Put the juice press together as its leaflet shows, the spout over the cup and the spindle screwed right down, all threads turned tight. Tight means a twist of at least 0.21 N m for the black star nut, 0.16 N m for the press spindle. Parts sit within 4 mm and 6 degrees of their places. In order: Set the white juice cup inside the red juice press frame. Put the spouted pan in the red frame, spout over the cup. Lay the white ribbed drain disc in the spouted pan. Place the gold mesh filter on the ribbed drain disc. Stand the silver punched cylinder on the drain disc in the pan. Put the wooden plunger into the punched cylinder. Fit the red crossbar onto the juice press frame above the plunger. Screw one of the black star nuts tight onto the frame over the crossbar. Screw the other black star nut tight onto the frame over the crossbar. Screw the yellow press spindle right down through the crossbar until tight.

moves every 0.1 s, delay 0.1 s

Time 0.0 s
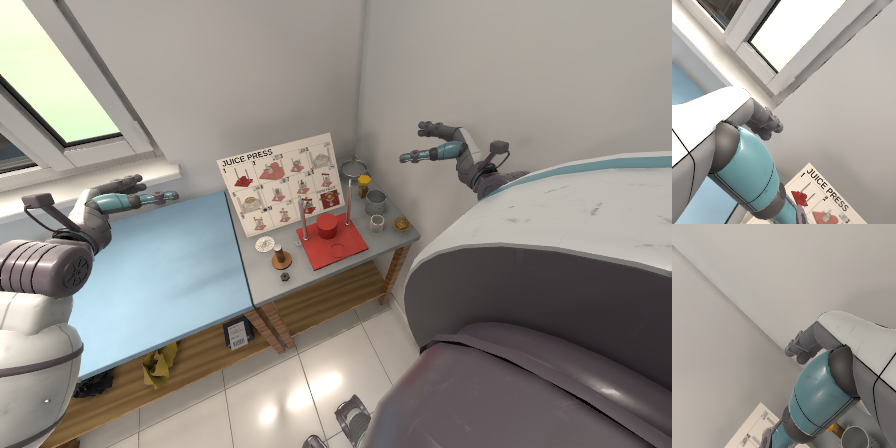C552 R553587389416522550550495587119t521486652i530630654m506630655e606639243 L393595353550531581587485452119t521513652i530370654m506370654e383626193

hold
R491500499501499501500
R478500497502497501500
R463500495503494502500
R452499494504493503500
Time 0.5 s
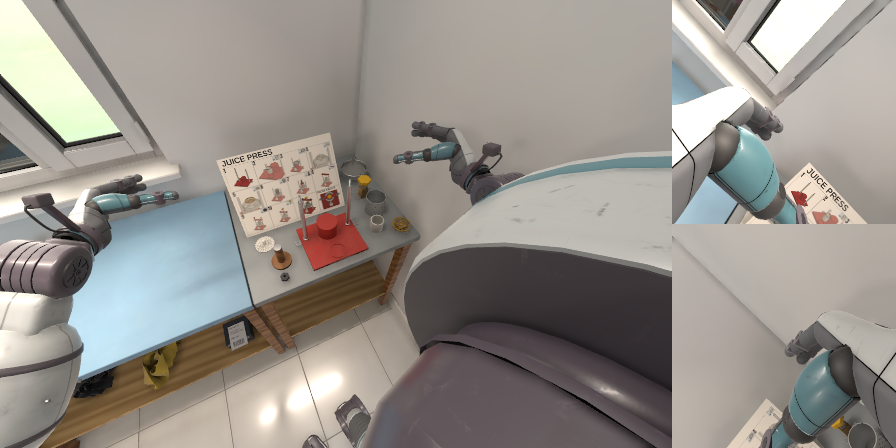C552 R547587388414520548547494588119t521486652i530630654m506630655e604640244 L393595353550531581587485452119t521513652i530370654m506370654e383626193

R448506498503493504500
R449517505502493504500
R450520507501493504500e481510511
R448514504502493504500e493504514
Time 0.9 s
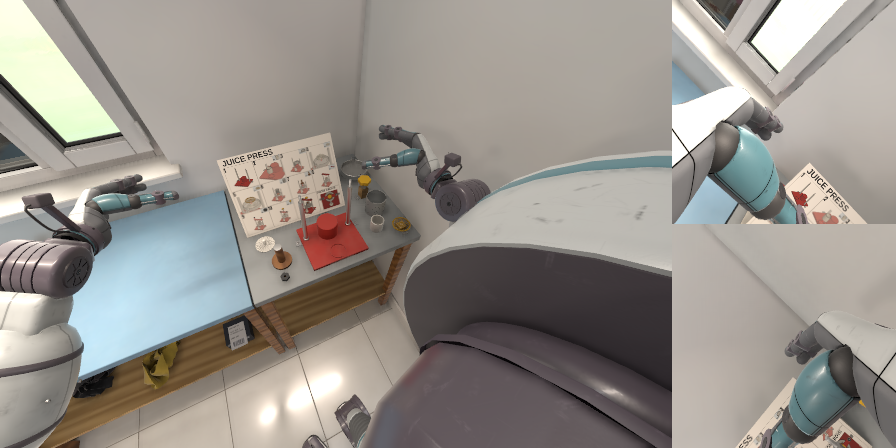C552 R528590388410514541540493591119t521486652i530630654m506630655e595646247 L393595353550531581587485452119t521513652i530370654m506370654e383626193

R447505498503493503500e493504516
R446497493504493502500e484507516
R446491491505493501500e477510517
R445486491507493500500e475509520
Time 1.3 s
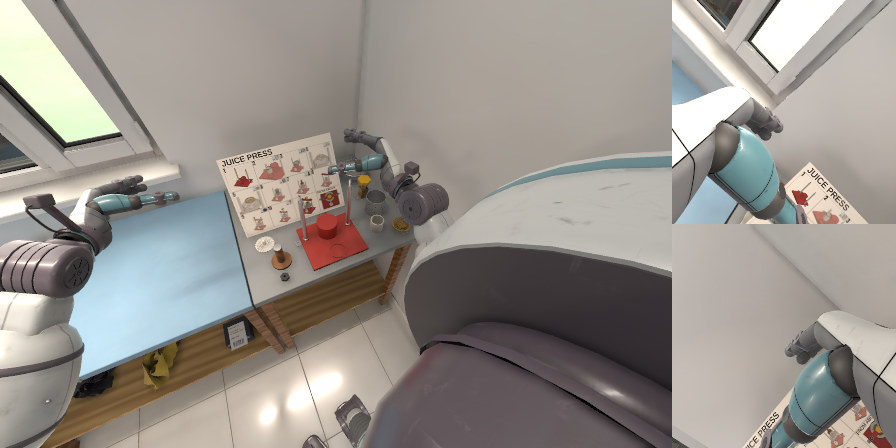C552 R503592387405508531530489595119t521486652i530630654m506630655e589649253 L393595353550531581587485452119t521513652i530370654m506370654e383626193

R446487491507494497500e476508522
R447484491508494495500e477507527
R452484493509494491500e483503534
R458485497510494487500e491499541
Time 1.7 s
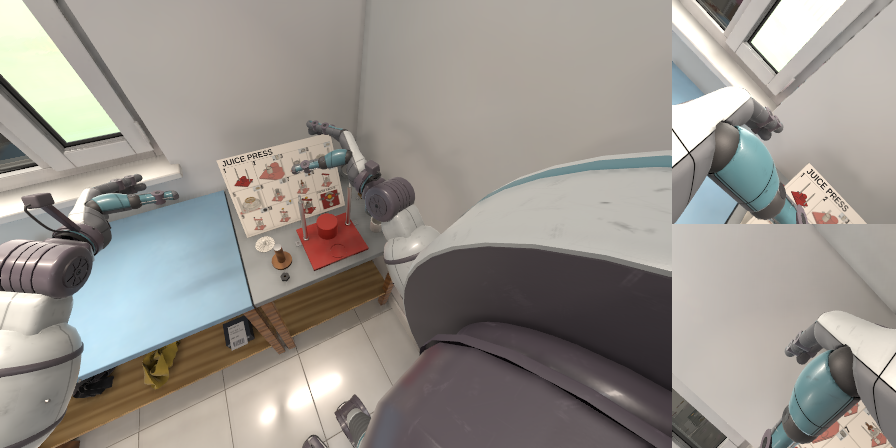C552 R480586383403510523521478595119t521486652i530630654m506630655e578652262 L393595353550531581587485452119t521513652i530370654m506370654e383626193

R464484497510493485500
R467486494509490485500
R467486486507487488500
R466485478505484491500
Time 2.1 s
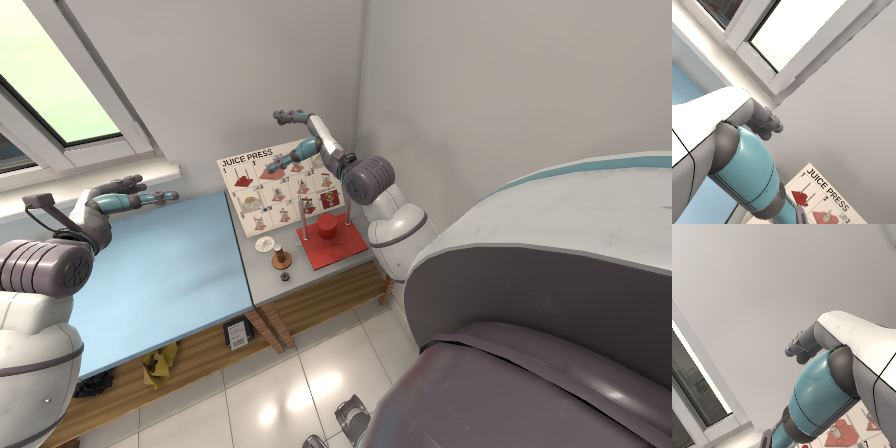C552 R464580380405527515503462592119t521486652i530630654m506630655e577650281 L393596353550531581587485452119t521513652i530370654m506370654e383626193

R466485471504482493500
R468485466504481495500
R473487468503482497500
R480490474502485498500
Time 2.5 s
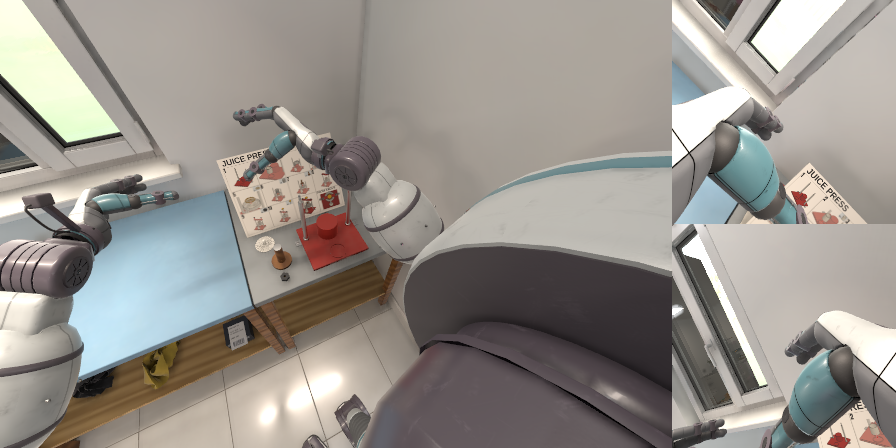C552 R450574367407535493477457587119t521486652i530630654m506630655e583642301 L393595353550531581587485452119t521513652i530370654m506370654e383626193

R489494483501491499500
R496498492500496500500
R500499498
hold
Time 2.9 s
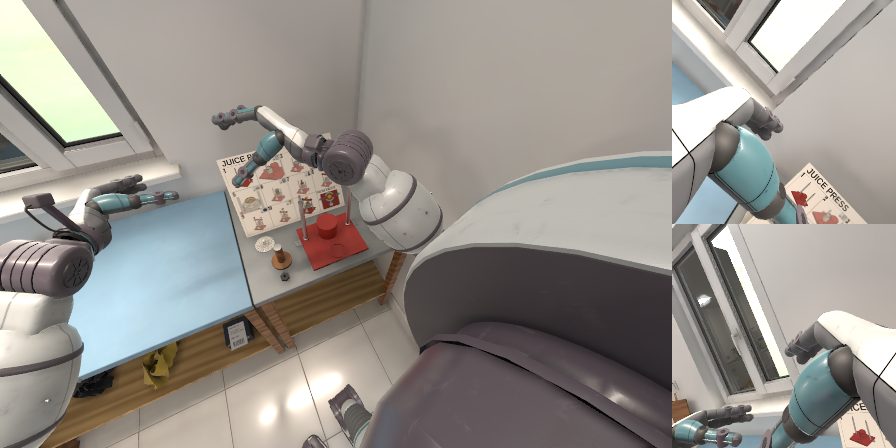C552 R446572360408537484468456584119t521486652i530630654m506630655e585637309 L393595353550531581587485452119t521513652i530370654m506370654e383626193

hold
hold
B500500499
B502502494
B506505484
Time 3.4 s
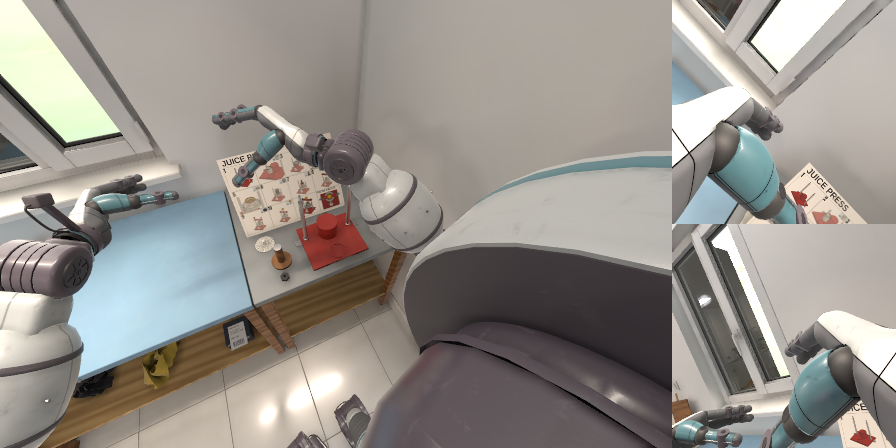C552 R446572361408537483467456584119t521486652i530630654m506630655e586637310 L393595353550531581587485452119t521513652i530370654m506370654e383626193

B510509472
B514513461
B518516451
B522518442
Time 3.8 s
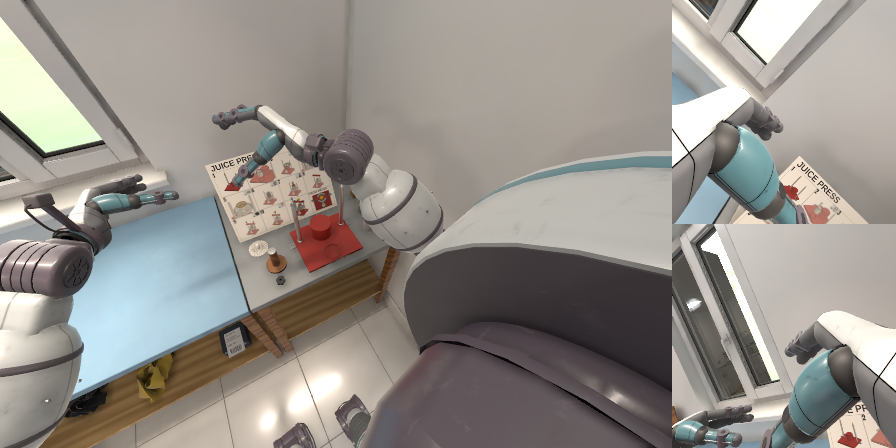C552 R446572361408536483467456584119t521486652i530630654m506630655e585637310 L393595353550531581587486452119t521513652i530370654m506370654e382626193

B524520435
B526522428
B528523423
B530524420
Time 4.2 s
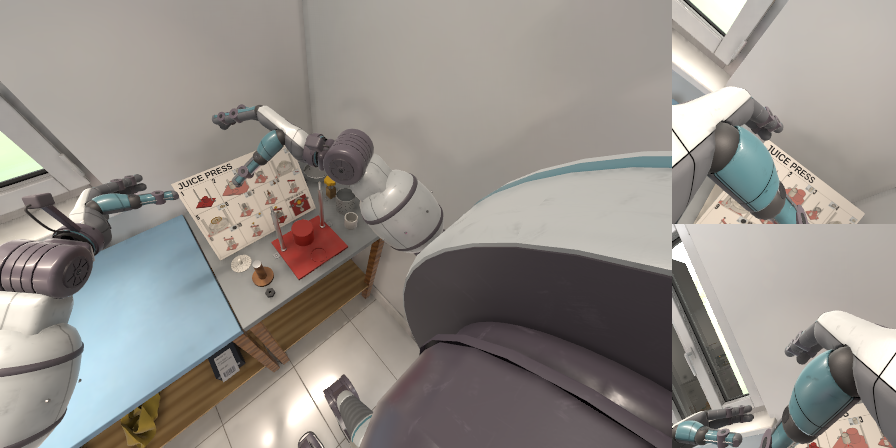C552 R446572361408536483467456584119t521486652i530630654m506630655e586637308 L393595353550531581587485452119t521513652i530370654m506370654e380626197

B531525418
R499501501 B531525418
B530524420
B529523423
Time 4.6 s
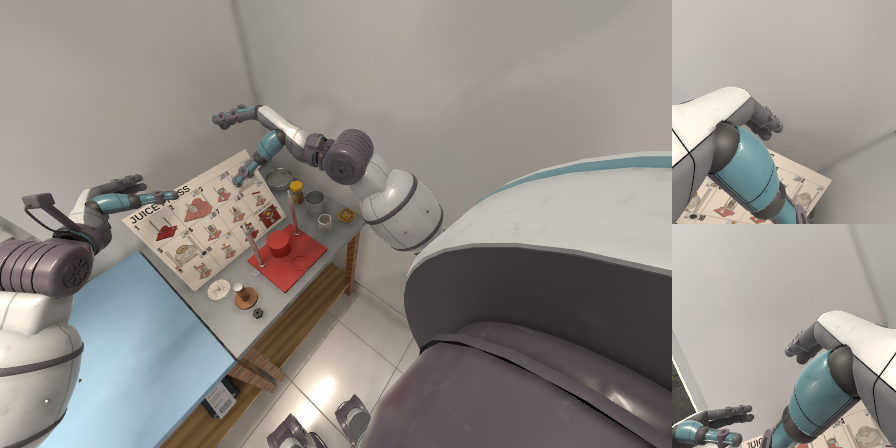C552 R446572361408537483467456584119t521486652i530630654m506630655e586637308 L393595353550531581587485452119t521513652i530370654m506370654e380626197

B527522427
B524521433
B521518441
B518515450
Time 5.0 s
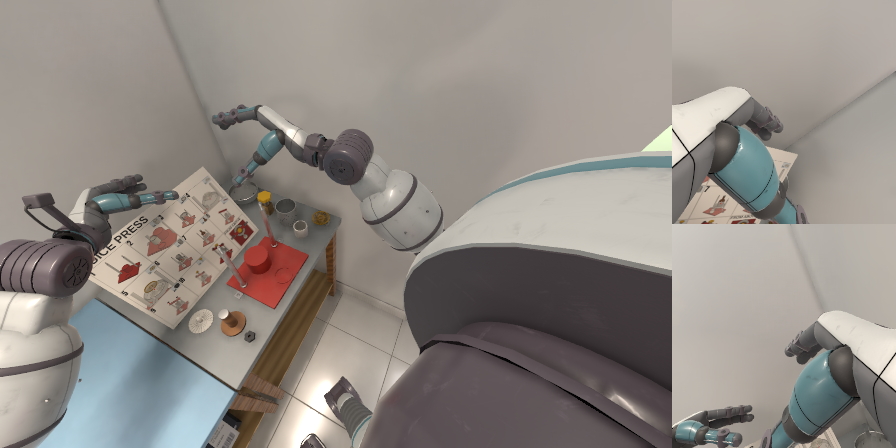C552 R446572361408537483467456584119t521486652i530630654m506630655e586637310 L393596353550531581587485452119t521513652i530370654m506370654e383626193

B515513459
B511510470
B507506481
hold
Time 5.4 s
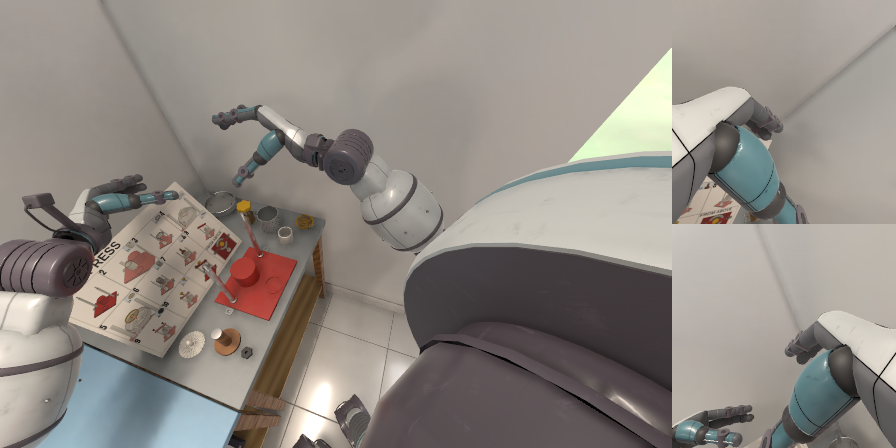C552 R446572361408537483467456584119t521486652i530630654m506630655e586637309 L393596353550531581587485452119t521513652i530370654m506370654e382626194

hold
hold
R501504500 L501505500e506508502 B500500499
R499515501499500499500e503507499 L499517500499500499500e518526506
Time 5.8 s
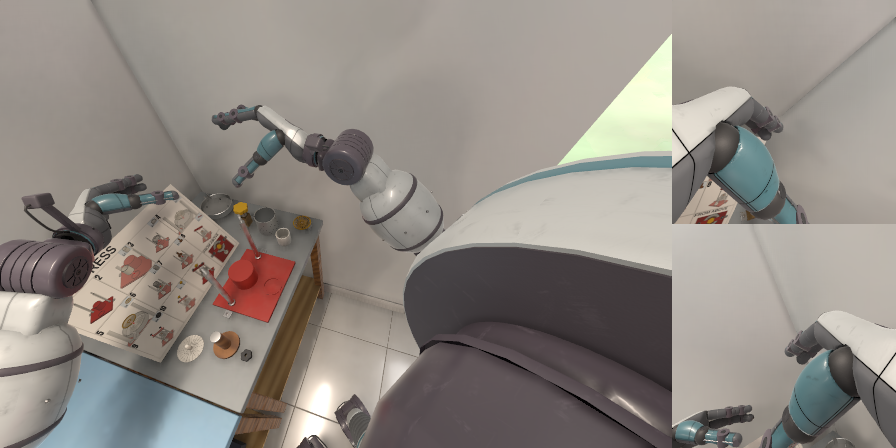C552 R446572361408536483467456584119t521486652i530630654m506630655e585637310 L393595353550531581587485452119t521513652i530370654m506370654e382626193

R498527502498500498500e505514500 L500529500498500498500e527544510
R499530501e505520500 L500531501e530552513
R500527500e504523500 L501528501e530551513
R501523500e503523501 L501522500e524545513
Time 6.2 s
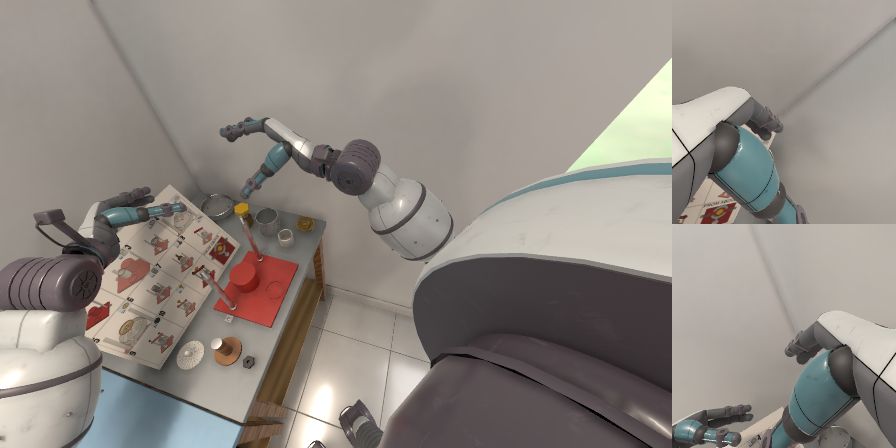C552 R450577355409538483466459585119t521486652i530630654m506630655e593637303 L398601347551532580586482452119t521513652i530370654m506370654e397635190

R501518499e501522503 L500518499e518540513
R500516499e500522505 L499515500e515536514
R500515500501500501500e499522505 L499514501501500501500e515535515
R500514500e499522506 L500512501e516535516
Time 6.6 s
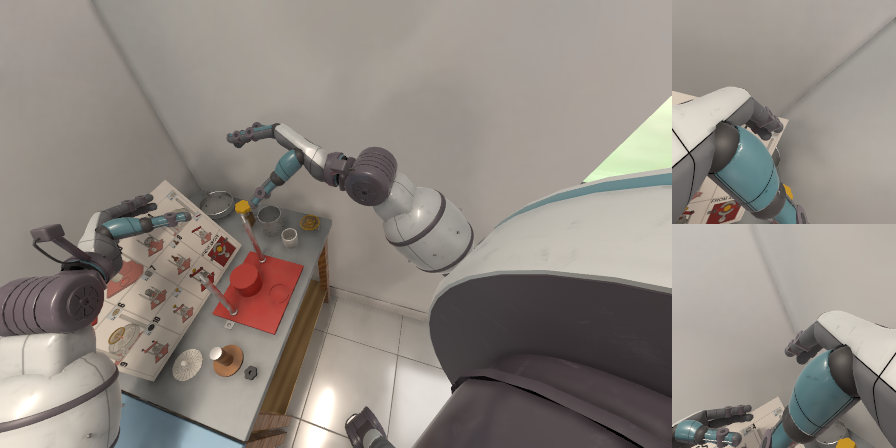C552 R456574348409538483467458584119t521486652i530630654m506630655e599635297 L404599340551532580586483452119t521513652i530370654m506370654e412642188

R501509500501500501500e497521509 L500508501501500501500e515533519
R500502499e497515509 L500500501e515525519
R500498500501500501500e498506505 L500497500501500500500e511512512
Re501500501 L499497500
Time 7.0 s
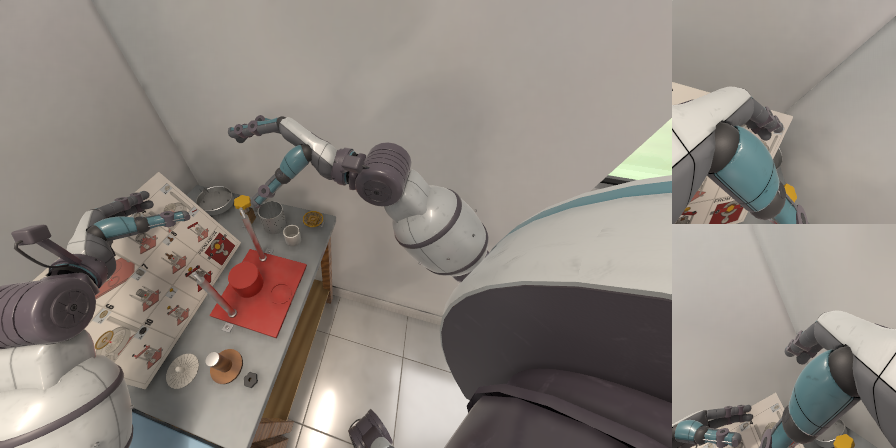C552 R460568343409537483467457584119t521486652i530630654m506630655e602633296 L407592335550532580586485452119t521513652i530370654m506370654e421644191

L500502500500500500500
hold
hold
R500501500 L500502500
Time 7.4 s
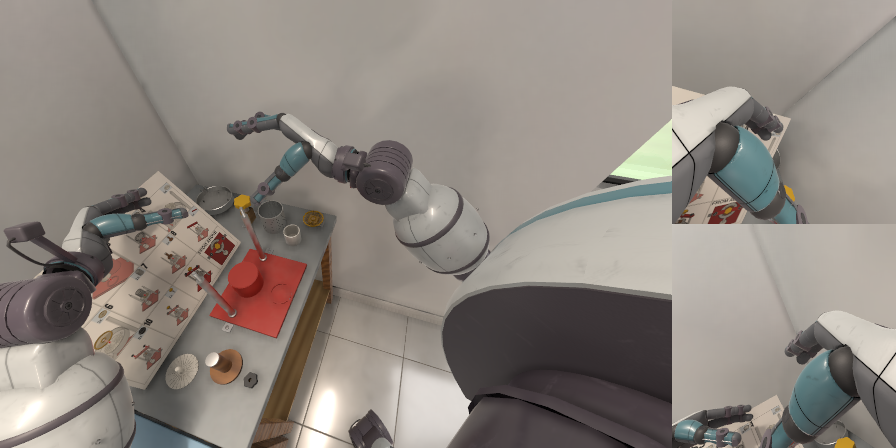C552 R460567343408537484467456584119t521486652i530630654m506630655e602633297 L407590336550531581586485452119t521514652i530370654m506370654e423645192

Ri501500500m501500500
Ri503500500m502500500
Ri503500500m503500500
hold
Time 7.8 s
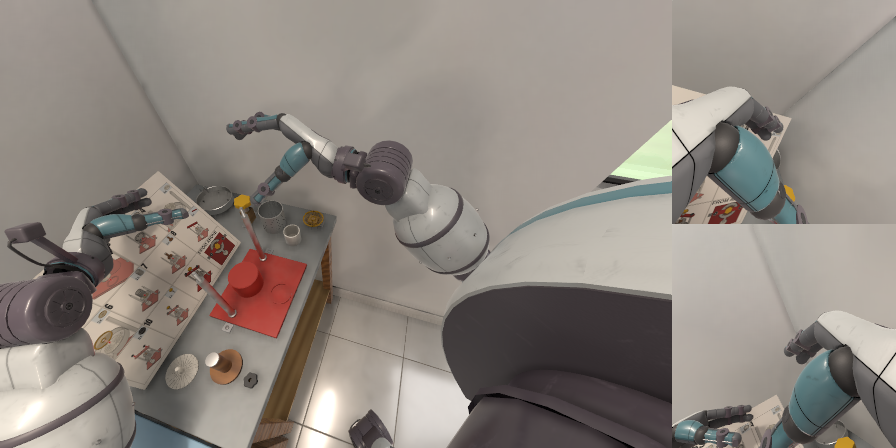C552 R460567343408537484467456584119t521486652i532629654m507630655e602633296 L407591336550531581586485452119t521513652i530370654m506370654e423645192

hold
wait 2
R499512509499499500500i501497501m500499500
R498525518498499500500t500504501i501493501m500496500
R498538527496499500500t500507501i500490501m500492500
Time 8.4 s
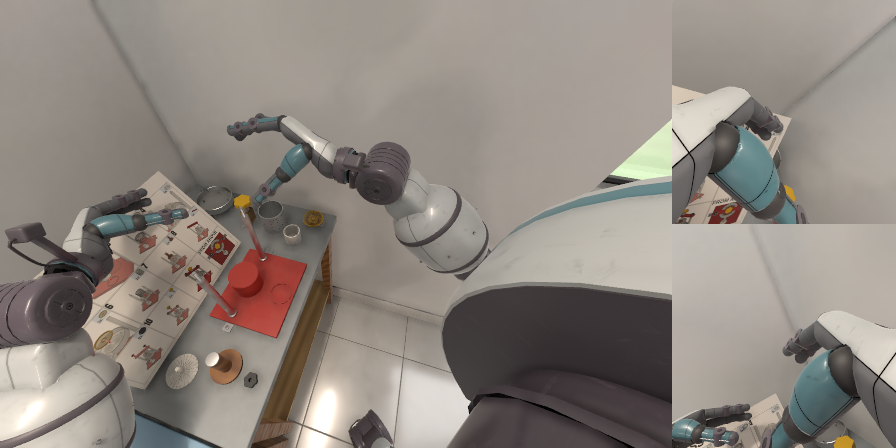C552 R460569344408537483467456584119t521486652i533629654m509630654e603632297 L407591336550531581586485452119t521514652i530370654m506370654e423645192

R498544532495499500500t500510501i500490500m500490500
R500548533495499499500t500510500i500491500m500490500
R502548531494499498500t500510500i500490500m500490500
R507550524492501496500t500510500i500490500m500490500
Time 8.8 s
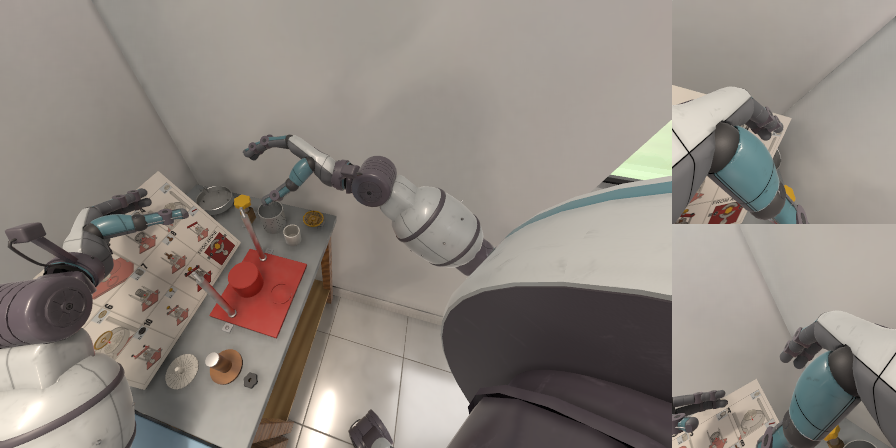C552 R459588358409536479465462586096t522499653i534614655m509617654e610627297 L407591336550531581586485452119t521513652i530370654m506370654e423645192

R514550516491503493500t500510500i500490500m500489500
R521547502490506489500t500505500i500496500m500490500
R525544491490508487500t500504500i500497500m500495500
R524545490491510486500t500504500m500497500
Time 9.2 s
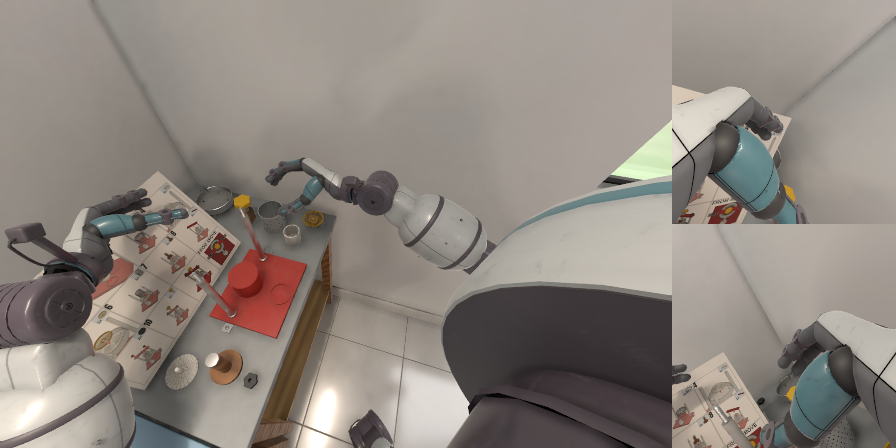C552 R466609362412543478466479592075t522509653i534604655m509604654e616624294 L407591335550531581586485452119t521513652i530370654m506370654e423645192

R521548496492511485500t500504500
R515550504493512485500t500506500i500497500m500496500
R510551508494511486500t500501500i500499500m500499500
R506543505496509489500
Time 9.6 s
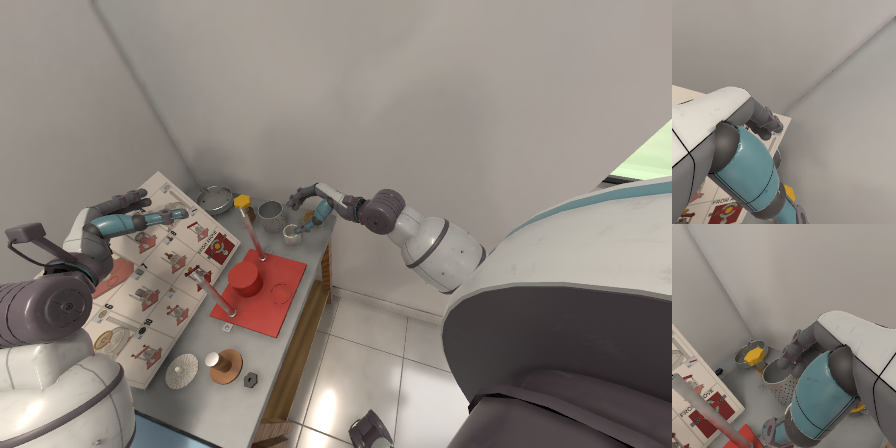C552 R474630362419557485479495598066t522514653i534601655m509601655e614632279 L407591336550531581586485452119t521513652i530370654m506370654e423645192

R504532500498506492500t500499500i500501500
R503517498499504496500
R501506499
hold
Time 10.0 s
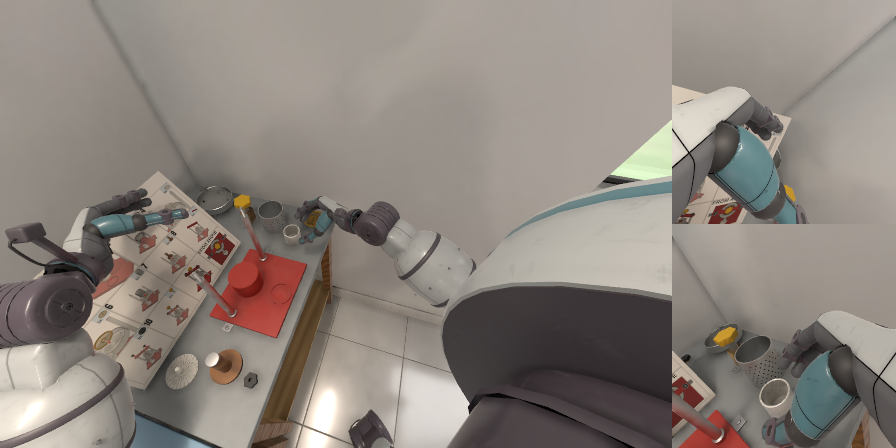C552 R476642363423563489486501599068t522514653i534602655m509602655e609636272 L407591336550531581586485452119t521513652i530370654m506370654e423645192

hold
hold
hold
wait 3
R494506505
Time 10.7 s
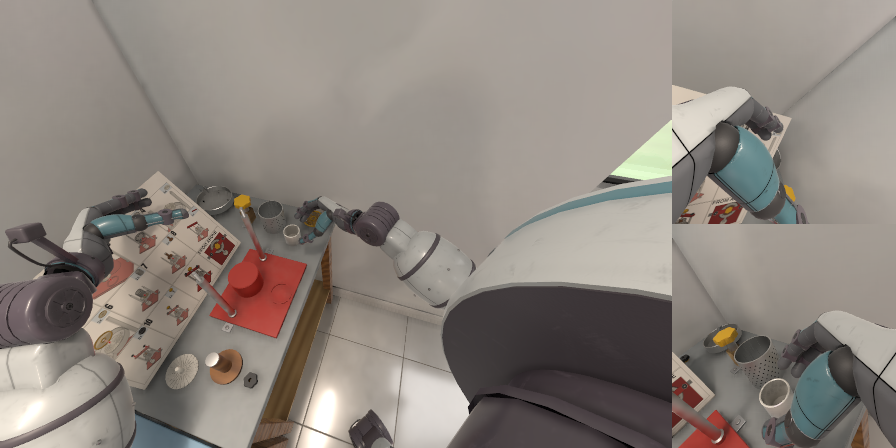C552 R476642363424564489487500599068t522514653i534602655m509602655e609637272 L407591336550531581586485452119t521513652i530370654m506370654e423645192

R489513509500499499500
R484521510
R482525508t500502500i500498500m500498500
R485524504t500505500i500495500m500495500
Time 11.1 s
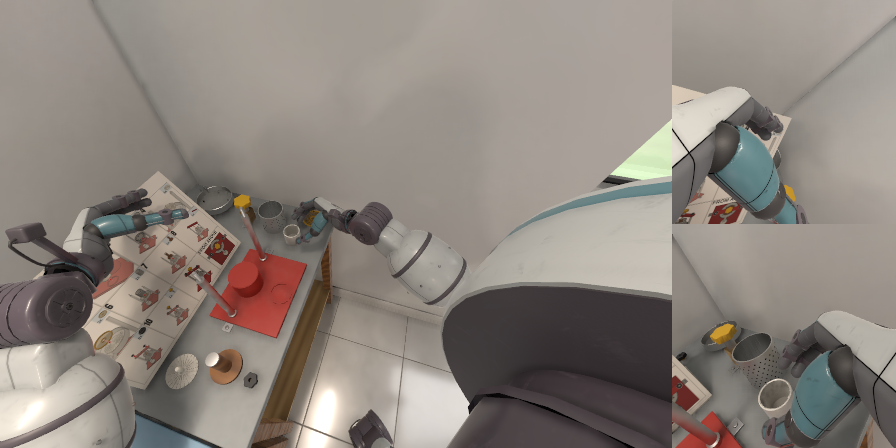C552 R473645365424564489486500599068t522514653i534602655m509602655e605638274 L407591336550531581586485452119t521513652i530370654m506370654e423645192

R489518501501500500500
R495510500t500505500i500495500m500495500
Rt500504500i500495500m500495500
Rt499504500i500494500m500495500
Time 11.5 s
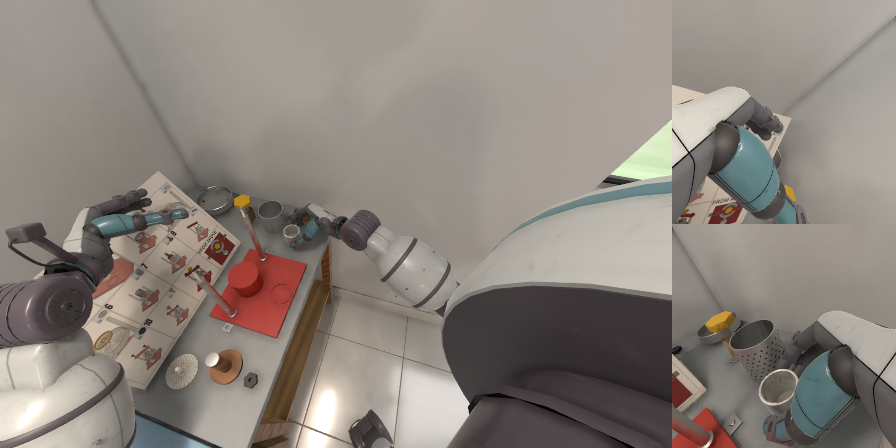C552 R467654367424564489485500599058t522518653i534597655m509597655e600641274 L407591336550531581586485452119t521513652i530370654m506370654e423645192

Rt499504500i500494500m500495500
Rt500504500i500494500m500495500
Rt500499500i500499500m500495500
Rt500503499i500498499m500499499
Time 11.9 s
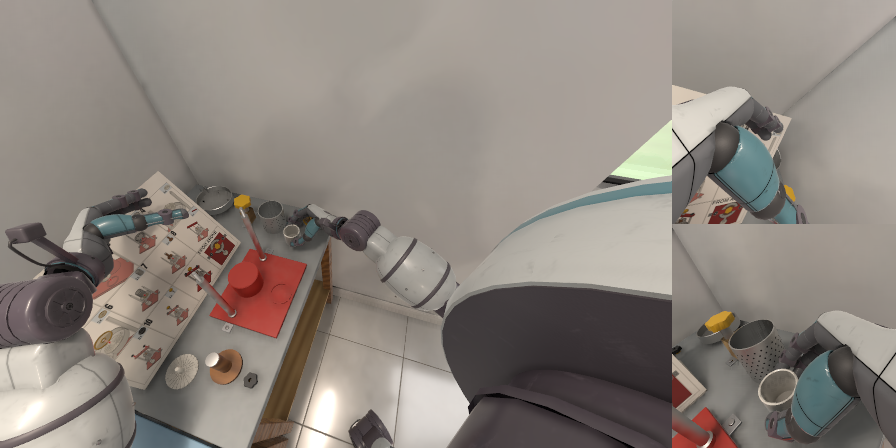C552 R467654367424564489485500599048t521522653i534590655m509591655e600641274 L407591336550531581586485452119t521513652i530370654m506370654e423645192

Rt501509499i500496499m500498499
Rt501515498i499493499m500496499
Rt501515498i499493499m500494499
Ri499491498m500493498
Rt501514498
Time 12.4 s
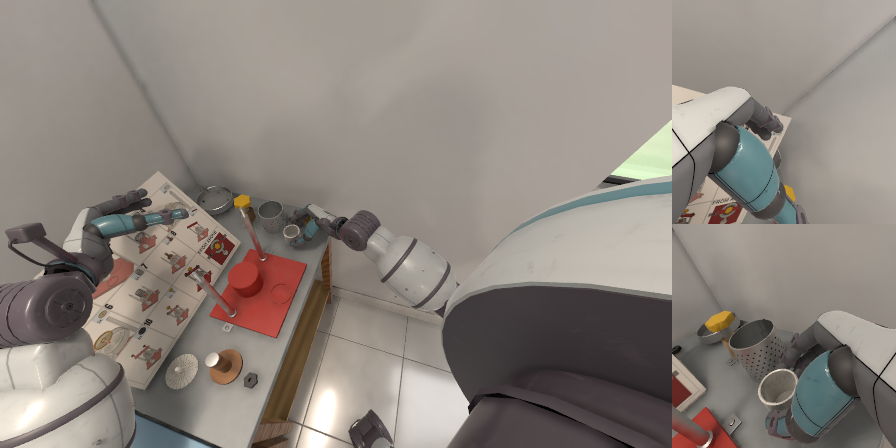C552 R467654367424564489485500599045t521524653i534589655m509590655e600641273 L407591336550531581586485452119t521514652i530370654m506370654e423645192

R499498499t501515498
R499490497500499500500i499492499
R499482492500498500500
R499481477500494499500
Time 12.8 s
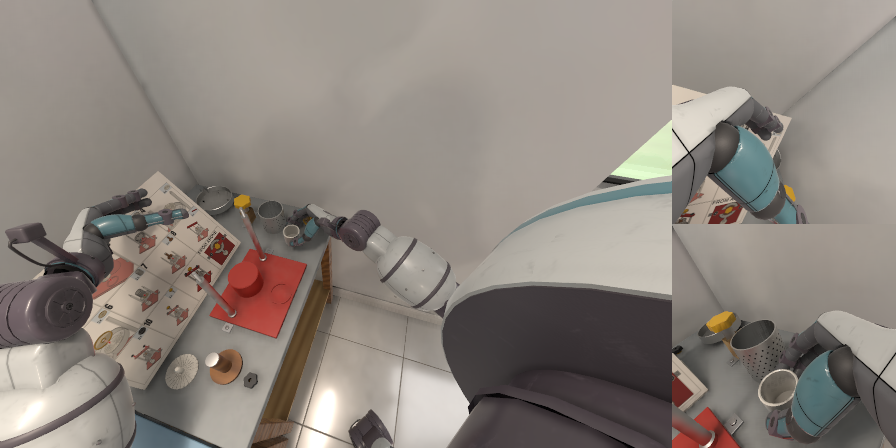C552 R467653366424564488485500599045t521523653i534589654m509589654e600641274 L407591336550531581586485452119t521513652i530370654m506370654e423645192

R498486461499490499500
R497491453500488500500
R497495451500488501500
R496497450499488501500
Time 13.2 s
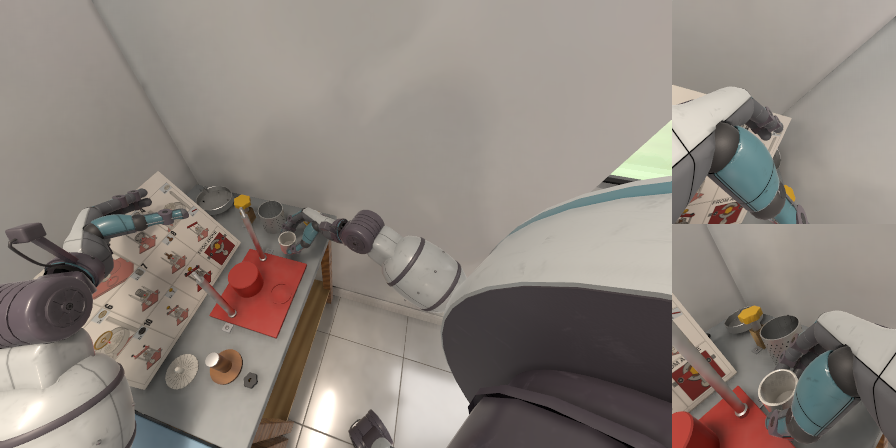C552 R466647352427565480474500596045t521523653i534589655m509589654e607637274 L407591336550531581586485452119t521513652i530370654m506370654e423645192

R495497450499488500500
R495497451500488500500
R495500454500488501500
R495503465499490501500
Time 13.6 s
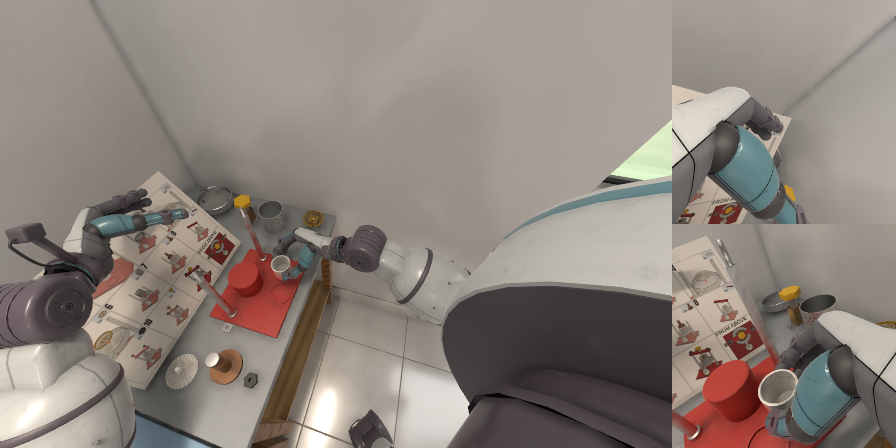C552 R464646331431565468458500591045t521523653i534589655m509589654e614634272 L407591336550531581586485452119t521513652i530370654m506370654e423645192

R496507477499491500500
R498506489
hold
hold
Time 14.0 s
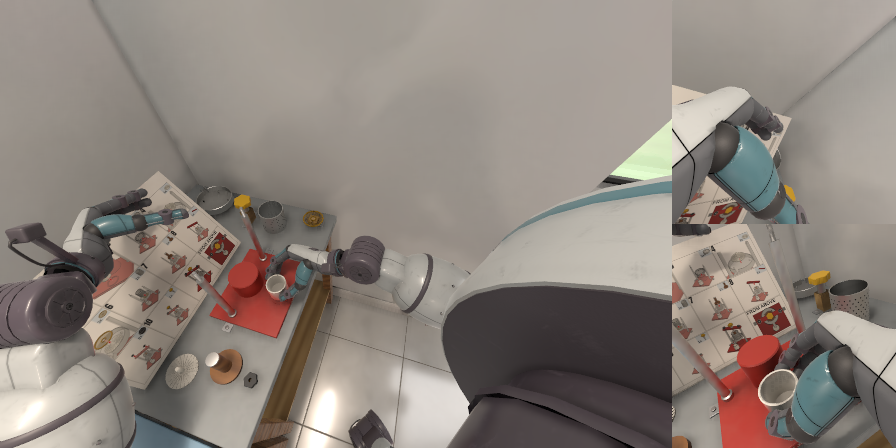C552 R463648320435565460448500585045t521523653i534589655m509589654e617631274 L407591336550531581586485452119t521513652i530370654m506370654e423645192

hold
R500501501
R500503502499499500500
R500504502
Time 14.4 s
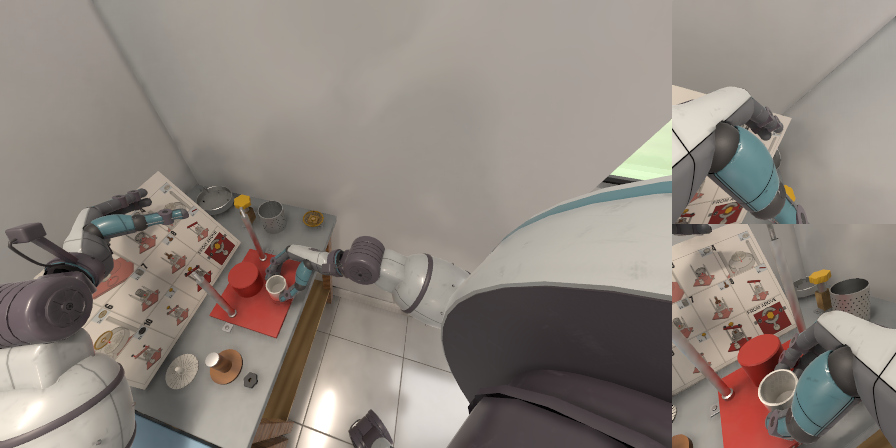C552 R463648320435565460448500585045t521523653i534589655m509589654e617631274 L407591336550531581586485452119t521513652i530370654m506370654e423645192

R500505501499499500500
R500505500
R500505500
R500505500
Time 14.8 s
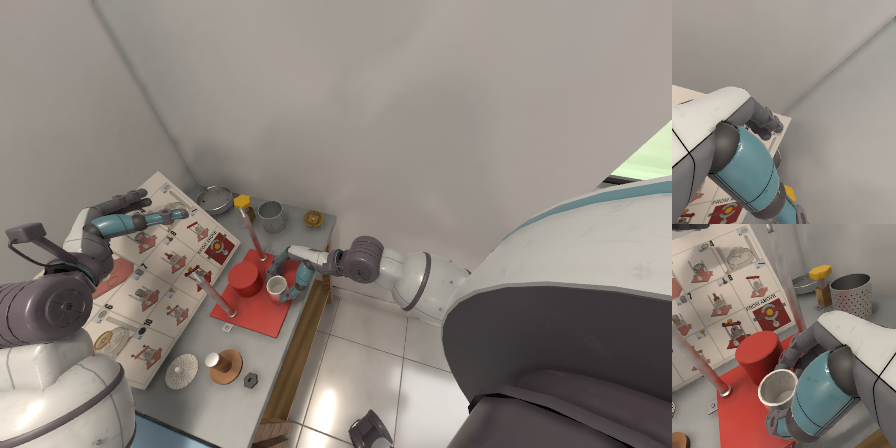C552 R463650320436564458446501584045t521523653i534589655m509589654e618630276 L407591336550531581586485452119t521513652i530370654m506370654e423645192

R500505500
R500505500
R500505500
R500500500
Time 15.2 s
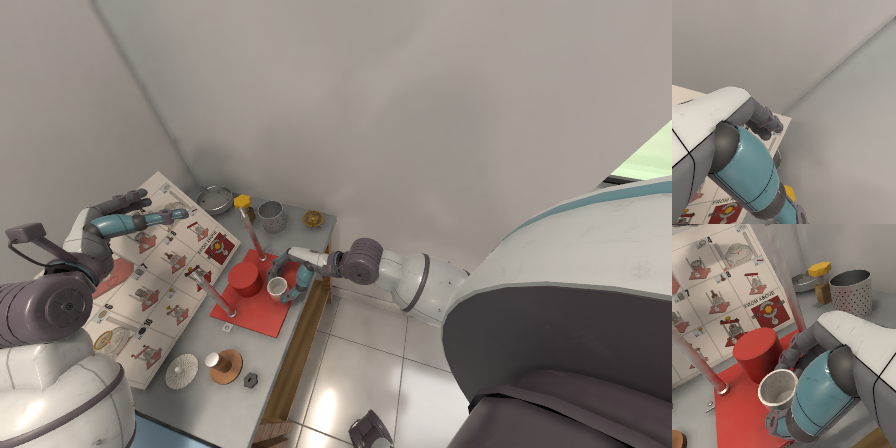C552 R463652320436564458446501584045t521523653i534589655m509589654e618630276 L407591336550531581586485452119t521513652i530370654m506370654e423645192

hold
hold
hold
hold
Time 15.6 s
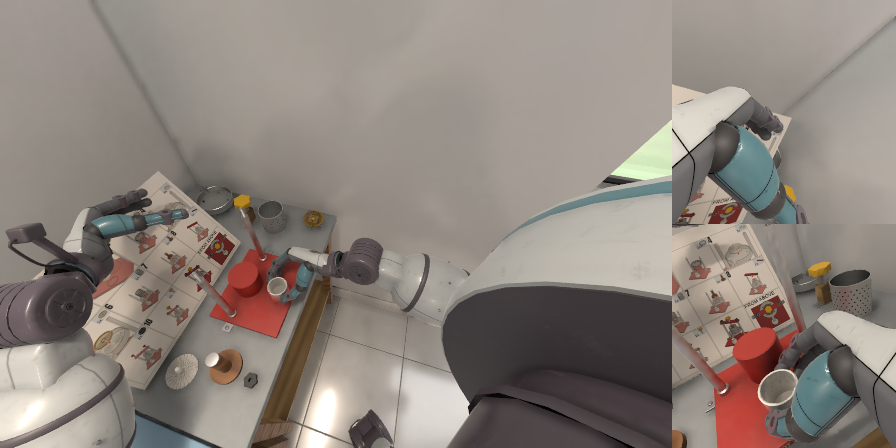C552 R463652320436564458446501584045t521523653i534589655m509589654e618630276 L407591336550531581586485452119t521513652i530370654m506370654e423645192

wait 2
Le490496495
Le475490487
Le465484482
Le463481482
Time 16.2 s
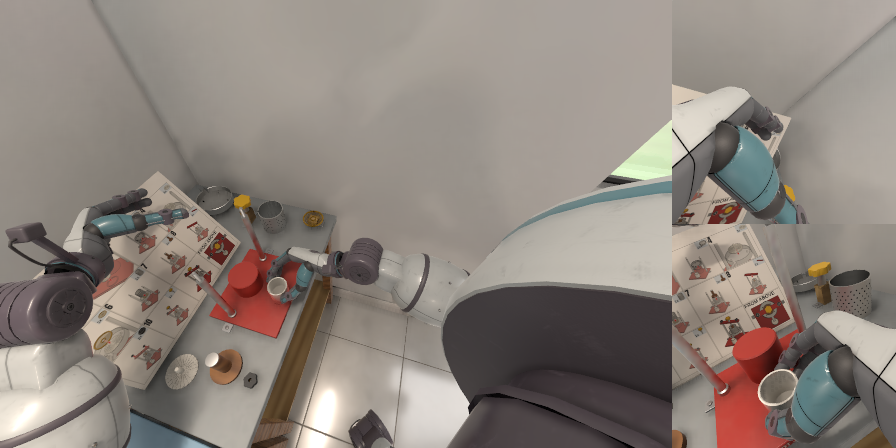C552 R463651320436564458446501584045t521523653i534589655m509589654e618630275 L407591336550531581586485452119t521514652i530370654m506370654e418643190

Le463479483
Le464478484
Le465477485
Le466476487
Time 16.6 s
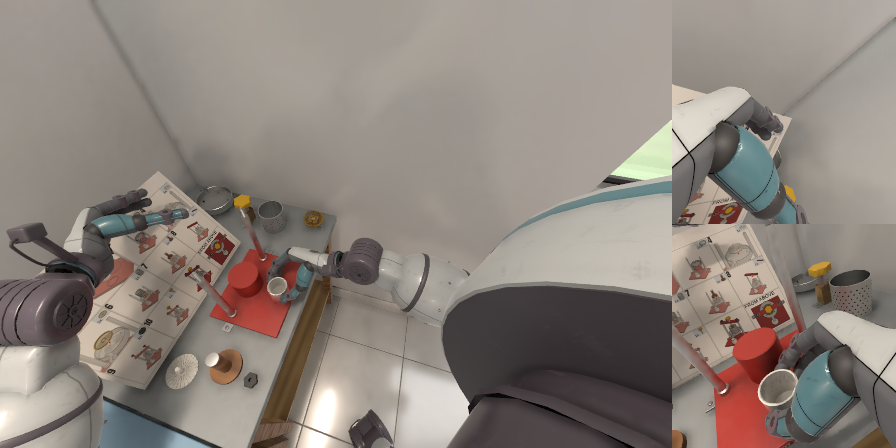C552 R463652320436564458446501584045t521523653i534589655m509589654e618630276 L407591336550531581587485452119t521514652i530370654m506370654e403635183

L500500500e467474488
Le469473489
Le471473491
Le476477493
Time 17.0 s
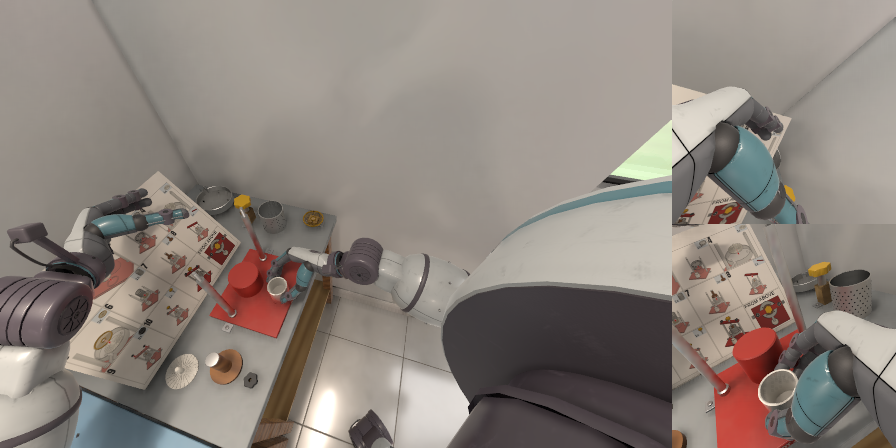C552 R463652320436564458446501584045t521523653i534589655m509589654e618630276 L407591336550531581587485452119t521514652i530370654m506370654e390624178

hold
L500500500
hold
hold
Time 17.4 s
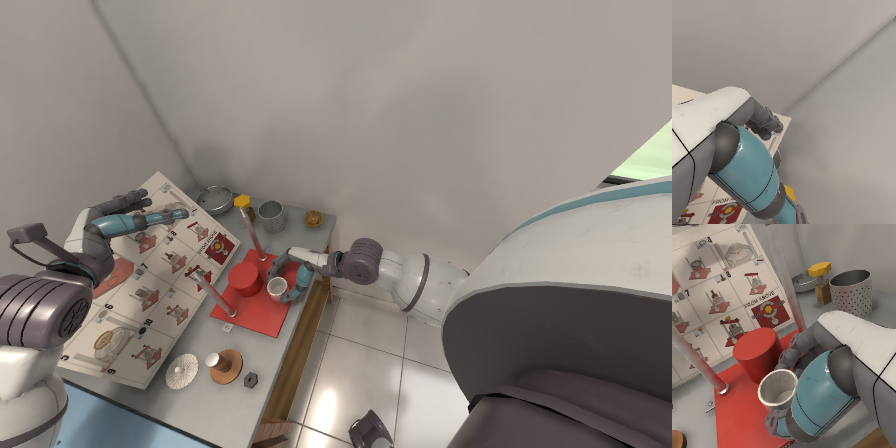C552 R463652320436564458446501584045t521523653i534589655m509589654e618630276 L407591336550531581587485452119t521514652i530370654m506370654e384619176

hold
Lt500504499i500494498m500498499
Lt500514494i500487493m500489494
Lt500522487i500476483m500484489
Lt501524482i500476480m500476482
Lt499517485m500484486
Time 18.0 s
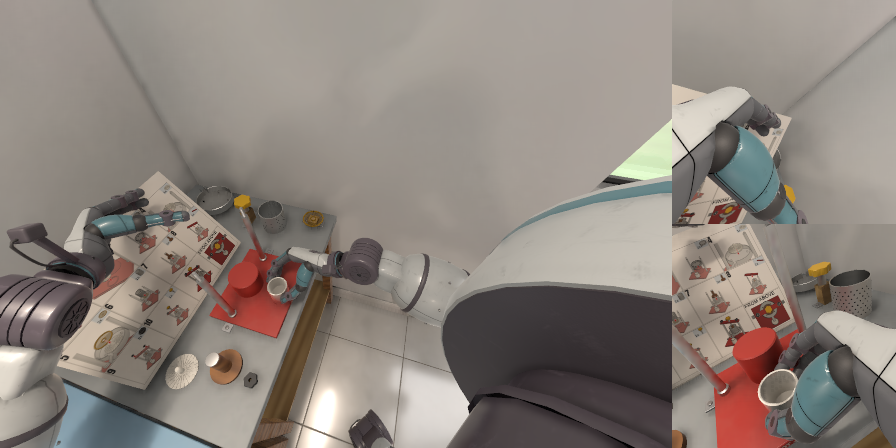C552 R463652320436564458446501584045t521523653i534589655m509589654e618630276 L407591336550531581587485452119t521527646i530357648m506360648e384619176

Lt498509491i500491491
Lt500503495i500496496m500494494
Lt501501498
Rt501512498i500494499m500496499 L499499501t501498501i500503503m500501502
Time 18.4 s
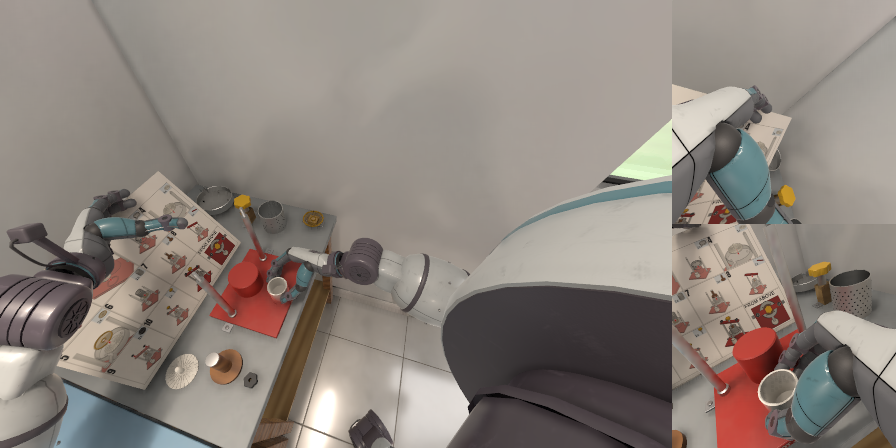C552 R463652320436564458446501584045t521523653i534589655m509589654e618630276 L407591336550531581587485452119t520544631i530341632m506344635e384619176

Rt500504500i500498500m500498500 L495494510498498502500t500495504i500507506m500507507
R500499500t500499500i500501500m500501500 L490488521495495505500t500493508i500510509m500510510e493495534
L487484535492492508500t500490509i500510509m500511509e491491555
Ri500501500m500501500 L485484545489490509500t500489509i500511509m500511509e492487570
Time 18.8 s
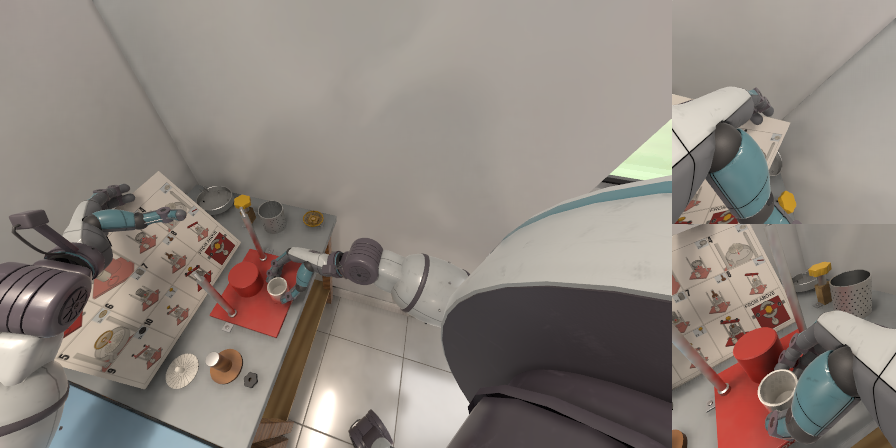C552 R463651320436564458446501584047t521522654i534589655m509590655e618630276 L405589340547535581588487455119t521539635i530347637m506347639e382618183

Rt500499500i500501500m500501500 L488488550486490508500t500489507i500511508m500511508e496483578
R500498500t500497500i500503500m500503500 L491493551484491506500i500506504m500505504e499478578
R500489500t501494500i500508500m500507500 L494499552483491505500t500495502i500505503m500504502e504475577
R501480501500501500500i500508500m500507500 L496505553483492504500t500497502e509474574
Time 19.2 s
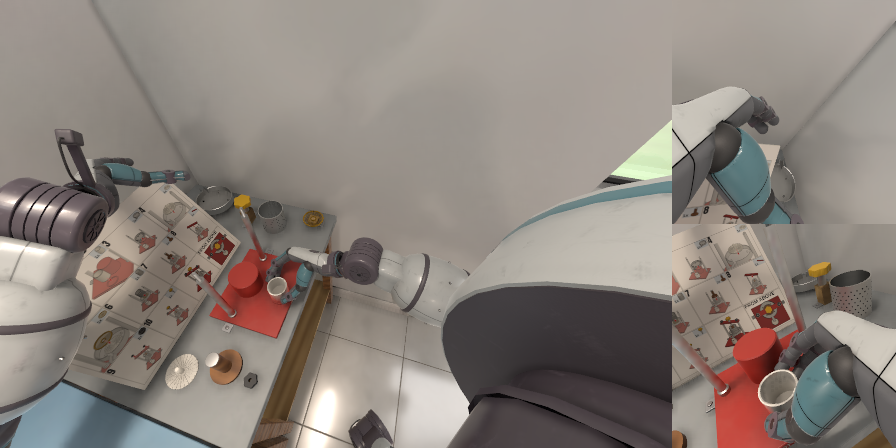C552 R463651320436564458446501584051t521520653i534591655m509592654e618630275 L399584359531554578595489469119t522526645i530359647m506360649e380611212

R503474506500506500500t500498500m500505500 L498512553483493504500i500499500m500501500e513473569
R506475513500511500500 L498518552483494503500t500498500i500506503m500504501e517473564
R511482523500515500500 L497524549484494503500t500505497i500500501m500500501e520475557
R515491532500517500500 L496529546485495503500t500499500i500500501m500499500e522477551
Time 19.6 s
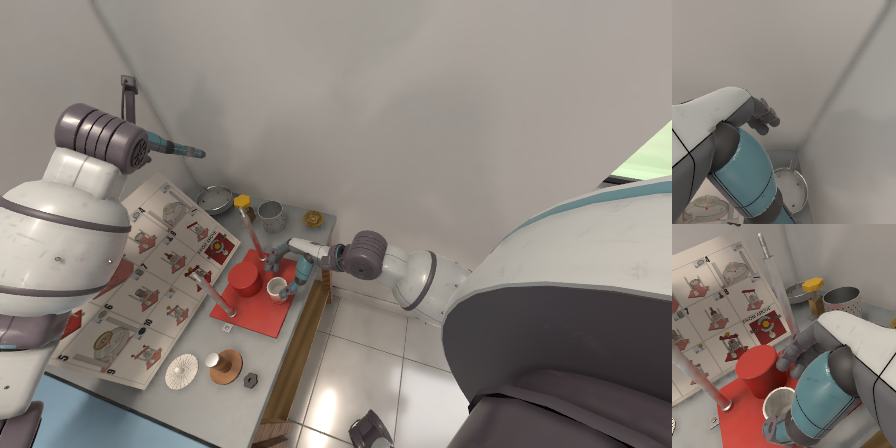C552 R464642323433564463453501588062t521516653i534599655m509599654e616632272 L397590380521573565598488482119t522523647i530362648m506362649e385600241

R517496538500518500500 L496536542486496504500t500492503i500503501m500501500e523481545
R517498540501518500500 L496540538487496504500t500501500i500500499m500499500e524484540
R517499540501518500500 L495545532488497504500t500501500i500499499m500499500e524488534
R517499540501517500500 L495548526489497504500e525490529
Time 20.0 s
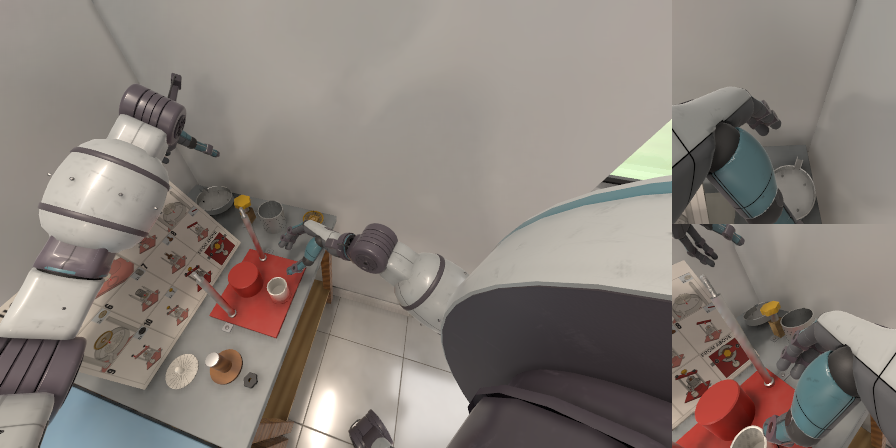C552 R470639338426564481477502597062t521516653i534599655m509599654e610637262 L395604398515586549599489490119t522520648i530365650m506362650e395592260

R517499540502517500500 L496551519490497505500e524495523
R516500538502517500500 L497554513490498505500e523499519
R513501531501515500500 L498556506491499505500e521504514
R508500523500511500500 L498552501492499505500e519505510
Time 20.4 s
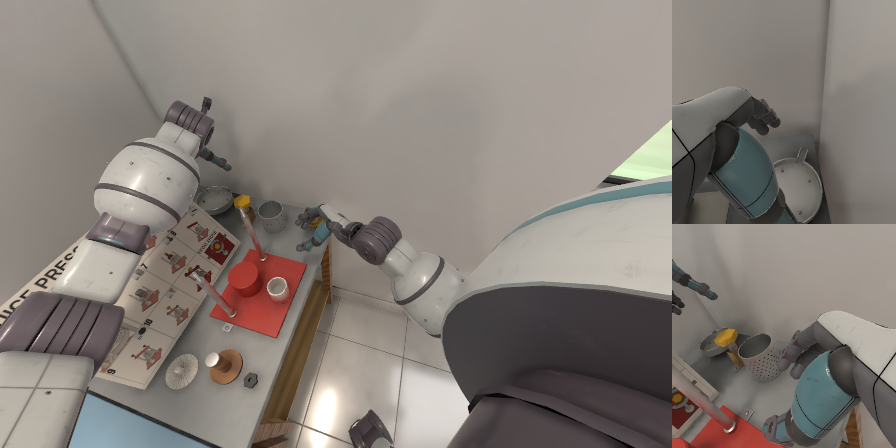C552 R478639355423564500501500600062t521516653i534599655m509599654e601643255 L393625406508593535600493495119t521522647i530362649m506361650e405589271

R504500512 L500544497494499505500e512502506
R501501504 L500534496496499504500e504499503
L500517497e500498501
L500506498499500500500e499499500
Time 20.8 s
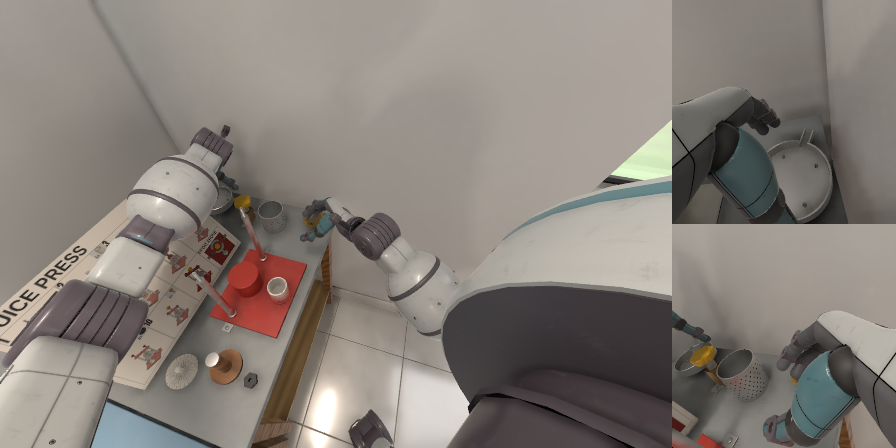C552 R480639362423564507510501599062t521516653i534599655m509599654e596645253 L393642405502596527600499496119t521522647i530362649m506361650e410589274

hold
hold
hold
hold
hold
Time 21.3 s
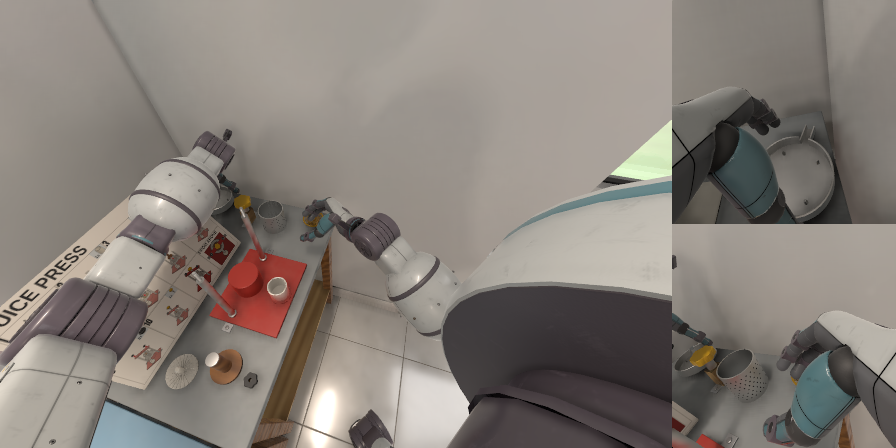C552 R480639362424564508510500599062t521516653i534599655m509599654e596645253 L392645405501597526600500496119t521522647i530362649m506361650e410589274

R501500500
hold
hold
hold
L496507502
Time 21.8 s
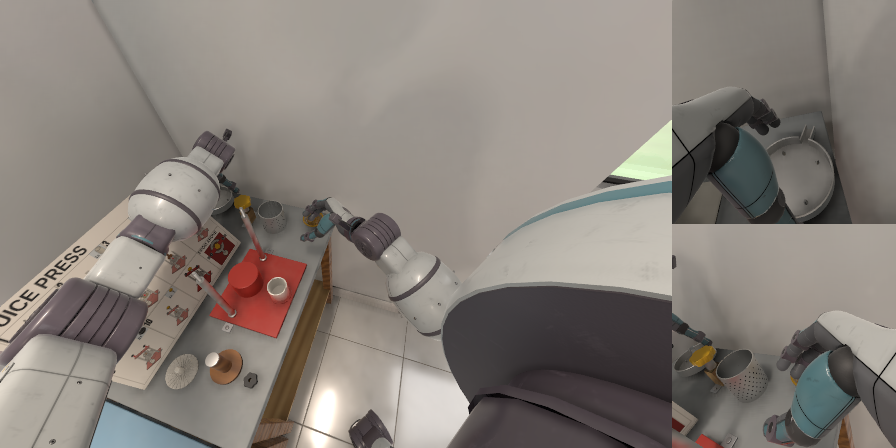C552 R480639362424564508510500599062t521516653i534599655m509599654e596645253 L392645405501597526600500496119t521522647i530362649m506361650e410589274

L493515504e502497503
L492522504e501494505
L492524503t500498501i500501501m500502501e501492505
L495523502t500495503i500505503m500506503e502493504
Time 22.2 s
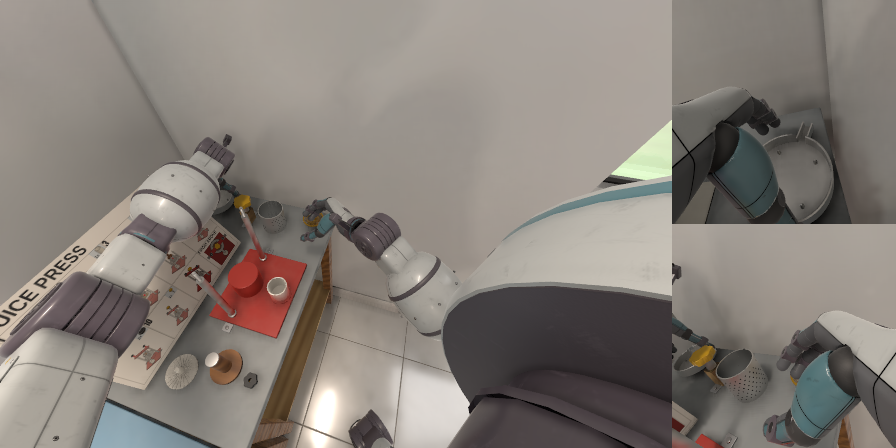C552 R481639362424564508510500599062t521516653i534599655m509599654e596645253 L390651406501597525600500496119t521522647i530362649m506361650e411587276

L497517501e501494504
L499509500t500496503i500506504m500505503e500496502
Lt500496502i500505503m500505502
Lt500495502i500503502m500505501
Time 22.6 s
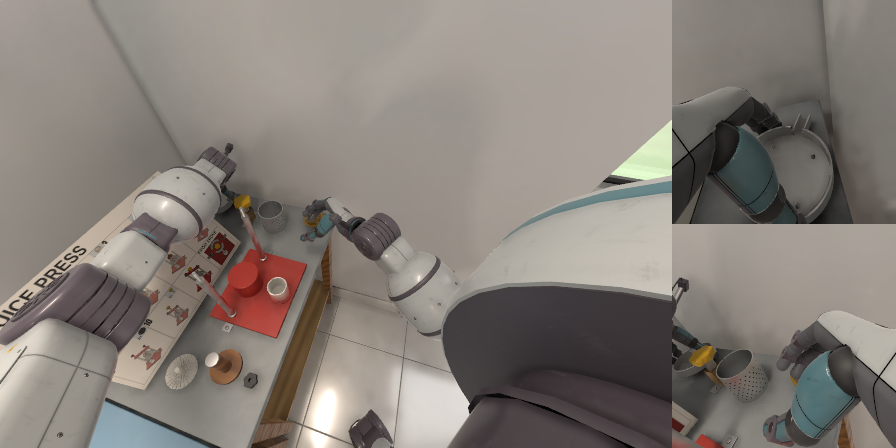C552 R480639362424564508510500599062t521516653i534599655m509599654e596645253 L389657406501597526600500497119t521518650i530367652m506367653e411585278

R500501500 Lt500498501i500500499m500505501
Lm500505500
L500502500500500500500t500492502i500506502m500502500
L500502500t501481505i500510503m500503500
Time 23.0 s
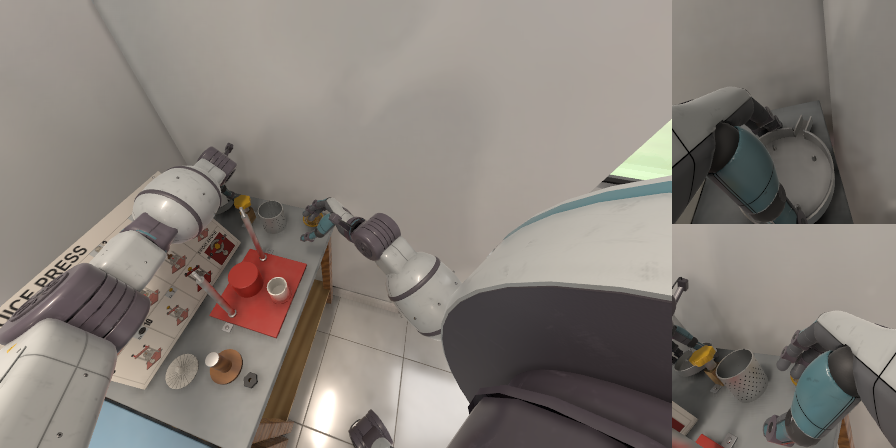C552 R480639362424564508510500599062t521516653i534599655m509599654e596645253 L389657407501597526600500497119t521519650i530368653m506373654e411585278

Lt501471506i499515504m500506501
Lt501471506i499516504m500507501
Lt501471506
Lt501472506
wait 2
L499489499500501499500
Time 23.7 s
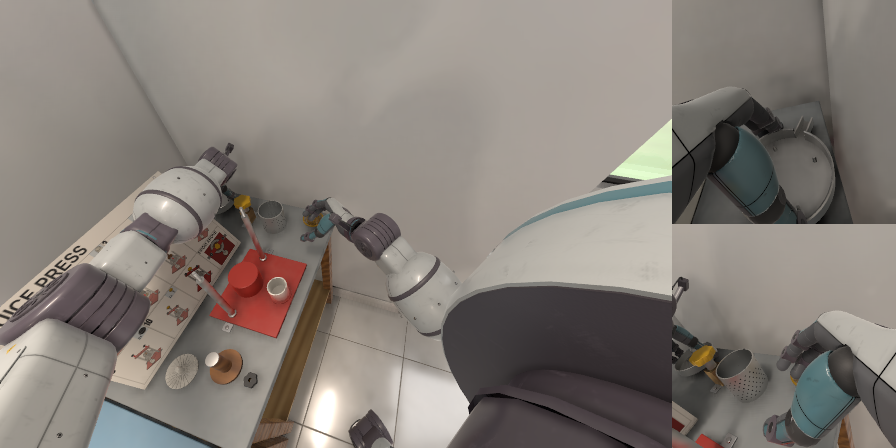C552 R480639362424564508510500599062t521516653i534599655m509599654e596645253 L389657407500597526600501496119t521518650i530370653m506375655e411585278

L499474498500504498500
L500457498500510498500
L503449497500516499500t501472505i499508501m501516500e464484482
L507447495501520500500t500481503i500504500m502521501e462482479
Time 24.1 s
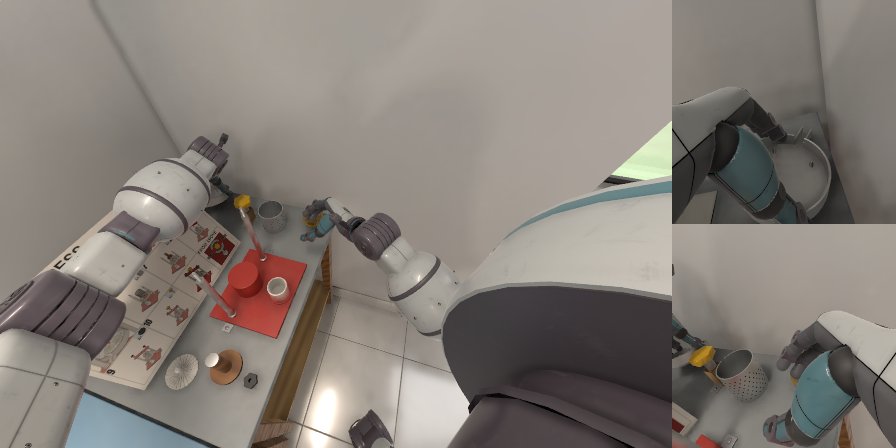C552 R481639362424564508510500599062t521516653i534599655m509599654e596645253 L389645406504596526599499487109t522507654i529389658m505366654e405583274

L510450493501521500500e465484478
L513455491501521499500t497483503m502523502e470487479
L516460488500520499500e472488479
L518464485500520499500e474489479
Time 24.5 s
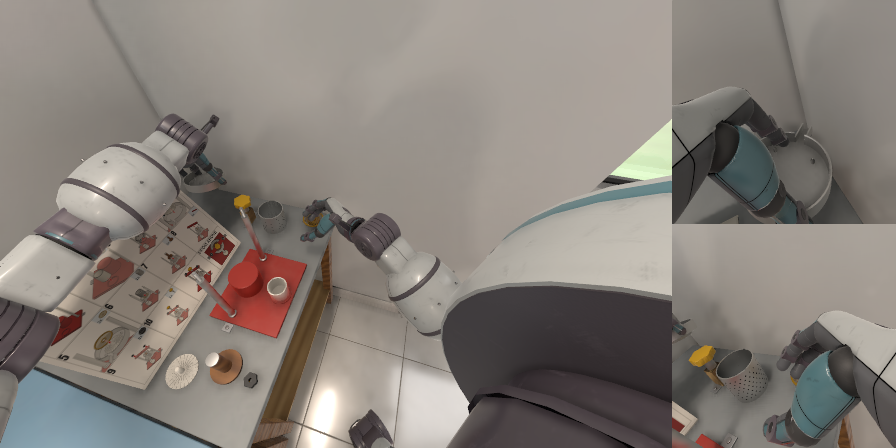C552 R480639362424564508510500599062t521516653i534599655m509599654e596645253 L394626403511596525591500459106t523508654i529396659m505367654e390577265

L519466483500521499500e476490478
L521470480501521499500e477492477
L522472478501521500500e479492477
L523476474500520500500e480493477
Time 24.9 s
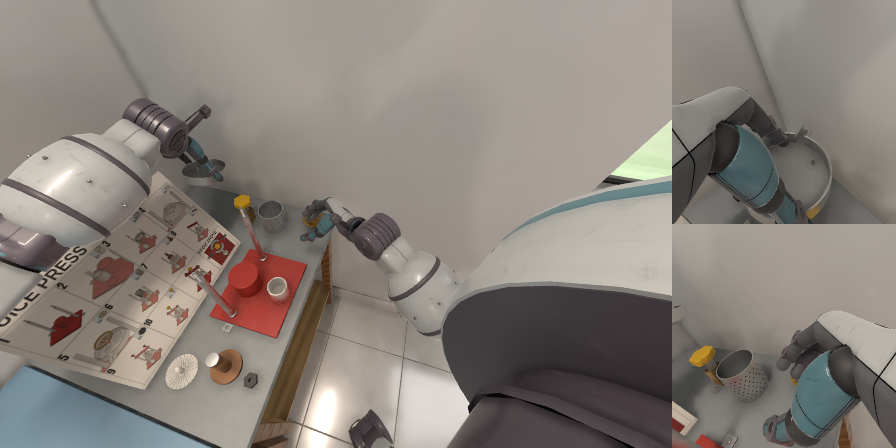C552 R480639362423564508510500599062t521516653i534599655m509599654e596645253 L402612395518596522575501434106t522508654i529396659m506367654e380573256

L523476472500520499500e481492477
L523480469500521499500e481494476
L523480468500521500500e482493476
L523482465499521500500t497481503e483493476
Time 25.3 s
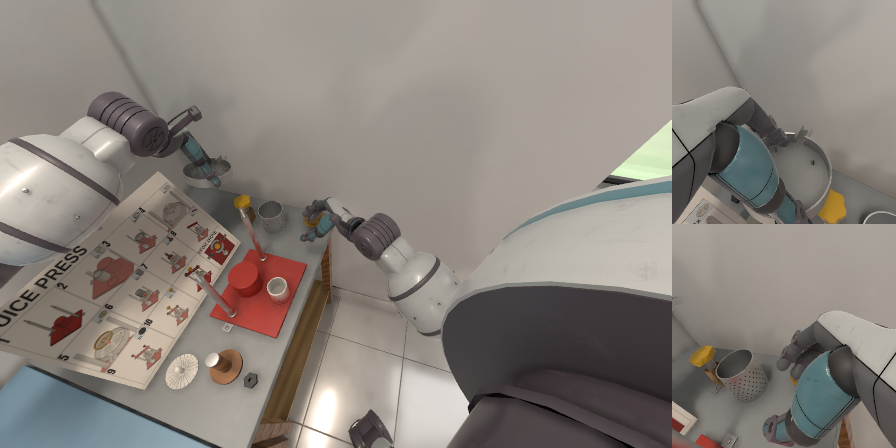C552 R480639362424564508510500599062t521516653i534599655m509599654e596645253 L412603383522596516553502415106t522508654i529396659m506367654e372570246

L522482464499520499500e484493476
R500500500 L521483463499520499500e485493475
L520483462499521499500e486493476
L518482462500521500500e487492477
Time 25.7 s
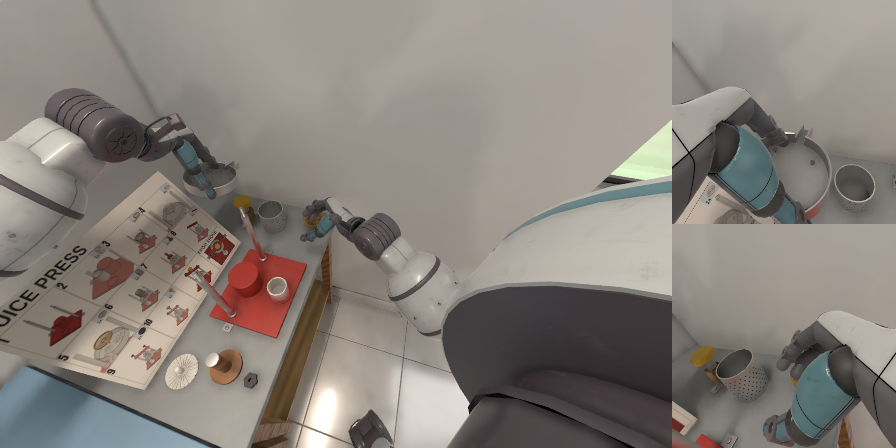C552 R480639362423564508510500599062t521516653i534599655m509599654e596645253 L420597369525596510531502405106t521508654i529396659m506367654e365567236

L516484462499521500500e488493478
L515484463499521499500e490492480
L515485464499520499500
L513485466499520500500
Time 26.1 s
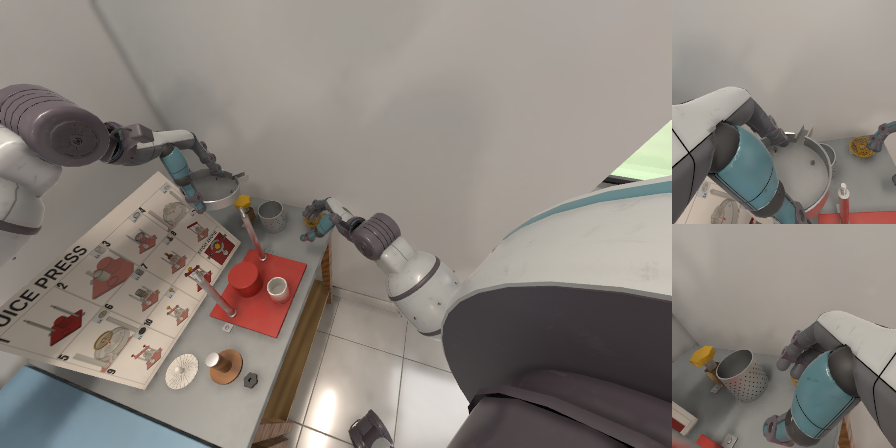C552 R480639362423564508510500599062t521516653i534599655m509599654e596645253 L428590351526597501497502400106t521508654i529396659m506367654e360564227

L511486467499521500500
L510489470499521499500t498483503m501523502
L509492472499520499500
L508495476499520500500
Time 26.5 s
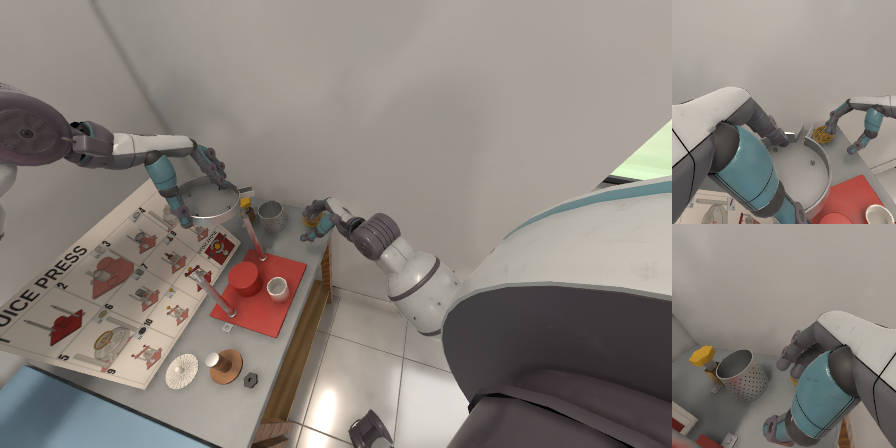C552 R480639362424564508510500599062t521516653i534599655m509599654e596645253 L433585337524597493469501405106t521508653i529396659m506367654e357563221

L507499479499521500500
L507506482499521500500
L506512485499520499500e502506503
L505520488499520500500
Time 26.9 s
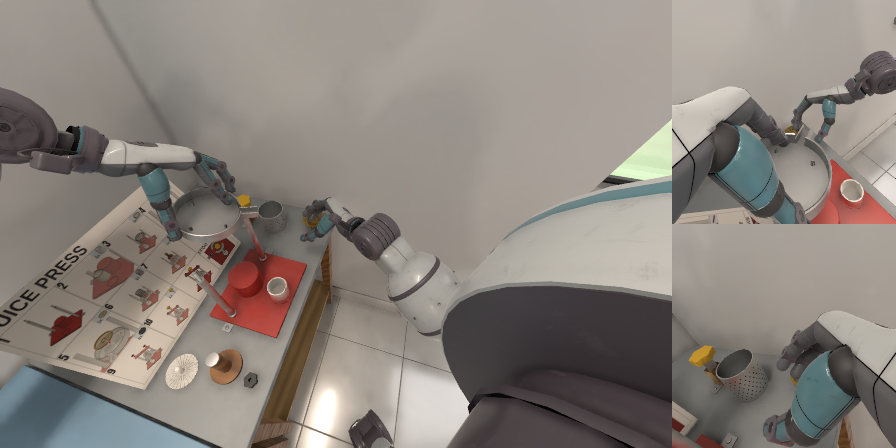C552 R480639362424564508510500599062t521516653i534599655m509599654e596645253 L435586329521597487446501416107t521509653i529396659m506368654e357564219

L504528491499520500500
L504540493499520500500
L503549496499519500500
L503554498499518500500e512523509
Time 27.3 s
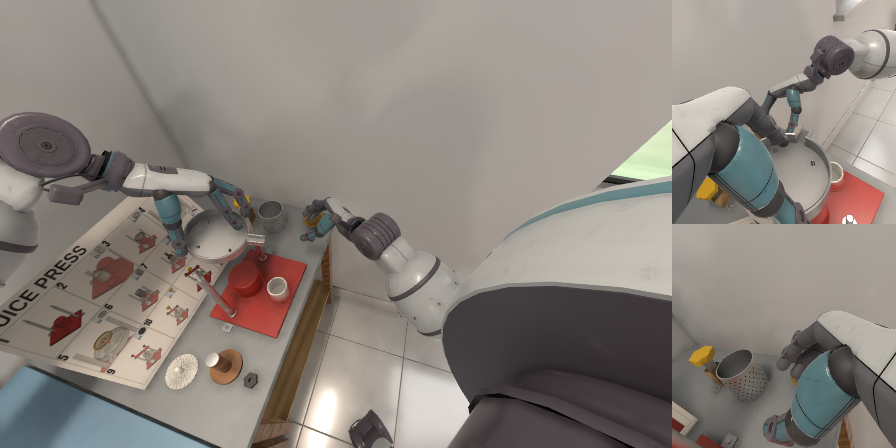C552 R480639362424564508510500599062t521516653i534599655m509599654e596645253 L437600324516597480422500438107t521509653i529396659m506368654e360570222

L503556499499516500500e512522508
L502557499500513500500e512523507
L501556499500511501500e512523506
L500545500500508501500e511518505
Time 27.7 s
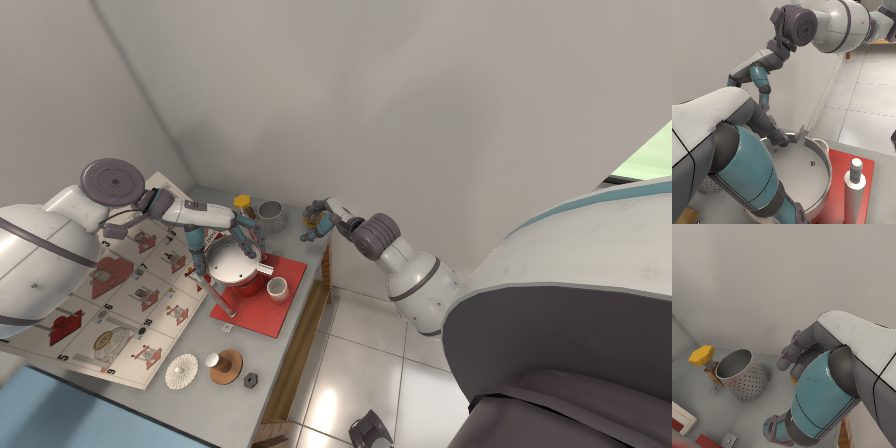C552 R480639362424564508510500599062t521516653i534599655m509599654e596645253 L438624323511597476410500457107t521509653i529396659m506368654e365580225

L501532501500506500500e509512504
L501518500
L500506500
hold
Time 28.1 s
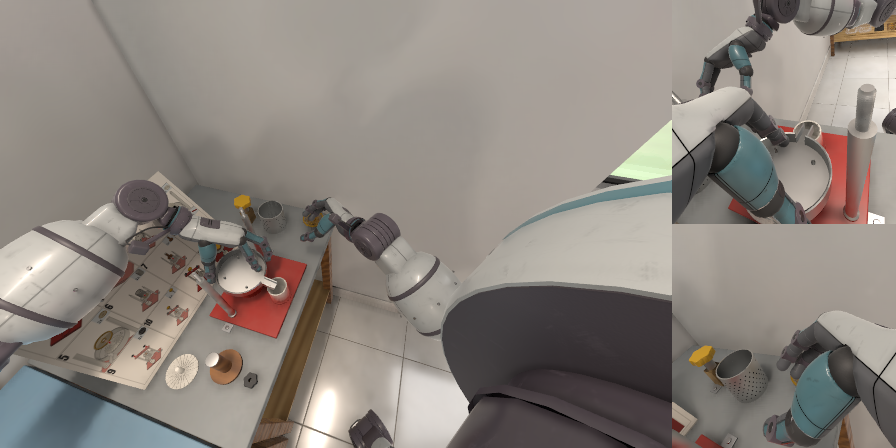C552 R480639362424564508510500599062t521516653i534599655m509599654e596645253 L438637323509596475407500463107t521509653i529396659m506368654e369586227

hold
hold
L499500501499500499500
L498500501498499497500t498483503m501523502
L497501502497498496500
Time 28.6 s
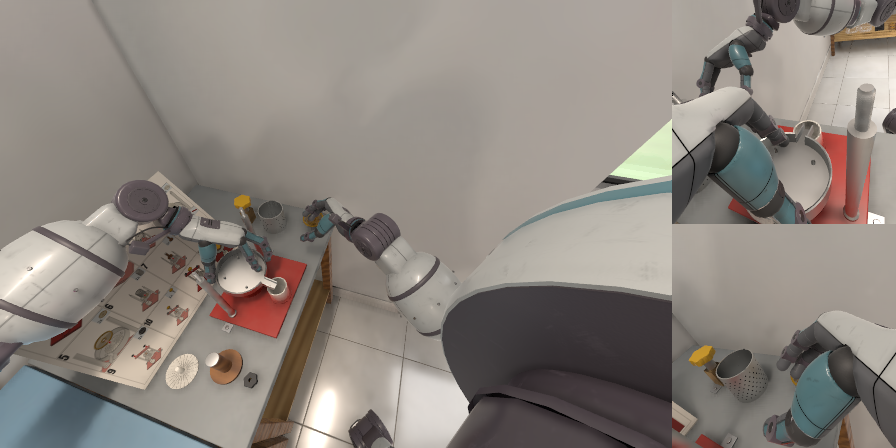C552 R480639362424564508510500599062t521516653i534599655m509599654e596645253 L437637324510596475407500463107t521509653i529396659m506368654e369587227

L497501502497498495500
L497501502496499495500
L497501502496499496500
L497501501497498496500
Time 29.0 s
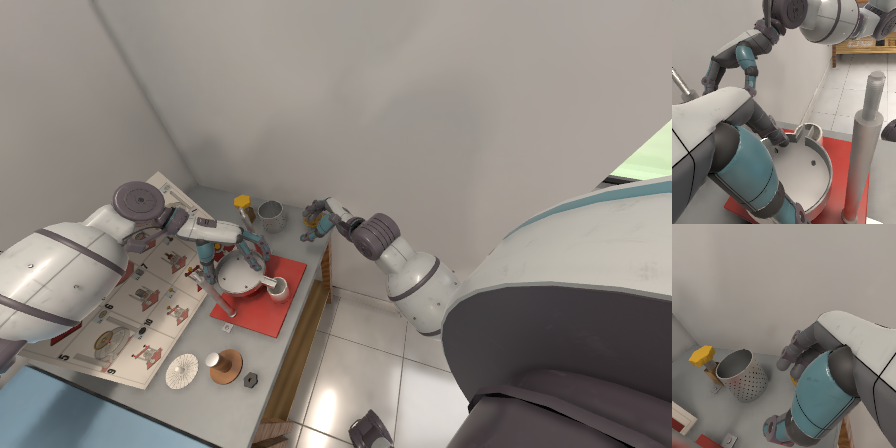C552 R480639362424564508510500599062t521516653i534599655m509599654e596645253 L437637324517594471408504461107t521509653i529396659m506368654e370588227

L497502501497498496500
L498503501
L499503500
L499502500
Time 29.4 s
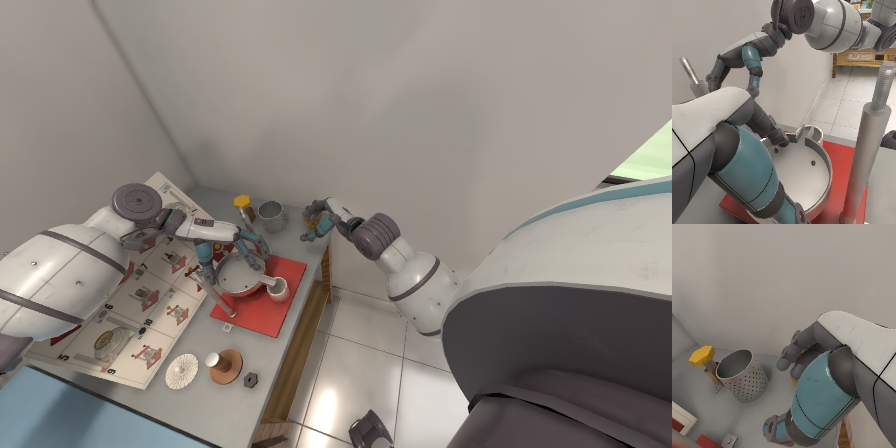C552 R480639362424564508510500599062t521516653i534599655m509599654e596645253 L436638324523592467409508459107t521509653i529396659m506368654e371590228

hold
L500499500
hold
hold
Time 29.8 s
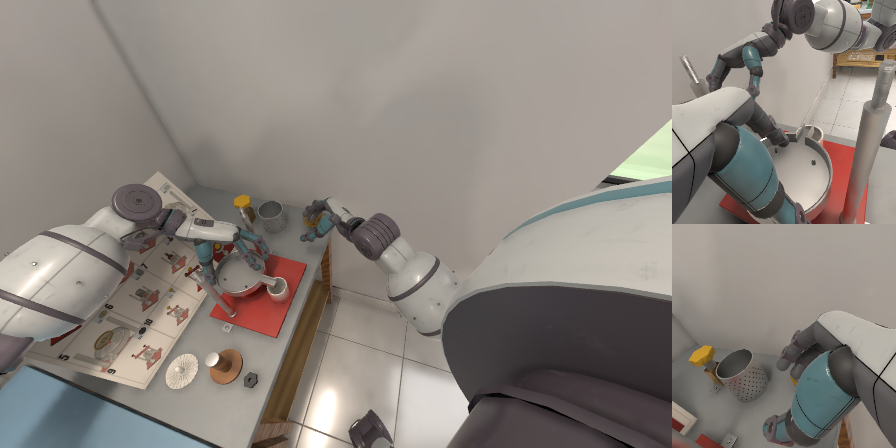C552 R480639362424564508510500599062t521516653i534599655m509599654e596645253 L436638324523592467409508459107t521509653i529396659m506368654e371590228

hold
L500500500500500500500
hold
L499500500t499492502i500497500m500511501
Lt500499500i500499500m500500501
L499499500t501500500m500499500
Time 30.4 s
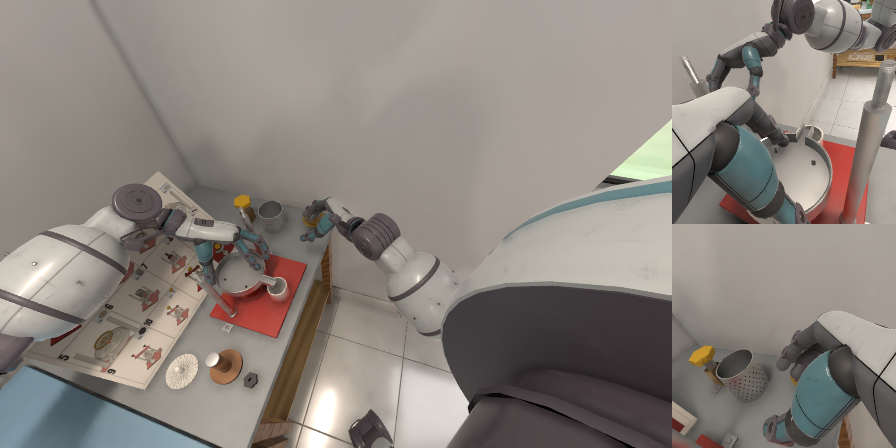C552 R480639362424564508510500599062t521516653i534599655m509599654e596645253 L436638324523592467409508459109t521510653i529395659m506368654e371590228

L500497500t501500500m500500499
L500497500t500501500i500499500m500500499
L500497500t499501500i500496500m500499499
L500498500t499505498i500492498m500495497
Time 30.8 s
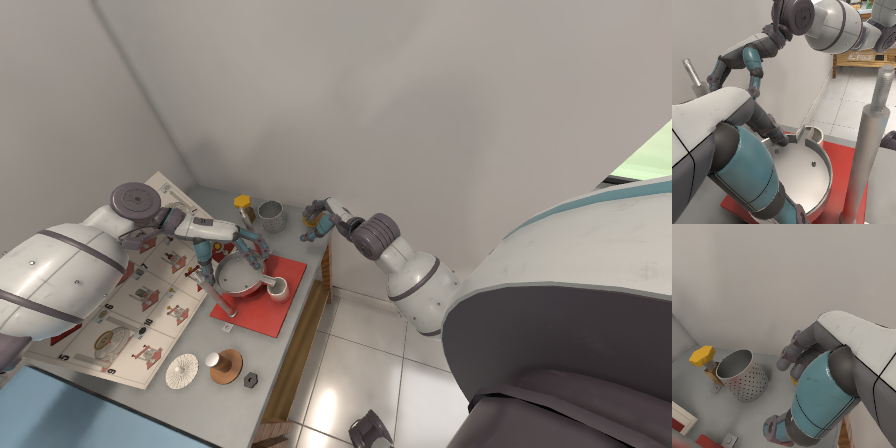C552 R480639362424564508510500599062t521516653i534599655m509599654e596645253 L436637324523592467409508459111t521512653i529394659m506366654e371590228

L500498500t500510495i500481495m500493495
Li500483495m500495496
Lt499505497i501478493m500499499
Lt500503499i501482493m500502501
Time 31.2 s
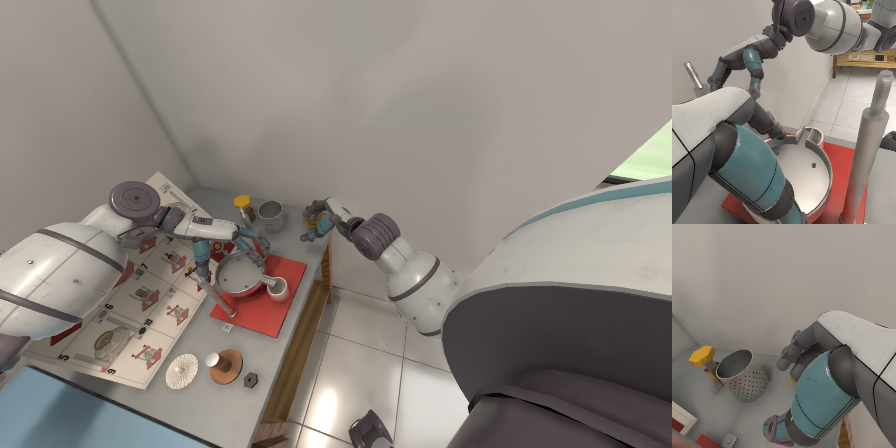C552 R480639362424564508510500599062t521516653i534599655m509599654e596645253 L436636324522592467409508459119t521520648i529381657m506360649e371590228

Lt503502500i501485494
L500499500t503500500i500489495
L500497500t500501500i500492496
L500493500t498499499i500493496
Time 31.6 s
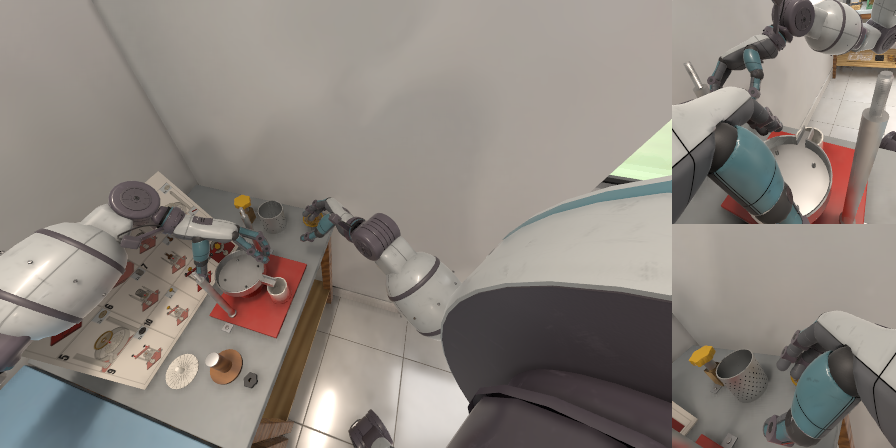C552 R480639362424564508510500599062t521516653i534599655m509599654e596645253 L436636324523592467409508459119t523522648i530368653m506362650e371590228

L500488500i500494496
L500485499i500494497
L500485499
L500489500
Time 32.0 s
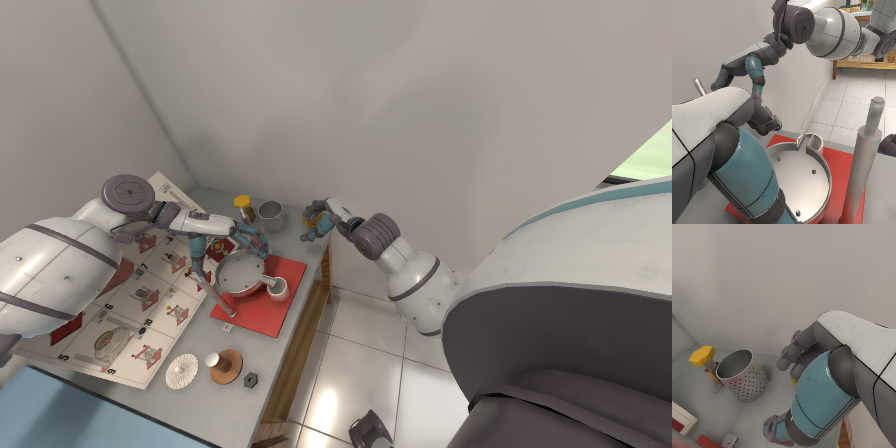C552 R480639362424564508510500599062t521516653i534599655m509599654e596645253 L436632324522592467409508459119t521521647i529367652m506362650e370588228

hold
hold
hold
L499495497499496501500
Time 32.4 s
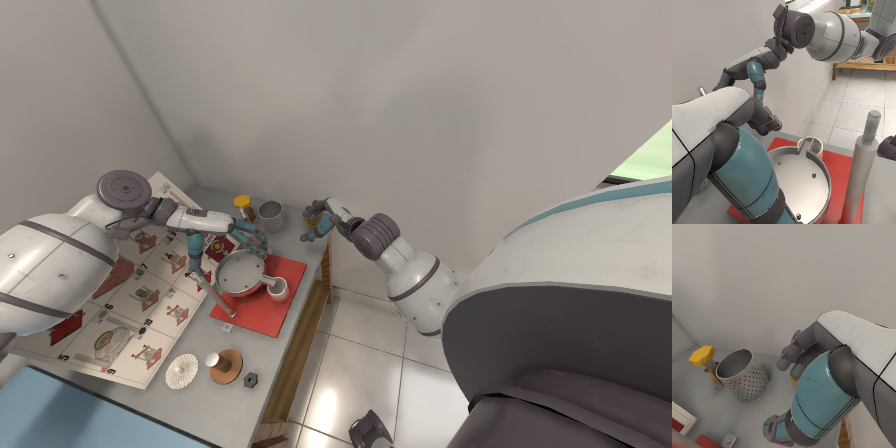C552 R480639362424564508510500599062t521516653i534599655m509599654e596645253 L436629324522592467409508459119t521521647i529367652m506362650e369587228

L498490493499492502500
L497488491499491502500
L497491492500493501500i501495497
L498495496500496500500i501495497
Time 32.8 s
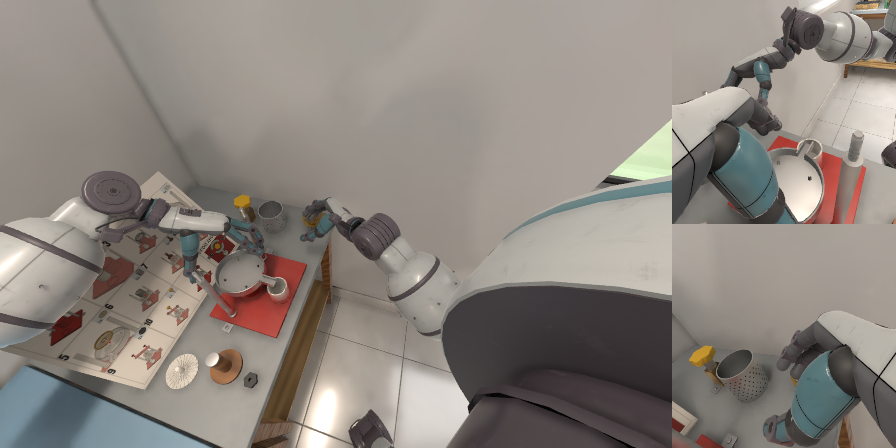C552 R480639362424564508510500599062t521516653i534599655m509599654e596645254 L435626322523592468413505450119t521521647i529367652m506362650e367586224

L500498499500498500500i500495497
Li500495497
L500500500i500495497
Li500495497
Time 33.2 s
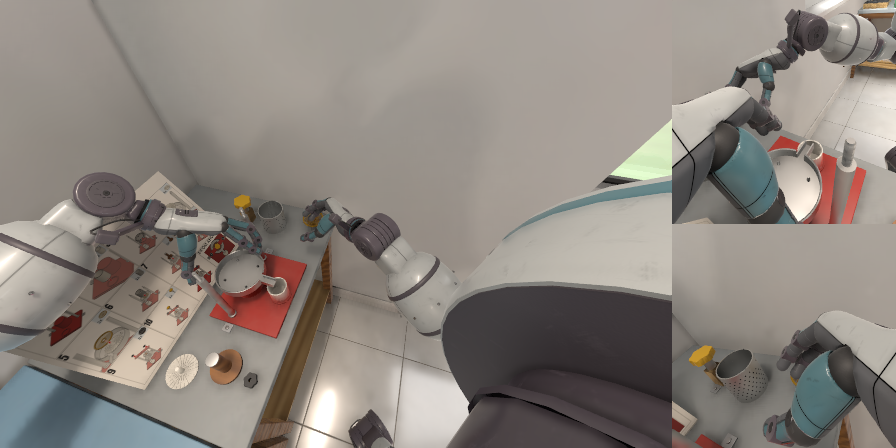C552 R480639362424564508510500599062t521516653i534599655m509599654e596645253 L435625321524592469415505448119t521521647i530367652m506362650e366585221

Li500495497
Li500495497m500502500
Lt500499501i498497498m500520501
Lt500496503i495500499m500557488
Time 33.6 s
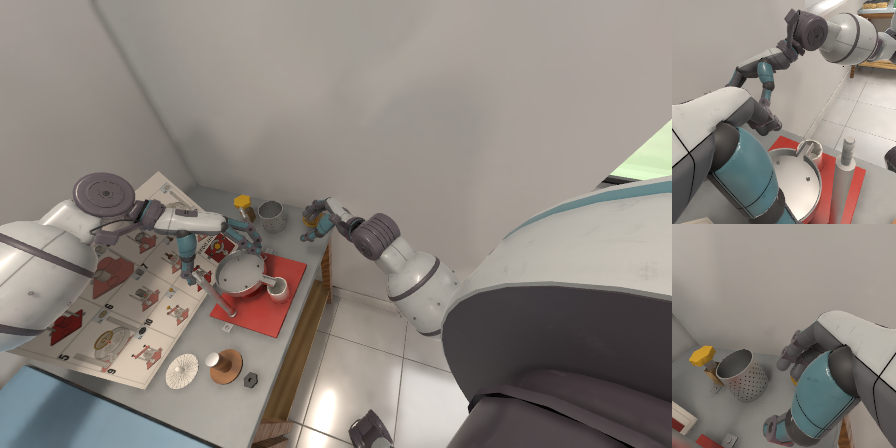C552 R480639362424564508510500599062t521516653i534599655m509599654e596645253 L435625321524592469415505448119t521521647i529367652m506364650e366585221

Lt500493504i493502500m501572461
Li495501500m503555446
Lm502524460
hold
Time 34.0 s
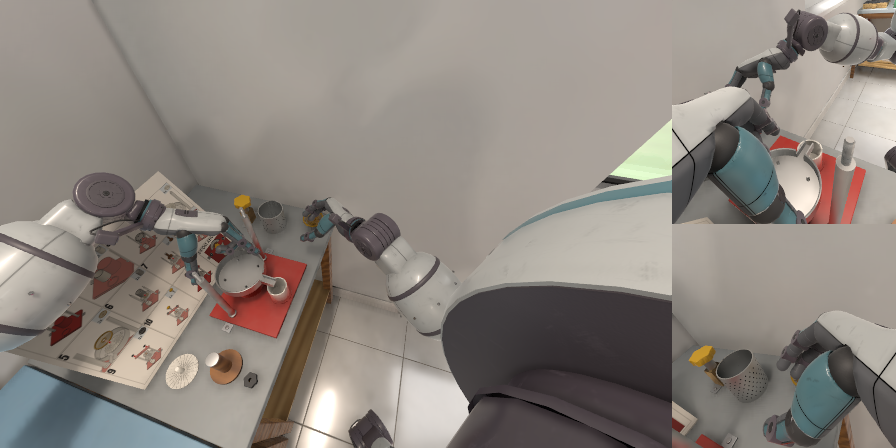C552 R480639362424564508510500599062t521516653i534599655m509599654e596645253 L435625321524592469415505448087t521514651i522371653m508443604e366585221

Lm500502494
hold
Lm500500498
hold
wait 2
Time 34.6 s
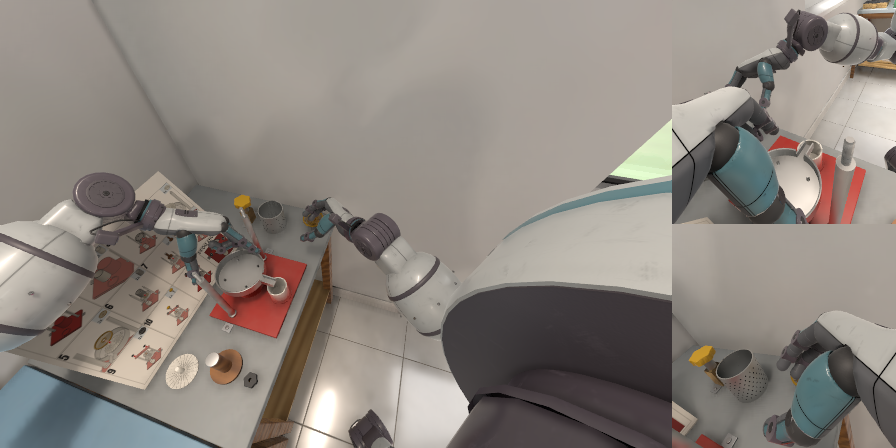C552 R480639362424564508510500599062t521516653i534599655m509599654e596645253 L435625321524592469415505448085t521513652i522370653m508446593e366585221

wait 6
L496498500499496501500t500491502i499503501e496494495
L492495499499491502500t500488502i499506502
L488494497498486502500t500486501i499509502
L486497495498483502500t500488500i500510501
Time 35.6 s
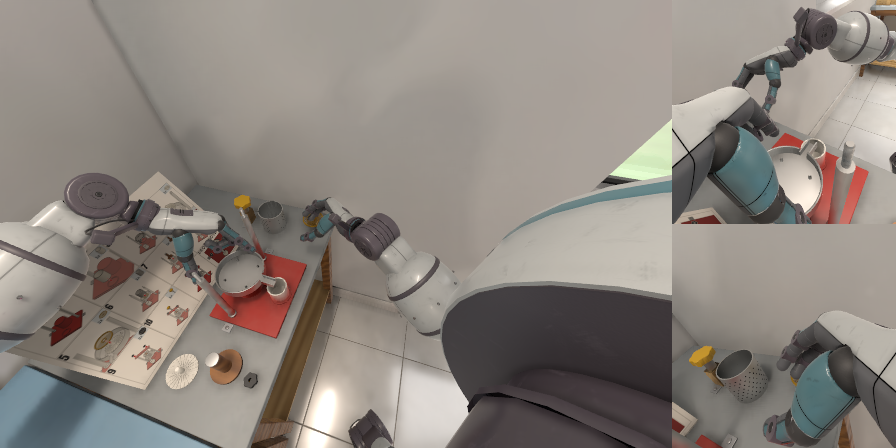C552 R480639362424564508510500599062t521516653i534599655m509599654e596645253 L433623321525592470420503441073t521504653i521375654m508446593e364583219

L486499493499482501500t500490500i500510500
L487501492499481501500t500491500i500509500
L488504490499481500500t500490500i500509500
L489504488499481499500t500489500i500510500e492496465
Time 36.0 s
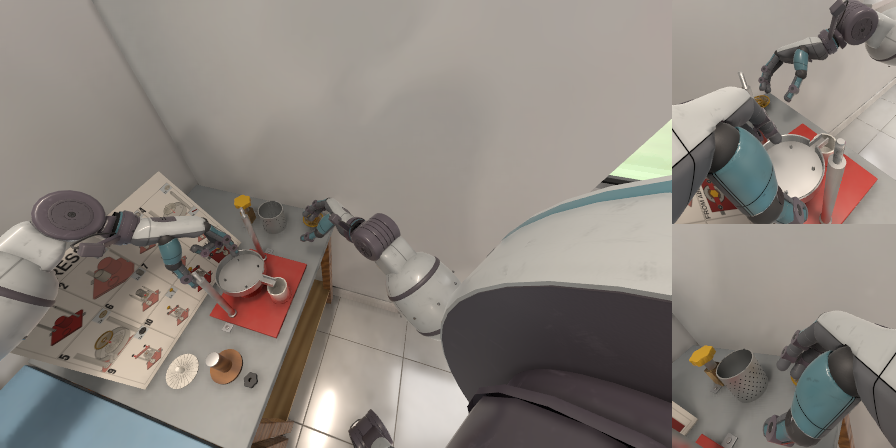C552 R480639362424564508510500599062t521516653i534599655m509599654e596645253 L427623319531592475438499421053t521490653i521389655m508446593e361582208

L490506486499481498500t500490500i500510500e493496463
L491506486500481498500t500491500i500510500
L492506486500482498500t500492500i500510500
R500500500 L493507485500482497500t500492500i501510500
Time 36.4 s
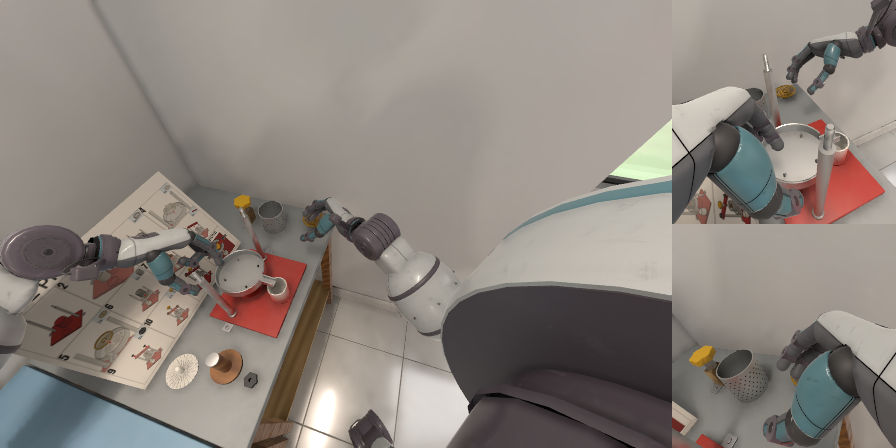C552 R480639362423564508510500599062t521516653i534599655m509599654e596645253 L424625313538591484462500407034t521478653i521402655m508446593e358581193

L494507485500481497500t500491500i501510500
L495507484500481497500t500497500
L495506484500482496500t500497500i500506500
L495507484501482496500i500504499
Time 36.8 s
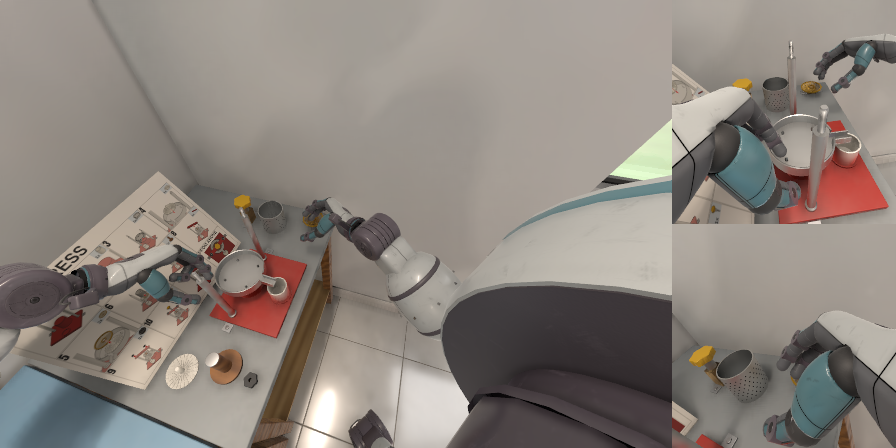C552 R480639362423564508510500599062t521516653i534599655m509599654e596645253 L422628308545589493485500401021t521470653i522412655m508446593e358580178

L495507484501482496500t501490498i502510498m500500498
L495507483501482496500t500498500i500502500m500500501
L495508483501481496500t501495499i501505499m500500499e506497469
L495509483501481496500t499503501i499497501m500500501
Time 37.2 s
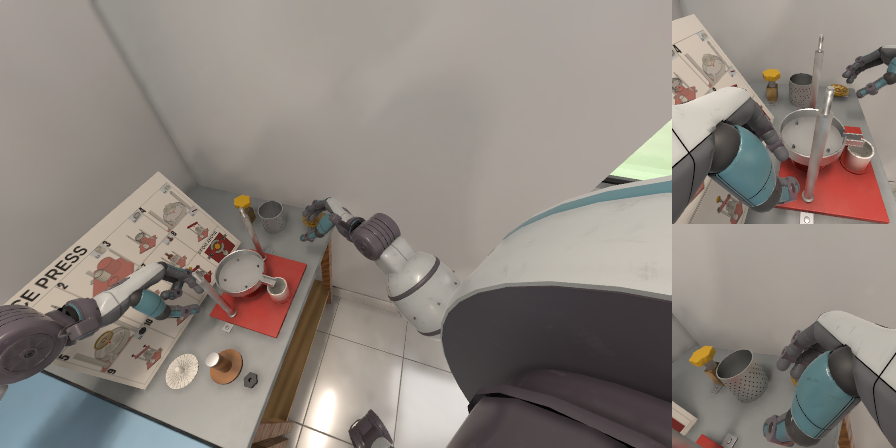C552 R480639362423564508510500599062t521516653i534599655m509599654e596645253 L419631301550586509515501401012t522465653i523419654m509446592e359579163

L495509482501482496500t500502500
L494509481502482496500
L493511479502482497500
L493511477502482496500
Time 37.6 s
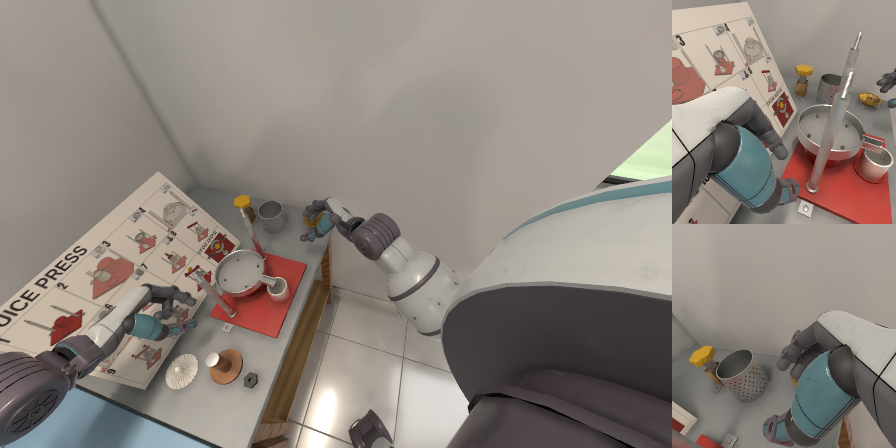C552 R480639362423564508510500599062t521516653i534599655m509599654e596645253 L417634294551583524541502409015t521467653i523417655m509446593e363579149

L492512474502481496500
L491513472502481496500e516497464
L490514469503481496500e513489466
L490514465503482496500e509479468
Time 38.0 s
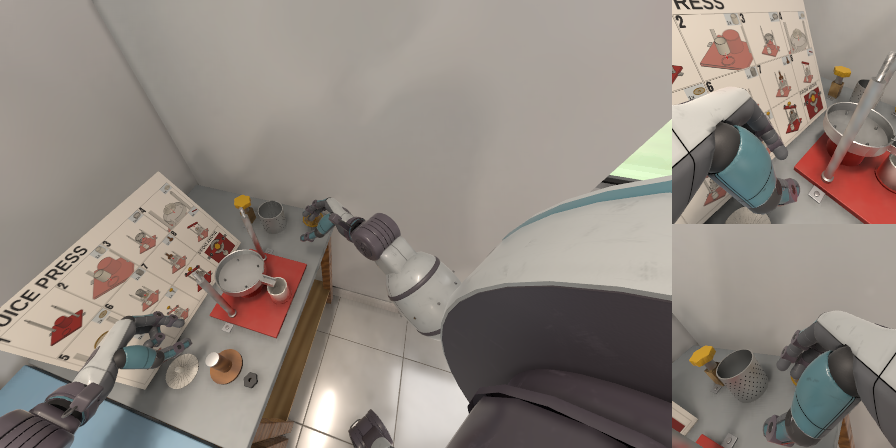C552 R480639362423564508510500599062t521516653i534599655m509599654e596645254 L413639284547579540564501423015t521467653i523417655m509446593e369580135

L489515460503482496500e505470470
L489513458503483496500e505468472
L490512462502486497500e507475475
L493508471502489498500
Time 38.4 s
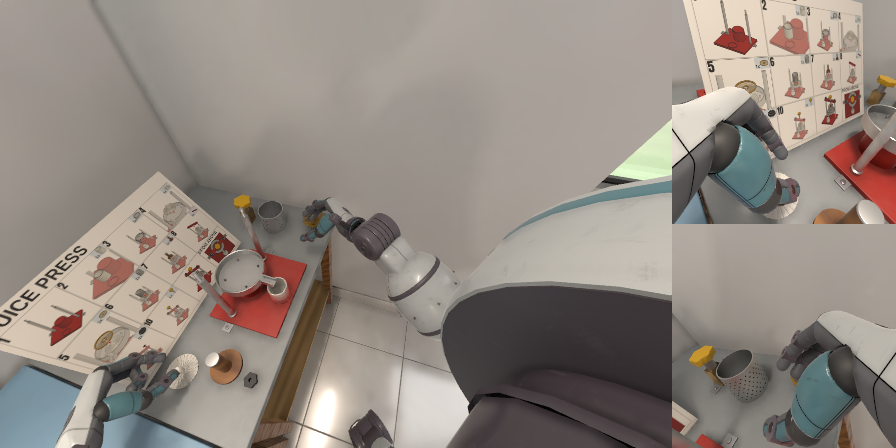C552 R480639362424564508510500599062t521516653i534599655m509599654e596645253 L408645267539574554581500441015t521467653i523417655m509446593e372568122

L496505484
hold
hold
hold
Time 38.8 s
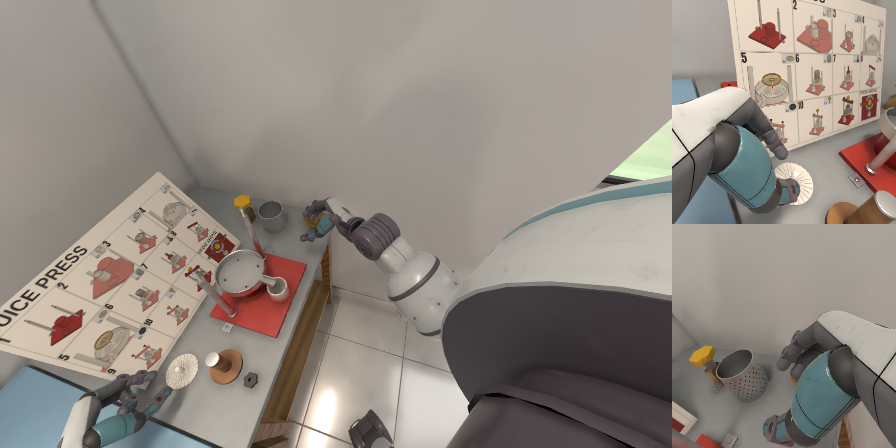C552 R480639362424564508510500599062t521516653i534599655m509599654e596645254 L406646262536573558585500447015t521467653i523417655m509446593e374564117

L501505507
L503511514
L503519519500499499500
L503524518t500499500i500502500
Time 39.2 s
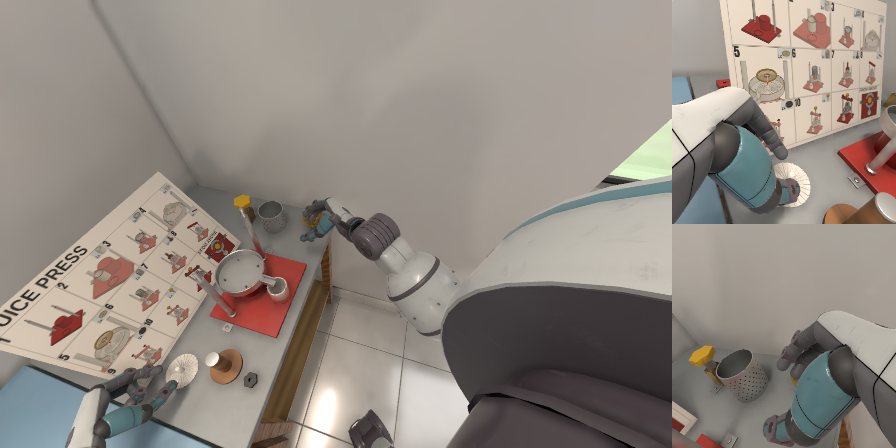C552 R480639362424564508510500599062t521516653i534599655m509599654e596645254 L407649266536573558585500447015t521467653i523417655m509446593e375569118

L502525512t500495500i501506500
L501519505
L500510501i501506500
Lt500497500i501505500
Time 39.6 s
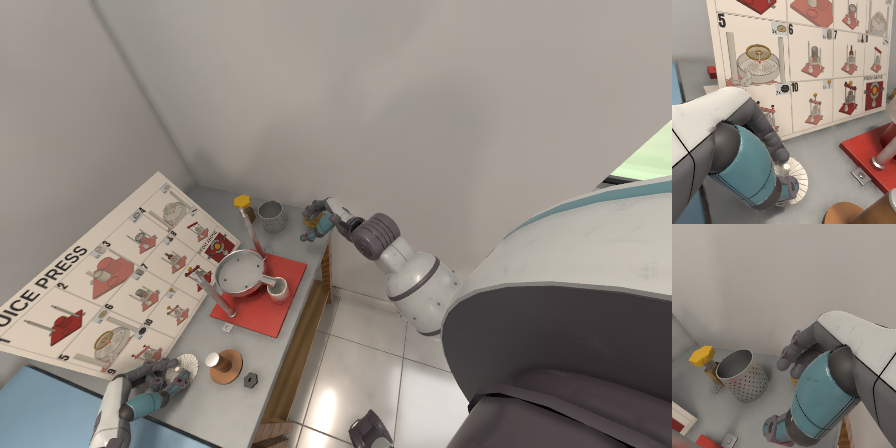C552 R480639362424564508510500599062t521516653i534599655m509599654e596645253 L408659270536573558585500447008t522463653i524422655m509446593e378581122

Lt499497500i500505500
L500501500t499497500i500505500
Lt499496500i500505500
Lt499496500i500501500
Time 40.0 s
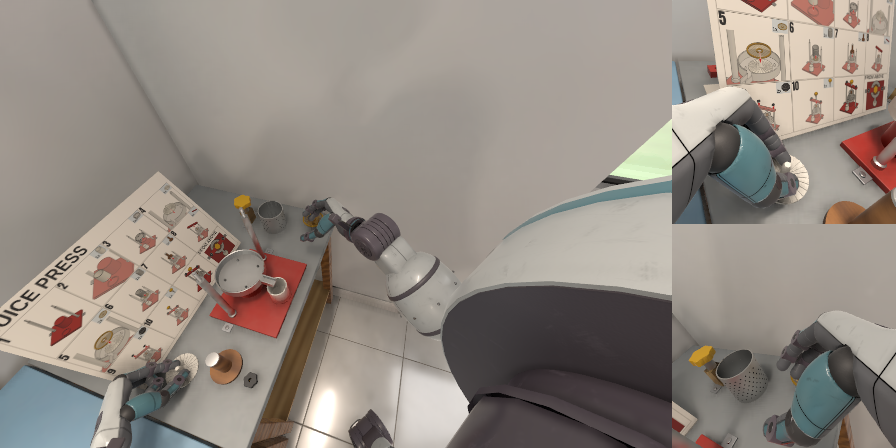C552 R480639362424564508510500599062t521516653i534599655m509599654e596645253 L408659270536573558585500447003t523460653i524428655m509446593e378581122

Lt498496500
Lt498495500
Lt499497499i501507498
Lt499494498i502512497m500500496
Lt500490496i503515495
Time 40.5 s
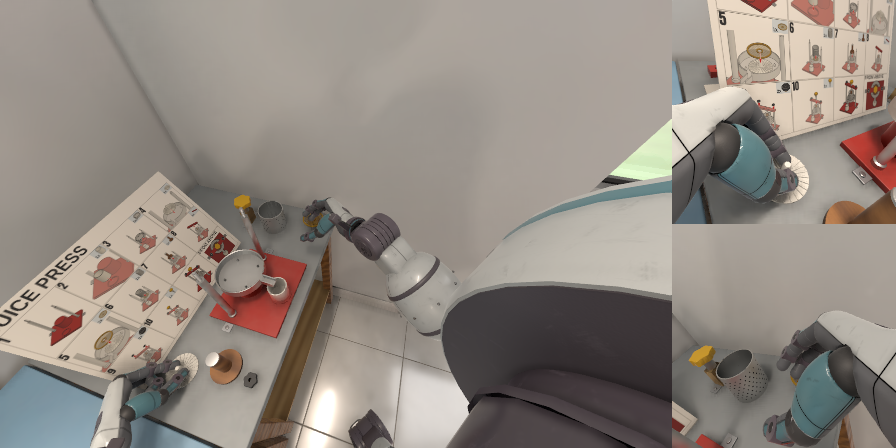C552 R480639362424564508510500599062t521516653i534599655m509599654e596645253 L408659270536573558585499447000t523457654i524428655m509446592e378581122

Li502513496m500500496
L500499500t500488496i502513496m500500496
L501488502499502501500m500500496
L501476507499504501500t500490497i502511496m500500496
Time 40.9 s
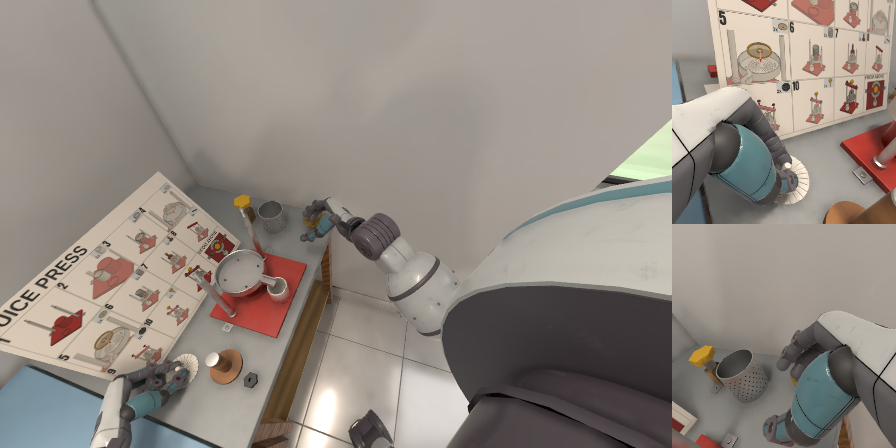C552 R480639362424564508510500599062t521516653i534599655m509599654e596645253 L408658270536573558585499447000t522457653i525430655m509445586e378581122

L502469522499508500500t500491498i501510497m500500496
L504469536500511499500t501493498i501508497m500500496e482498526
L504471545500512499500i501507498m500500496
L503473548501511500500t501492498i501508498m500499497
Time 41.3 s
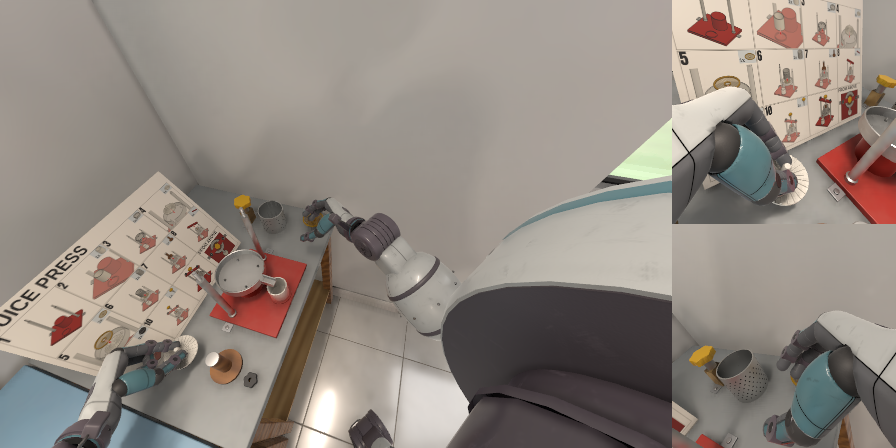C552 R480639362424564508510500599062t521516653i534599655m509599654e596645253 L409646280543574552578499437000t522458653i524430655m509445581e373578128

L505474549502512500500t501490497i501509497
L506475548502512500500t502489497i502511496
L508474547502513500500t502488497i502512496
L512474545502514500500i502512496e483497548
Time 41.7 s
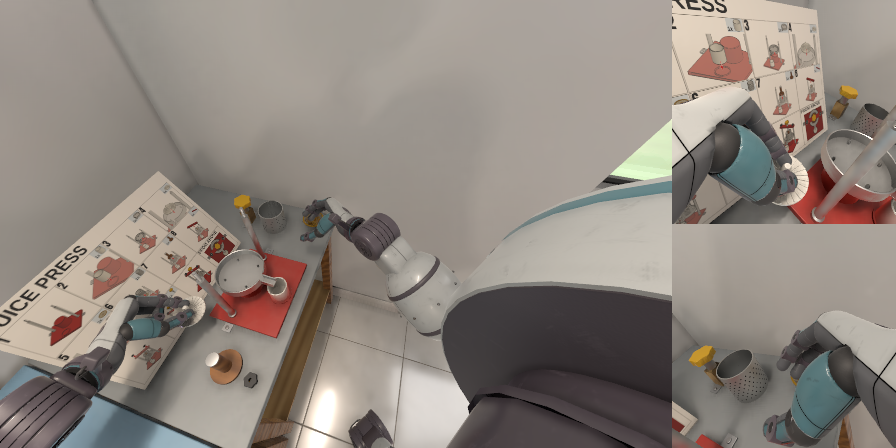C552 R480639362424564508510500599062t521516653i534599655m509599654e596645253 L412635300551573546566500425000t522457653i524430655m509444579e366582145

L519475542502515500500e483493549
L526476539502516501500e486493550
L533483533501517501500e489493550
L536491527500518501500
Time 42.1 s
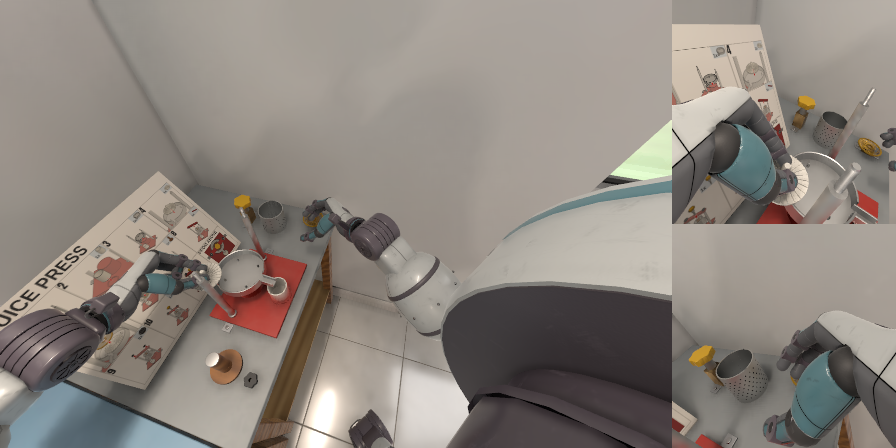C552 R480639362424564508510500599062t521516653i534599655m509599654e596645253 L420626315559572536550502414000t522457653i524430655m509444579e359581165

L533507519499518500500
L527520513498517500500
L517527508498514501500
L508525504499510501500
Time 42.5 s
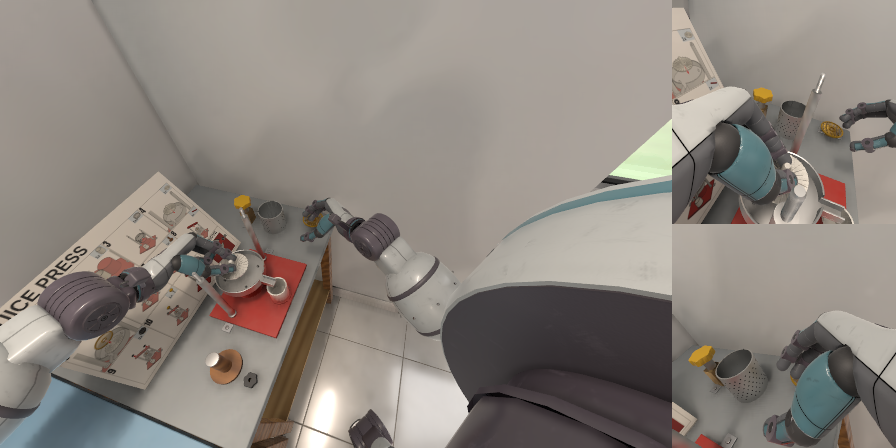C552 R480639362424564508510500599062t521516653i534599655m509599654e595645253 L434628324566573519527501404000t522457653i524430655m509444579e357578184

L502516501499505500500
Lt503490497i502511497
Lt502491497i501509497m500500499
Lt502495498i501506498
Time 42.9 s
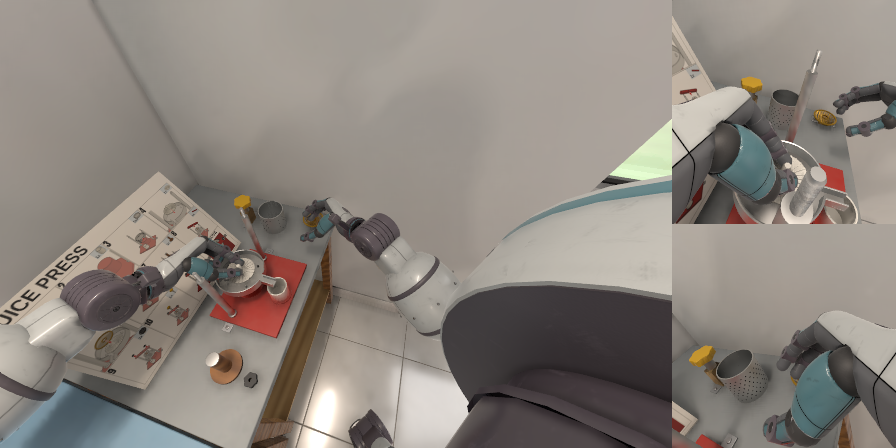C552 R480639362424564508510500599062t521516653i534599655m509599654e596645253 L436635325567573512517500402000t523457653i525430656m509444579e357578189

L500501500m500500501
L499503500m500500502
L498504500m500500503
L499504500
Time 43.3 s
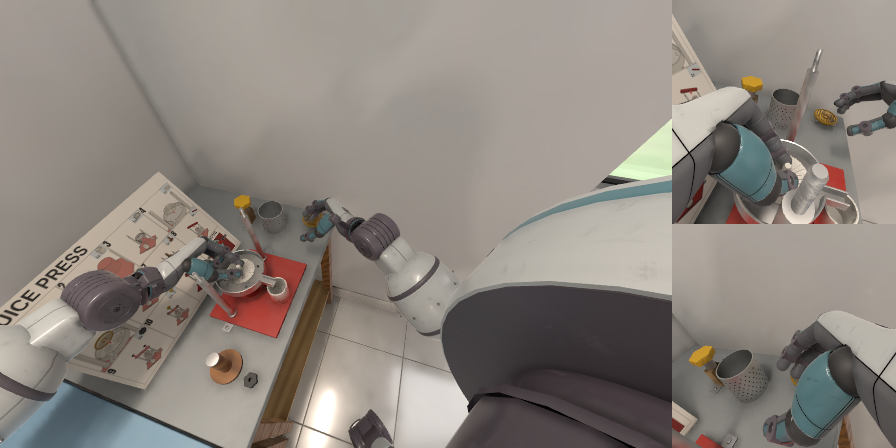C552 R480639362424564508510500599062t521516653i534599655m509599654e596645253 L436636325567573512518500402000t523458653i525430655m509444580e357578189

L500504500
L500505500
L500505500
L500504500
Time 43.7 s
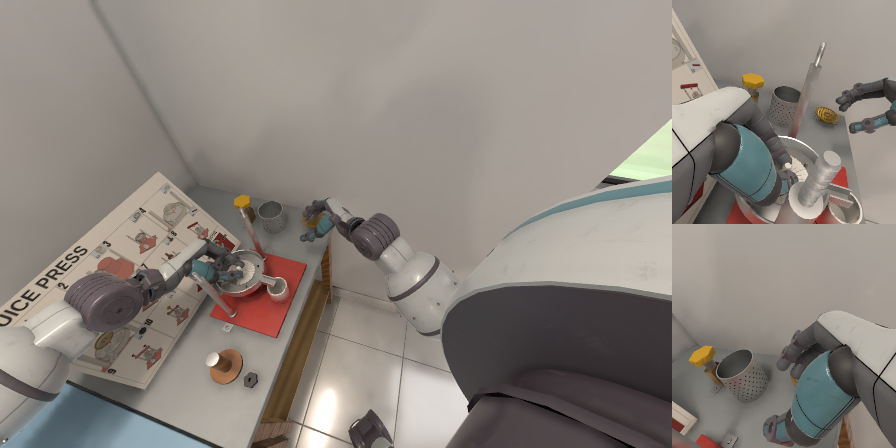C552 R480639362424564508510500599062t521516653i534599655m509599654e596645253 L435638325567573512518500402000t523458653i525430655m509444581e357579189

L500504500
L500504500
L500504500e499498502
Lt501493499e499498502
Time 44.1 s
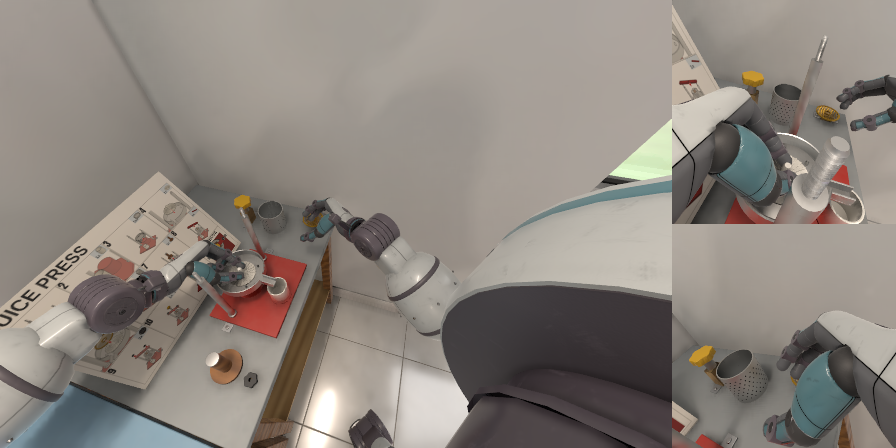C552 R480639362424564508510500599062t521516653i534599655m509599654e596645253 L436639325567573512517500402000t524458653i525430655m509444581e357580189

L500500500t501492499i501507498m500500499
Lt501491498i501508498m500500498
hold
hold
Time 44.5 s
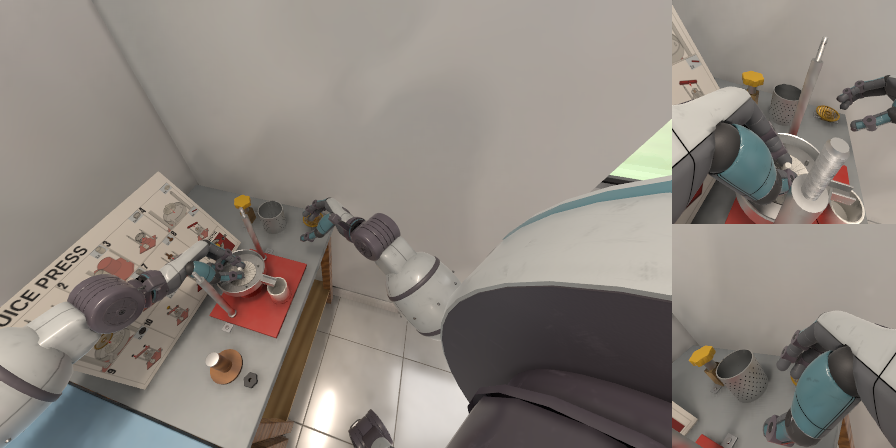C552 R480639362424564508510500599062t521516653i534599655m509599654e596645253 L436639325567573512518500402000t524457653i525430656m509444580e357579190

Lm500500499
hold
R500500501500499499500t500499500i500501500m500501500 Lt501494498i501506498
R500501503500497496500t500496500i500505500m500505500 L500500500t500498500i500502500
R501502507500495491500t500492500i500508500m500508500 Lt500501500i500499500m500500501
R501503510501492487500t500490500i500510500m500510500
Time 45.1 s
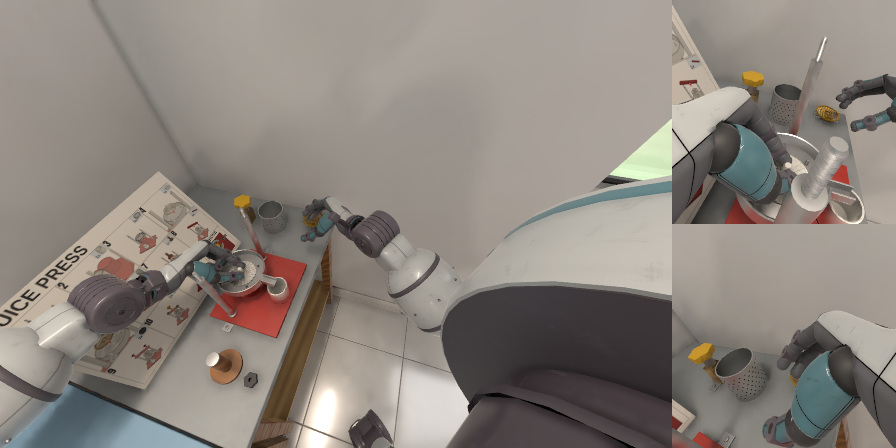C552 R480639363425566506508500600065t521515654i534601655m509601654e597645256 L436639325567573512518500402000t523458653i524429656m509444579e357579190

R501503513501490485500 L500500500t500501500i500499500
R501504514501489485500m500504500 Lt500501500i500499500
R501504514501488485500 L500497500t500501500
R501504514502487485500 L500487500t500505499i499495499m500500501
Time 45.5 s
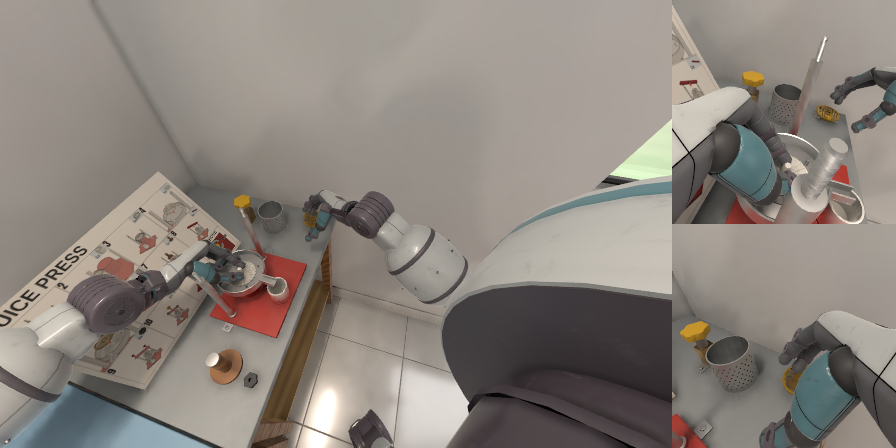C552 R481641367439579499495498600084t521506654i534610655m509610655e602640274 L436639324567573512518500402003t523459654i524428656m509444580e357579189

R501504514503487485500 L499473500t499508500i498491499m500500502
R501505514504487485500 L499460500499501500500t499510500i499489499m500503506
R502505514504487486500 L500451500498502501500t499510500i499489500m500501505
R501505514504487487500 L500446498497503501500t499510500i499490500
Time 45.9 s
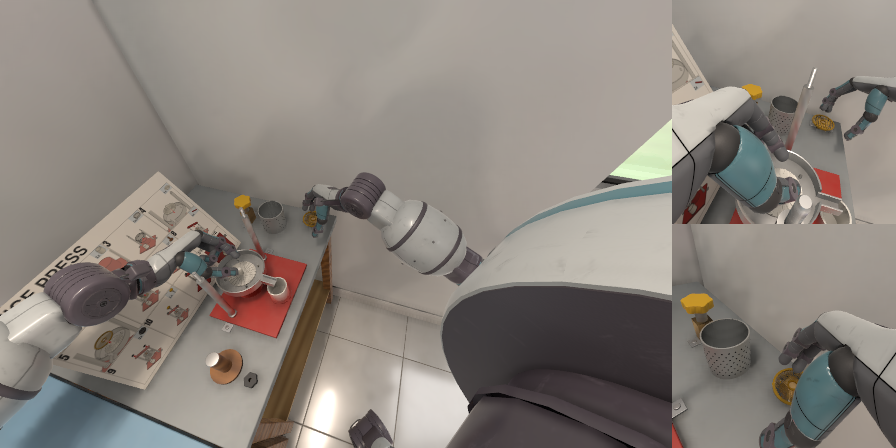C552 R482644373459591493476497597085t521505654i534611655m509611655e606632294 L435629324567573511517500402014t522467653i523420655m509445583e355575189

R501505514505487487500 L498446495496503500500t500506500m500500503
R502505514506487487500 L497447490496503500500t499502500m500500503e492469499
R502505513506487488500 L497450484496504501500t500499500m500500506e492469493
R502504513507486488500 L495460471496503501500e494473480
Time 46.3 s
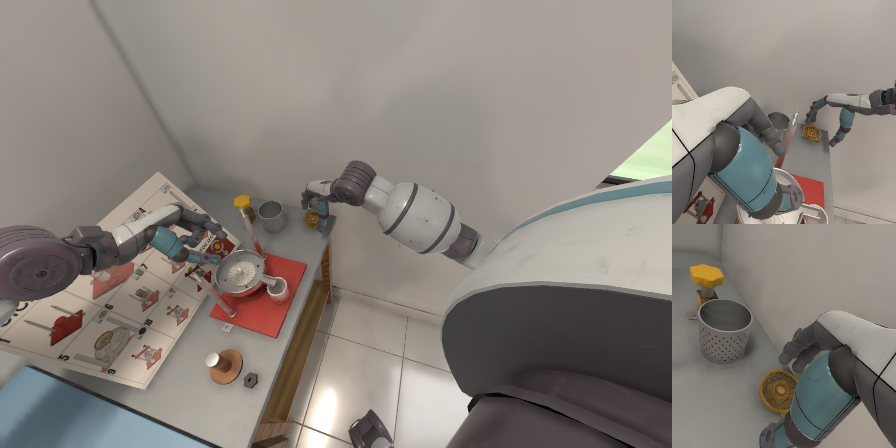C552 R484646379479598494458497591085t521505654i534611655m509611655e607623308 L435607322567574505514495401027t522476653i522410655m509446588e352564189

R502504513506487489500 L493472459496502501500e496478465
R502503511505489491500 L492482451497500501500
R501501508504492494500 L491490448m500500501
R501501504502496497500 L491503447499499500500
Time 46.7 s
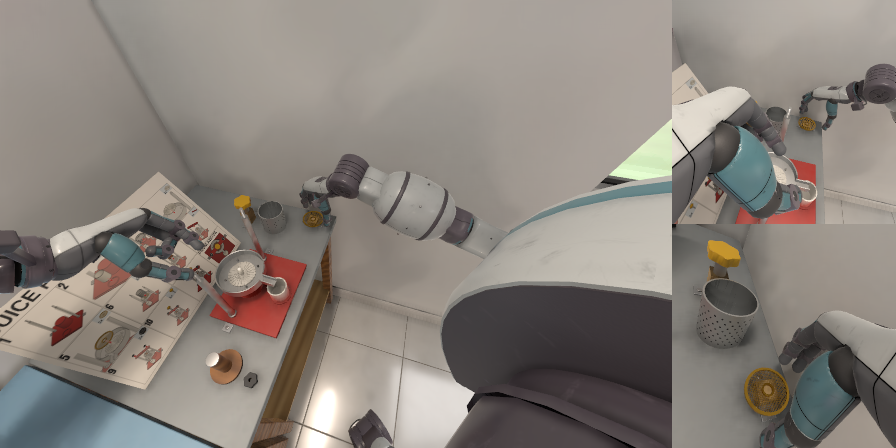C552 R485649384495600500441497581085t521505654i534611655m509611655e607617317 L432594307565576501512491401026t522474653i522410655m509446592e350554176

R501500501501499499500 L490514450501499499500
L491528457502499499500
L492538463503500498500
L494545469503500498500
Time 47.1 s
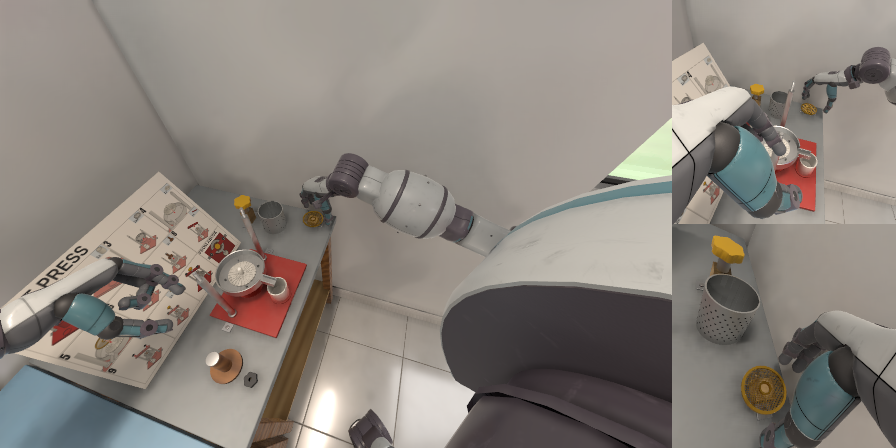C552 R486649386498600502438497579085t521505654i534611655m509611655e608615319 L428599286565576503514492401026t522474653i522410655m509446593e354552152

R499500501 L495548474503500498500e511503472
L497550477503500499500e509504481
L497548480503500499500e507505484
R500500500 L498539484503500499500e505504489
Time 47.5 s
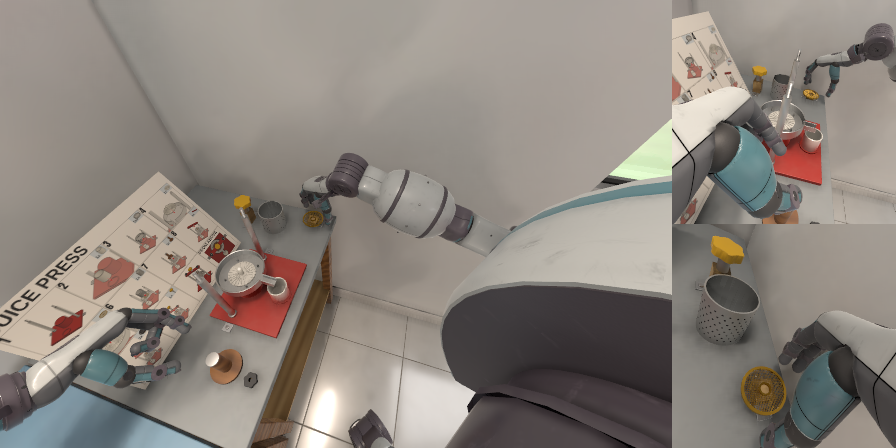C552 R486649386498600502438497579085t521505654i534611655m509611655e608615319 L426621273567574507514497401026t522474653i522410655m509446593e359553139

L499528489502500499500e503504493
L499514494
L500505498
hold
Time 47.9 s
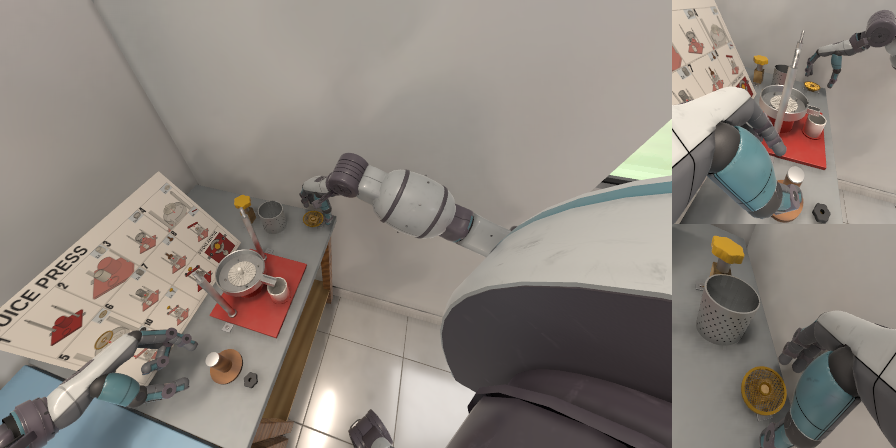C552 R486648385498600502438497579085t521505654i534611655m509611655e608615319 L426630269568573509513500401026t522474653i522410655m509446593e361555136

hold
R493508500
R486515499t500501500m500498500 L500499500
R487520499t500504500i500497500m500495500
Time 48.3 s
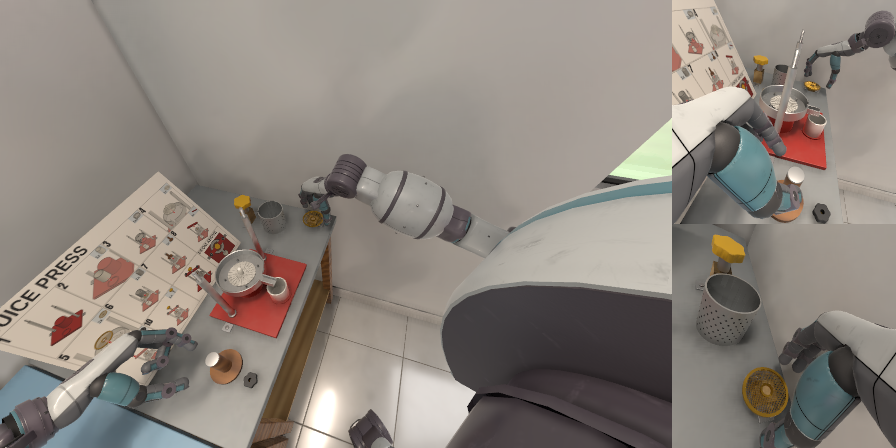C552 R484650386498600502439497579085t521505654i534611655m509611655e606616319 L426630269568573509513500401026t522474653i522410655m509446593e361555136

R492519500m500495500
R497512500t500504500i500497500m500495500
Rt500503500i500497500m500495500
Rt500503500i500497500m500495500
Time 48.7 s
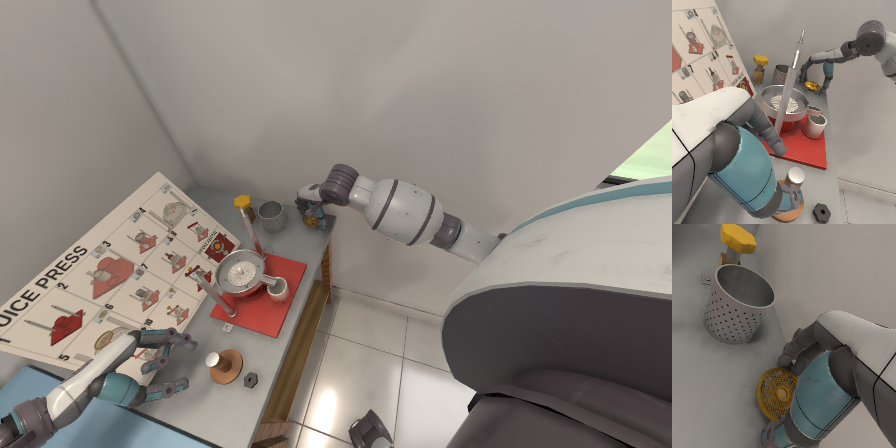C552 R481656385498600502439498579077t521509654i534608655m509606655e603620317 L426630269568573509513500401026t522474653i522410655m509446593e361555135

Rt500503500i500497500m500495500
Rt500503500i500496500m500495500
Rt500504500m500495500
Rt500499500i500496500m500500499
Ri500496500m500501500
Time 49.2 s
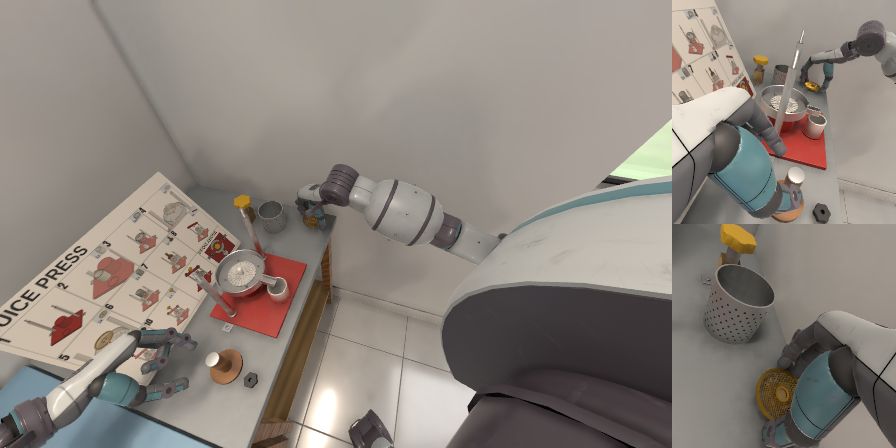C552 R481656385498600502439497579068t521512653i534603655m509599655e603620317 L426630269568573509513500401026t522474653i522410655m509446593e361555136

Ri500495500
Ri500495500
R500499500t500502500i500499500m500499500
R499490500500502499500t500506499i499499499m500497499
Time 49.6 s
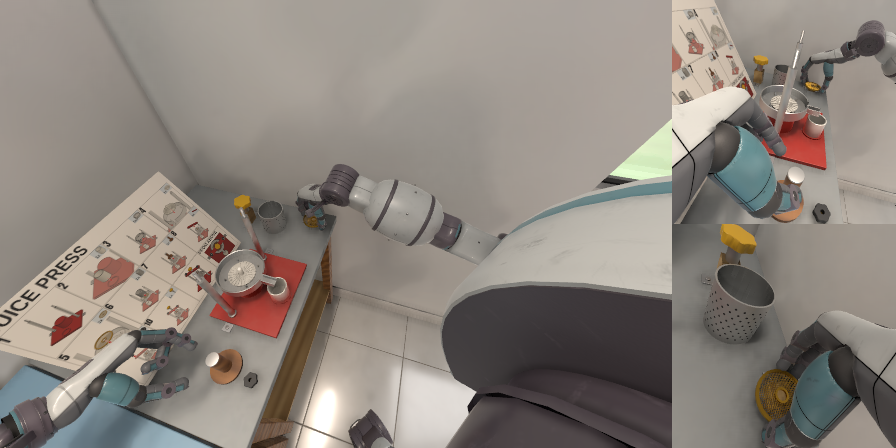C552 R481656385498600502439497579068t521510653i534598655m509600655e603620317 L426630269568573509513500401026t522474653i522410655m509446593e361555136

R496478500500505499500t501510499i499498499m500496499
R487464499500507499500t501510499i499496499m500496499
R478456496499508499500t500510500i500493500m500494500e469501519
R474452492m500494499
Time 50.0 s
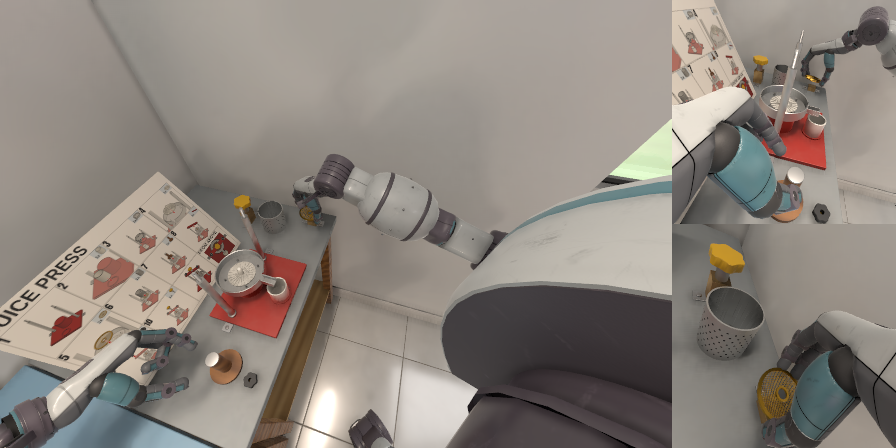C552 R478646385499600502445498583065t522513653i534599654m509599654e598620320 L426630269568573509513500401026t522474653i522410655m509446593e361555136

R474452488500501499500
R477452483500497500500 L500500500
R479452479500495500500
R482453476500493500500
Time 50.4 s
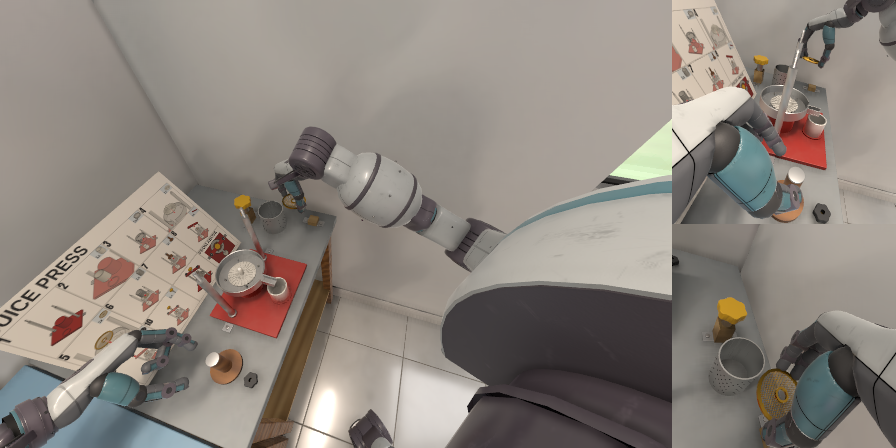C552 R469628380500600501446499584064t521512653i534597655m509597654e586620328 L426630269568573509513499401026t522474653i522410655m509446593e361555136

R483455473500491501500
R485458468500490501500
R486460465500488501500
R488463461500486501500
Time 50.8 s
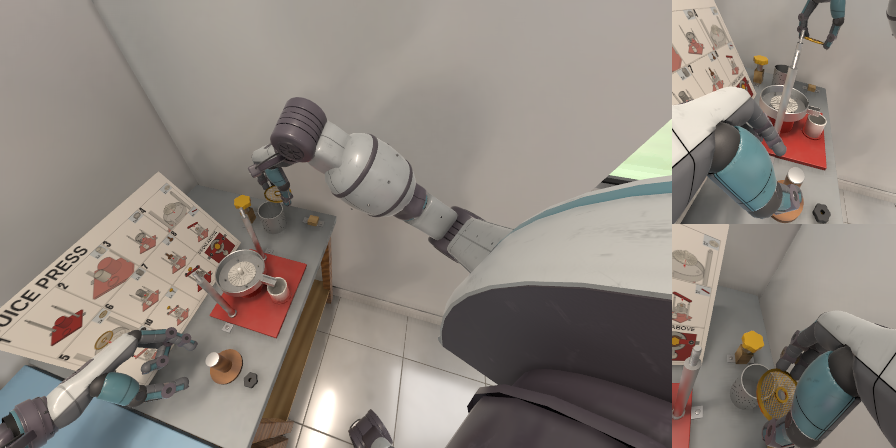C552 R461607367498600503435497576064t521512653i534597655m509597654e576617335 L426630269568573509513500401026t522474653i522410655m509446593e361555136

R489467458500485502500
R488474453500484502500
R487481451499482502500
R484494451499481502500
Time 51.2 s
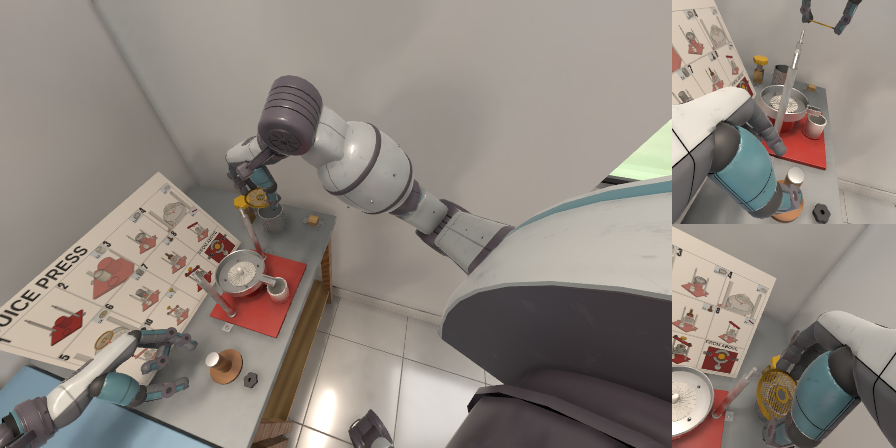C552 R455595348495600503420494559064t521512653i534597655m509597654e568615339 L426630269568573509513500401026t522474653i522410655m509446593e361555136

R480508453500482502500
R478525461500484502500
R477538471500487502500
R478547481500491502500t501511499i499495499
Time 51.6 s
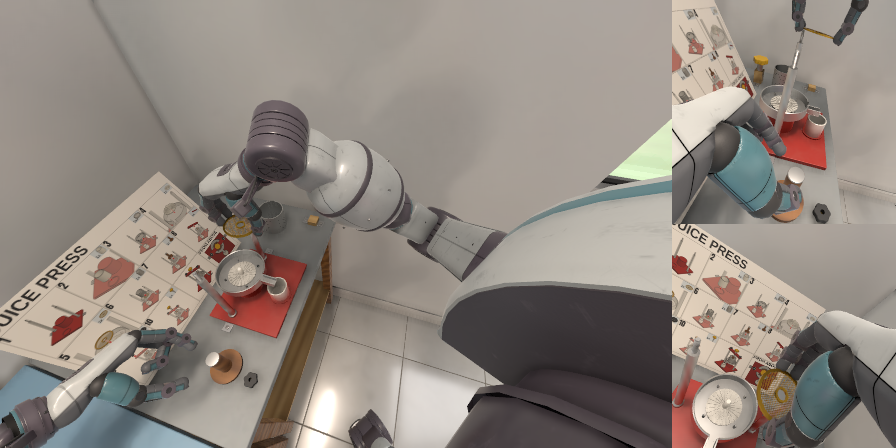C552 R447600331493600503408492538064t521512653i534597655m509597654e563618336 L426630270568573509513500401026t522474653i522410655m509446593e361555136

R481552488500494501500
R486554494500497501500
R489554497500498501500
R494546499
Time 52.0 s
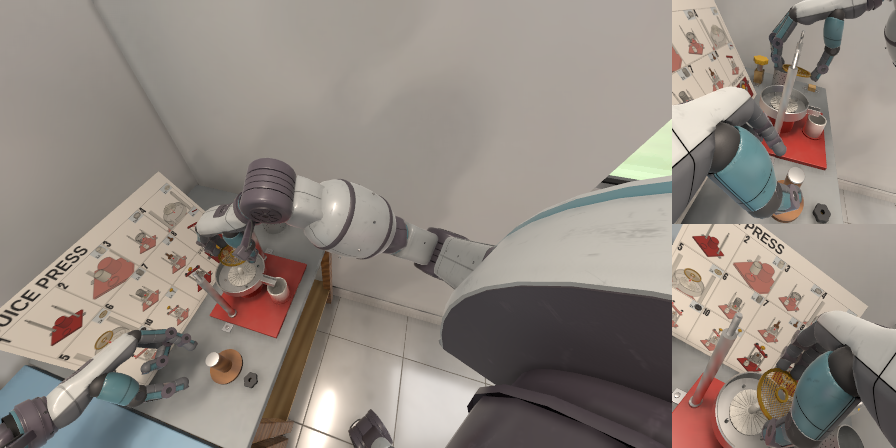C552 R439621326492600503405491531064t521513653i534598654m509597654e567626327 L426630269568573509513500401026t522474653i522410655m509446593e361555136

R497535500
R499519501501500501500
hold
R500501500500500501500
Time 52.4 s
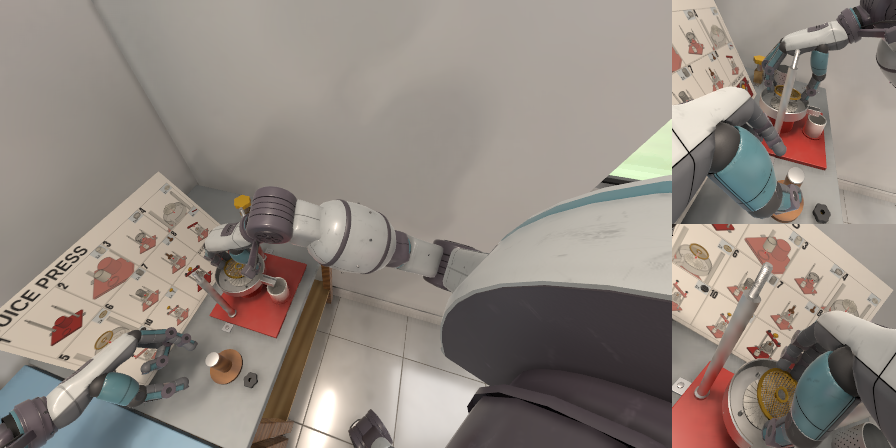C552 R438633326491600503405490530064t521513653i534598654m509597654e572629321 L426630269568573509513500401026t522474653i522410655m509446593e361555136

hold
hold
hold
R499502499 L500499500
R498503498
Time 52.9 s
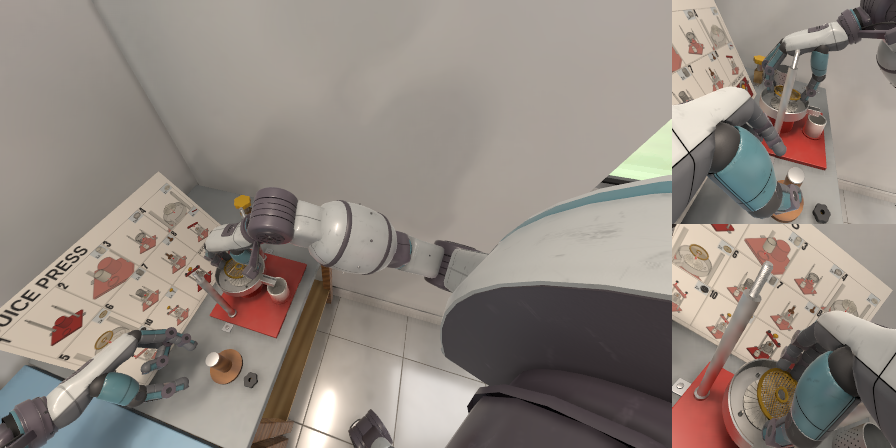C552 R438633326490599503405490530064t521513653i534598654m509597654e572630321 L426630269568573509513500401026t522474653i522410655m509446593e361555136

R498505498
R499505499
R500505500
R500505500
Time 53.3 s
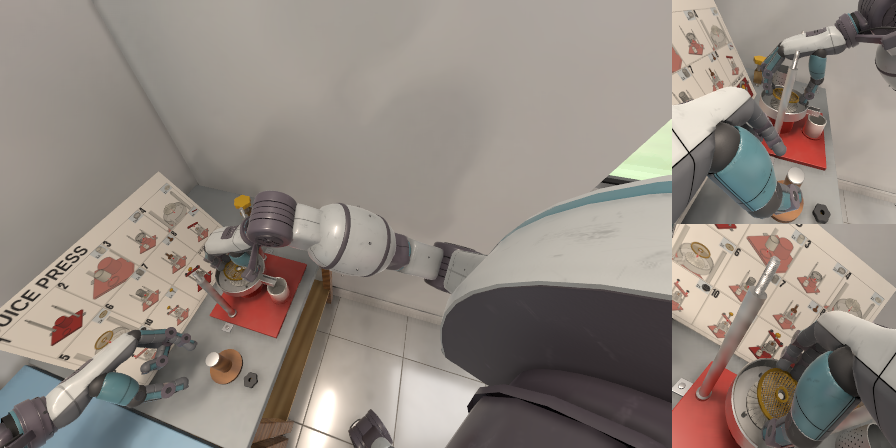C552 R437635326490599503405490530064t521513653i534598654m509597654e572630320 L426630269568573509513500401026t522474653i522410655m509446593e361555136

R500505500
R500505500
R500505501
R500505501
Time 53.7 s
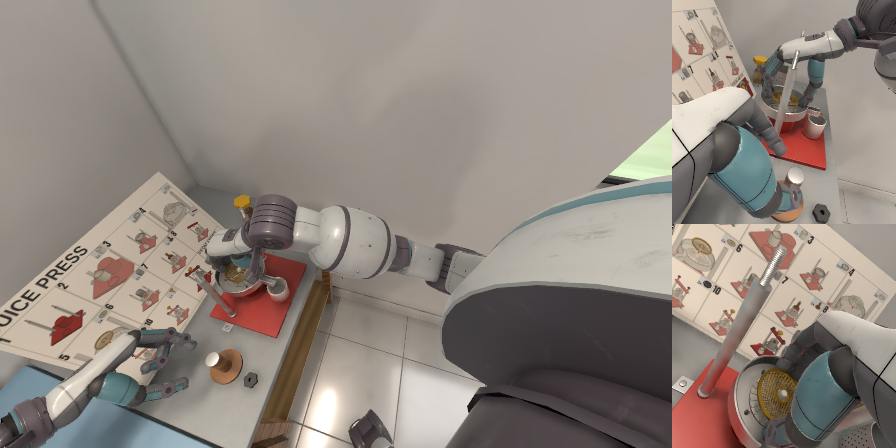C552 R437637326490599503405490530064t521513653i534598654m509597654e573631319 L426630269568573509513500401026t522474653i522410655m509446593e361555136

R500503500
hold
hold
R500500500
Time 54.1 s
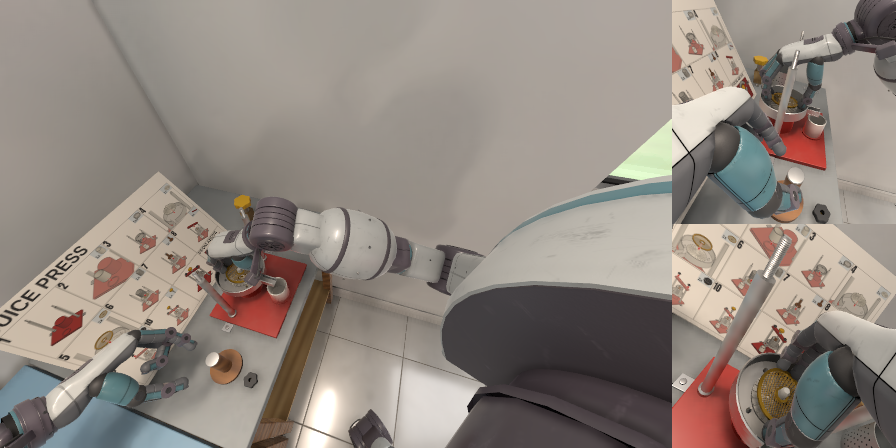C552 R437638326490599503405490530064t521513653i534598654m509597654e573631319 L426630269568573509513500401026t522474653i522410655m509446593e361555136

Rt501508500i499495500m500497500
Rt500503500i500498500m500499500
Rt500499500i500501500m500500499
R500499500m500501500
Rt500499500i500501500m500501500
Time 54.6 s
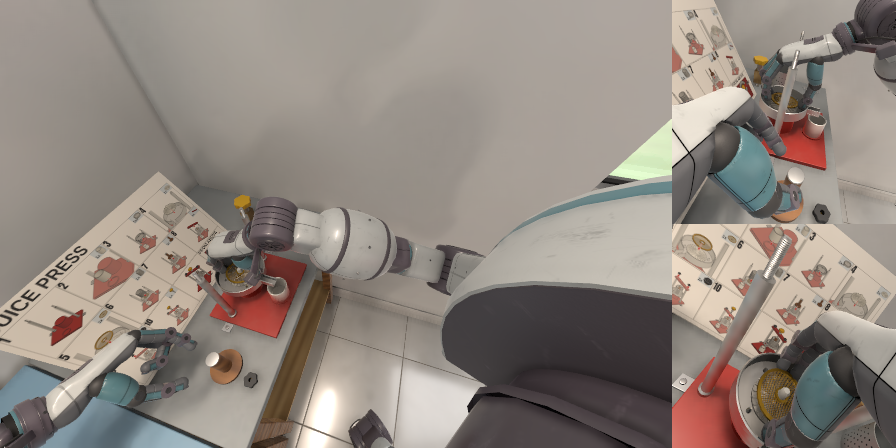C552 R437638326490599503405490530067t521511653i534599655m509598654e573631319 L426630269568573509513500401026t522474653i522410655m509446593e361555136

Ri500501500m500501500
R500499500t500499500i500501500m500501500
R500489501499501500500t500496500i500505500m500505500
R501476502497503501500t500493500i500509500m500510500
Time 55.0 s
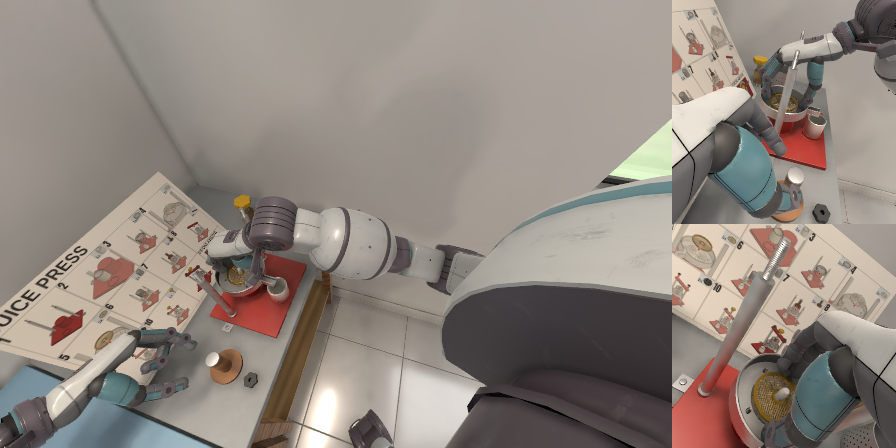C552 R437637326490599503405490530069t521510653i534600655m509600654e573631319 L426630269568573509513500401026t522474653i522410655m509446593e361555136

R502467508494507502500t500491500i500512500m500512500
R504466514490511503500t500491500i500511500m500511500
R507471521488514504500t500495500m500507500
R509477526488515504500t500499500
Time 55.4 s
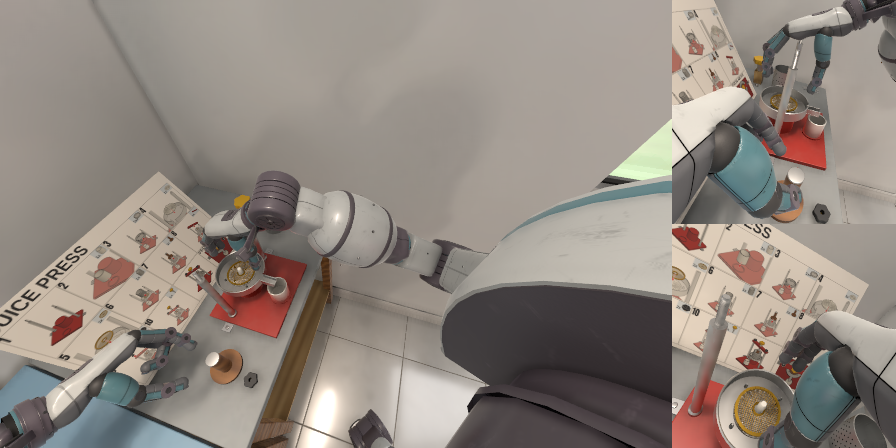C552 R439624329486599494410490542093t521500653i534614655m509614654e570630321 L426630270568573509513500401026t522474653i522410655m509446593e361555136

R510484529489516505500
R510488529490516505500
R511494528491516506500
R511496528492516506500
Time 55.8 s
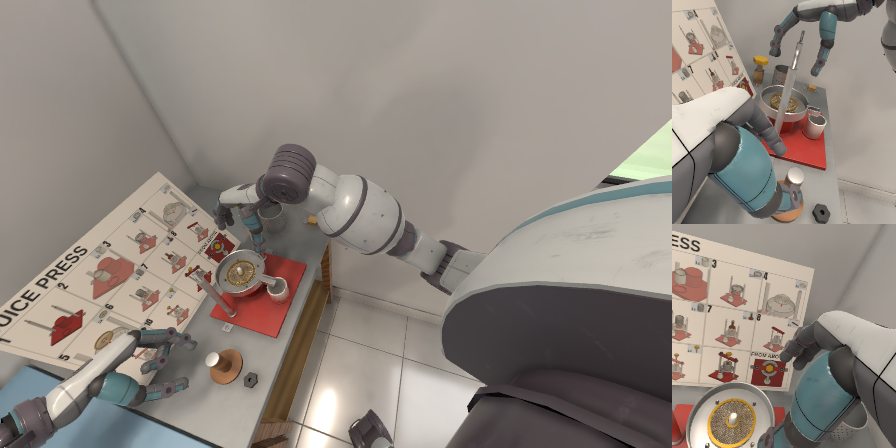C552 R442618339478596483421492560095t521500653i534615655m509616654e571631320 L426630269568573509513500401026t522474653i522410655m509446593e361555136

R511500528492516507500
R511502528493516507500
R511507527493517508500
R510508527494517508500
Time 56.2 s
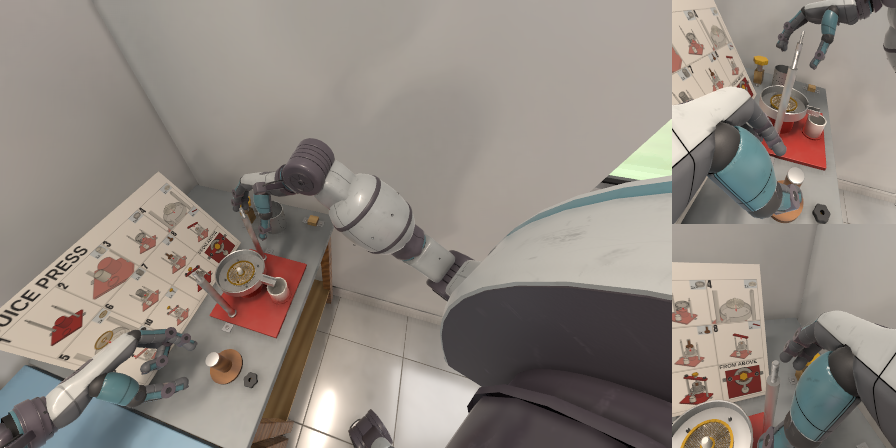C552 R447617352462590478440494580095t521500653i534615655m509616654e575634314 L426630269568573509513500401026t522474653i522410655m509446593e361555136

R511512526494516509500
R511514527494516510500
R511518528495516510500
R511519529495515511500
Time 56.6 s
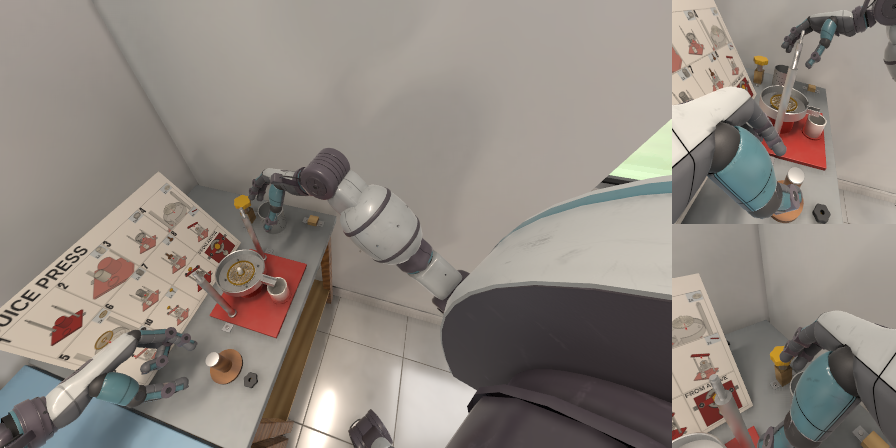C552 R451622364445581480461496592095t521500653i534615655m509616654e577639303 L426630269568573509513500401026t522474653i522410655m509446593e361555136

R512522531495514512500
R512523532495514512500
R511522528496512510500
R509517521497508508500
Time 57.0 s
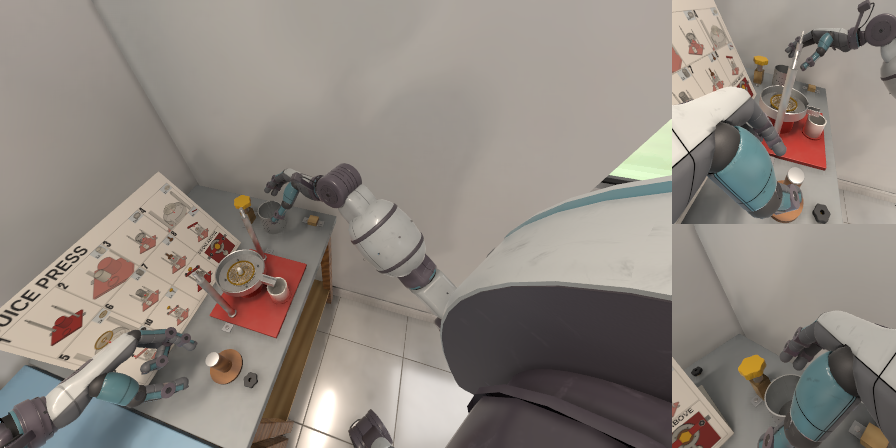C552 R455630377429569487480499598095t521500653i534615655m509616654e577644290 L426630269568573509513500401026t522474653i522410655m509446593e361555136

R505510512499505505500
hold
hold
R500500499500500500500
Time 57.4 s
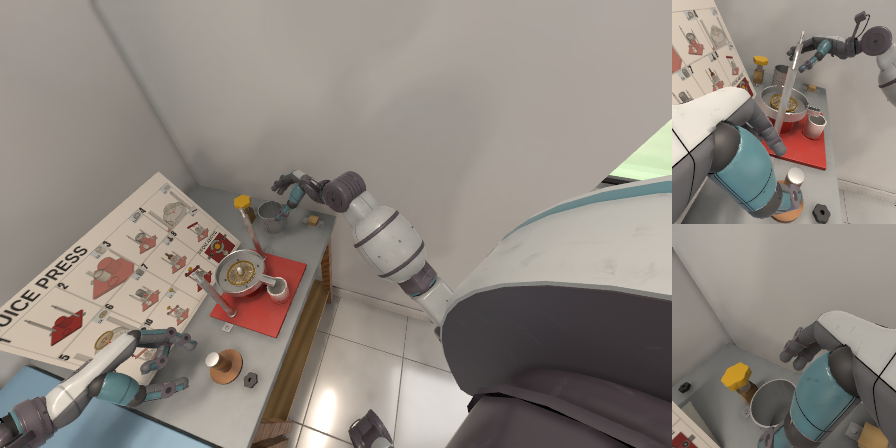C552 R457634382424564490486500599095t521500653i534615655m509616654e577646285 L426630269568573509513500401026t522474653i522410655m509446593e361555136

R500500500
hold
hold
hold
R495508501 L500499500
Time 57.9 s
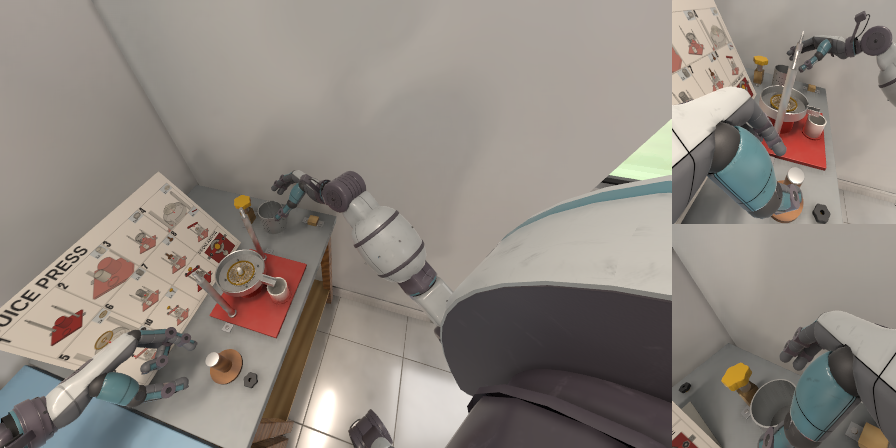C552 R457634382424564490486500599095t521500653i534615655m509616654e577646285 L426630269568573509513500401026t522474653i522410655m509446593e361555136

R490517503
R486525504
R485527503t500503500i500499500m500498500
R487524501t500506500i500496500m500495500
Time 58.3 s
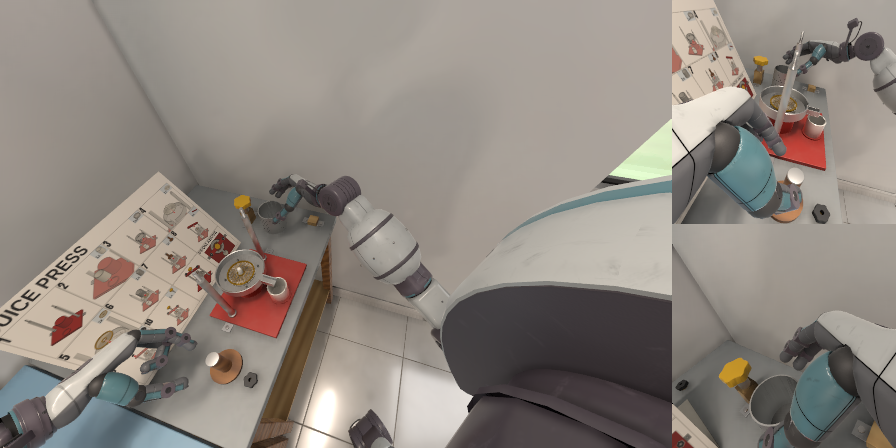C552 R453640383424564489486500599095t521500653i534615655m509616654e574647284 L426630270568573509513500401026t522474653i522410655m509446593e361555136

R490518499500500500500t500506500m500495500
R494510499t500506500i500496500m500495500
Rt500506500i500495500m500495500
Rt500505500m500495500
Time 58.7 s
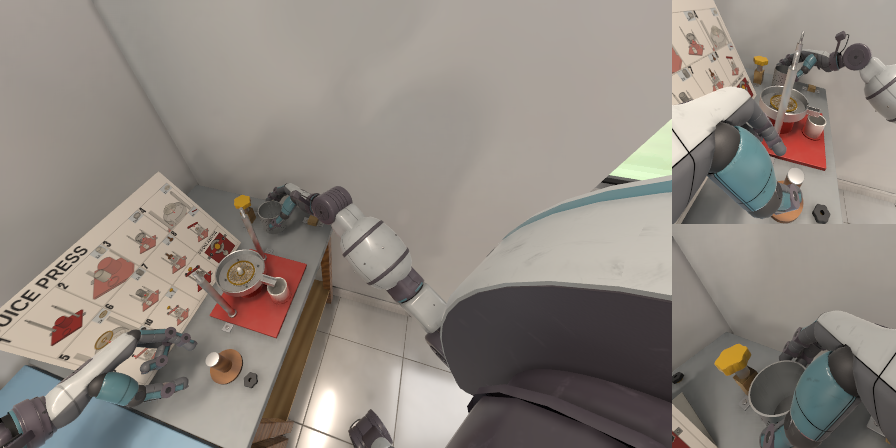C552 R449648383424564489486500599084t521506653i534611655m509610654e571648283 L426630270568573509513500401026t522474653i522410655m509446593e361555136

Rt500505500i500495500m500495500
Rt500499500i500495500m500499500
Ri500495500
Rt500504500i499499500m500498500
Rt501513500i499498500m500495500
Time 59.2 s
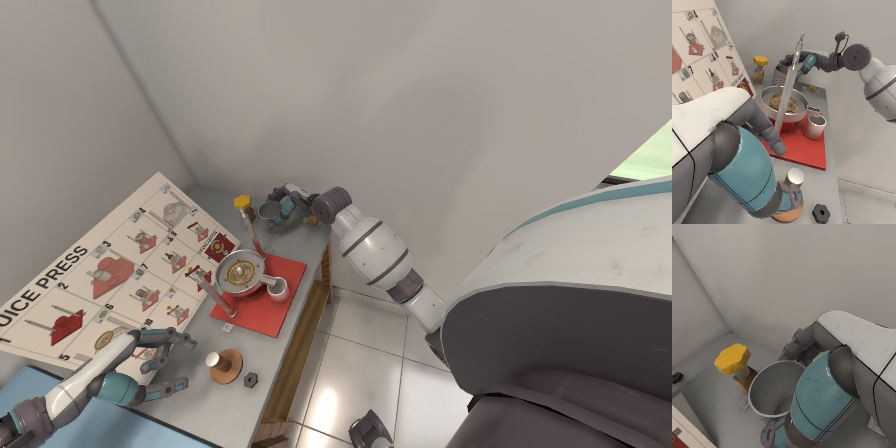C552 R449648383424564489486500599077t521508653i534604655m509606654e571648283 L426630269568573509513500401026t522474653i522410655m509446593e361555136

Rt501520499i499495500m500492499
Rt501520499i500492500m500491499
Ri500491500m500490499
hold
R500497500
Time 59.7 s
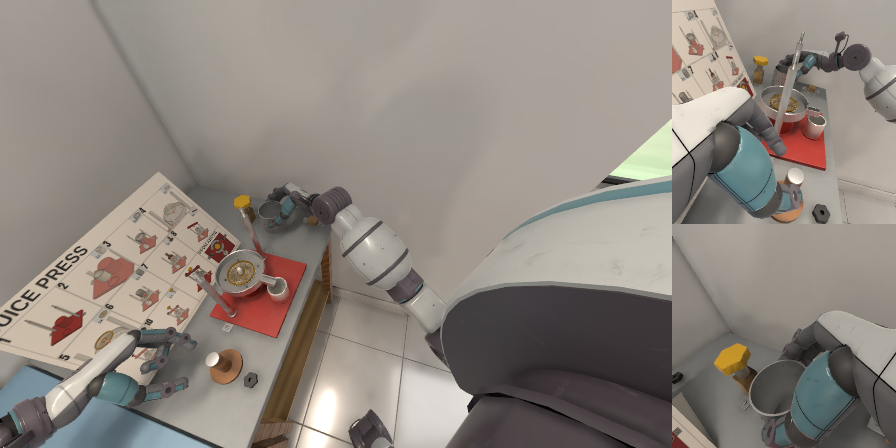C552 R449648383424564489486500599073t521512653i534605655m509606655e571648283 L426630269568573509513500401026t522474653i522410655m509446593e361555136

R500486500
R500471500500501500500
R499456498500502500500
R498447495499503500500
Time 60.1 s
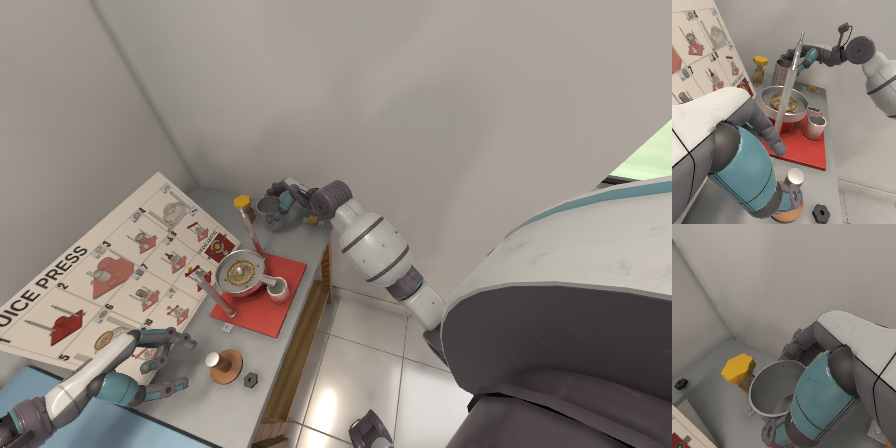C552 R449640383424564490487500599073t521511653i534605655m509606655e570648284 L426630269568573509513500401026t522474653i522410655m509446593e361555135

R495444491500504500500
R492445487500505500500
R488449480500506500500e472500507
R484451474500507500500e467501504
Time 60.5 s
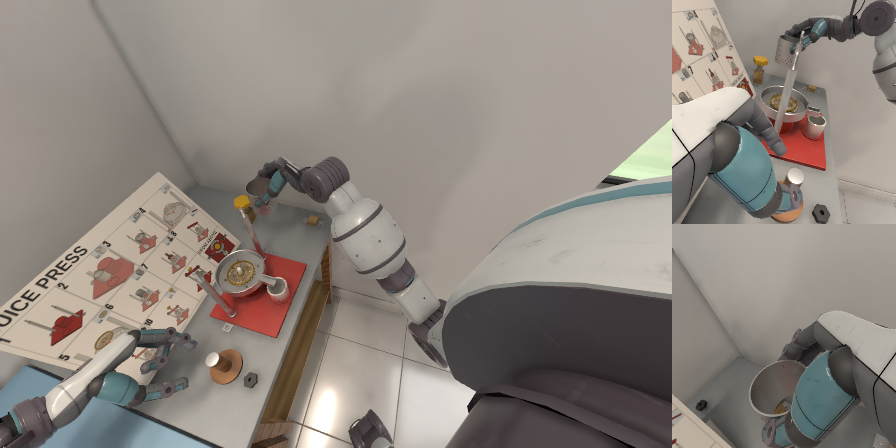C552 R447617379423564495494500600073t521511653i534605655m509606655e562648288 L426630269568573509513500401026t522474653i522410655m509446593e361555136

R479456469501508500500e470499508
R475461464501509500500e476496514
R474465461501510500500e480493519
R473468458502511500500e477491522
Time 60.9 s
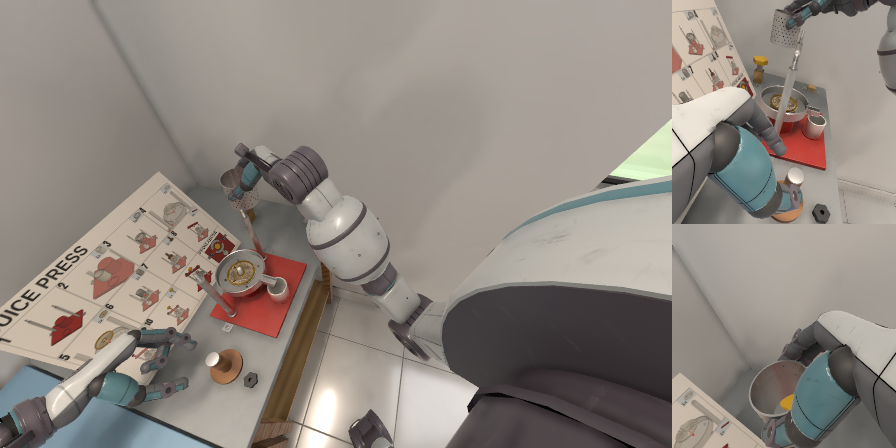C552 R438599366423564506507499600073t521511653i534605655m509606655e550647291 L426630270568573509513500401026t522474653i522410655m509446593e361555136

R474473455502511500500e472491519 L500500500
R477477452502512500500e470489522
R485485447502514500500e475488522
R495495446501515500500e477495505
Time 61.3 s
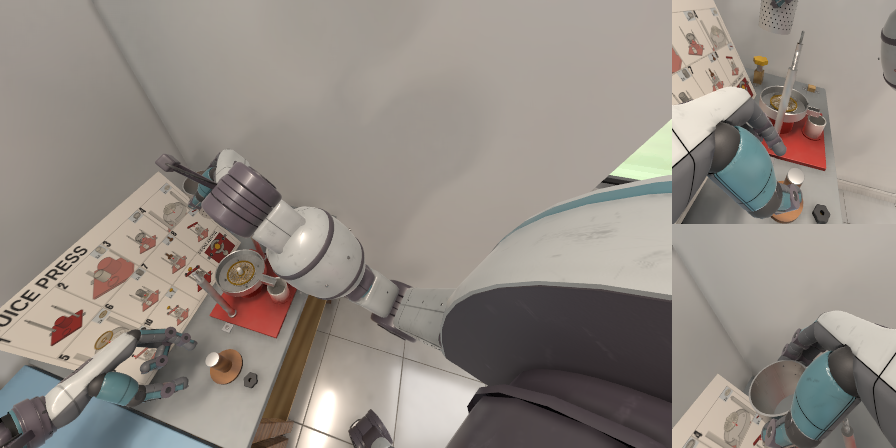C552 R428588348426563522525496597073t521511653i534605655m509606655e539643299 L426630269568573509513500401026t522474653i522410655m509446593e361554136

R508513452500513500500e492506482
R517530460499510500500e511518459
R521544472498507499500e530520454
R519550481497505500500e541516462
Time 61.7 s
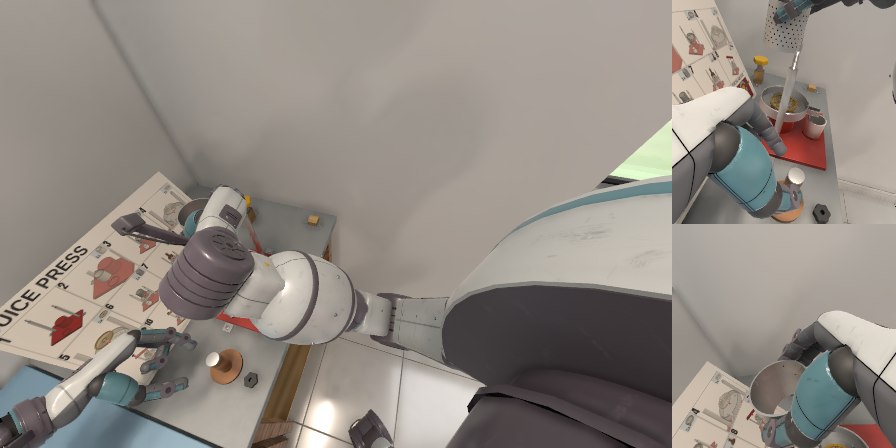C552 R433595329430563535542496591073t521511653i534605655m509606655e537645294 L426630269568573509513499401026t522474653i522410655m509446593e361554136

R515554489497503500500e546510472
R511554493497502500500e543506477
R507545497497501499500e533503483
R504533498e523501489
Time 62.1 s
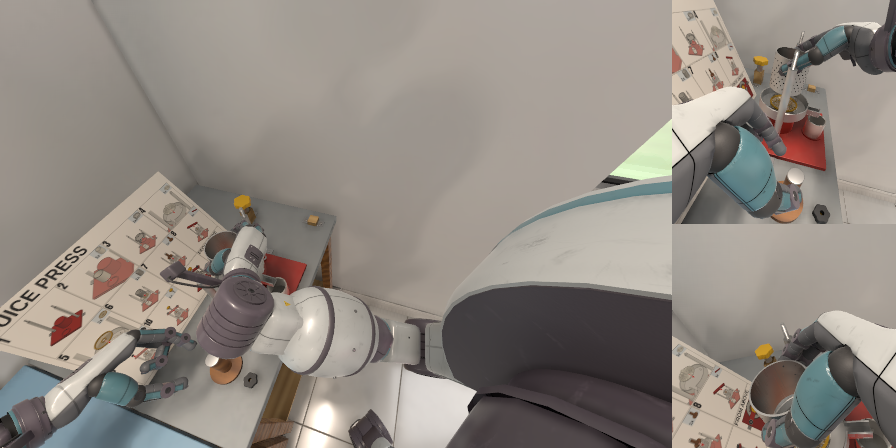C552 R438617325432564536547499589073t521511653i534605655m509606655e554650281 L426630269568573509513500401026t522474653i522410655m509446593e361555135

R501519499499500500500e512500495
hold
hold
hold
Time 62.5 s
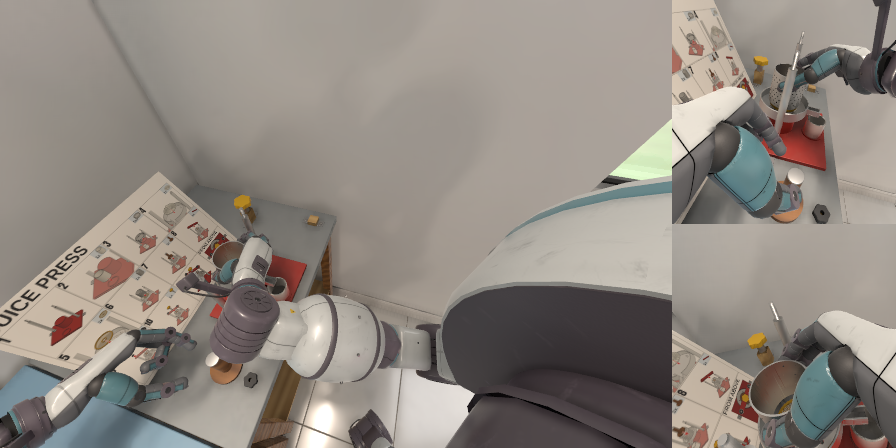C552 R439624325432564536547500589073t521511653i534605655m509606655e561651278 L426630270568573509513500401026t522474653i522410655m509446593e361554136

R501500500499500499500
R501502501499501498500 L500499500
R500504501
R500505501
R500505500
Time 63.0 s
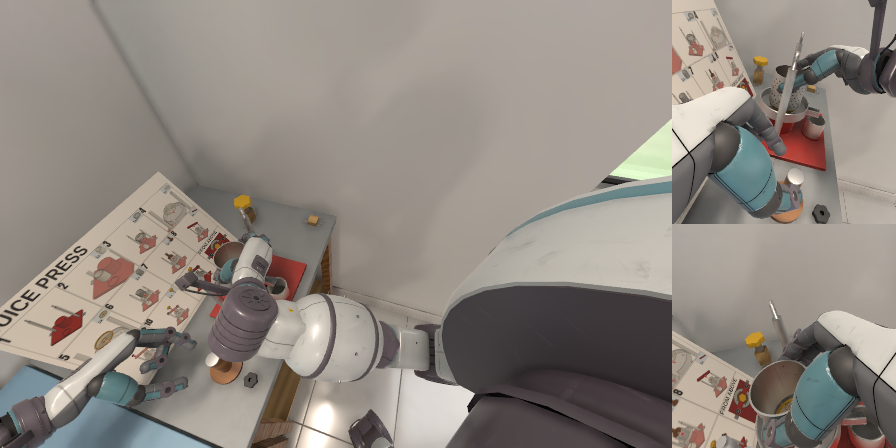C552 R439625325434566536547500588073t521511653i534605655m509606655e560651278 L426629270568573509513500401026t522474653i522410655m509446593e361554135

R500504500
R500505500
R500499500
hold
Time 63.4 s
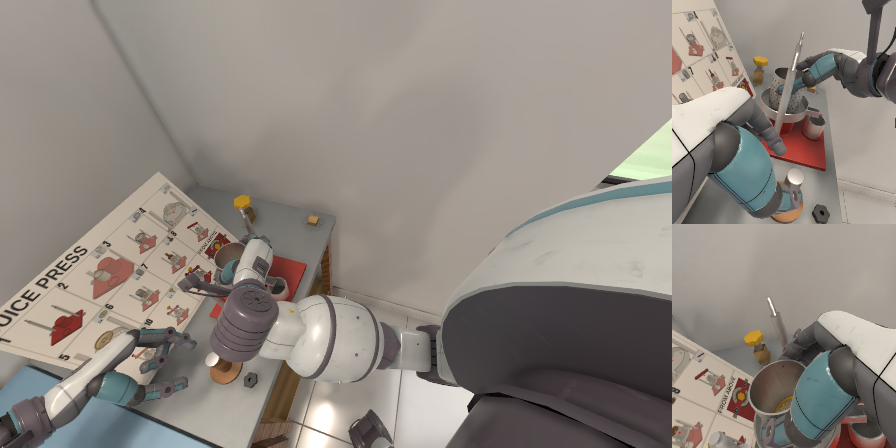C552 R439627325433566536547500588073t523511653i534605655m509605655e561651277 L426629270568573509513500401026t522474653i522410655m509446593e361554136

R499499500
hold
hold
hold
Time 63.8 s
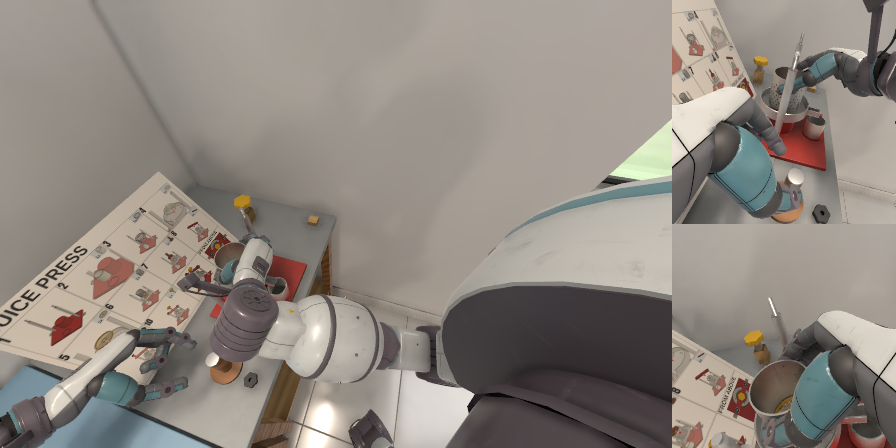C552 R439626325434566535547500588073t522512653i534605655m509606655e560651277 L426629270568573509513500401026t522474653i522410655m509446593e361554135

hold
R500499500
R500497500
R500497499
R500499498501499499500
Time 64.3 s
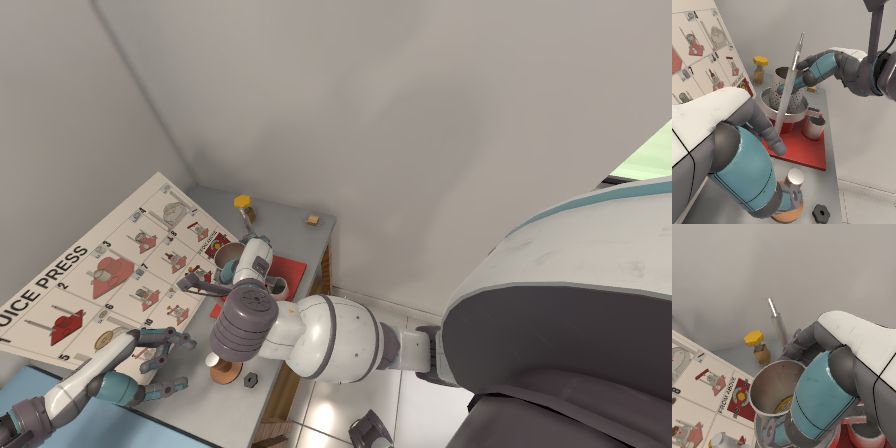C552 R439626325434566535547500588073t522512653i534605655m509606655e560651277 L426629270568573509513500401026t522474653i522410655m509446593e361554135

R500502499
R500504500
R500504500
R500505500
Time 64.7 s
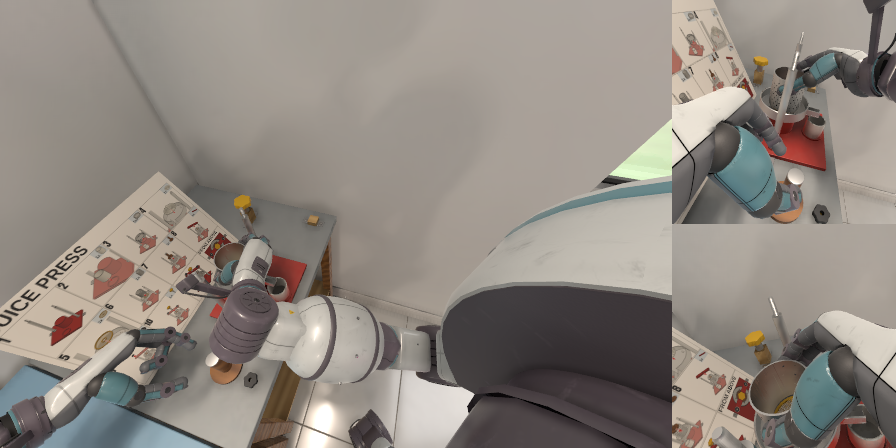C552 R439626325434566535547499589073t522512653i534605655m509606655e561651277 L426629270568573509513500401026t522474653i522410655m509446593e361554136

R500499500
hold
hold
hold
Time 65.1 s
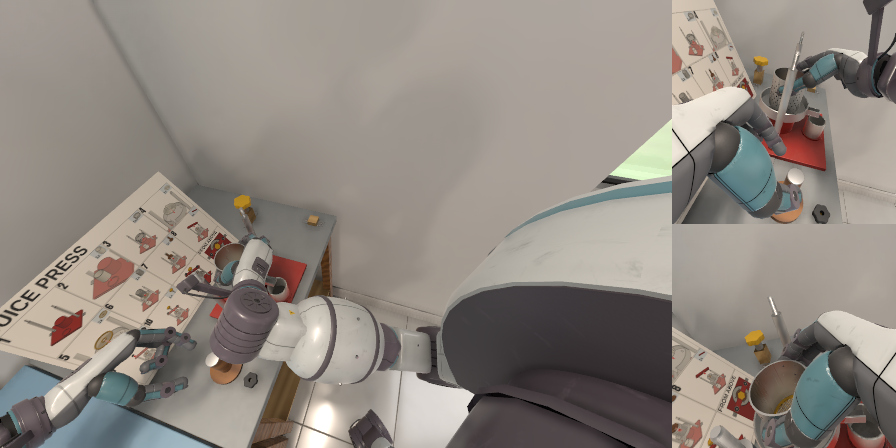C552 R439626325434566535547499589073t522512653i534605655m509606655e561651276 L426629270568573509513500401026t522474653i522410655m509446593e361554135

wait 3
R500498500
R500497500
hold
R500500500500501501500
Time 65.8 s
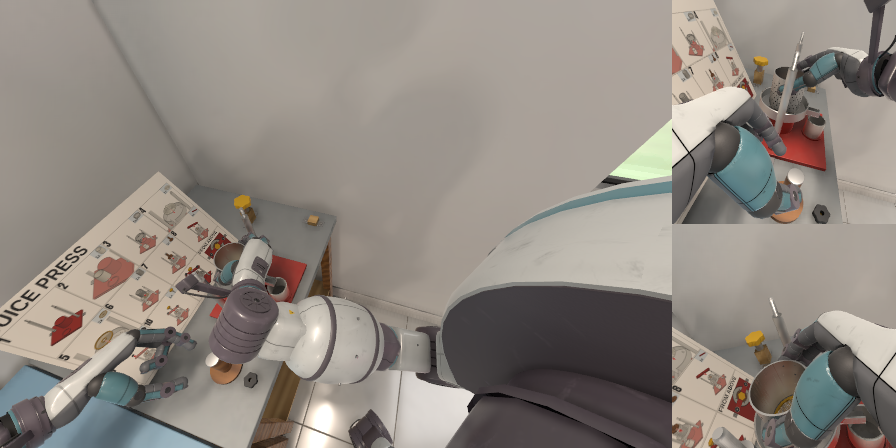C552 R439626325434566535546499589073t522512653i534605655m509606655e560651276 L426629270568573509513500401026t522474653i522410655m509446593e361554135

R500502500
R501504500
R501504500
R500504500
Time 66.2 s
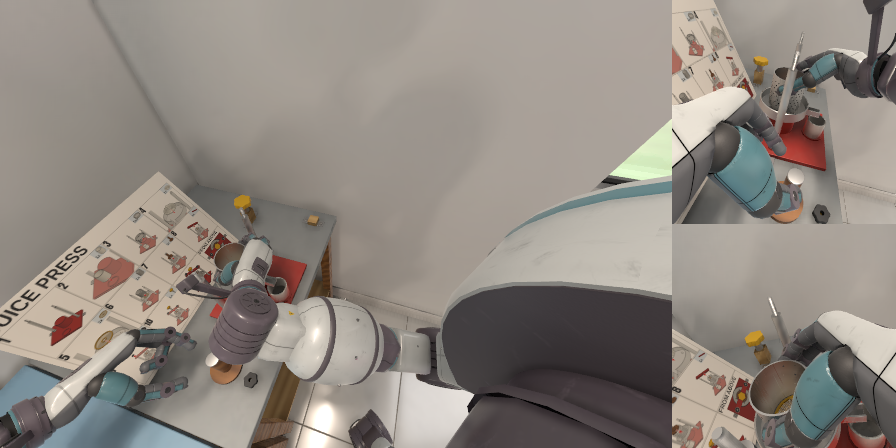C552 R439626325434566536547500588073t522512653i534605655m509606655e561651276 L426629270568573509513500401026t522474653i522410655m509446593e361554135

R500504500
R500505500
R500504500
R500504500t499519498m499490498
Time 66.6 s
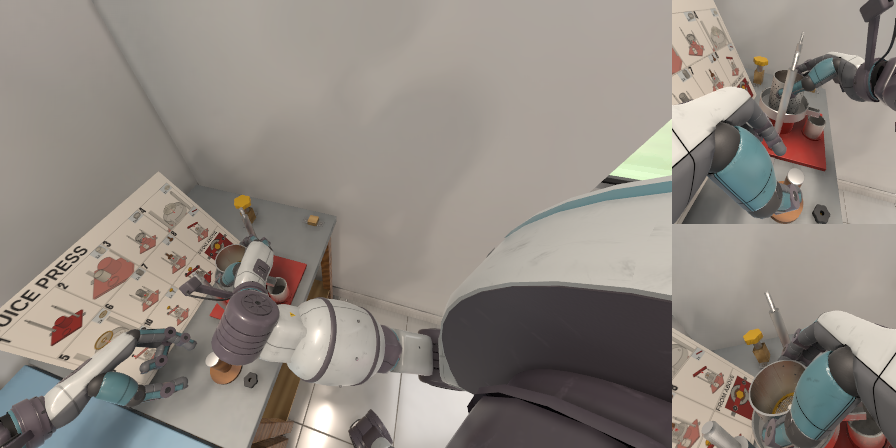C552 R439628325434565536547499588073t522512653i534605655m509606655e562651275 L426629270568573509513500401026t522474653i522410655m509446593e361554135

R500500500
R500499500
hold
hold
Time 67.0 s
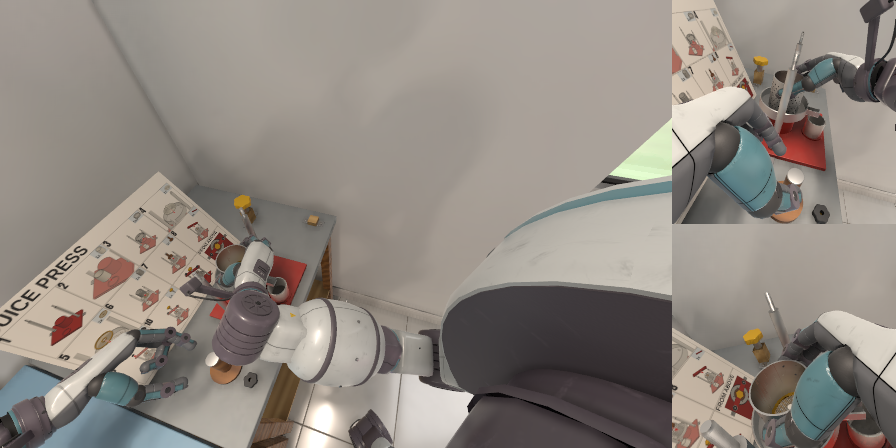C552 R439628325434565536547499588073t521512653i534605655m509606654e562651275 L426629270568573509513500401026t522474653i522410655m509446593e361554136

hold
hold
Rt500511500i500495500m500494500 L507506503
Rt500502500i500499500m500499500 L513513507
R500500500t500499500i500501500m500501500 L517521509
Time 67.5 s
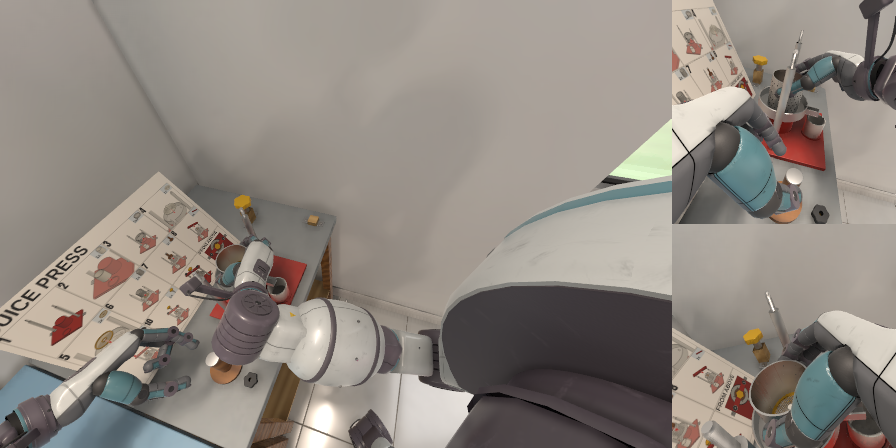C552 R439628325434565536547500588073t521512653i534605655m509606655e562651275 L427630270568573509513500401026t522474653i522410655m509446593e360555136

L516526509t500498500i500502500
Rt500499500i500501500m500501500 L511526505500499500500t500495500i500505500
R500498500i500501500m500501500 L504520502i500505500
R500488500t500496500i500504500m500504500 L501511500t500496500i501506500
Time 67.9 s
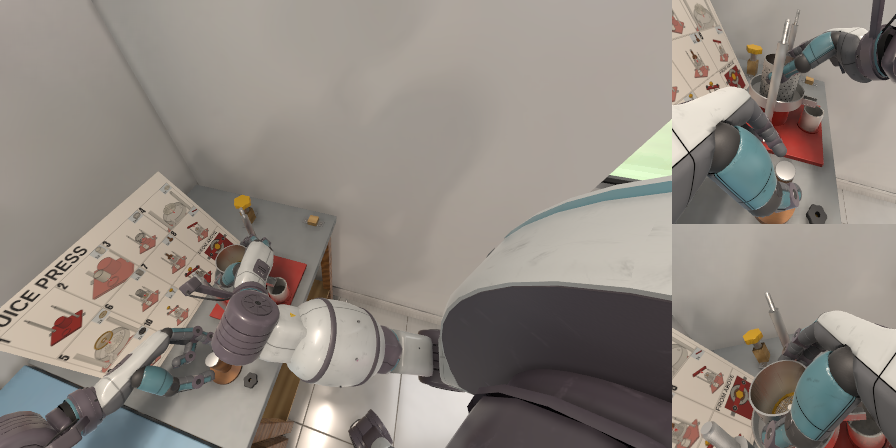C552 R439628325434566536547500588077t521509653i534607655m509608655e562651275 L433641273568573509514499401021t522471653i522413655m509446593e360563143

R500475500501500500500t500492500i500507500m500507500e486500506 Lt500496500i501506500
R500462500505502499500t500494500m500505500e476499511 Lt500496500i501505500
R502454502509504497500i500502500m500502500e470498515 L499500500t499496500i500505500
R505450506512506497500e470496519 Lt499496500i500505500
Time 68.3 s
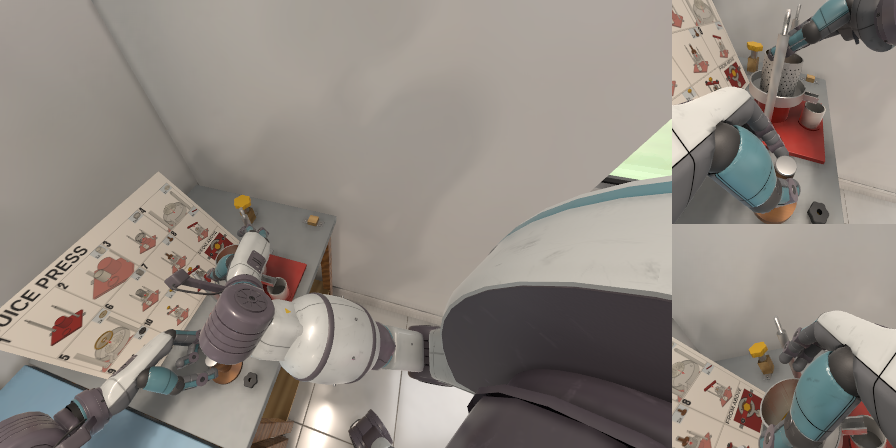C552 R439616325435564540549495587090t521503653i534613655m509614655e556651277 L433643273568573509514500401014t522467653i523419655m509446593e360564143

R508452513512506497500e474494523 Lt499500500i500501500
R511458525510506497500e481492527 Lt501491497i502509497m500500498
R512465536506505497500e486490530 Lt502482495i503518494m500501496
R511471544501503498500e488489531 Lt503475492i504524491
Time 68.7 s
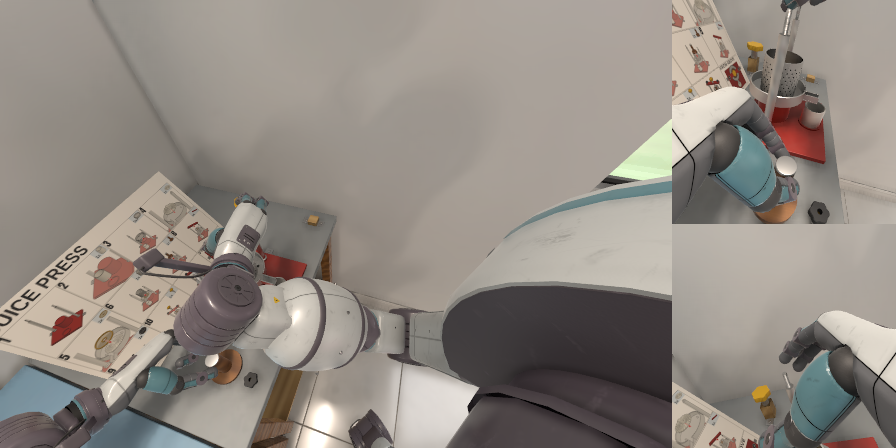C552 R443597333442560555555480581090t521502653i534613655m509614655e545649287 L433643273568573509514500401011t521465653i524422655m509446592e360564144

R508475548498501499500e489488529 L500500500m500500496
R508480550496501500500e492488527 Lt503475492i504524491m500500496
R510485551495501500500e493492516 Lm500500496
R515493551495501501500e496500501 Lm500500496
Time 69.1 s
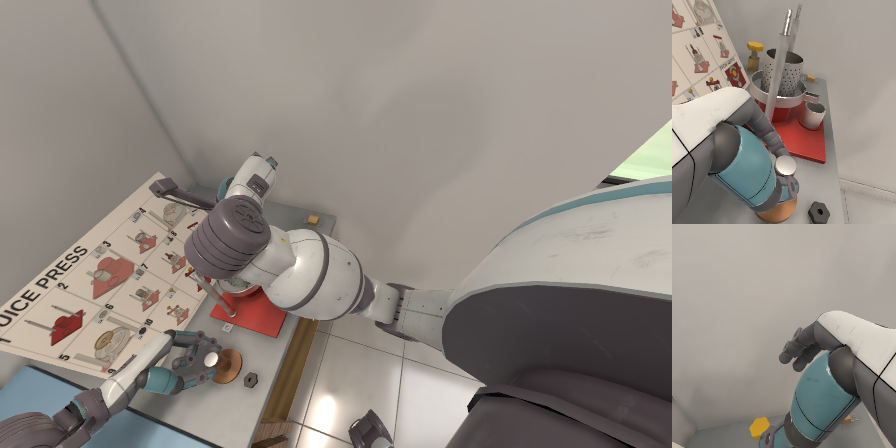C552 R447588351444562554556481580090t521502653i534613655m509614655e541644299 L433643273567573509514500401009t522464653i524423654m509446587e360564143

R521500550495501503500e504502497
R530507544494501505500e518503498 Lm500500496
R536508536494501506500e526502499
R536507523495501505500
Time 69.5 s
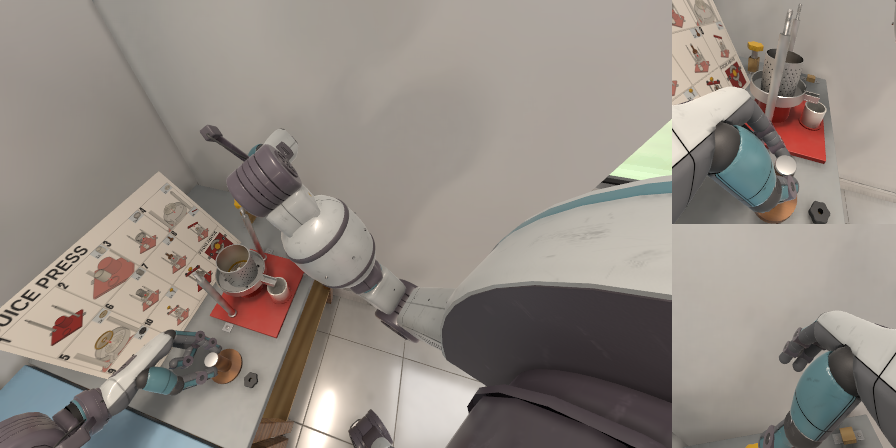C552 R457588373441565548558492581090t521502653i534613655m509614655e543644300 L433643273568573509514500401009t522464653i524422654m509446582e360564143

R530504511496501504500 Lm500499498
R517501503
R505500501499501501500
Lm500499499
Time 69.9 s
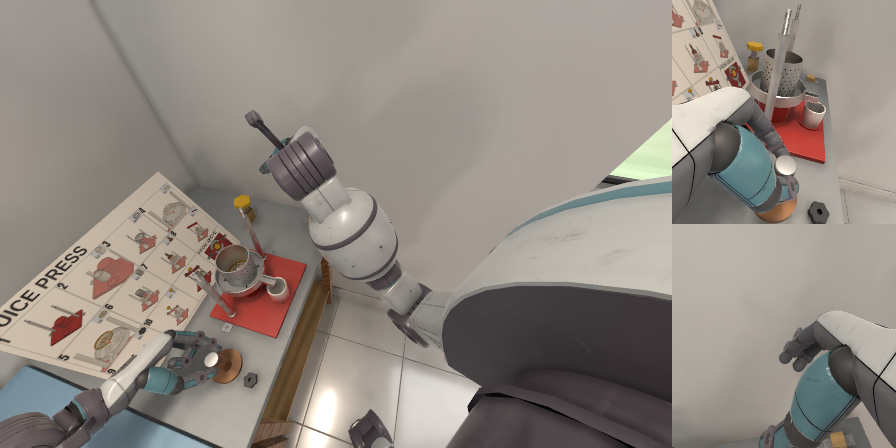C552 R467589377438564545558499581090t521502653i534613655m509614655e550645298 L433643273568573509514500401009t522464653i524422654m509445579e360564143

hold
L500497500
L500485501500501500500
L501470502
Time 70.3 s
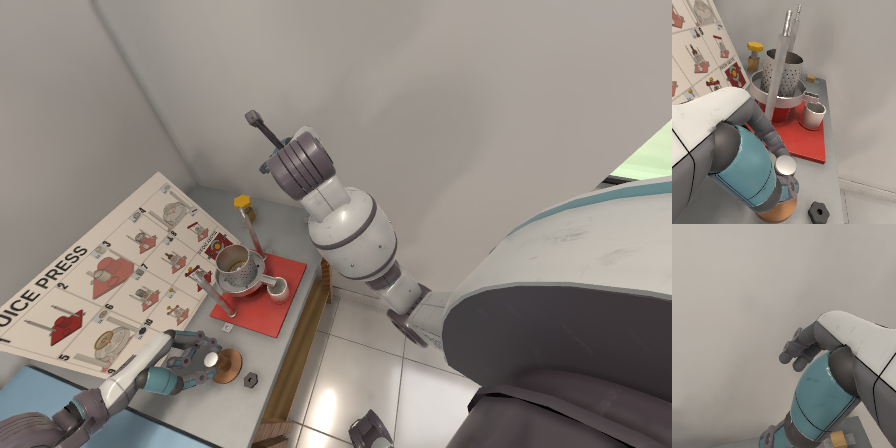C552 R467589377438564545559500581090t521502653i534613655m509614655e550645298 L433642273568573509514499401010t522464653i524422654m509445579e360564143

L502456505500503501500e496483499
L504449509499504501500e494483504
L507445515e493487511
L510447520499503500500e491492517
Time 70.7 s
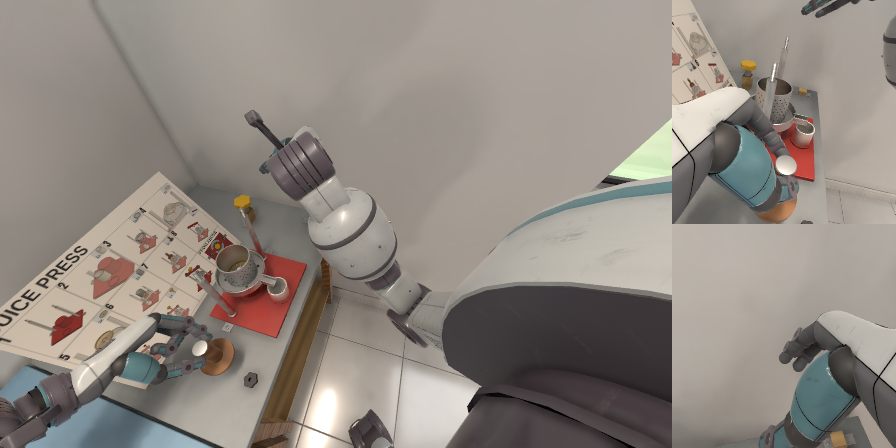C552 R467589377438564545559500581090t521502653i534613655m509614655e550645298 L434623276567574506510499401010t521464653i524422654m509445579e358558143

L513451525e490496528
L516453529500502500500e489498536
L518459534e489502544
L520464539500501499500e489503552
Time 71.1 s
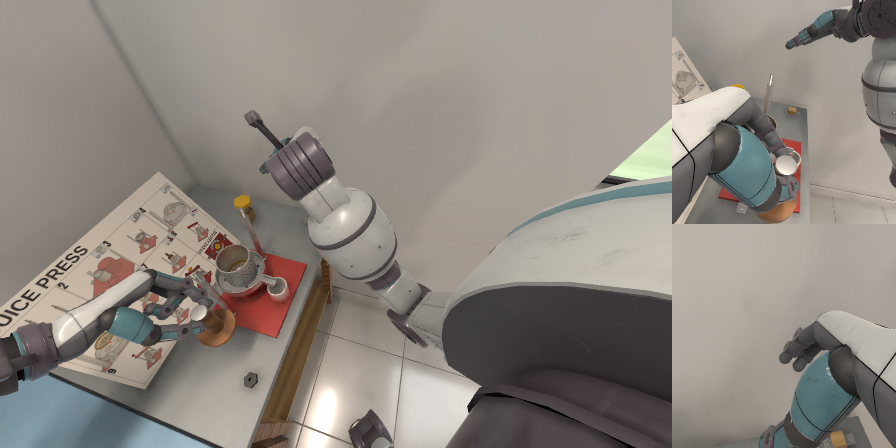C552 R467589377438564545559500581090t521502653i534613655m509614655e550645298 L440603287567574504508499400010t521464653i524422654m509445579e354556154

L520471544
L518478548500499499500t504476493i503524492
L510488552
L499498552501498500500e501507549
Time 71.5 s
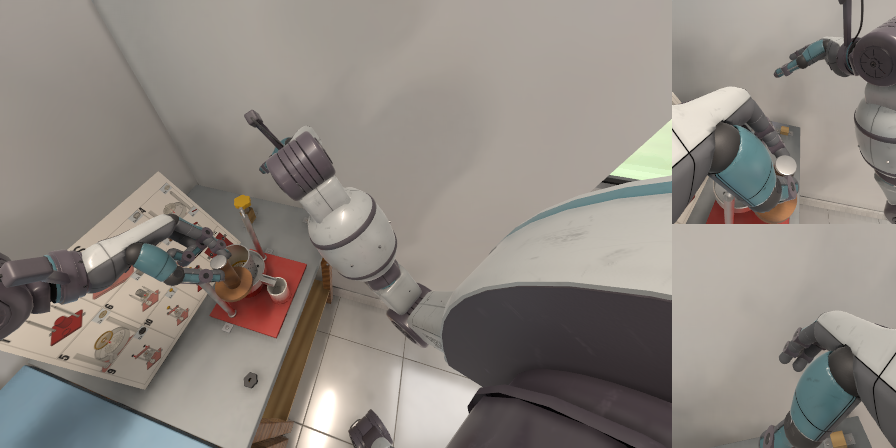C552 R467589377438564545559500581090t521502653i534613655m509614655e550645298 L448591306568573503507498400010t522464653i524422655m509445579e351558177

L481507545502497500500e502505530
L468514535502496500500e502505512
L469521520501496500500
L478521509502496500500
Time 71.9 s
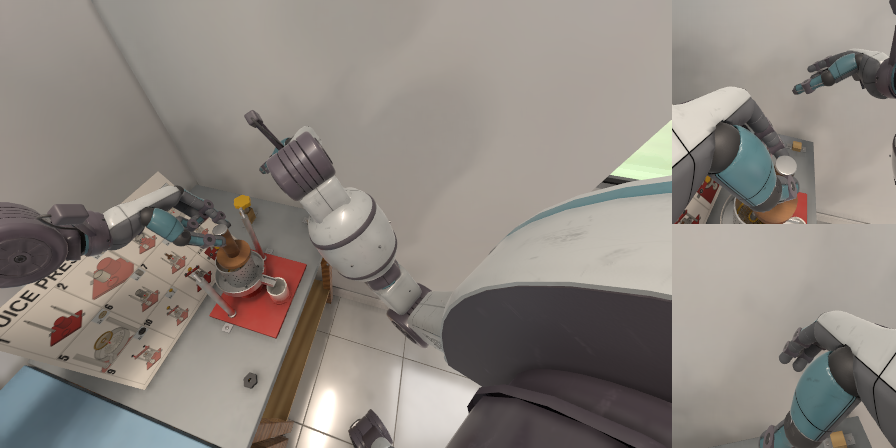C552 R467589377438564545559500581090t521502653i534613655m509614655e550645297 L441594322568573506510499401010t522464653i523422655m509445579e351560192

L489515502
hold
hold
hold
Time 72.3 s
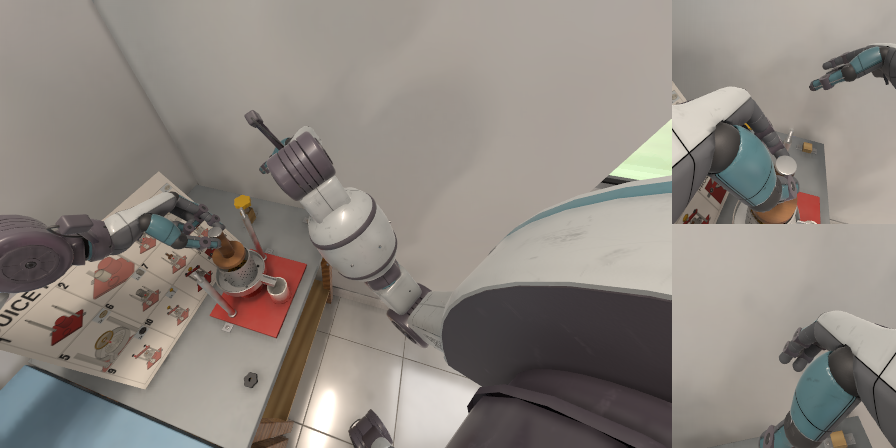C552 R467589377438564545559500581090t521502653i534613655m509614655e550645298 L436600325568573510514500401010t522464653i523422655m509445579e352563190

L500501500
R500500499 L500502500
L501504500
L502504500500499501500
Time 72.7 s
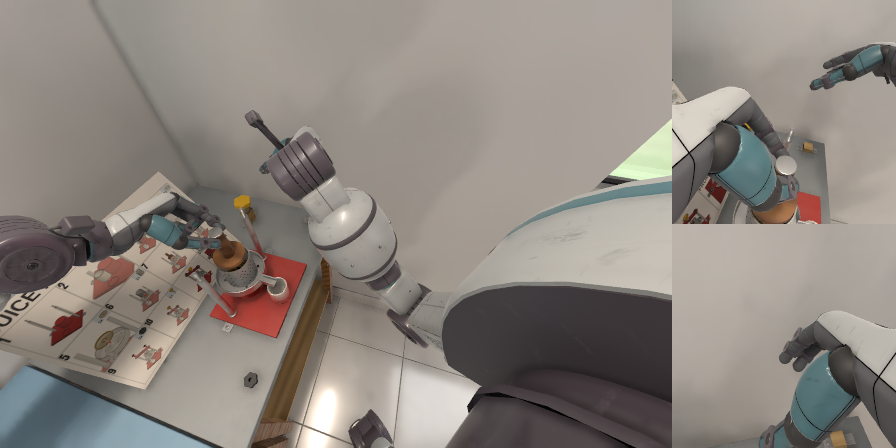C552 R467589377438564545559500581090t521502653i534613655m509614655e550645298 L436601325567573510514500401010t522464653i523422655m509445579e352563190

L501505500
L500505500500500500500
L500505500
L500505500
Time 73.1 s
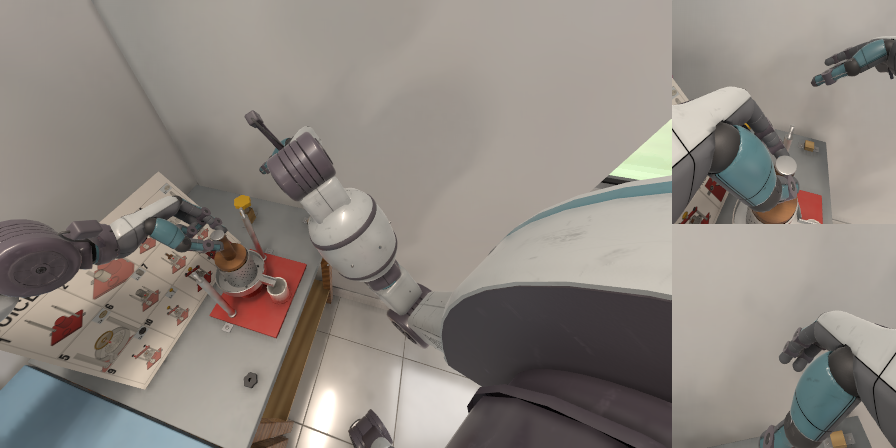C552 R467589377438564545559500581090t521502653i534613655m509614655e550645297 L436603325567574510514500401010t522464653i523422655m509445579e352564190

L500505500
L500505500
L500504500
L500503500
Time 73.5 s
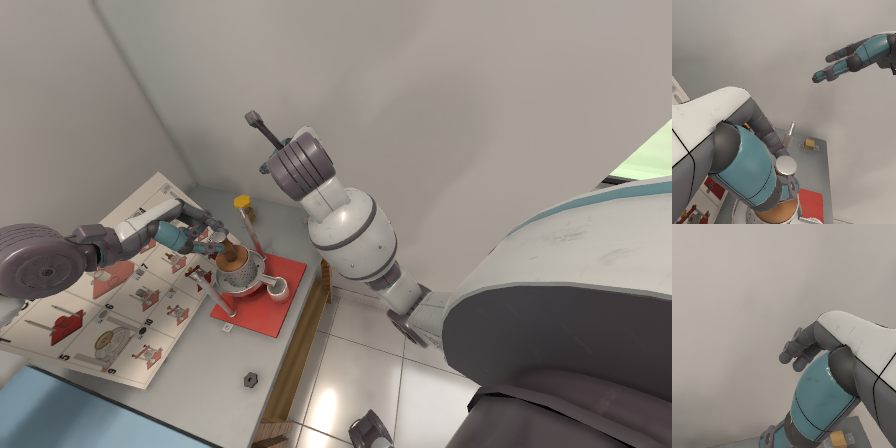C552 R467589377438564545559500581090t521502653i534613655m509614655e550645297 L436605325567573510514500401010t522464653i523422655m509445579e352565190

hold
hold
hold
L500509500
L500519500
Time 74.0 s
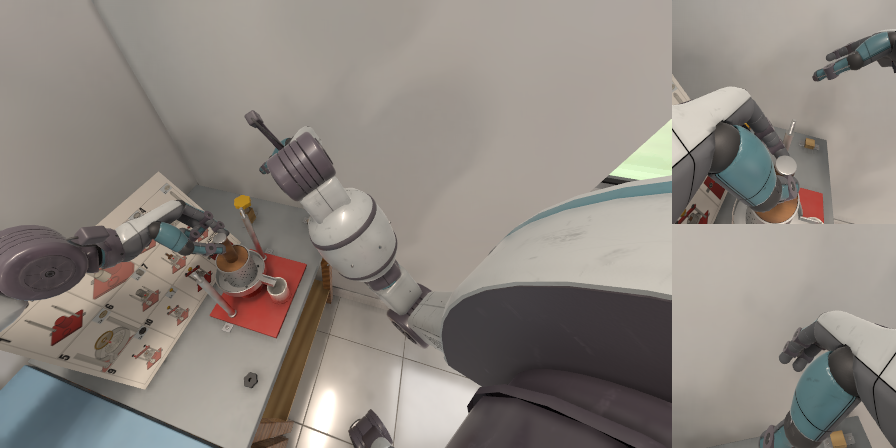C552 R467589377438564545559500581090t521502653i534613655m509614655e550645297 L436605325567573510514500401010t522464653i523422655m509445579e352566190

L500526500e502509500
L500526500e502508500
L500523500
L500518500
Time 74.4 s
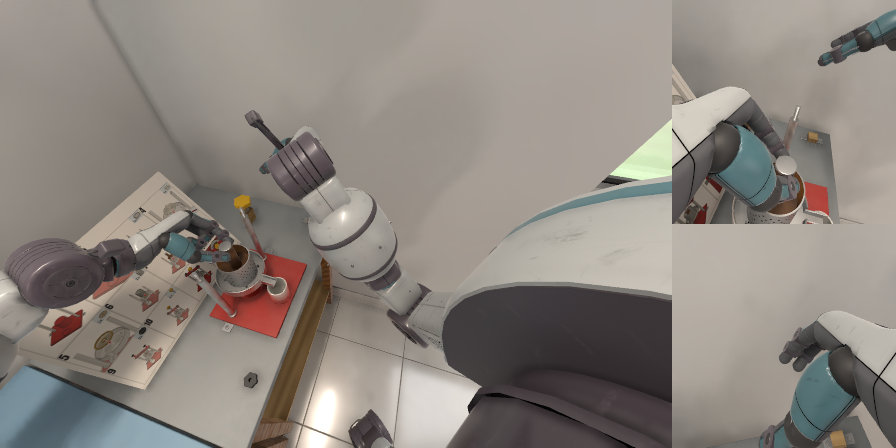C552 R467589377438564545559500581090t521502653i534613655m509614655e550645298 L436613325567573510514500401010t522464653i523422655m509445579e353569190

L500513500
L500509500
hold
L500502500
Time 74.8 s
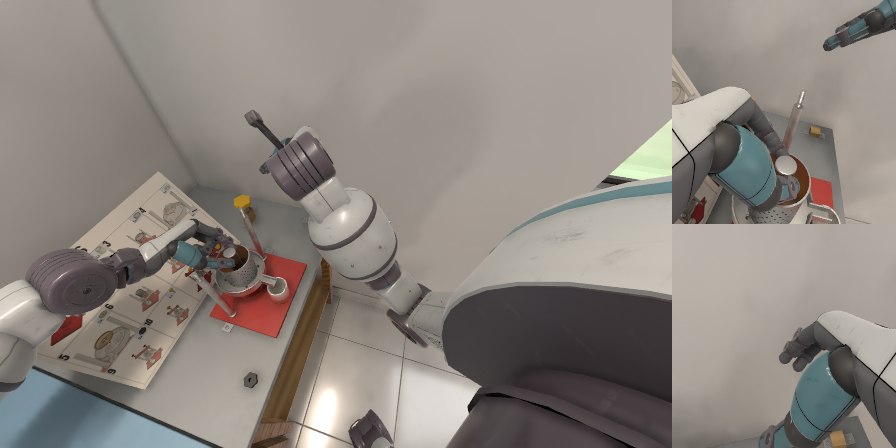C552 R467589377438564545559500581090t521502653i534613655m509614655e550645298 L436620325567573510514500401010t522464653i523422655m509445579e354572190

hold
hold
L500500500t502481495i503518494
Lt501494499i501506499
Lt500501500i500499500
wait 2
L500499500t500500499i500499500
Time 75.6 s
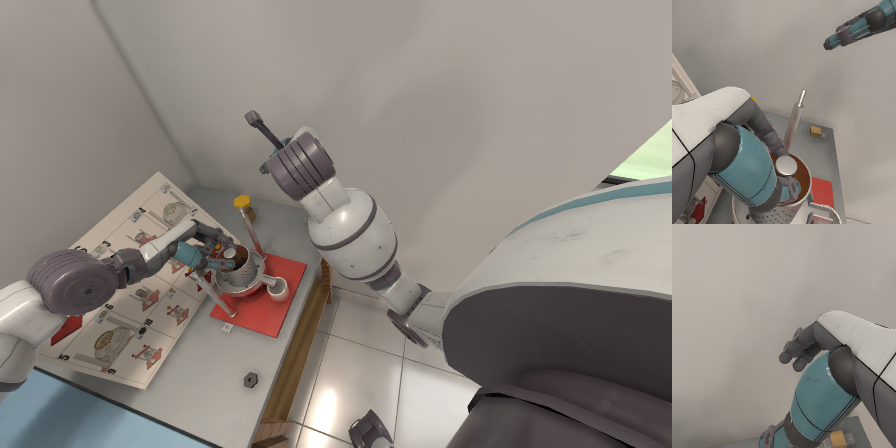C552 R467589377438564545559500581090t521502653i534613655m509614655e550645298 L436621325567573510514500401013t522466653i523421655m509445579e354572190

L500490500t500502500i499497500
L501480500t500507500i499492500m500501504
L510471501498501502500m500502508
L521468502496501504500t499503500m500502509e496483520
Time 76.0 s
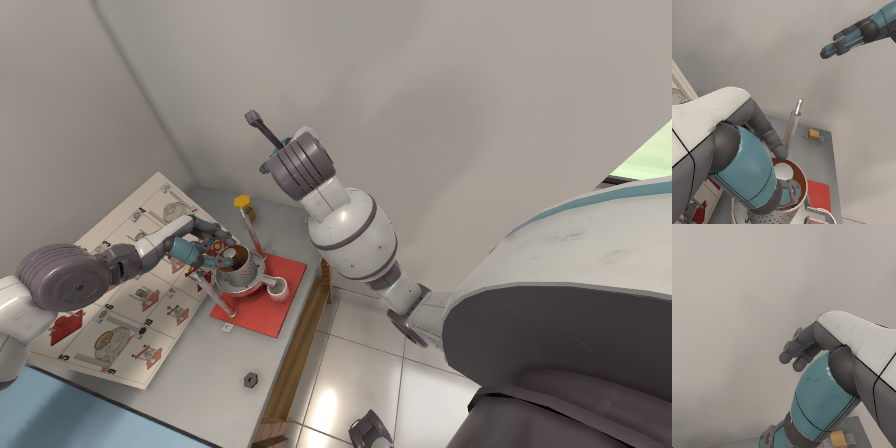C552 R467589377438564545559500581090t521502653i534613655m509614655e550645298 L437615325567574510514500401020t522470653i523415655m509445581e354571190

L529468498497501504500i500499500m500500508
L530471492499500503500m500499506
L523477487501499501500t500499500m500500503
L514482487503499500500m500499502
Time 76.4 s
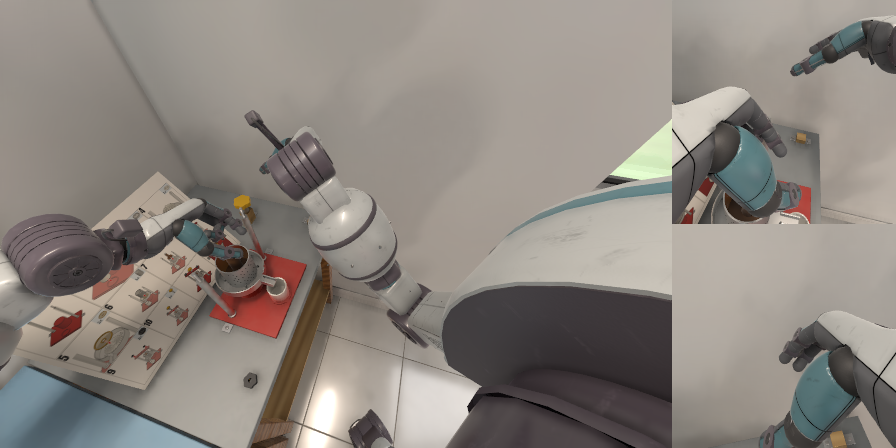C552 R467589377438564545559500581090t521502653i534613655m509614655e550645297 L448603323563577507514498401022t521472653i522412655m509446591e353565196

L506491492
L502497497
hold
hold
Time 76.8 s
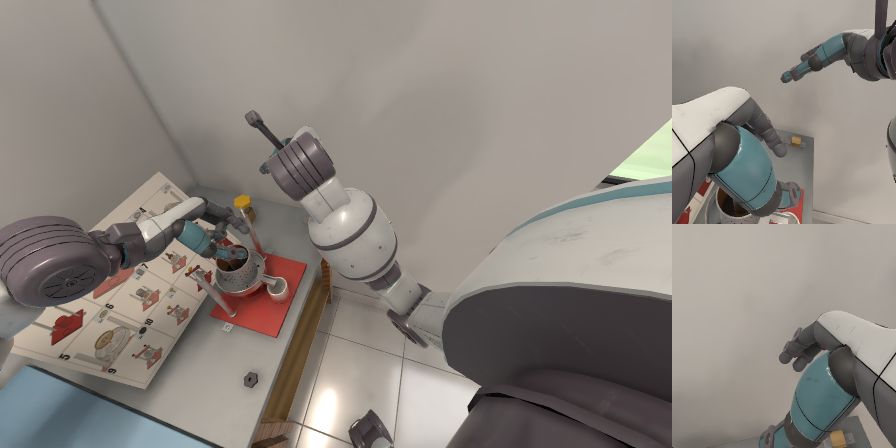C552 R467589377438564545559500581090t521502653i534613655m509614655e550645298 L450599320563577510515500401022t521471653i522412655m509446592e353565196

hold
B499496505
B496490515
L501500501 B493483526
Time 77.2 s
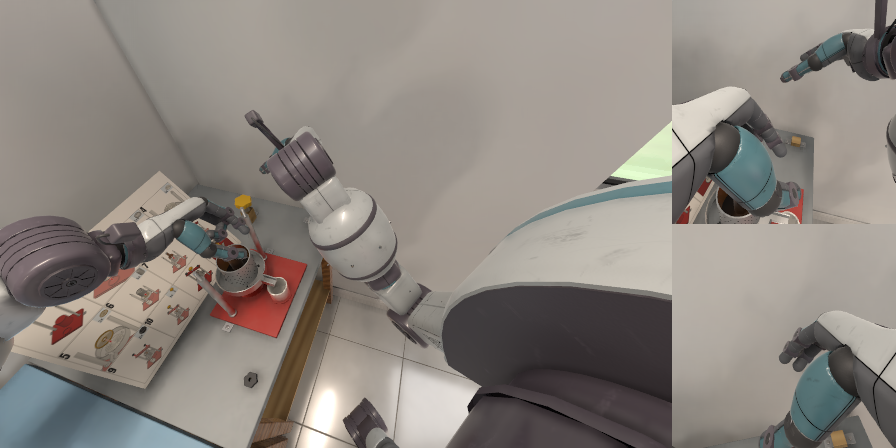C552 R467589377438564545559500581090t521502653i534613655m509614655e550645297 L451599320564577509514500401022t521471653i522412655m509445592e353565196

B491476536
B490470543
B489467548
B488465551
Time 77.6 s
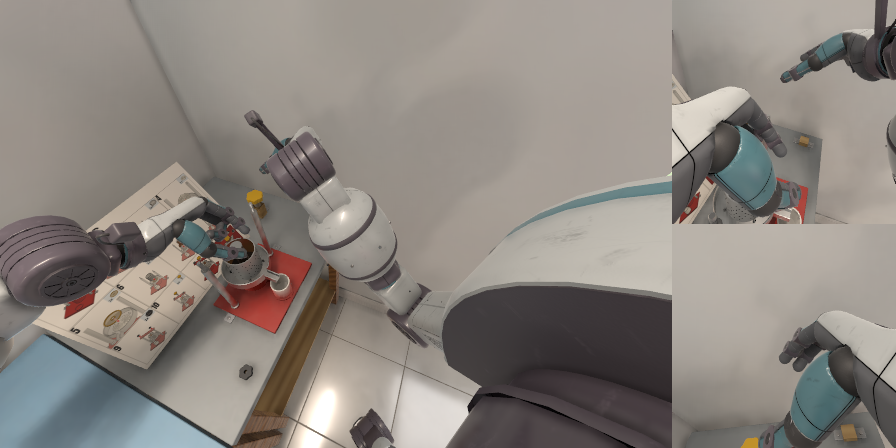C552 R467589377438564545559500581090t521502653i534613655m509614655e550645297 L450599321563577509514500401022t521471653i522412655m509445592e351565198

B488465552
B489466551
B490469546
B491473539
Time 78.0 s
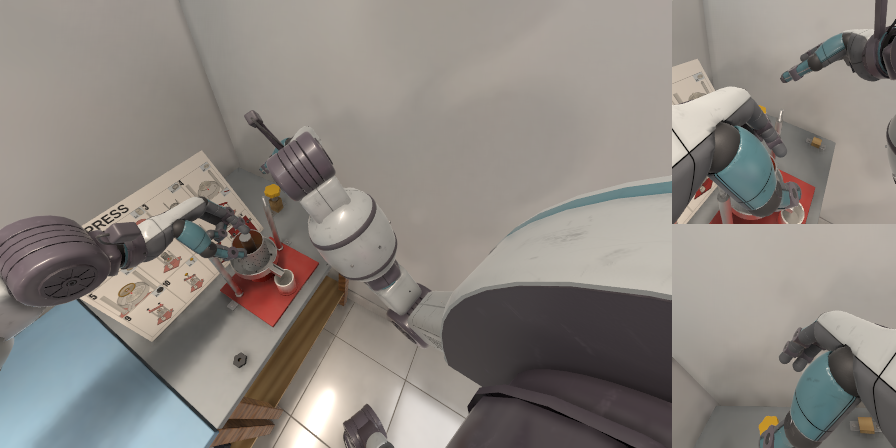C552 R467589377438564545559500581090t521502653i534613655m509614655e549645297 L450599320563577509514500401022t521471653i522412655m509445592e351565198

B493479530
B495487521
B498494510
hold
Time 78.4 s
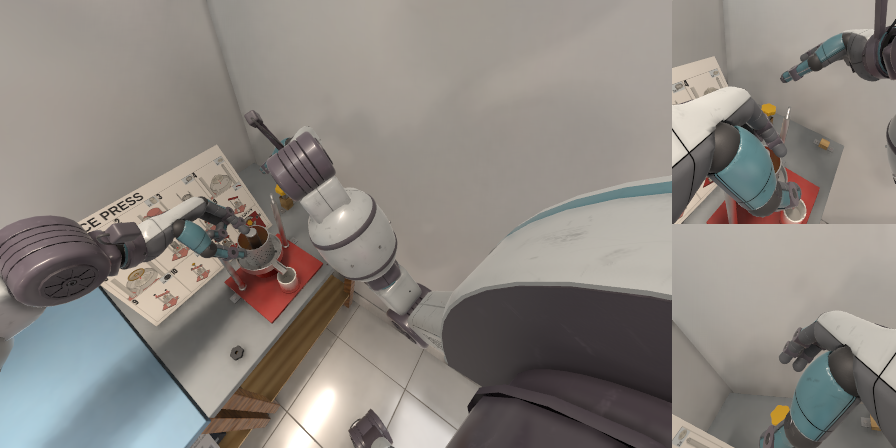C552 R467589377438564545559500581090t521502653i534613655m509614655e549645297 L450599320563577509514500401022t521471653i522412655m509445592e352565195

hold
hold
hold
hold
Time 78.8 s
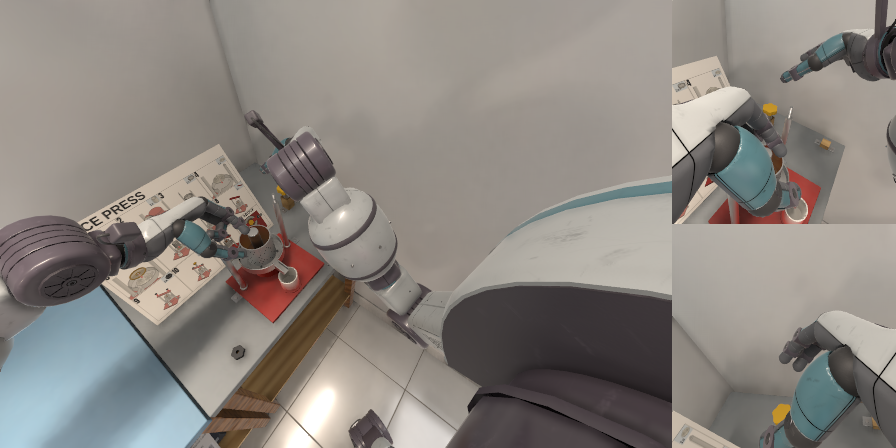C552 R467589377438564545559500581090t521502653i534613655m509614655e550645297 L450600320564577509514500401022t521471653i522412655m509445592e353565195

hold
hold
hold
R500506500e475513476 L500506500e505525498
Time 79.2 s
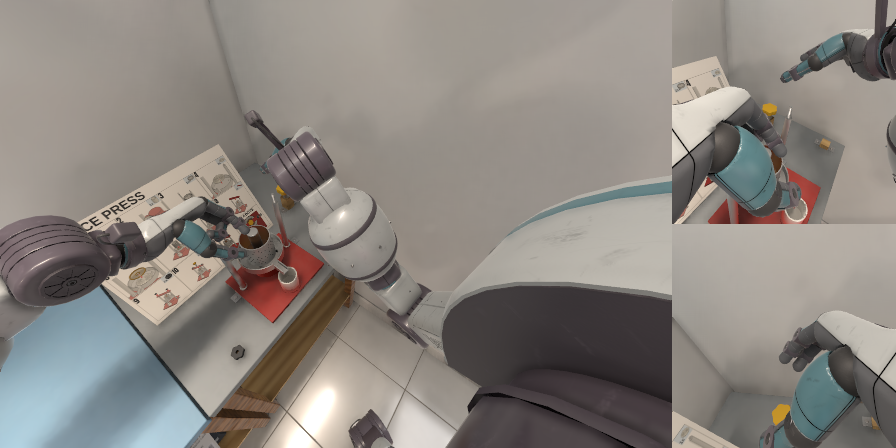C552 R467589377438564545559500581090t521502653i534613655m509614655e550645298 L450599320563577509514500401022t521471653i522412655m509445592e353565195

R500516500e444529447 L501516500499500499500e512558497
R499525499499500499500e425535433 L500525498e517579498
R498522499e421527437 L499522499e518577500
R499517500501501500500e423516445 L499517501501500501500e518568502
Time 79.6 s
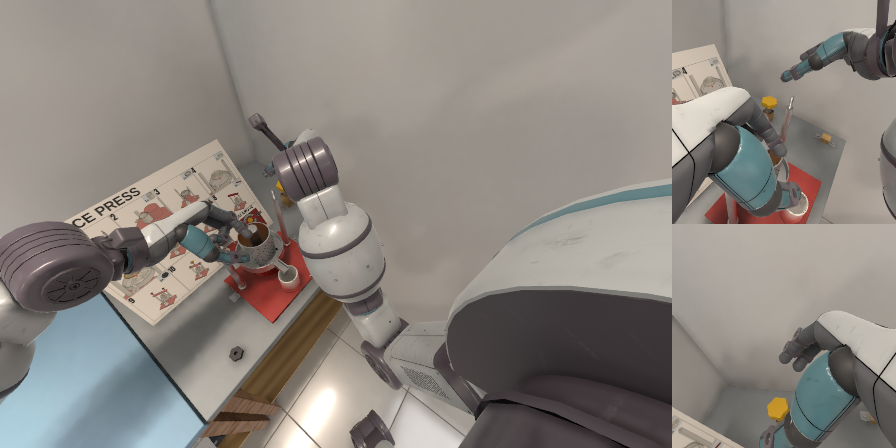C552 R469590375438565543558501582090t521502653i534613655m509614655e533648278 L452600318564576508514499401022t521471653i522412655m509445592e359578193

R501509501e428503451 L501511502501500501500e518556504
R502500501502501501500e441491460 L501502501501500501500e516538503
Re467489476 Le509517501
hold
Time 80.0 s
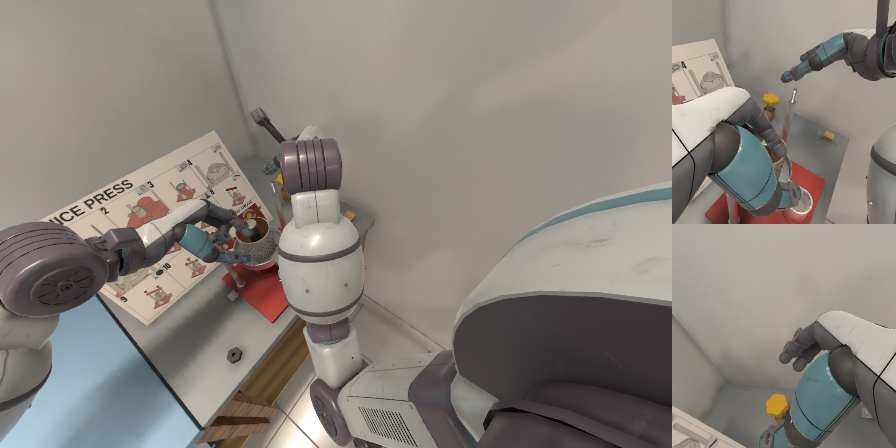C552 R471587373437564544558500582090t521502653i534613655m509614655e506644257 L454597317563577509514500401022t521471653i522412655m509445592e367595192

hold
R500501501500501500500
R498501502500499499500t500503500i499499500m500498500e503501505 L497498501t500503500i500498500
R493501508500495498500t500507500i499496500m500494500e515505523 L488489503500499500500t500506500i499495499
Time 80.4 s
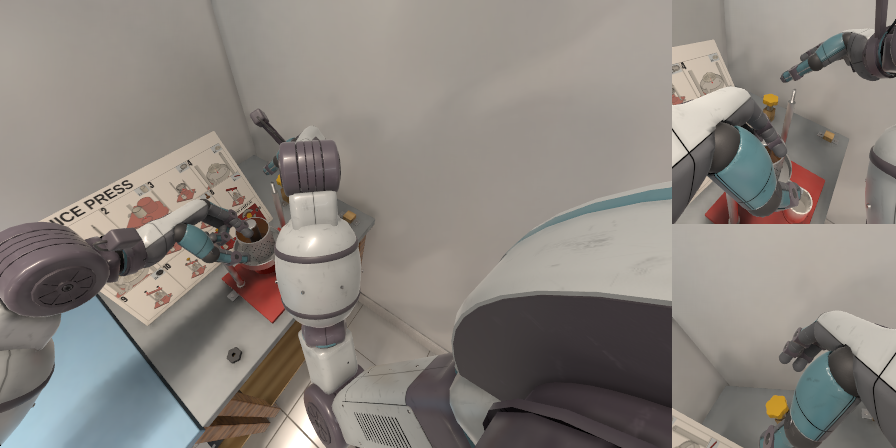C552 R470587373438564545558500581090t521502653i534613655m509613655e503643255 L454597317563577509514500401022t521471653i522412655m509445592e368597192

R488501516500491496500t500509500i500492500m500491500e529508543 L477479505501497501500
R483501523499486494500t500511500i500490500m500490500e539506560 L469471508501496502500i499497500
R480501526499483493500t500511500i500490500m500490500e544501569 L463466511501496503500
R481500526499482493500t500511500i500490500m500489500e542495568 L460463512501495502500
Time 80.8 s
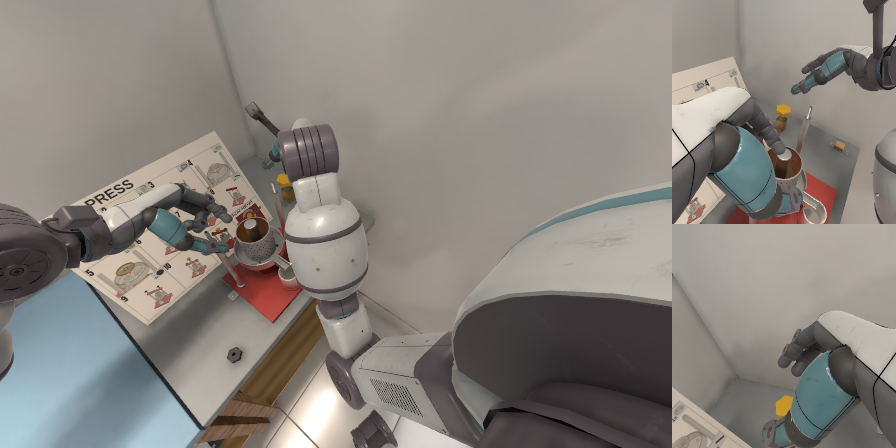C552 R466587379437568537548497588072t521512653i534605655m509604655e513645270 L445589319562578512518501402030t521477653i522408654m509445592e365591192

R482499524499482492500t500509500i500489500m500489500e537490563 L460464513501494502500
R482497522499482492500t500508500i500495500m500495500e534485559 L460464514501493502500
R483498521499482492500t500502500i500495500m500495500e533482556 L459466513502492501500
R484499521499482492500t500502500i500497500e529480551 L455472511502491499500
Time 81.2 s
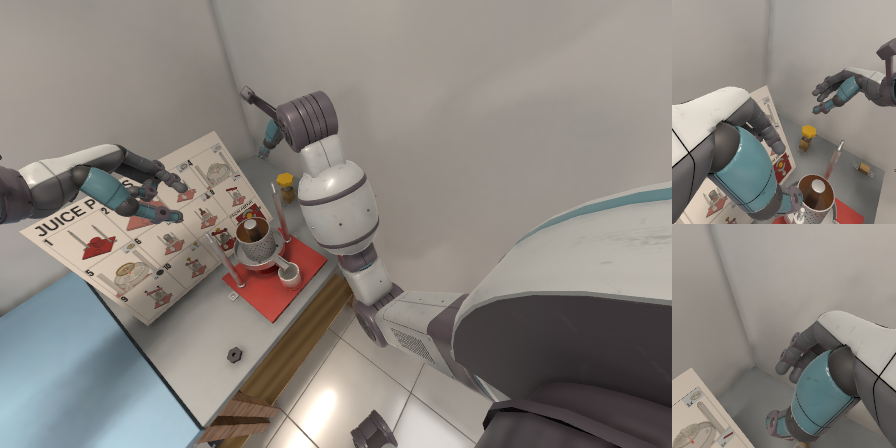C552 R457587389438577519521494597047t521525653i534593655m509592655e529641297 L426572325558579519527504404030t521477653i522407655m509445592e360582194

R484499519500482492500i500497499m500498499e519480542 L451479506502490497500
R483499517500482492500t500499500i500499500e509481534 L447485499502491496500
R482501514500482492500t501500500i500499500 L445493491502492495500
R482502513501483492500t501507499i500496500m500497500 L444498487501494494500
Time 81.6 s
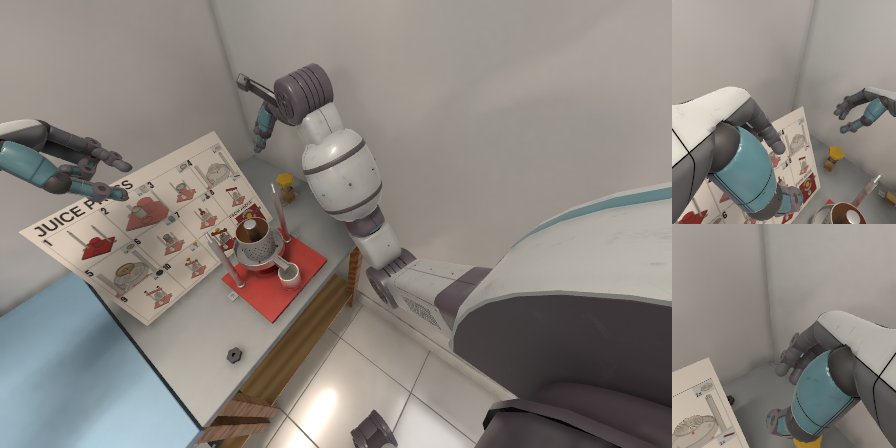C552 R450588396446584503495493600044t521525653i533590655m509589654e537633315 L405564327558576529539505408030t521477653i522407655m509445592e358576188

R483503513501483492500t501513498i500493499m500494499 L445500486501495494500
R483505512501483492500t499500500i500501500m500501501 L445503486500495495500
R482506511502483492500t499495501 L446506486500495495500
R481507510502482492500 L446510486500495495500
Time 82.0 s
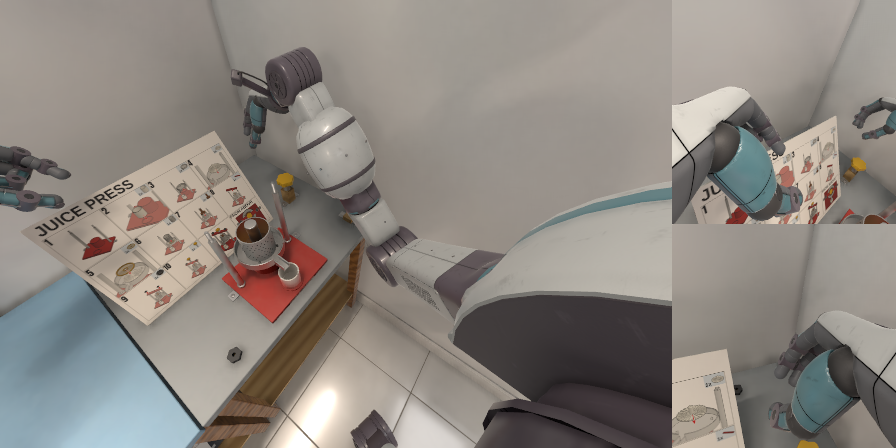C552 R443590401457590492470494595035t522531653i534587654m509587654e537625326 L382564321562571534547502412030t521477653i522407655m509445592e357575176

R480509509502482492500 L446513486501495495500e502498479
R480510509502483493500 L448518488501495495500
R480512508503483493500 L450523489500494496500
R480513508503483493500 L454530493500493496500
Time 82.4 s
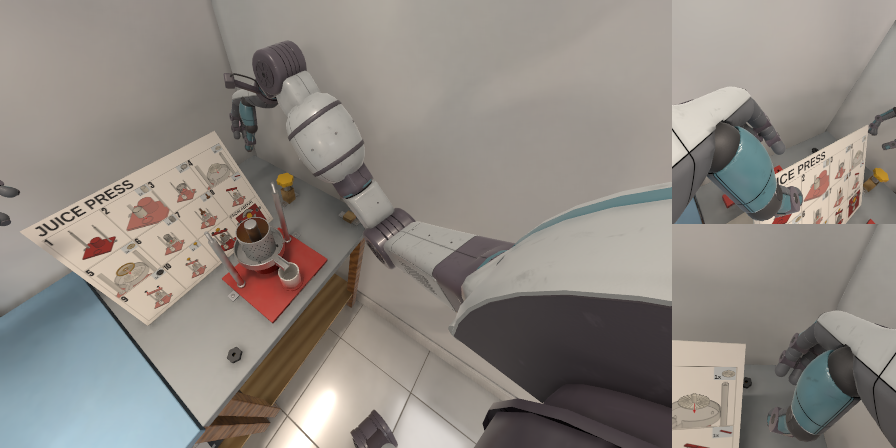C552 R436594404471595486447496585042t521527653i534589655m509589655e535618334 L360570316564566539553499415030t521477653i522407655m509445592e358575167

R480514508503483493500 L458536496501492497500
R480515508503482494500 L465543500501492498500
R480516508503482494500 L472548503501491498500
R481517508503482495500 L481551508502491498500e508517498
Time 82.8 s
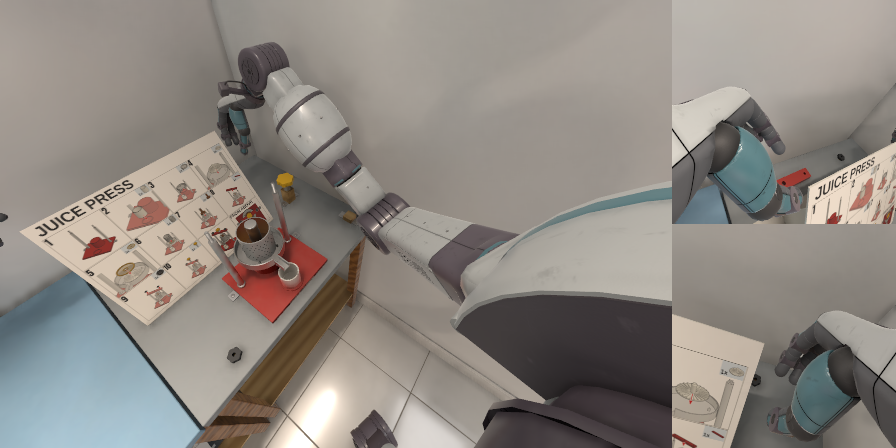C552 R428600408485598485427499568042t521527653i534589655m509589655e532611340 L343585315563562547561497421030t521477653i522407655m509445592e361580164

R481518508503482495500 L489553512502491499500
R481519509503482496500 L496554516502491499500
R481519509504482496500 L500553519502491500500
R482520509504482497500 L505553521502491500500
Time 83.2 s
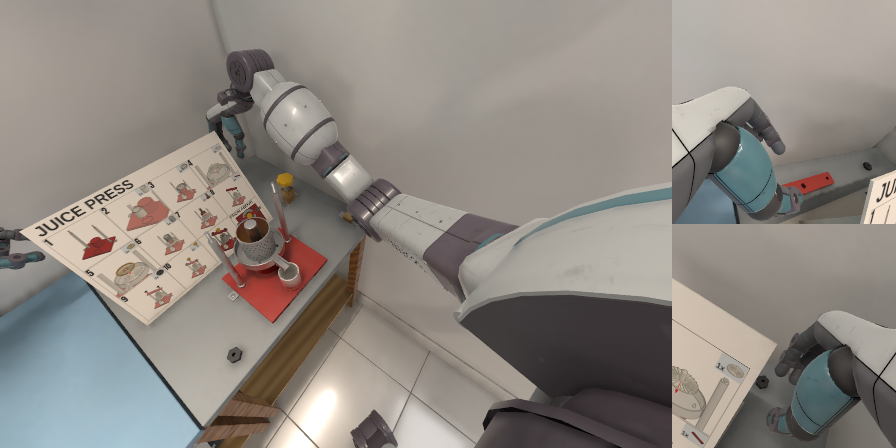C552 R421607411495599486413503549042t521527653i534589655m509589655e526604344 L338604319559560555570497428030t521477653i522407655m509445592e365588164

R483520509504482498500 L509551523502491500500
R484521509503482498500 L513550524502491500500
R484522509503482499500 L514545524502492500500e514525516
R485522510503482500500 L513537521501494501500
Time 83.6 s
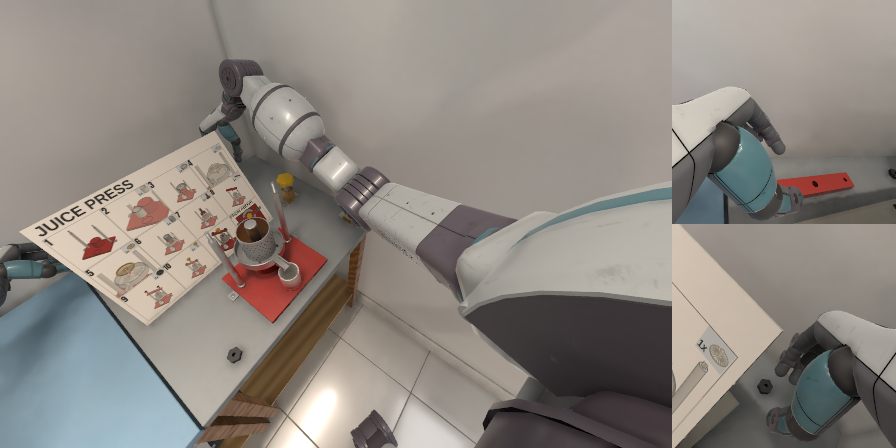C552 R413616415503600492402505521042t521527653i534589655m509589655e518597346 L341628330551558564579499438030t521477653i522407655m509445592e371600169

R486524509503481500500 L509525516501496501500
R487524509503481501500 L506512508
R487524508503482502500 L502503502500499500500
R488525507502482503500
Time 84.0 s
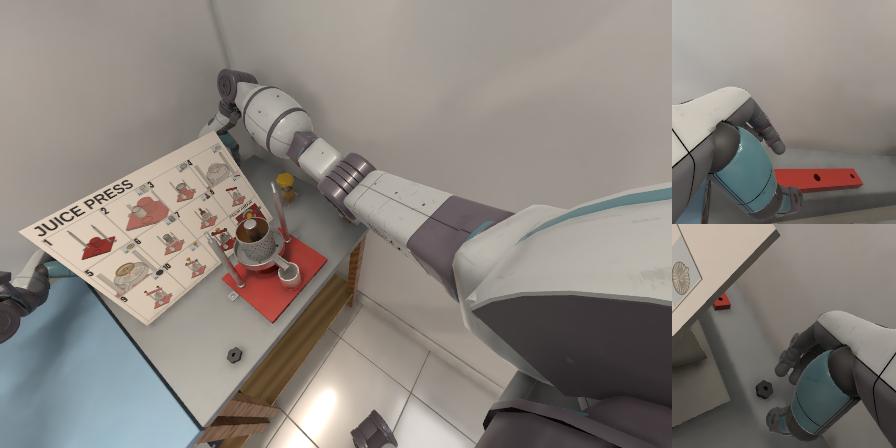C552 R408626419504600496400504494042t521527653i534589655m509589655e509589347 L344637335548557567581500442030t521477653i522407655m509445592e375606174

R490524506502483503500
R492521504502486503500
R495515503502490503500
R498507501
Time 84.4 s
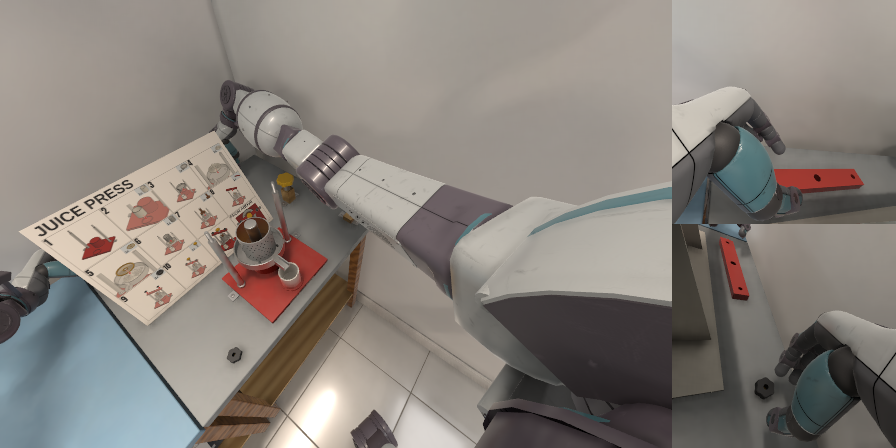C552 R403636421500600499404500472042t521527653i534589655m509589655e499579348 L344637335547557567582500442030t521477653i522407655m509445592e375606174

hold
hold
hold
L502505507
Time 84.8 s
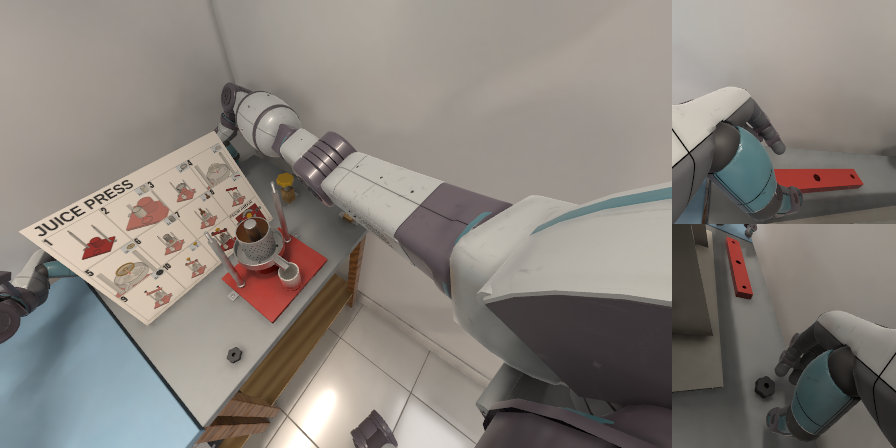C552 R403637422499600500405499470042t521527653i534589655m509589655e497577348 L344637335547557567582500442030t521477653i522407655m509445592e375606174

L505510514
L508517519
R500500501 L507521519t500498500i500502500
L504521513t500494500i501505500
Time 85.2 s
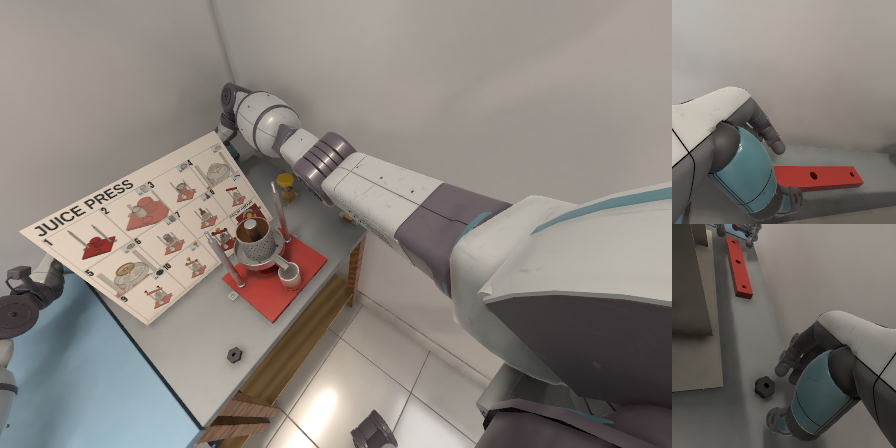C552 R403637422499600500405499470042t521527653i534589655m509589655e497577348 L346642341548557567581500442030t521477653i522407655m509445592e376609179

L502517505i501505500
L501510501i501505500
Lt500497500i500505500
Lt500497500i500505500
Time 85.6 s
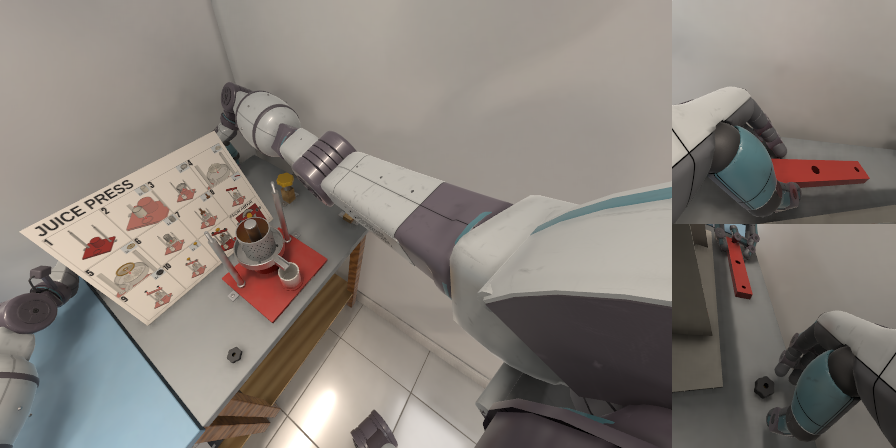C552 R403637422499600500405499470042t521527653i534589655m509589655e497577348 L347647344547557567581500442022t522471653i523413655m509445592e378611183

Lt500497500i500505500
Lt500501500i501505500
Li501505500
Lt500496499i500503499
Lt500489498i501510497m500500498
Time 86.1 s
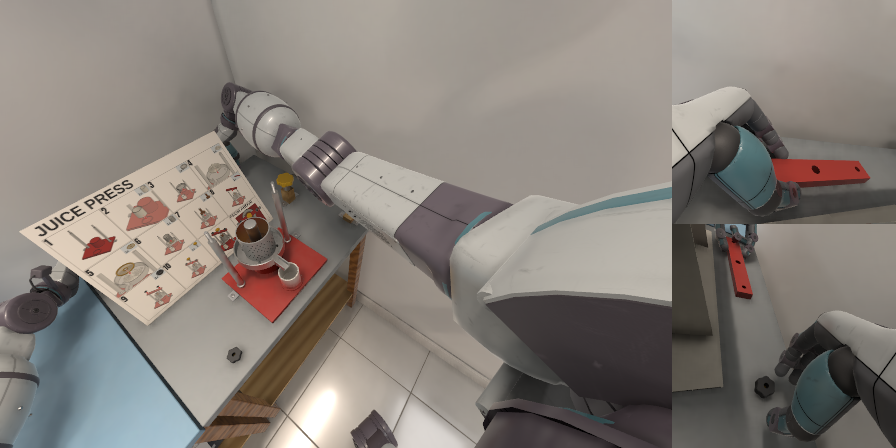C552 R403637422499600500405499470042t521527653i534589655m509589655e497577348 L347647343547558567581500442018t522471653i523418655m509445592e378611183

Lt501483496i502516495m500500496
L500505498t501483496i502517495
L496504492t501483496m500500496
L491504486i503516495m500500496
L487503481m500500496e494492484
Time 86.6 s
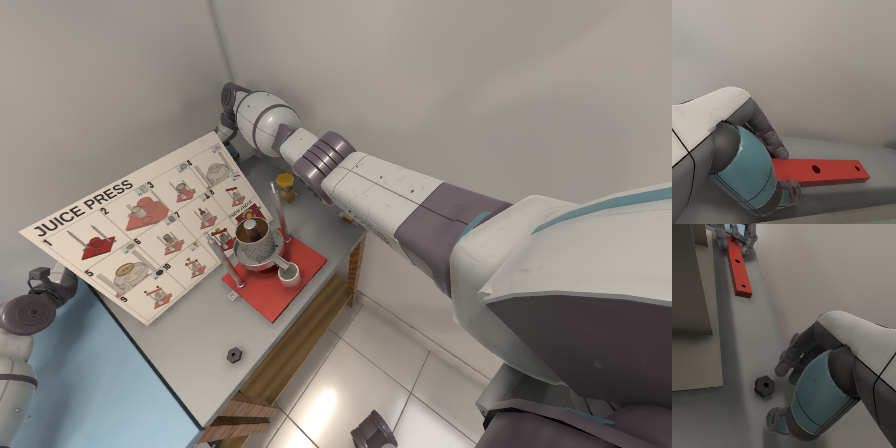C552 R403637422499600500405499470042t521527653i534589655m509589655e497577348 L346647343547558567581500442016t522469653i523420654m509445587e378611182

L485503479m500500496e493491483
L486503480e495492484
L489503484t500487497i501512497m500500498e497495488
R500500500 L493502490t499496499i500504499m500500501e498496492
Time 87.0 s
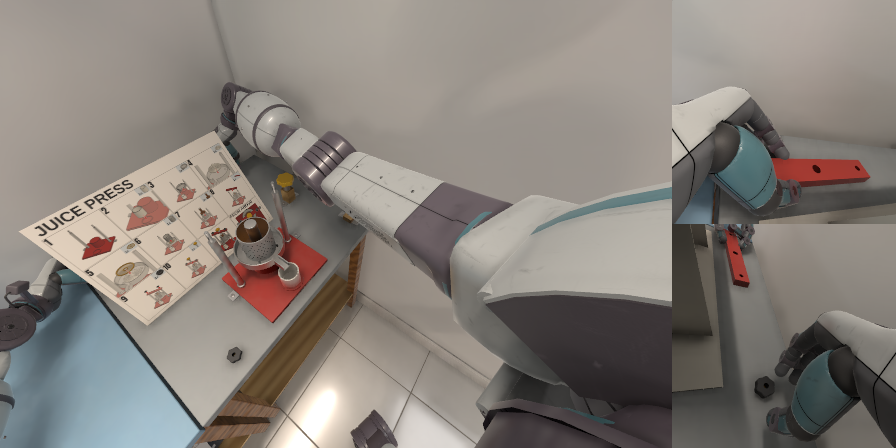C552 R403637422499600500405499470042t521527653i534589655m509589655e497577348 L341648335547557567582500442016t523469653i524420654m509445582e376608177

Lt500501500i500499500m500500502
hold
L500501500i500499500
L504501506t500501500
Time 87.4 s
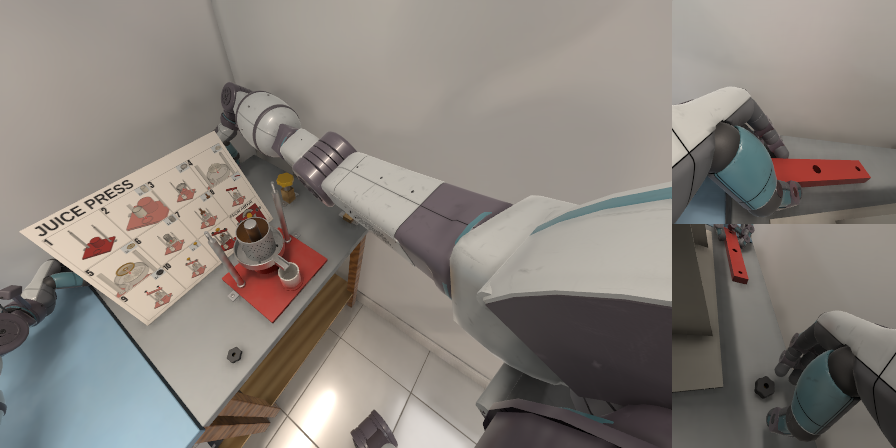C552 R403637422499600500405499470042t521527653i534589655m509589655e497577348 L340648333547557567582500442019t523471653i524419654m509445583e375607175

L509501512t500503500i500497500
L513501518t500507500i499492500m500500503
L514501520t499508500i498490500m500499505
L513501518t499504500m500499506
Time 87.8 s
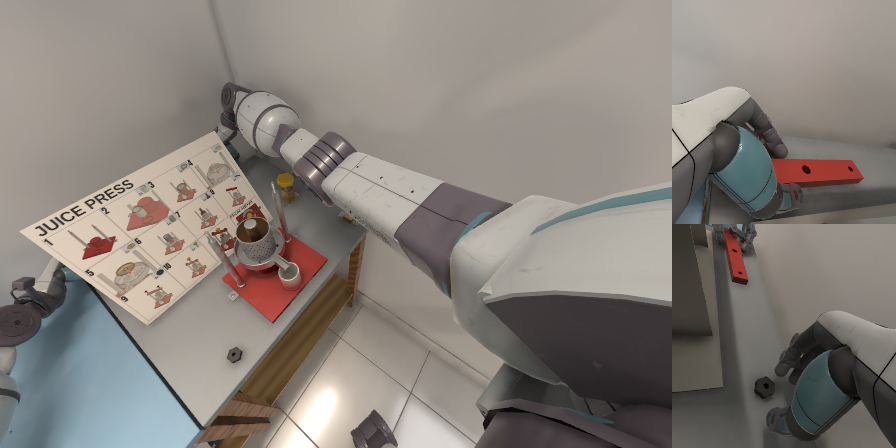C552 R403637422499600500405499470042t521527653i534589655m509589655e497577348 L344648338547557567582500442026t523476653i523413655m509445585e376609178

L510502514t499500500m500500506
L505502507m499500506
Lm499500507
L501503500i500499500m499500507
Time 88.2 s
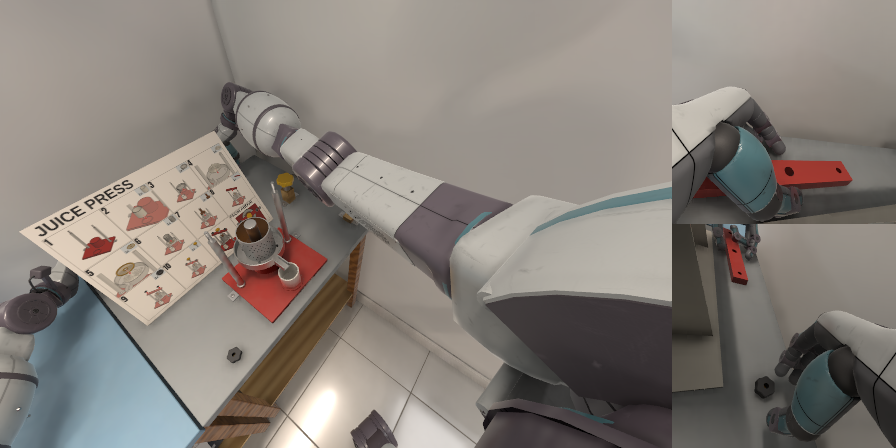C552 R403637422499600500405499470042t521527653i534589655m509589655e497577348 L347647343547558567582500442031t522477653i522407655m508445591e378611183

Lm500500506
L501503501500500500500m500500505
L500502501498500501500
L500500500497500501500m500500503
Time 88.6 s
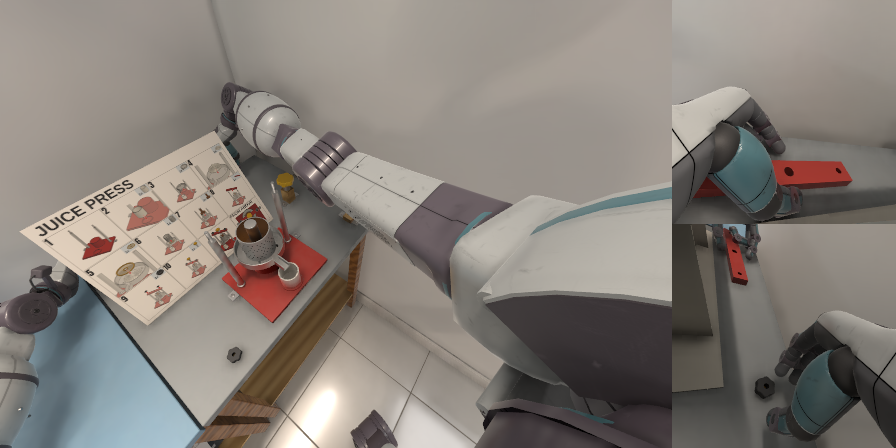C552 R403637422499600500405499470042t521527653i534589655m509589655e497577348 L347647343546558567582501442030t522477653i522406655m508446596e378611183

L500501498497500502500
L501502496497500502500t500499500i500501500m500499498
L501503497t500495500i500505500m500499496
L500504498m500500496
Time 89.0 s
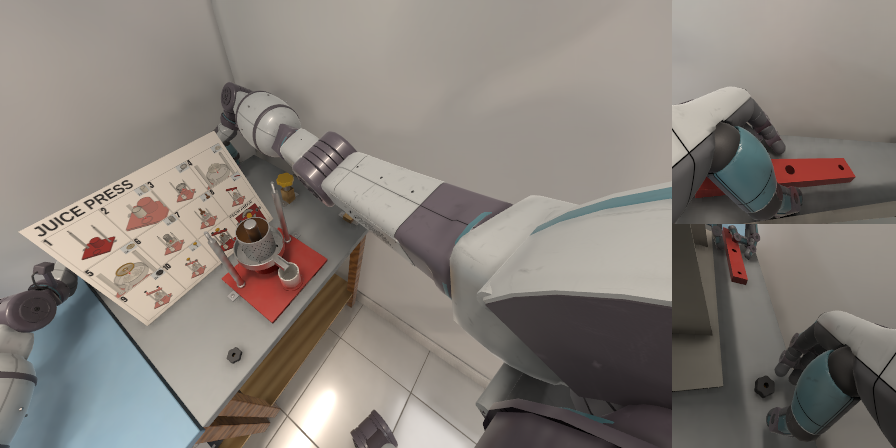C552 R403637422499600500405499470042t521527653i534589655m509589655e497577348 L347647342544563564582500442030t522477653i522407655m508446596e378611183

Lt500496500i500505500m500500498
Lt499497500i500505500
Lt499497500
Lt499496500i501505500
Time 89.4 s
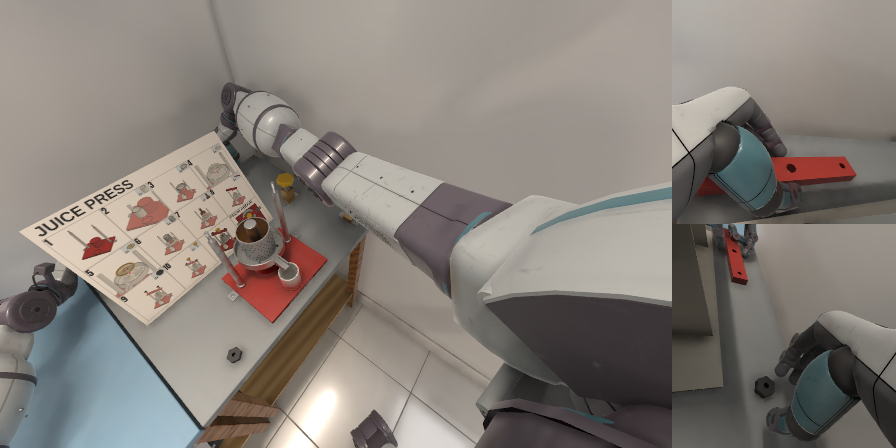C552 R403637422499600500405499470042t521527653i534589655m509589655e497577348 L347648342545563564582500442023t522473653i522412655m508446593e378611183

Lt499496500i501505500
Lt499496500
Lt499495500i499500500
Lt499494499i500506499
Lt500480494i503520494m500500497
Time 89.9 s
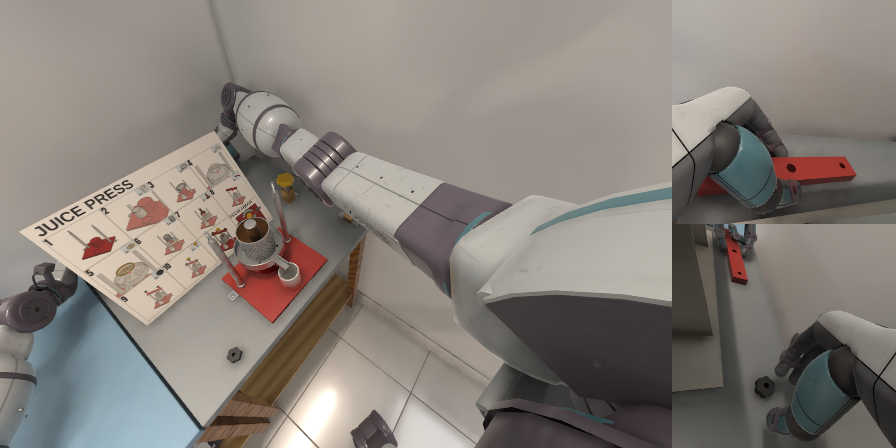C552 R403637422499600500405499470042t521527653i534589655m509589655e497577348 L347648342545563564582500442016t523468654i523418655m508446593e378611183

Lt502467489i506533488m500501496
Lt503464486i507536485m500500496
Lt502463486i506536485m500500496
Lm500500496
Li507536485m500500496
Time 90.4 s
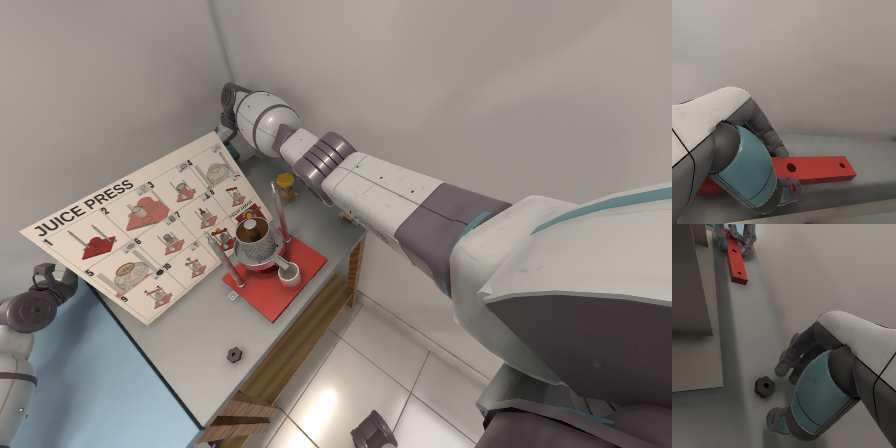C552 R403637422499600500405499470042t521527653i534589655m509589655e497577348 L347648342545563564582500442014t523467653i523419654m508445587e378611183

L499500499m500500496
L495491493
L489478486m500500496
L484462480t504467488i506533487e485479479
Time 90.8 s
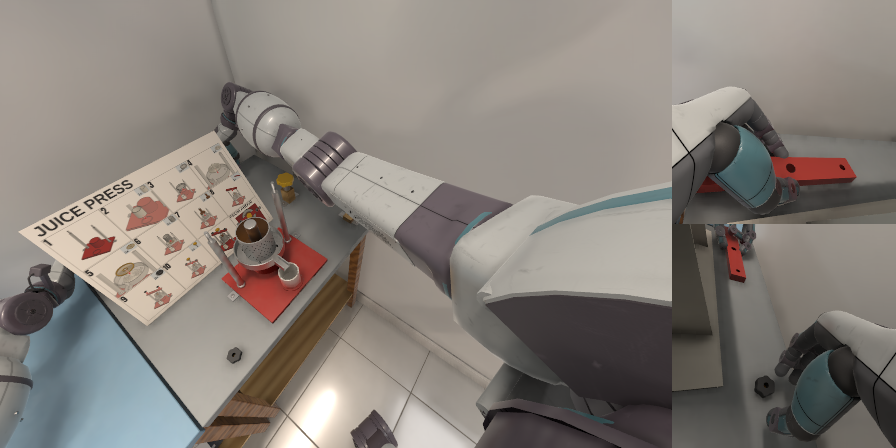C552 R403637422499600500405499470042t521527653i534589655m509589655e497577347 L346646340545563564582500443014t521466653i523419654m508445583e378610181

L483453476t506464487i507536485m500499497e482475476
L483449475500500499500e483474476
L485449476e486475478
L486446480501500499500e487474480
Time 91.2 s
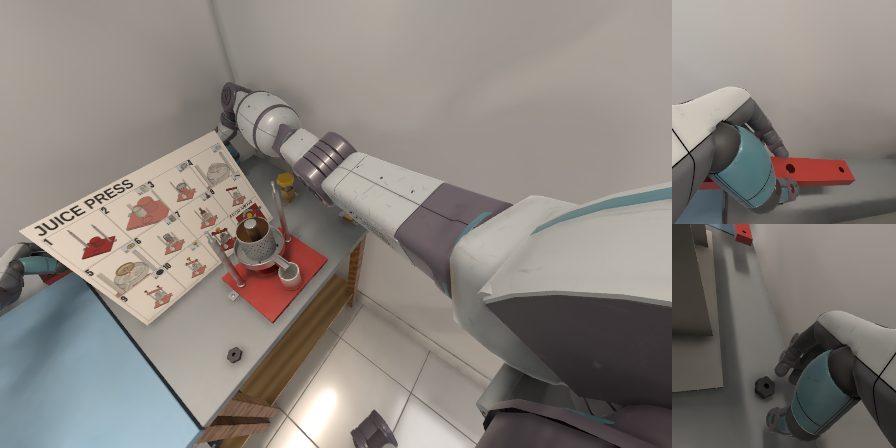C552 R403637422499600500405499470042t521527653i534589655m509589655e497577348 L339627330545563564582500443014t520466653i523419654m508445579e371601172

L489446482e487475483
L494445485e488477487
L498444489e489478491
L506443495e490480497
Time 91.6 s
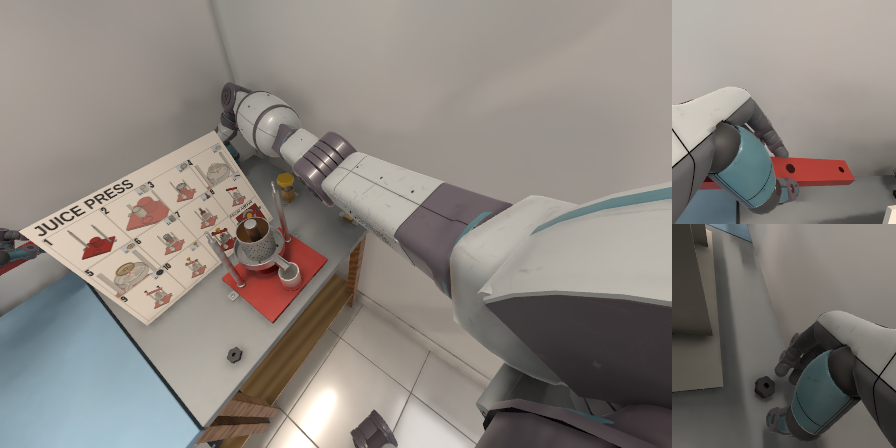C552 R403637422499600500405499470042t521527653i534589655m509589655e497577348 L335608324545562565582500443014t521466653i523419654m508444579e366591165

L514446500e491483501
L524449506e493488507
L532455510e494492512
L540463513e496496516
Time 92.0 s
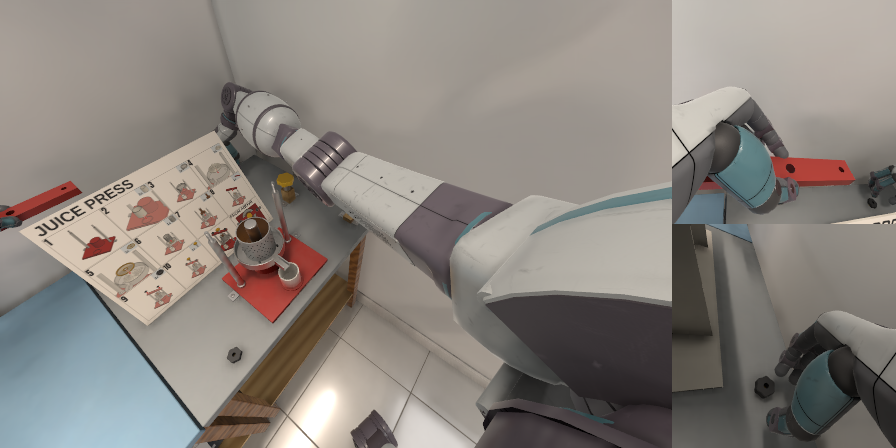C552 R403637422499600500405499470042t521527653i534589655m509589655e497577348 L341585324545562565582500443014t521466653i523419654m508444579e362584165

L545469515e497500519
L549475515t507463486e498501520
L551480513500501500500e500504521
L554483511e501506522
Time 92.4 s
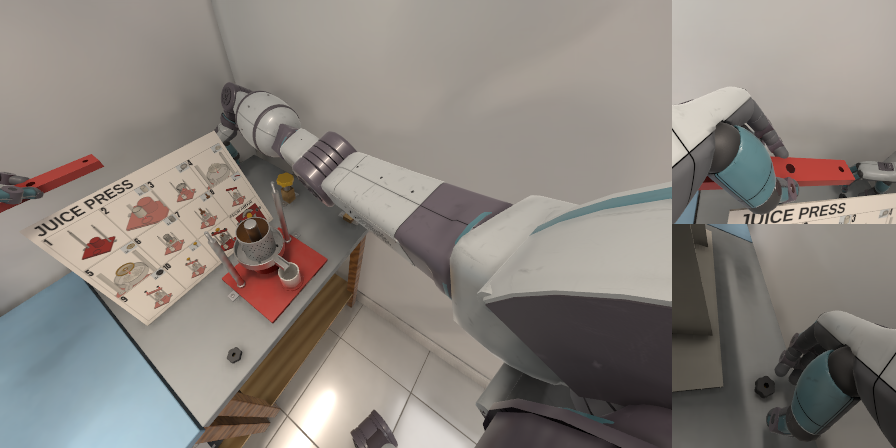C552 R403637422499600500405500470042t521527653i534589655m509589655e497577348 L359572329545562565582500443014t521466653i523419654m508444579e361583173

L555488509500502500500
L556491508
L556492506
L557495504499502500500
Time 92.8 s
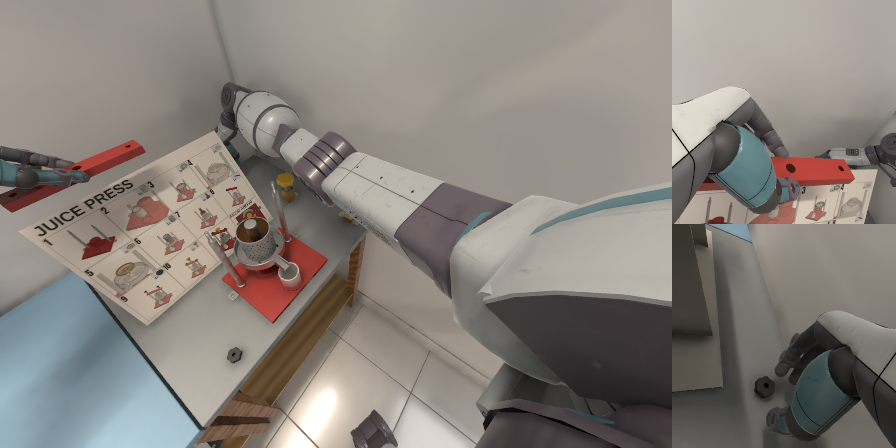C552 R403637422499600500405499470042t521527653i534589655m509589655e497577348 L385566334545562564582500442014t522466653i523419654m508444579e362587182

L557498502e505508525
L557499501e507509525
L557502499e509511525
L556505497499502500500
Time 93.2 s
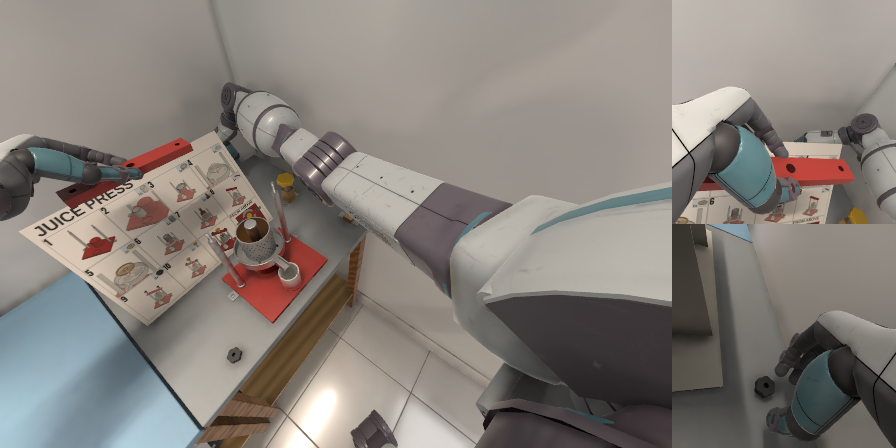C552 R403637422499600500405499470042t521527653i534589655m509589655e497577348 L406565335546563563581500441014t522466653i523419654m508444579e365591193

L556509496
L555512496
L554516496
L549524497e520522519
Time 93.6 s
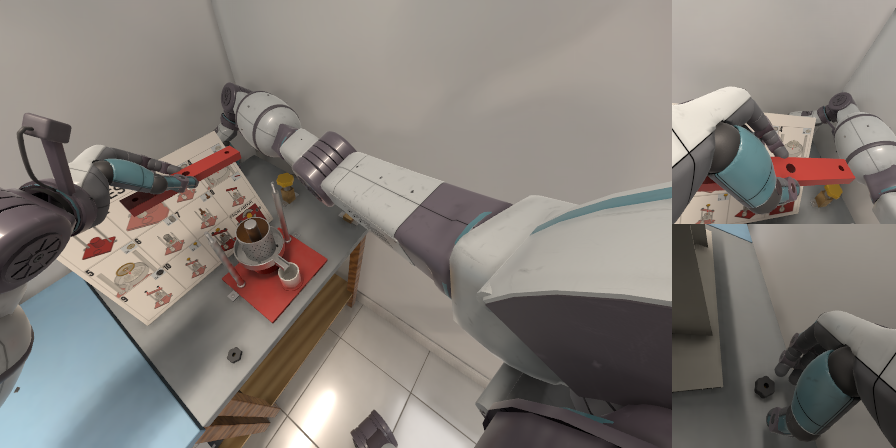C552 R403637422499600500405499470042t521527653i534589655m509589655e497577348 L432570333547563562580499440014t522466653i523419654m508444579e371598204

L543530499500500500500e520524512
L529532500e518522502
L515527500e513518494
L504516500e506510492
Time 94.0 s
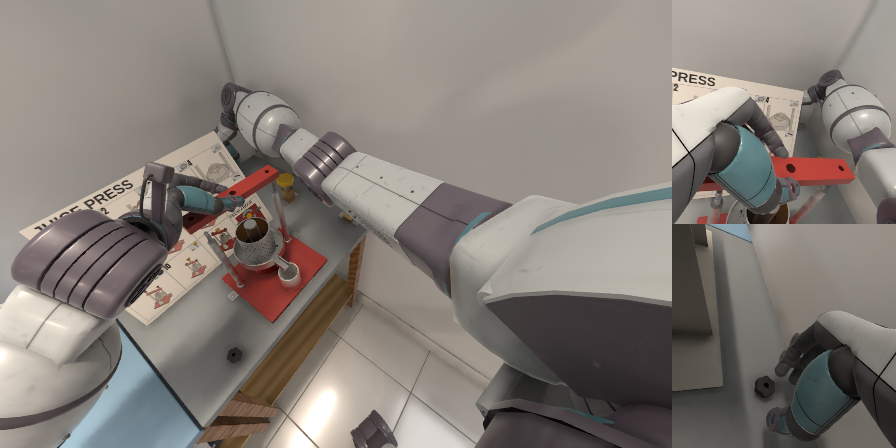C552 R403637422499600500405499470042t521527653i534589655m509589655e497577348 L448582333546563562580500440014t522466653i523419654m508444579e379608209

L501506499e501503496
L500499500501500500500e499499499
L500499500e499500500
hold
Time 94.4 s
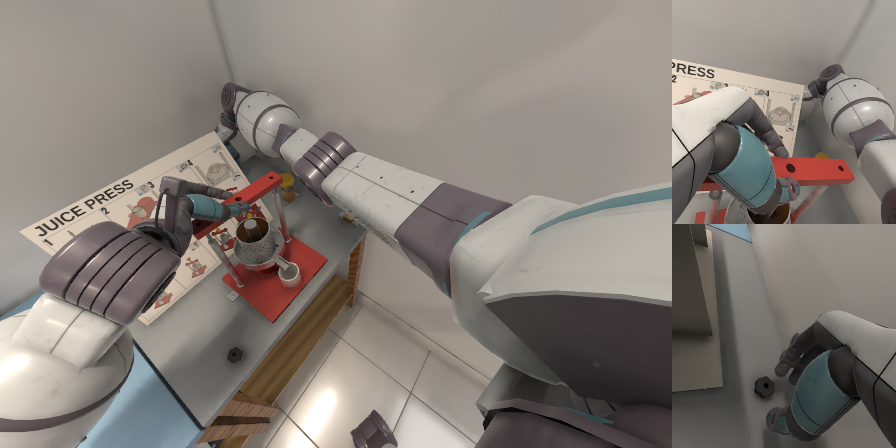C552 R403637422499600500405499470042t521527653i534589655m509589655e497577348 L448585333547563562580500440014t522466653i523419654m508444579e381610207

hold
R500499500 L499499500500499498500
R500499500 L500501500501498497500
L500502501501497497500
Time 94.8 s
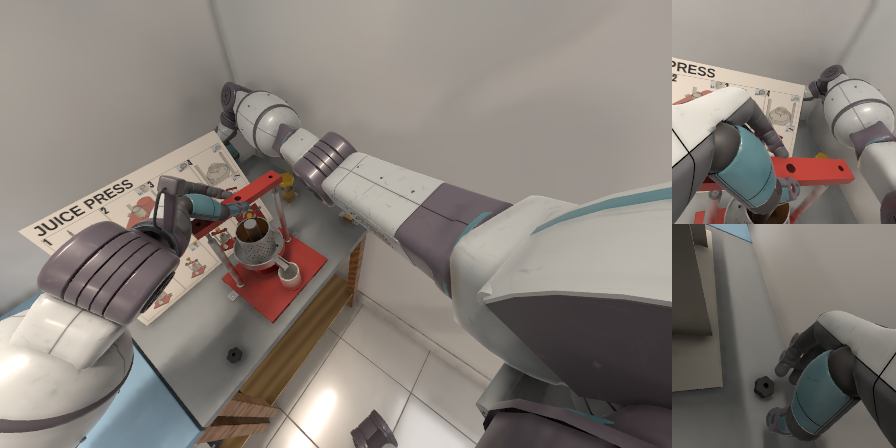C552 R403637422499600500405499470042t521527653i534589655m509589655e497577348 L448585333547562563581499441014t522466653i523419654m508444579e381610207

L500501501501498497500
L500500501501499498500
hold
hold
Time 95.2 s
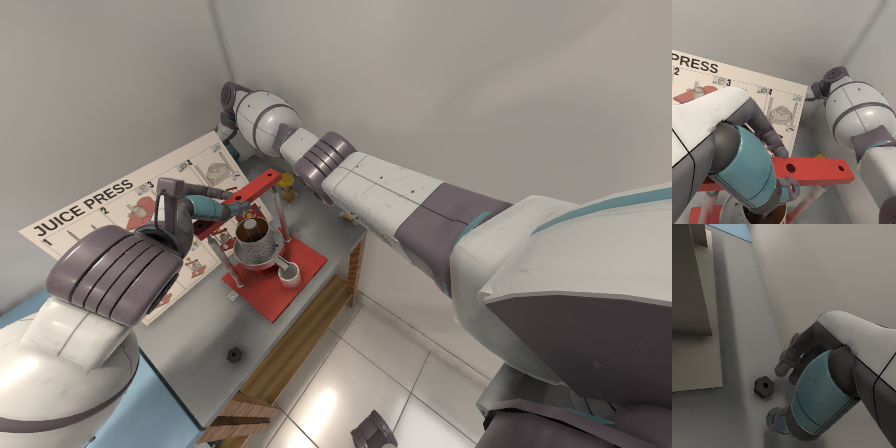C552 R403636422499600500405499470042t521527653i534589655m509589655e497577348 L448585334547560565582497443014t522466653i523419654m508444579e383613206

hold
L500501499
L501502499
L501504499
L500504500t507463486
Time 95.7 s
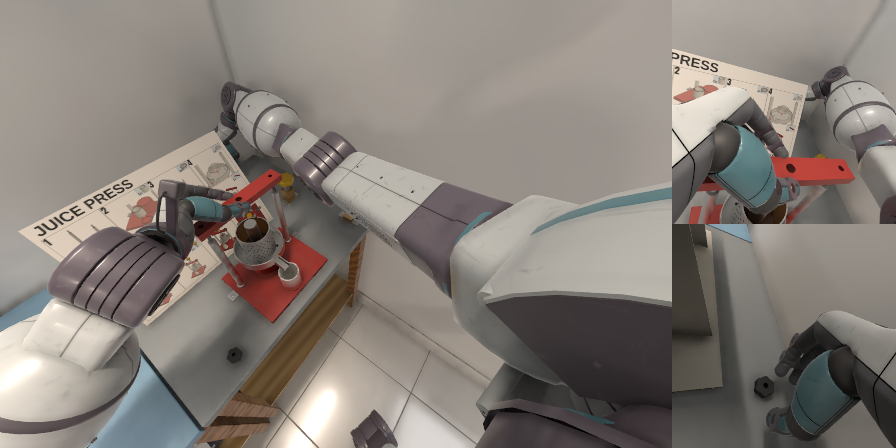C552 R403636422499600500405499470042t521527653i534589655m509589655e497577348 L448586333547560565582497443014t522466653i523419654m508444579e383613206

L500505500
L500504500
L500504499
L500504499e499499496
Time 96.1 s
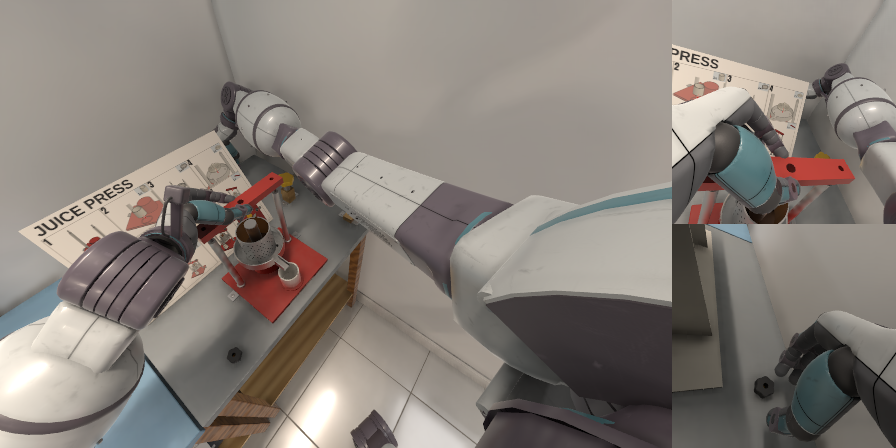C552 R403636422499600500405499470042t521527653i534589655m509589655e497577348 L449588333547560565582497443014t522466653i523419654m508444579e384614205

L500505499
L500505500
L500505500
L500504500
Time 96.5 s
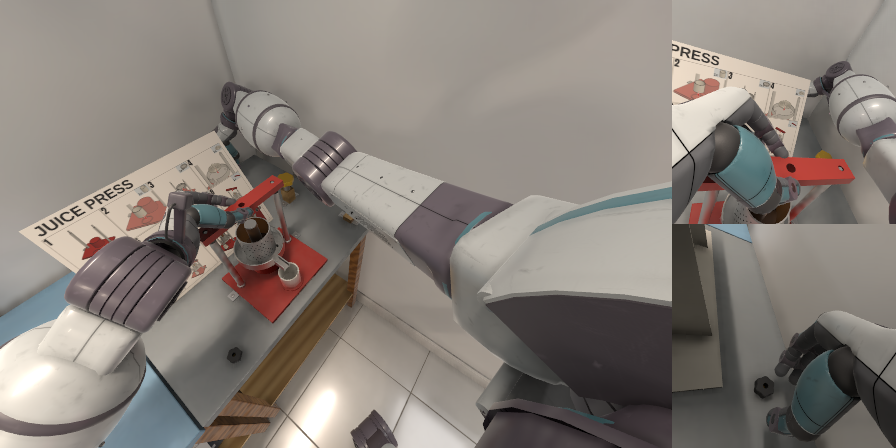C552 R403637422499600500405499470042t521527653i534589655m509589655e497577348 L448590333547560565582497443014t522466653i523419654m508444579e384614203

L500504500
L501505500
L500505499
L500505499
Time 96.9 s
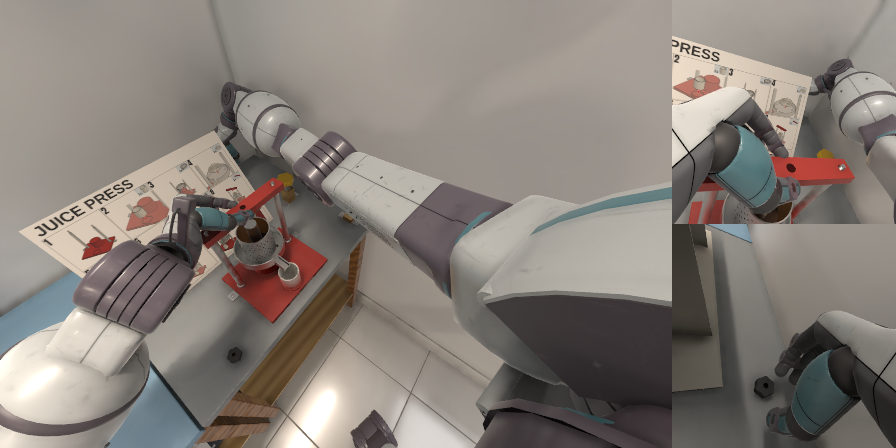C552 R403637422499600500405499470042t521527653i534589655m509589655e497577348 L448593334547560565582497443014t522466653i523419654m508444579e384615202

L500504499
L500504500
L500504500
L500499500
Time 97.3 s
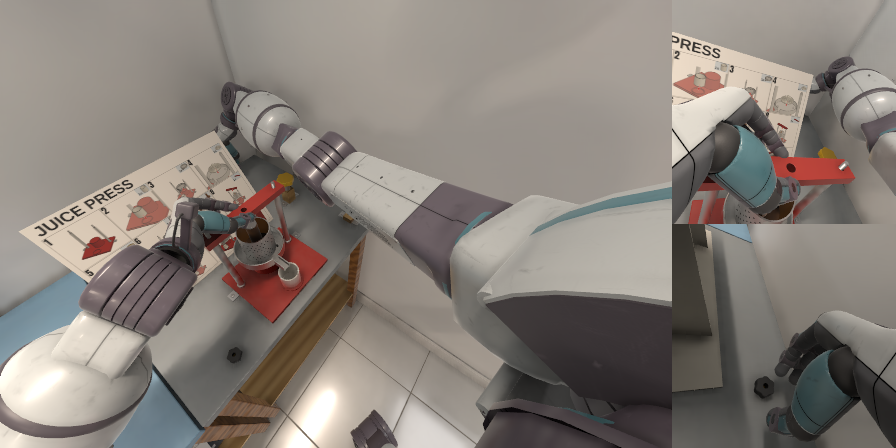C552 R403637422499600500405499470042t521527653i534589655m509589655e497577348 L448594333547560565582497443014t523466653i523419654m508444579e385616201

hold
hold
hold
hold
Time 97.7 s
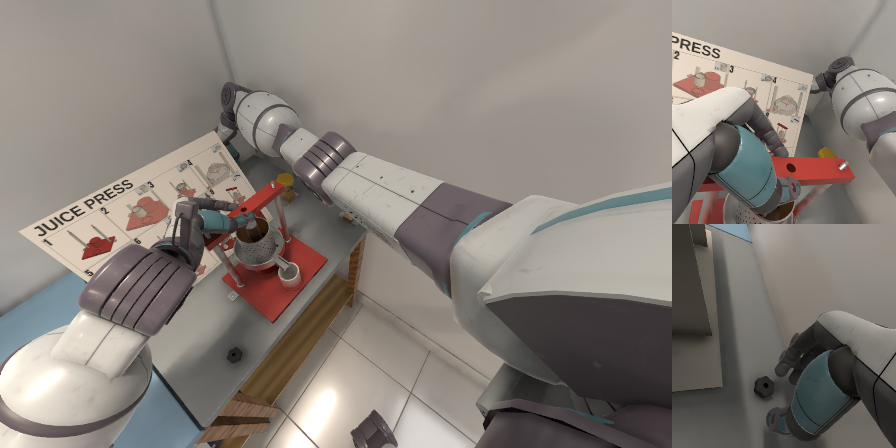C552 R403637422499600500405499470042t521527653i534589655m509589655e497577348 L448594333547560565582497443014t523466653i523419654m508444579e385616201

hold
R498504495 Lt504473492i504526491
R495509491 Lt501492498i501508498
R494516488500499499500 Lt500501500i500499500
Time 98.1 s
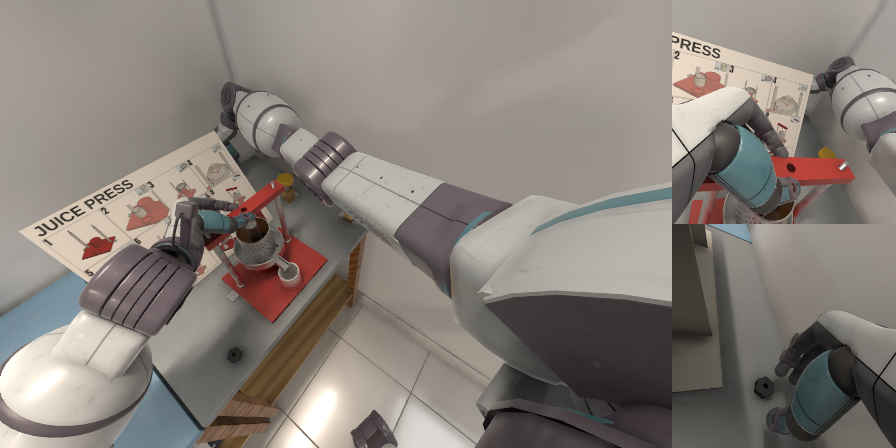C552 R403637421499600500405499470042t521527653i534589655m509589655e497578347 L448594333547560565582497443014t523466653i523419654m508444579e385616201

R494517489t500503500i500498500m500498500 L500499500
R496518492t500506500i500495500m500494500 Lt501500500
R499514497t500506500i500495500 Lt501500500i500500499
R500507500t500505500i500495500m500494500 L500500500500500501500t501502500i500497500
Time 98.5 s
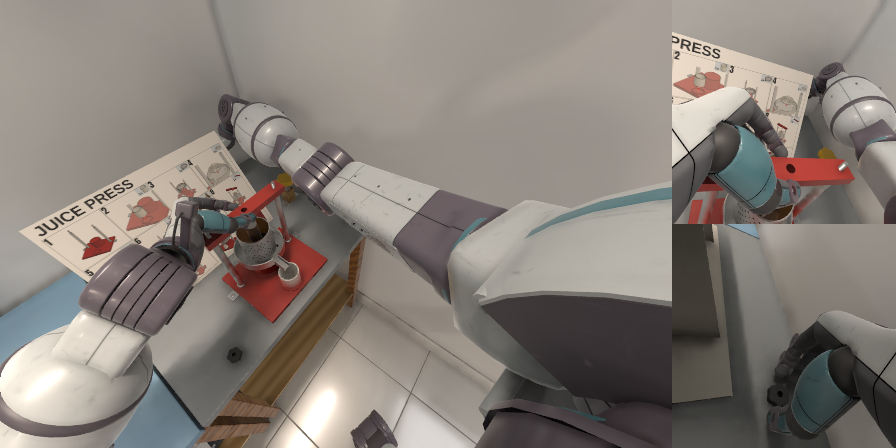C552 R400644417500600500405500469037t521529653i534587655m509587655e496581345 L448594334547560565582497443018t522469653i523417655m508444579e385616201

Rt500504500i500495500m500494500 Lt500507500i499493500m500501505
Rt500504500i500495500m500494500 Lt500508499i499491500m500500507
Rt500504500i500494500m500494500 Lt499505500i499495500m500500507
Rt500499500i500494500m500499500 Lt499501500m500500507
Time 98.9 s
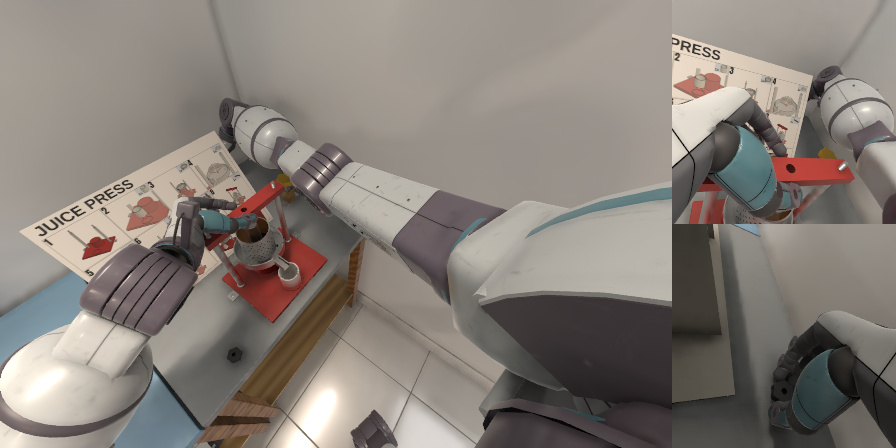C552 R400646417500600500405500469026t521534653i534582655m509580655e496581345 L448594334547560565582498443024t522473653i522412654m508445582e385616201

Rt500502499i500498499m500498499 Lm500501506
Rt501508498i500498499m500496498 Lm500500503
Rt501514497i499496499m500494498 Lt500499500m500500504
Rt501516496i499493498m500493497 Lm500500504
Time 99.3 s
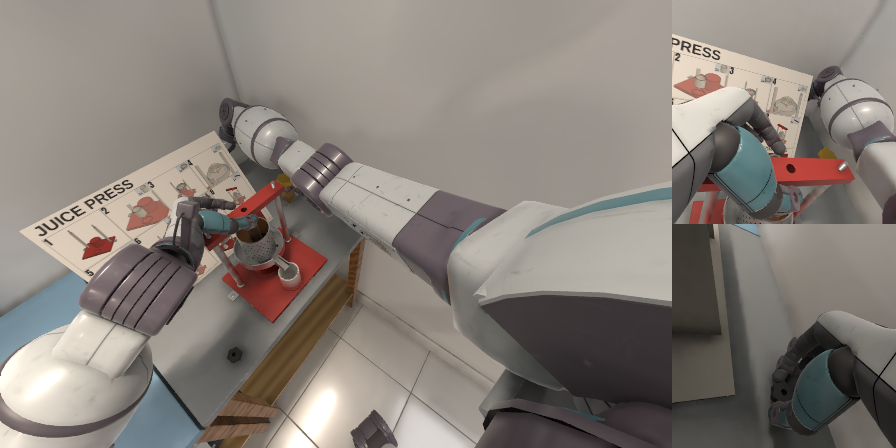C552 R400646417500600500405500469024t521534653i534578655m509578655e496581345 L448594333547560565582498443029t521476653i522408654m508446590e385616201

hold
Rm500492497 Lm500499503
Lm500499502
R500493500500501500500 L500493501500501499500
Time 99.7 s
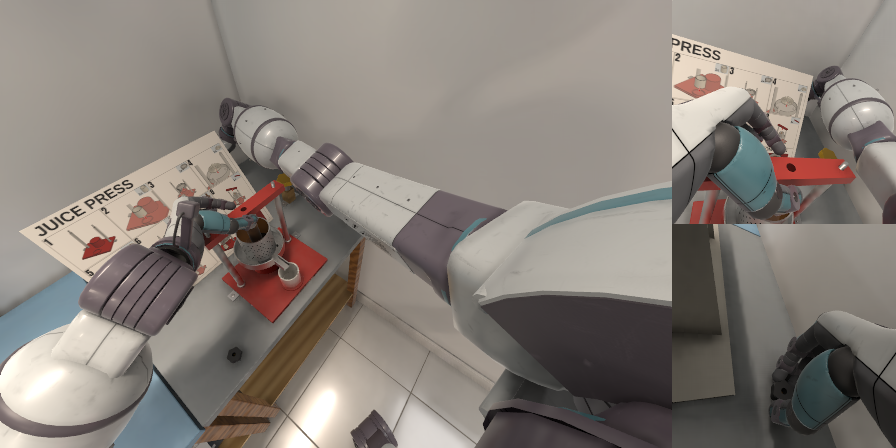C552 R400646417500600500405500469021t522536653i534578655m509578655e496581345 L448594333547560565582498443028t522475653i522408654m509446593e385616202

R501480501500504500500 L500481501499502499500
R502463502500508501500 L500475500497506502500m500500499
R505450501500513502500 L501476498495512506500e477469515
R506443499500514502500 L503481496493515508500e473464512
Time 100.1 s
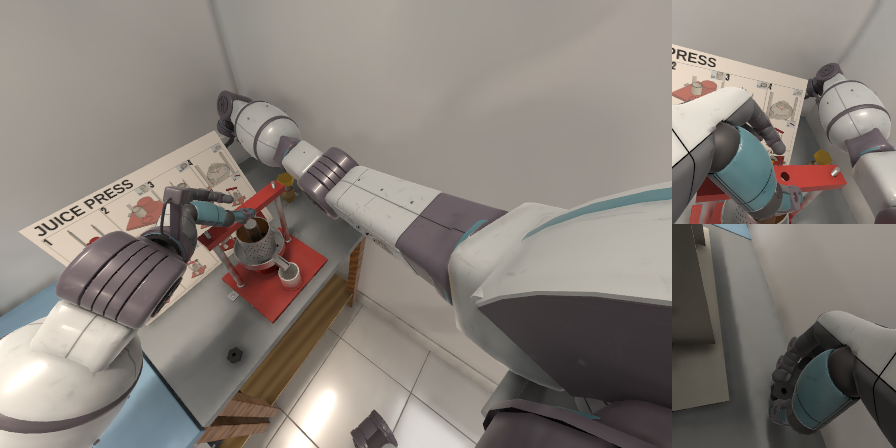C552 R401638417500600500403500475021t522536653i534578655m509578655e500585345 L449588333549562562580497440028t522475653i522408654m509445595e383613205

R508442497499512501500 L504484493493516508500m500500499e476465510
R507442495499510500500 L504488491493516509500
R507445491500507500500 L504491489493516509500
R506444488500505499500 L506494488493516510500
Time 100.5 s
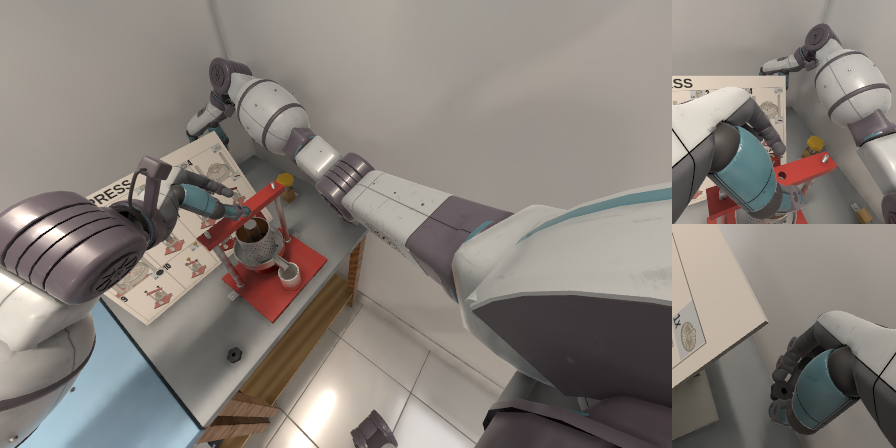C552 R403617417498600500400498491021t522536653i534578655m509578655e509589348 L450582331552571546567499426028t522475653i522408654m509446593e373599210

R507445486500503499500 L506497487494516510500
R506445482500502499500 L506501487494516510500
R506447477500501498500 L506505487494516510500
R510451473500502498500 L506509486495516510500
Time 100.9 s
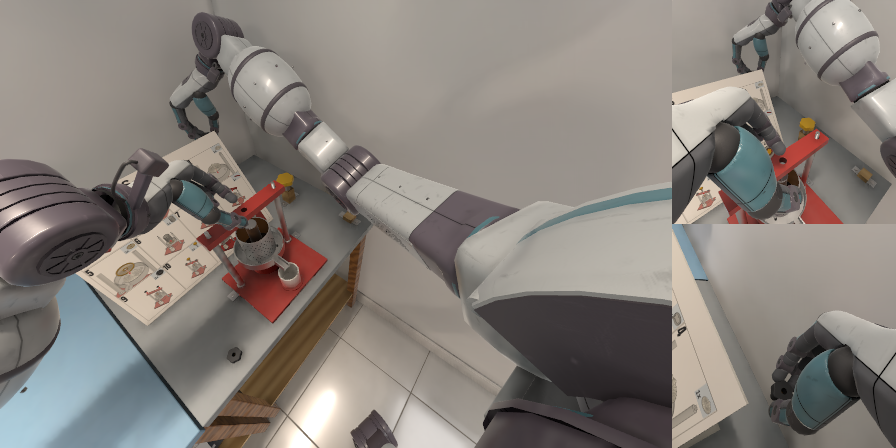C552 R407590410499600501400499498021t522536653i534578655m509578655e511586350 L452581324549583525546500411028t522475653i522408654m509446593e367589212

R517458469499503499500 L505512486496516511500
R522467473 L505516486496515511500
R523475484498502500500 L505518487497515511500
R517485494 L505523486498515511500e495493495
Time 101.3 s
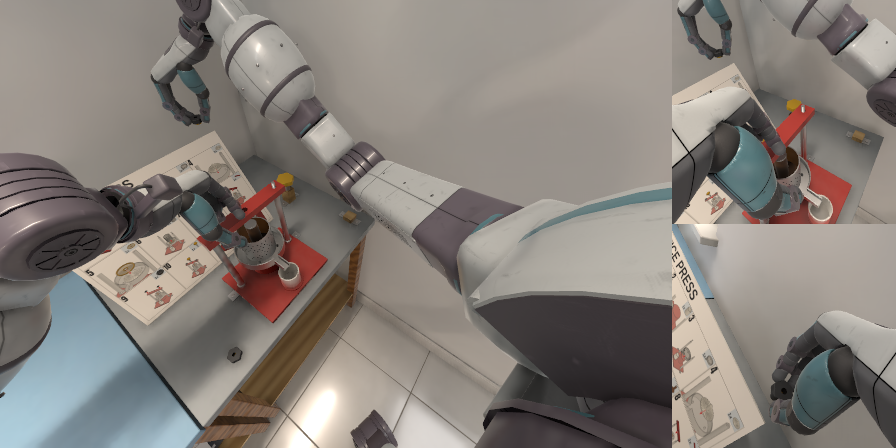C552 R413572398500600502400500502021t522536653i534578655m509578655e514585352 L454586318539592510525500403028t522475653i522408654m509446593e365584213

R508494499498501500500 L503526485498515512500
L502528482499515512500
L501530480500515512500
L500533476501515512500
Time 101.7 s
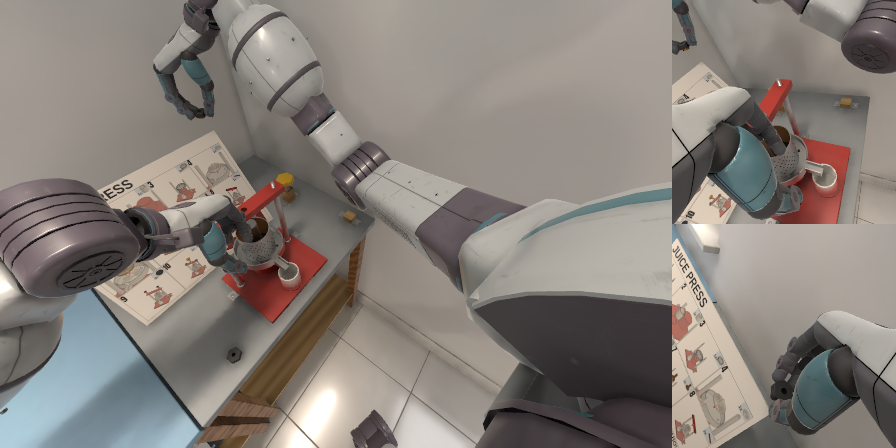C552 R418568396500600500400500503021t522536653i534578655m509578655e516585352 L455595312525597501506500400028t522475653i522408654m509446593e363582210

L500534473501514513500
L499531473501512512500
L498525477501509509500
L498516484501505505500
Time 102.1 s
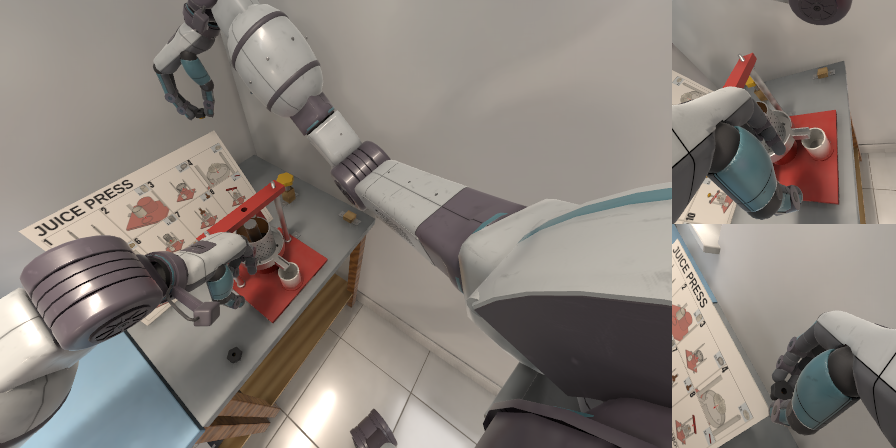C552 R418568396500600500400500503021t522536653i534578655m509578655e516585352 L455609301507600499485500401028t522475653i522408654m509446593e362584201

L500507493500502502500
L500501499
hold
hold
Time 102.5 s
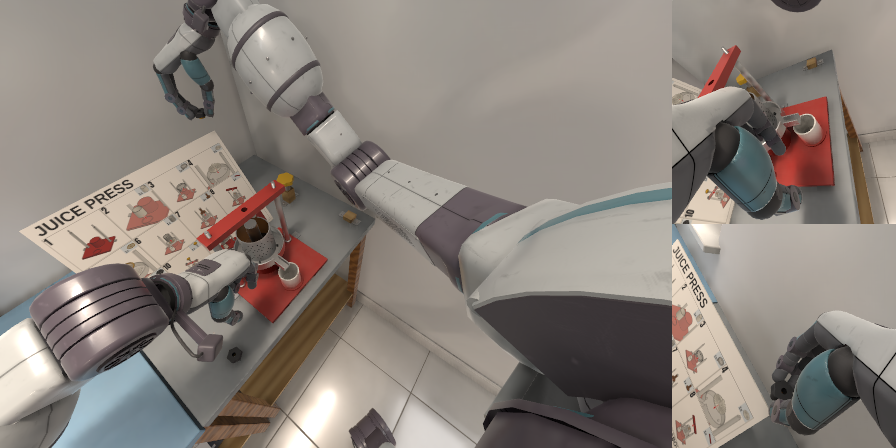C552 R418568396500600500400500503021t522536653i534578655m509578655e516585352 L454615296500600500478500402028t522475653i522408654m509446593e362585197

B500502499
B499506497
B498512493
B497518490
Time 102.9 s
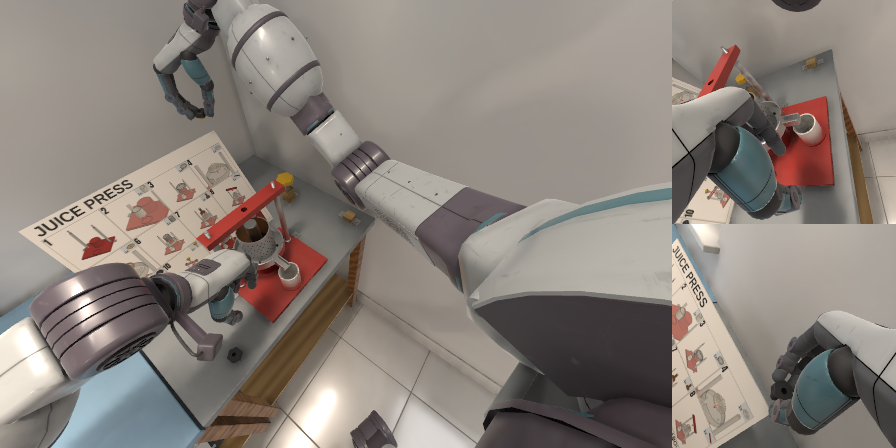C552 R417568396500600500400500503021t522536653i534578655m509578655e516585352 L454615296500600500479500402028t522475653i522408654m509446593e362585197

B496524487
B496529484
B495532482
B495535480
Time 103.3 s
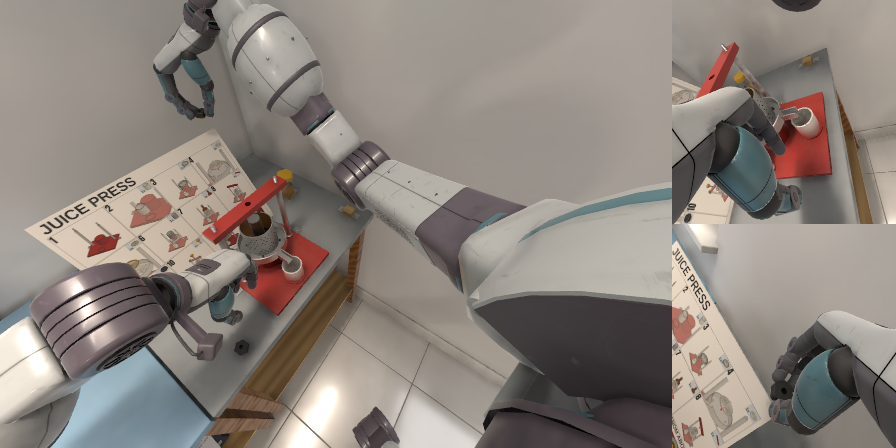C552 R417568396500600500400500503021t522536653i534578655m509578655e516585352 L454614296500600500479500402028t522475653i522408654m509446593e362585197

B495536480
B495537479
B495536480
B495535480
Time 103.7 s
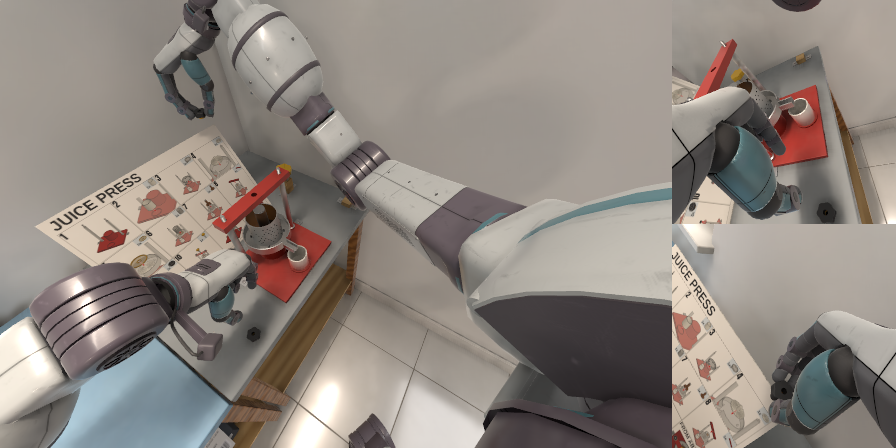C552 R418568396500600500400500503021t522536653i534578655m509578655e516585351 L454614296500600500479500402028t522475653i522408654m509446593e361585197

B495532482
B496528484
B497523487
B497518490
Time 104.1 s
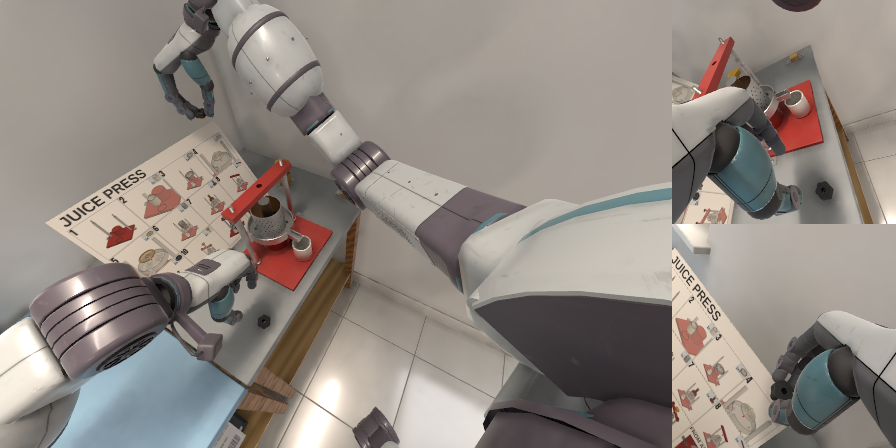C552 R418568396500600500400500503021t522536653i534578655m509578655e516585352 L454615296501600500479500402028t522475653i522408654m509446593e361585197

B498512493
B499506497
hold
hold
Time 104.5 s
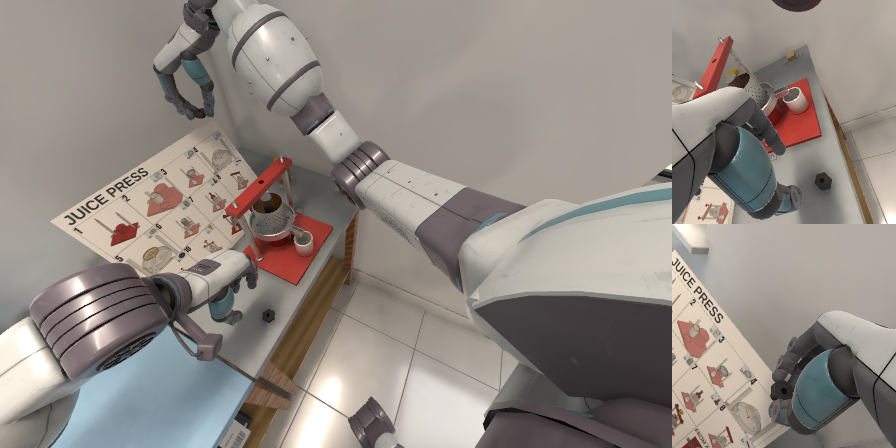C552 R418568397500600500400500503021t522536653i534578655m509578655e516585353 L454614296501600500479500402028t522475653i522408654m509446593e362585198

Rt502515496m499492497
hold
hold
hold
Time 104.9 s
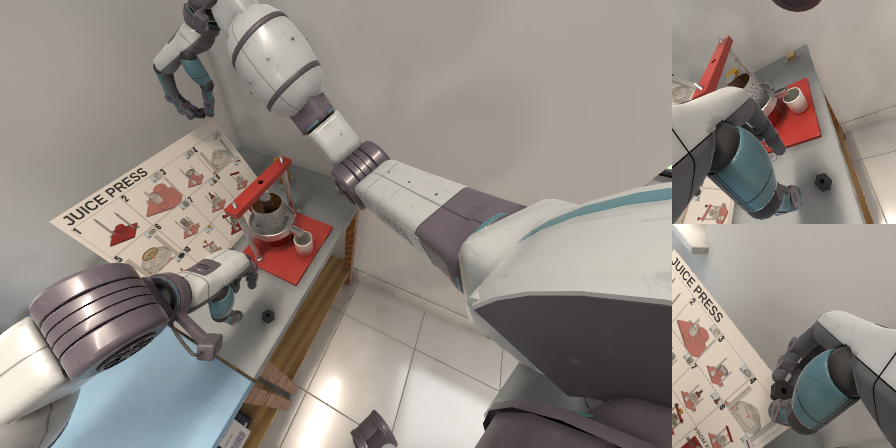C552 R418568396500600500400500503021t522536653i534578655m509578655e516585352 L454615296500600500479500402028t522475653i522408654m509446593e362585197

Lt500506502i501492502m499499507
Lt499518502i504481502m498494529
Lt500528500i508472500m498464553
Lt500529497i507476498m503434550
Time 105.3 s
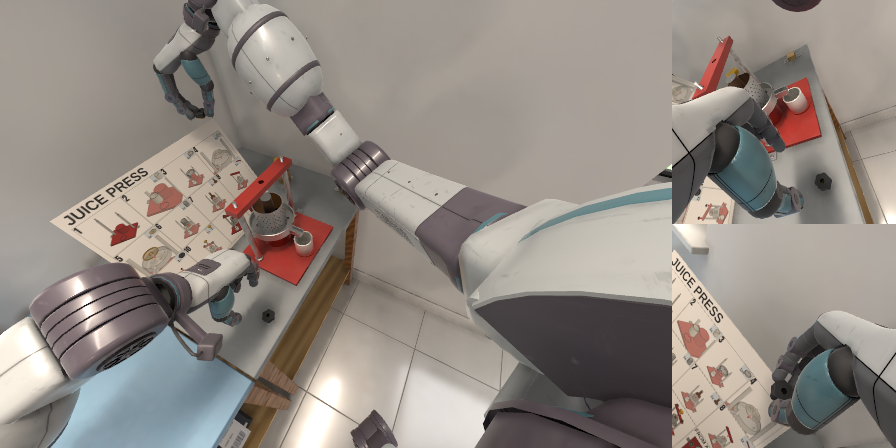C552 R418568396500600500400500503021t522536653i534578655m509577655e516585352 L454615296500600500479500402041t521483655i524399657m506445605e362585197

Lt501521497i504484498m502434528
Li504491498m500460506
Lt500504499m500484499
hold
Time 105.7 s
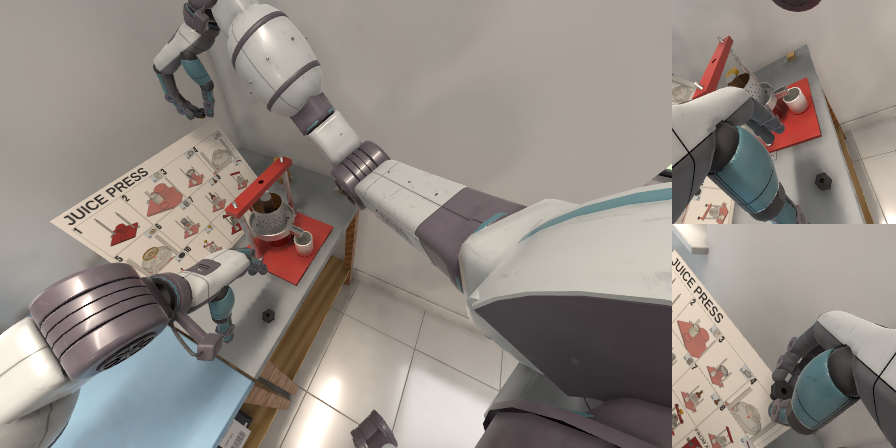C552 R418568396500600500400500503021t522536653i534578655m509577655e516585352 L454615296500600500479500402116t521512652i532373654m509379655e362585197

Lm500498500
R501500498 L499501501t500494501i500505501m500503500
R506503490500499500500 L496507507498501499500t500490501i500508501m500507500
R512506479500498500500 L493515514496501498500t500488501i500510501m500509500
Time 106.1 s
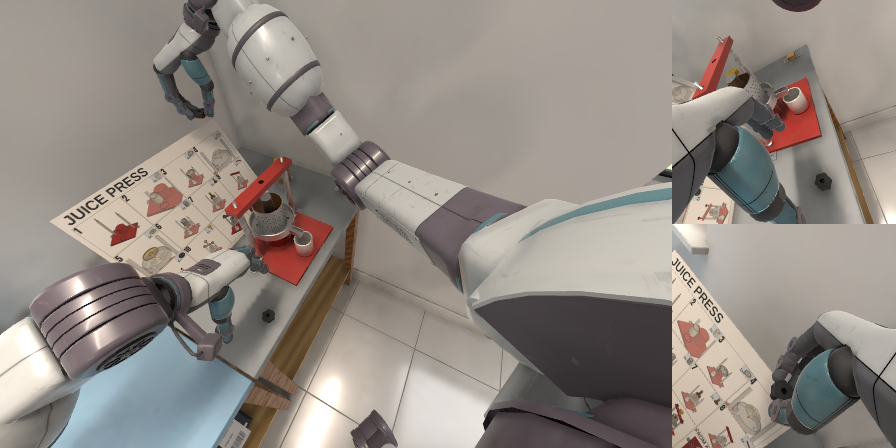C552 R418568396500600500400500503021t522537653i534578655m509577655e516585352 L454615296500600500479500402119t522514652i534371654m509370654e362585197

R518508468500496500500e523518498 L494525517495501498500t500489500i500510500m500510500
R521510459499495500500e535516501 L498534514495501499500t500490500i500510500m500510500
R524511455499494500500t500514496e544511504 L508535499499500501500t500490500i500510500m500511500
R524511454499494500500e539512501 L515530484504498503500t500490500i500510500m500511500
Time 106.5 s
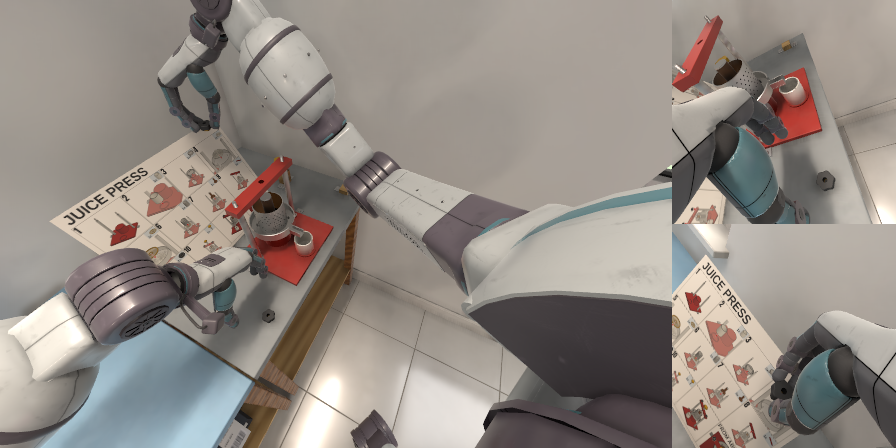C552 R424571384500600501400500499021t522537653i534578655m509577655e526592351 L452624301503600493477493403092t522497653i533386655m509383654e364588200

R525511453499494500500e537511500 L512524480506498503500t500489500i500511500m500511500
R524512453498494500500e537509500 L504519487506499501500t500489500i500511500m500510500
R523511454498494499500e531509497 L500511496t500489500i500511500m500510500
R523511455498494499500 L500505499t500491500i500510500m500511500
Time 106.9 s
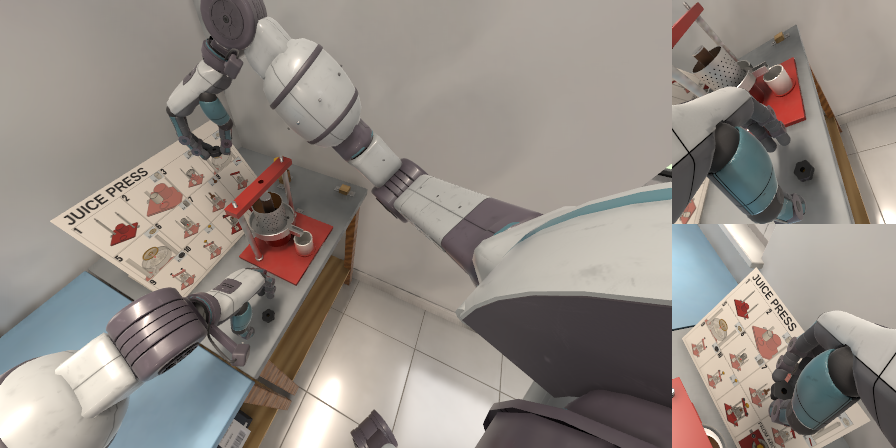C552 R434576365499600501400499490021t522536653i534578655m509578655e542596352 L455635296500600499479499402065t522484653i533400655m509397654e367595193

R523510455499494500500 Lt500493500i500505500m500510500
R522510456499494500500 Lt500499500i500504500m500504500
R518509464499494499500 Lt500498500m500503500
R512508475499495499500 Lt499500500m500501500
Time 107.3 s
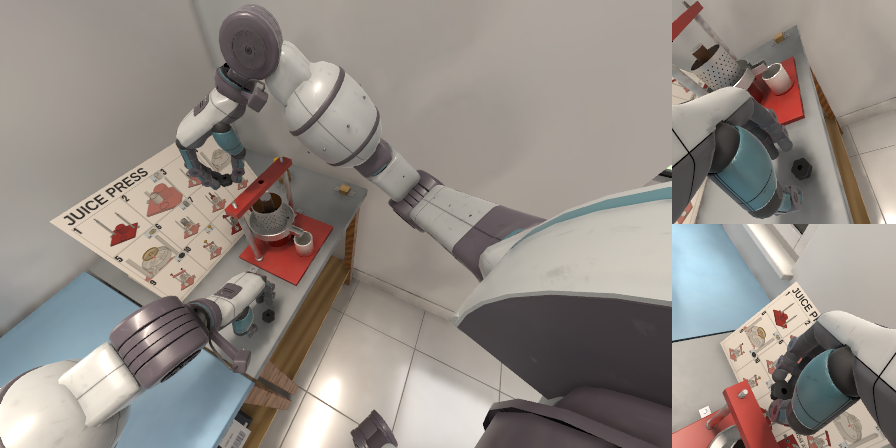C552 R444580346499600501402499482021t522536653i534578655m509578655e551602348 L455637296500600500479500402046t522475653i533409655m509409654e367595191

R506506487 Lt500494499i500504499m500504499
Lt500498500i501500500m500501500
Lt500497500i500501500m500501500
Lt500501500i500498500m500499500
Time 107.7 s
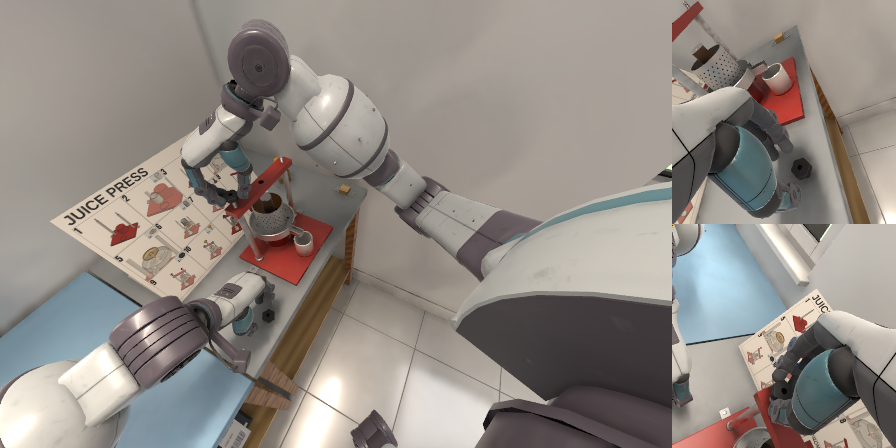C552 R447583339500600500403500478021t522536653i534578655m509578655e554604347 L455637296500600500479500402039t522472653i534413654m509412654e367595191

Lt500501500m500499500
R499501500501499500500 L500499500i500499500
R499504500502499501500
R500505500
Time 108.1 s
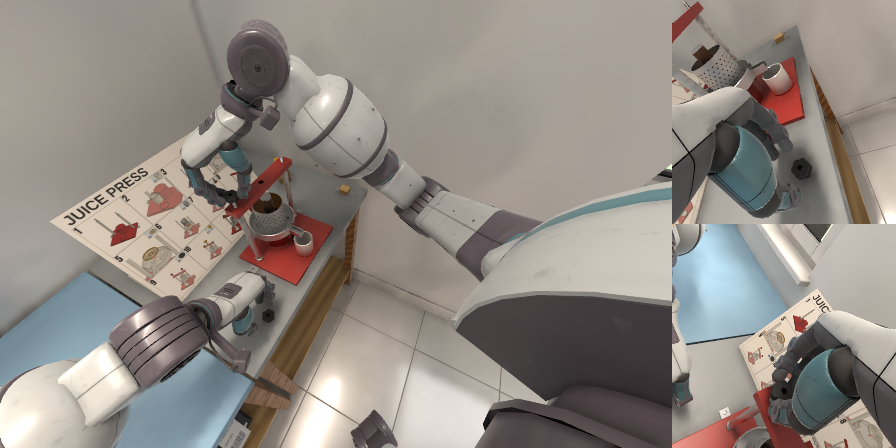C552 R447583339500600501403500477021t522536653i534578655m509578655e554604347 L455636296500600500479500402042t521473653i534411654m509411654e367595191

R501506500
R500505500
R500505500
R500506500
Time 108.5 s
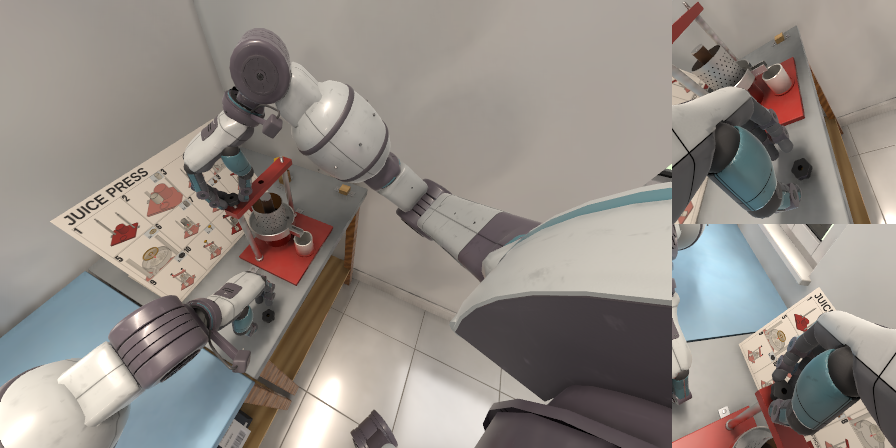C552 R447585339499600502403499477021t522537653i534578655m509578655e556605346 L455636296500600500479500402042t521473653i534411655m509411654e367595191

R500506500
R500506500
R500505500
R500500500
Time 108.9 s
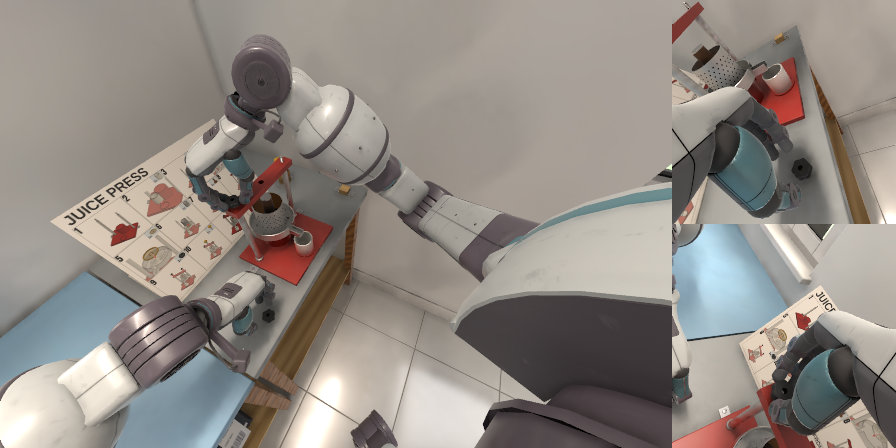C552 R446587339499600502403499477021t522537653i534578655m509578655e556606345 L455636296500600500479500402042t521473653i534411655m509411654e367595191

hold
hold
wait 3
R501500501t500511497m500494498
R502500501499500499500t500504499i500498499m500498499
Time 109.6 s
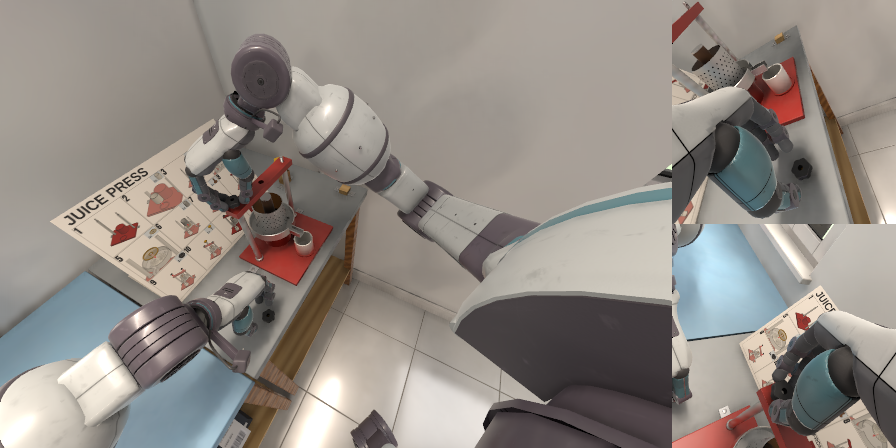C552 R446587339499600502403499477021t522536653i534578654m509578655e556606345 L455636296500600500479500402042t521473653i534411655m509411654e367595191

R503501500t500499500i500501500m500500499
R506502500499500499500m500500499
R509501500t500499500
R510501503t500498500i500499500m500499500
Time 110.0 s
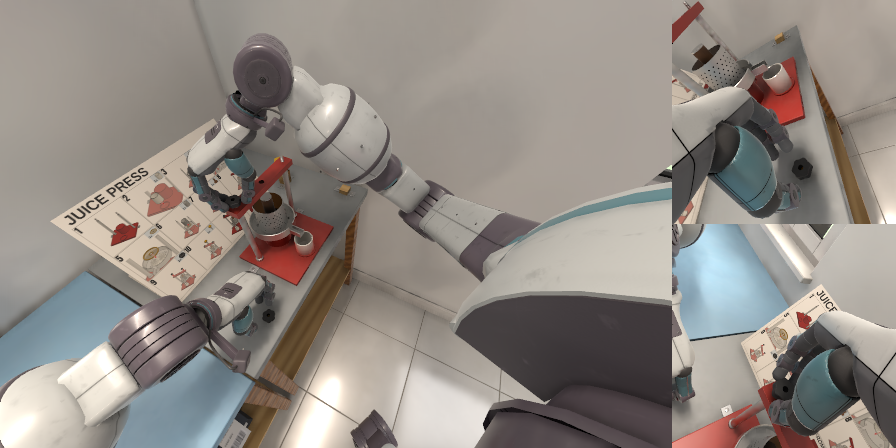C552 R448587339500600501403500477026t522536653i535582655m509582655e557606345 L456636296500600500479500402042t521473653i534411655m509411654e367595191

R506501514t500496500i499499499m500498499
R503502525t500496500i499499499m500498499
R504502530t500498500i498495498m500497498
R509502527t500499500i497489498m500501500
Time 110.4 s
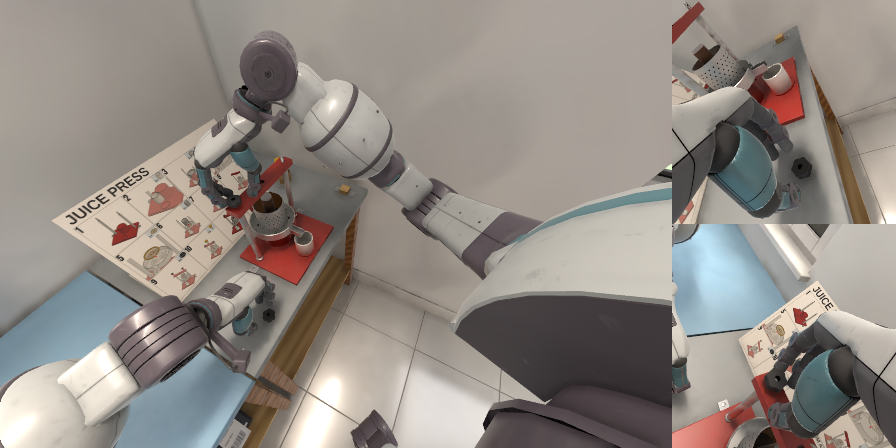C552 R449587344500600500403500477035t522533653i536593656m509583655e559605346 L456636296500600500479500402042t521473653i534411655m509411654e367595192

R515501510i498487497
R518499492
R516499478i500501500m500502500
R511500470i502505502
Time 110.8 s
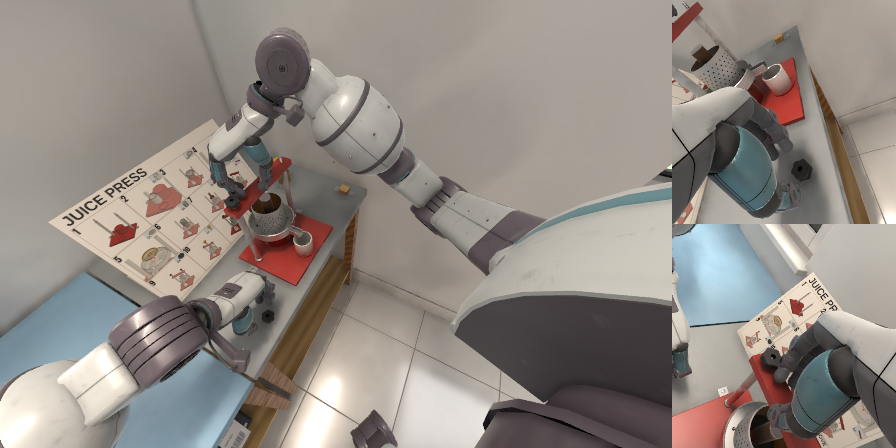C552 R454587348500600500403500478028t522532653i532578652m509583655e564604346 L455636296500600500479500402042t521473653i534411655m509411654e367595191

R507502466i502510503
R503502467i503511503e498508494
R497504467i501505501m502509503
R490505474i500501500m502513505
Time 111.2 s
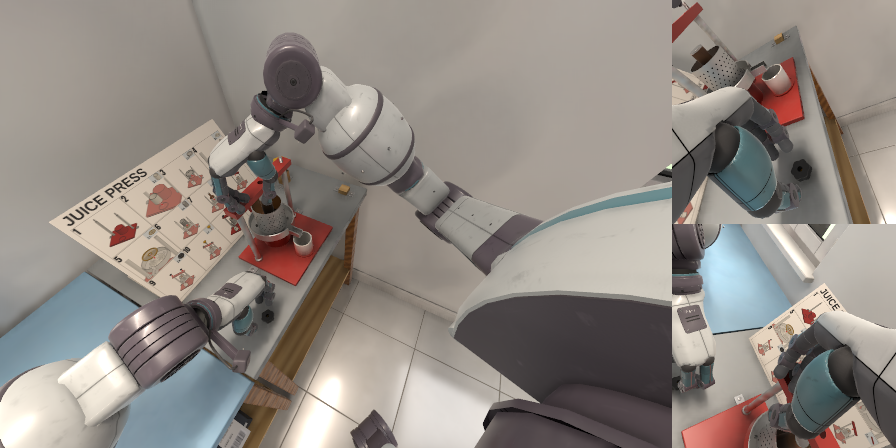C552 R458586337499600501402499478028t522532653i534585655m508575650e567606344 L455636296500600500479500402042t521473653i534411655m509411654e367595191

R485504491i499498500m502513505
R483501509m500503501
R486500522m500498499
R490500527m499496499
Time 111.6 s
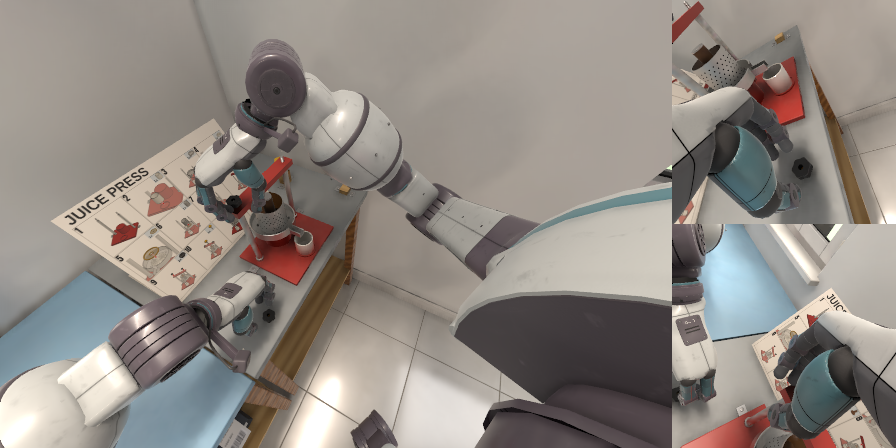C552 R452587333500600500403500477035t522532653i534585655m510589656e562607344 L456636296500600500479500402042t521473653i534411655m509411654e367595191

R493500533m498492498
R496500534m498488497
R502500532m499491498
R509501526i498489498m500499500
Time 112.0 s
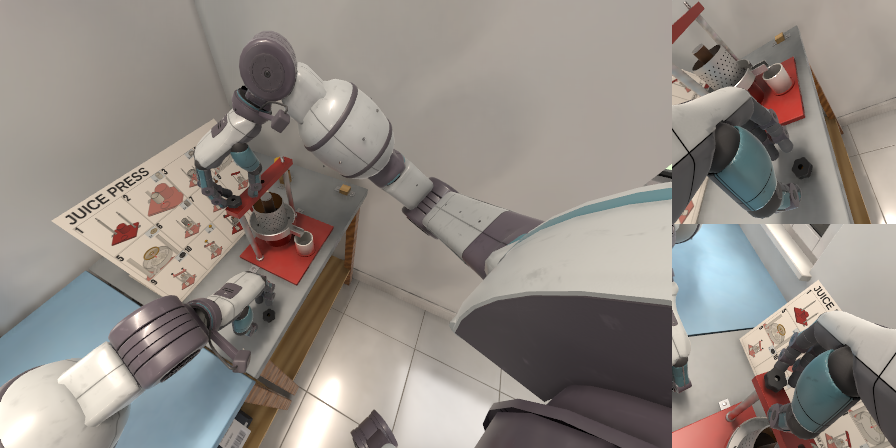C552 R449587345500600500403500476036t521532653i535594656m509583654e559605346 L456636296500600500479500402042t521473653i534411655m509411654e367595191

R515500509i498488498m500502501
R518499491i499495499e514504495
R516499479i500501500
R511501470
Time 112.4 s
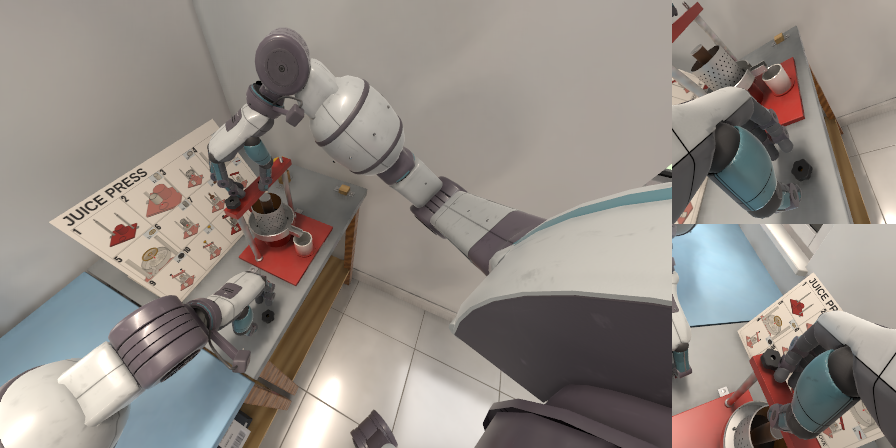C552 R454587348500600500403500478029t521532653i532578653m509584655e564604346 L455636296500600500479500402042t521473653i534411655m509411654e367595191

R507502466i503509502
R503502467i503511502m501502500
R497504468m502509503
R491504474i499500500m502513504
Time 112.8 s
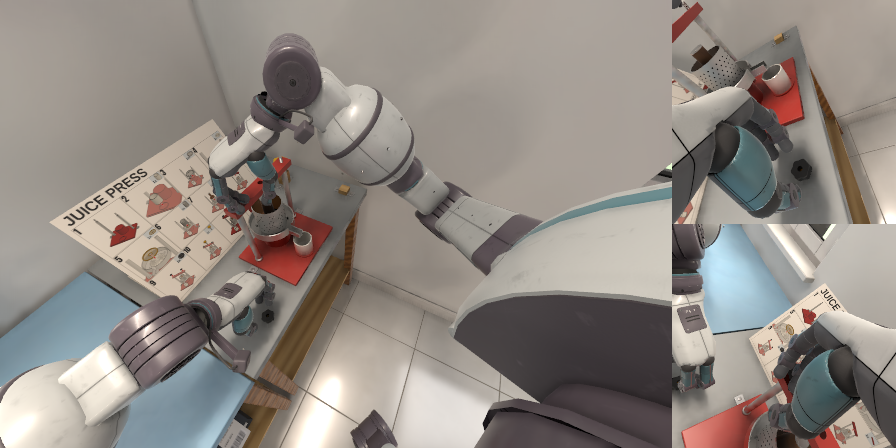C552 R457586335499600501402499478029t522532653i535586655m508576651e567606344 L455637296500600500479500402042t521473653i534411655m509411654e367595191

R485504491i499498500m501512504
R483501509m500503501
R486500522m500498499
R490499528m499496499
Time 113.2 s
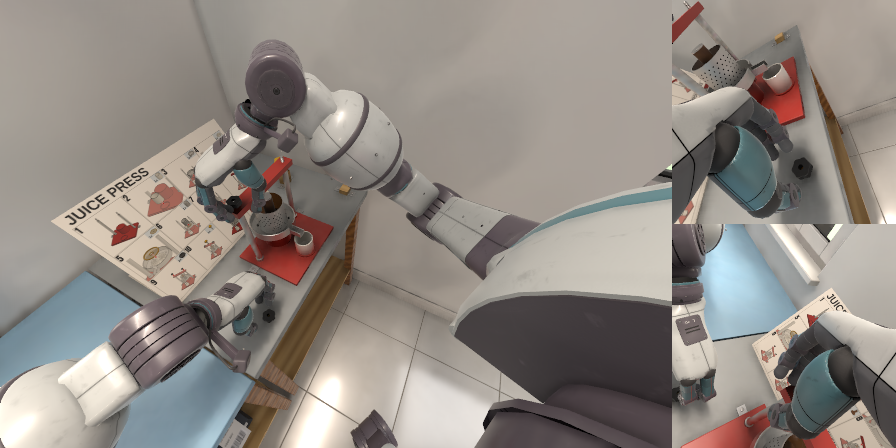C552 R452587333500600500403500477035t522532653i534585655m510590656e562607344 L455636296500600500479500402042t521473653i534411655m509411654e367595191

R493500533m498492498e495496504
R496501533m498488497
R502501531m499491497
R509500526i498489499m500499500
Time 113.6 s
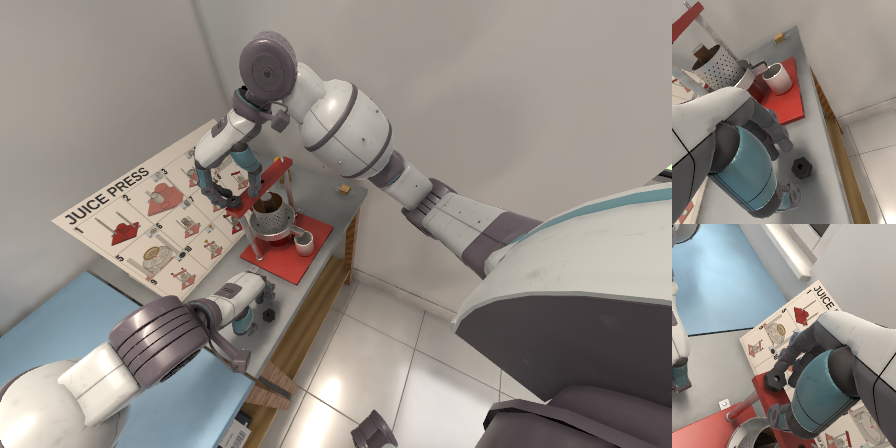C552 R449587345500600500403500476036t522532653i535594656m509583654e559605346 L456636296500600500479500402042t521473653i534411655m509411654e367595191

R516500509i498488498m501502501
R518500491i499495499
R515500478i500501500
R511500471m500501500
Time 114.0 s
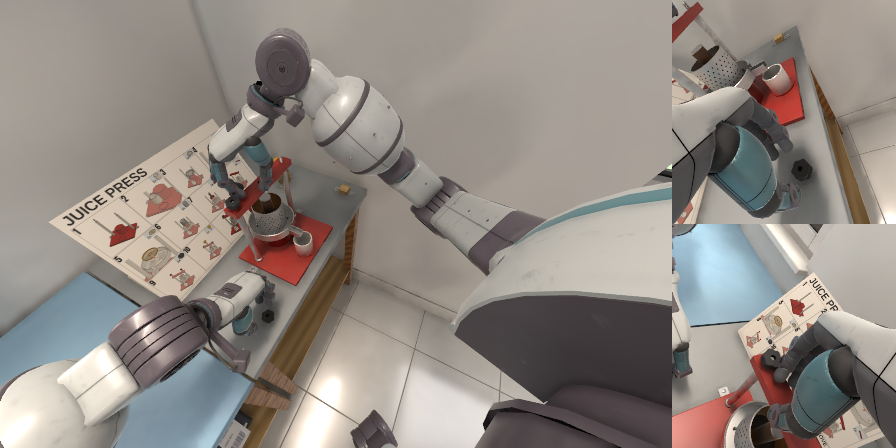C552 R455587348500600500403500478029t522532653i532578653m509584654e564604346 L455636296500600500479500402042t521473653i534411655m509411654e367595191

R507501467i502509502
R504502467i503511502
R498503468i501505501m501508503
R491504475i500500501m501511504e486507496
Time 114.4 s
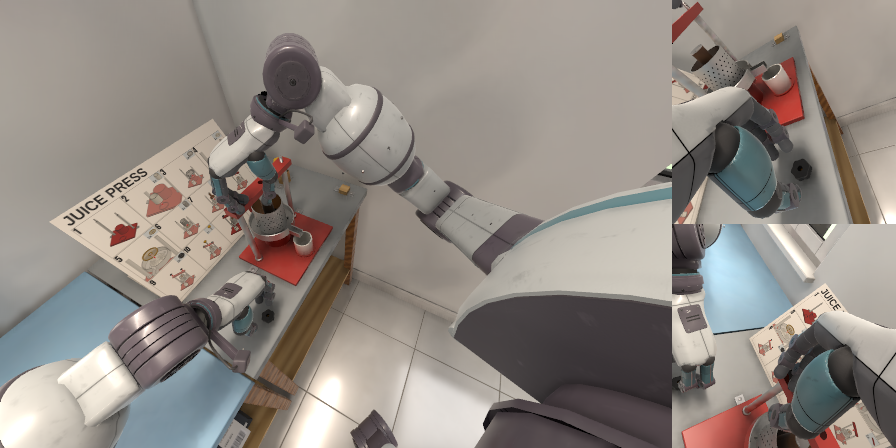C552 R458586335499600501403499478029t522532653i534586655m508577651e567606344 L455636296500600500479500402042t521473653i534411655m509411654e367595191

R485503492i499498500m501510504
R483501509m500501500
R486500521m500498499
R490500528m499497499
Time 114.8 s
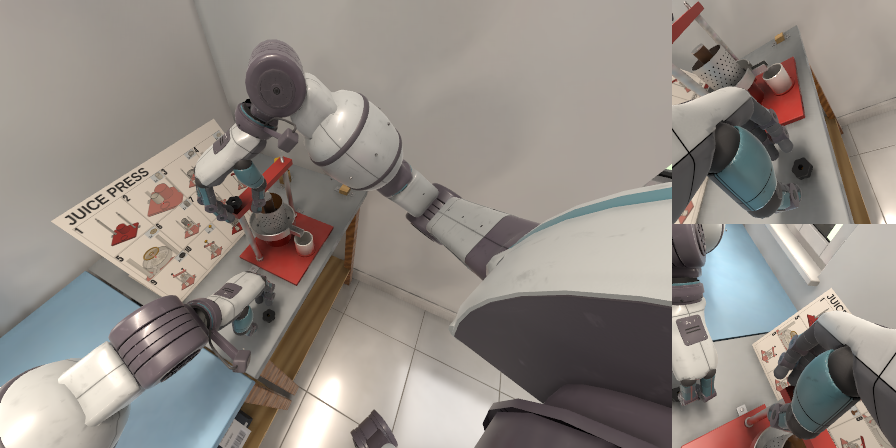C552 R452587333500600500403500476035t522532653i533585655m510589655e562607344 L455636296500600500479500402042t521473653i534411655m509411654e367595191

R493500533m498493499
R496501534m498489498
R502500532m499491498
R509501526i498490498m500498499
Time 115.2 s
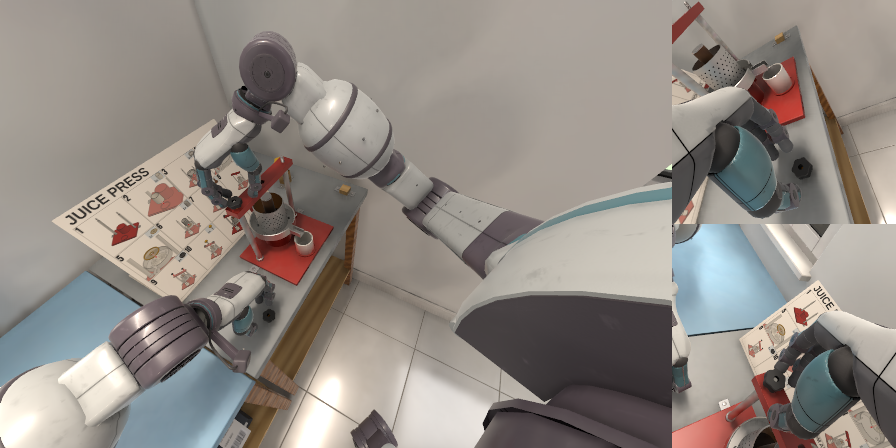C552 R449587344500600500403500476037t522532653i535593656m509585655e559605346 L456636296500600500479500402042t521473653i534411655m509411654e367595191

R516500509i499489498m500501500
R518500491i500496499m501503500
R516499479i500501500e512507494
R511500471i501504501
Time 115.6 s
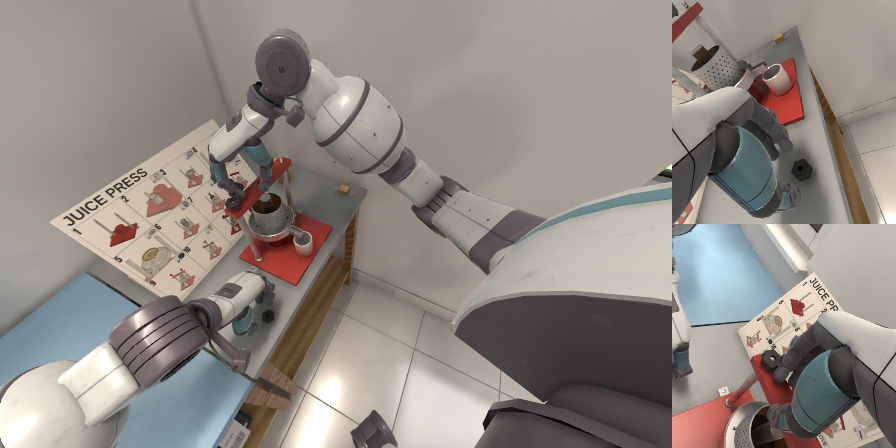C552 R455587348500600501403500478030t522532653i532579653m509584654e564604346 L455636296500600500479500402042t521473653i534411655m509411654e367595191

R507501467i502507502
R503501467i502509503m500501501
R497503469
R492504474i500500499m501509504
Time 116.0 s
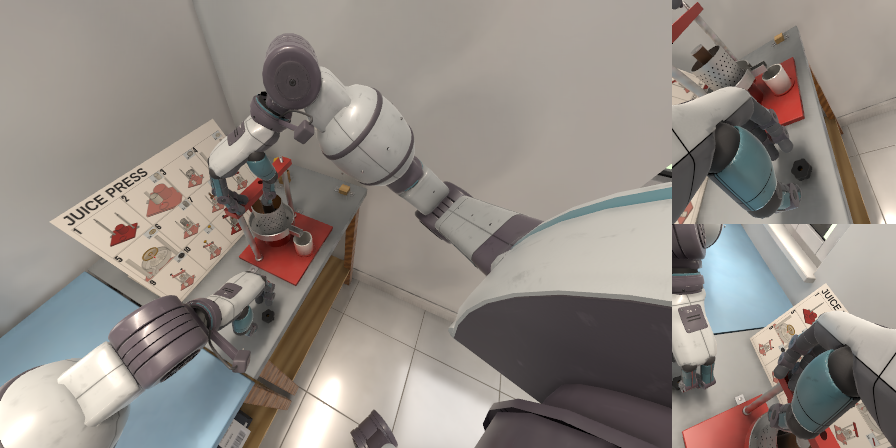C552 R458586335499600501403500478030t522532653i534586655m509578652e567606344 L455636296500600500479500402042t521473653i534411655m509411654e367595191

R493503485m501508503
Rm500502500
Rm500499499
hold
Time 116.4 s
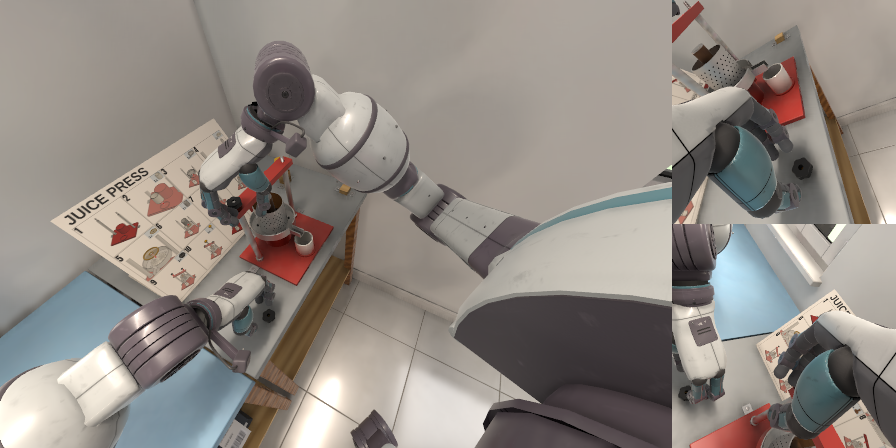C552 R456587330500600501403500477033t522532653i534585654m509587655e564607343 L456636296500600500479500402042t521473653i534411655m509411654e367595191

Rm500499500
hold
R499500499
hold
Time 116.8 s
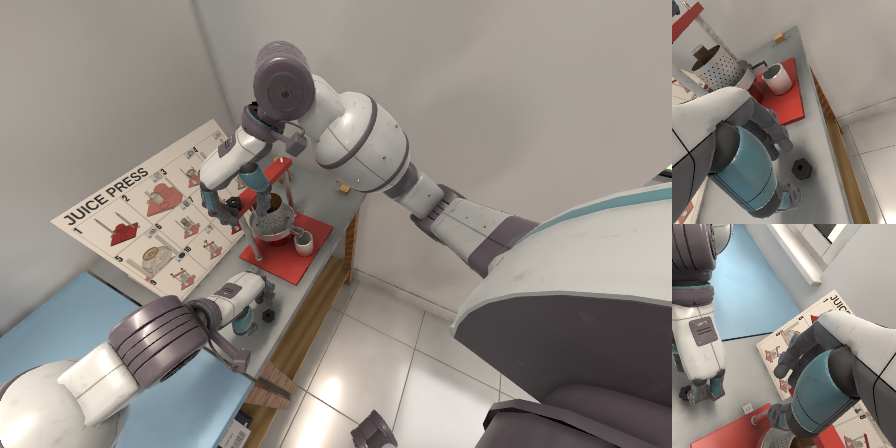C552 R456587330500600501403500477033t522532653i534585654m509585654e564607344 L455636296500600500479500402042t521473653i534411655m509411654e367595191

hold
hold
R492500507
R486500515
R485500522
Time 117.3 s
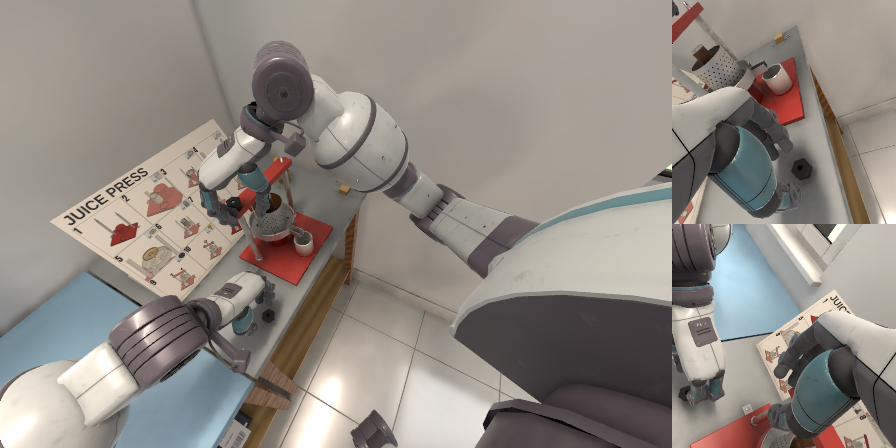C552 R455587331500600501403500477033t522532653i534585654m509585654e563607344 L455636296500600500479500402042t521473653i534411655m509411654e367595191

R489501528m499499500
R493501534
R497501535m498490498
R502501532i499496500m499491497
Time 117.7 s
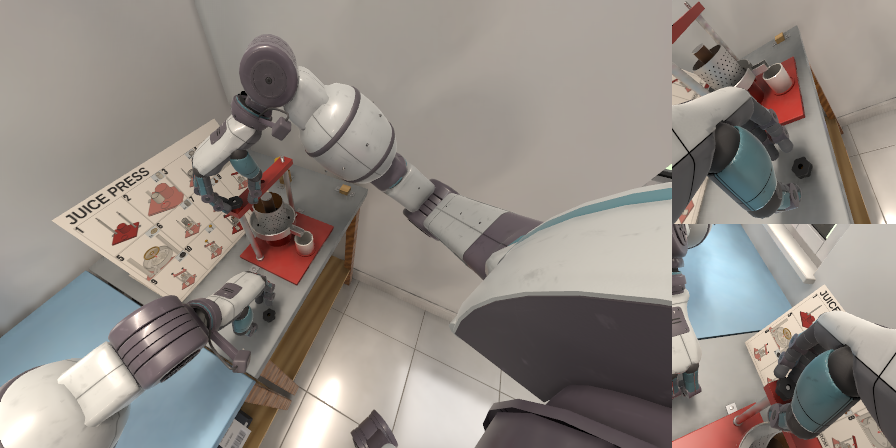C552 R450587340500600500403500476037t522532653i535588655m510590656e560605346 L456636296500600500479500402042t521473653i534411655m509411654e367595191

R508501527i497489499m500498499e508498501
R518500511i497487499m500502501
R524500494i499493499
R520500480i501500500
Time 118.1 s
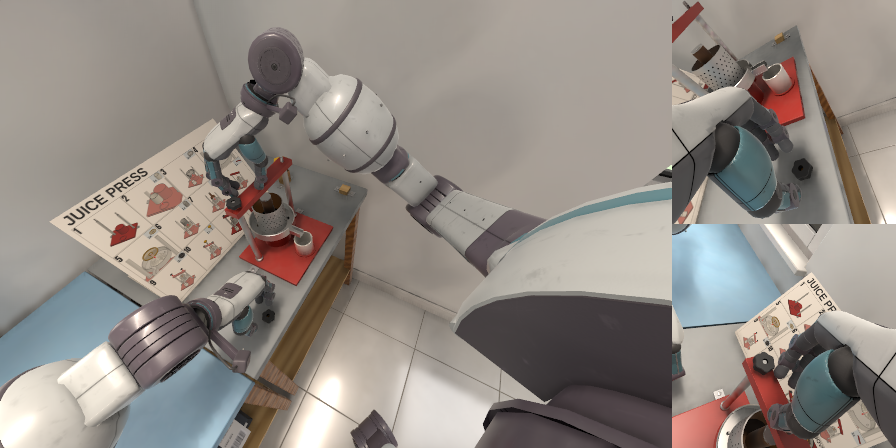C552 R452587349500600500403500477031t522532653i533584654m509583654e563604346 L456636296500600500479500402042t521473653i534411655m509411654e367595191

R512500473
R504500470i501504501
R499500469i500504501
R494503468i500501500
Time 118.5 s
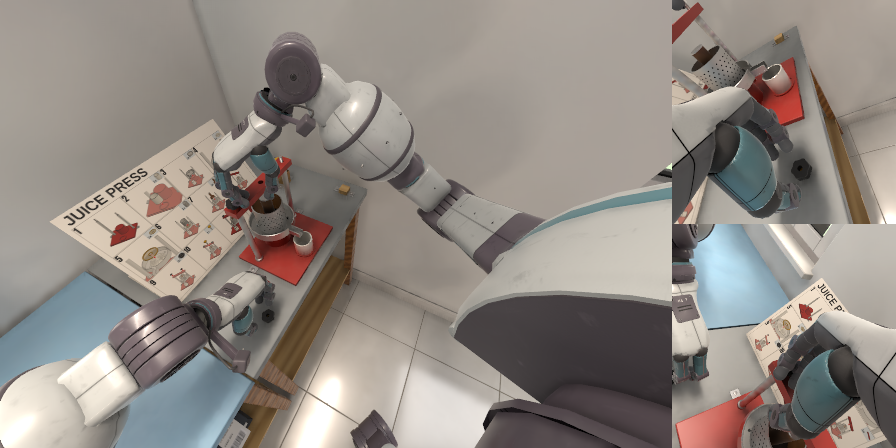C552 R458586341499600501403500478029t522532653i534583654m508580653e568605345 L455636296500600500479500402042t521473653i534411655m509411654e367595191

R489504473m502509503
R482503489m502509503
R478500506m500503500e477501502
R481500521m499499499
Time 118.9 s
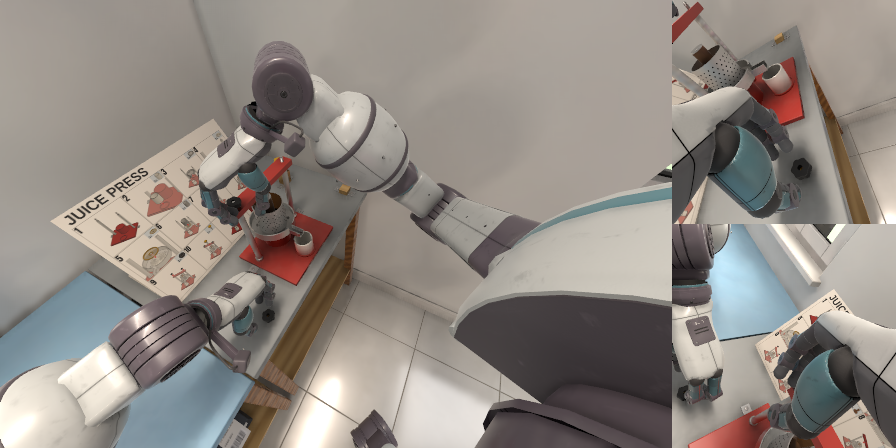C552 R455587331500600501403500477032t522532653i534584655m509585655e563607344 L455636296500600500479500402042t521473653i534411655m509411654e367595191

R488500527
R496500531m500497499
R501500532m500495499
R505500531
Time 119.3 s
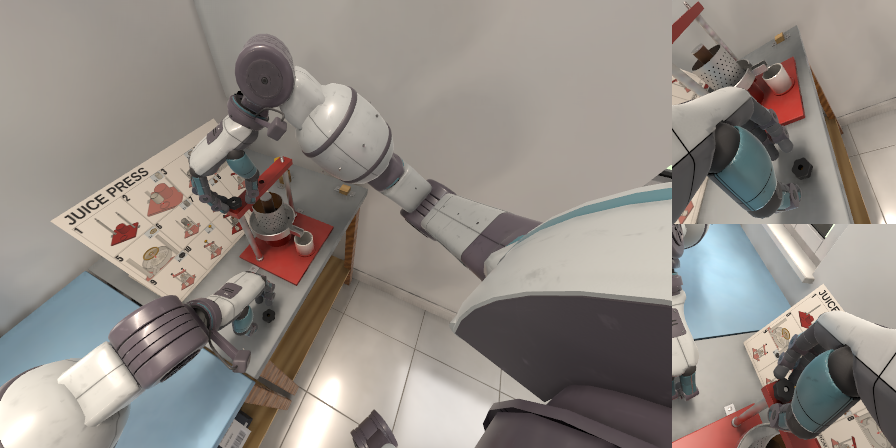C552 R448587340500600500403500477035t522532653i535587655m509587655e558605346 L456636296500600500479500402042t521473653i534411655m509411654e367595191

R506500527i497491498m500499500
R498501508i497488498
R487500485500500501500i499494499m500501500
R488500472497500502500i500500501
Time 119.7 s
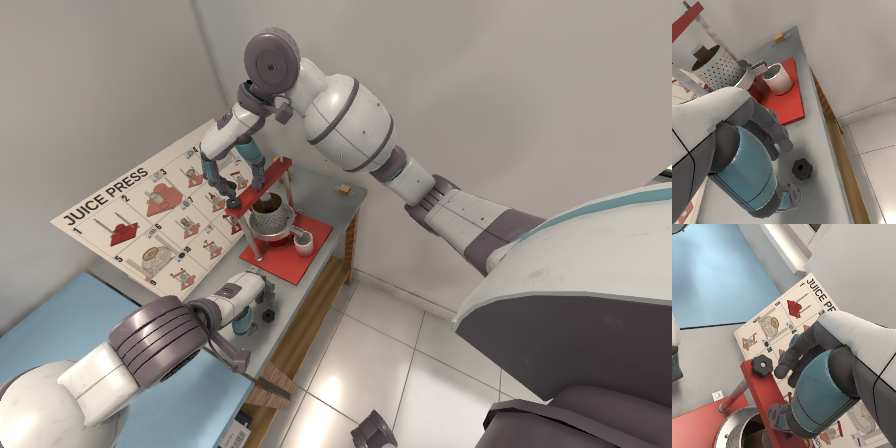C552 R450587350500600500403500477032t522532653i533585654m509584654e560603347 L456636296500600500479500402042t521473653i534411655m509411654e367595191

R498501472494500503500i501502501m500499501
R504502483495500503500t500503500i501502500m500496500
R504502494t500504500m500495500
Rm500494500
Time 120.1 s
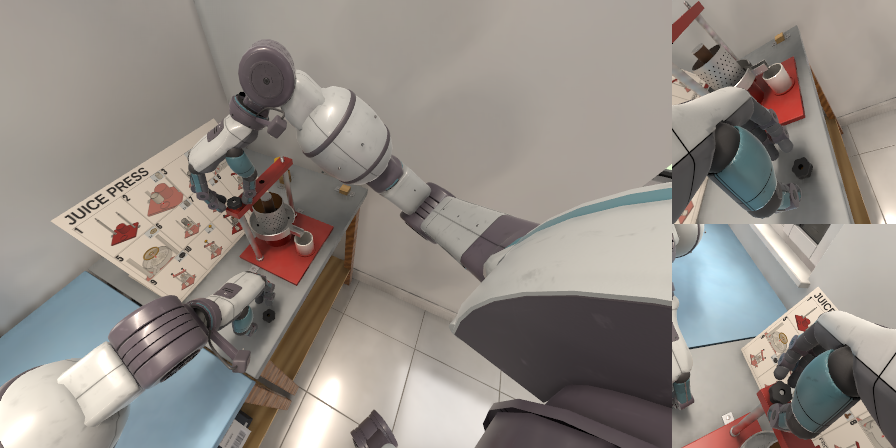C552 R447588339497600494403496477031t522532653i533584655m509583655e558607344 L456636296500600500479500402042t521473653i534411655m509411654e367595191

Rt500503500m500499500
Rt500499500
R500502500t501512497i499494499m499493497
Rt502526492i498487497m499487495
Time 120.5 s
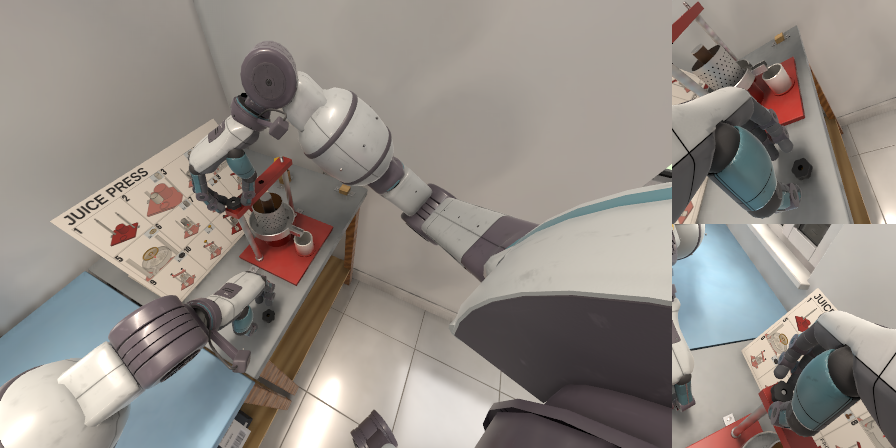C552 R447588339496600494403495477028t522534653i534585654m509581655e559607344 L456636296500600500479500402042t521473653i534411655m509411654e367595191

Rt504536486i498483495m499482492
hold
R499501500t504534487i498486496m499481492
R499501500500501500500t503534487
R499501499500507500500
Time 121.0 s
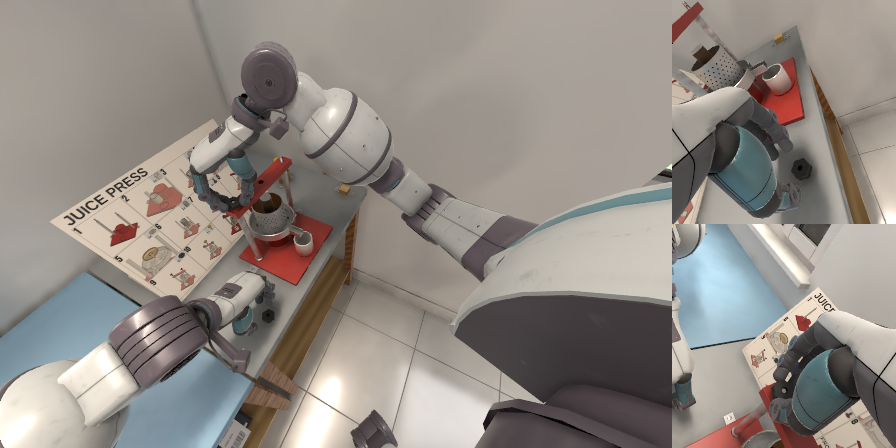C552 R447588339496600494403495477021t522538652i533580653m509579654e559607344 L455636296500600500479500402042t521473653i534411655m509411654e367595191

R499501499500515500500e503507494
R500501499500519501500
R499501499500520501500
R499500499500520500500
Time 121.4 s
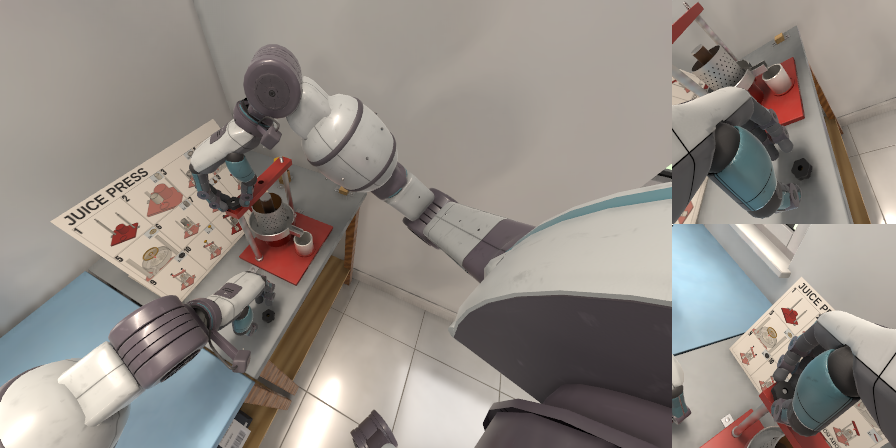C552 R447588339495600495400495498020t519538652i533579654m509579654e560609342 L455636296500600500479500402042t521473653i534411655m509411654e367595191

R499500500500519500500
R499501500501519500500t509534487
R500500500501519500500
R500500500500515500500
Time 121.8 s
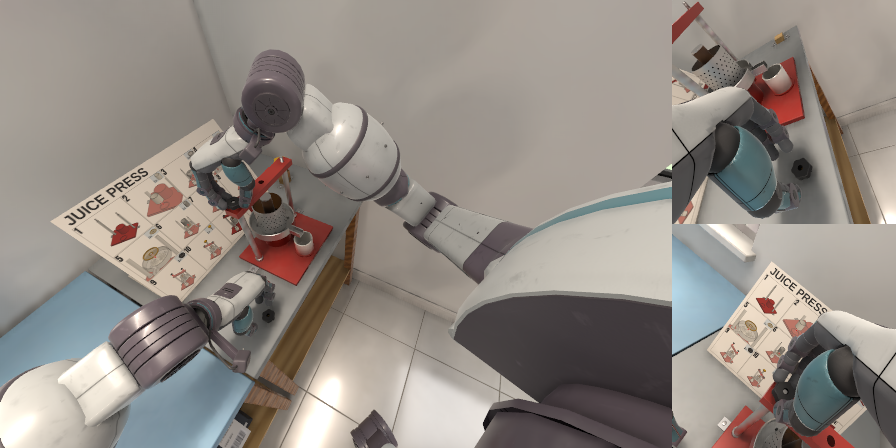C552 R447588339494600497403495525019t517538652i533578653m509579654e560611341 L455636296500600500479500402042t521473653i534411655m509411654e367595191

R499500500500510500500t511534487
R500500500500508500500
R500500500500507500500
R500500500500507500500t513534487
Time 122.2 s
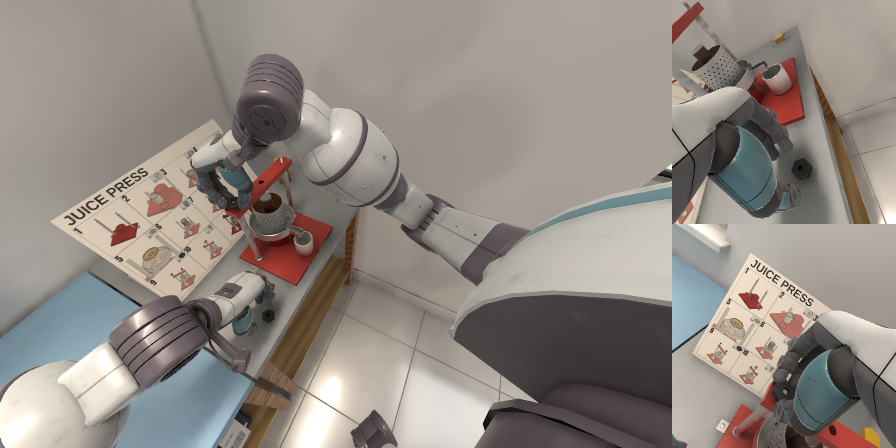C552 R447588338493600497408495538019t516539652i533578653m509580655e559612340 L455636296500600500479500402042t521473653i534411655m509411654e367595191

R500500500500498500500
hold
hold
hold
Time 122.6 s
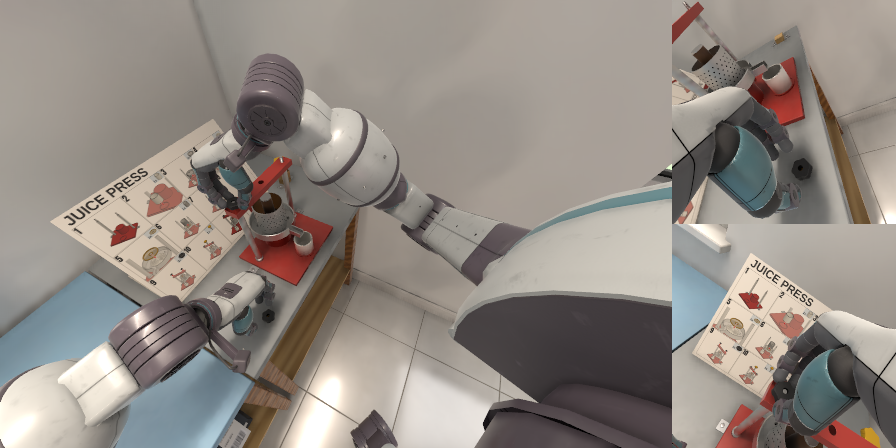C552 R447588338493600497407495537020t518539652i533578654m509579655e559612340 L455636296500600500479500402042t521473653i534411655m509411654e367595191

Rt513534486
Rt507518495i499494498m499490496 L502505501
Rt499500500i500500501m500499500 L507515504
R500499500t499500500i500501500m500501500 L508522505t500497500i500503500m500502500
Rt500499500 L506524504t500496500i500505500m500504500
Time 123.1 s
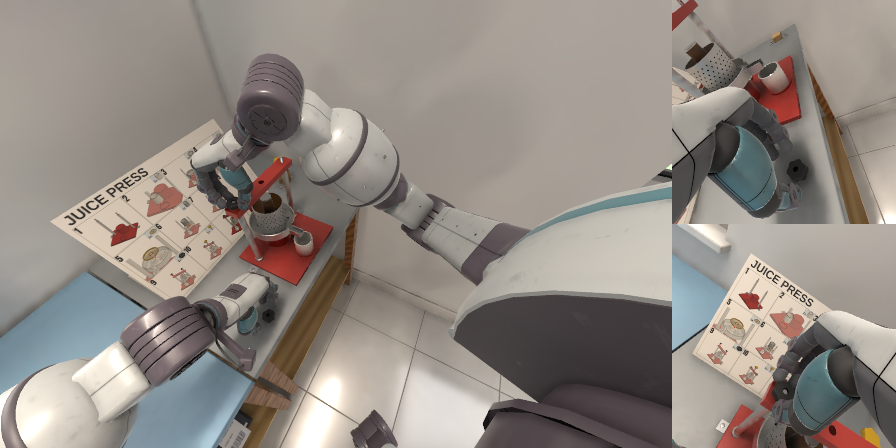C552 R447588338493600497407495537022t517537652i534579654m509581655e559612340 L457640297500600500479500402041t521473653i534411655m509411654e368597192

Ri500501499m500500499 L503518502i500505500
Rt501500500i500501500m500501500 L501510500t500497500i500505500m500504500
R500494500500501500500t501497500i500504500m500504500 Lt500497500i500505500m500504500
R500485500499502501500t501496499e495491508 Lt500497500i500505500m500504500
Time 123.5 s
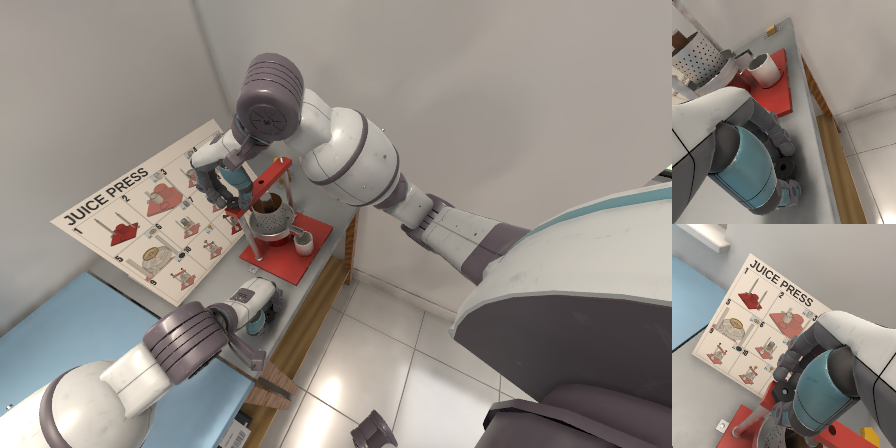C552 R447588339493600497407495538025t517536653i534581654m509582655e559612340 L458647298500600500479500402031t522468653i534417655m509415654e371601191

R503482503497506502500e505484513 Lt500497500i500505500m500504500
R509488506494511504500t502498501e516489508 Lt500497500i500505500m500504500
R515495511493515506500i500500501e522500498 Lt499500500i500501500m500504500
R521500514492516506500t502499501i500500501m500499500 Lt500501500m500504500
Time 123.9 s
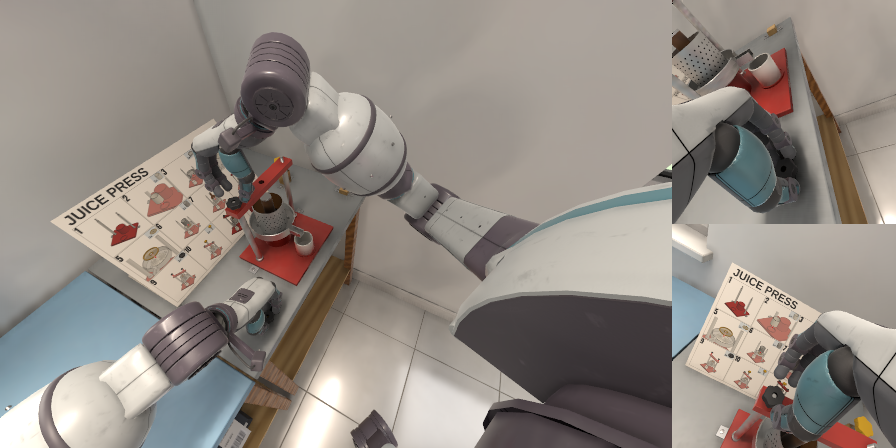C552 R449582340489599492413494548032t519532652i534584654m509585655e561607344 L458647298500600500479500402024t522466653i534422655m509420654e371601191

R525501517492516507500 Lt500497499i500503499m500499500
R528504520492516507500t501500500 Lt501490498i499505499m500501499
R531507522492516507500t501500500i500501500 Lt501491498
R534508523493516507500 Lt501491499i499505499m500503499
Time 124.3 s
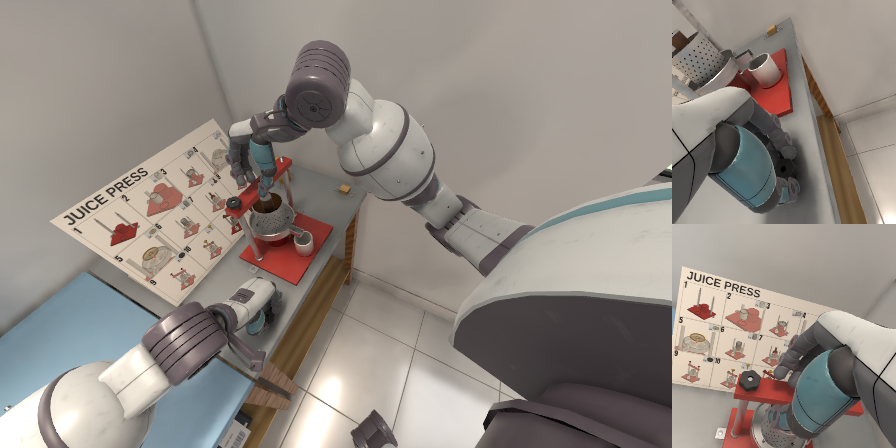C552 R459582347476596485427492568033t520531653i534584655m509585655e573611338 L458646297500600500479500402023t521465653i534423655m509421654e371601191

R535509524493516507500 Lt501491498i499506498
R535509524493516508500e535515468 Lt501490498i499507498m500505498
R535511525494516508500e531517464
R535512525494516508500e528518462
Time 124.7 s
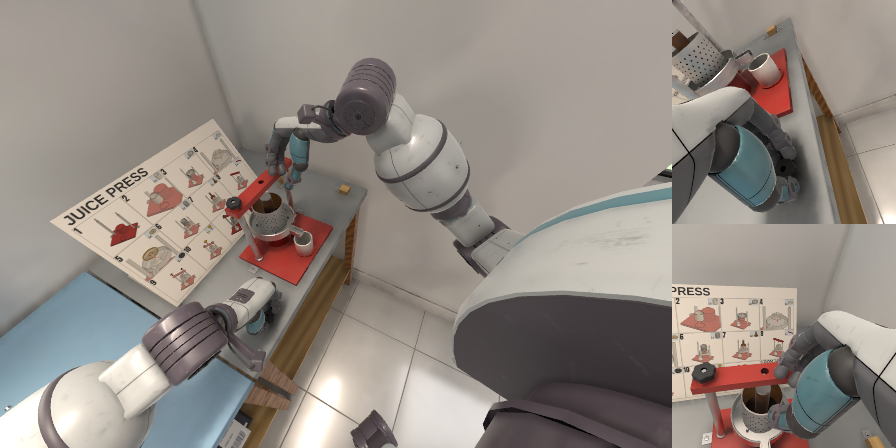C552 R473586357460590482446493584033t521531653i534585655m509584655e589617327 L458647298500600500479500402022t521465653i534423655m509421654e371601191

R535513524495516508500e523518461 L500500500t501489497i499507498
R534513524495516509500e518519460
R534513524495516509500e513520459
R533514524496516509500e508520459 Lt502488497
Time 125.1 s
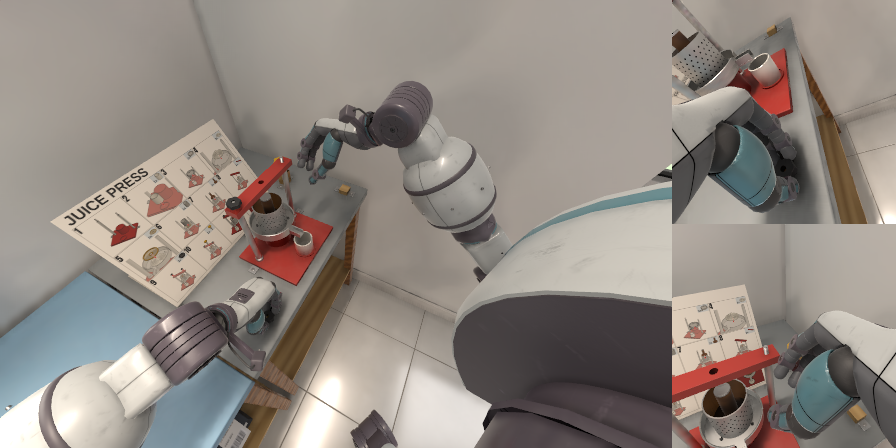C552 R487591368445582485467495594033t521531653i534585655m509584655e599625310 L458647298500600500479500402022t521464653i534423655m509421654e371601191

R533514523497516509500e504520459
R532515522497516510500 Li499508498m499505498
R532515521497516510500
R531515521497516509500
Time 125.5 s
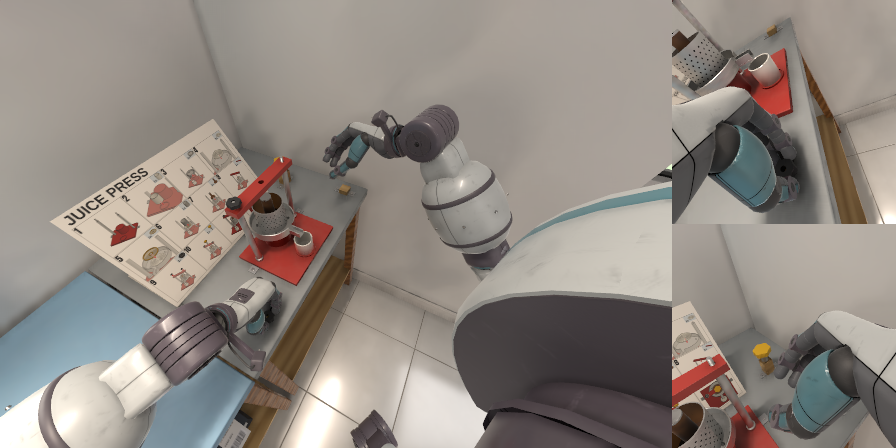C552 R501596378432573495490497599033t521531653i534585655m509584655e602633293 L458647298500600500479500402022t521464653i534424655m509421654e371601191

R527513519498515508500 Lt502487497m500505499
R521510515499512506500
R513507509499508504500
R505503504 Lt502486497m500506498
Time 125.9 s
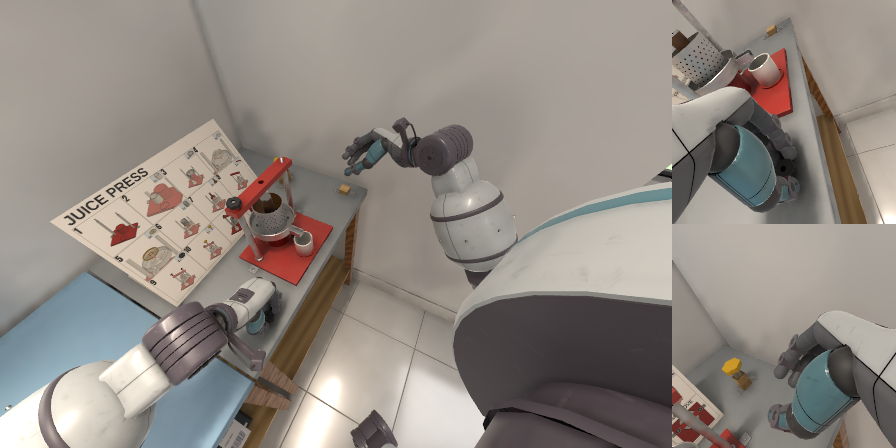C552 R512601385424565507509500600033t521531653i534585655m509584655e599639280 L458646298500600500479500402021t521464653i534424655m509421654e371601191

hold
hold
hold
L500485501
L501470505500499500500e494489514
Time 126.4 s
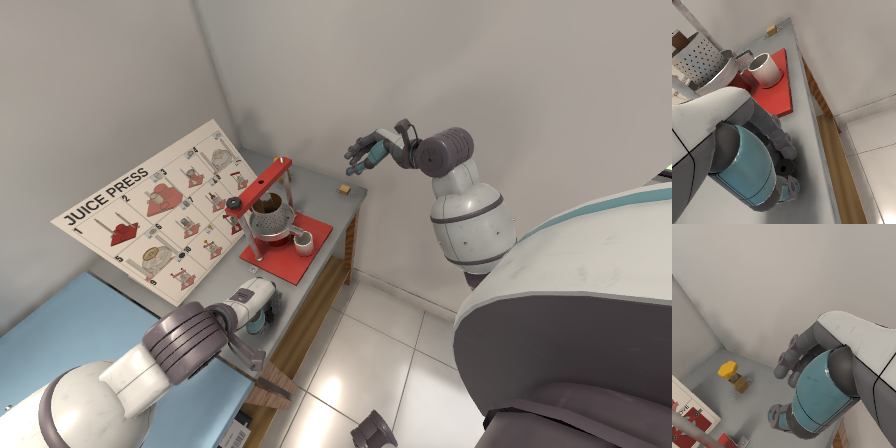C552 R513601386424564508511501599033t521531653i534585655m509584655e598640278 L458646298500600500479500402021t522464653i534424655m509422654e371601191

L503459515501499500500e495486529
L506457525500499500500e498488541
L510457535500498500500e503490551
L511460540500498500500e508489556
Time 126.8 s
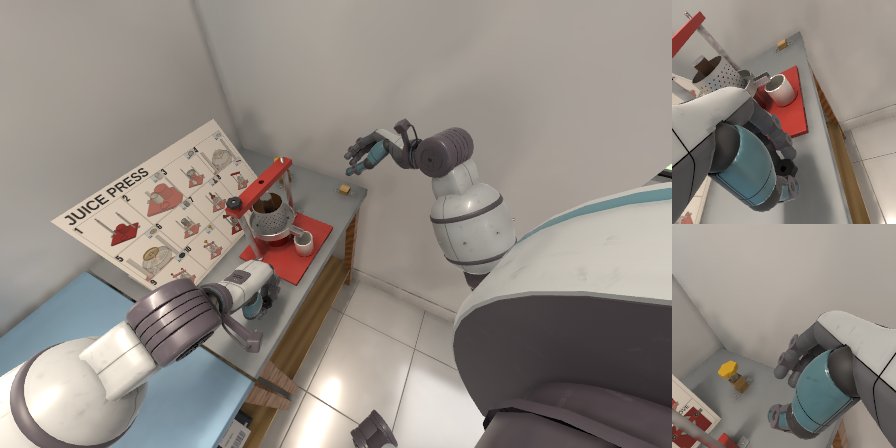C552 R512601386424564508511501599033t521531653i534585655m509584655e598640279 L459631303500600501480501402021t522464653i534424655m509422654e369597202

L513463542500497500500e511489557
L513464542500497500500
L513463543500497500500
L513464543500497500500
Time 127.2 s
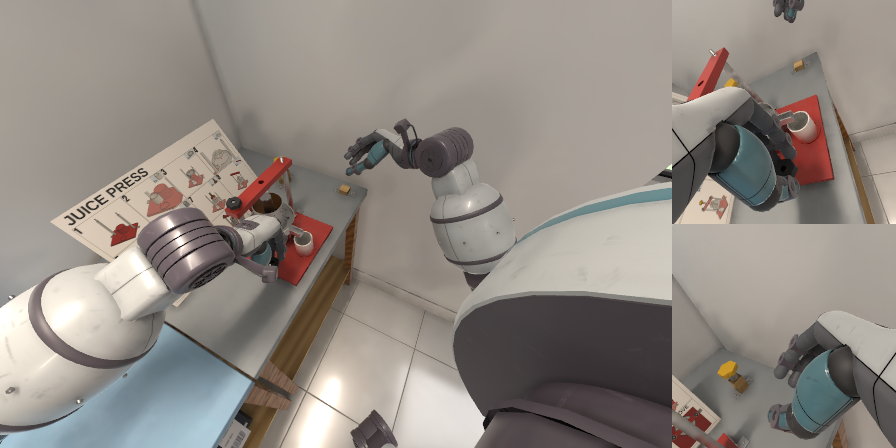C552 R512601386424565508511501599033t521531653i534585655m509584655e598640278 L465615320500600500484500401021t522464653i534424655m509422654e373592225

L512464543501497500500
L510464543501496501500e516477546
L507465544500496501500e516474544
L505466546500496500500e517475540
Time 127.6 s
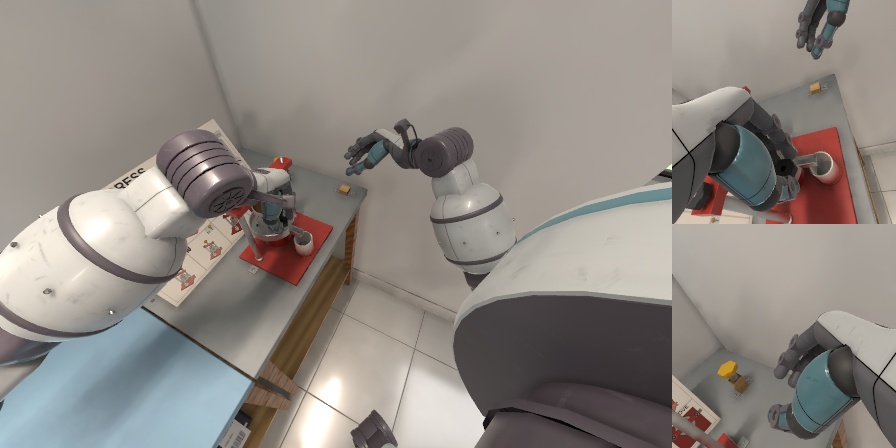C552 R512601386424565508511501599033t521531653i534585655m509584655e598640278 L469600339500600500489500401021t522464653i534424655m509422654e380584246

L501469548501496500500e517477536
L497472549501496501500
L492477550501496501500
L489482550501496500500i498509497
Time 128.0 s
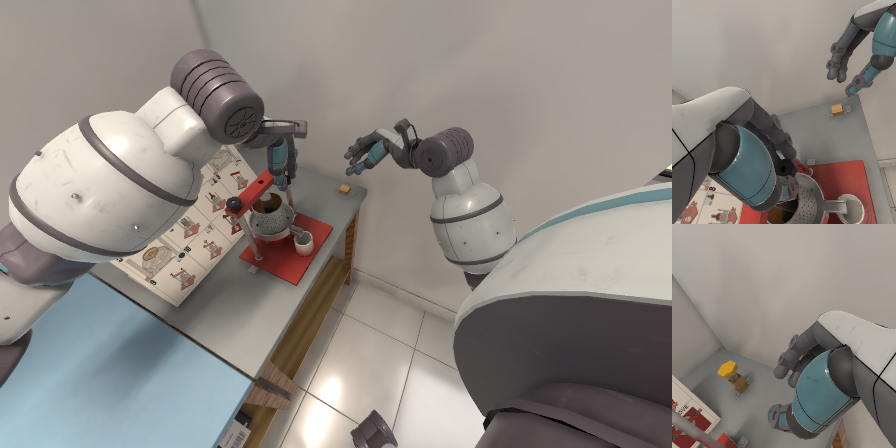C552 R512601386424565508511501599033t521531653i534585655m509584655e598640278 L470588356500600499494499400021t522464653i534424655m509422654e388574262

L487492542501497500500
L488500531501497500500
L492502517
hold
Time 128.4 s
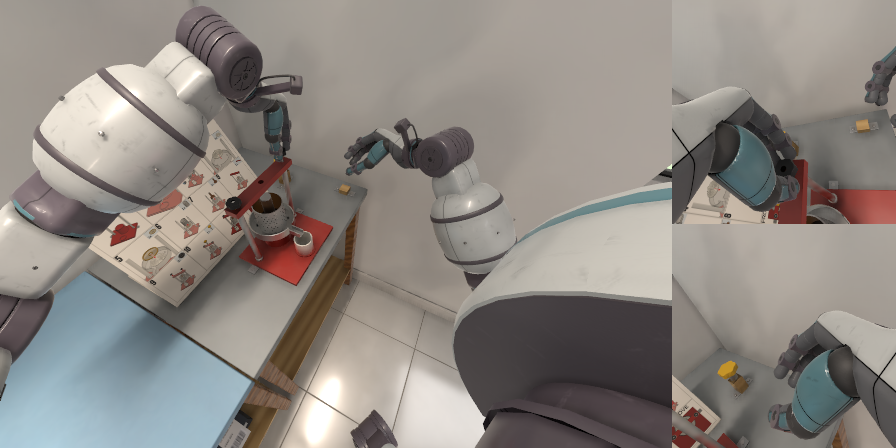C552 R512601386424565508511501599033t521531653i534585655m509584655e598640278 L466582375500600499499499400021t522464653i534424655m509422654e394568270

hold
hold
L500501500501500500500
L501502500501500498500e498500498
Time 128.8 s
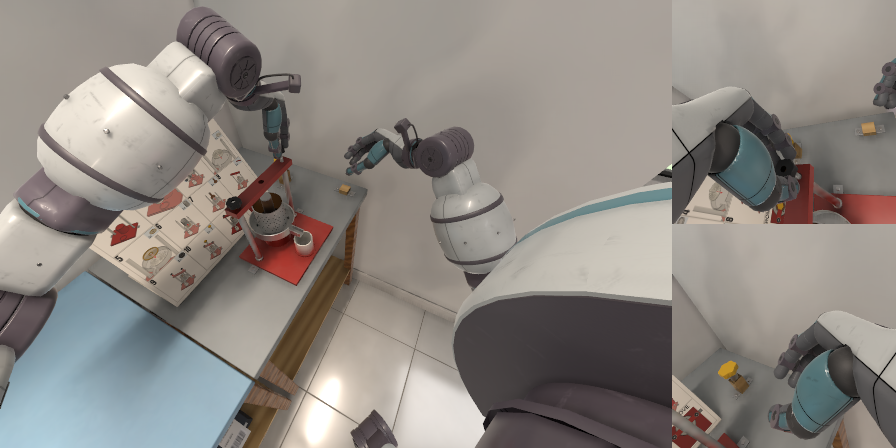C552 R512601386424564508511501599033t521531653i534585655m509584655e598640279 L465582378500600500500500400021t522464653i534424655m509422654e394568270

L502504500500500497500
L501505500500500497500
L500506500
L500505500
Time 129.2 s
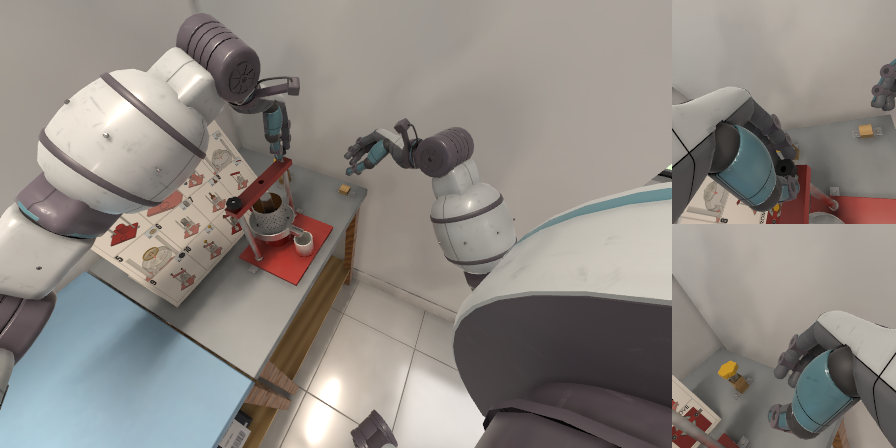C552 R512601386424564508511501599033t521531653i534585655m509584655e598640278 L466584378503600500500500400021t522464653i534424655m509422654e394569269

L500505499
L500506499
L500506500
L500506500
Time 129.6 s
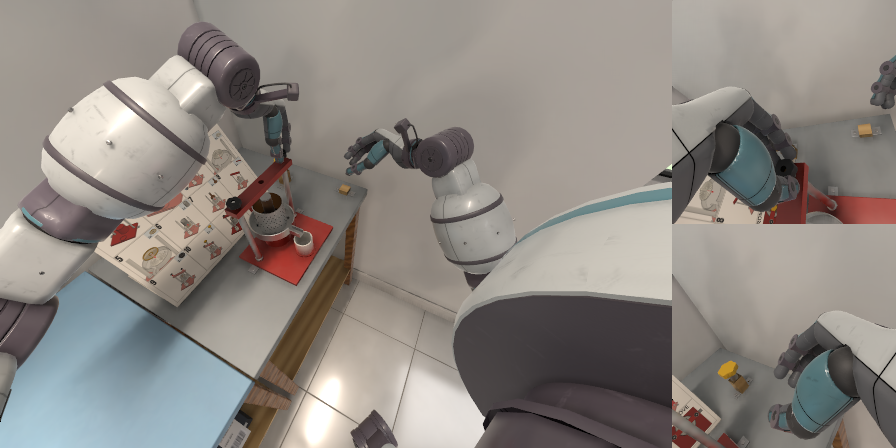C552 R512601386424564508511501599033t521531653i534585655m509584655e598640278 L466586378504600500500500400021t522464653i534424655m509422654e394571268

L500505500
L500505499
L501506499
L500500500
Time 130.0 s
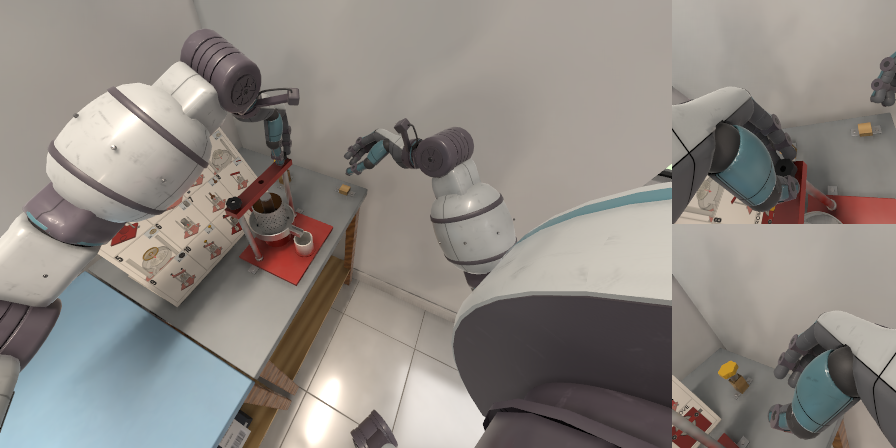C552 R512601386424564508511501599033t521531653i534585655m509584655e598640278 L465588378504600501500501400021t521464653i534424655m509422654e394572268

hold
hold
hold
hold
hold
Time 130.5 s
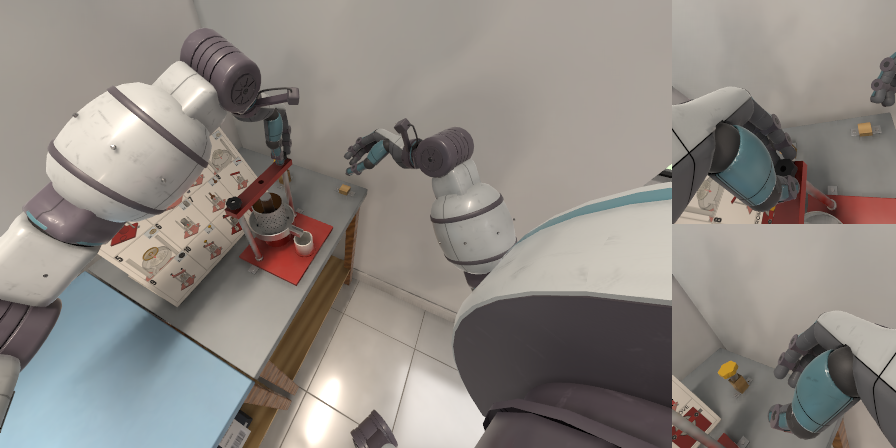C552 R512601386424564508511501599033t521531653i534585655m509584655e598640278 L465587378504600500500500400021t521464653i534424655m509422654e394572268

L501500499500500502500t502490497i499507498m500504498
L501500498499500504500t501497499i500502499m500501499
L501501496t500501500i500499500m500499500
L501502493
L501502490t500502500
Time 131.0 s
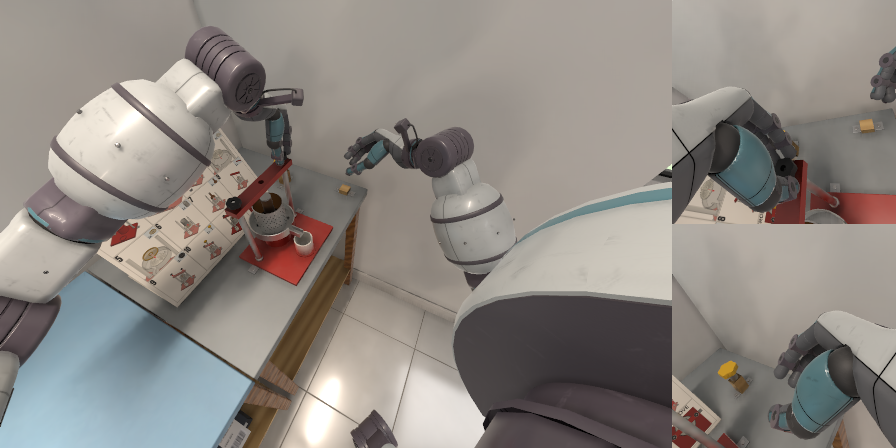C552 R512601386424564508511501599033t521531653i534585655m509584655e598640278 L465587377500600500500500400023t522464653i534422655m509420654e394571269

L503502489500500500500i499501499m500502499
L513502491t500504500i499502499m500502499
L524502492t500504500i499500498m500503498
L529502489t500502500m500507497
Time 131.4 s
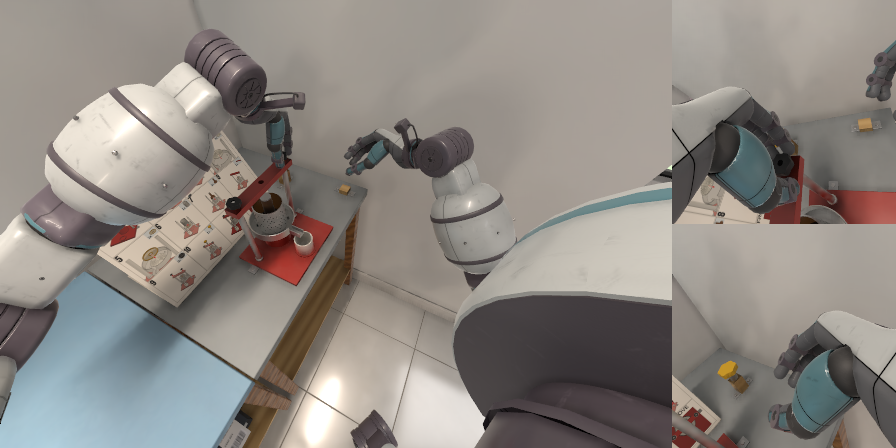C552 R513601386424564508511501599033t521531653i534585655m509584655e598640278 L467587375500600501501501400033t521467653i534417655m509409656e394571268

L523501485i500497500m500511497
L505500484m500510497
L487500485m500502500
L475500491m500498501e483499485
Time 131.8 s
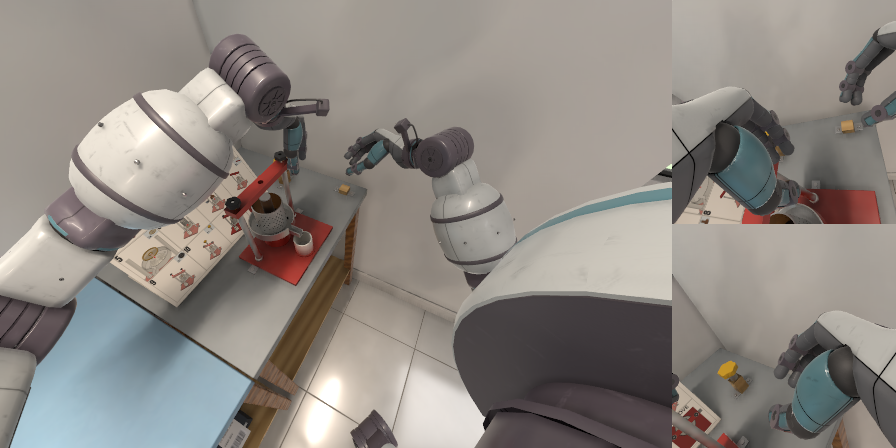C552 R512601386424564508511501599033t521531653i534585655m509584655e598640278 L475588371500600500500500400032t521469653i534416654m509416654e396573269

L469501496e482497484
L463502501m499494502
L463505505m499490504
L469505511m499491503
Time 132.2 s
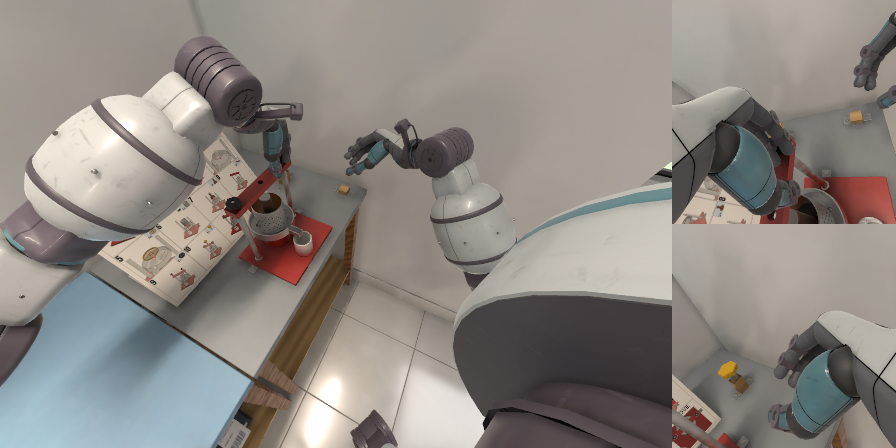C552 R512601386424564508511501599033t521531653i534585655m509584655e597640279 L466587367499600501499501400030t521469653i534415655m509422651e388573264

L477504515i500492502m500498501
L496503516i500491502m500501500
L514500514i500497500m501503499
L525499509i501500500
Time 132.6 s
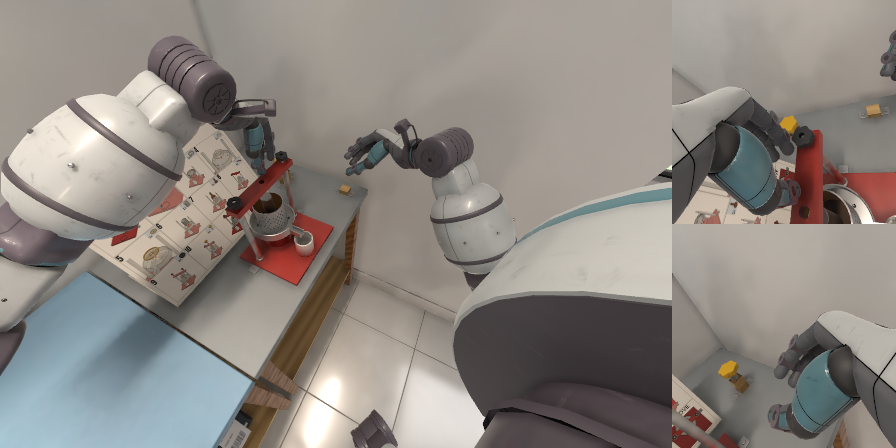C552 R513601386424565508511501599033t521531653i534585655m509584655e598640278 L456588371500600500500500400034t521469653i533416655m509413655e387573261

L532499504
L538499499i501507499e515498516
L536499495i500512498
L532500490i499508499
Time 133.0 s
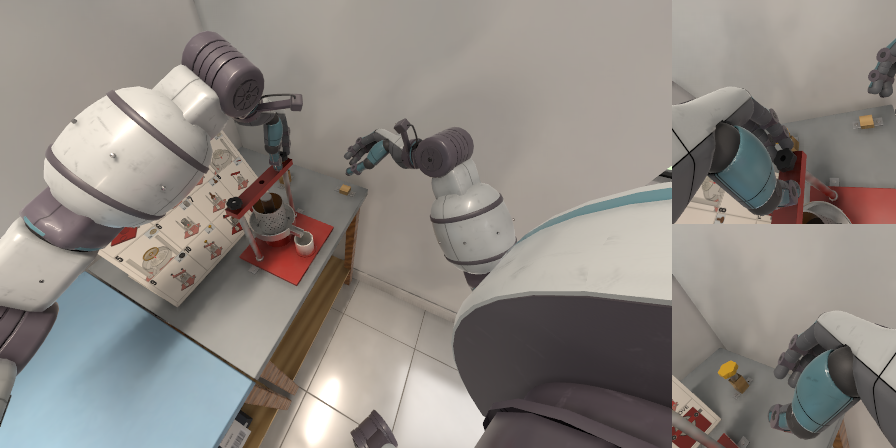C552 R513601386424565508511501599033t521531653i534585655m509584655e598640278 L466588374500600500501500400038t521469653i534411655m509409655e394572268

L523500486i500501500m500511498
L504500484i500498500m499507498
L487500485m500501500
L475501490i500499500
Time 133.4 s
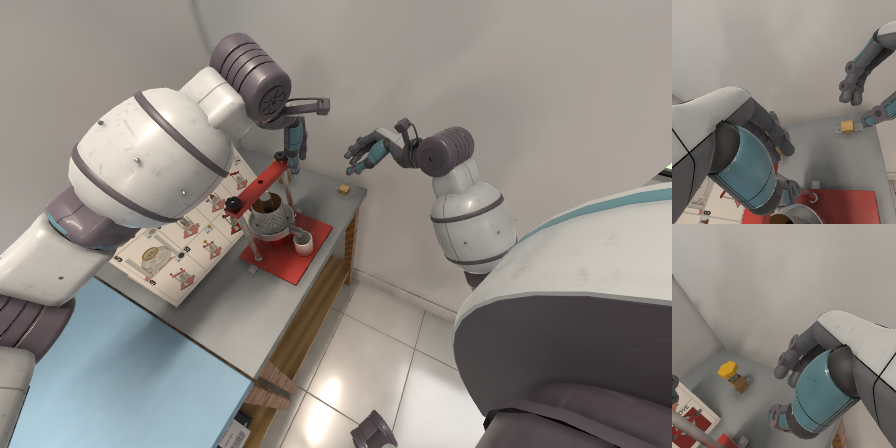C552 R512601386424564508511501599033t521531653i534585655m509584655e598640279 L476587371500600500500500400032t521469653i534417654m509416654e396573270

L470500496
L463502501m499497501e482497483
L463505505m499492503
L469505510m499492503
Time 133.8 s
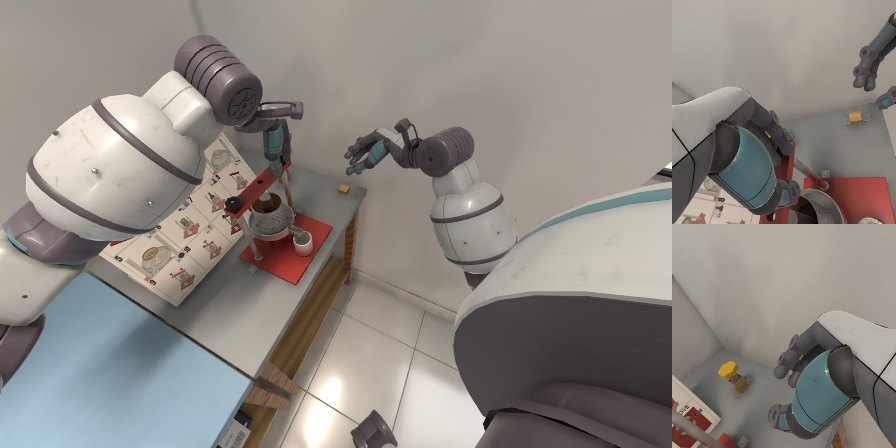C552 R512601386424564508511501599033t521531653i534585655m509584655e598640279 L465587367500600501499501400029t521469653i534417654m509421653e388573264

L477503515i500492502m499498500
L496502517i500491502
L513500514i500496501m500501499
L525499508i501500500
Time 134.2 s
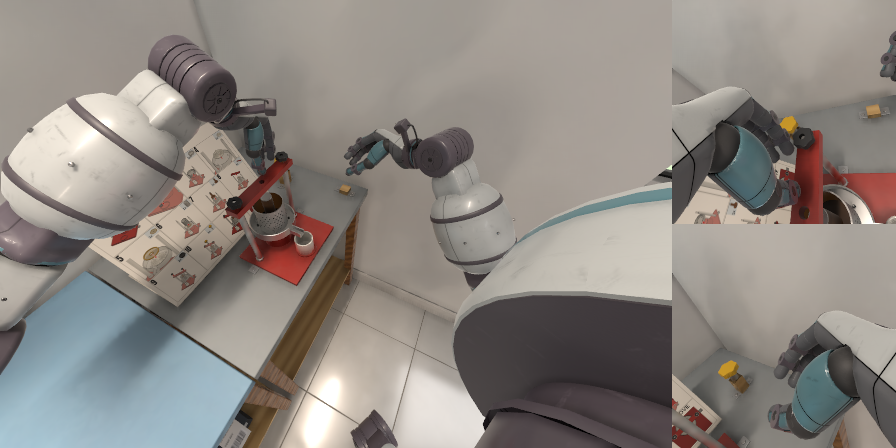C552 R513601386424565508511501599033t521531653i534585655m509584655e598640278 L456588371500600500500500400034t521469653i533415655m509414654e388572262

L532499503
L537500499i501507499e515498515
L535500496i500512498
L532500490i499508498m501507499
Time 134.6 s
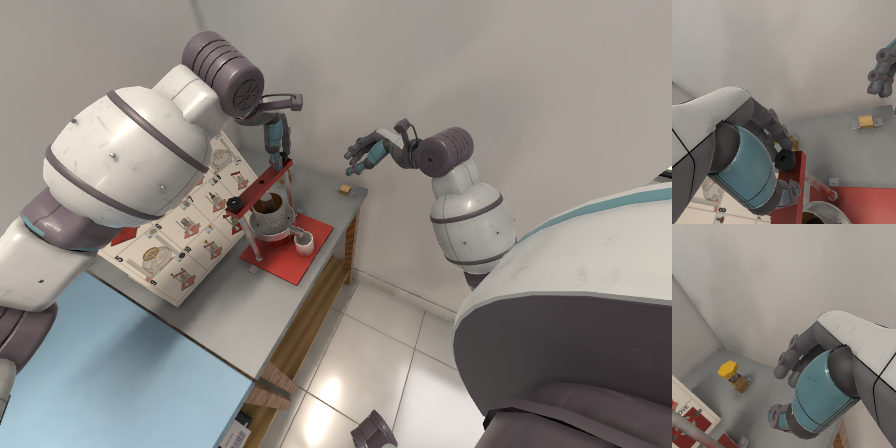C552 R513601386424565508511501599033t521531653i534585655m509584655e598640278 L466588374500600500501500400038t521469653i534411655m508409655e394572267

L523501486i500501500m501512498
L504500484m500509498
L487500485i500498501m500501500
L475500490
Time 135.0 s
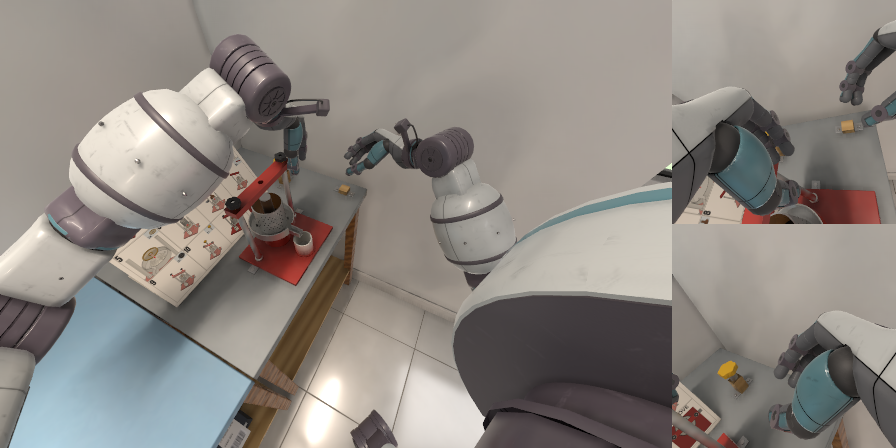C552 R512601386424564508511501599033t521531653i534585655m509584655e598640278 L475588370500600500500500400032t521469653i534416654m509417654e395573270

L470500496m500498501
L464502501m499494502
L465505504m499492503e484497486
L469504510m500493502
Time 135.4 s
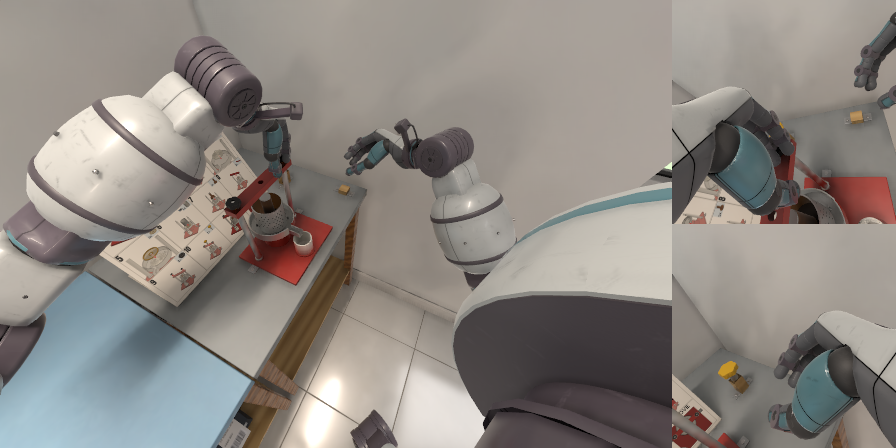C552 R512601386424564508511501599033t521531653i534585655m509584655e598640279 L466587367500600501500501400030t521469653i534415655m509421653e389574264

L477503515i500492501m500499500
L495502516i500492501
L513500514i500497500m500502499
L525499509i500501500
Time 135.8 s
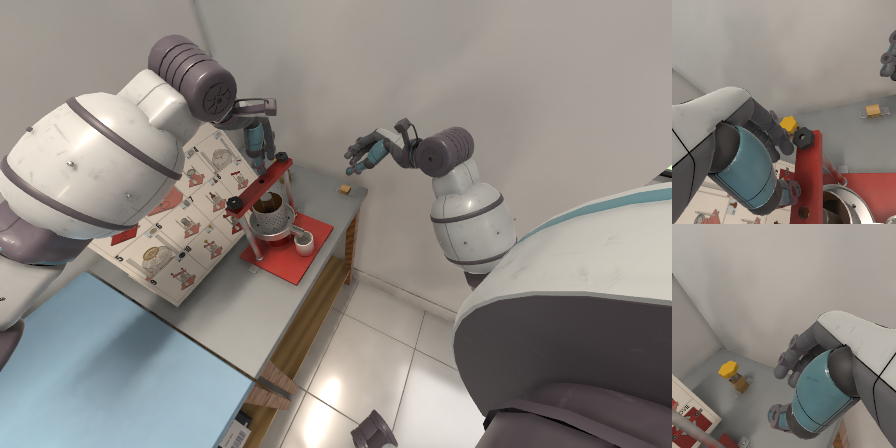C552 R513601386424565508511501599033t521531653i534585655m509584655e599640278 L456588371500600500500500400034t521469653i533414654m509414655e387572261

L532499504m500501500
L539499499
L537500495i501511499
L532500489i500508499
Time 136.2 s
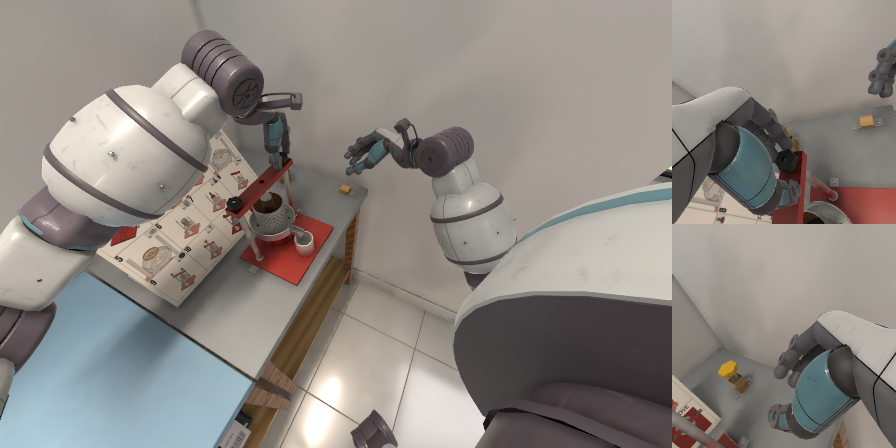C552 R513601386424565508511501599033t521531653i534585655m509584655e599640278 L466588374500600500501500400038t521469653i534411655m508410656e394572268

L522501485i500501500m501511498e505501503
L504500484m500508498e495500495
L487500486i500498500m500501499
L475501490m500499500
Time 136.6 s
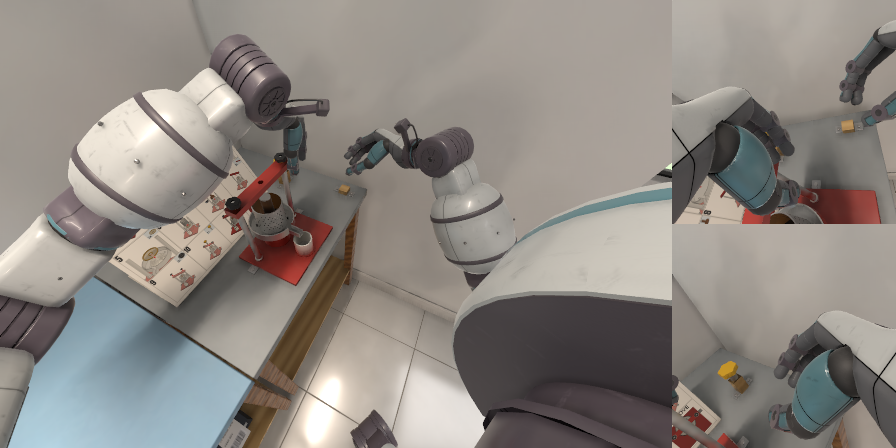C552 R512601386424564508511501599033t521531653i534585655m509584655e598640278 L475588370500600500500500400032t521469653i534416655m509417654e395572270

L469500496m500497501
L465503500
L466504504m499493503
L470504510m499495502
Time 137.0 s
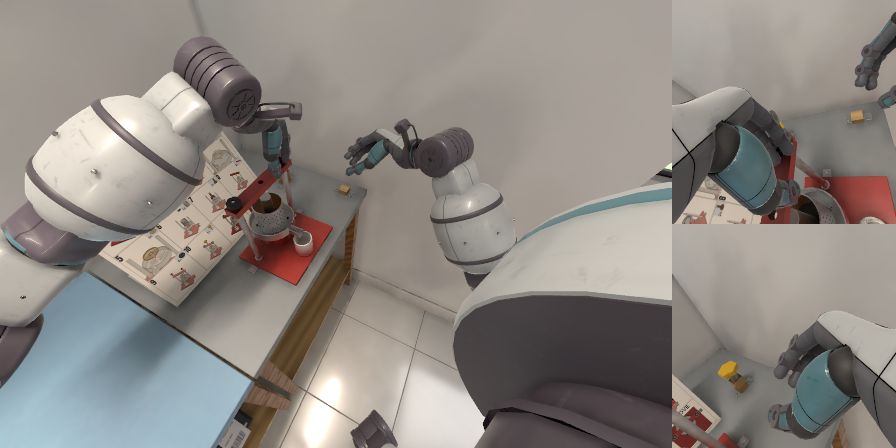C552 R512601386424564508511501599033t521531653i534585655m509584655e598640279 L464587367500600501499501400030t521469653i534419654m509418654e389573263

L477502514i500493502m500499500
L488501511i500493501m500501499
Li500498500
L500500500
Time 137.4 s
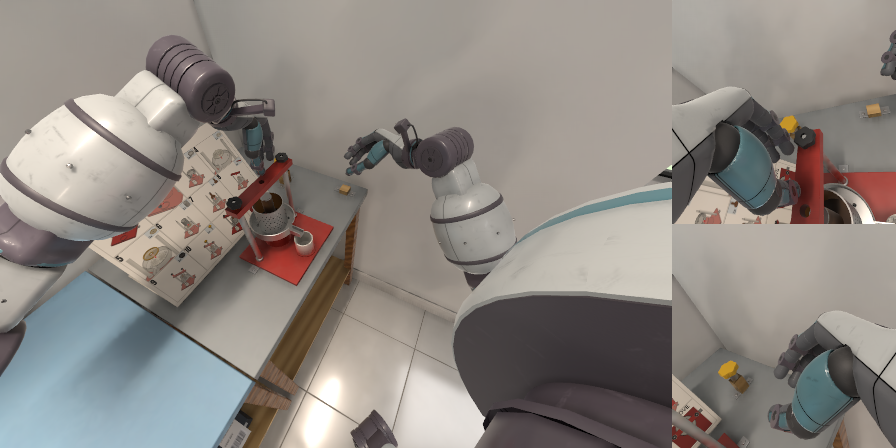C552 R513601386424564508511501599033t521531653i534585655m509584655e598640278 L455588370500600500500500400034t521469653i534415655m509414655e387573260

Li500501500
Li500501500
hold
L504500503e501496504
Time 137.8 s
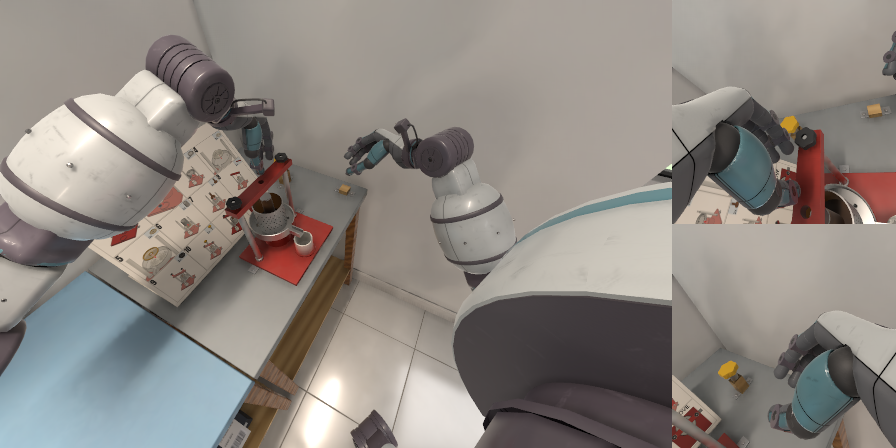C552 R512601386424564508511501599033t521531653i534585655m509584655e598640279 L455588371500600500500500400033t521469653i533415654m509415654e387573261

L512500508e507495510
L521499510
L528499507
L537500502
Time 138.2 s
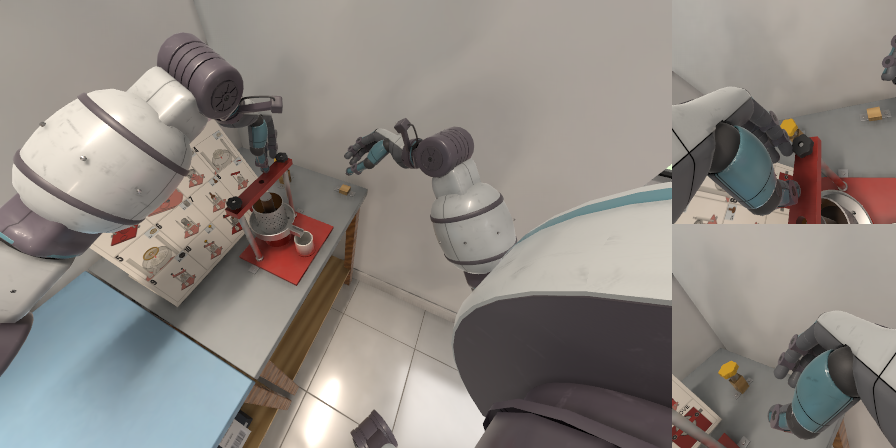C552 R513601386424565508511501599033t521531653i534585655m509584655e599640279 L458588373500600500501500400033t521469653i532416654m509415654e389571264

L541500497
L535499492i501510499
L529499487m501509498
L514500483i500501500m501512497
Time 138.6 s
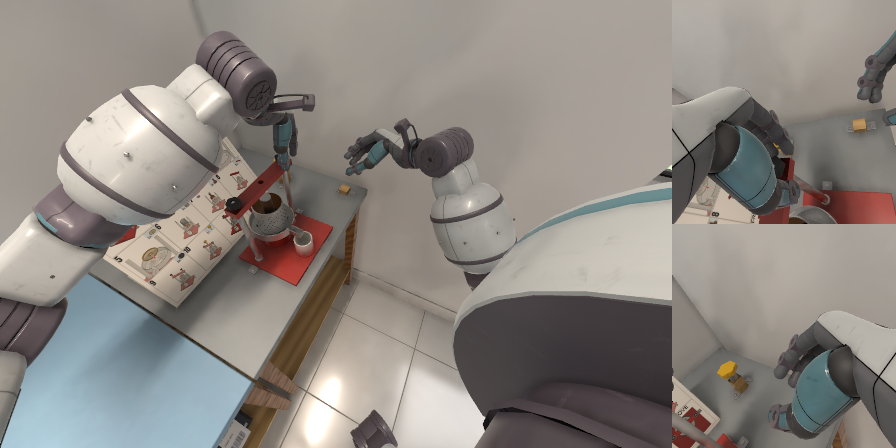C552 R512601386424564508511501599033t521531653i534585655m509584655e598640278 L471588373500600500501500400037t521469653i534415655m509406656e395572269

L496500479m500504499e488502489
L481501482i499499500m500500501
L473500491i500499500m500498501
L470500500
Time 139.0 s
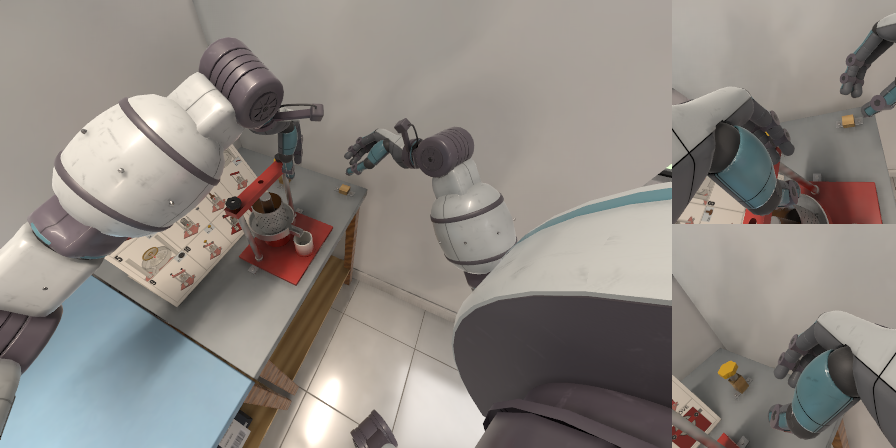C552 R512601386424564508511501599033t521531653i534585655m509584655e598640278 L473588367500600500500500400032t521469653i534416655m509417654e392573266

L468502506m500496501
L470502511
L472501515
L484502518i500493502
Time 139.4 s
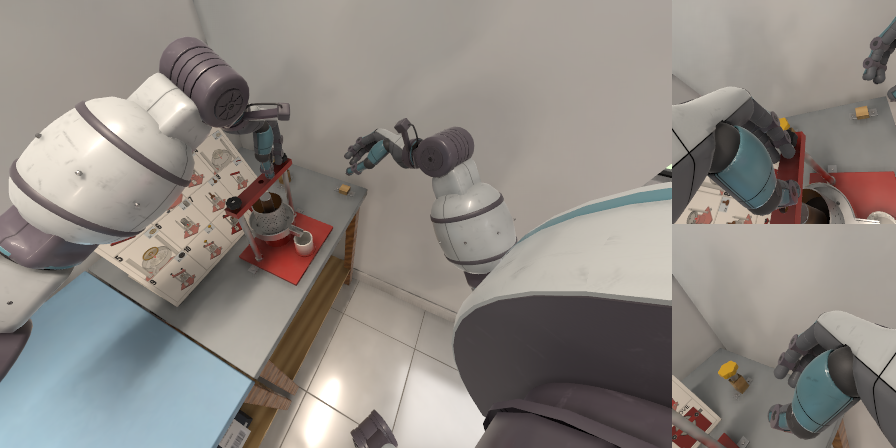C552 R512601386424564508511501599033t521531653i534585655m509584655e598640279 L460587367500600500500500400030t521469653i533421653m509415655e387573261

L503501521i500494501m500501500e509493512
L520500517i500499500
L528499509
L533500500i501502500
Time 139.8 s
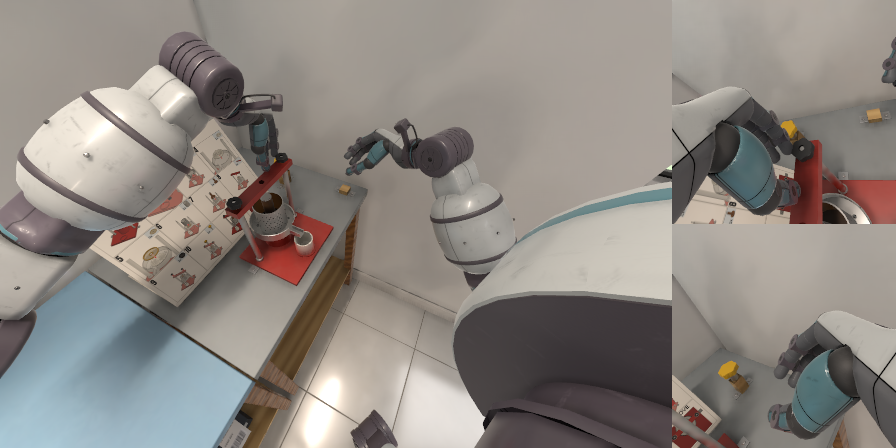C552 R512601386424565508511501599033t521531653i534585655m509584655e598640278 L459588375500600500500500400034t521469653i533414655m509415655e390571264

L535500494
L532499489i500506499
L531500485i500502499
L518499493m500511497
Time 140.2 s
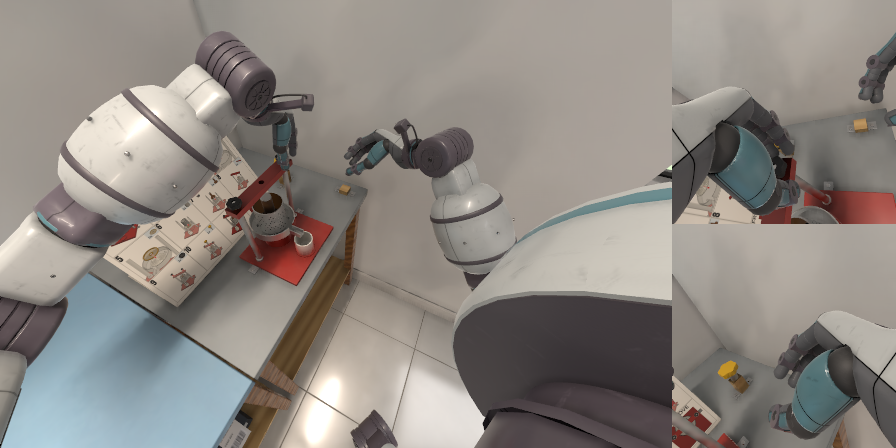C552 R513601386424565508511501599033t521531653i534585655m509584655e598640278 L469588375500600500501500400037t521469653i534415655m509407657e396572269

L497499511i500499500e502495505
L479501520501500498500m500501500e495496498
L469503513504500495500m500498500
L473503503505500495500t500498500i500502500m500499500
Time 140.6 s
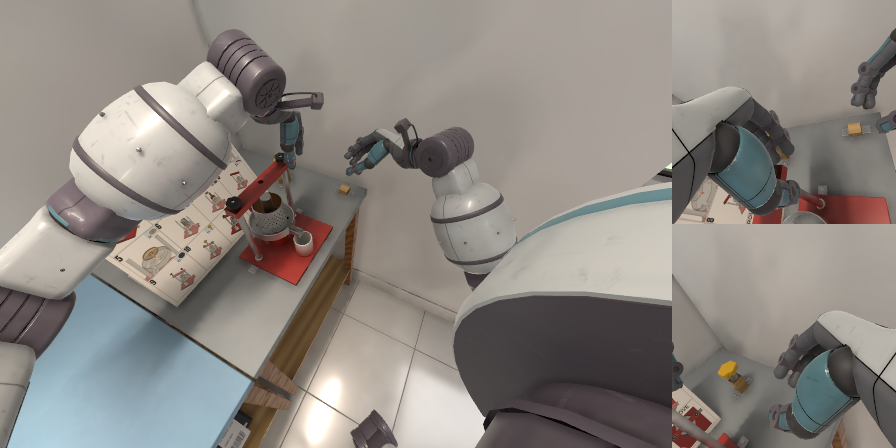C552 R512601386424564508511501599033t521531653i534585655m509584655e598640279 L472588376500600500500500400032t521469653i534416654m509417654e396571271

L485502498t500496500i500504500
Lm500499500
Lt500496500i500499500
Lt500497500
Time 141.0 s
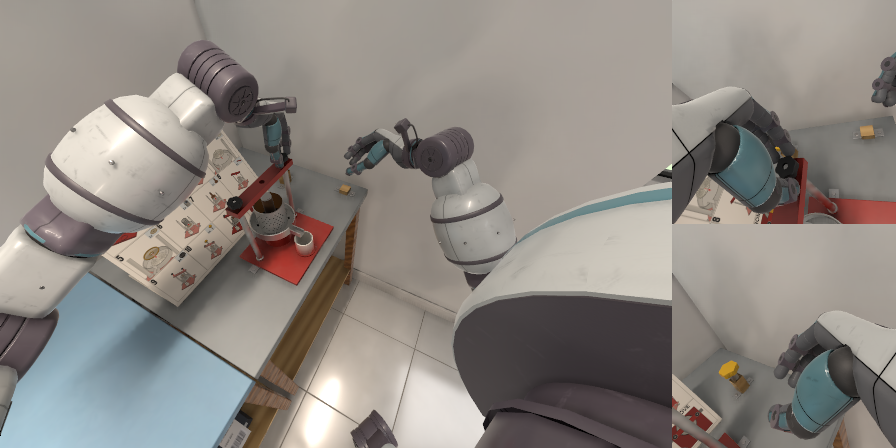C552 R513601386424564508511501599033t521531653i534585655m509584655e598640279 L465589377505600505500505400028t522466653i534418655m509416654e393574266

L500501500t500501500i499500500
Lt501488497i499507499m499506499
Lt503474492i498514497m499512496
Lt503470489i498515495m499514495
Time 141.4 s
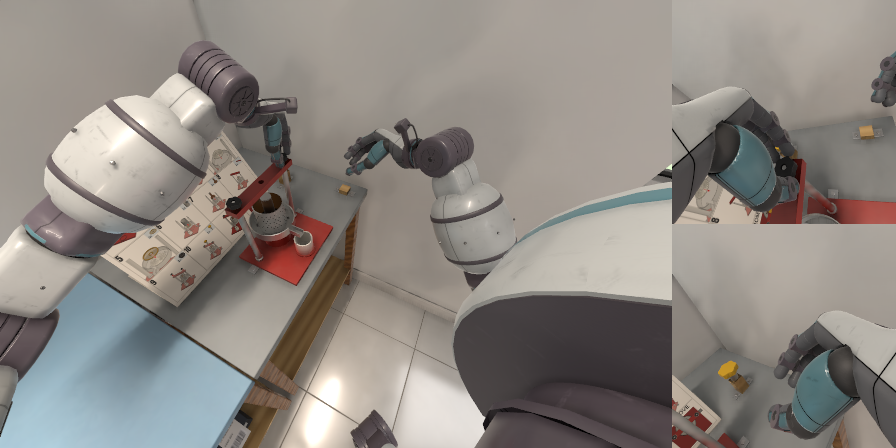C552 R512601386424564508511501599033t521531653i534585655m509584655e598640278 L465589377505600505500505400028t522464653i533418654m509415654e392575266

Lt503468487i498517494m500512495
Lt503467487i498517494m500512495
L499500501501504500500
L499500501501512500500t503468487
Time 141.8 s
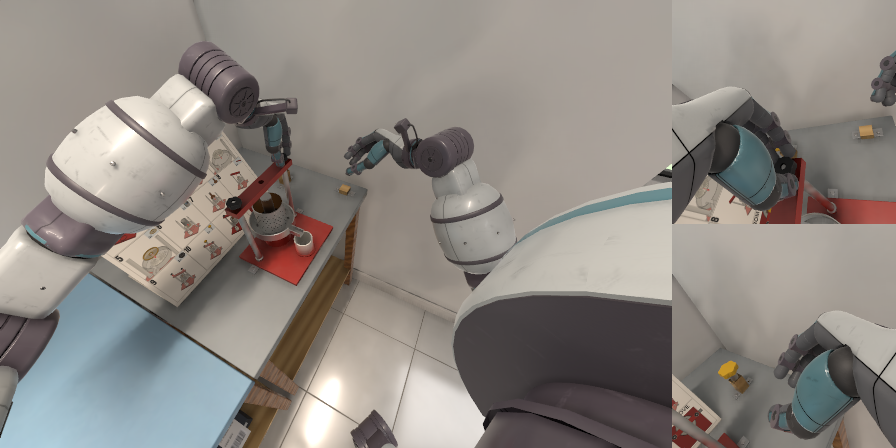C552 R512601386424564508511501599033t521531653i534585655m509584655e598640279 L465589377505600505500505400020t522461652i534420654m509420653e392575266

L499500501500517500500
L499500501500519499500
L499500502500520499500
L500500501500520500500
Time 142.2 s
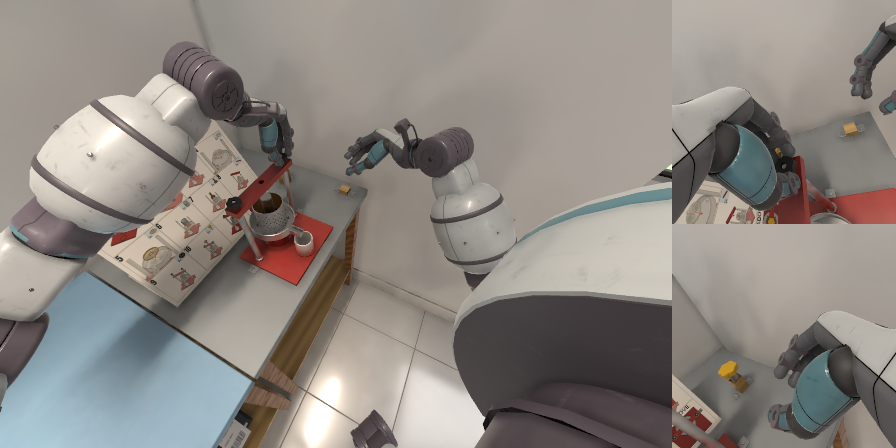C552 R513601386424564508511501599033t521531653i534585655m509584655e598640278 L465589377506600504477505403020t525460652i534420654m509420653e390574264

L500500501500520500500
L500500501500520500500t498469487
L500499501500520499500e500495503
L500499501500520499500
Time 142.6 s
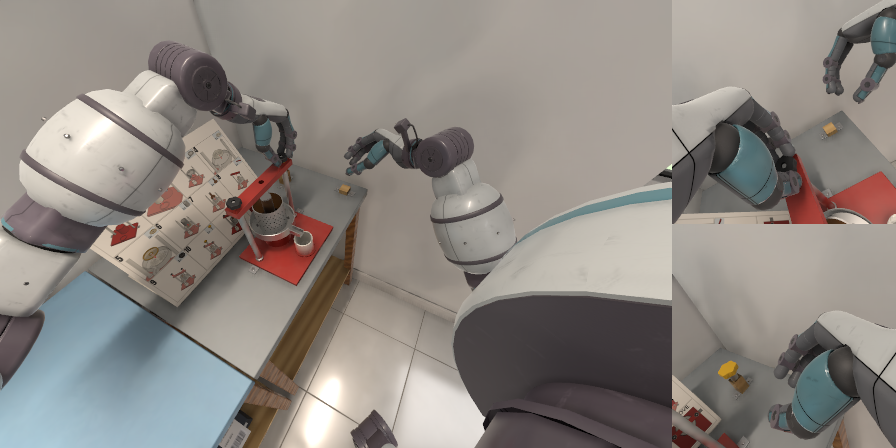C552 R513601386424564508511501599033t521531653i534585655m509584655e598640278 L465589377506600502454505411020t527460652i534420654m508421653e390573264

L500499501500520500500t495469487
L500499501500520500500
L500499501500520500500
L500499501500520500500t493469487i498518494m500509496
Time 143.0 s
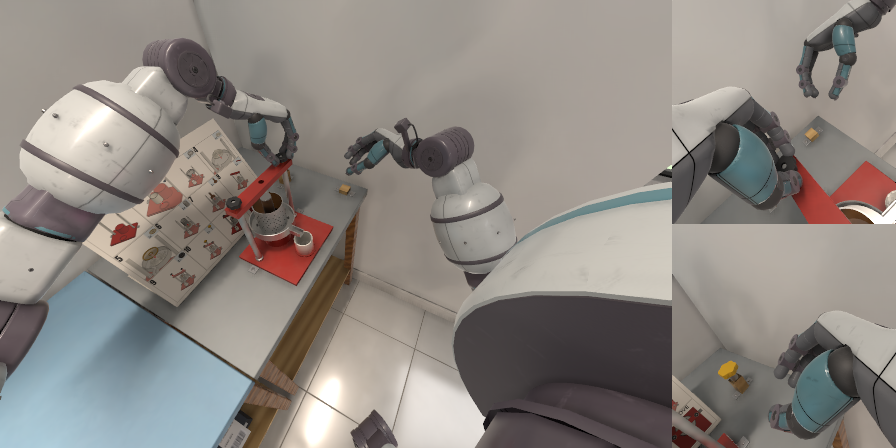C552 R513601386424564508511501599033t521531653i534585655m509584655e598640278 L464589377507600500429505430019t528460652i534419654m508422652e391572266

L501499500500517500500
L501499500500512500500
L501499500500509500500
L500500500500498500500t491470487m501509497
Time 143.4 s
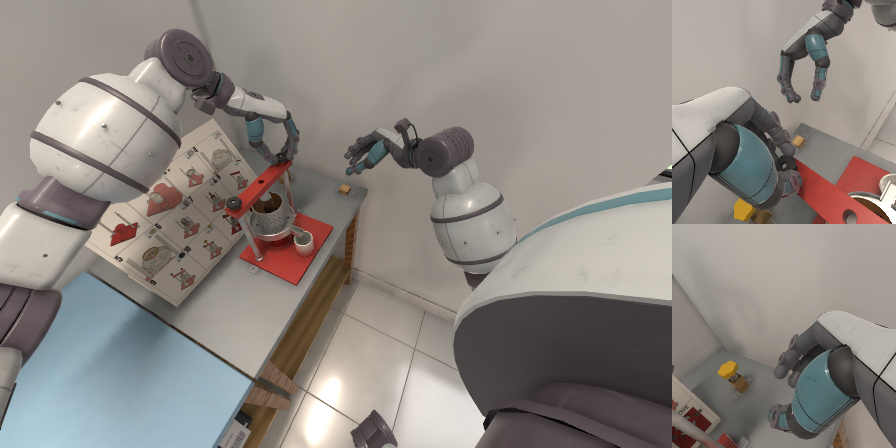C552 R513601386424564508511501599033t521531653i534585655m509584655e598640278 L464589377507600499416505446018t528459652i535419654m508422652e395571269

hold
hold
hold
hold
L500499500t495479492i497512496m500507497
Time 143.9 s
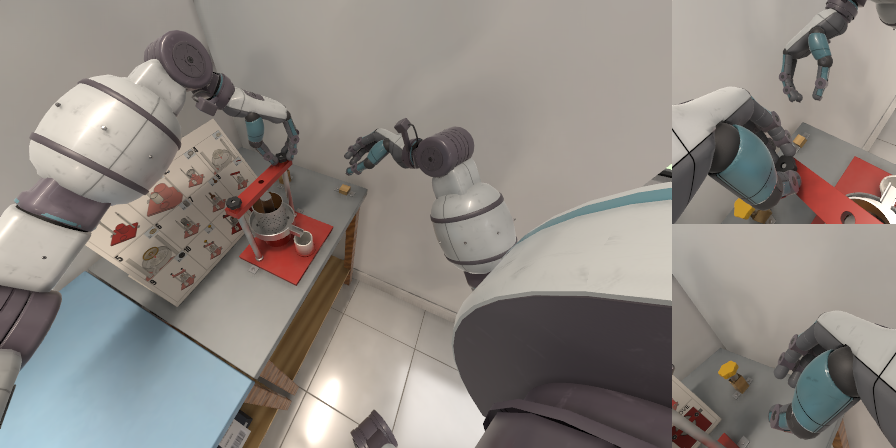C552 R513601386424564508511501599033t521531653i534585655m509584655e598640279 L464589377507600499418505443018t527459652i535420654m508421653e394571269

Lt498494498i499504499m500502499
Lt500501500i500499500m500499500
hold
L500499500t499500500
L500498500i500500499m500499500
L500491503500499500500t499502500i500498500m500497500
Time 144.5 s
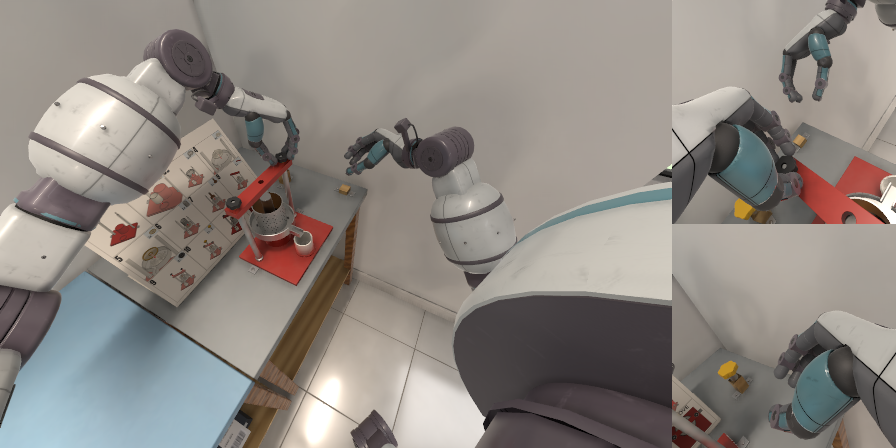C552 R513601386424564508511501599033t521531653i534585655m509584655e598640278 L464589377507600499418505443023t528462652i535418654m508419653e394571269

L498486508500496500500t497509500i500493500m501492501
L493500523500492500500t495515500i499489500m501488501
L488522537499487501500t496515500i499489500m501487501
L484534545499485502500t497512501i499489501m500488501
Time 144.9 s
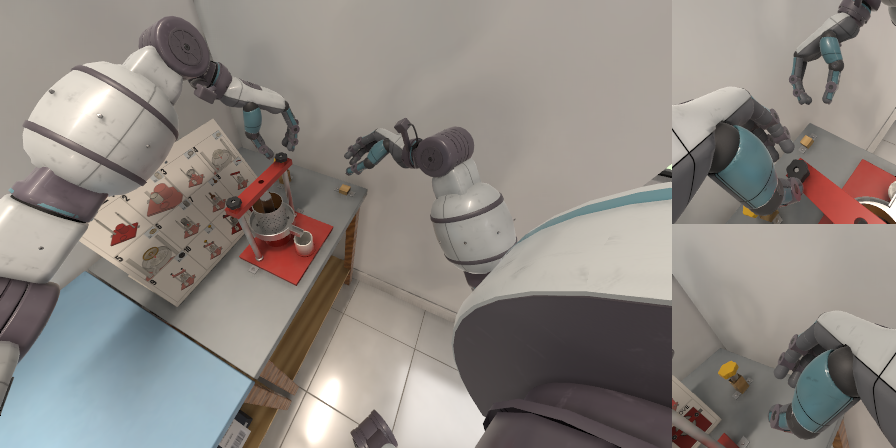C552 R512601386424564508511501599033t521531653i534585655m509584655e598640279 L464585380507600499420506440034t526468652i535413654m508414653e396568271

L483534546499483503500t498510501i499490501m500489501e517498514
L483534545500482503500i500494500m500494500e518496515
L483533544500482504500m500498500e518489516
L484534544501483504500e517480518
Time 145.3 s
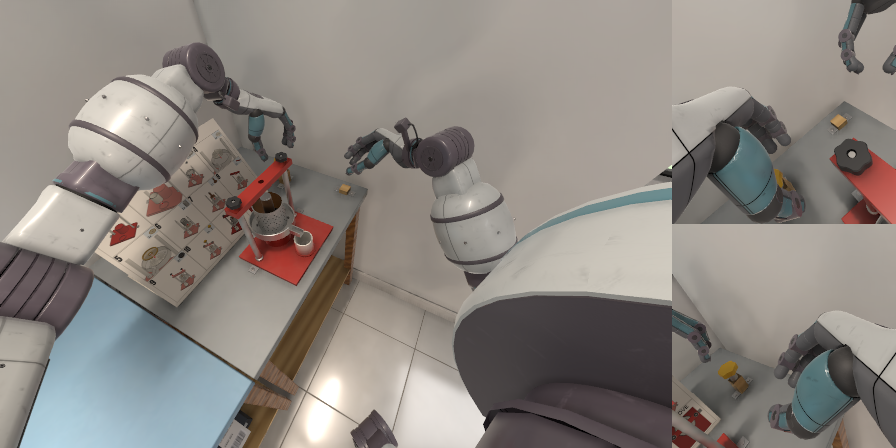C552 R513601386424565508511501599033t521531653i534585655m509584655e598640278 L456600400505600498437501422067t522485654i534398655m509397655e404568278

L485535543501483504500e518474519
L487530536502486503500e517476517
L491521527503489502500e514481512
L494511514e507490506
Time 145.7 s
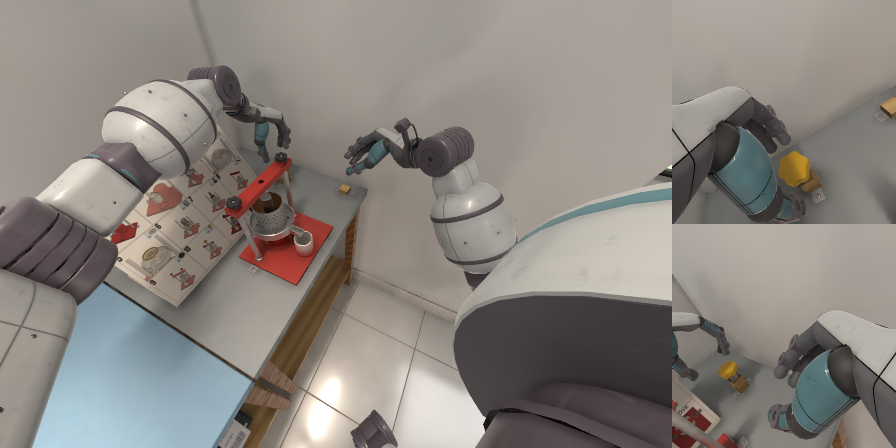C552 R513601386424565508511501599033t521531653i534585655m509584655e598640278 L450613417501600498456498410068t521486654i534398655m509397655e413558286

hold
L499501500501499500500
hold
L500500501
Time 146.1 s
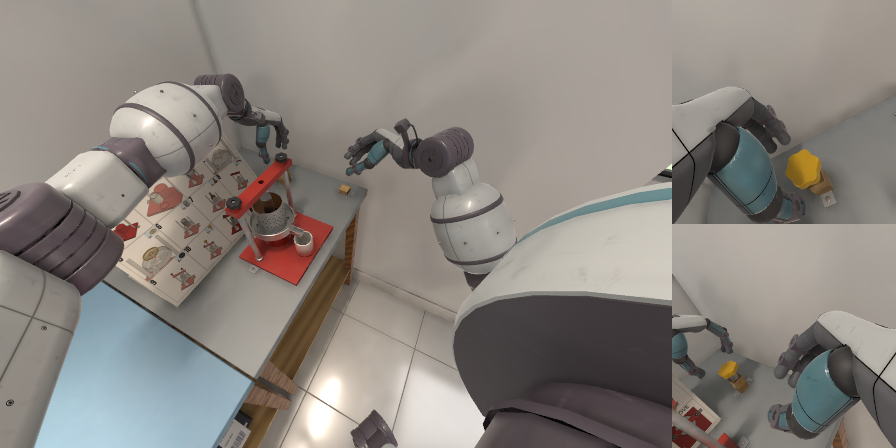C552 R512601386424564508511501599033t521531653i534585655m509584655e598640278 L449616421500600499461500408068t521486654i534398655m509397655e414556288

L501501501
L504505502
L507511502500500501500
L509518503500499501500
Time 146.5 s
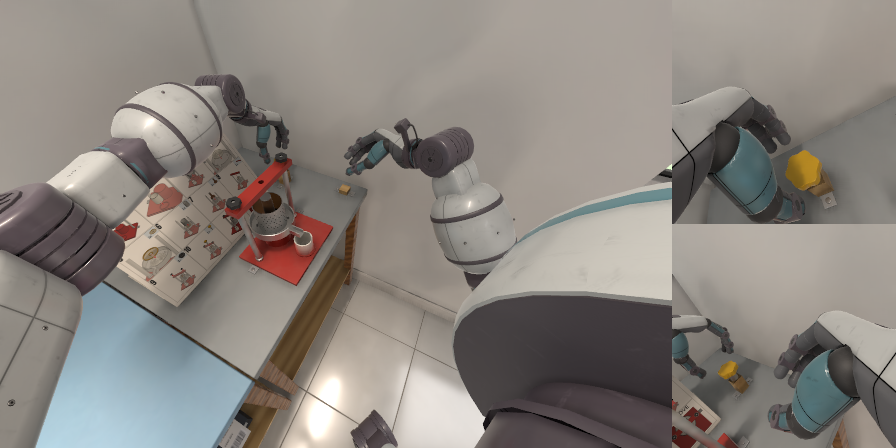C552 R512601386424564508511501599033t521531653i534585655m509584655e598640278 L449617421500600500462500408068t521486654i534398655m509397655e415556288

L508521503t500498500i500502500m500502500
L505520501t500495500i500505500m500505500
L502515500t500495500m500505500
L500508500t500496500i500505500m500505500
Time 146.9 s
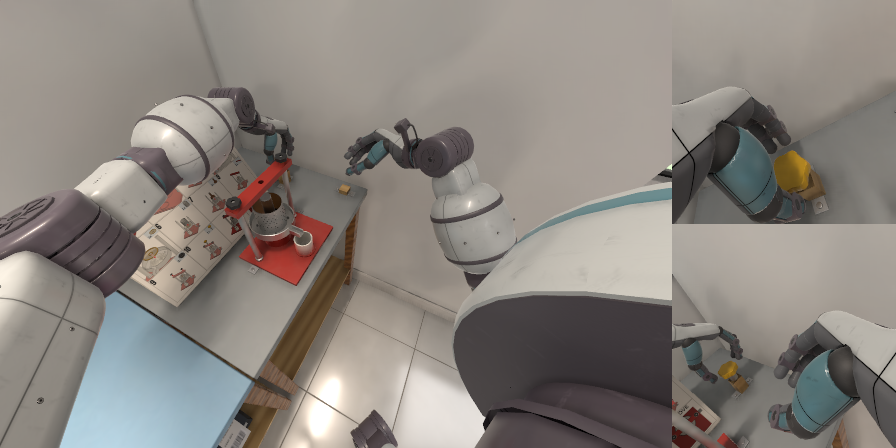C552 R512601386424564508511501599033t521531653i534585655m509584655e598640278 L452625422500600500462499407064t521484654i534400655m509399655e419560289

Lt500496500i500505500m500505500
Li500505500m500505500
Lt500496500i500505500m500505500
Lt500496500i500505500m500505500
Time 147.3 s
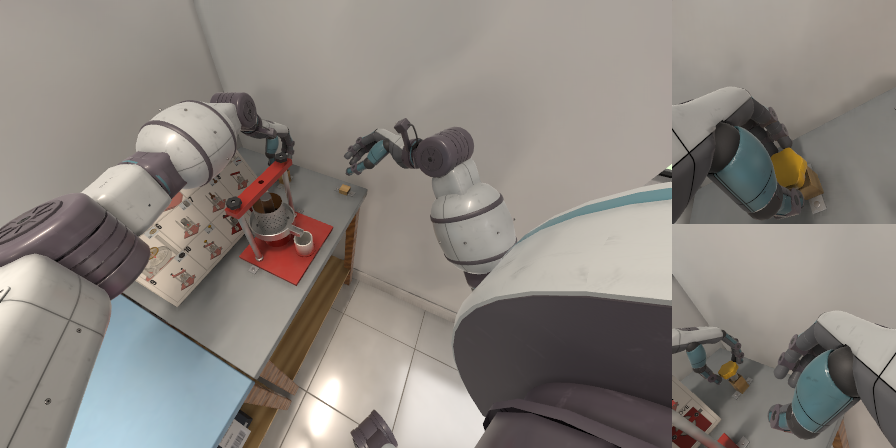C552 R512601386424564508511501599033t521531653i534585655m509584655e598640278 L453627422500600500462500407052t521479654i534406655m509406655e420561289

Lt500501500i500505500m500505500
Lt500498500i499500500m500501500
Lt501491499i499502500m500502499
Lt501483497i499505499m500505498
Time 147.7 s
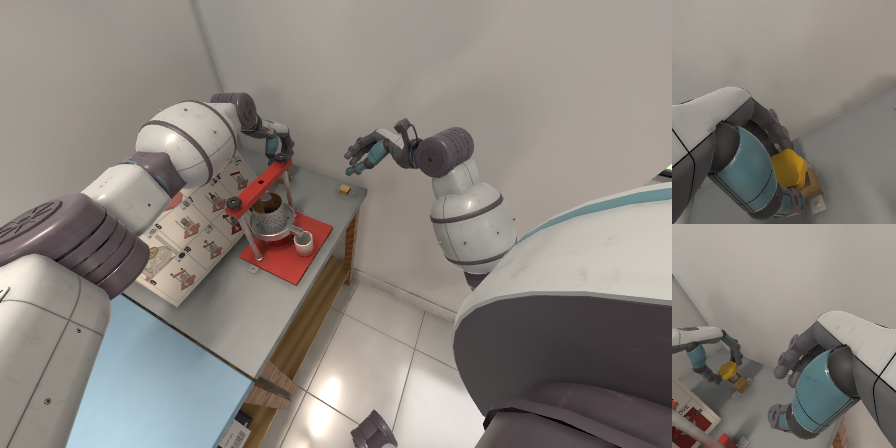C552 R512601386424564508511501599033t521531653i534585655m509584655e598640278 L453627422500600500462500407049t521480654i534411655m509410655e420561289

Lt501480496i499508498m500508497
Lt501482496
Lt501482496i499510498m500511497
L500498500t501482497
L500488499
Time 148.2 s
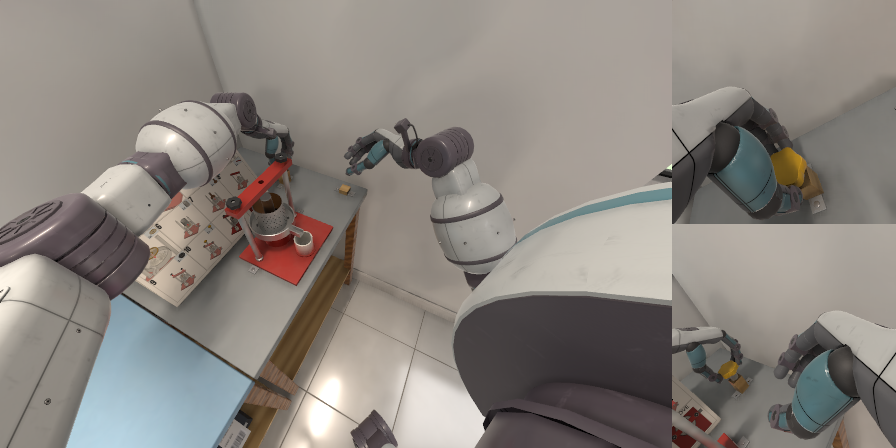C552 R512601386424564508511501599033t521531653i534585655m509584655e598640278 L453627422500600500462500407046t522476653i533410654m509409654e420561289

L500476499
L500468499e490481499
L501466498
L500462491500497500500
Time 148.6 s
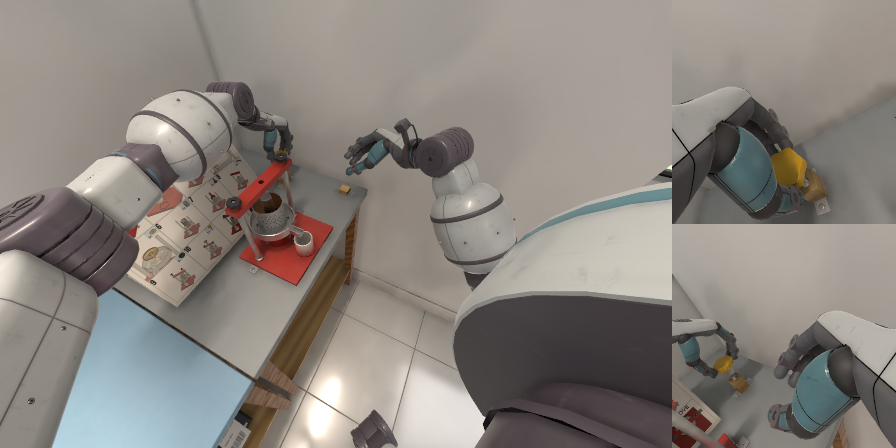C552 R512601386424564508511501599033t521531653i534585655m509584655e598640278 L453621422500600500462500407046t521477653i534411654m509410654e417557289

L500460481499495500500
L499460470499494500500
L499463463499494499500e459477476
L498465459499493499500e459477473
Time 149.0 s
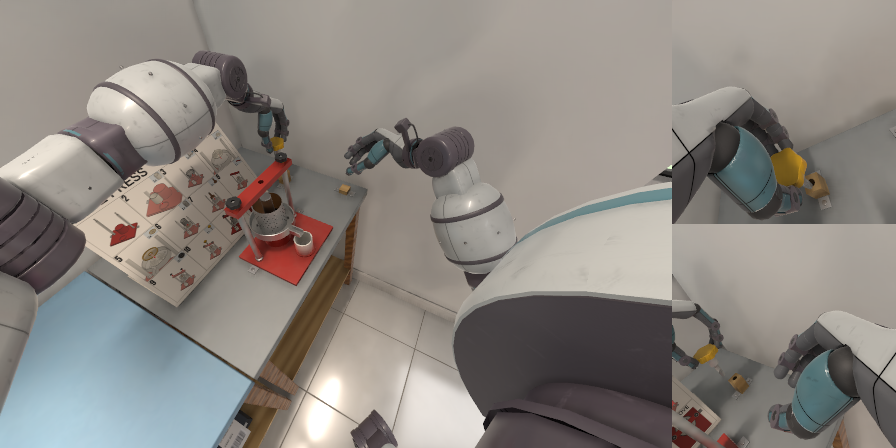C552 R513601386424564508511501599033t521531653i534585655m509584655e598640278 L453605417499600500467499406046t521477653i534411654m509410654e406549284

L498466458499494499500
L499467457499494500500
L499468457499494500500
L499467457500494500500
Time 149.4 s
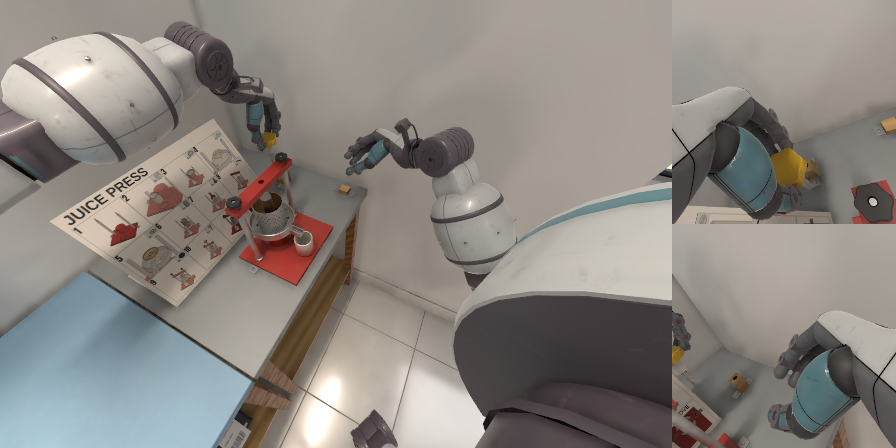C552 R513601386424564508511501599033t521531653i534585655m509584655e598640278 L452588398499600500477500403046t521477653i534411654m509410654e390540273

L499468457500493499500e475480475
L500468456499493499500e478478476
L502471455499492500500e480480476
L506475454499492500500e483484479
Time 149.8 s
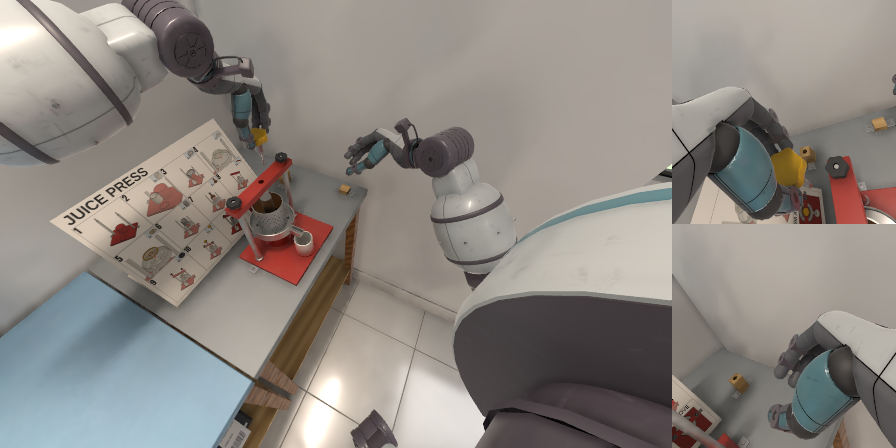C552 R513601386424564508511501599033t521531653i534585655m509584655e598640278 L452577382500600501486501401046t521477653i534411654m509410654e379532262

L508481454499492500500e486485481
L508491463499492500500e490489486
L507497474499492500500
L504503487
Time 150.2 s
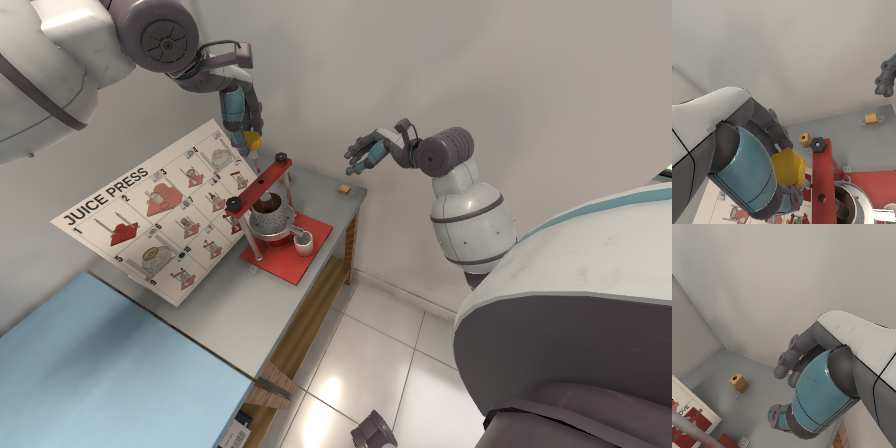C552 R512601386424564508511501599033t521531653i534585655m509584655e598640279 L455567362500600502499502400046t521477653i534411654m509410654e372526254

hold
hold
L500500500499500500500
hold
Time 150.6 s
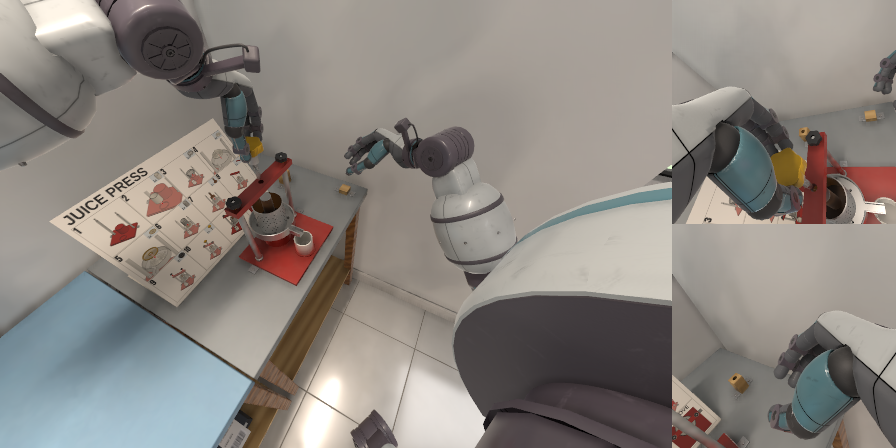C552 R513601386424564508511501599033t521531653i534585655m509584655e598640278 L456567358500600501503501400046t521477653i534411654m509410654e372526253

L501501500501500500500
L501504501
L500506501501500500500
L500505500
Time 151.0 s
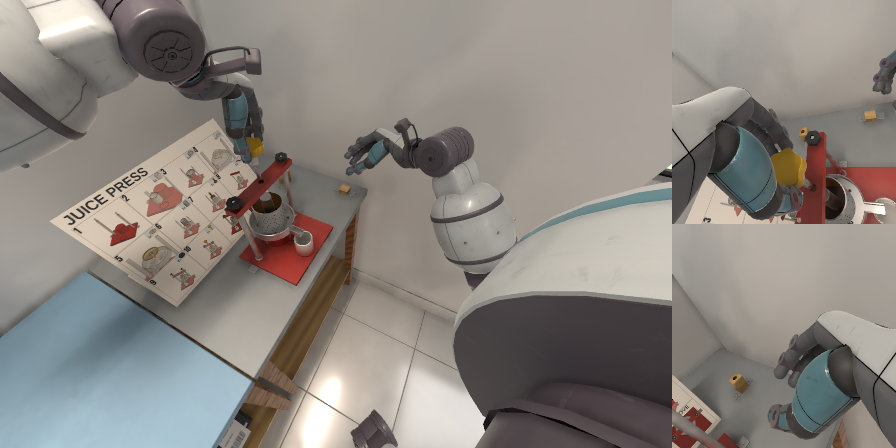C552 R513601386424564508511501599033t521531653i534585655m509584655e598640279 L456568358500600501503501400046t521477653i534411654m509410654e372526253

L500504500
L500504500
L500505500
L500506500
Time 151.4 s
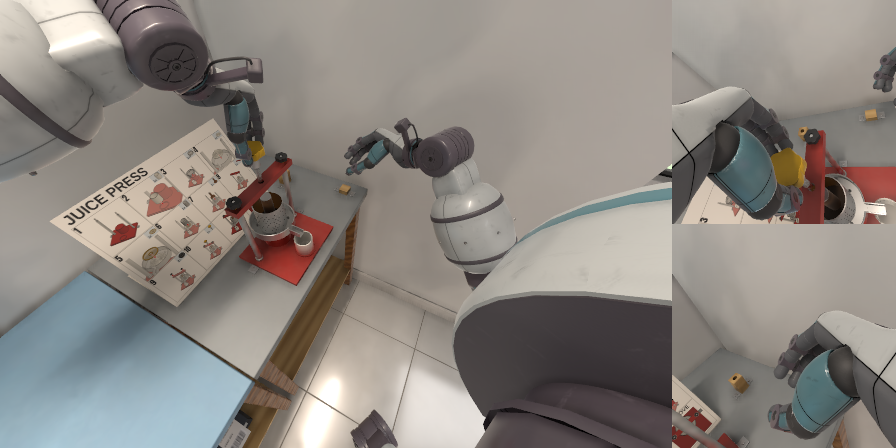C552 R513601386424564508511501599033t521531653i534585655m509584655e598640279 L456570358499600502503502400046t521477653i534411654m509410654e372528253

L500505500
L500505500
L500505500
L500505500
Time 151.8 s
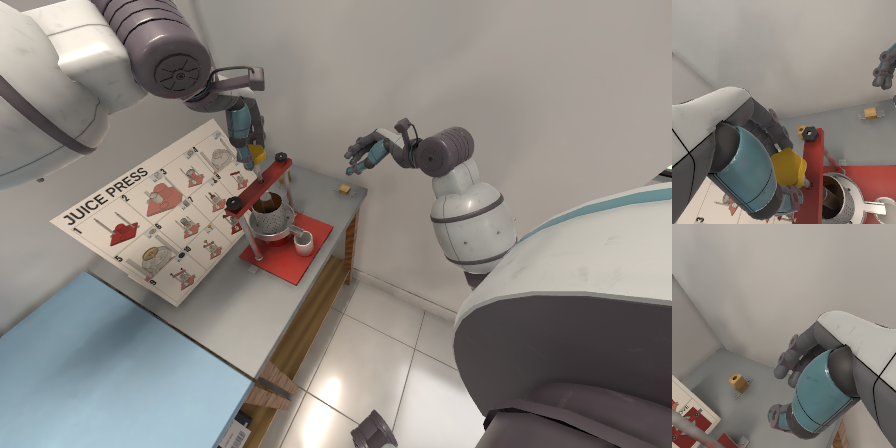C552 R513601386424564508511501599033t521531653i534585655m509584655e598640278 L456573358500600502503502400046t521477653i534411654m509410654e372529253

L500504500
L500505500
L500500500
hold
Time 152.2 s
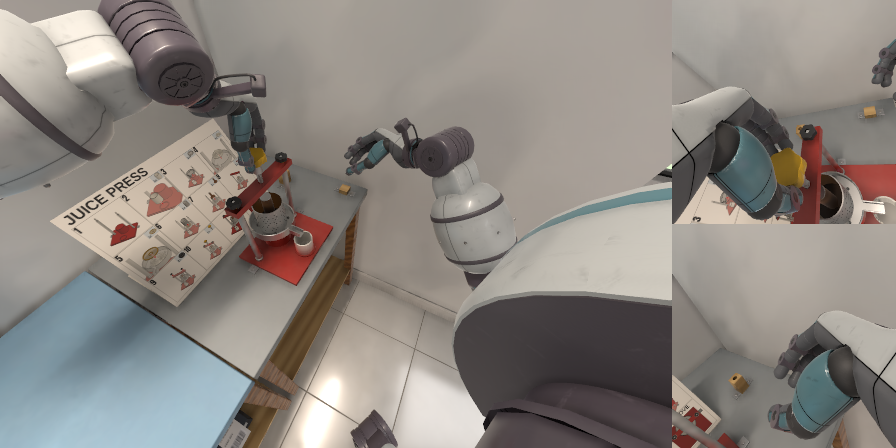C552 R512601386424564508511501599033t521531653i534585655m509584655e598640279 L456574358499600502503502400046t521477653i534411654m509410654e372531253

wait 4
Lt501484497i500507499m499507498
L500500499499500499500t500494499i500503499m500503499
L501499496t500501500i499500500m501500500
L503498493i499500500m501500500
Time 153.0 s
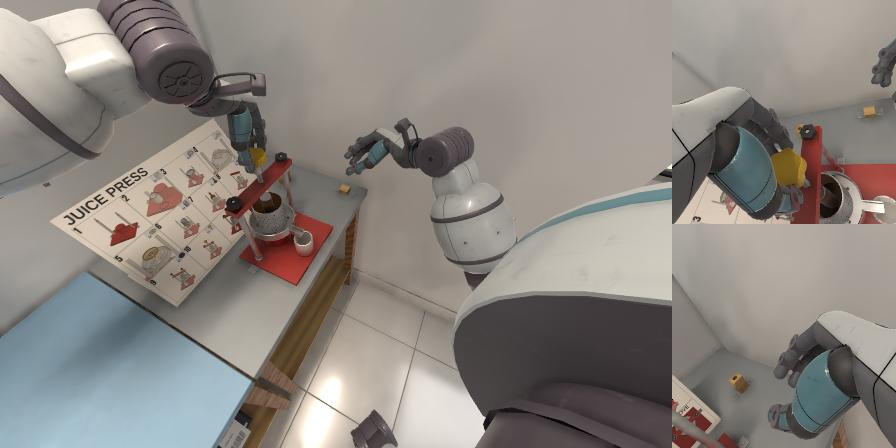C552 R513601386424564508511501599033t521531653i534585655m509584655e598640278 L456574358500600501503501400046t521477653i534410654m509409654e372530253

L508498490t500502500i499500500m500501500
L515499488m500502499
L524500487t500503500i500501499m500504499
L530501486t500505500i500498499m500505498
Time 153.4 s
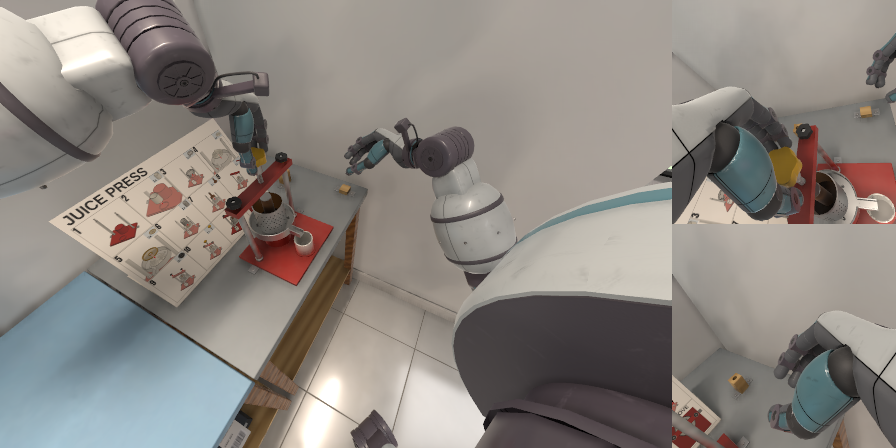C552 R513601386424564508511501599033t521531653i534585655m509584655e598640278 L458574356500600501503501400054t521478653i534405655m509401656e372530253

L529501483t500503500i500496500m499509498e509494511
L521501480m498509497e504494505
L505500479m499504499
L489502479i500499500m500499500
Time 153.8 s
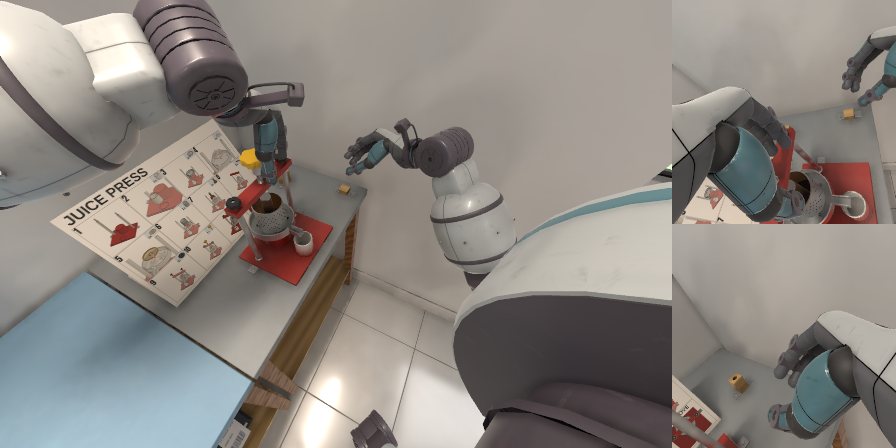C552 R512601386424564508511501599033t521531653i534585655m509584655e598640278 L469574350500600501503501400057t521482653i533404654m509404654e374529257

L478500484m500497501
L472501488
L465502494m498497501
L460504500e485501475
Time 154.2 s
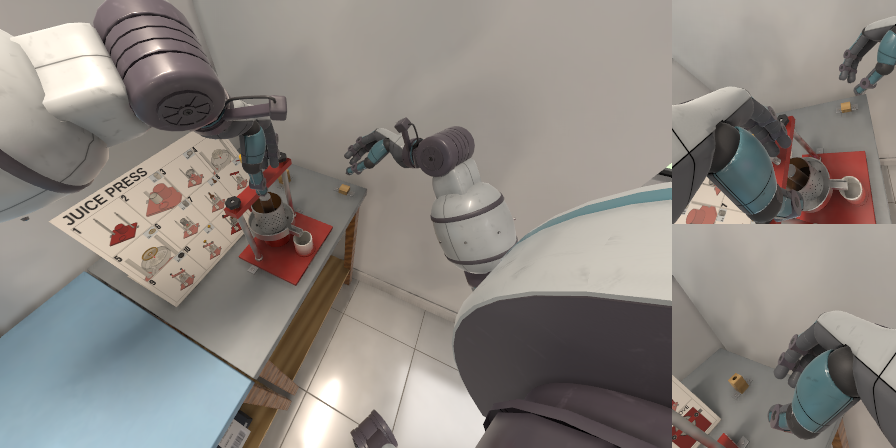C552 R512600386424564508511501599033t521531653i534585655m509584655e598640279 L465574343500600501502501400057t521482653i533403654m511406653e368530249

L461505506498498500500m498490503e488500479
L465505512m499489503e492502485
L471505518i500492501m499496501e495502491
L479505521i501490501m500501499
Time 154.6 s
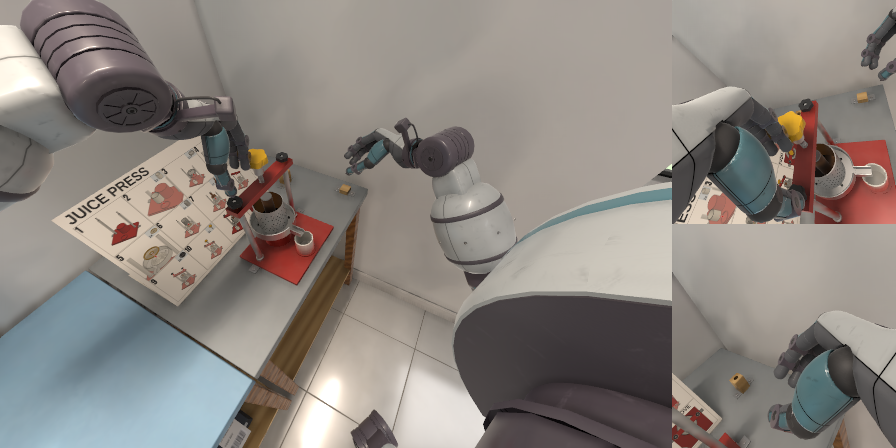C552 R513600386424564508511501599033t521531653i534585655m509584655e598640279 L449574343500600501503501400056t521482653i533410654m508401655e363531240

L494502522i501490501m501503499
L510501521i501495500
L522500517i500501500
L528501512i501503500e514498524
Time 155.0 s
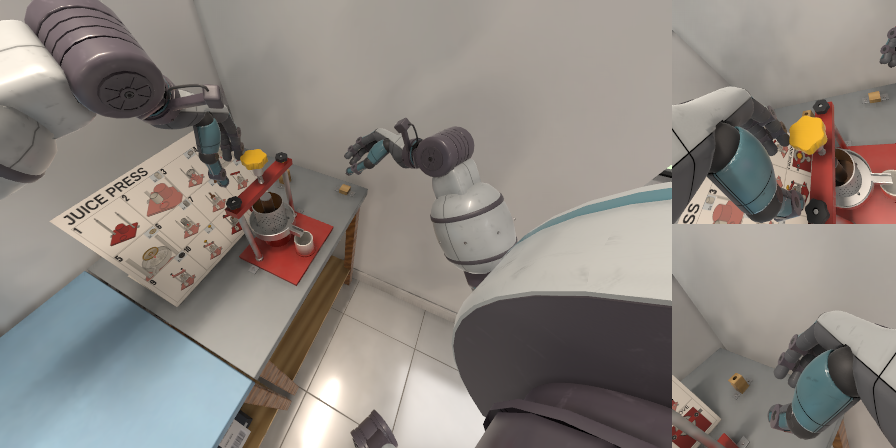C552 R513601386424565508511501599033t521531653i534585655m509584655e598640279 L445575350500600500503500400060t521482653i534400655m509402654e365532243

L534501506i501506500e515496523
L537501500i501509500e515497522
L536500494i501511500e513499519
L534501489i500509499m500507499e511500516
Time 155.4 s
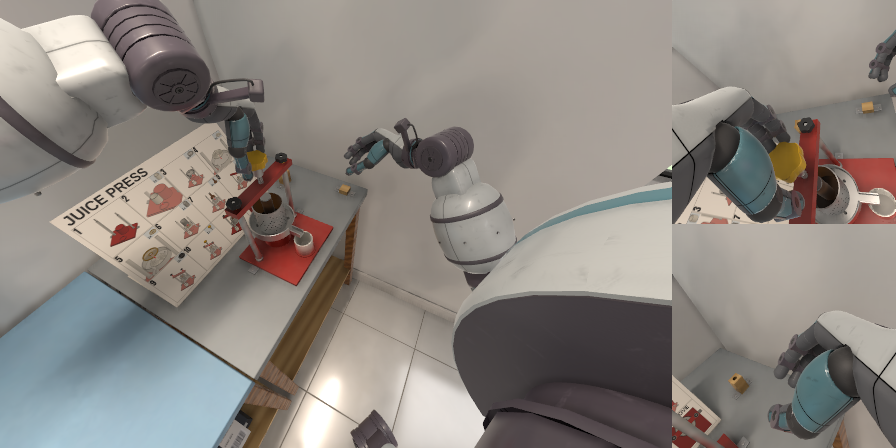C552 R512601386424564508511501599033t521531653i534585655m509584655e598640278 L457575355500600500504500400064t521482653i534399655m509396655e371531252

L529500484i500502500m500511499e507498510
L522500481i500498500m499512498e504498505
L505501479i500497500m500507499e496500494
L490501479m500500501e487502483
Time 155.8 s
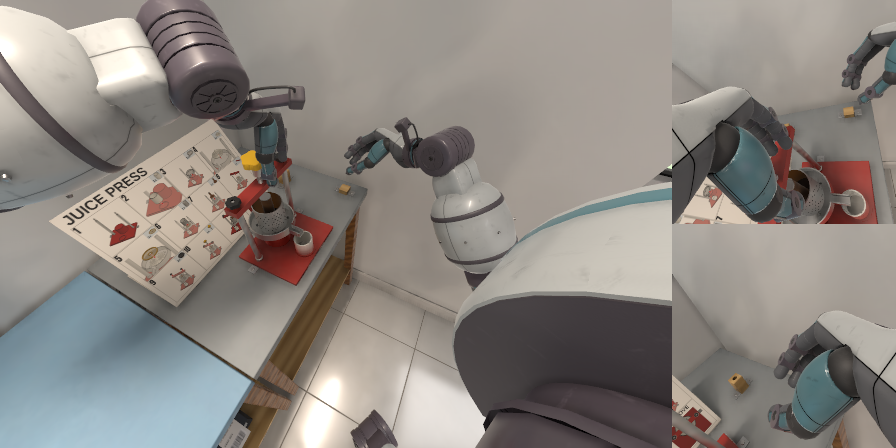C552 R512601386424564508511501599033t521531653i534585655m509584655e598640279 L469575349500600500503500400057t521482653i534405654m509404654e375530257

L478501483m500497501e482503476
L473501488e483502475
L465502495m498496500e483501473
L460504500e484503474
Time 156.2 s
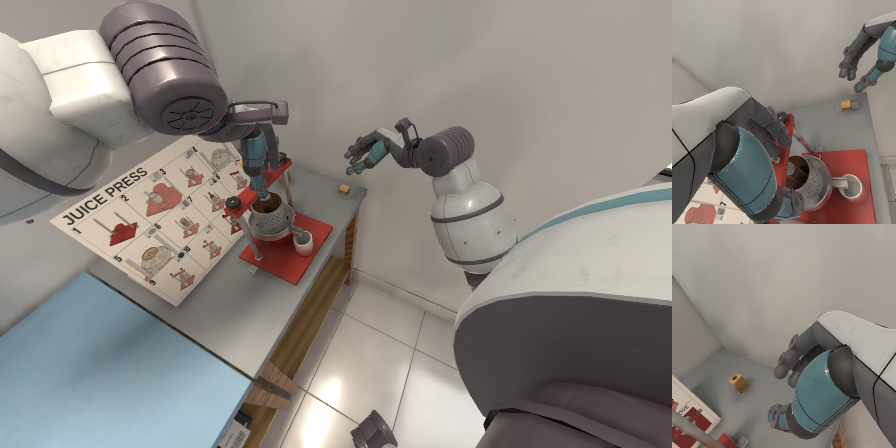C552 R512600386424564508511501599033t521531653i534585655m509584655e598640279 L465575342500600501502501400056t521482653i534403654m511407654e369530249

L461505506m498489502e487504478
L466505511i499497501m498489503e491503484
L471504517i500492501m499496501e496502492
L479504521i500489501m501501500e500502500
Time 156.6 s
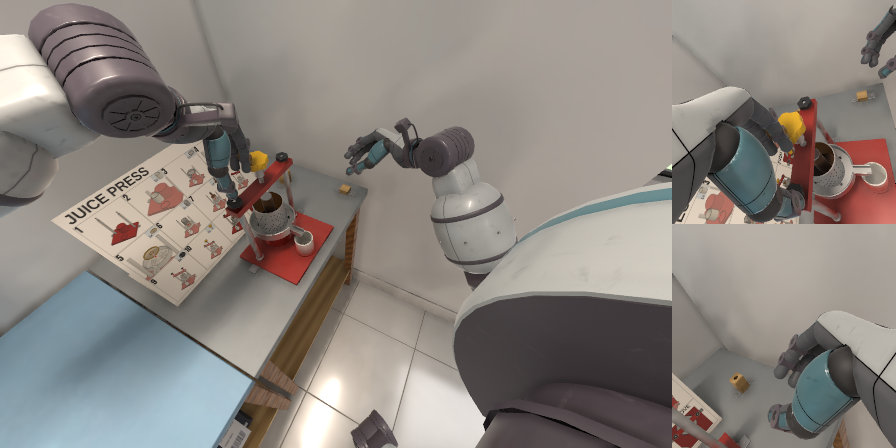C552 R513600386424564508511501599033t521531653i534585655m509584655e598640279 L449575343500600501503501400056t521482653i533411654m508401655e363532240

L494502523i501490501m501503499e506500511
L510501521i500496500e511499520
L522500517i500502500e514499524
L528500512e515499525
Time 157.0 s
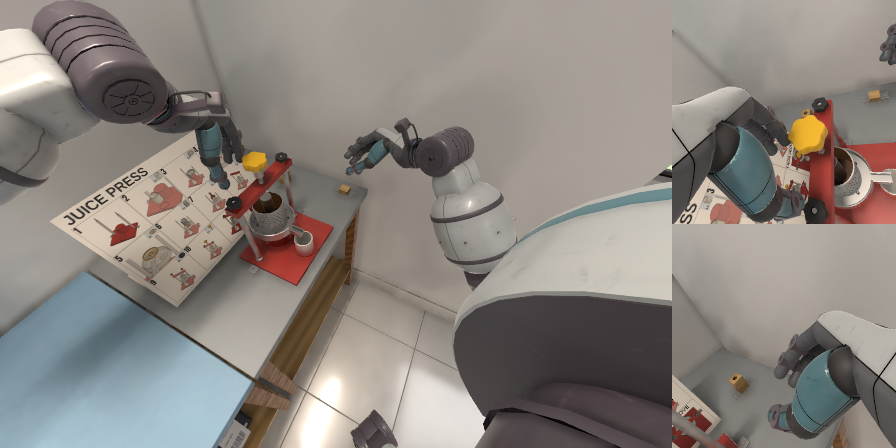C552 R513601386424565508511501599033t521531653i534585655m509584655e598640279 L445576351500600500503500400060t521482653i533400655m509402654e365532243

L534500506i502505500e515499524
L538501500i502510500e514499522
L537500494i501512499
L534501489i500509499m501507499
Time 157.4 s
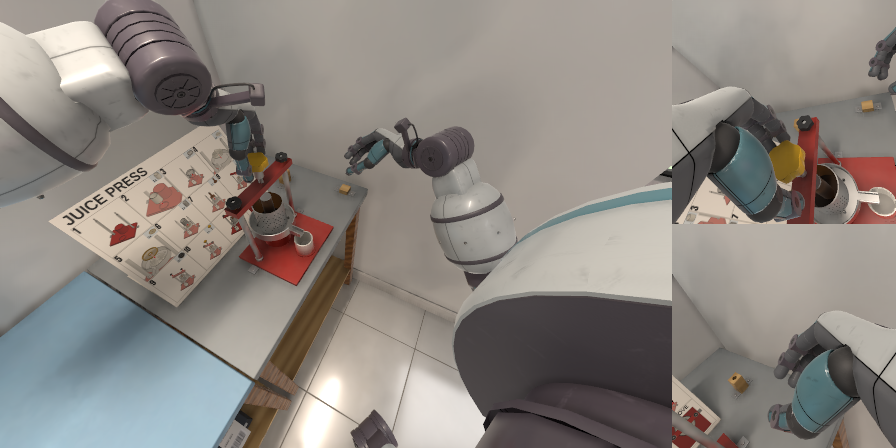C552 R513601386424565508511501599033t521531653i534585655m509584655e598640278 L455576355500600500504500400064t521482653i534396655m508399655e371531252

L529501484i500501500m501512499
L521501481i500497501m500512499
L505500479e496498494
L490500479m500499500e488498483
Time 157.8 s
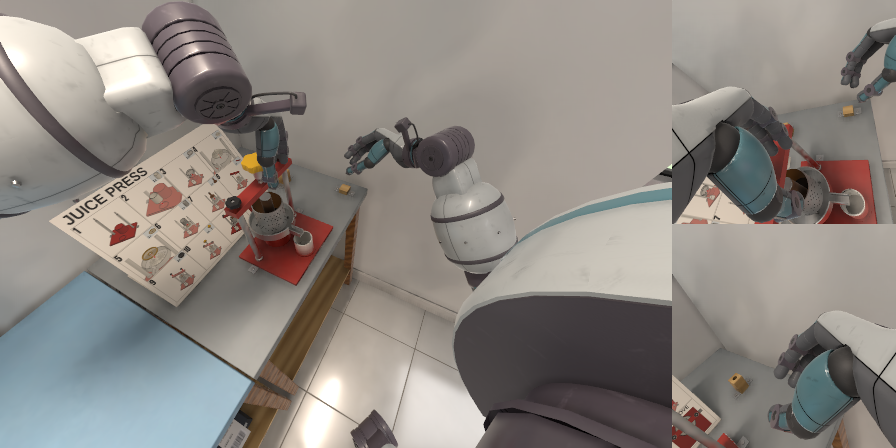C552 R513600386424564508511501599033t521531653i534585655m509584655e598640279 L468577350500600500503500400057t521482653i534406654m509403654e375531257

L478500483e483500476
L473502487m500497500e482502474
L466502494m498496501
L461503500m498493502
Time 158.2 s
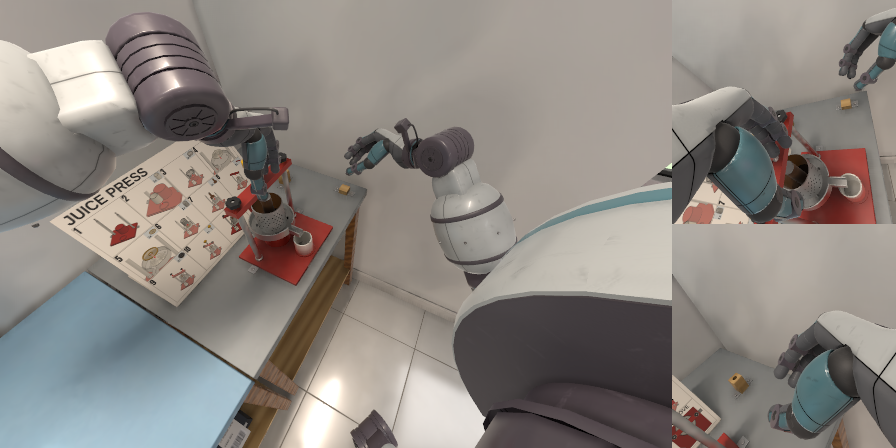C552 R512601386424564508511501599033t521531653i534585655m509584655e598640279 L463577342500600501502501400055t521482653i534403655m511409653e368531249

L462504507m498489503
L466505511i499497500m498489502
L471504517i500492500m499496500e495501491
L478504521i500489500m500502499e499499498
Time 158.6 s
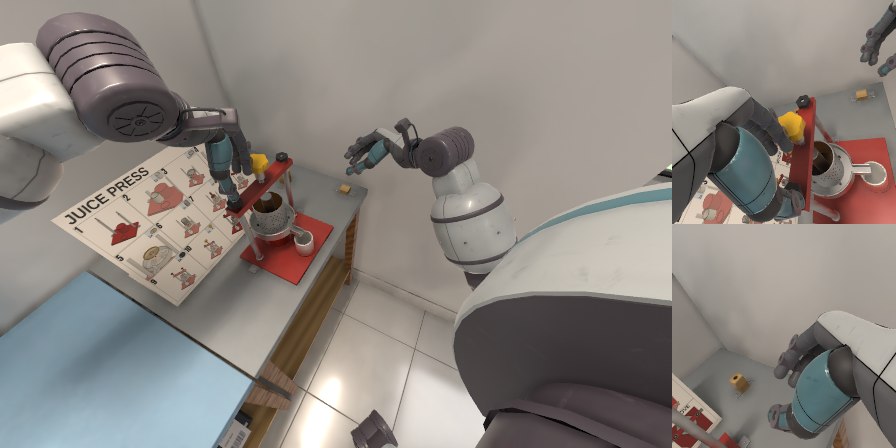C552 R513600386424564508511501599033t521531653i534585655m509584655e598640279 L449577343500600501503501400056t521482653i533411654m508400655e363533240

L494502523i500490500
L510501521i500496500m501503500
L522501517i500501500
L528500512i501503500
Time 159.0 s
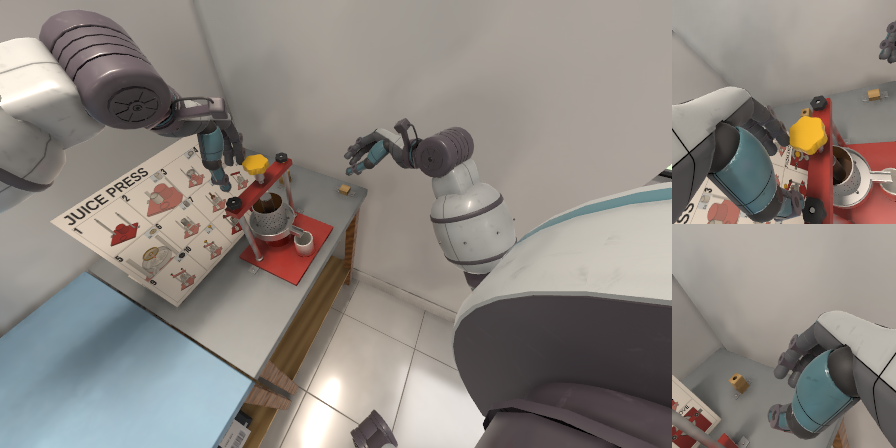C552 R513601386424565508511501599033t521531653i534585655m509584655e598640278 L445578351500600500503500400060t521482653i533400654m509402654e365533243

L535500506e515497524
L537500500i502509501e514496522
L536500494i501511501e513498519
L534501489i501509500e512500516
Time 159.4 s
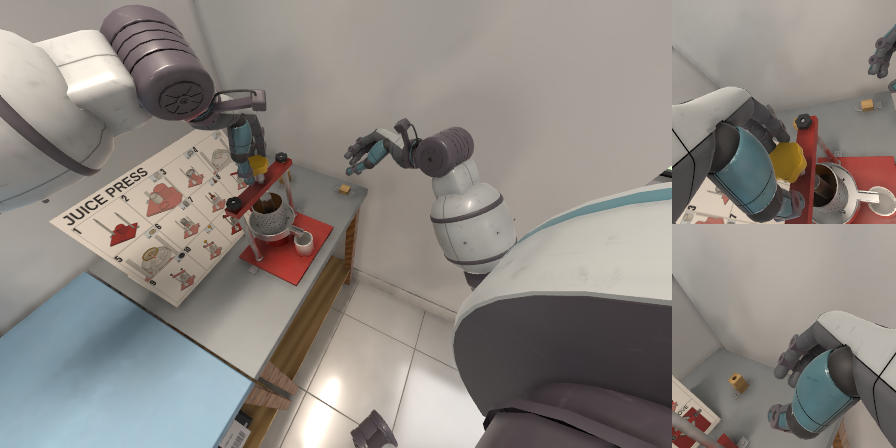C552 R513601386424565508511501599033t521531653i534585655m509584655e598640278 L457578355500600500504500400064t521482653i534399655m509396655e371532252

L529501484i500501499m500511498e510499512
L523501482i499498499m500512498e504499506
L513500488i499497500
L505500496m500500501
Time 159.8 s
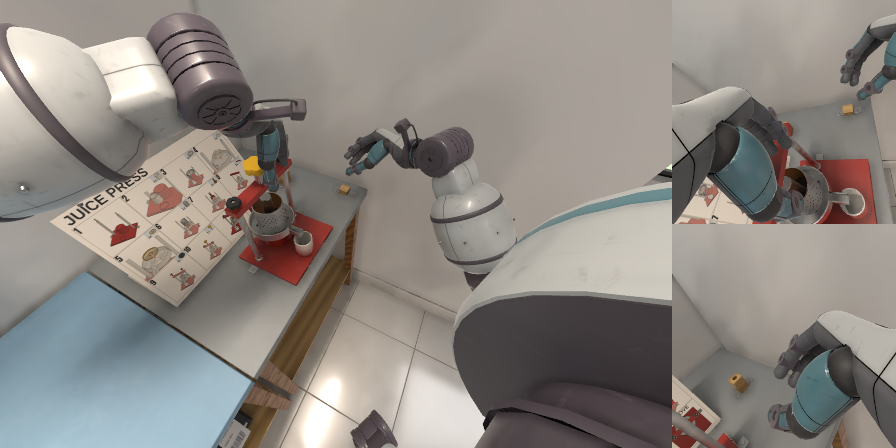C552 R512601386424564508511501599033t521531653i534585655m509584655e598640278 L469579350500600500503500400057t521482653i534405654m509404654e375532257

Li500499500m500497501
hold
L499500499m500498500
L493500491
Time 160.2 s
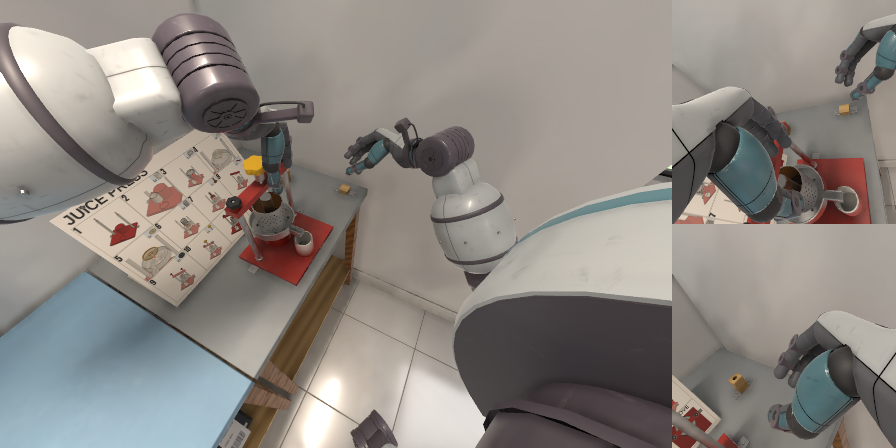C552 R513601386424564508511501599033t521531653i534585655m509584655e598640278 L471578348500600500503500400058t521482653i534403654m509404655e375532258

L485500483
L477500482
L472501487
L466502494e483500473
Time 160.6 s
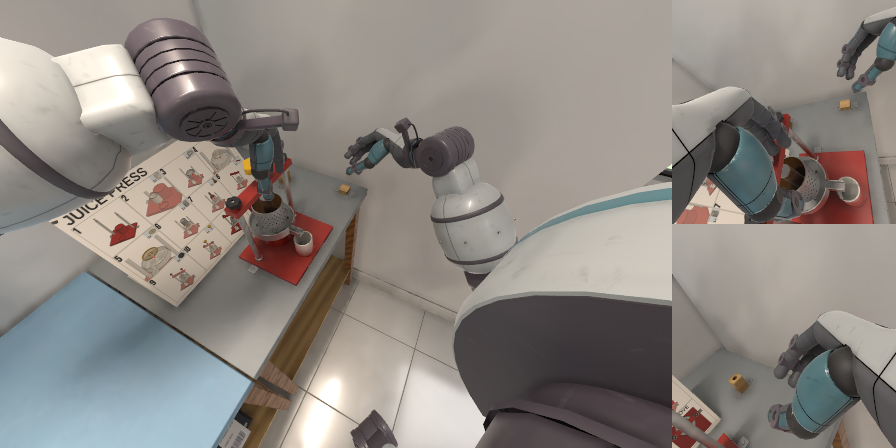C552 R513601386424564508511501599033t521531653i534585655m509584655e598640278 L467578344500600501503501400058t521482653i534403654m511403655e370533252

L462504500e484499474
L462505506m498491502e488501479
L465506511m498491502e491503484
L471504517i500492501m499496501e495502491
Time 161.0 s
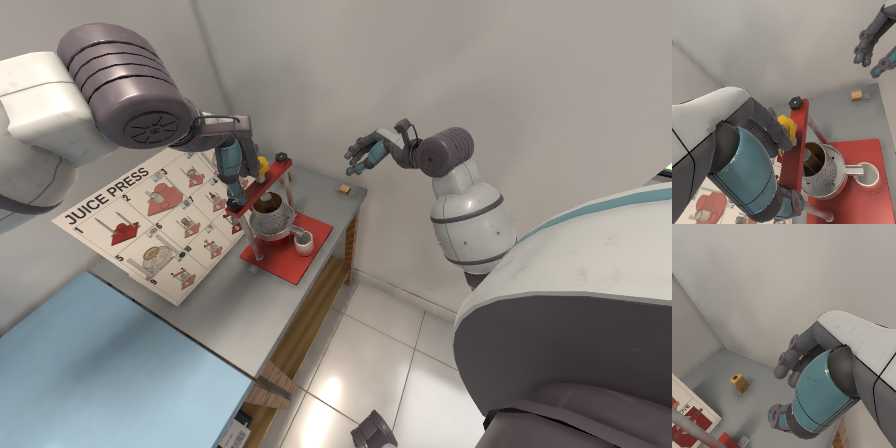C552 R513601386424564508511501599033t521531653i534585655m509584655e598640279 L453578342500600501502501400054t521482653i533410653m509404654e364533241

L479503521i501489502m500501500e500501500
L494502522i501491501e506500511
L510501521i500496500m501502499e511499520
L522501516i500502500e514499524
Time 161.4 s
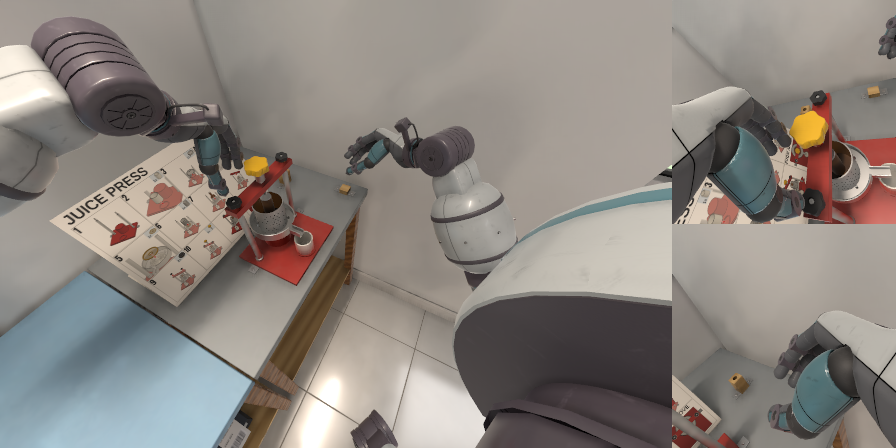C552 R513600386424564508511501599033t521531653i534585655m509584655e598640279 L444579349500600500503500400060t521482653i534400655m508402655e364533240

L528501512e515499525
L534501506i502505500e515500524
L538501500i502509499e514500522
L537500494i501512499e513499519
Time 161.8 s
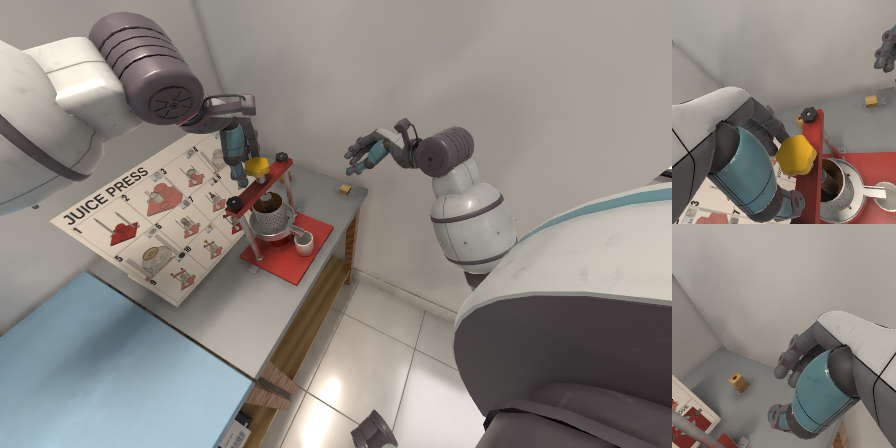C552 R513601386424565508511501599033t521531653i534585655m509584655e599640278 L452579354500600500504500400063t521482653i533395655m509403654e370533250

L535501489i500509499m500507500e513500517
L529501484i499501500m500512499e508500511
L522501480i499497501m500511499e505499506
L507501475m500507499e493500492
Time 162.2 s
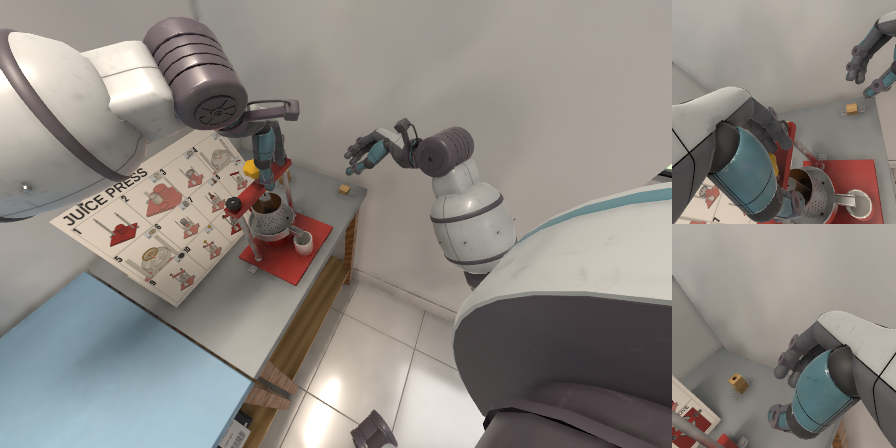C552 R512601386424564508511501599033t521531653i534585655m509584655e598640278 L467580352500600500503500400058t521482653i534406654m509400655e374533257

L492500472i500498500m500499500e485500480
L478501477e481502473
L472500486m500497500e482502473
L468501496e484502475
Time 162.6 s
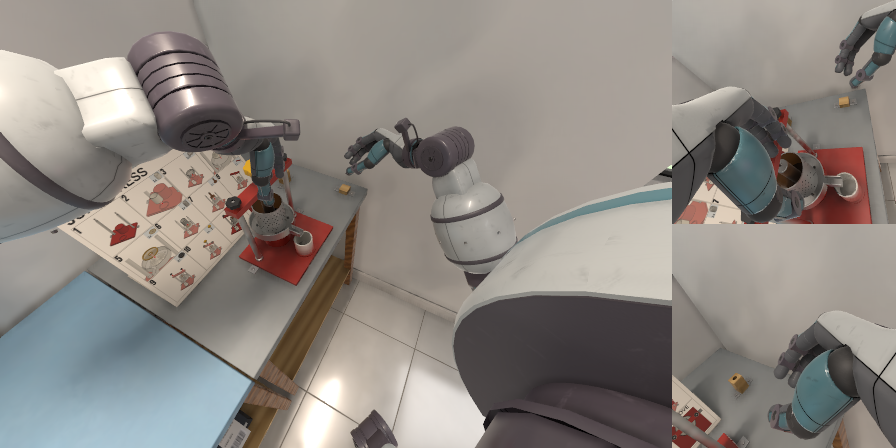C552 R512601386424564508511501599033t521531653i534585655m509584655e598640278 L466580341500600501503501400057t521482653i533403655m510405654e370533251

L466502504m499495501e487502478
L466502510e489501481
L468503512m499493502e492501485
L469503518i500493501m500497501e495502491
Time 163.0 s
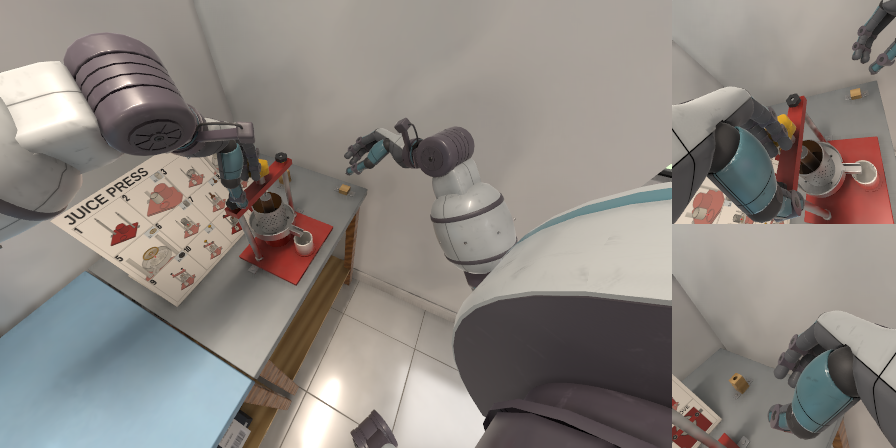C552 R513600386424564508511501599033t521531653i534585655m509584655e598640279 L453580341500600501503501400055t521482653i533409654m509403654e364534241

L474503524i500489501m500501500e499501498
L490502529i501489501
L508500530
L522500522i500501500
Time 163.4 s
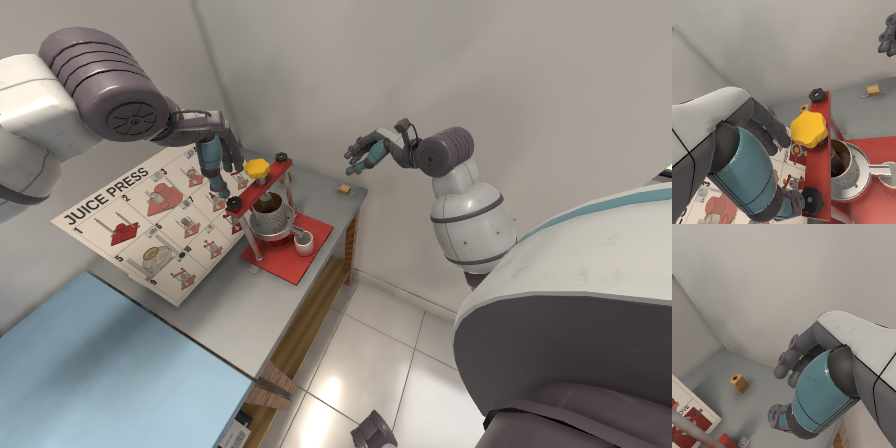C552 R513601386424564508511501599033t521531653i534585655m509584655e598640279 L444581349500600500503500400060t521482653i534401655m509402655e364534240

L529499512i500503500
L531500503e513497521
L533500497i500505500e512496518
L533500493i500506500e511498516
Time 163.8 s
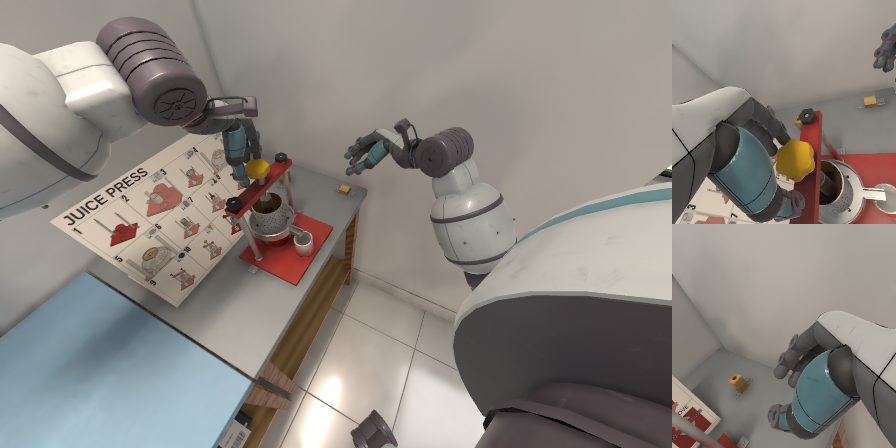C552 R513601386424565508511501599033t521531653i534585655m509584655e598640278 L454581356500600500504500400061t521482653i534398655m509402655e370534250

L534499489i500506500m501504499e511499515
L533501483i500502500m502509499e509500512
L525499483i500499500m501512498e506498508
L504499503e504499505
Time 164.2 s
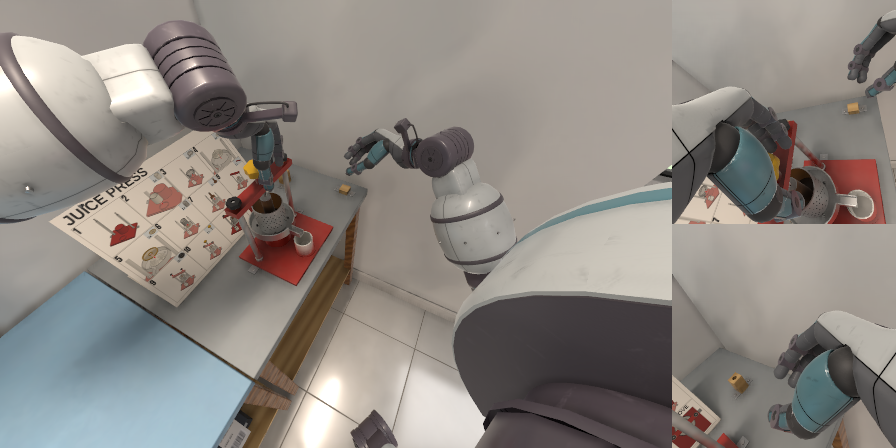C552 R512601386424564508511501599033t521531653i534585655m509584655e598640278 L467581352500600500504500400060t521482653i534405655m509399655e374533256

L483500526500500499500m499500500e500502501
L467501525503500497500e489508485
L461503510505500495500t500499500i500502500m500501501e479514471
L472500499505500496500t500495500i500505500m500505500
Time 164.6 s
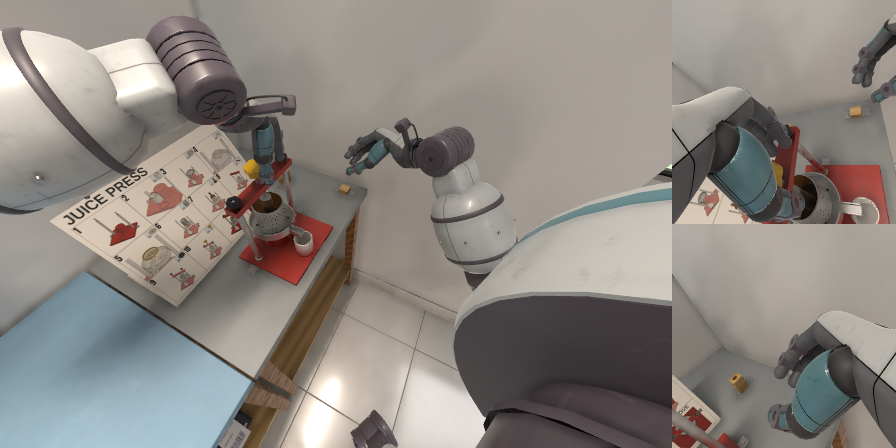C552 R513601386424564508511501599033t521531653i534585655m509584655e598640278 L463581357501600501503501400058t521482653i534403655m509404654e374534256

L489501497i500505500
Lt500495500i500506500m500505500
Lt500496500i500501500m501500500
Lt500496500m500499500
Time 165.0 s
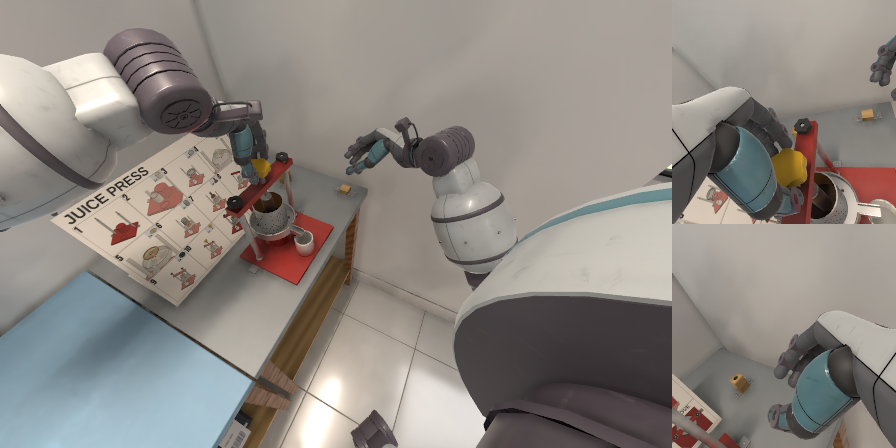C552 R513600386424564508511501599033t521531653i534585655m509584655e598640279 L456581358505600506504506400049t521477653i534407655m509408655e369537250

L500501498t502487498i499507499m500506498
L500501499t503473494i499515497m499515496
Lt504464489i498521495m499521493
hold
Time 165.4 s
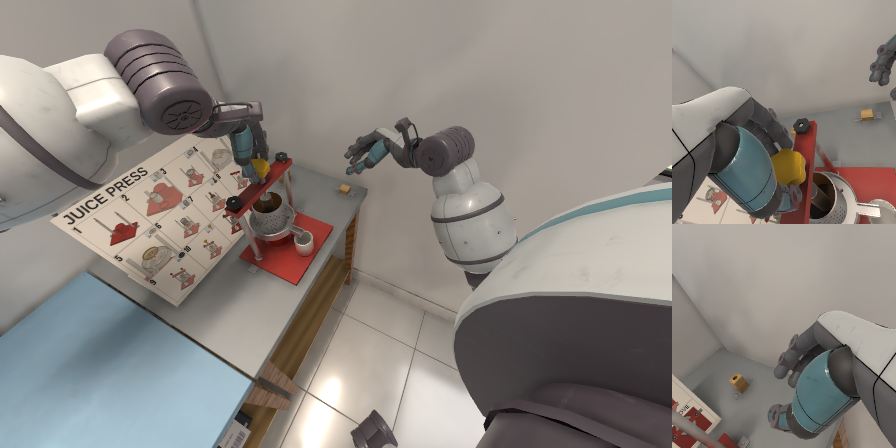C552 R513600386424564508511501599033t521531653i534585655m509584655e598640279 L456581358505600506503506400046t521474653i534408655m509408654e369537250

Lt505463489i497521495m499521493
L500500500500501499500
L500500500500507499500
L500500500500514500500
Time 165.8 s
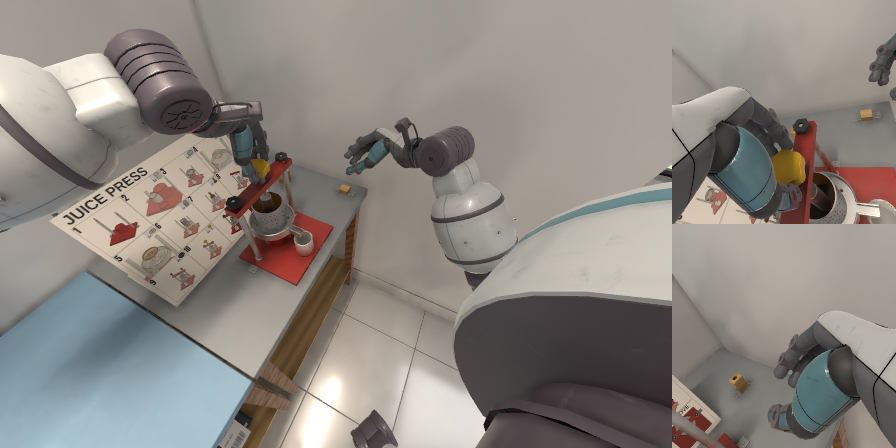C552 R513600386424564508511501599033t521531653i534585655m509584655e598640279 L456581358505600505503505400044t521474653i534409655m508410654e369537249

L500501500501518500500
L501501500501520500500e496501493
L501501500500520500500t500462488m501518494
L501500500500519499500
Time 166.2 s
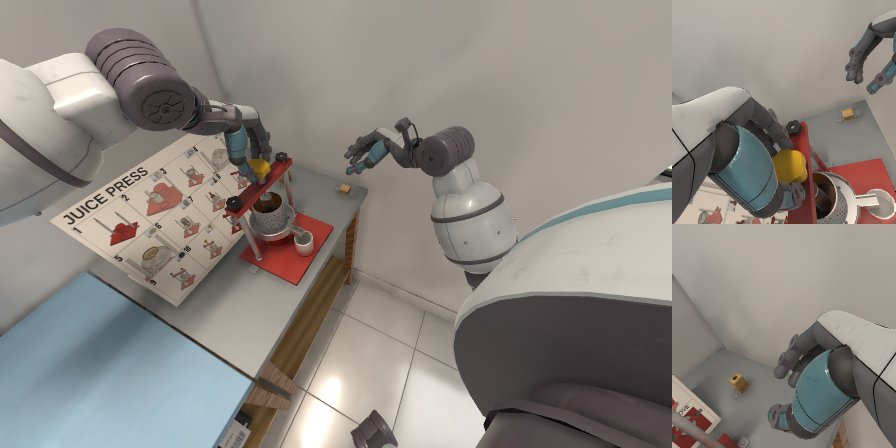C552 R513600386424564508511501599033t521531653i534585655m509584655e598640279 L456581358506600504480505402043t525474653i533409655m507411654e368538247

L501500500500515499500
L501500500501510499500t498463488
L501500499500498500500
L501500499t494463488i499521495
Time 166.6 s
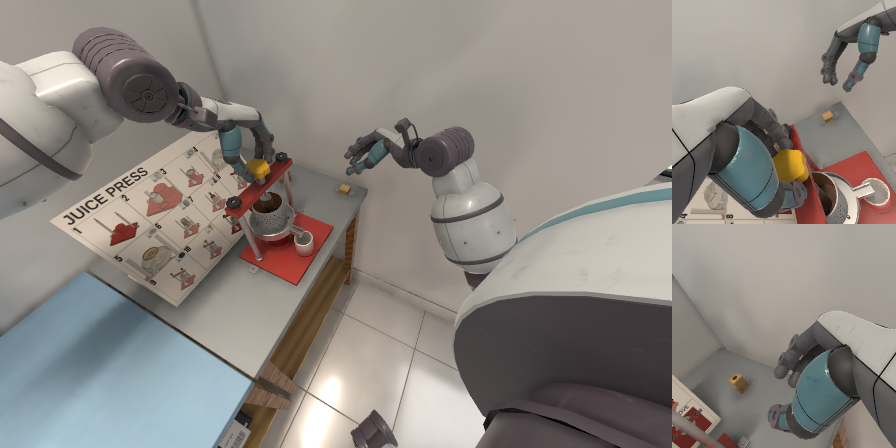C552 R513601386424564508511501599033t521531653i534585655m509584655e598640278 L455581358507600503461505408043t528474653i533409655m508412654e367539246

hold
hold
hold
Lt496473493i498515497m500513496
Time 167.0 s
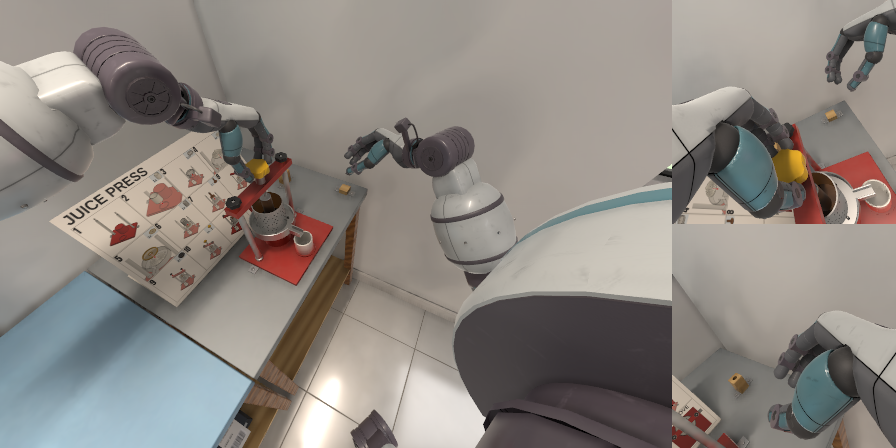C552 R513601386424564508511501599033t521531653i534585655m509584655e598640279 L455581358507600503466505406043t526474653i534409655m508411654e367538246

L501499500t498492499i499504499m500504499
Lt500501500i500499500m500499500
hold
L500499499i500499500
L500497499t499500500i500499500m500499500
L500488500500500499500t500503500i500497500m500497500
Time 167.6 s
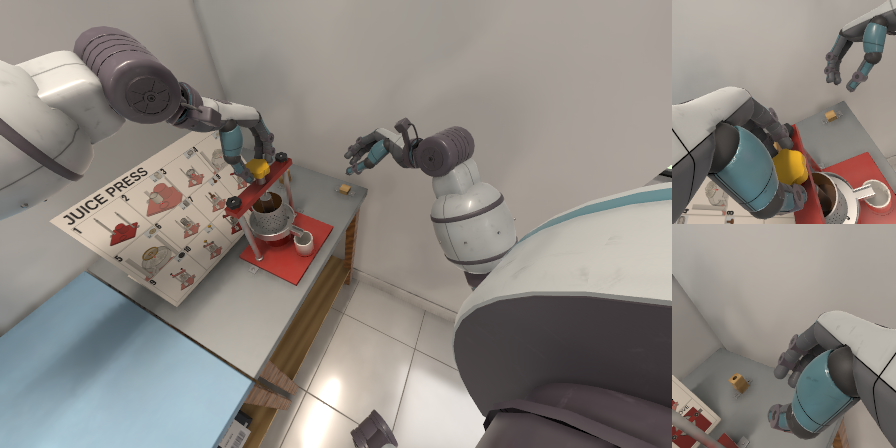C552 R513601386424564508511501599033t521531653i534585655m509584655e598640279 L455581358507600503465505406048t526477653i534408655m508410654e367538246

L499478500499499498500t498507500i500493500m501493500
L495477500498495493500t497509500i500491500m501490500
L492483500496492488500t497508500i500492500m501491500
L487488500495490485500t497505500e492506486
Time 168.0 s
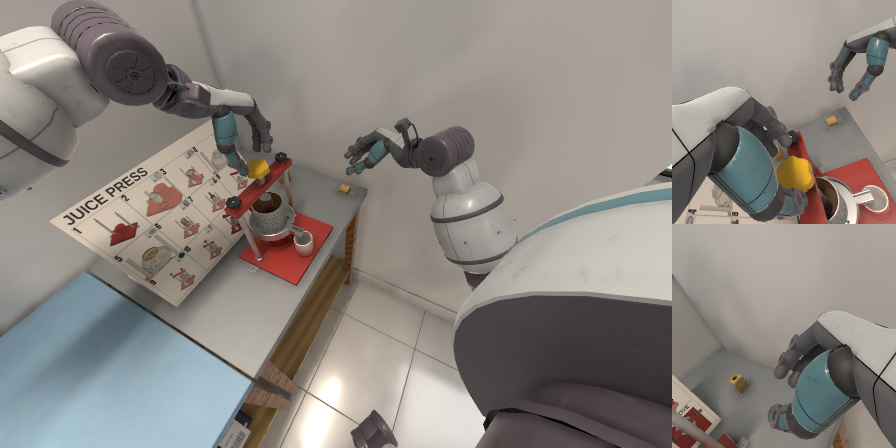C552 R513600386424564508511501599033t521531653i534585655m509584655e598640279 L455575358509600502466505406058t525481653i534402655m508404655e367536245

L483488501495490484500i499499500
L482488500496490484500
L483489499496490485500
L484488499497490485500
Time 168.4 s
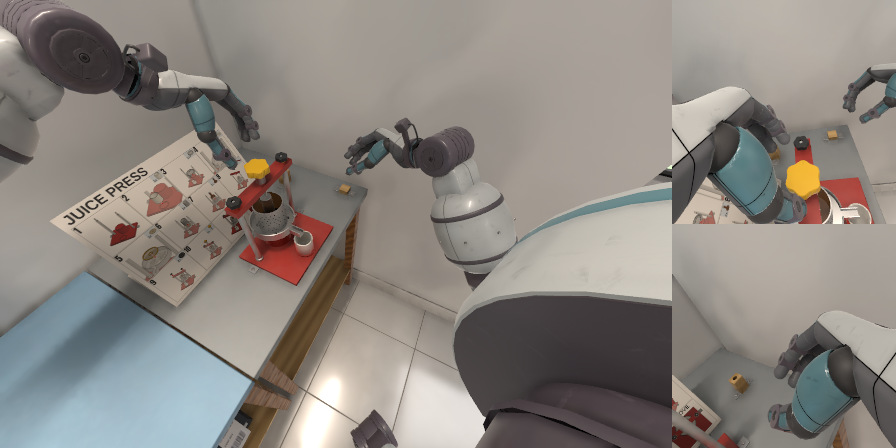C552 R513601386424564508511501599033t521531653i534585655m509584655e598640278 L450568358533594498483504402071t522488653i533396655m509397655e364540240

L484489498497490484500
L483491497498490484500
L483490498498490485500
L487492498499492488500
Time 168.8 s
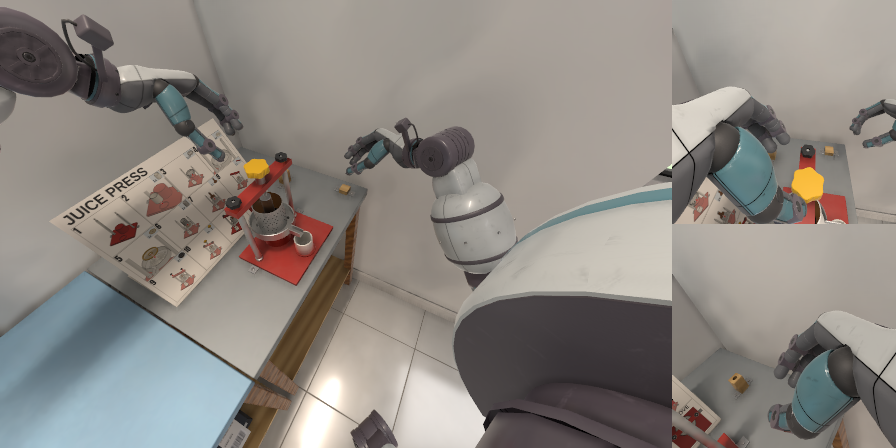C552 R513601386424564508511501599033t521531653i534585655m509584655e598640278 L444564357551586500496502400071t522488653i533397655m509397655e360545232

L491494499499494491500
L496498499500497495500
L498499500e498497496
L500500500500500500500e499496499
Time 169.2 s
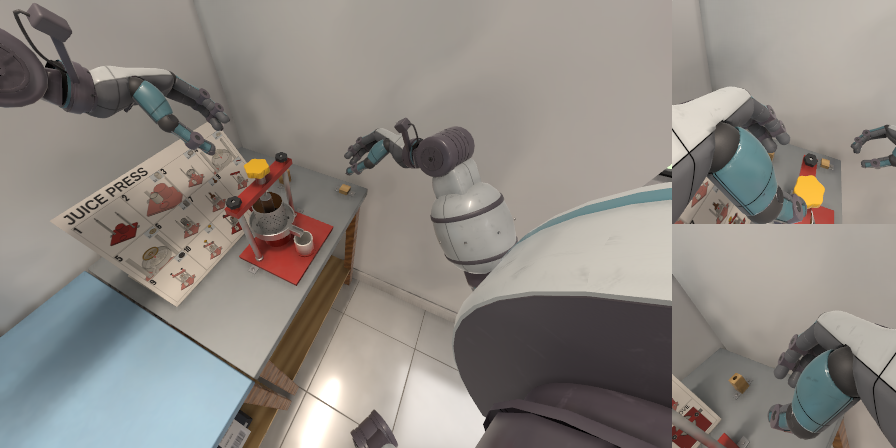C552 R513601386424564508511501599033t521531653i534585655m509584655e598640279 L440560357564577505508500400071t522488653i533397655m509397655e359549227

hold
L500501500
hold
hold
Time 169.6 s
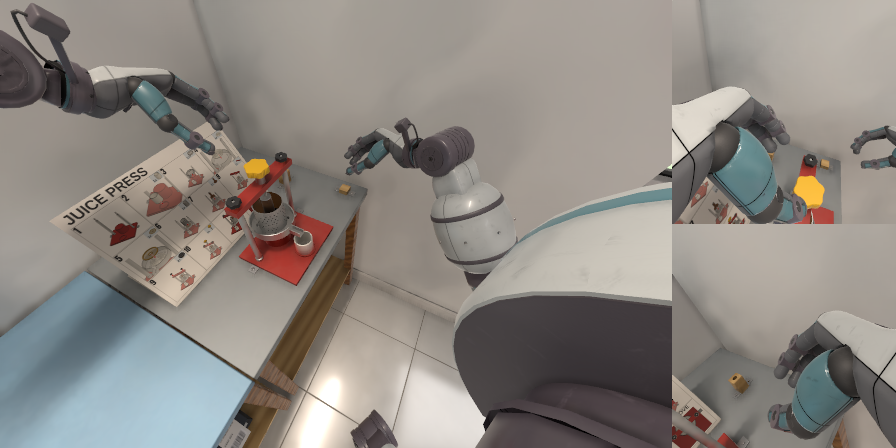C552 R513601386424564508511501599033t521531653i534585655m509584655e598640279 L440560357564577505508500400071t522488653i533397655m509397655e358547227

hold
hold
hold
hold
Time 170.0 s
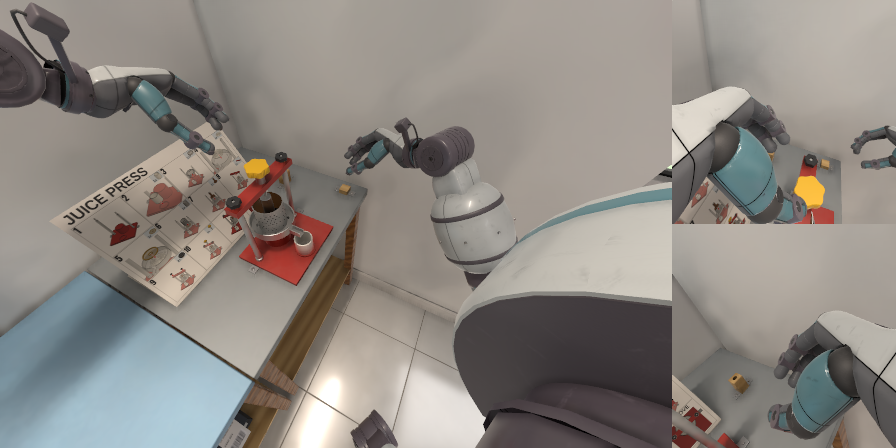C552 R513600386424564508511501599033t521531653i534585655m509584655e598640279 L440560357564577505508500400071t522488653i533397655m509397655e358547227

hold
hold
hold
hold
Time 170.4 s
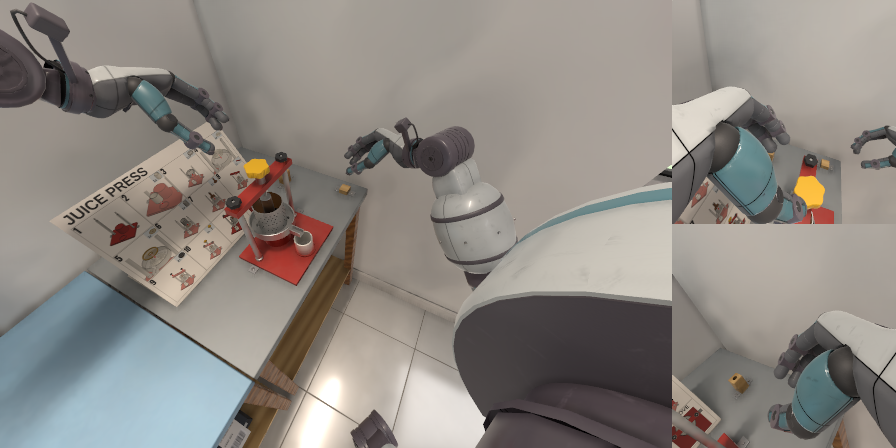C552 R513600386424564508511501599033t521531653i534585655m509584655e598640279 L440560357564577505508501400071t522488653i533397655m509397655e358547227

done
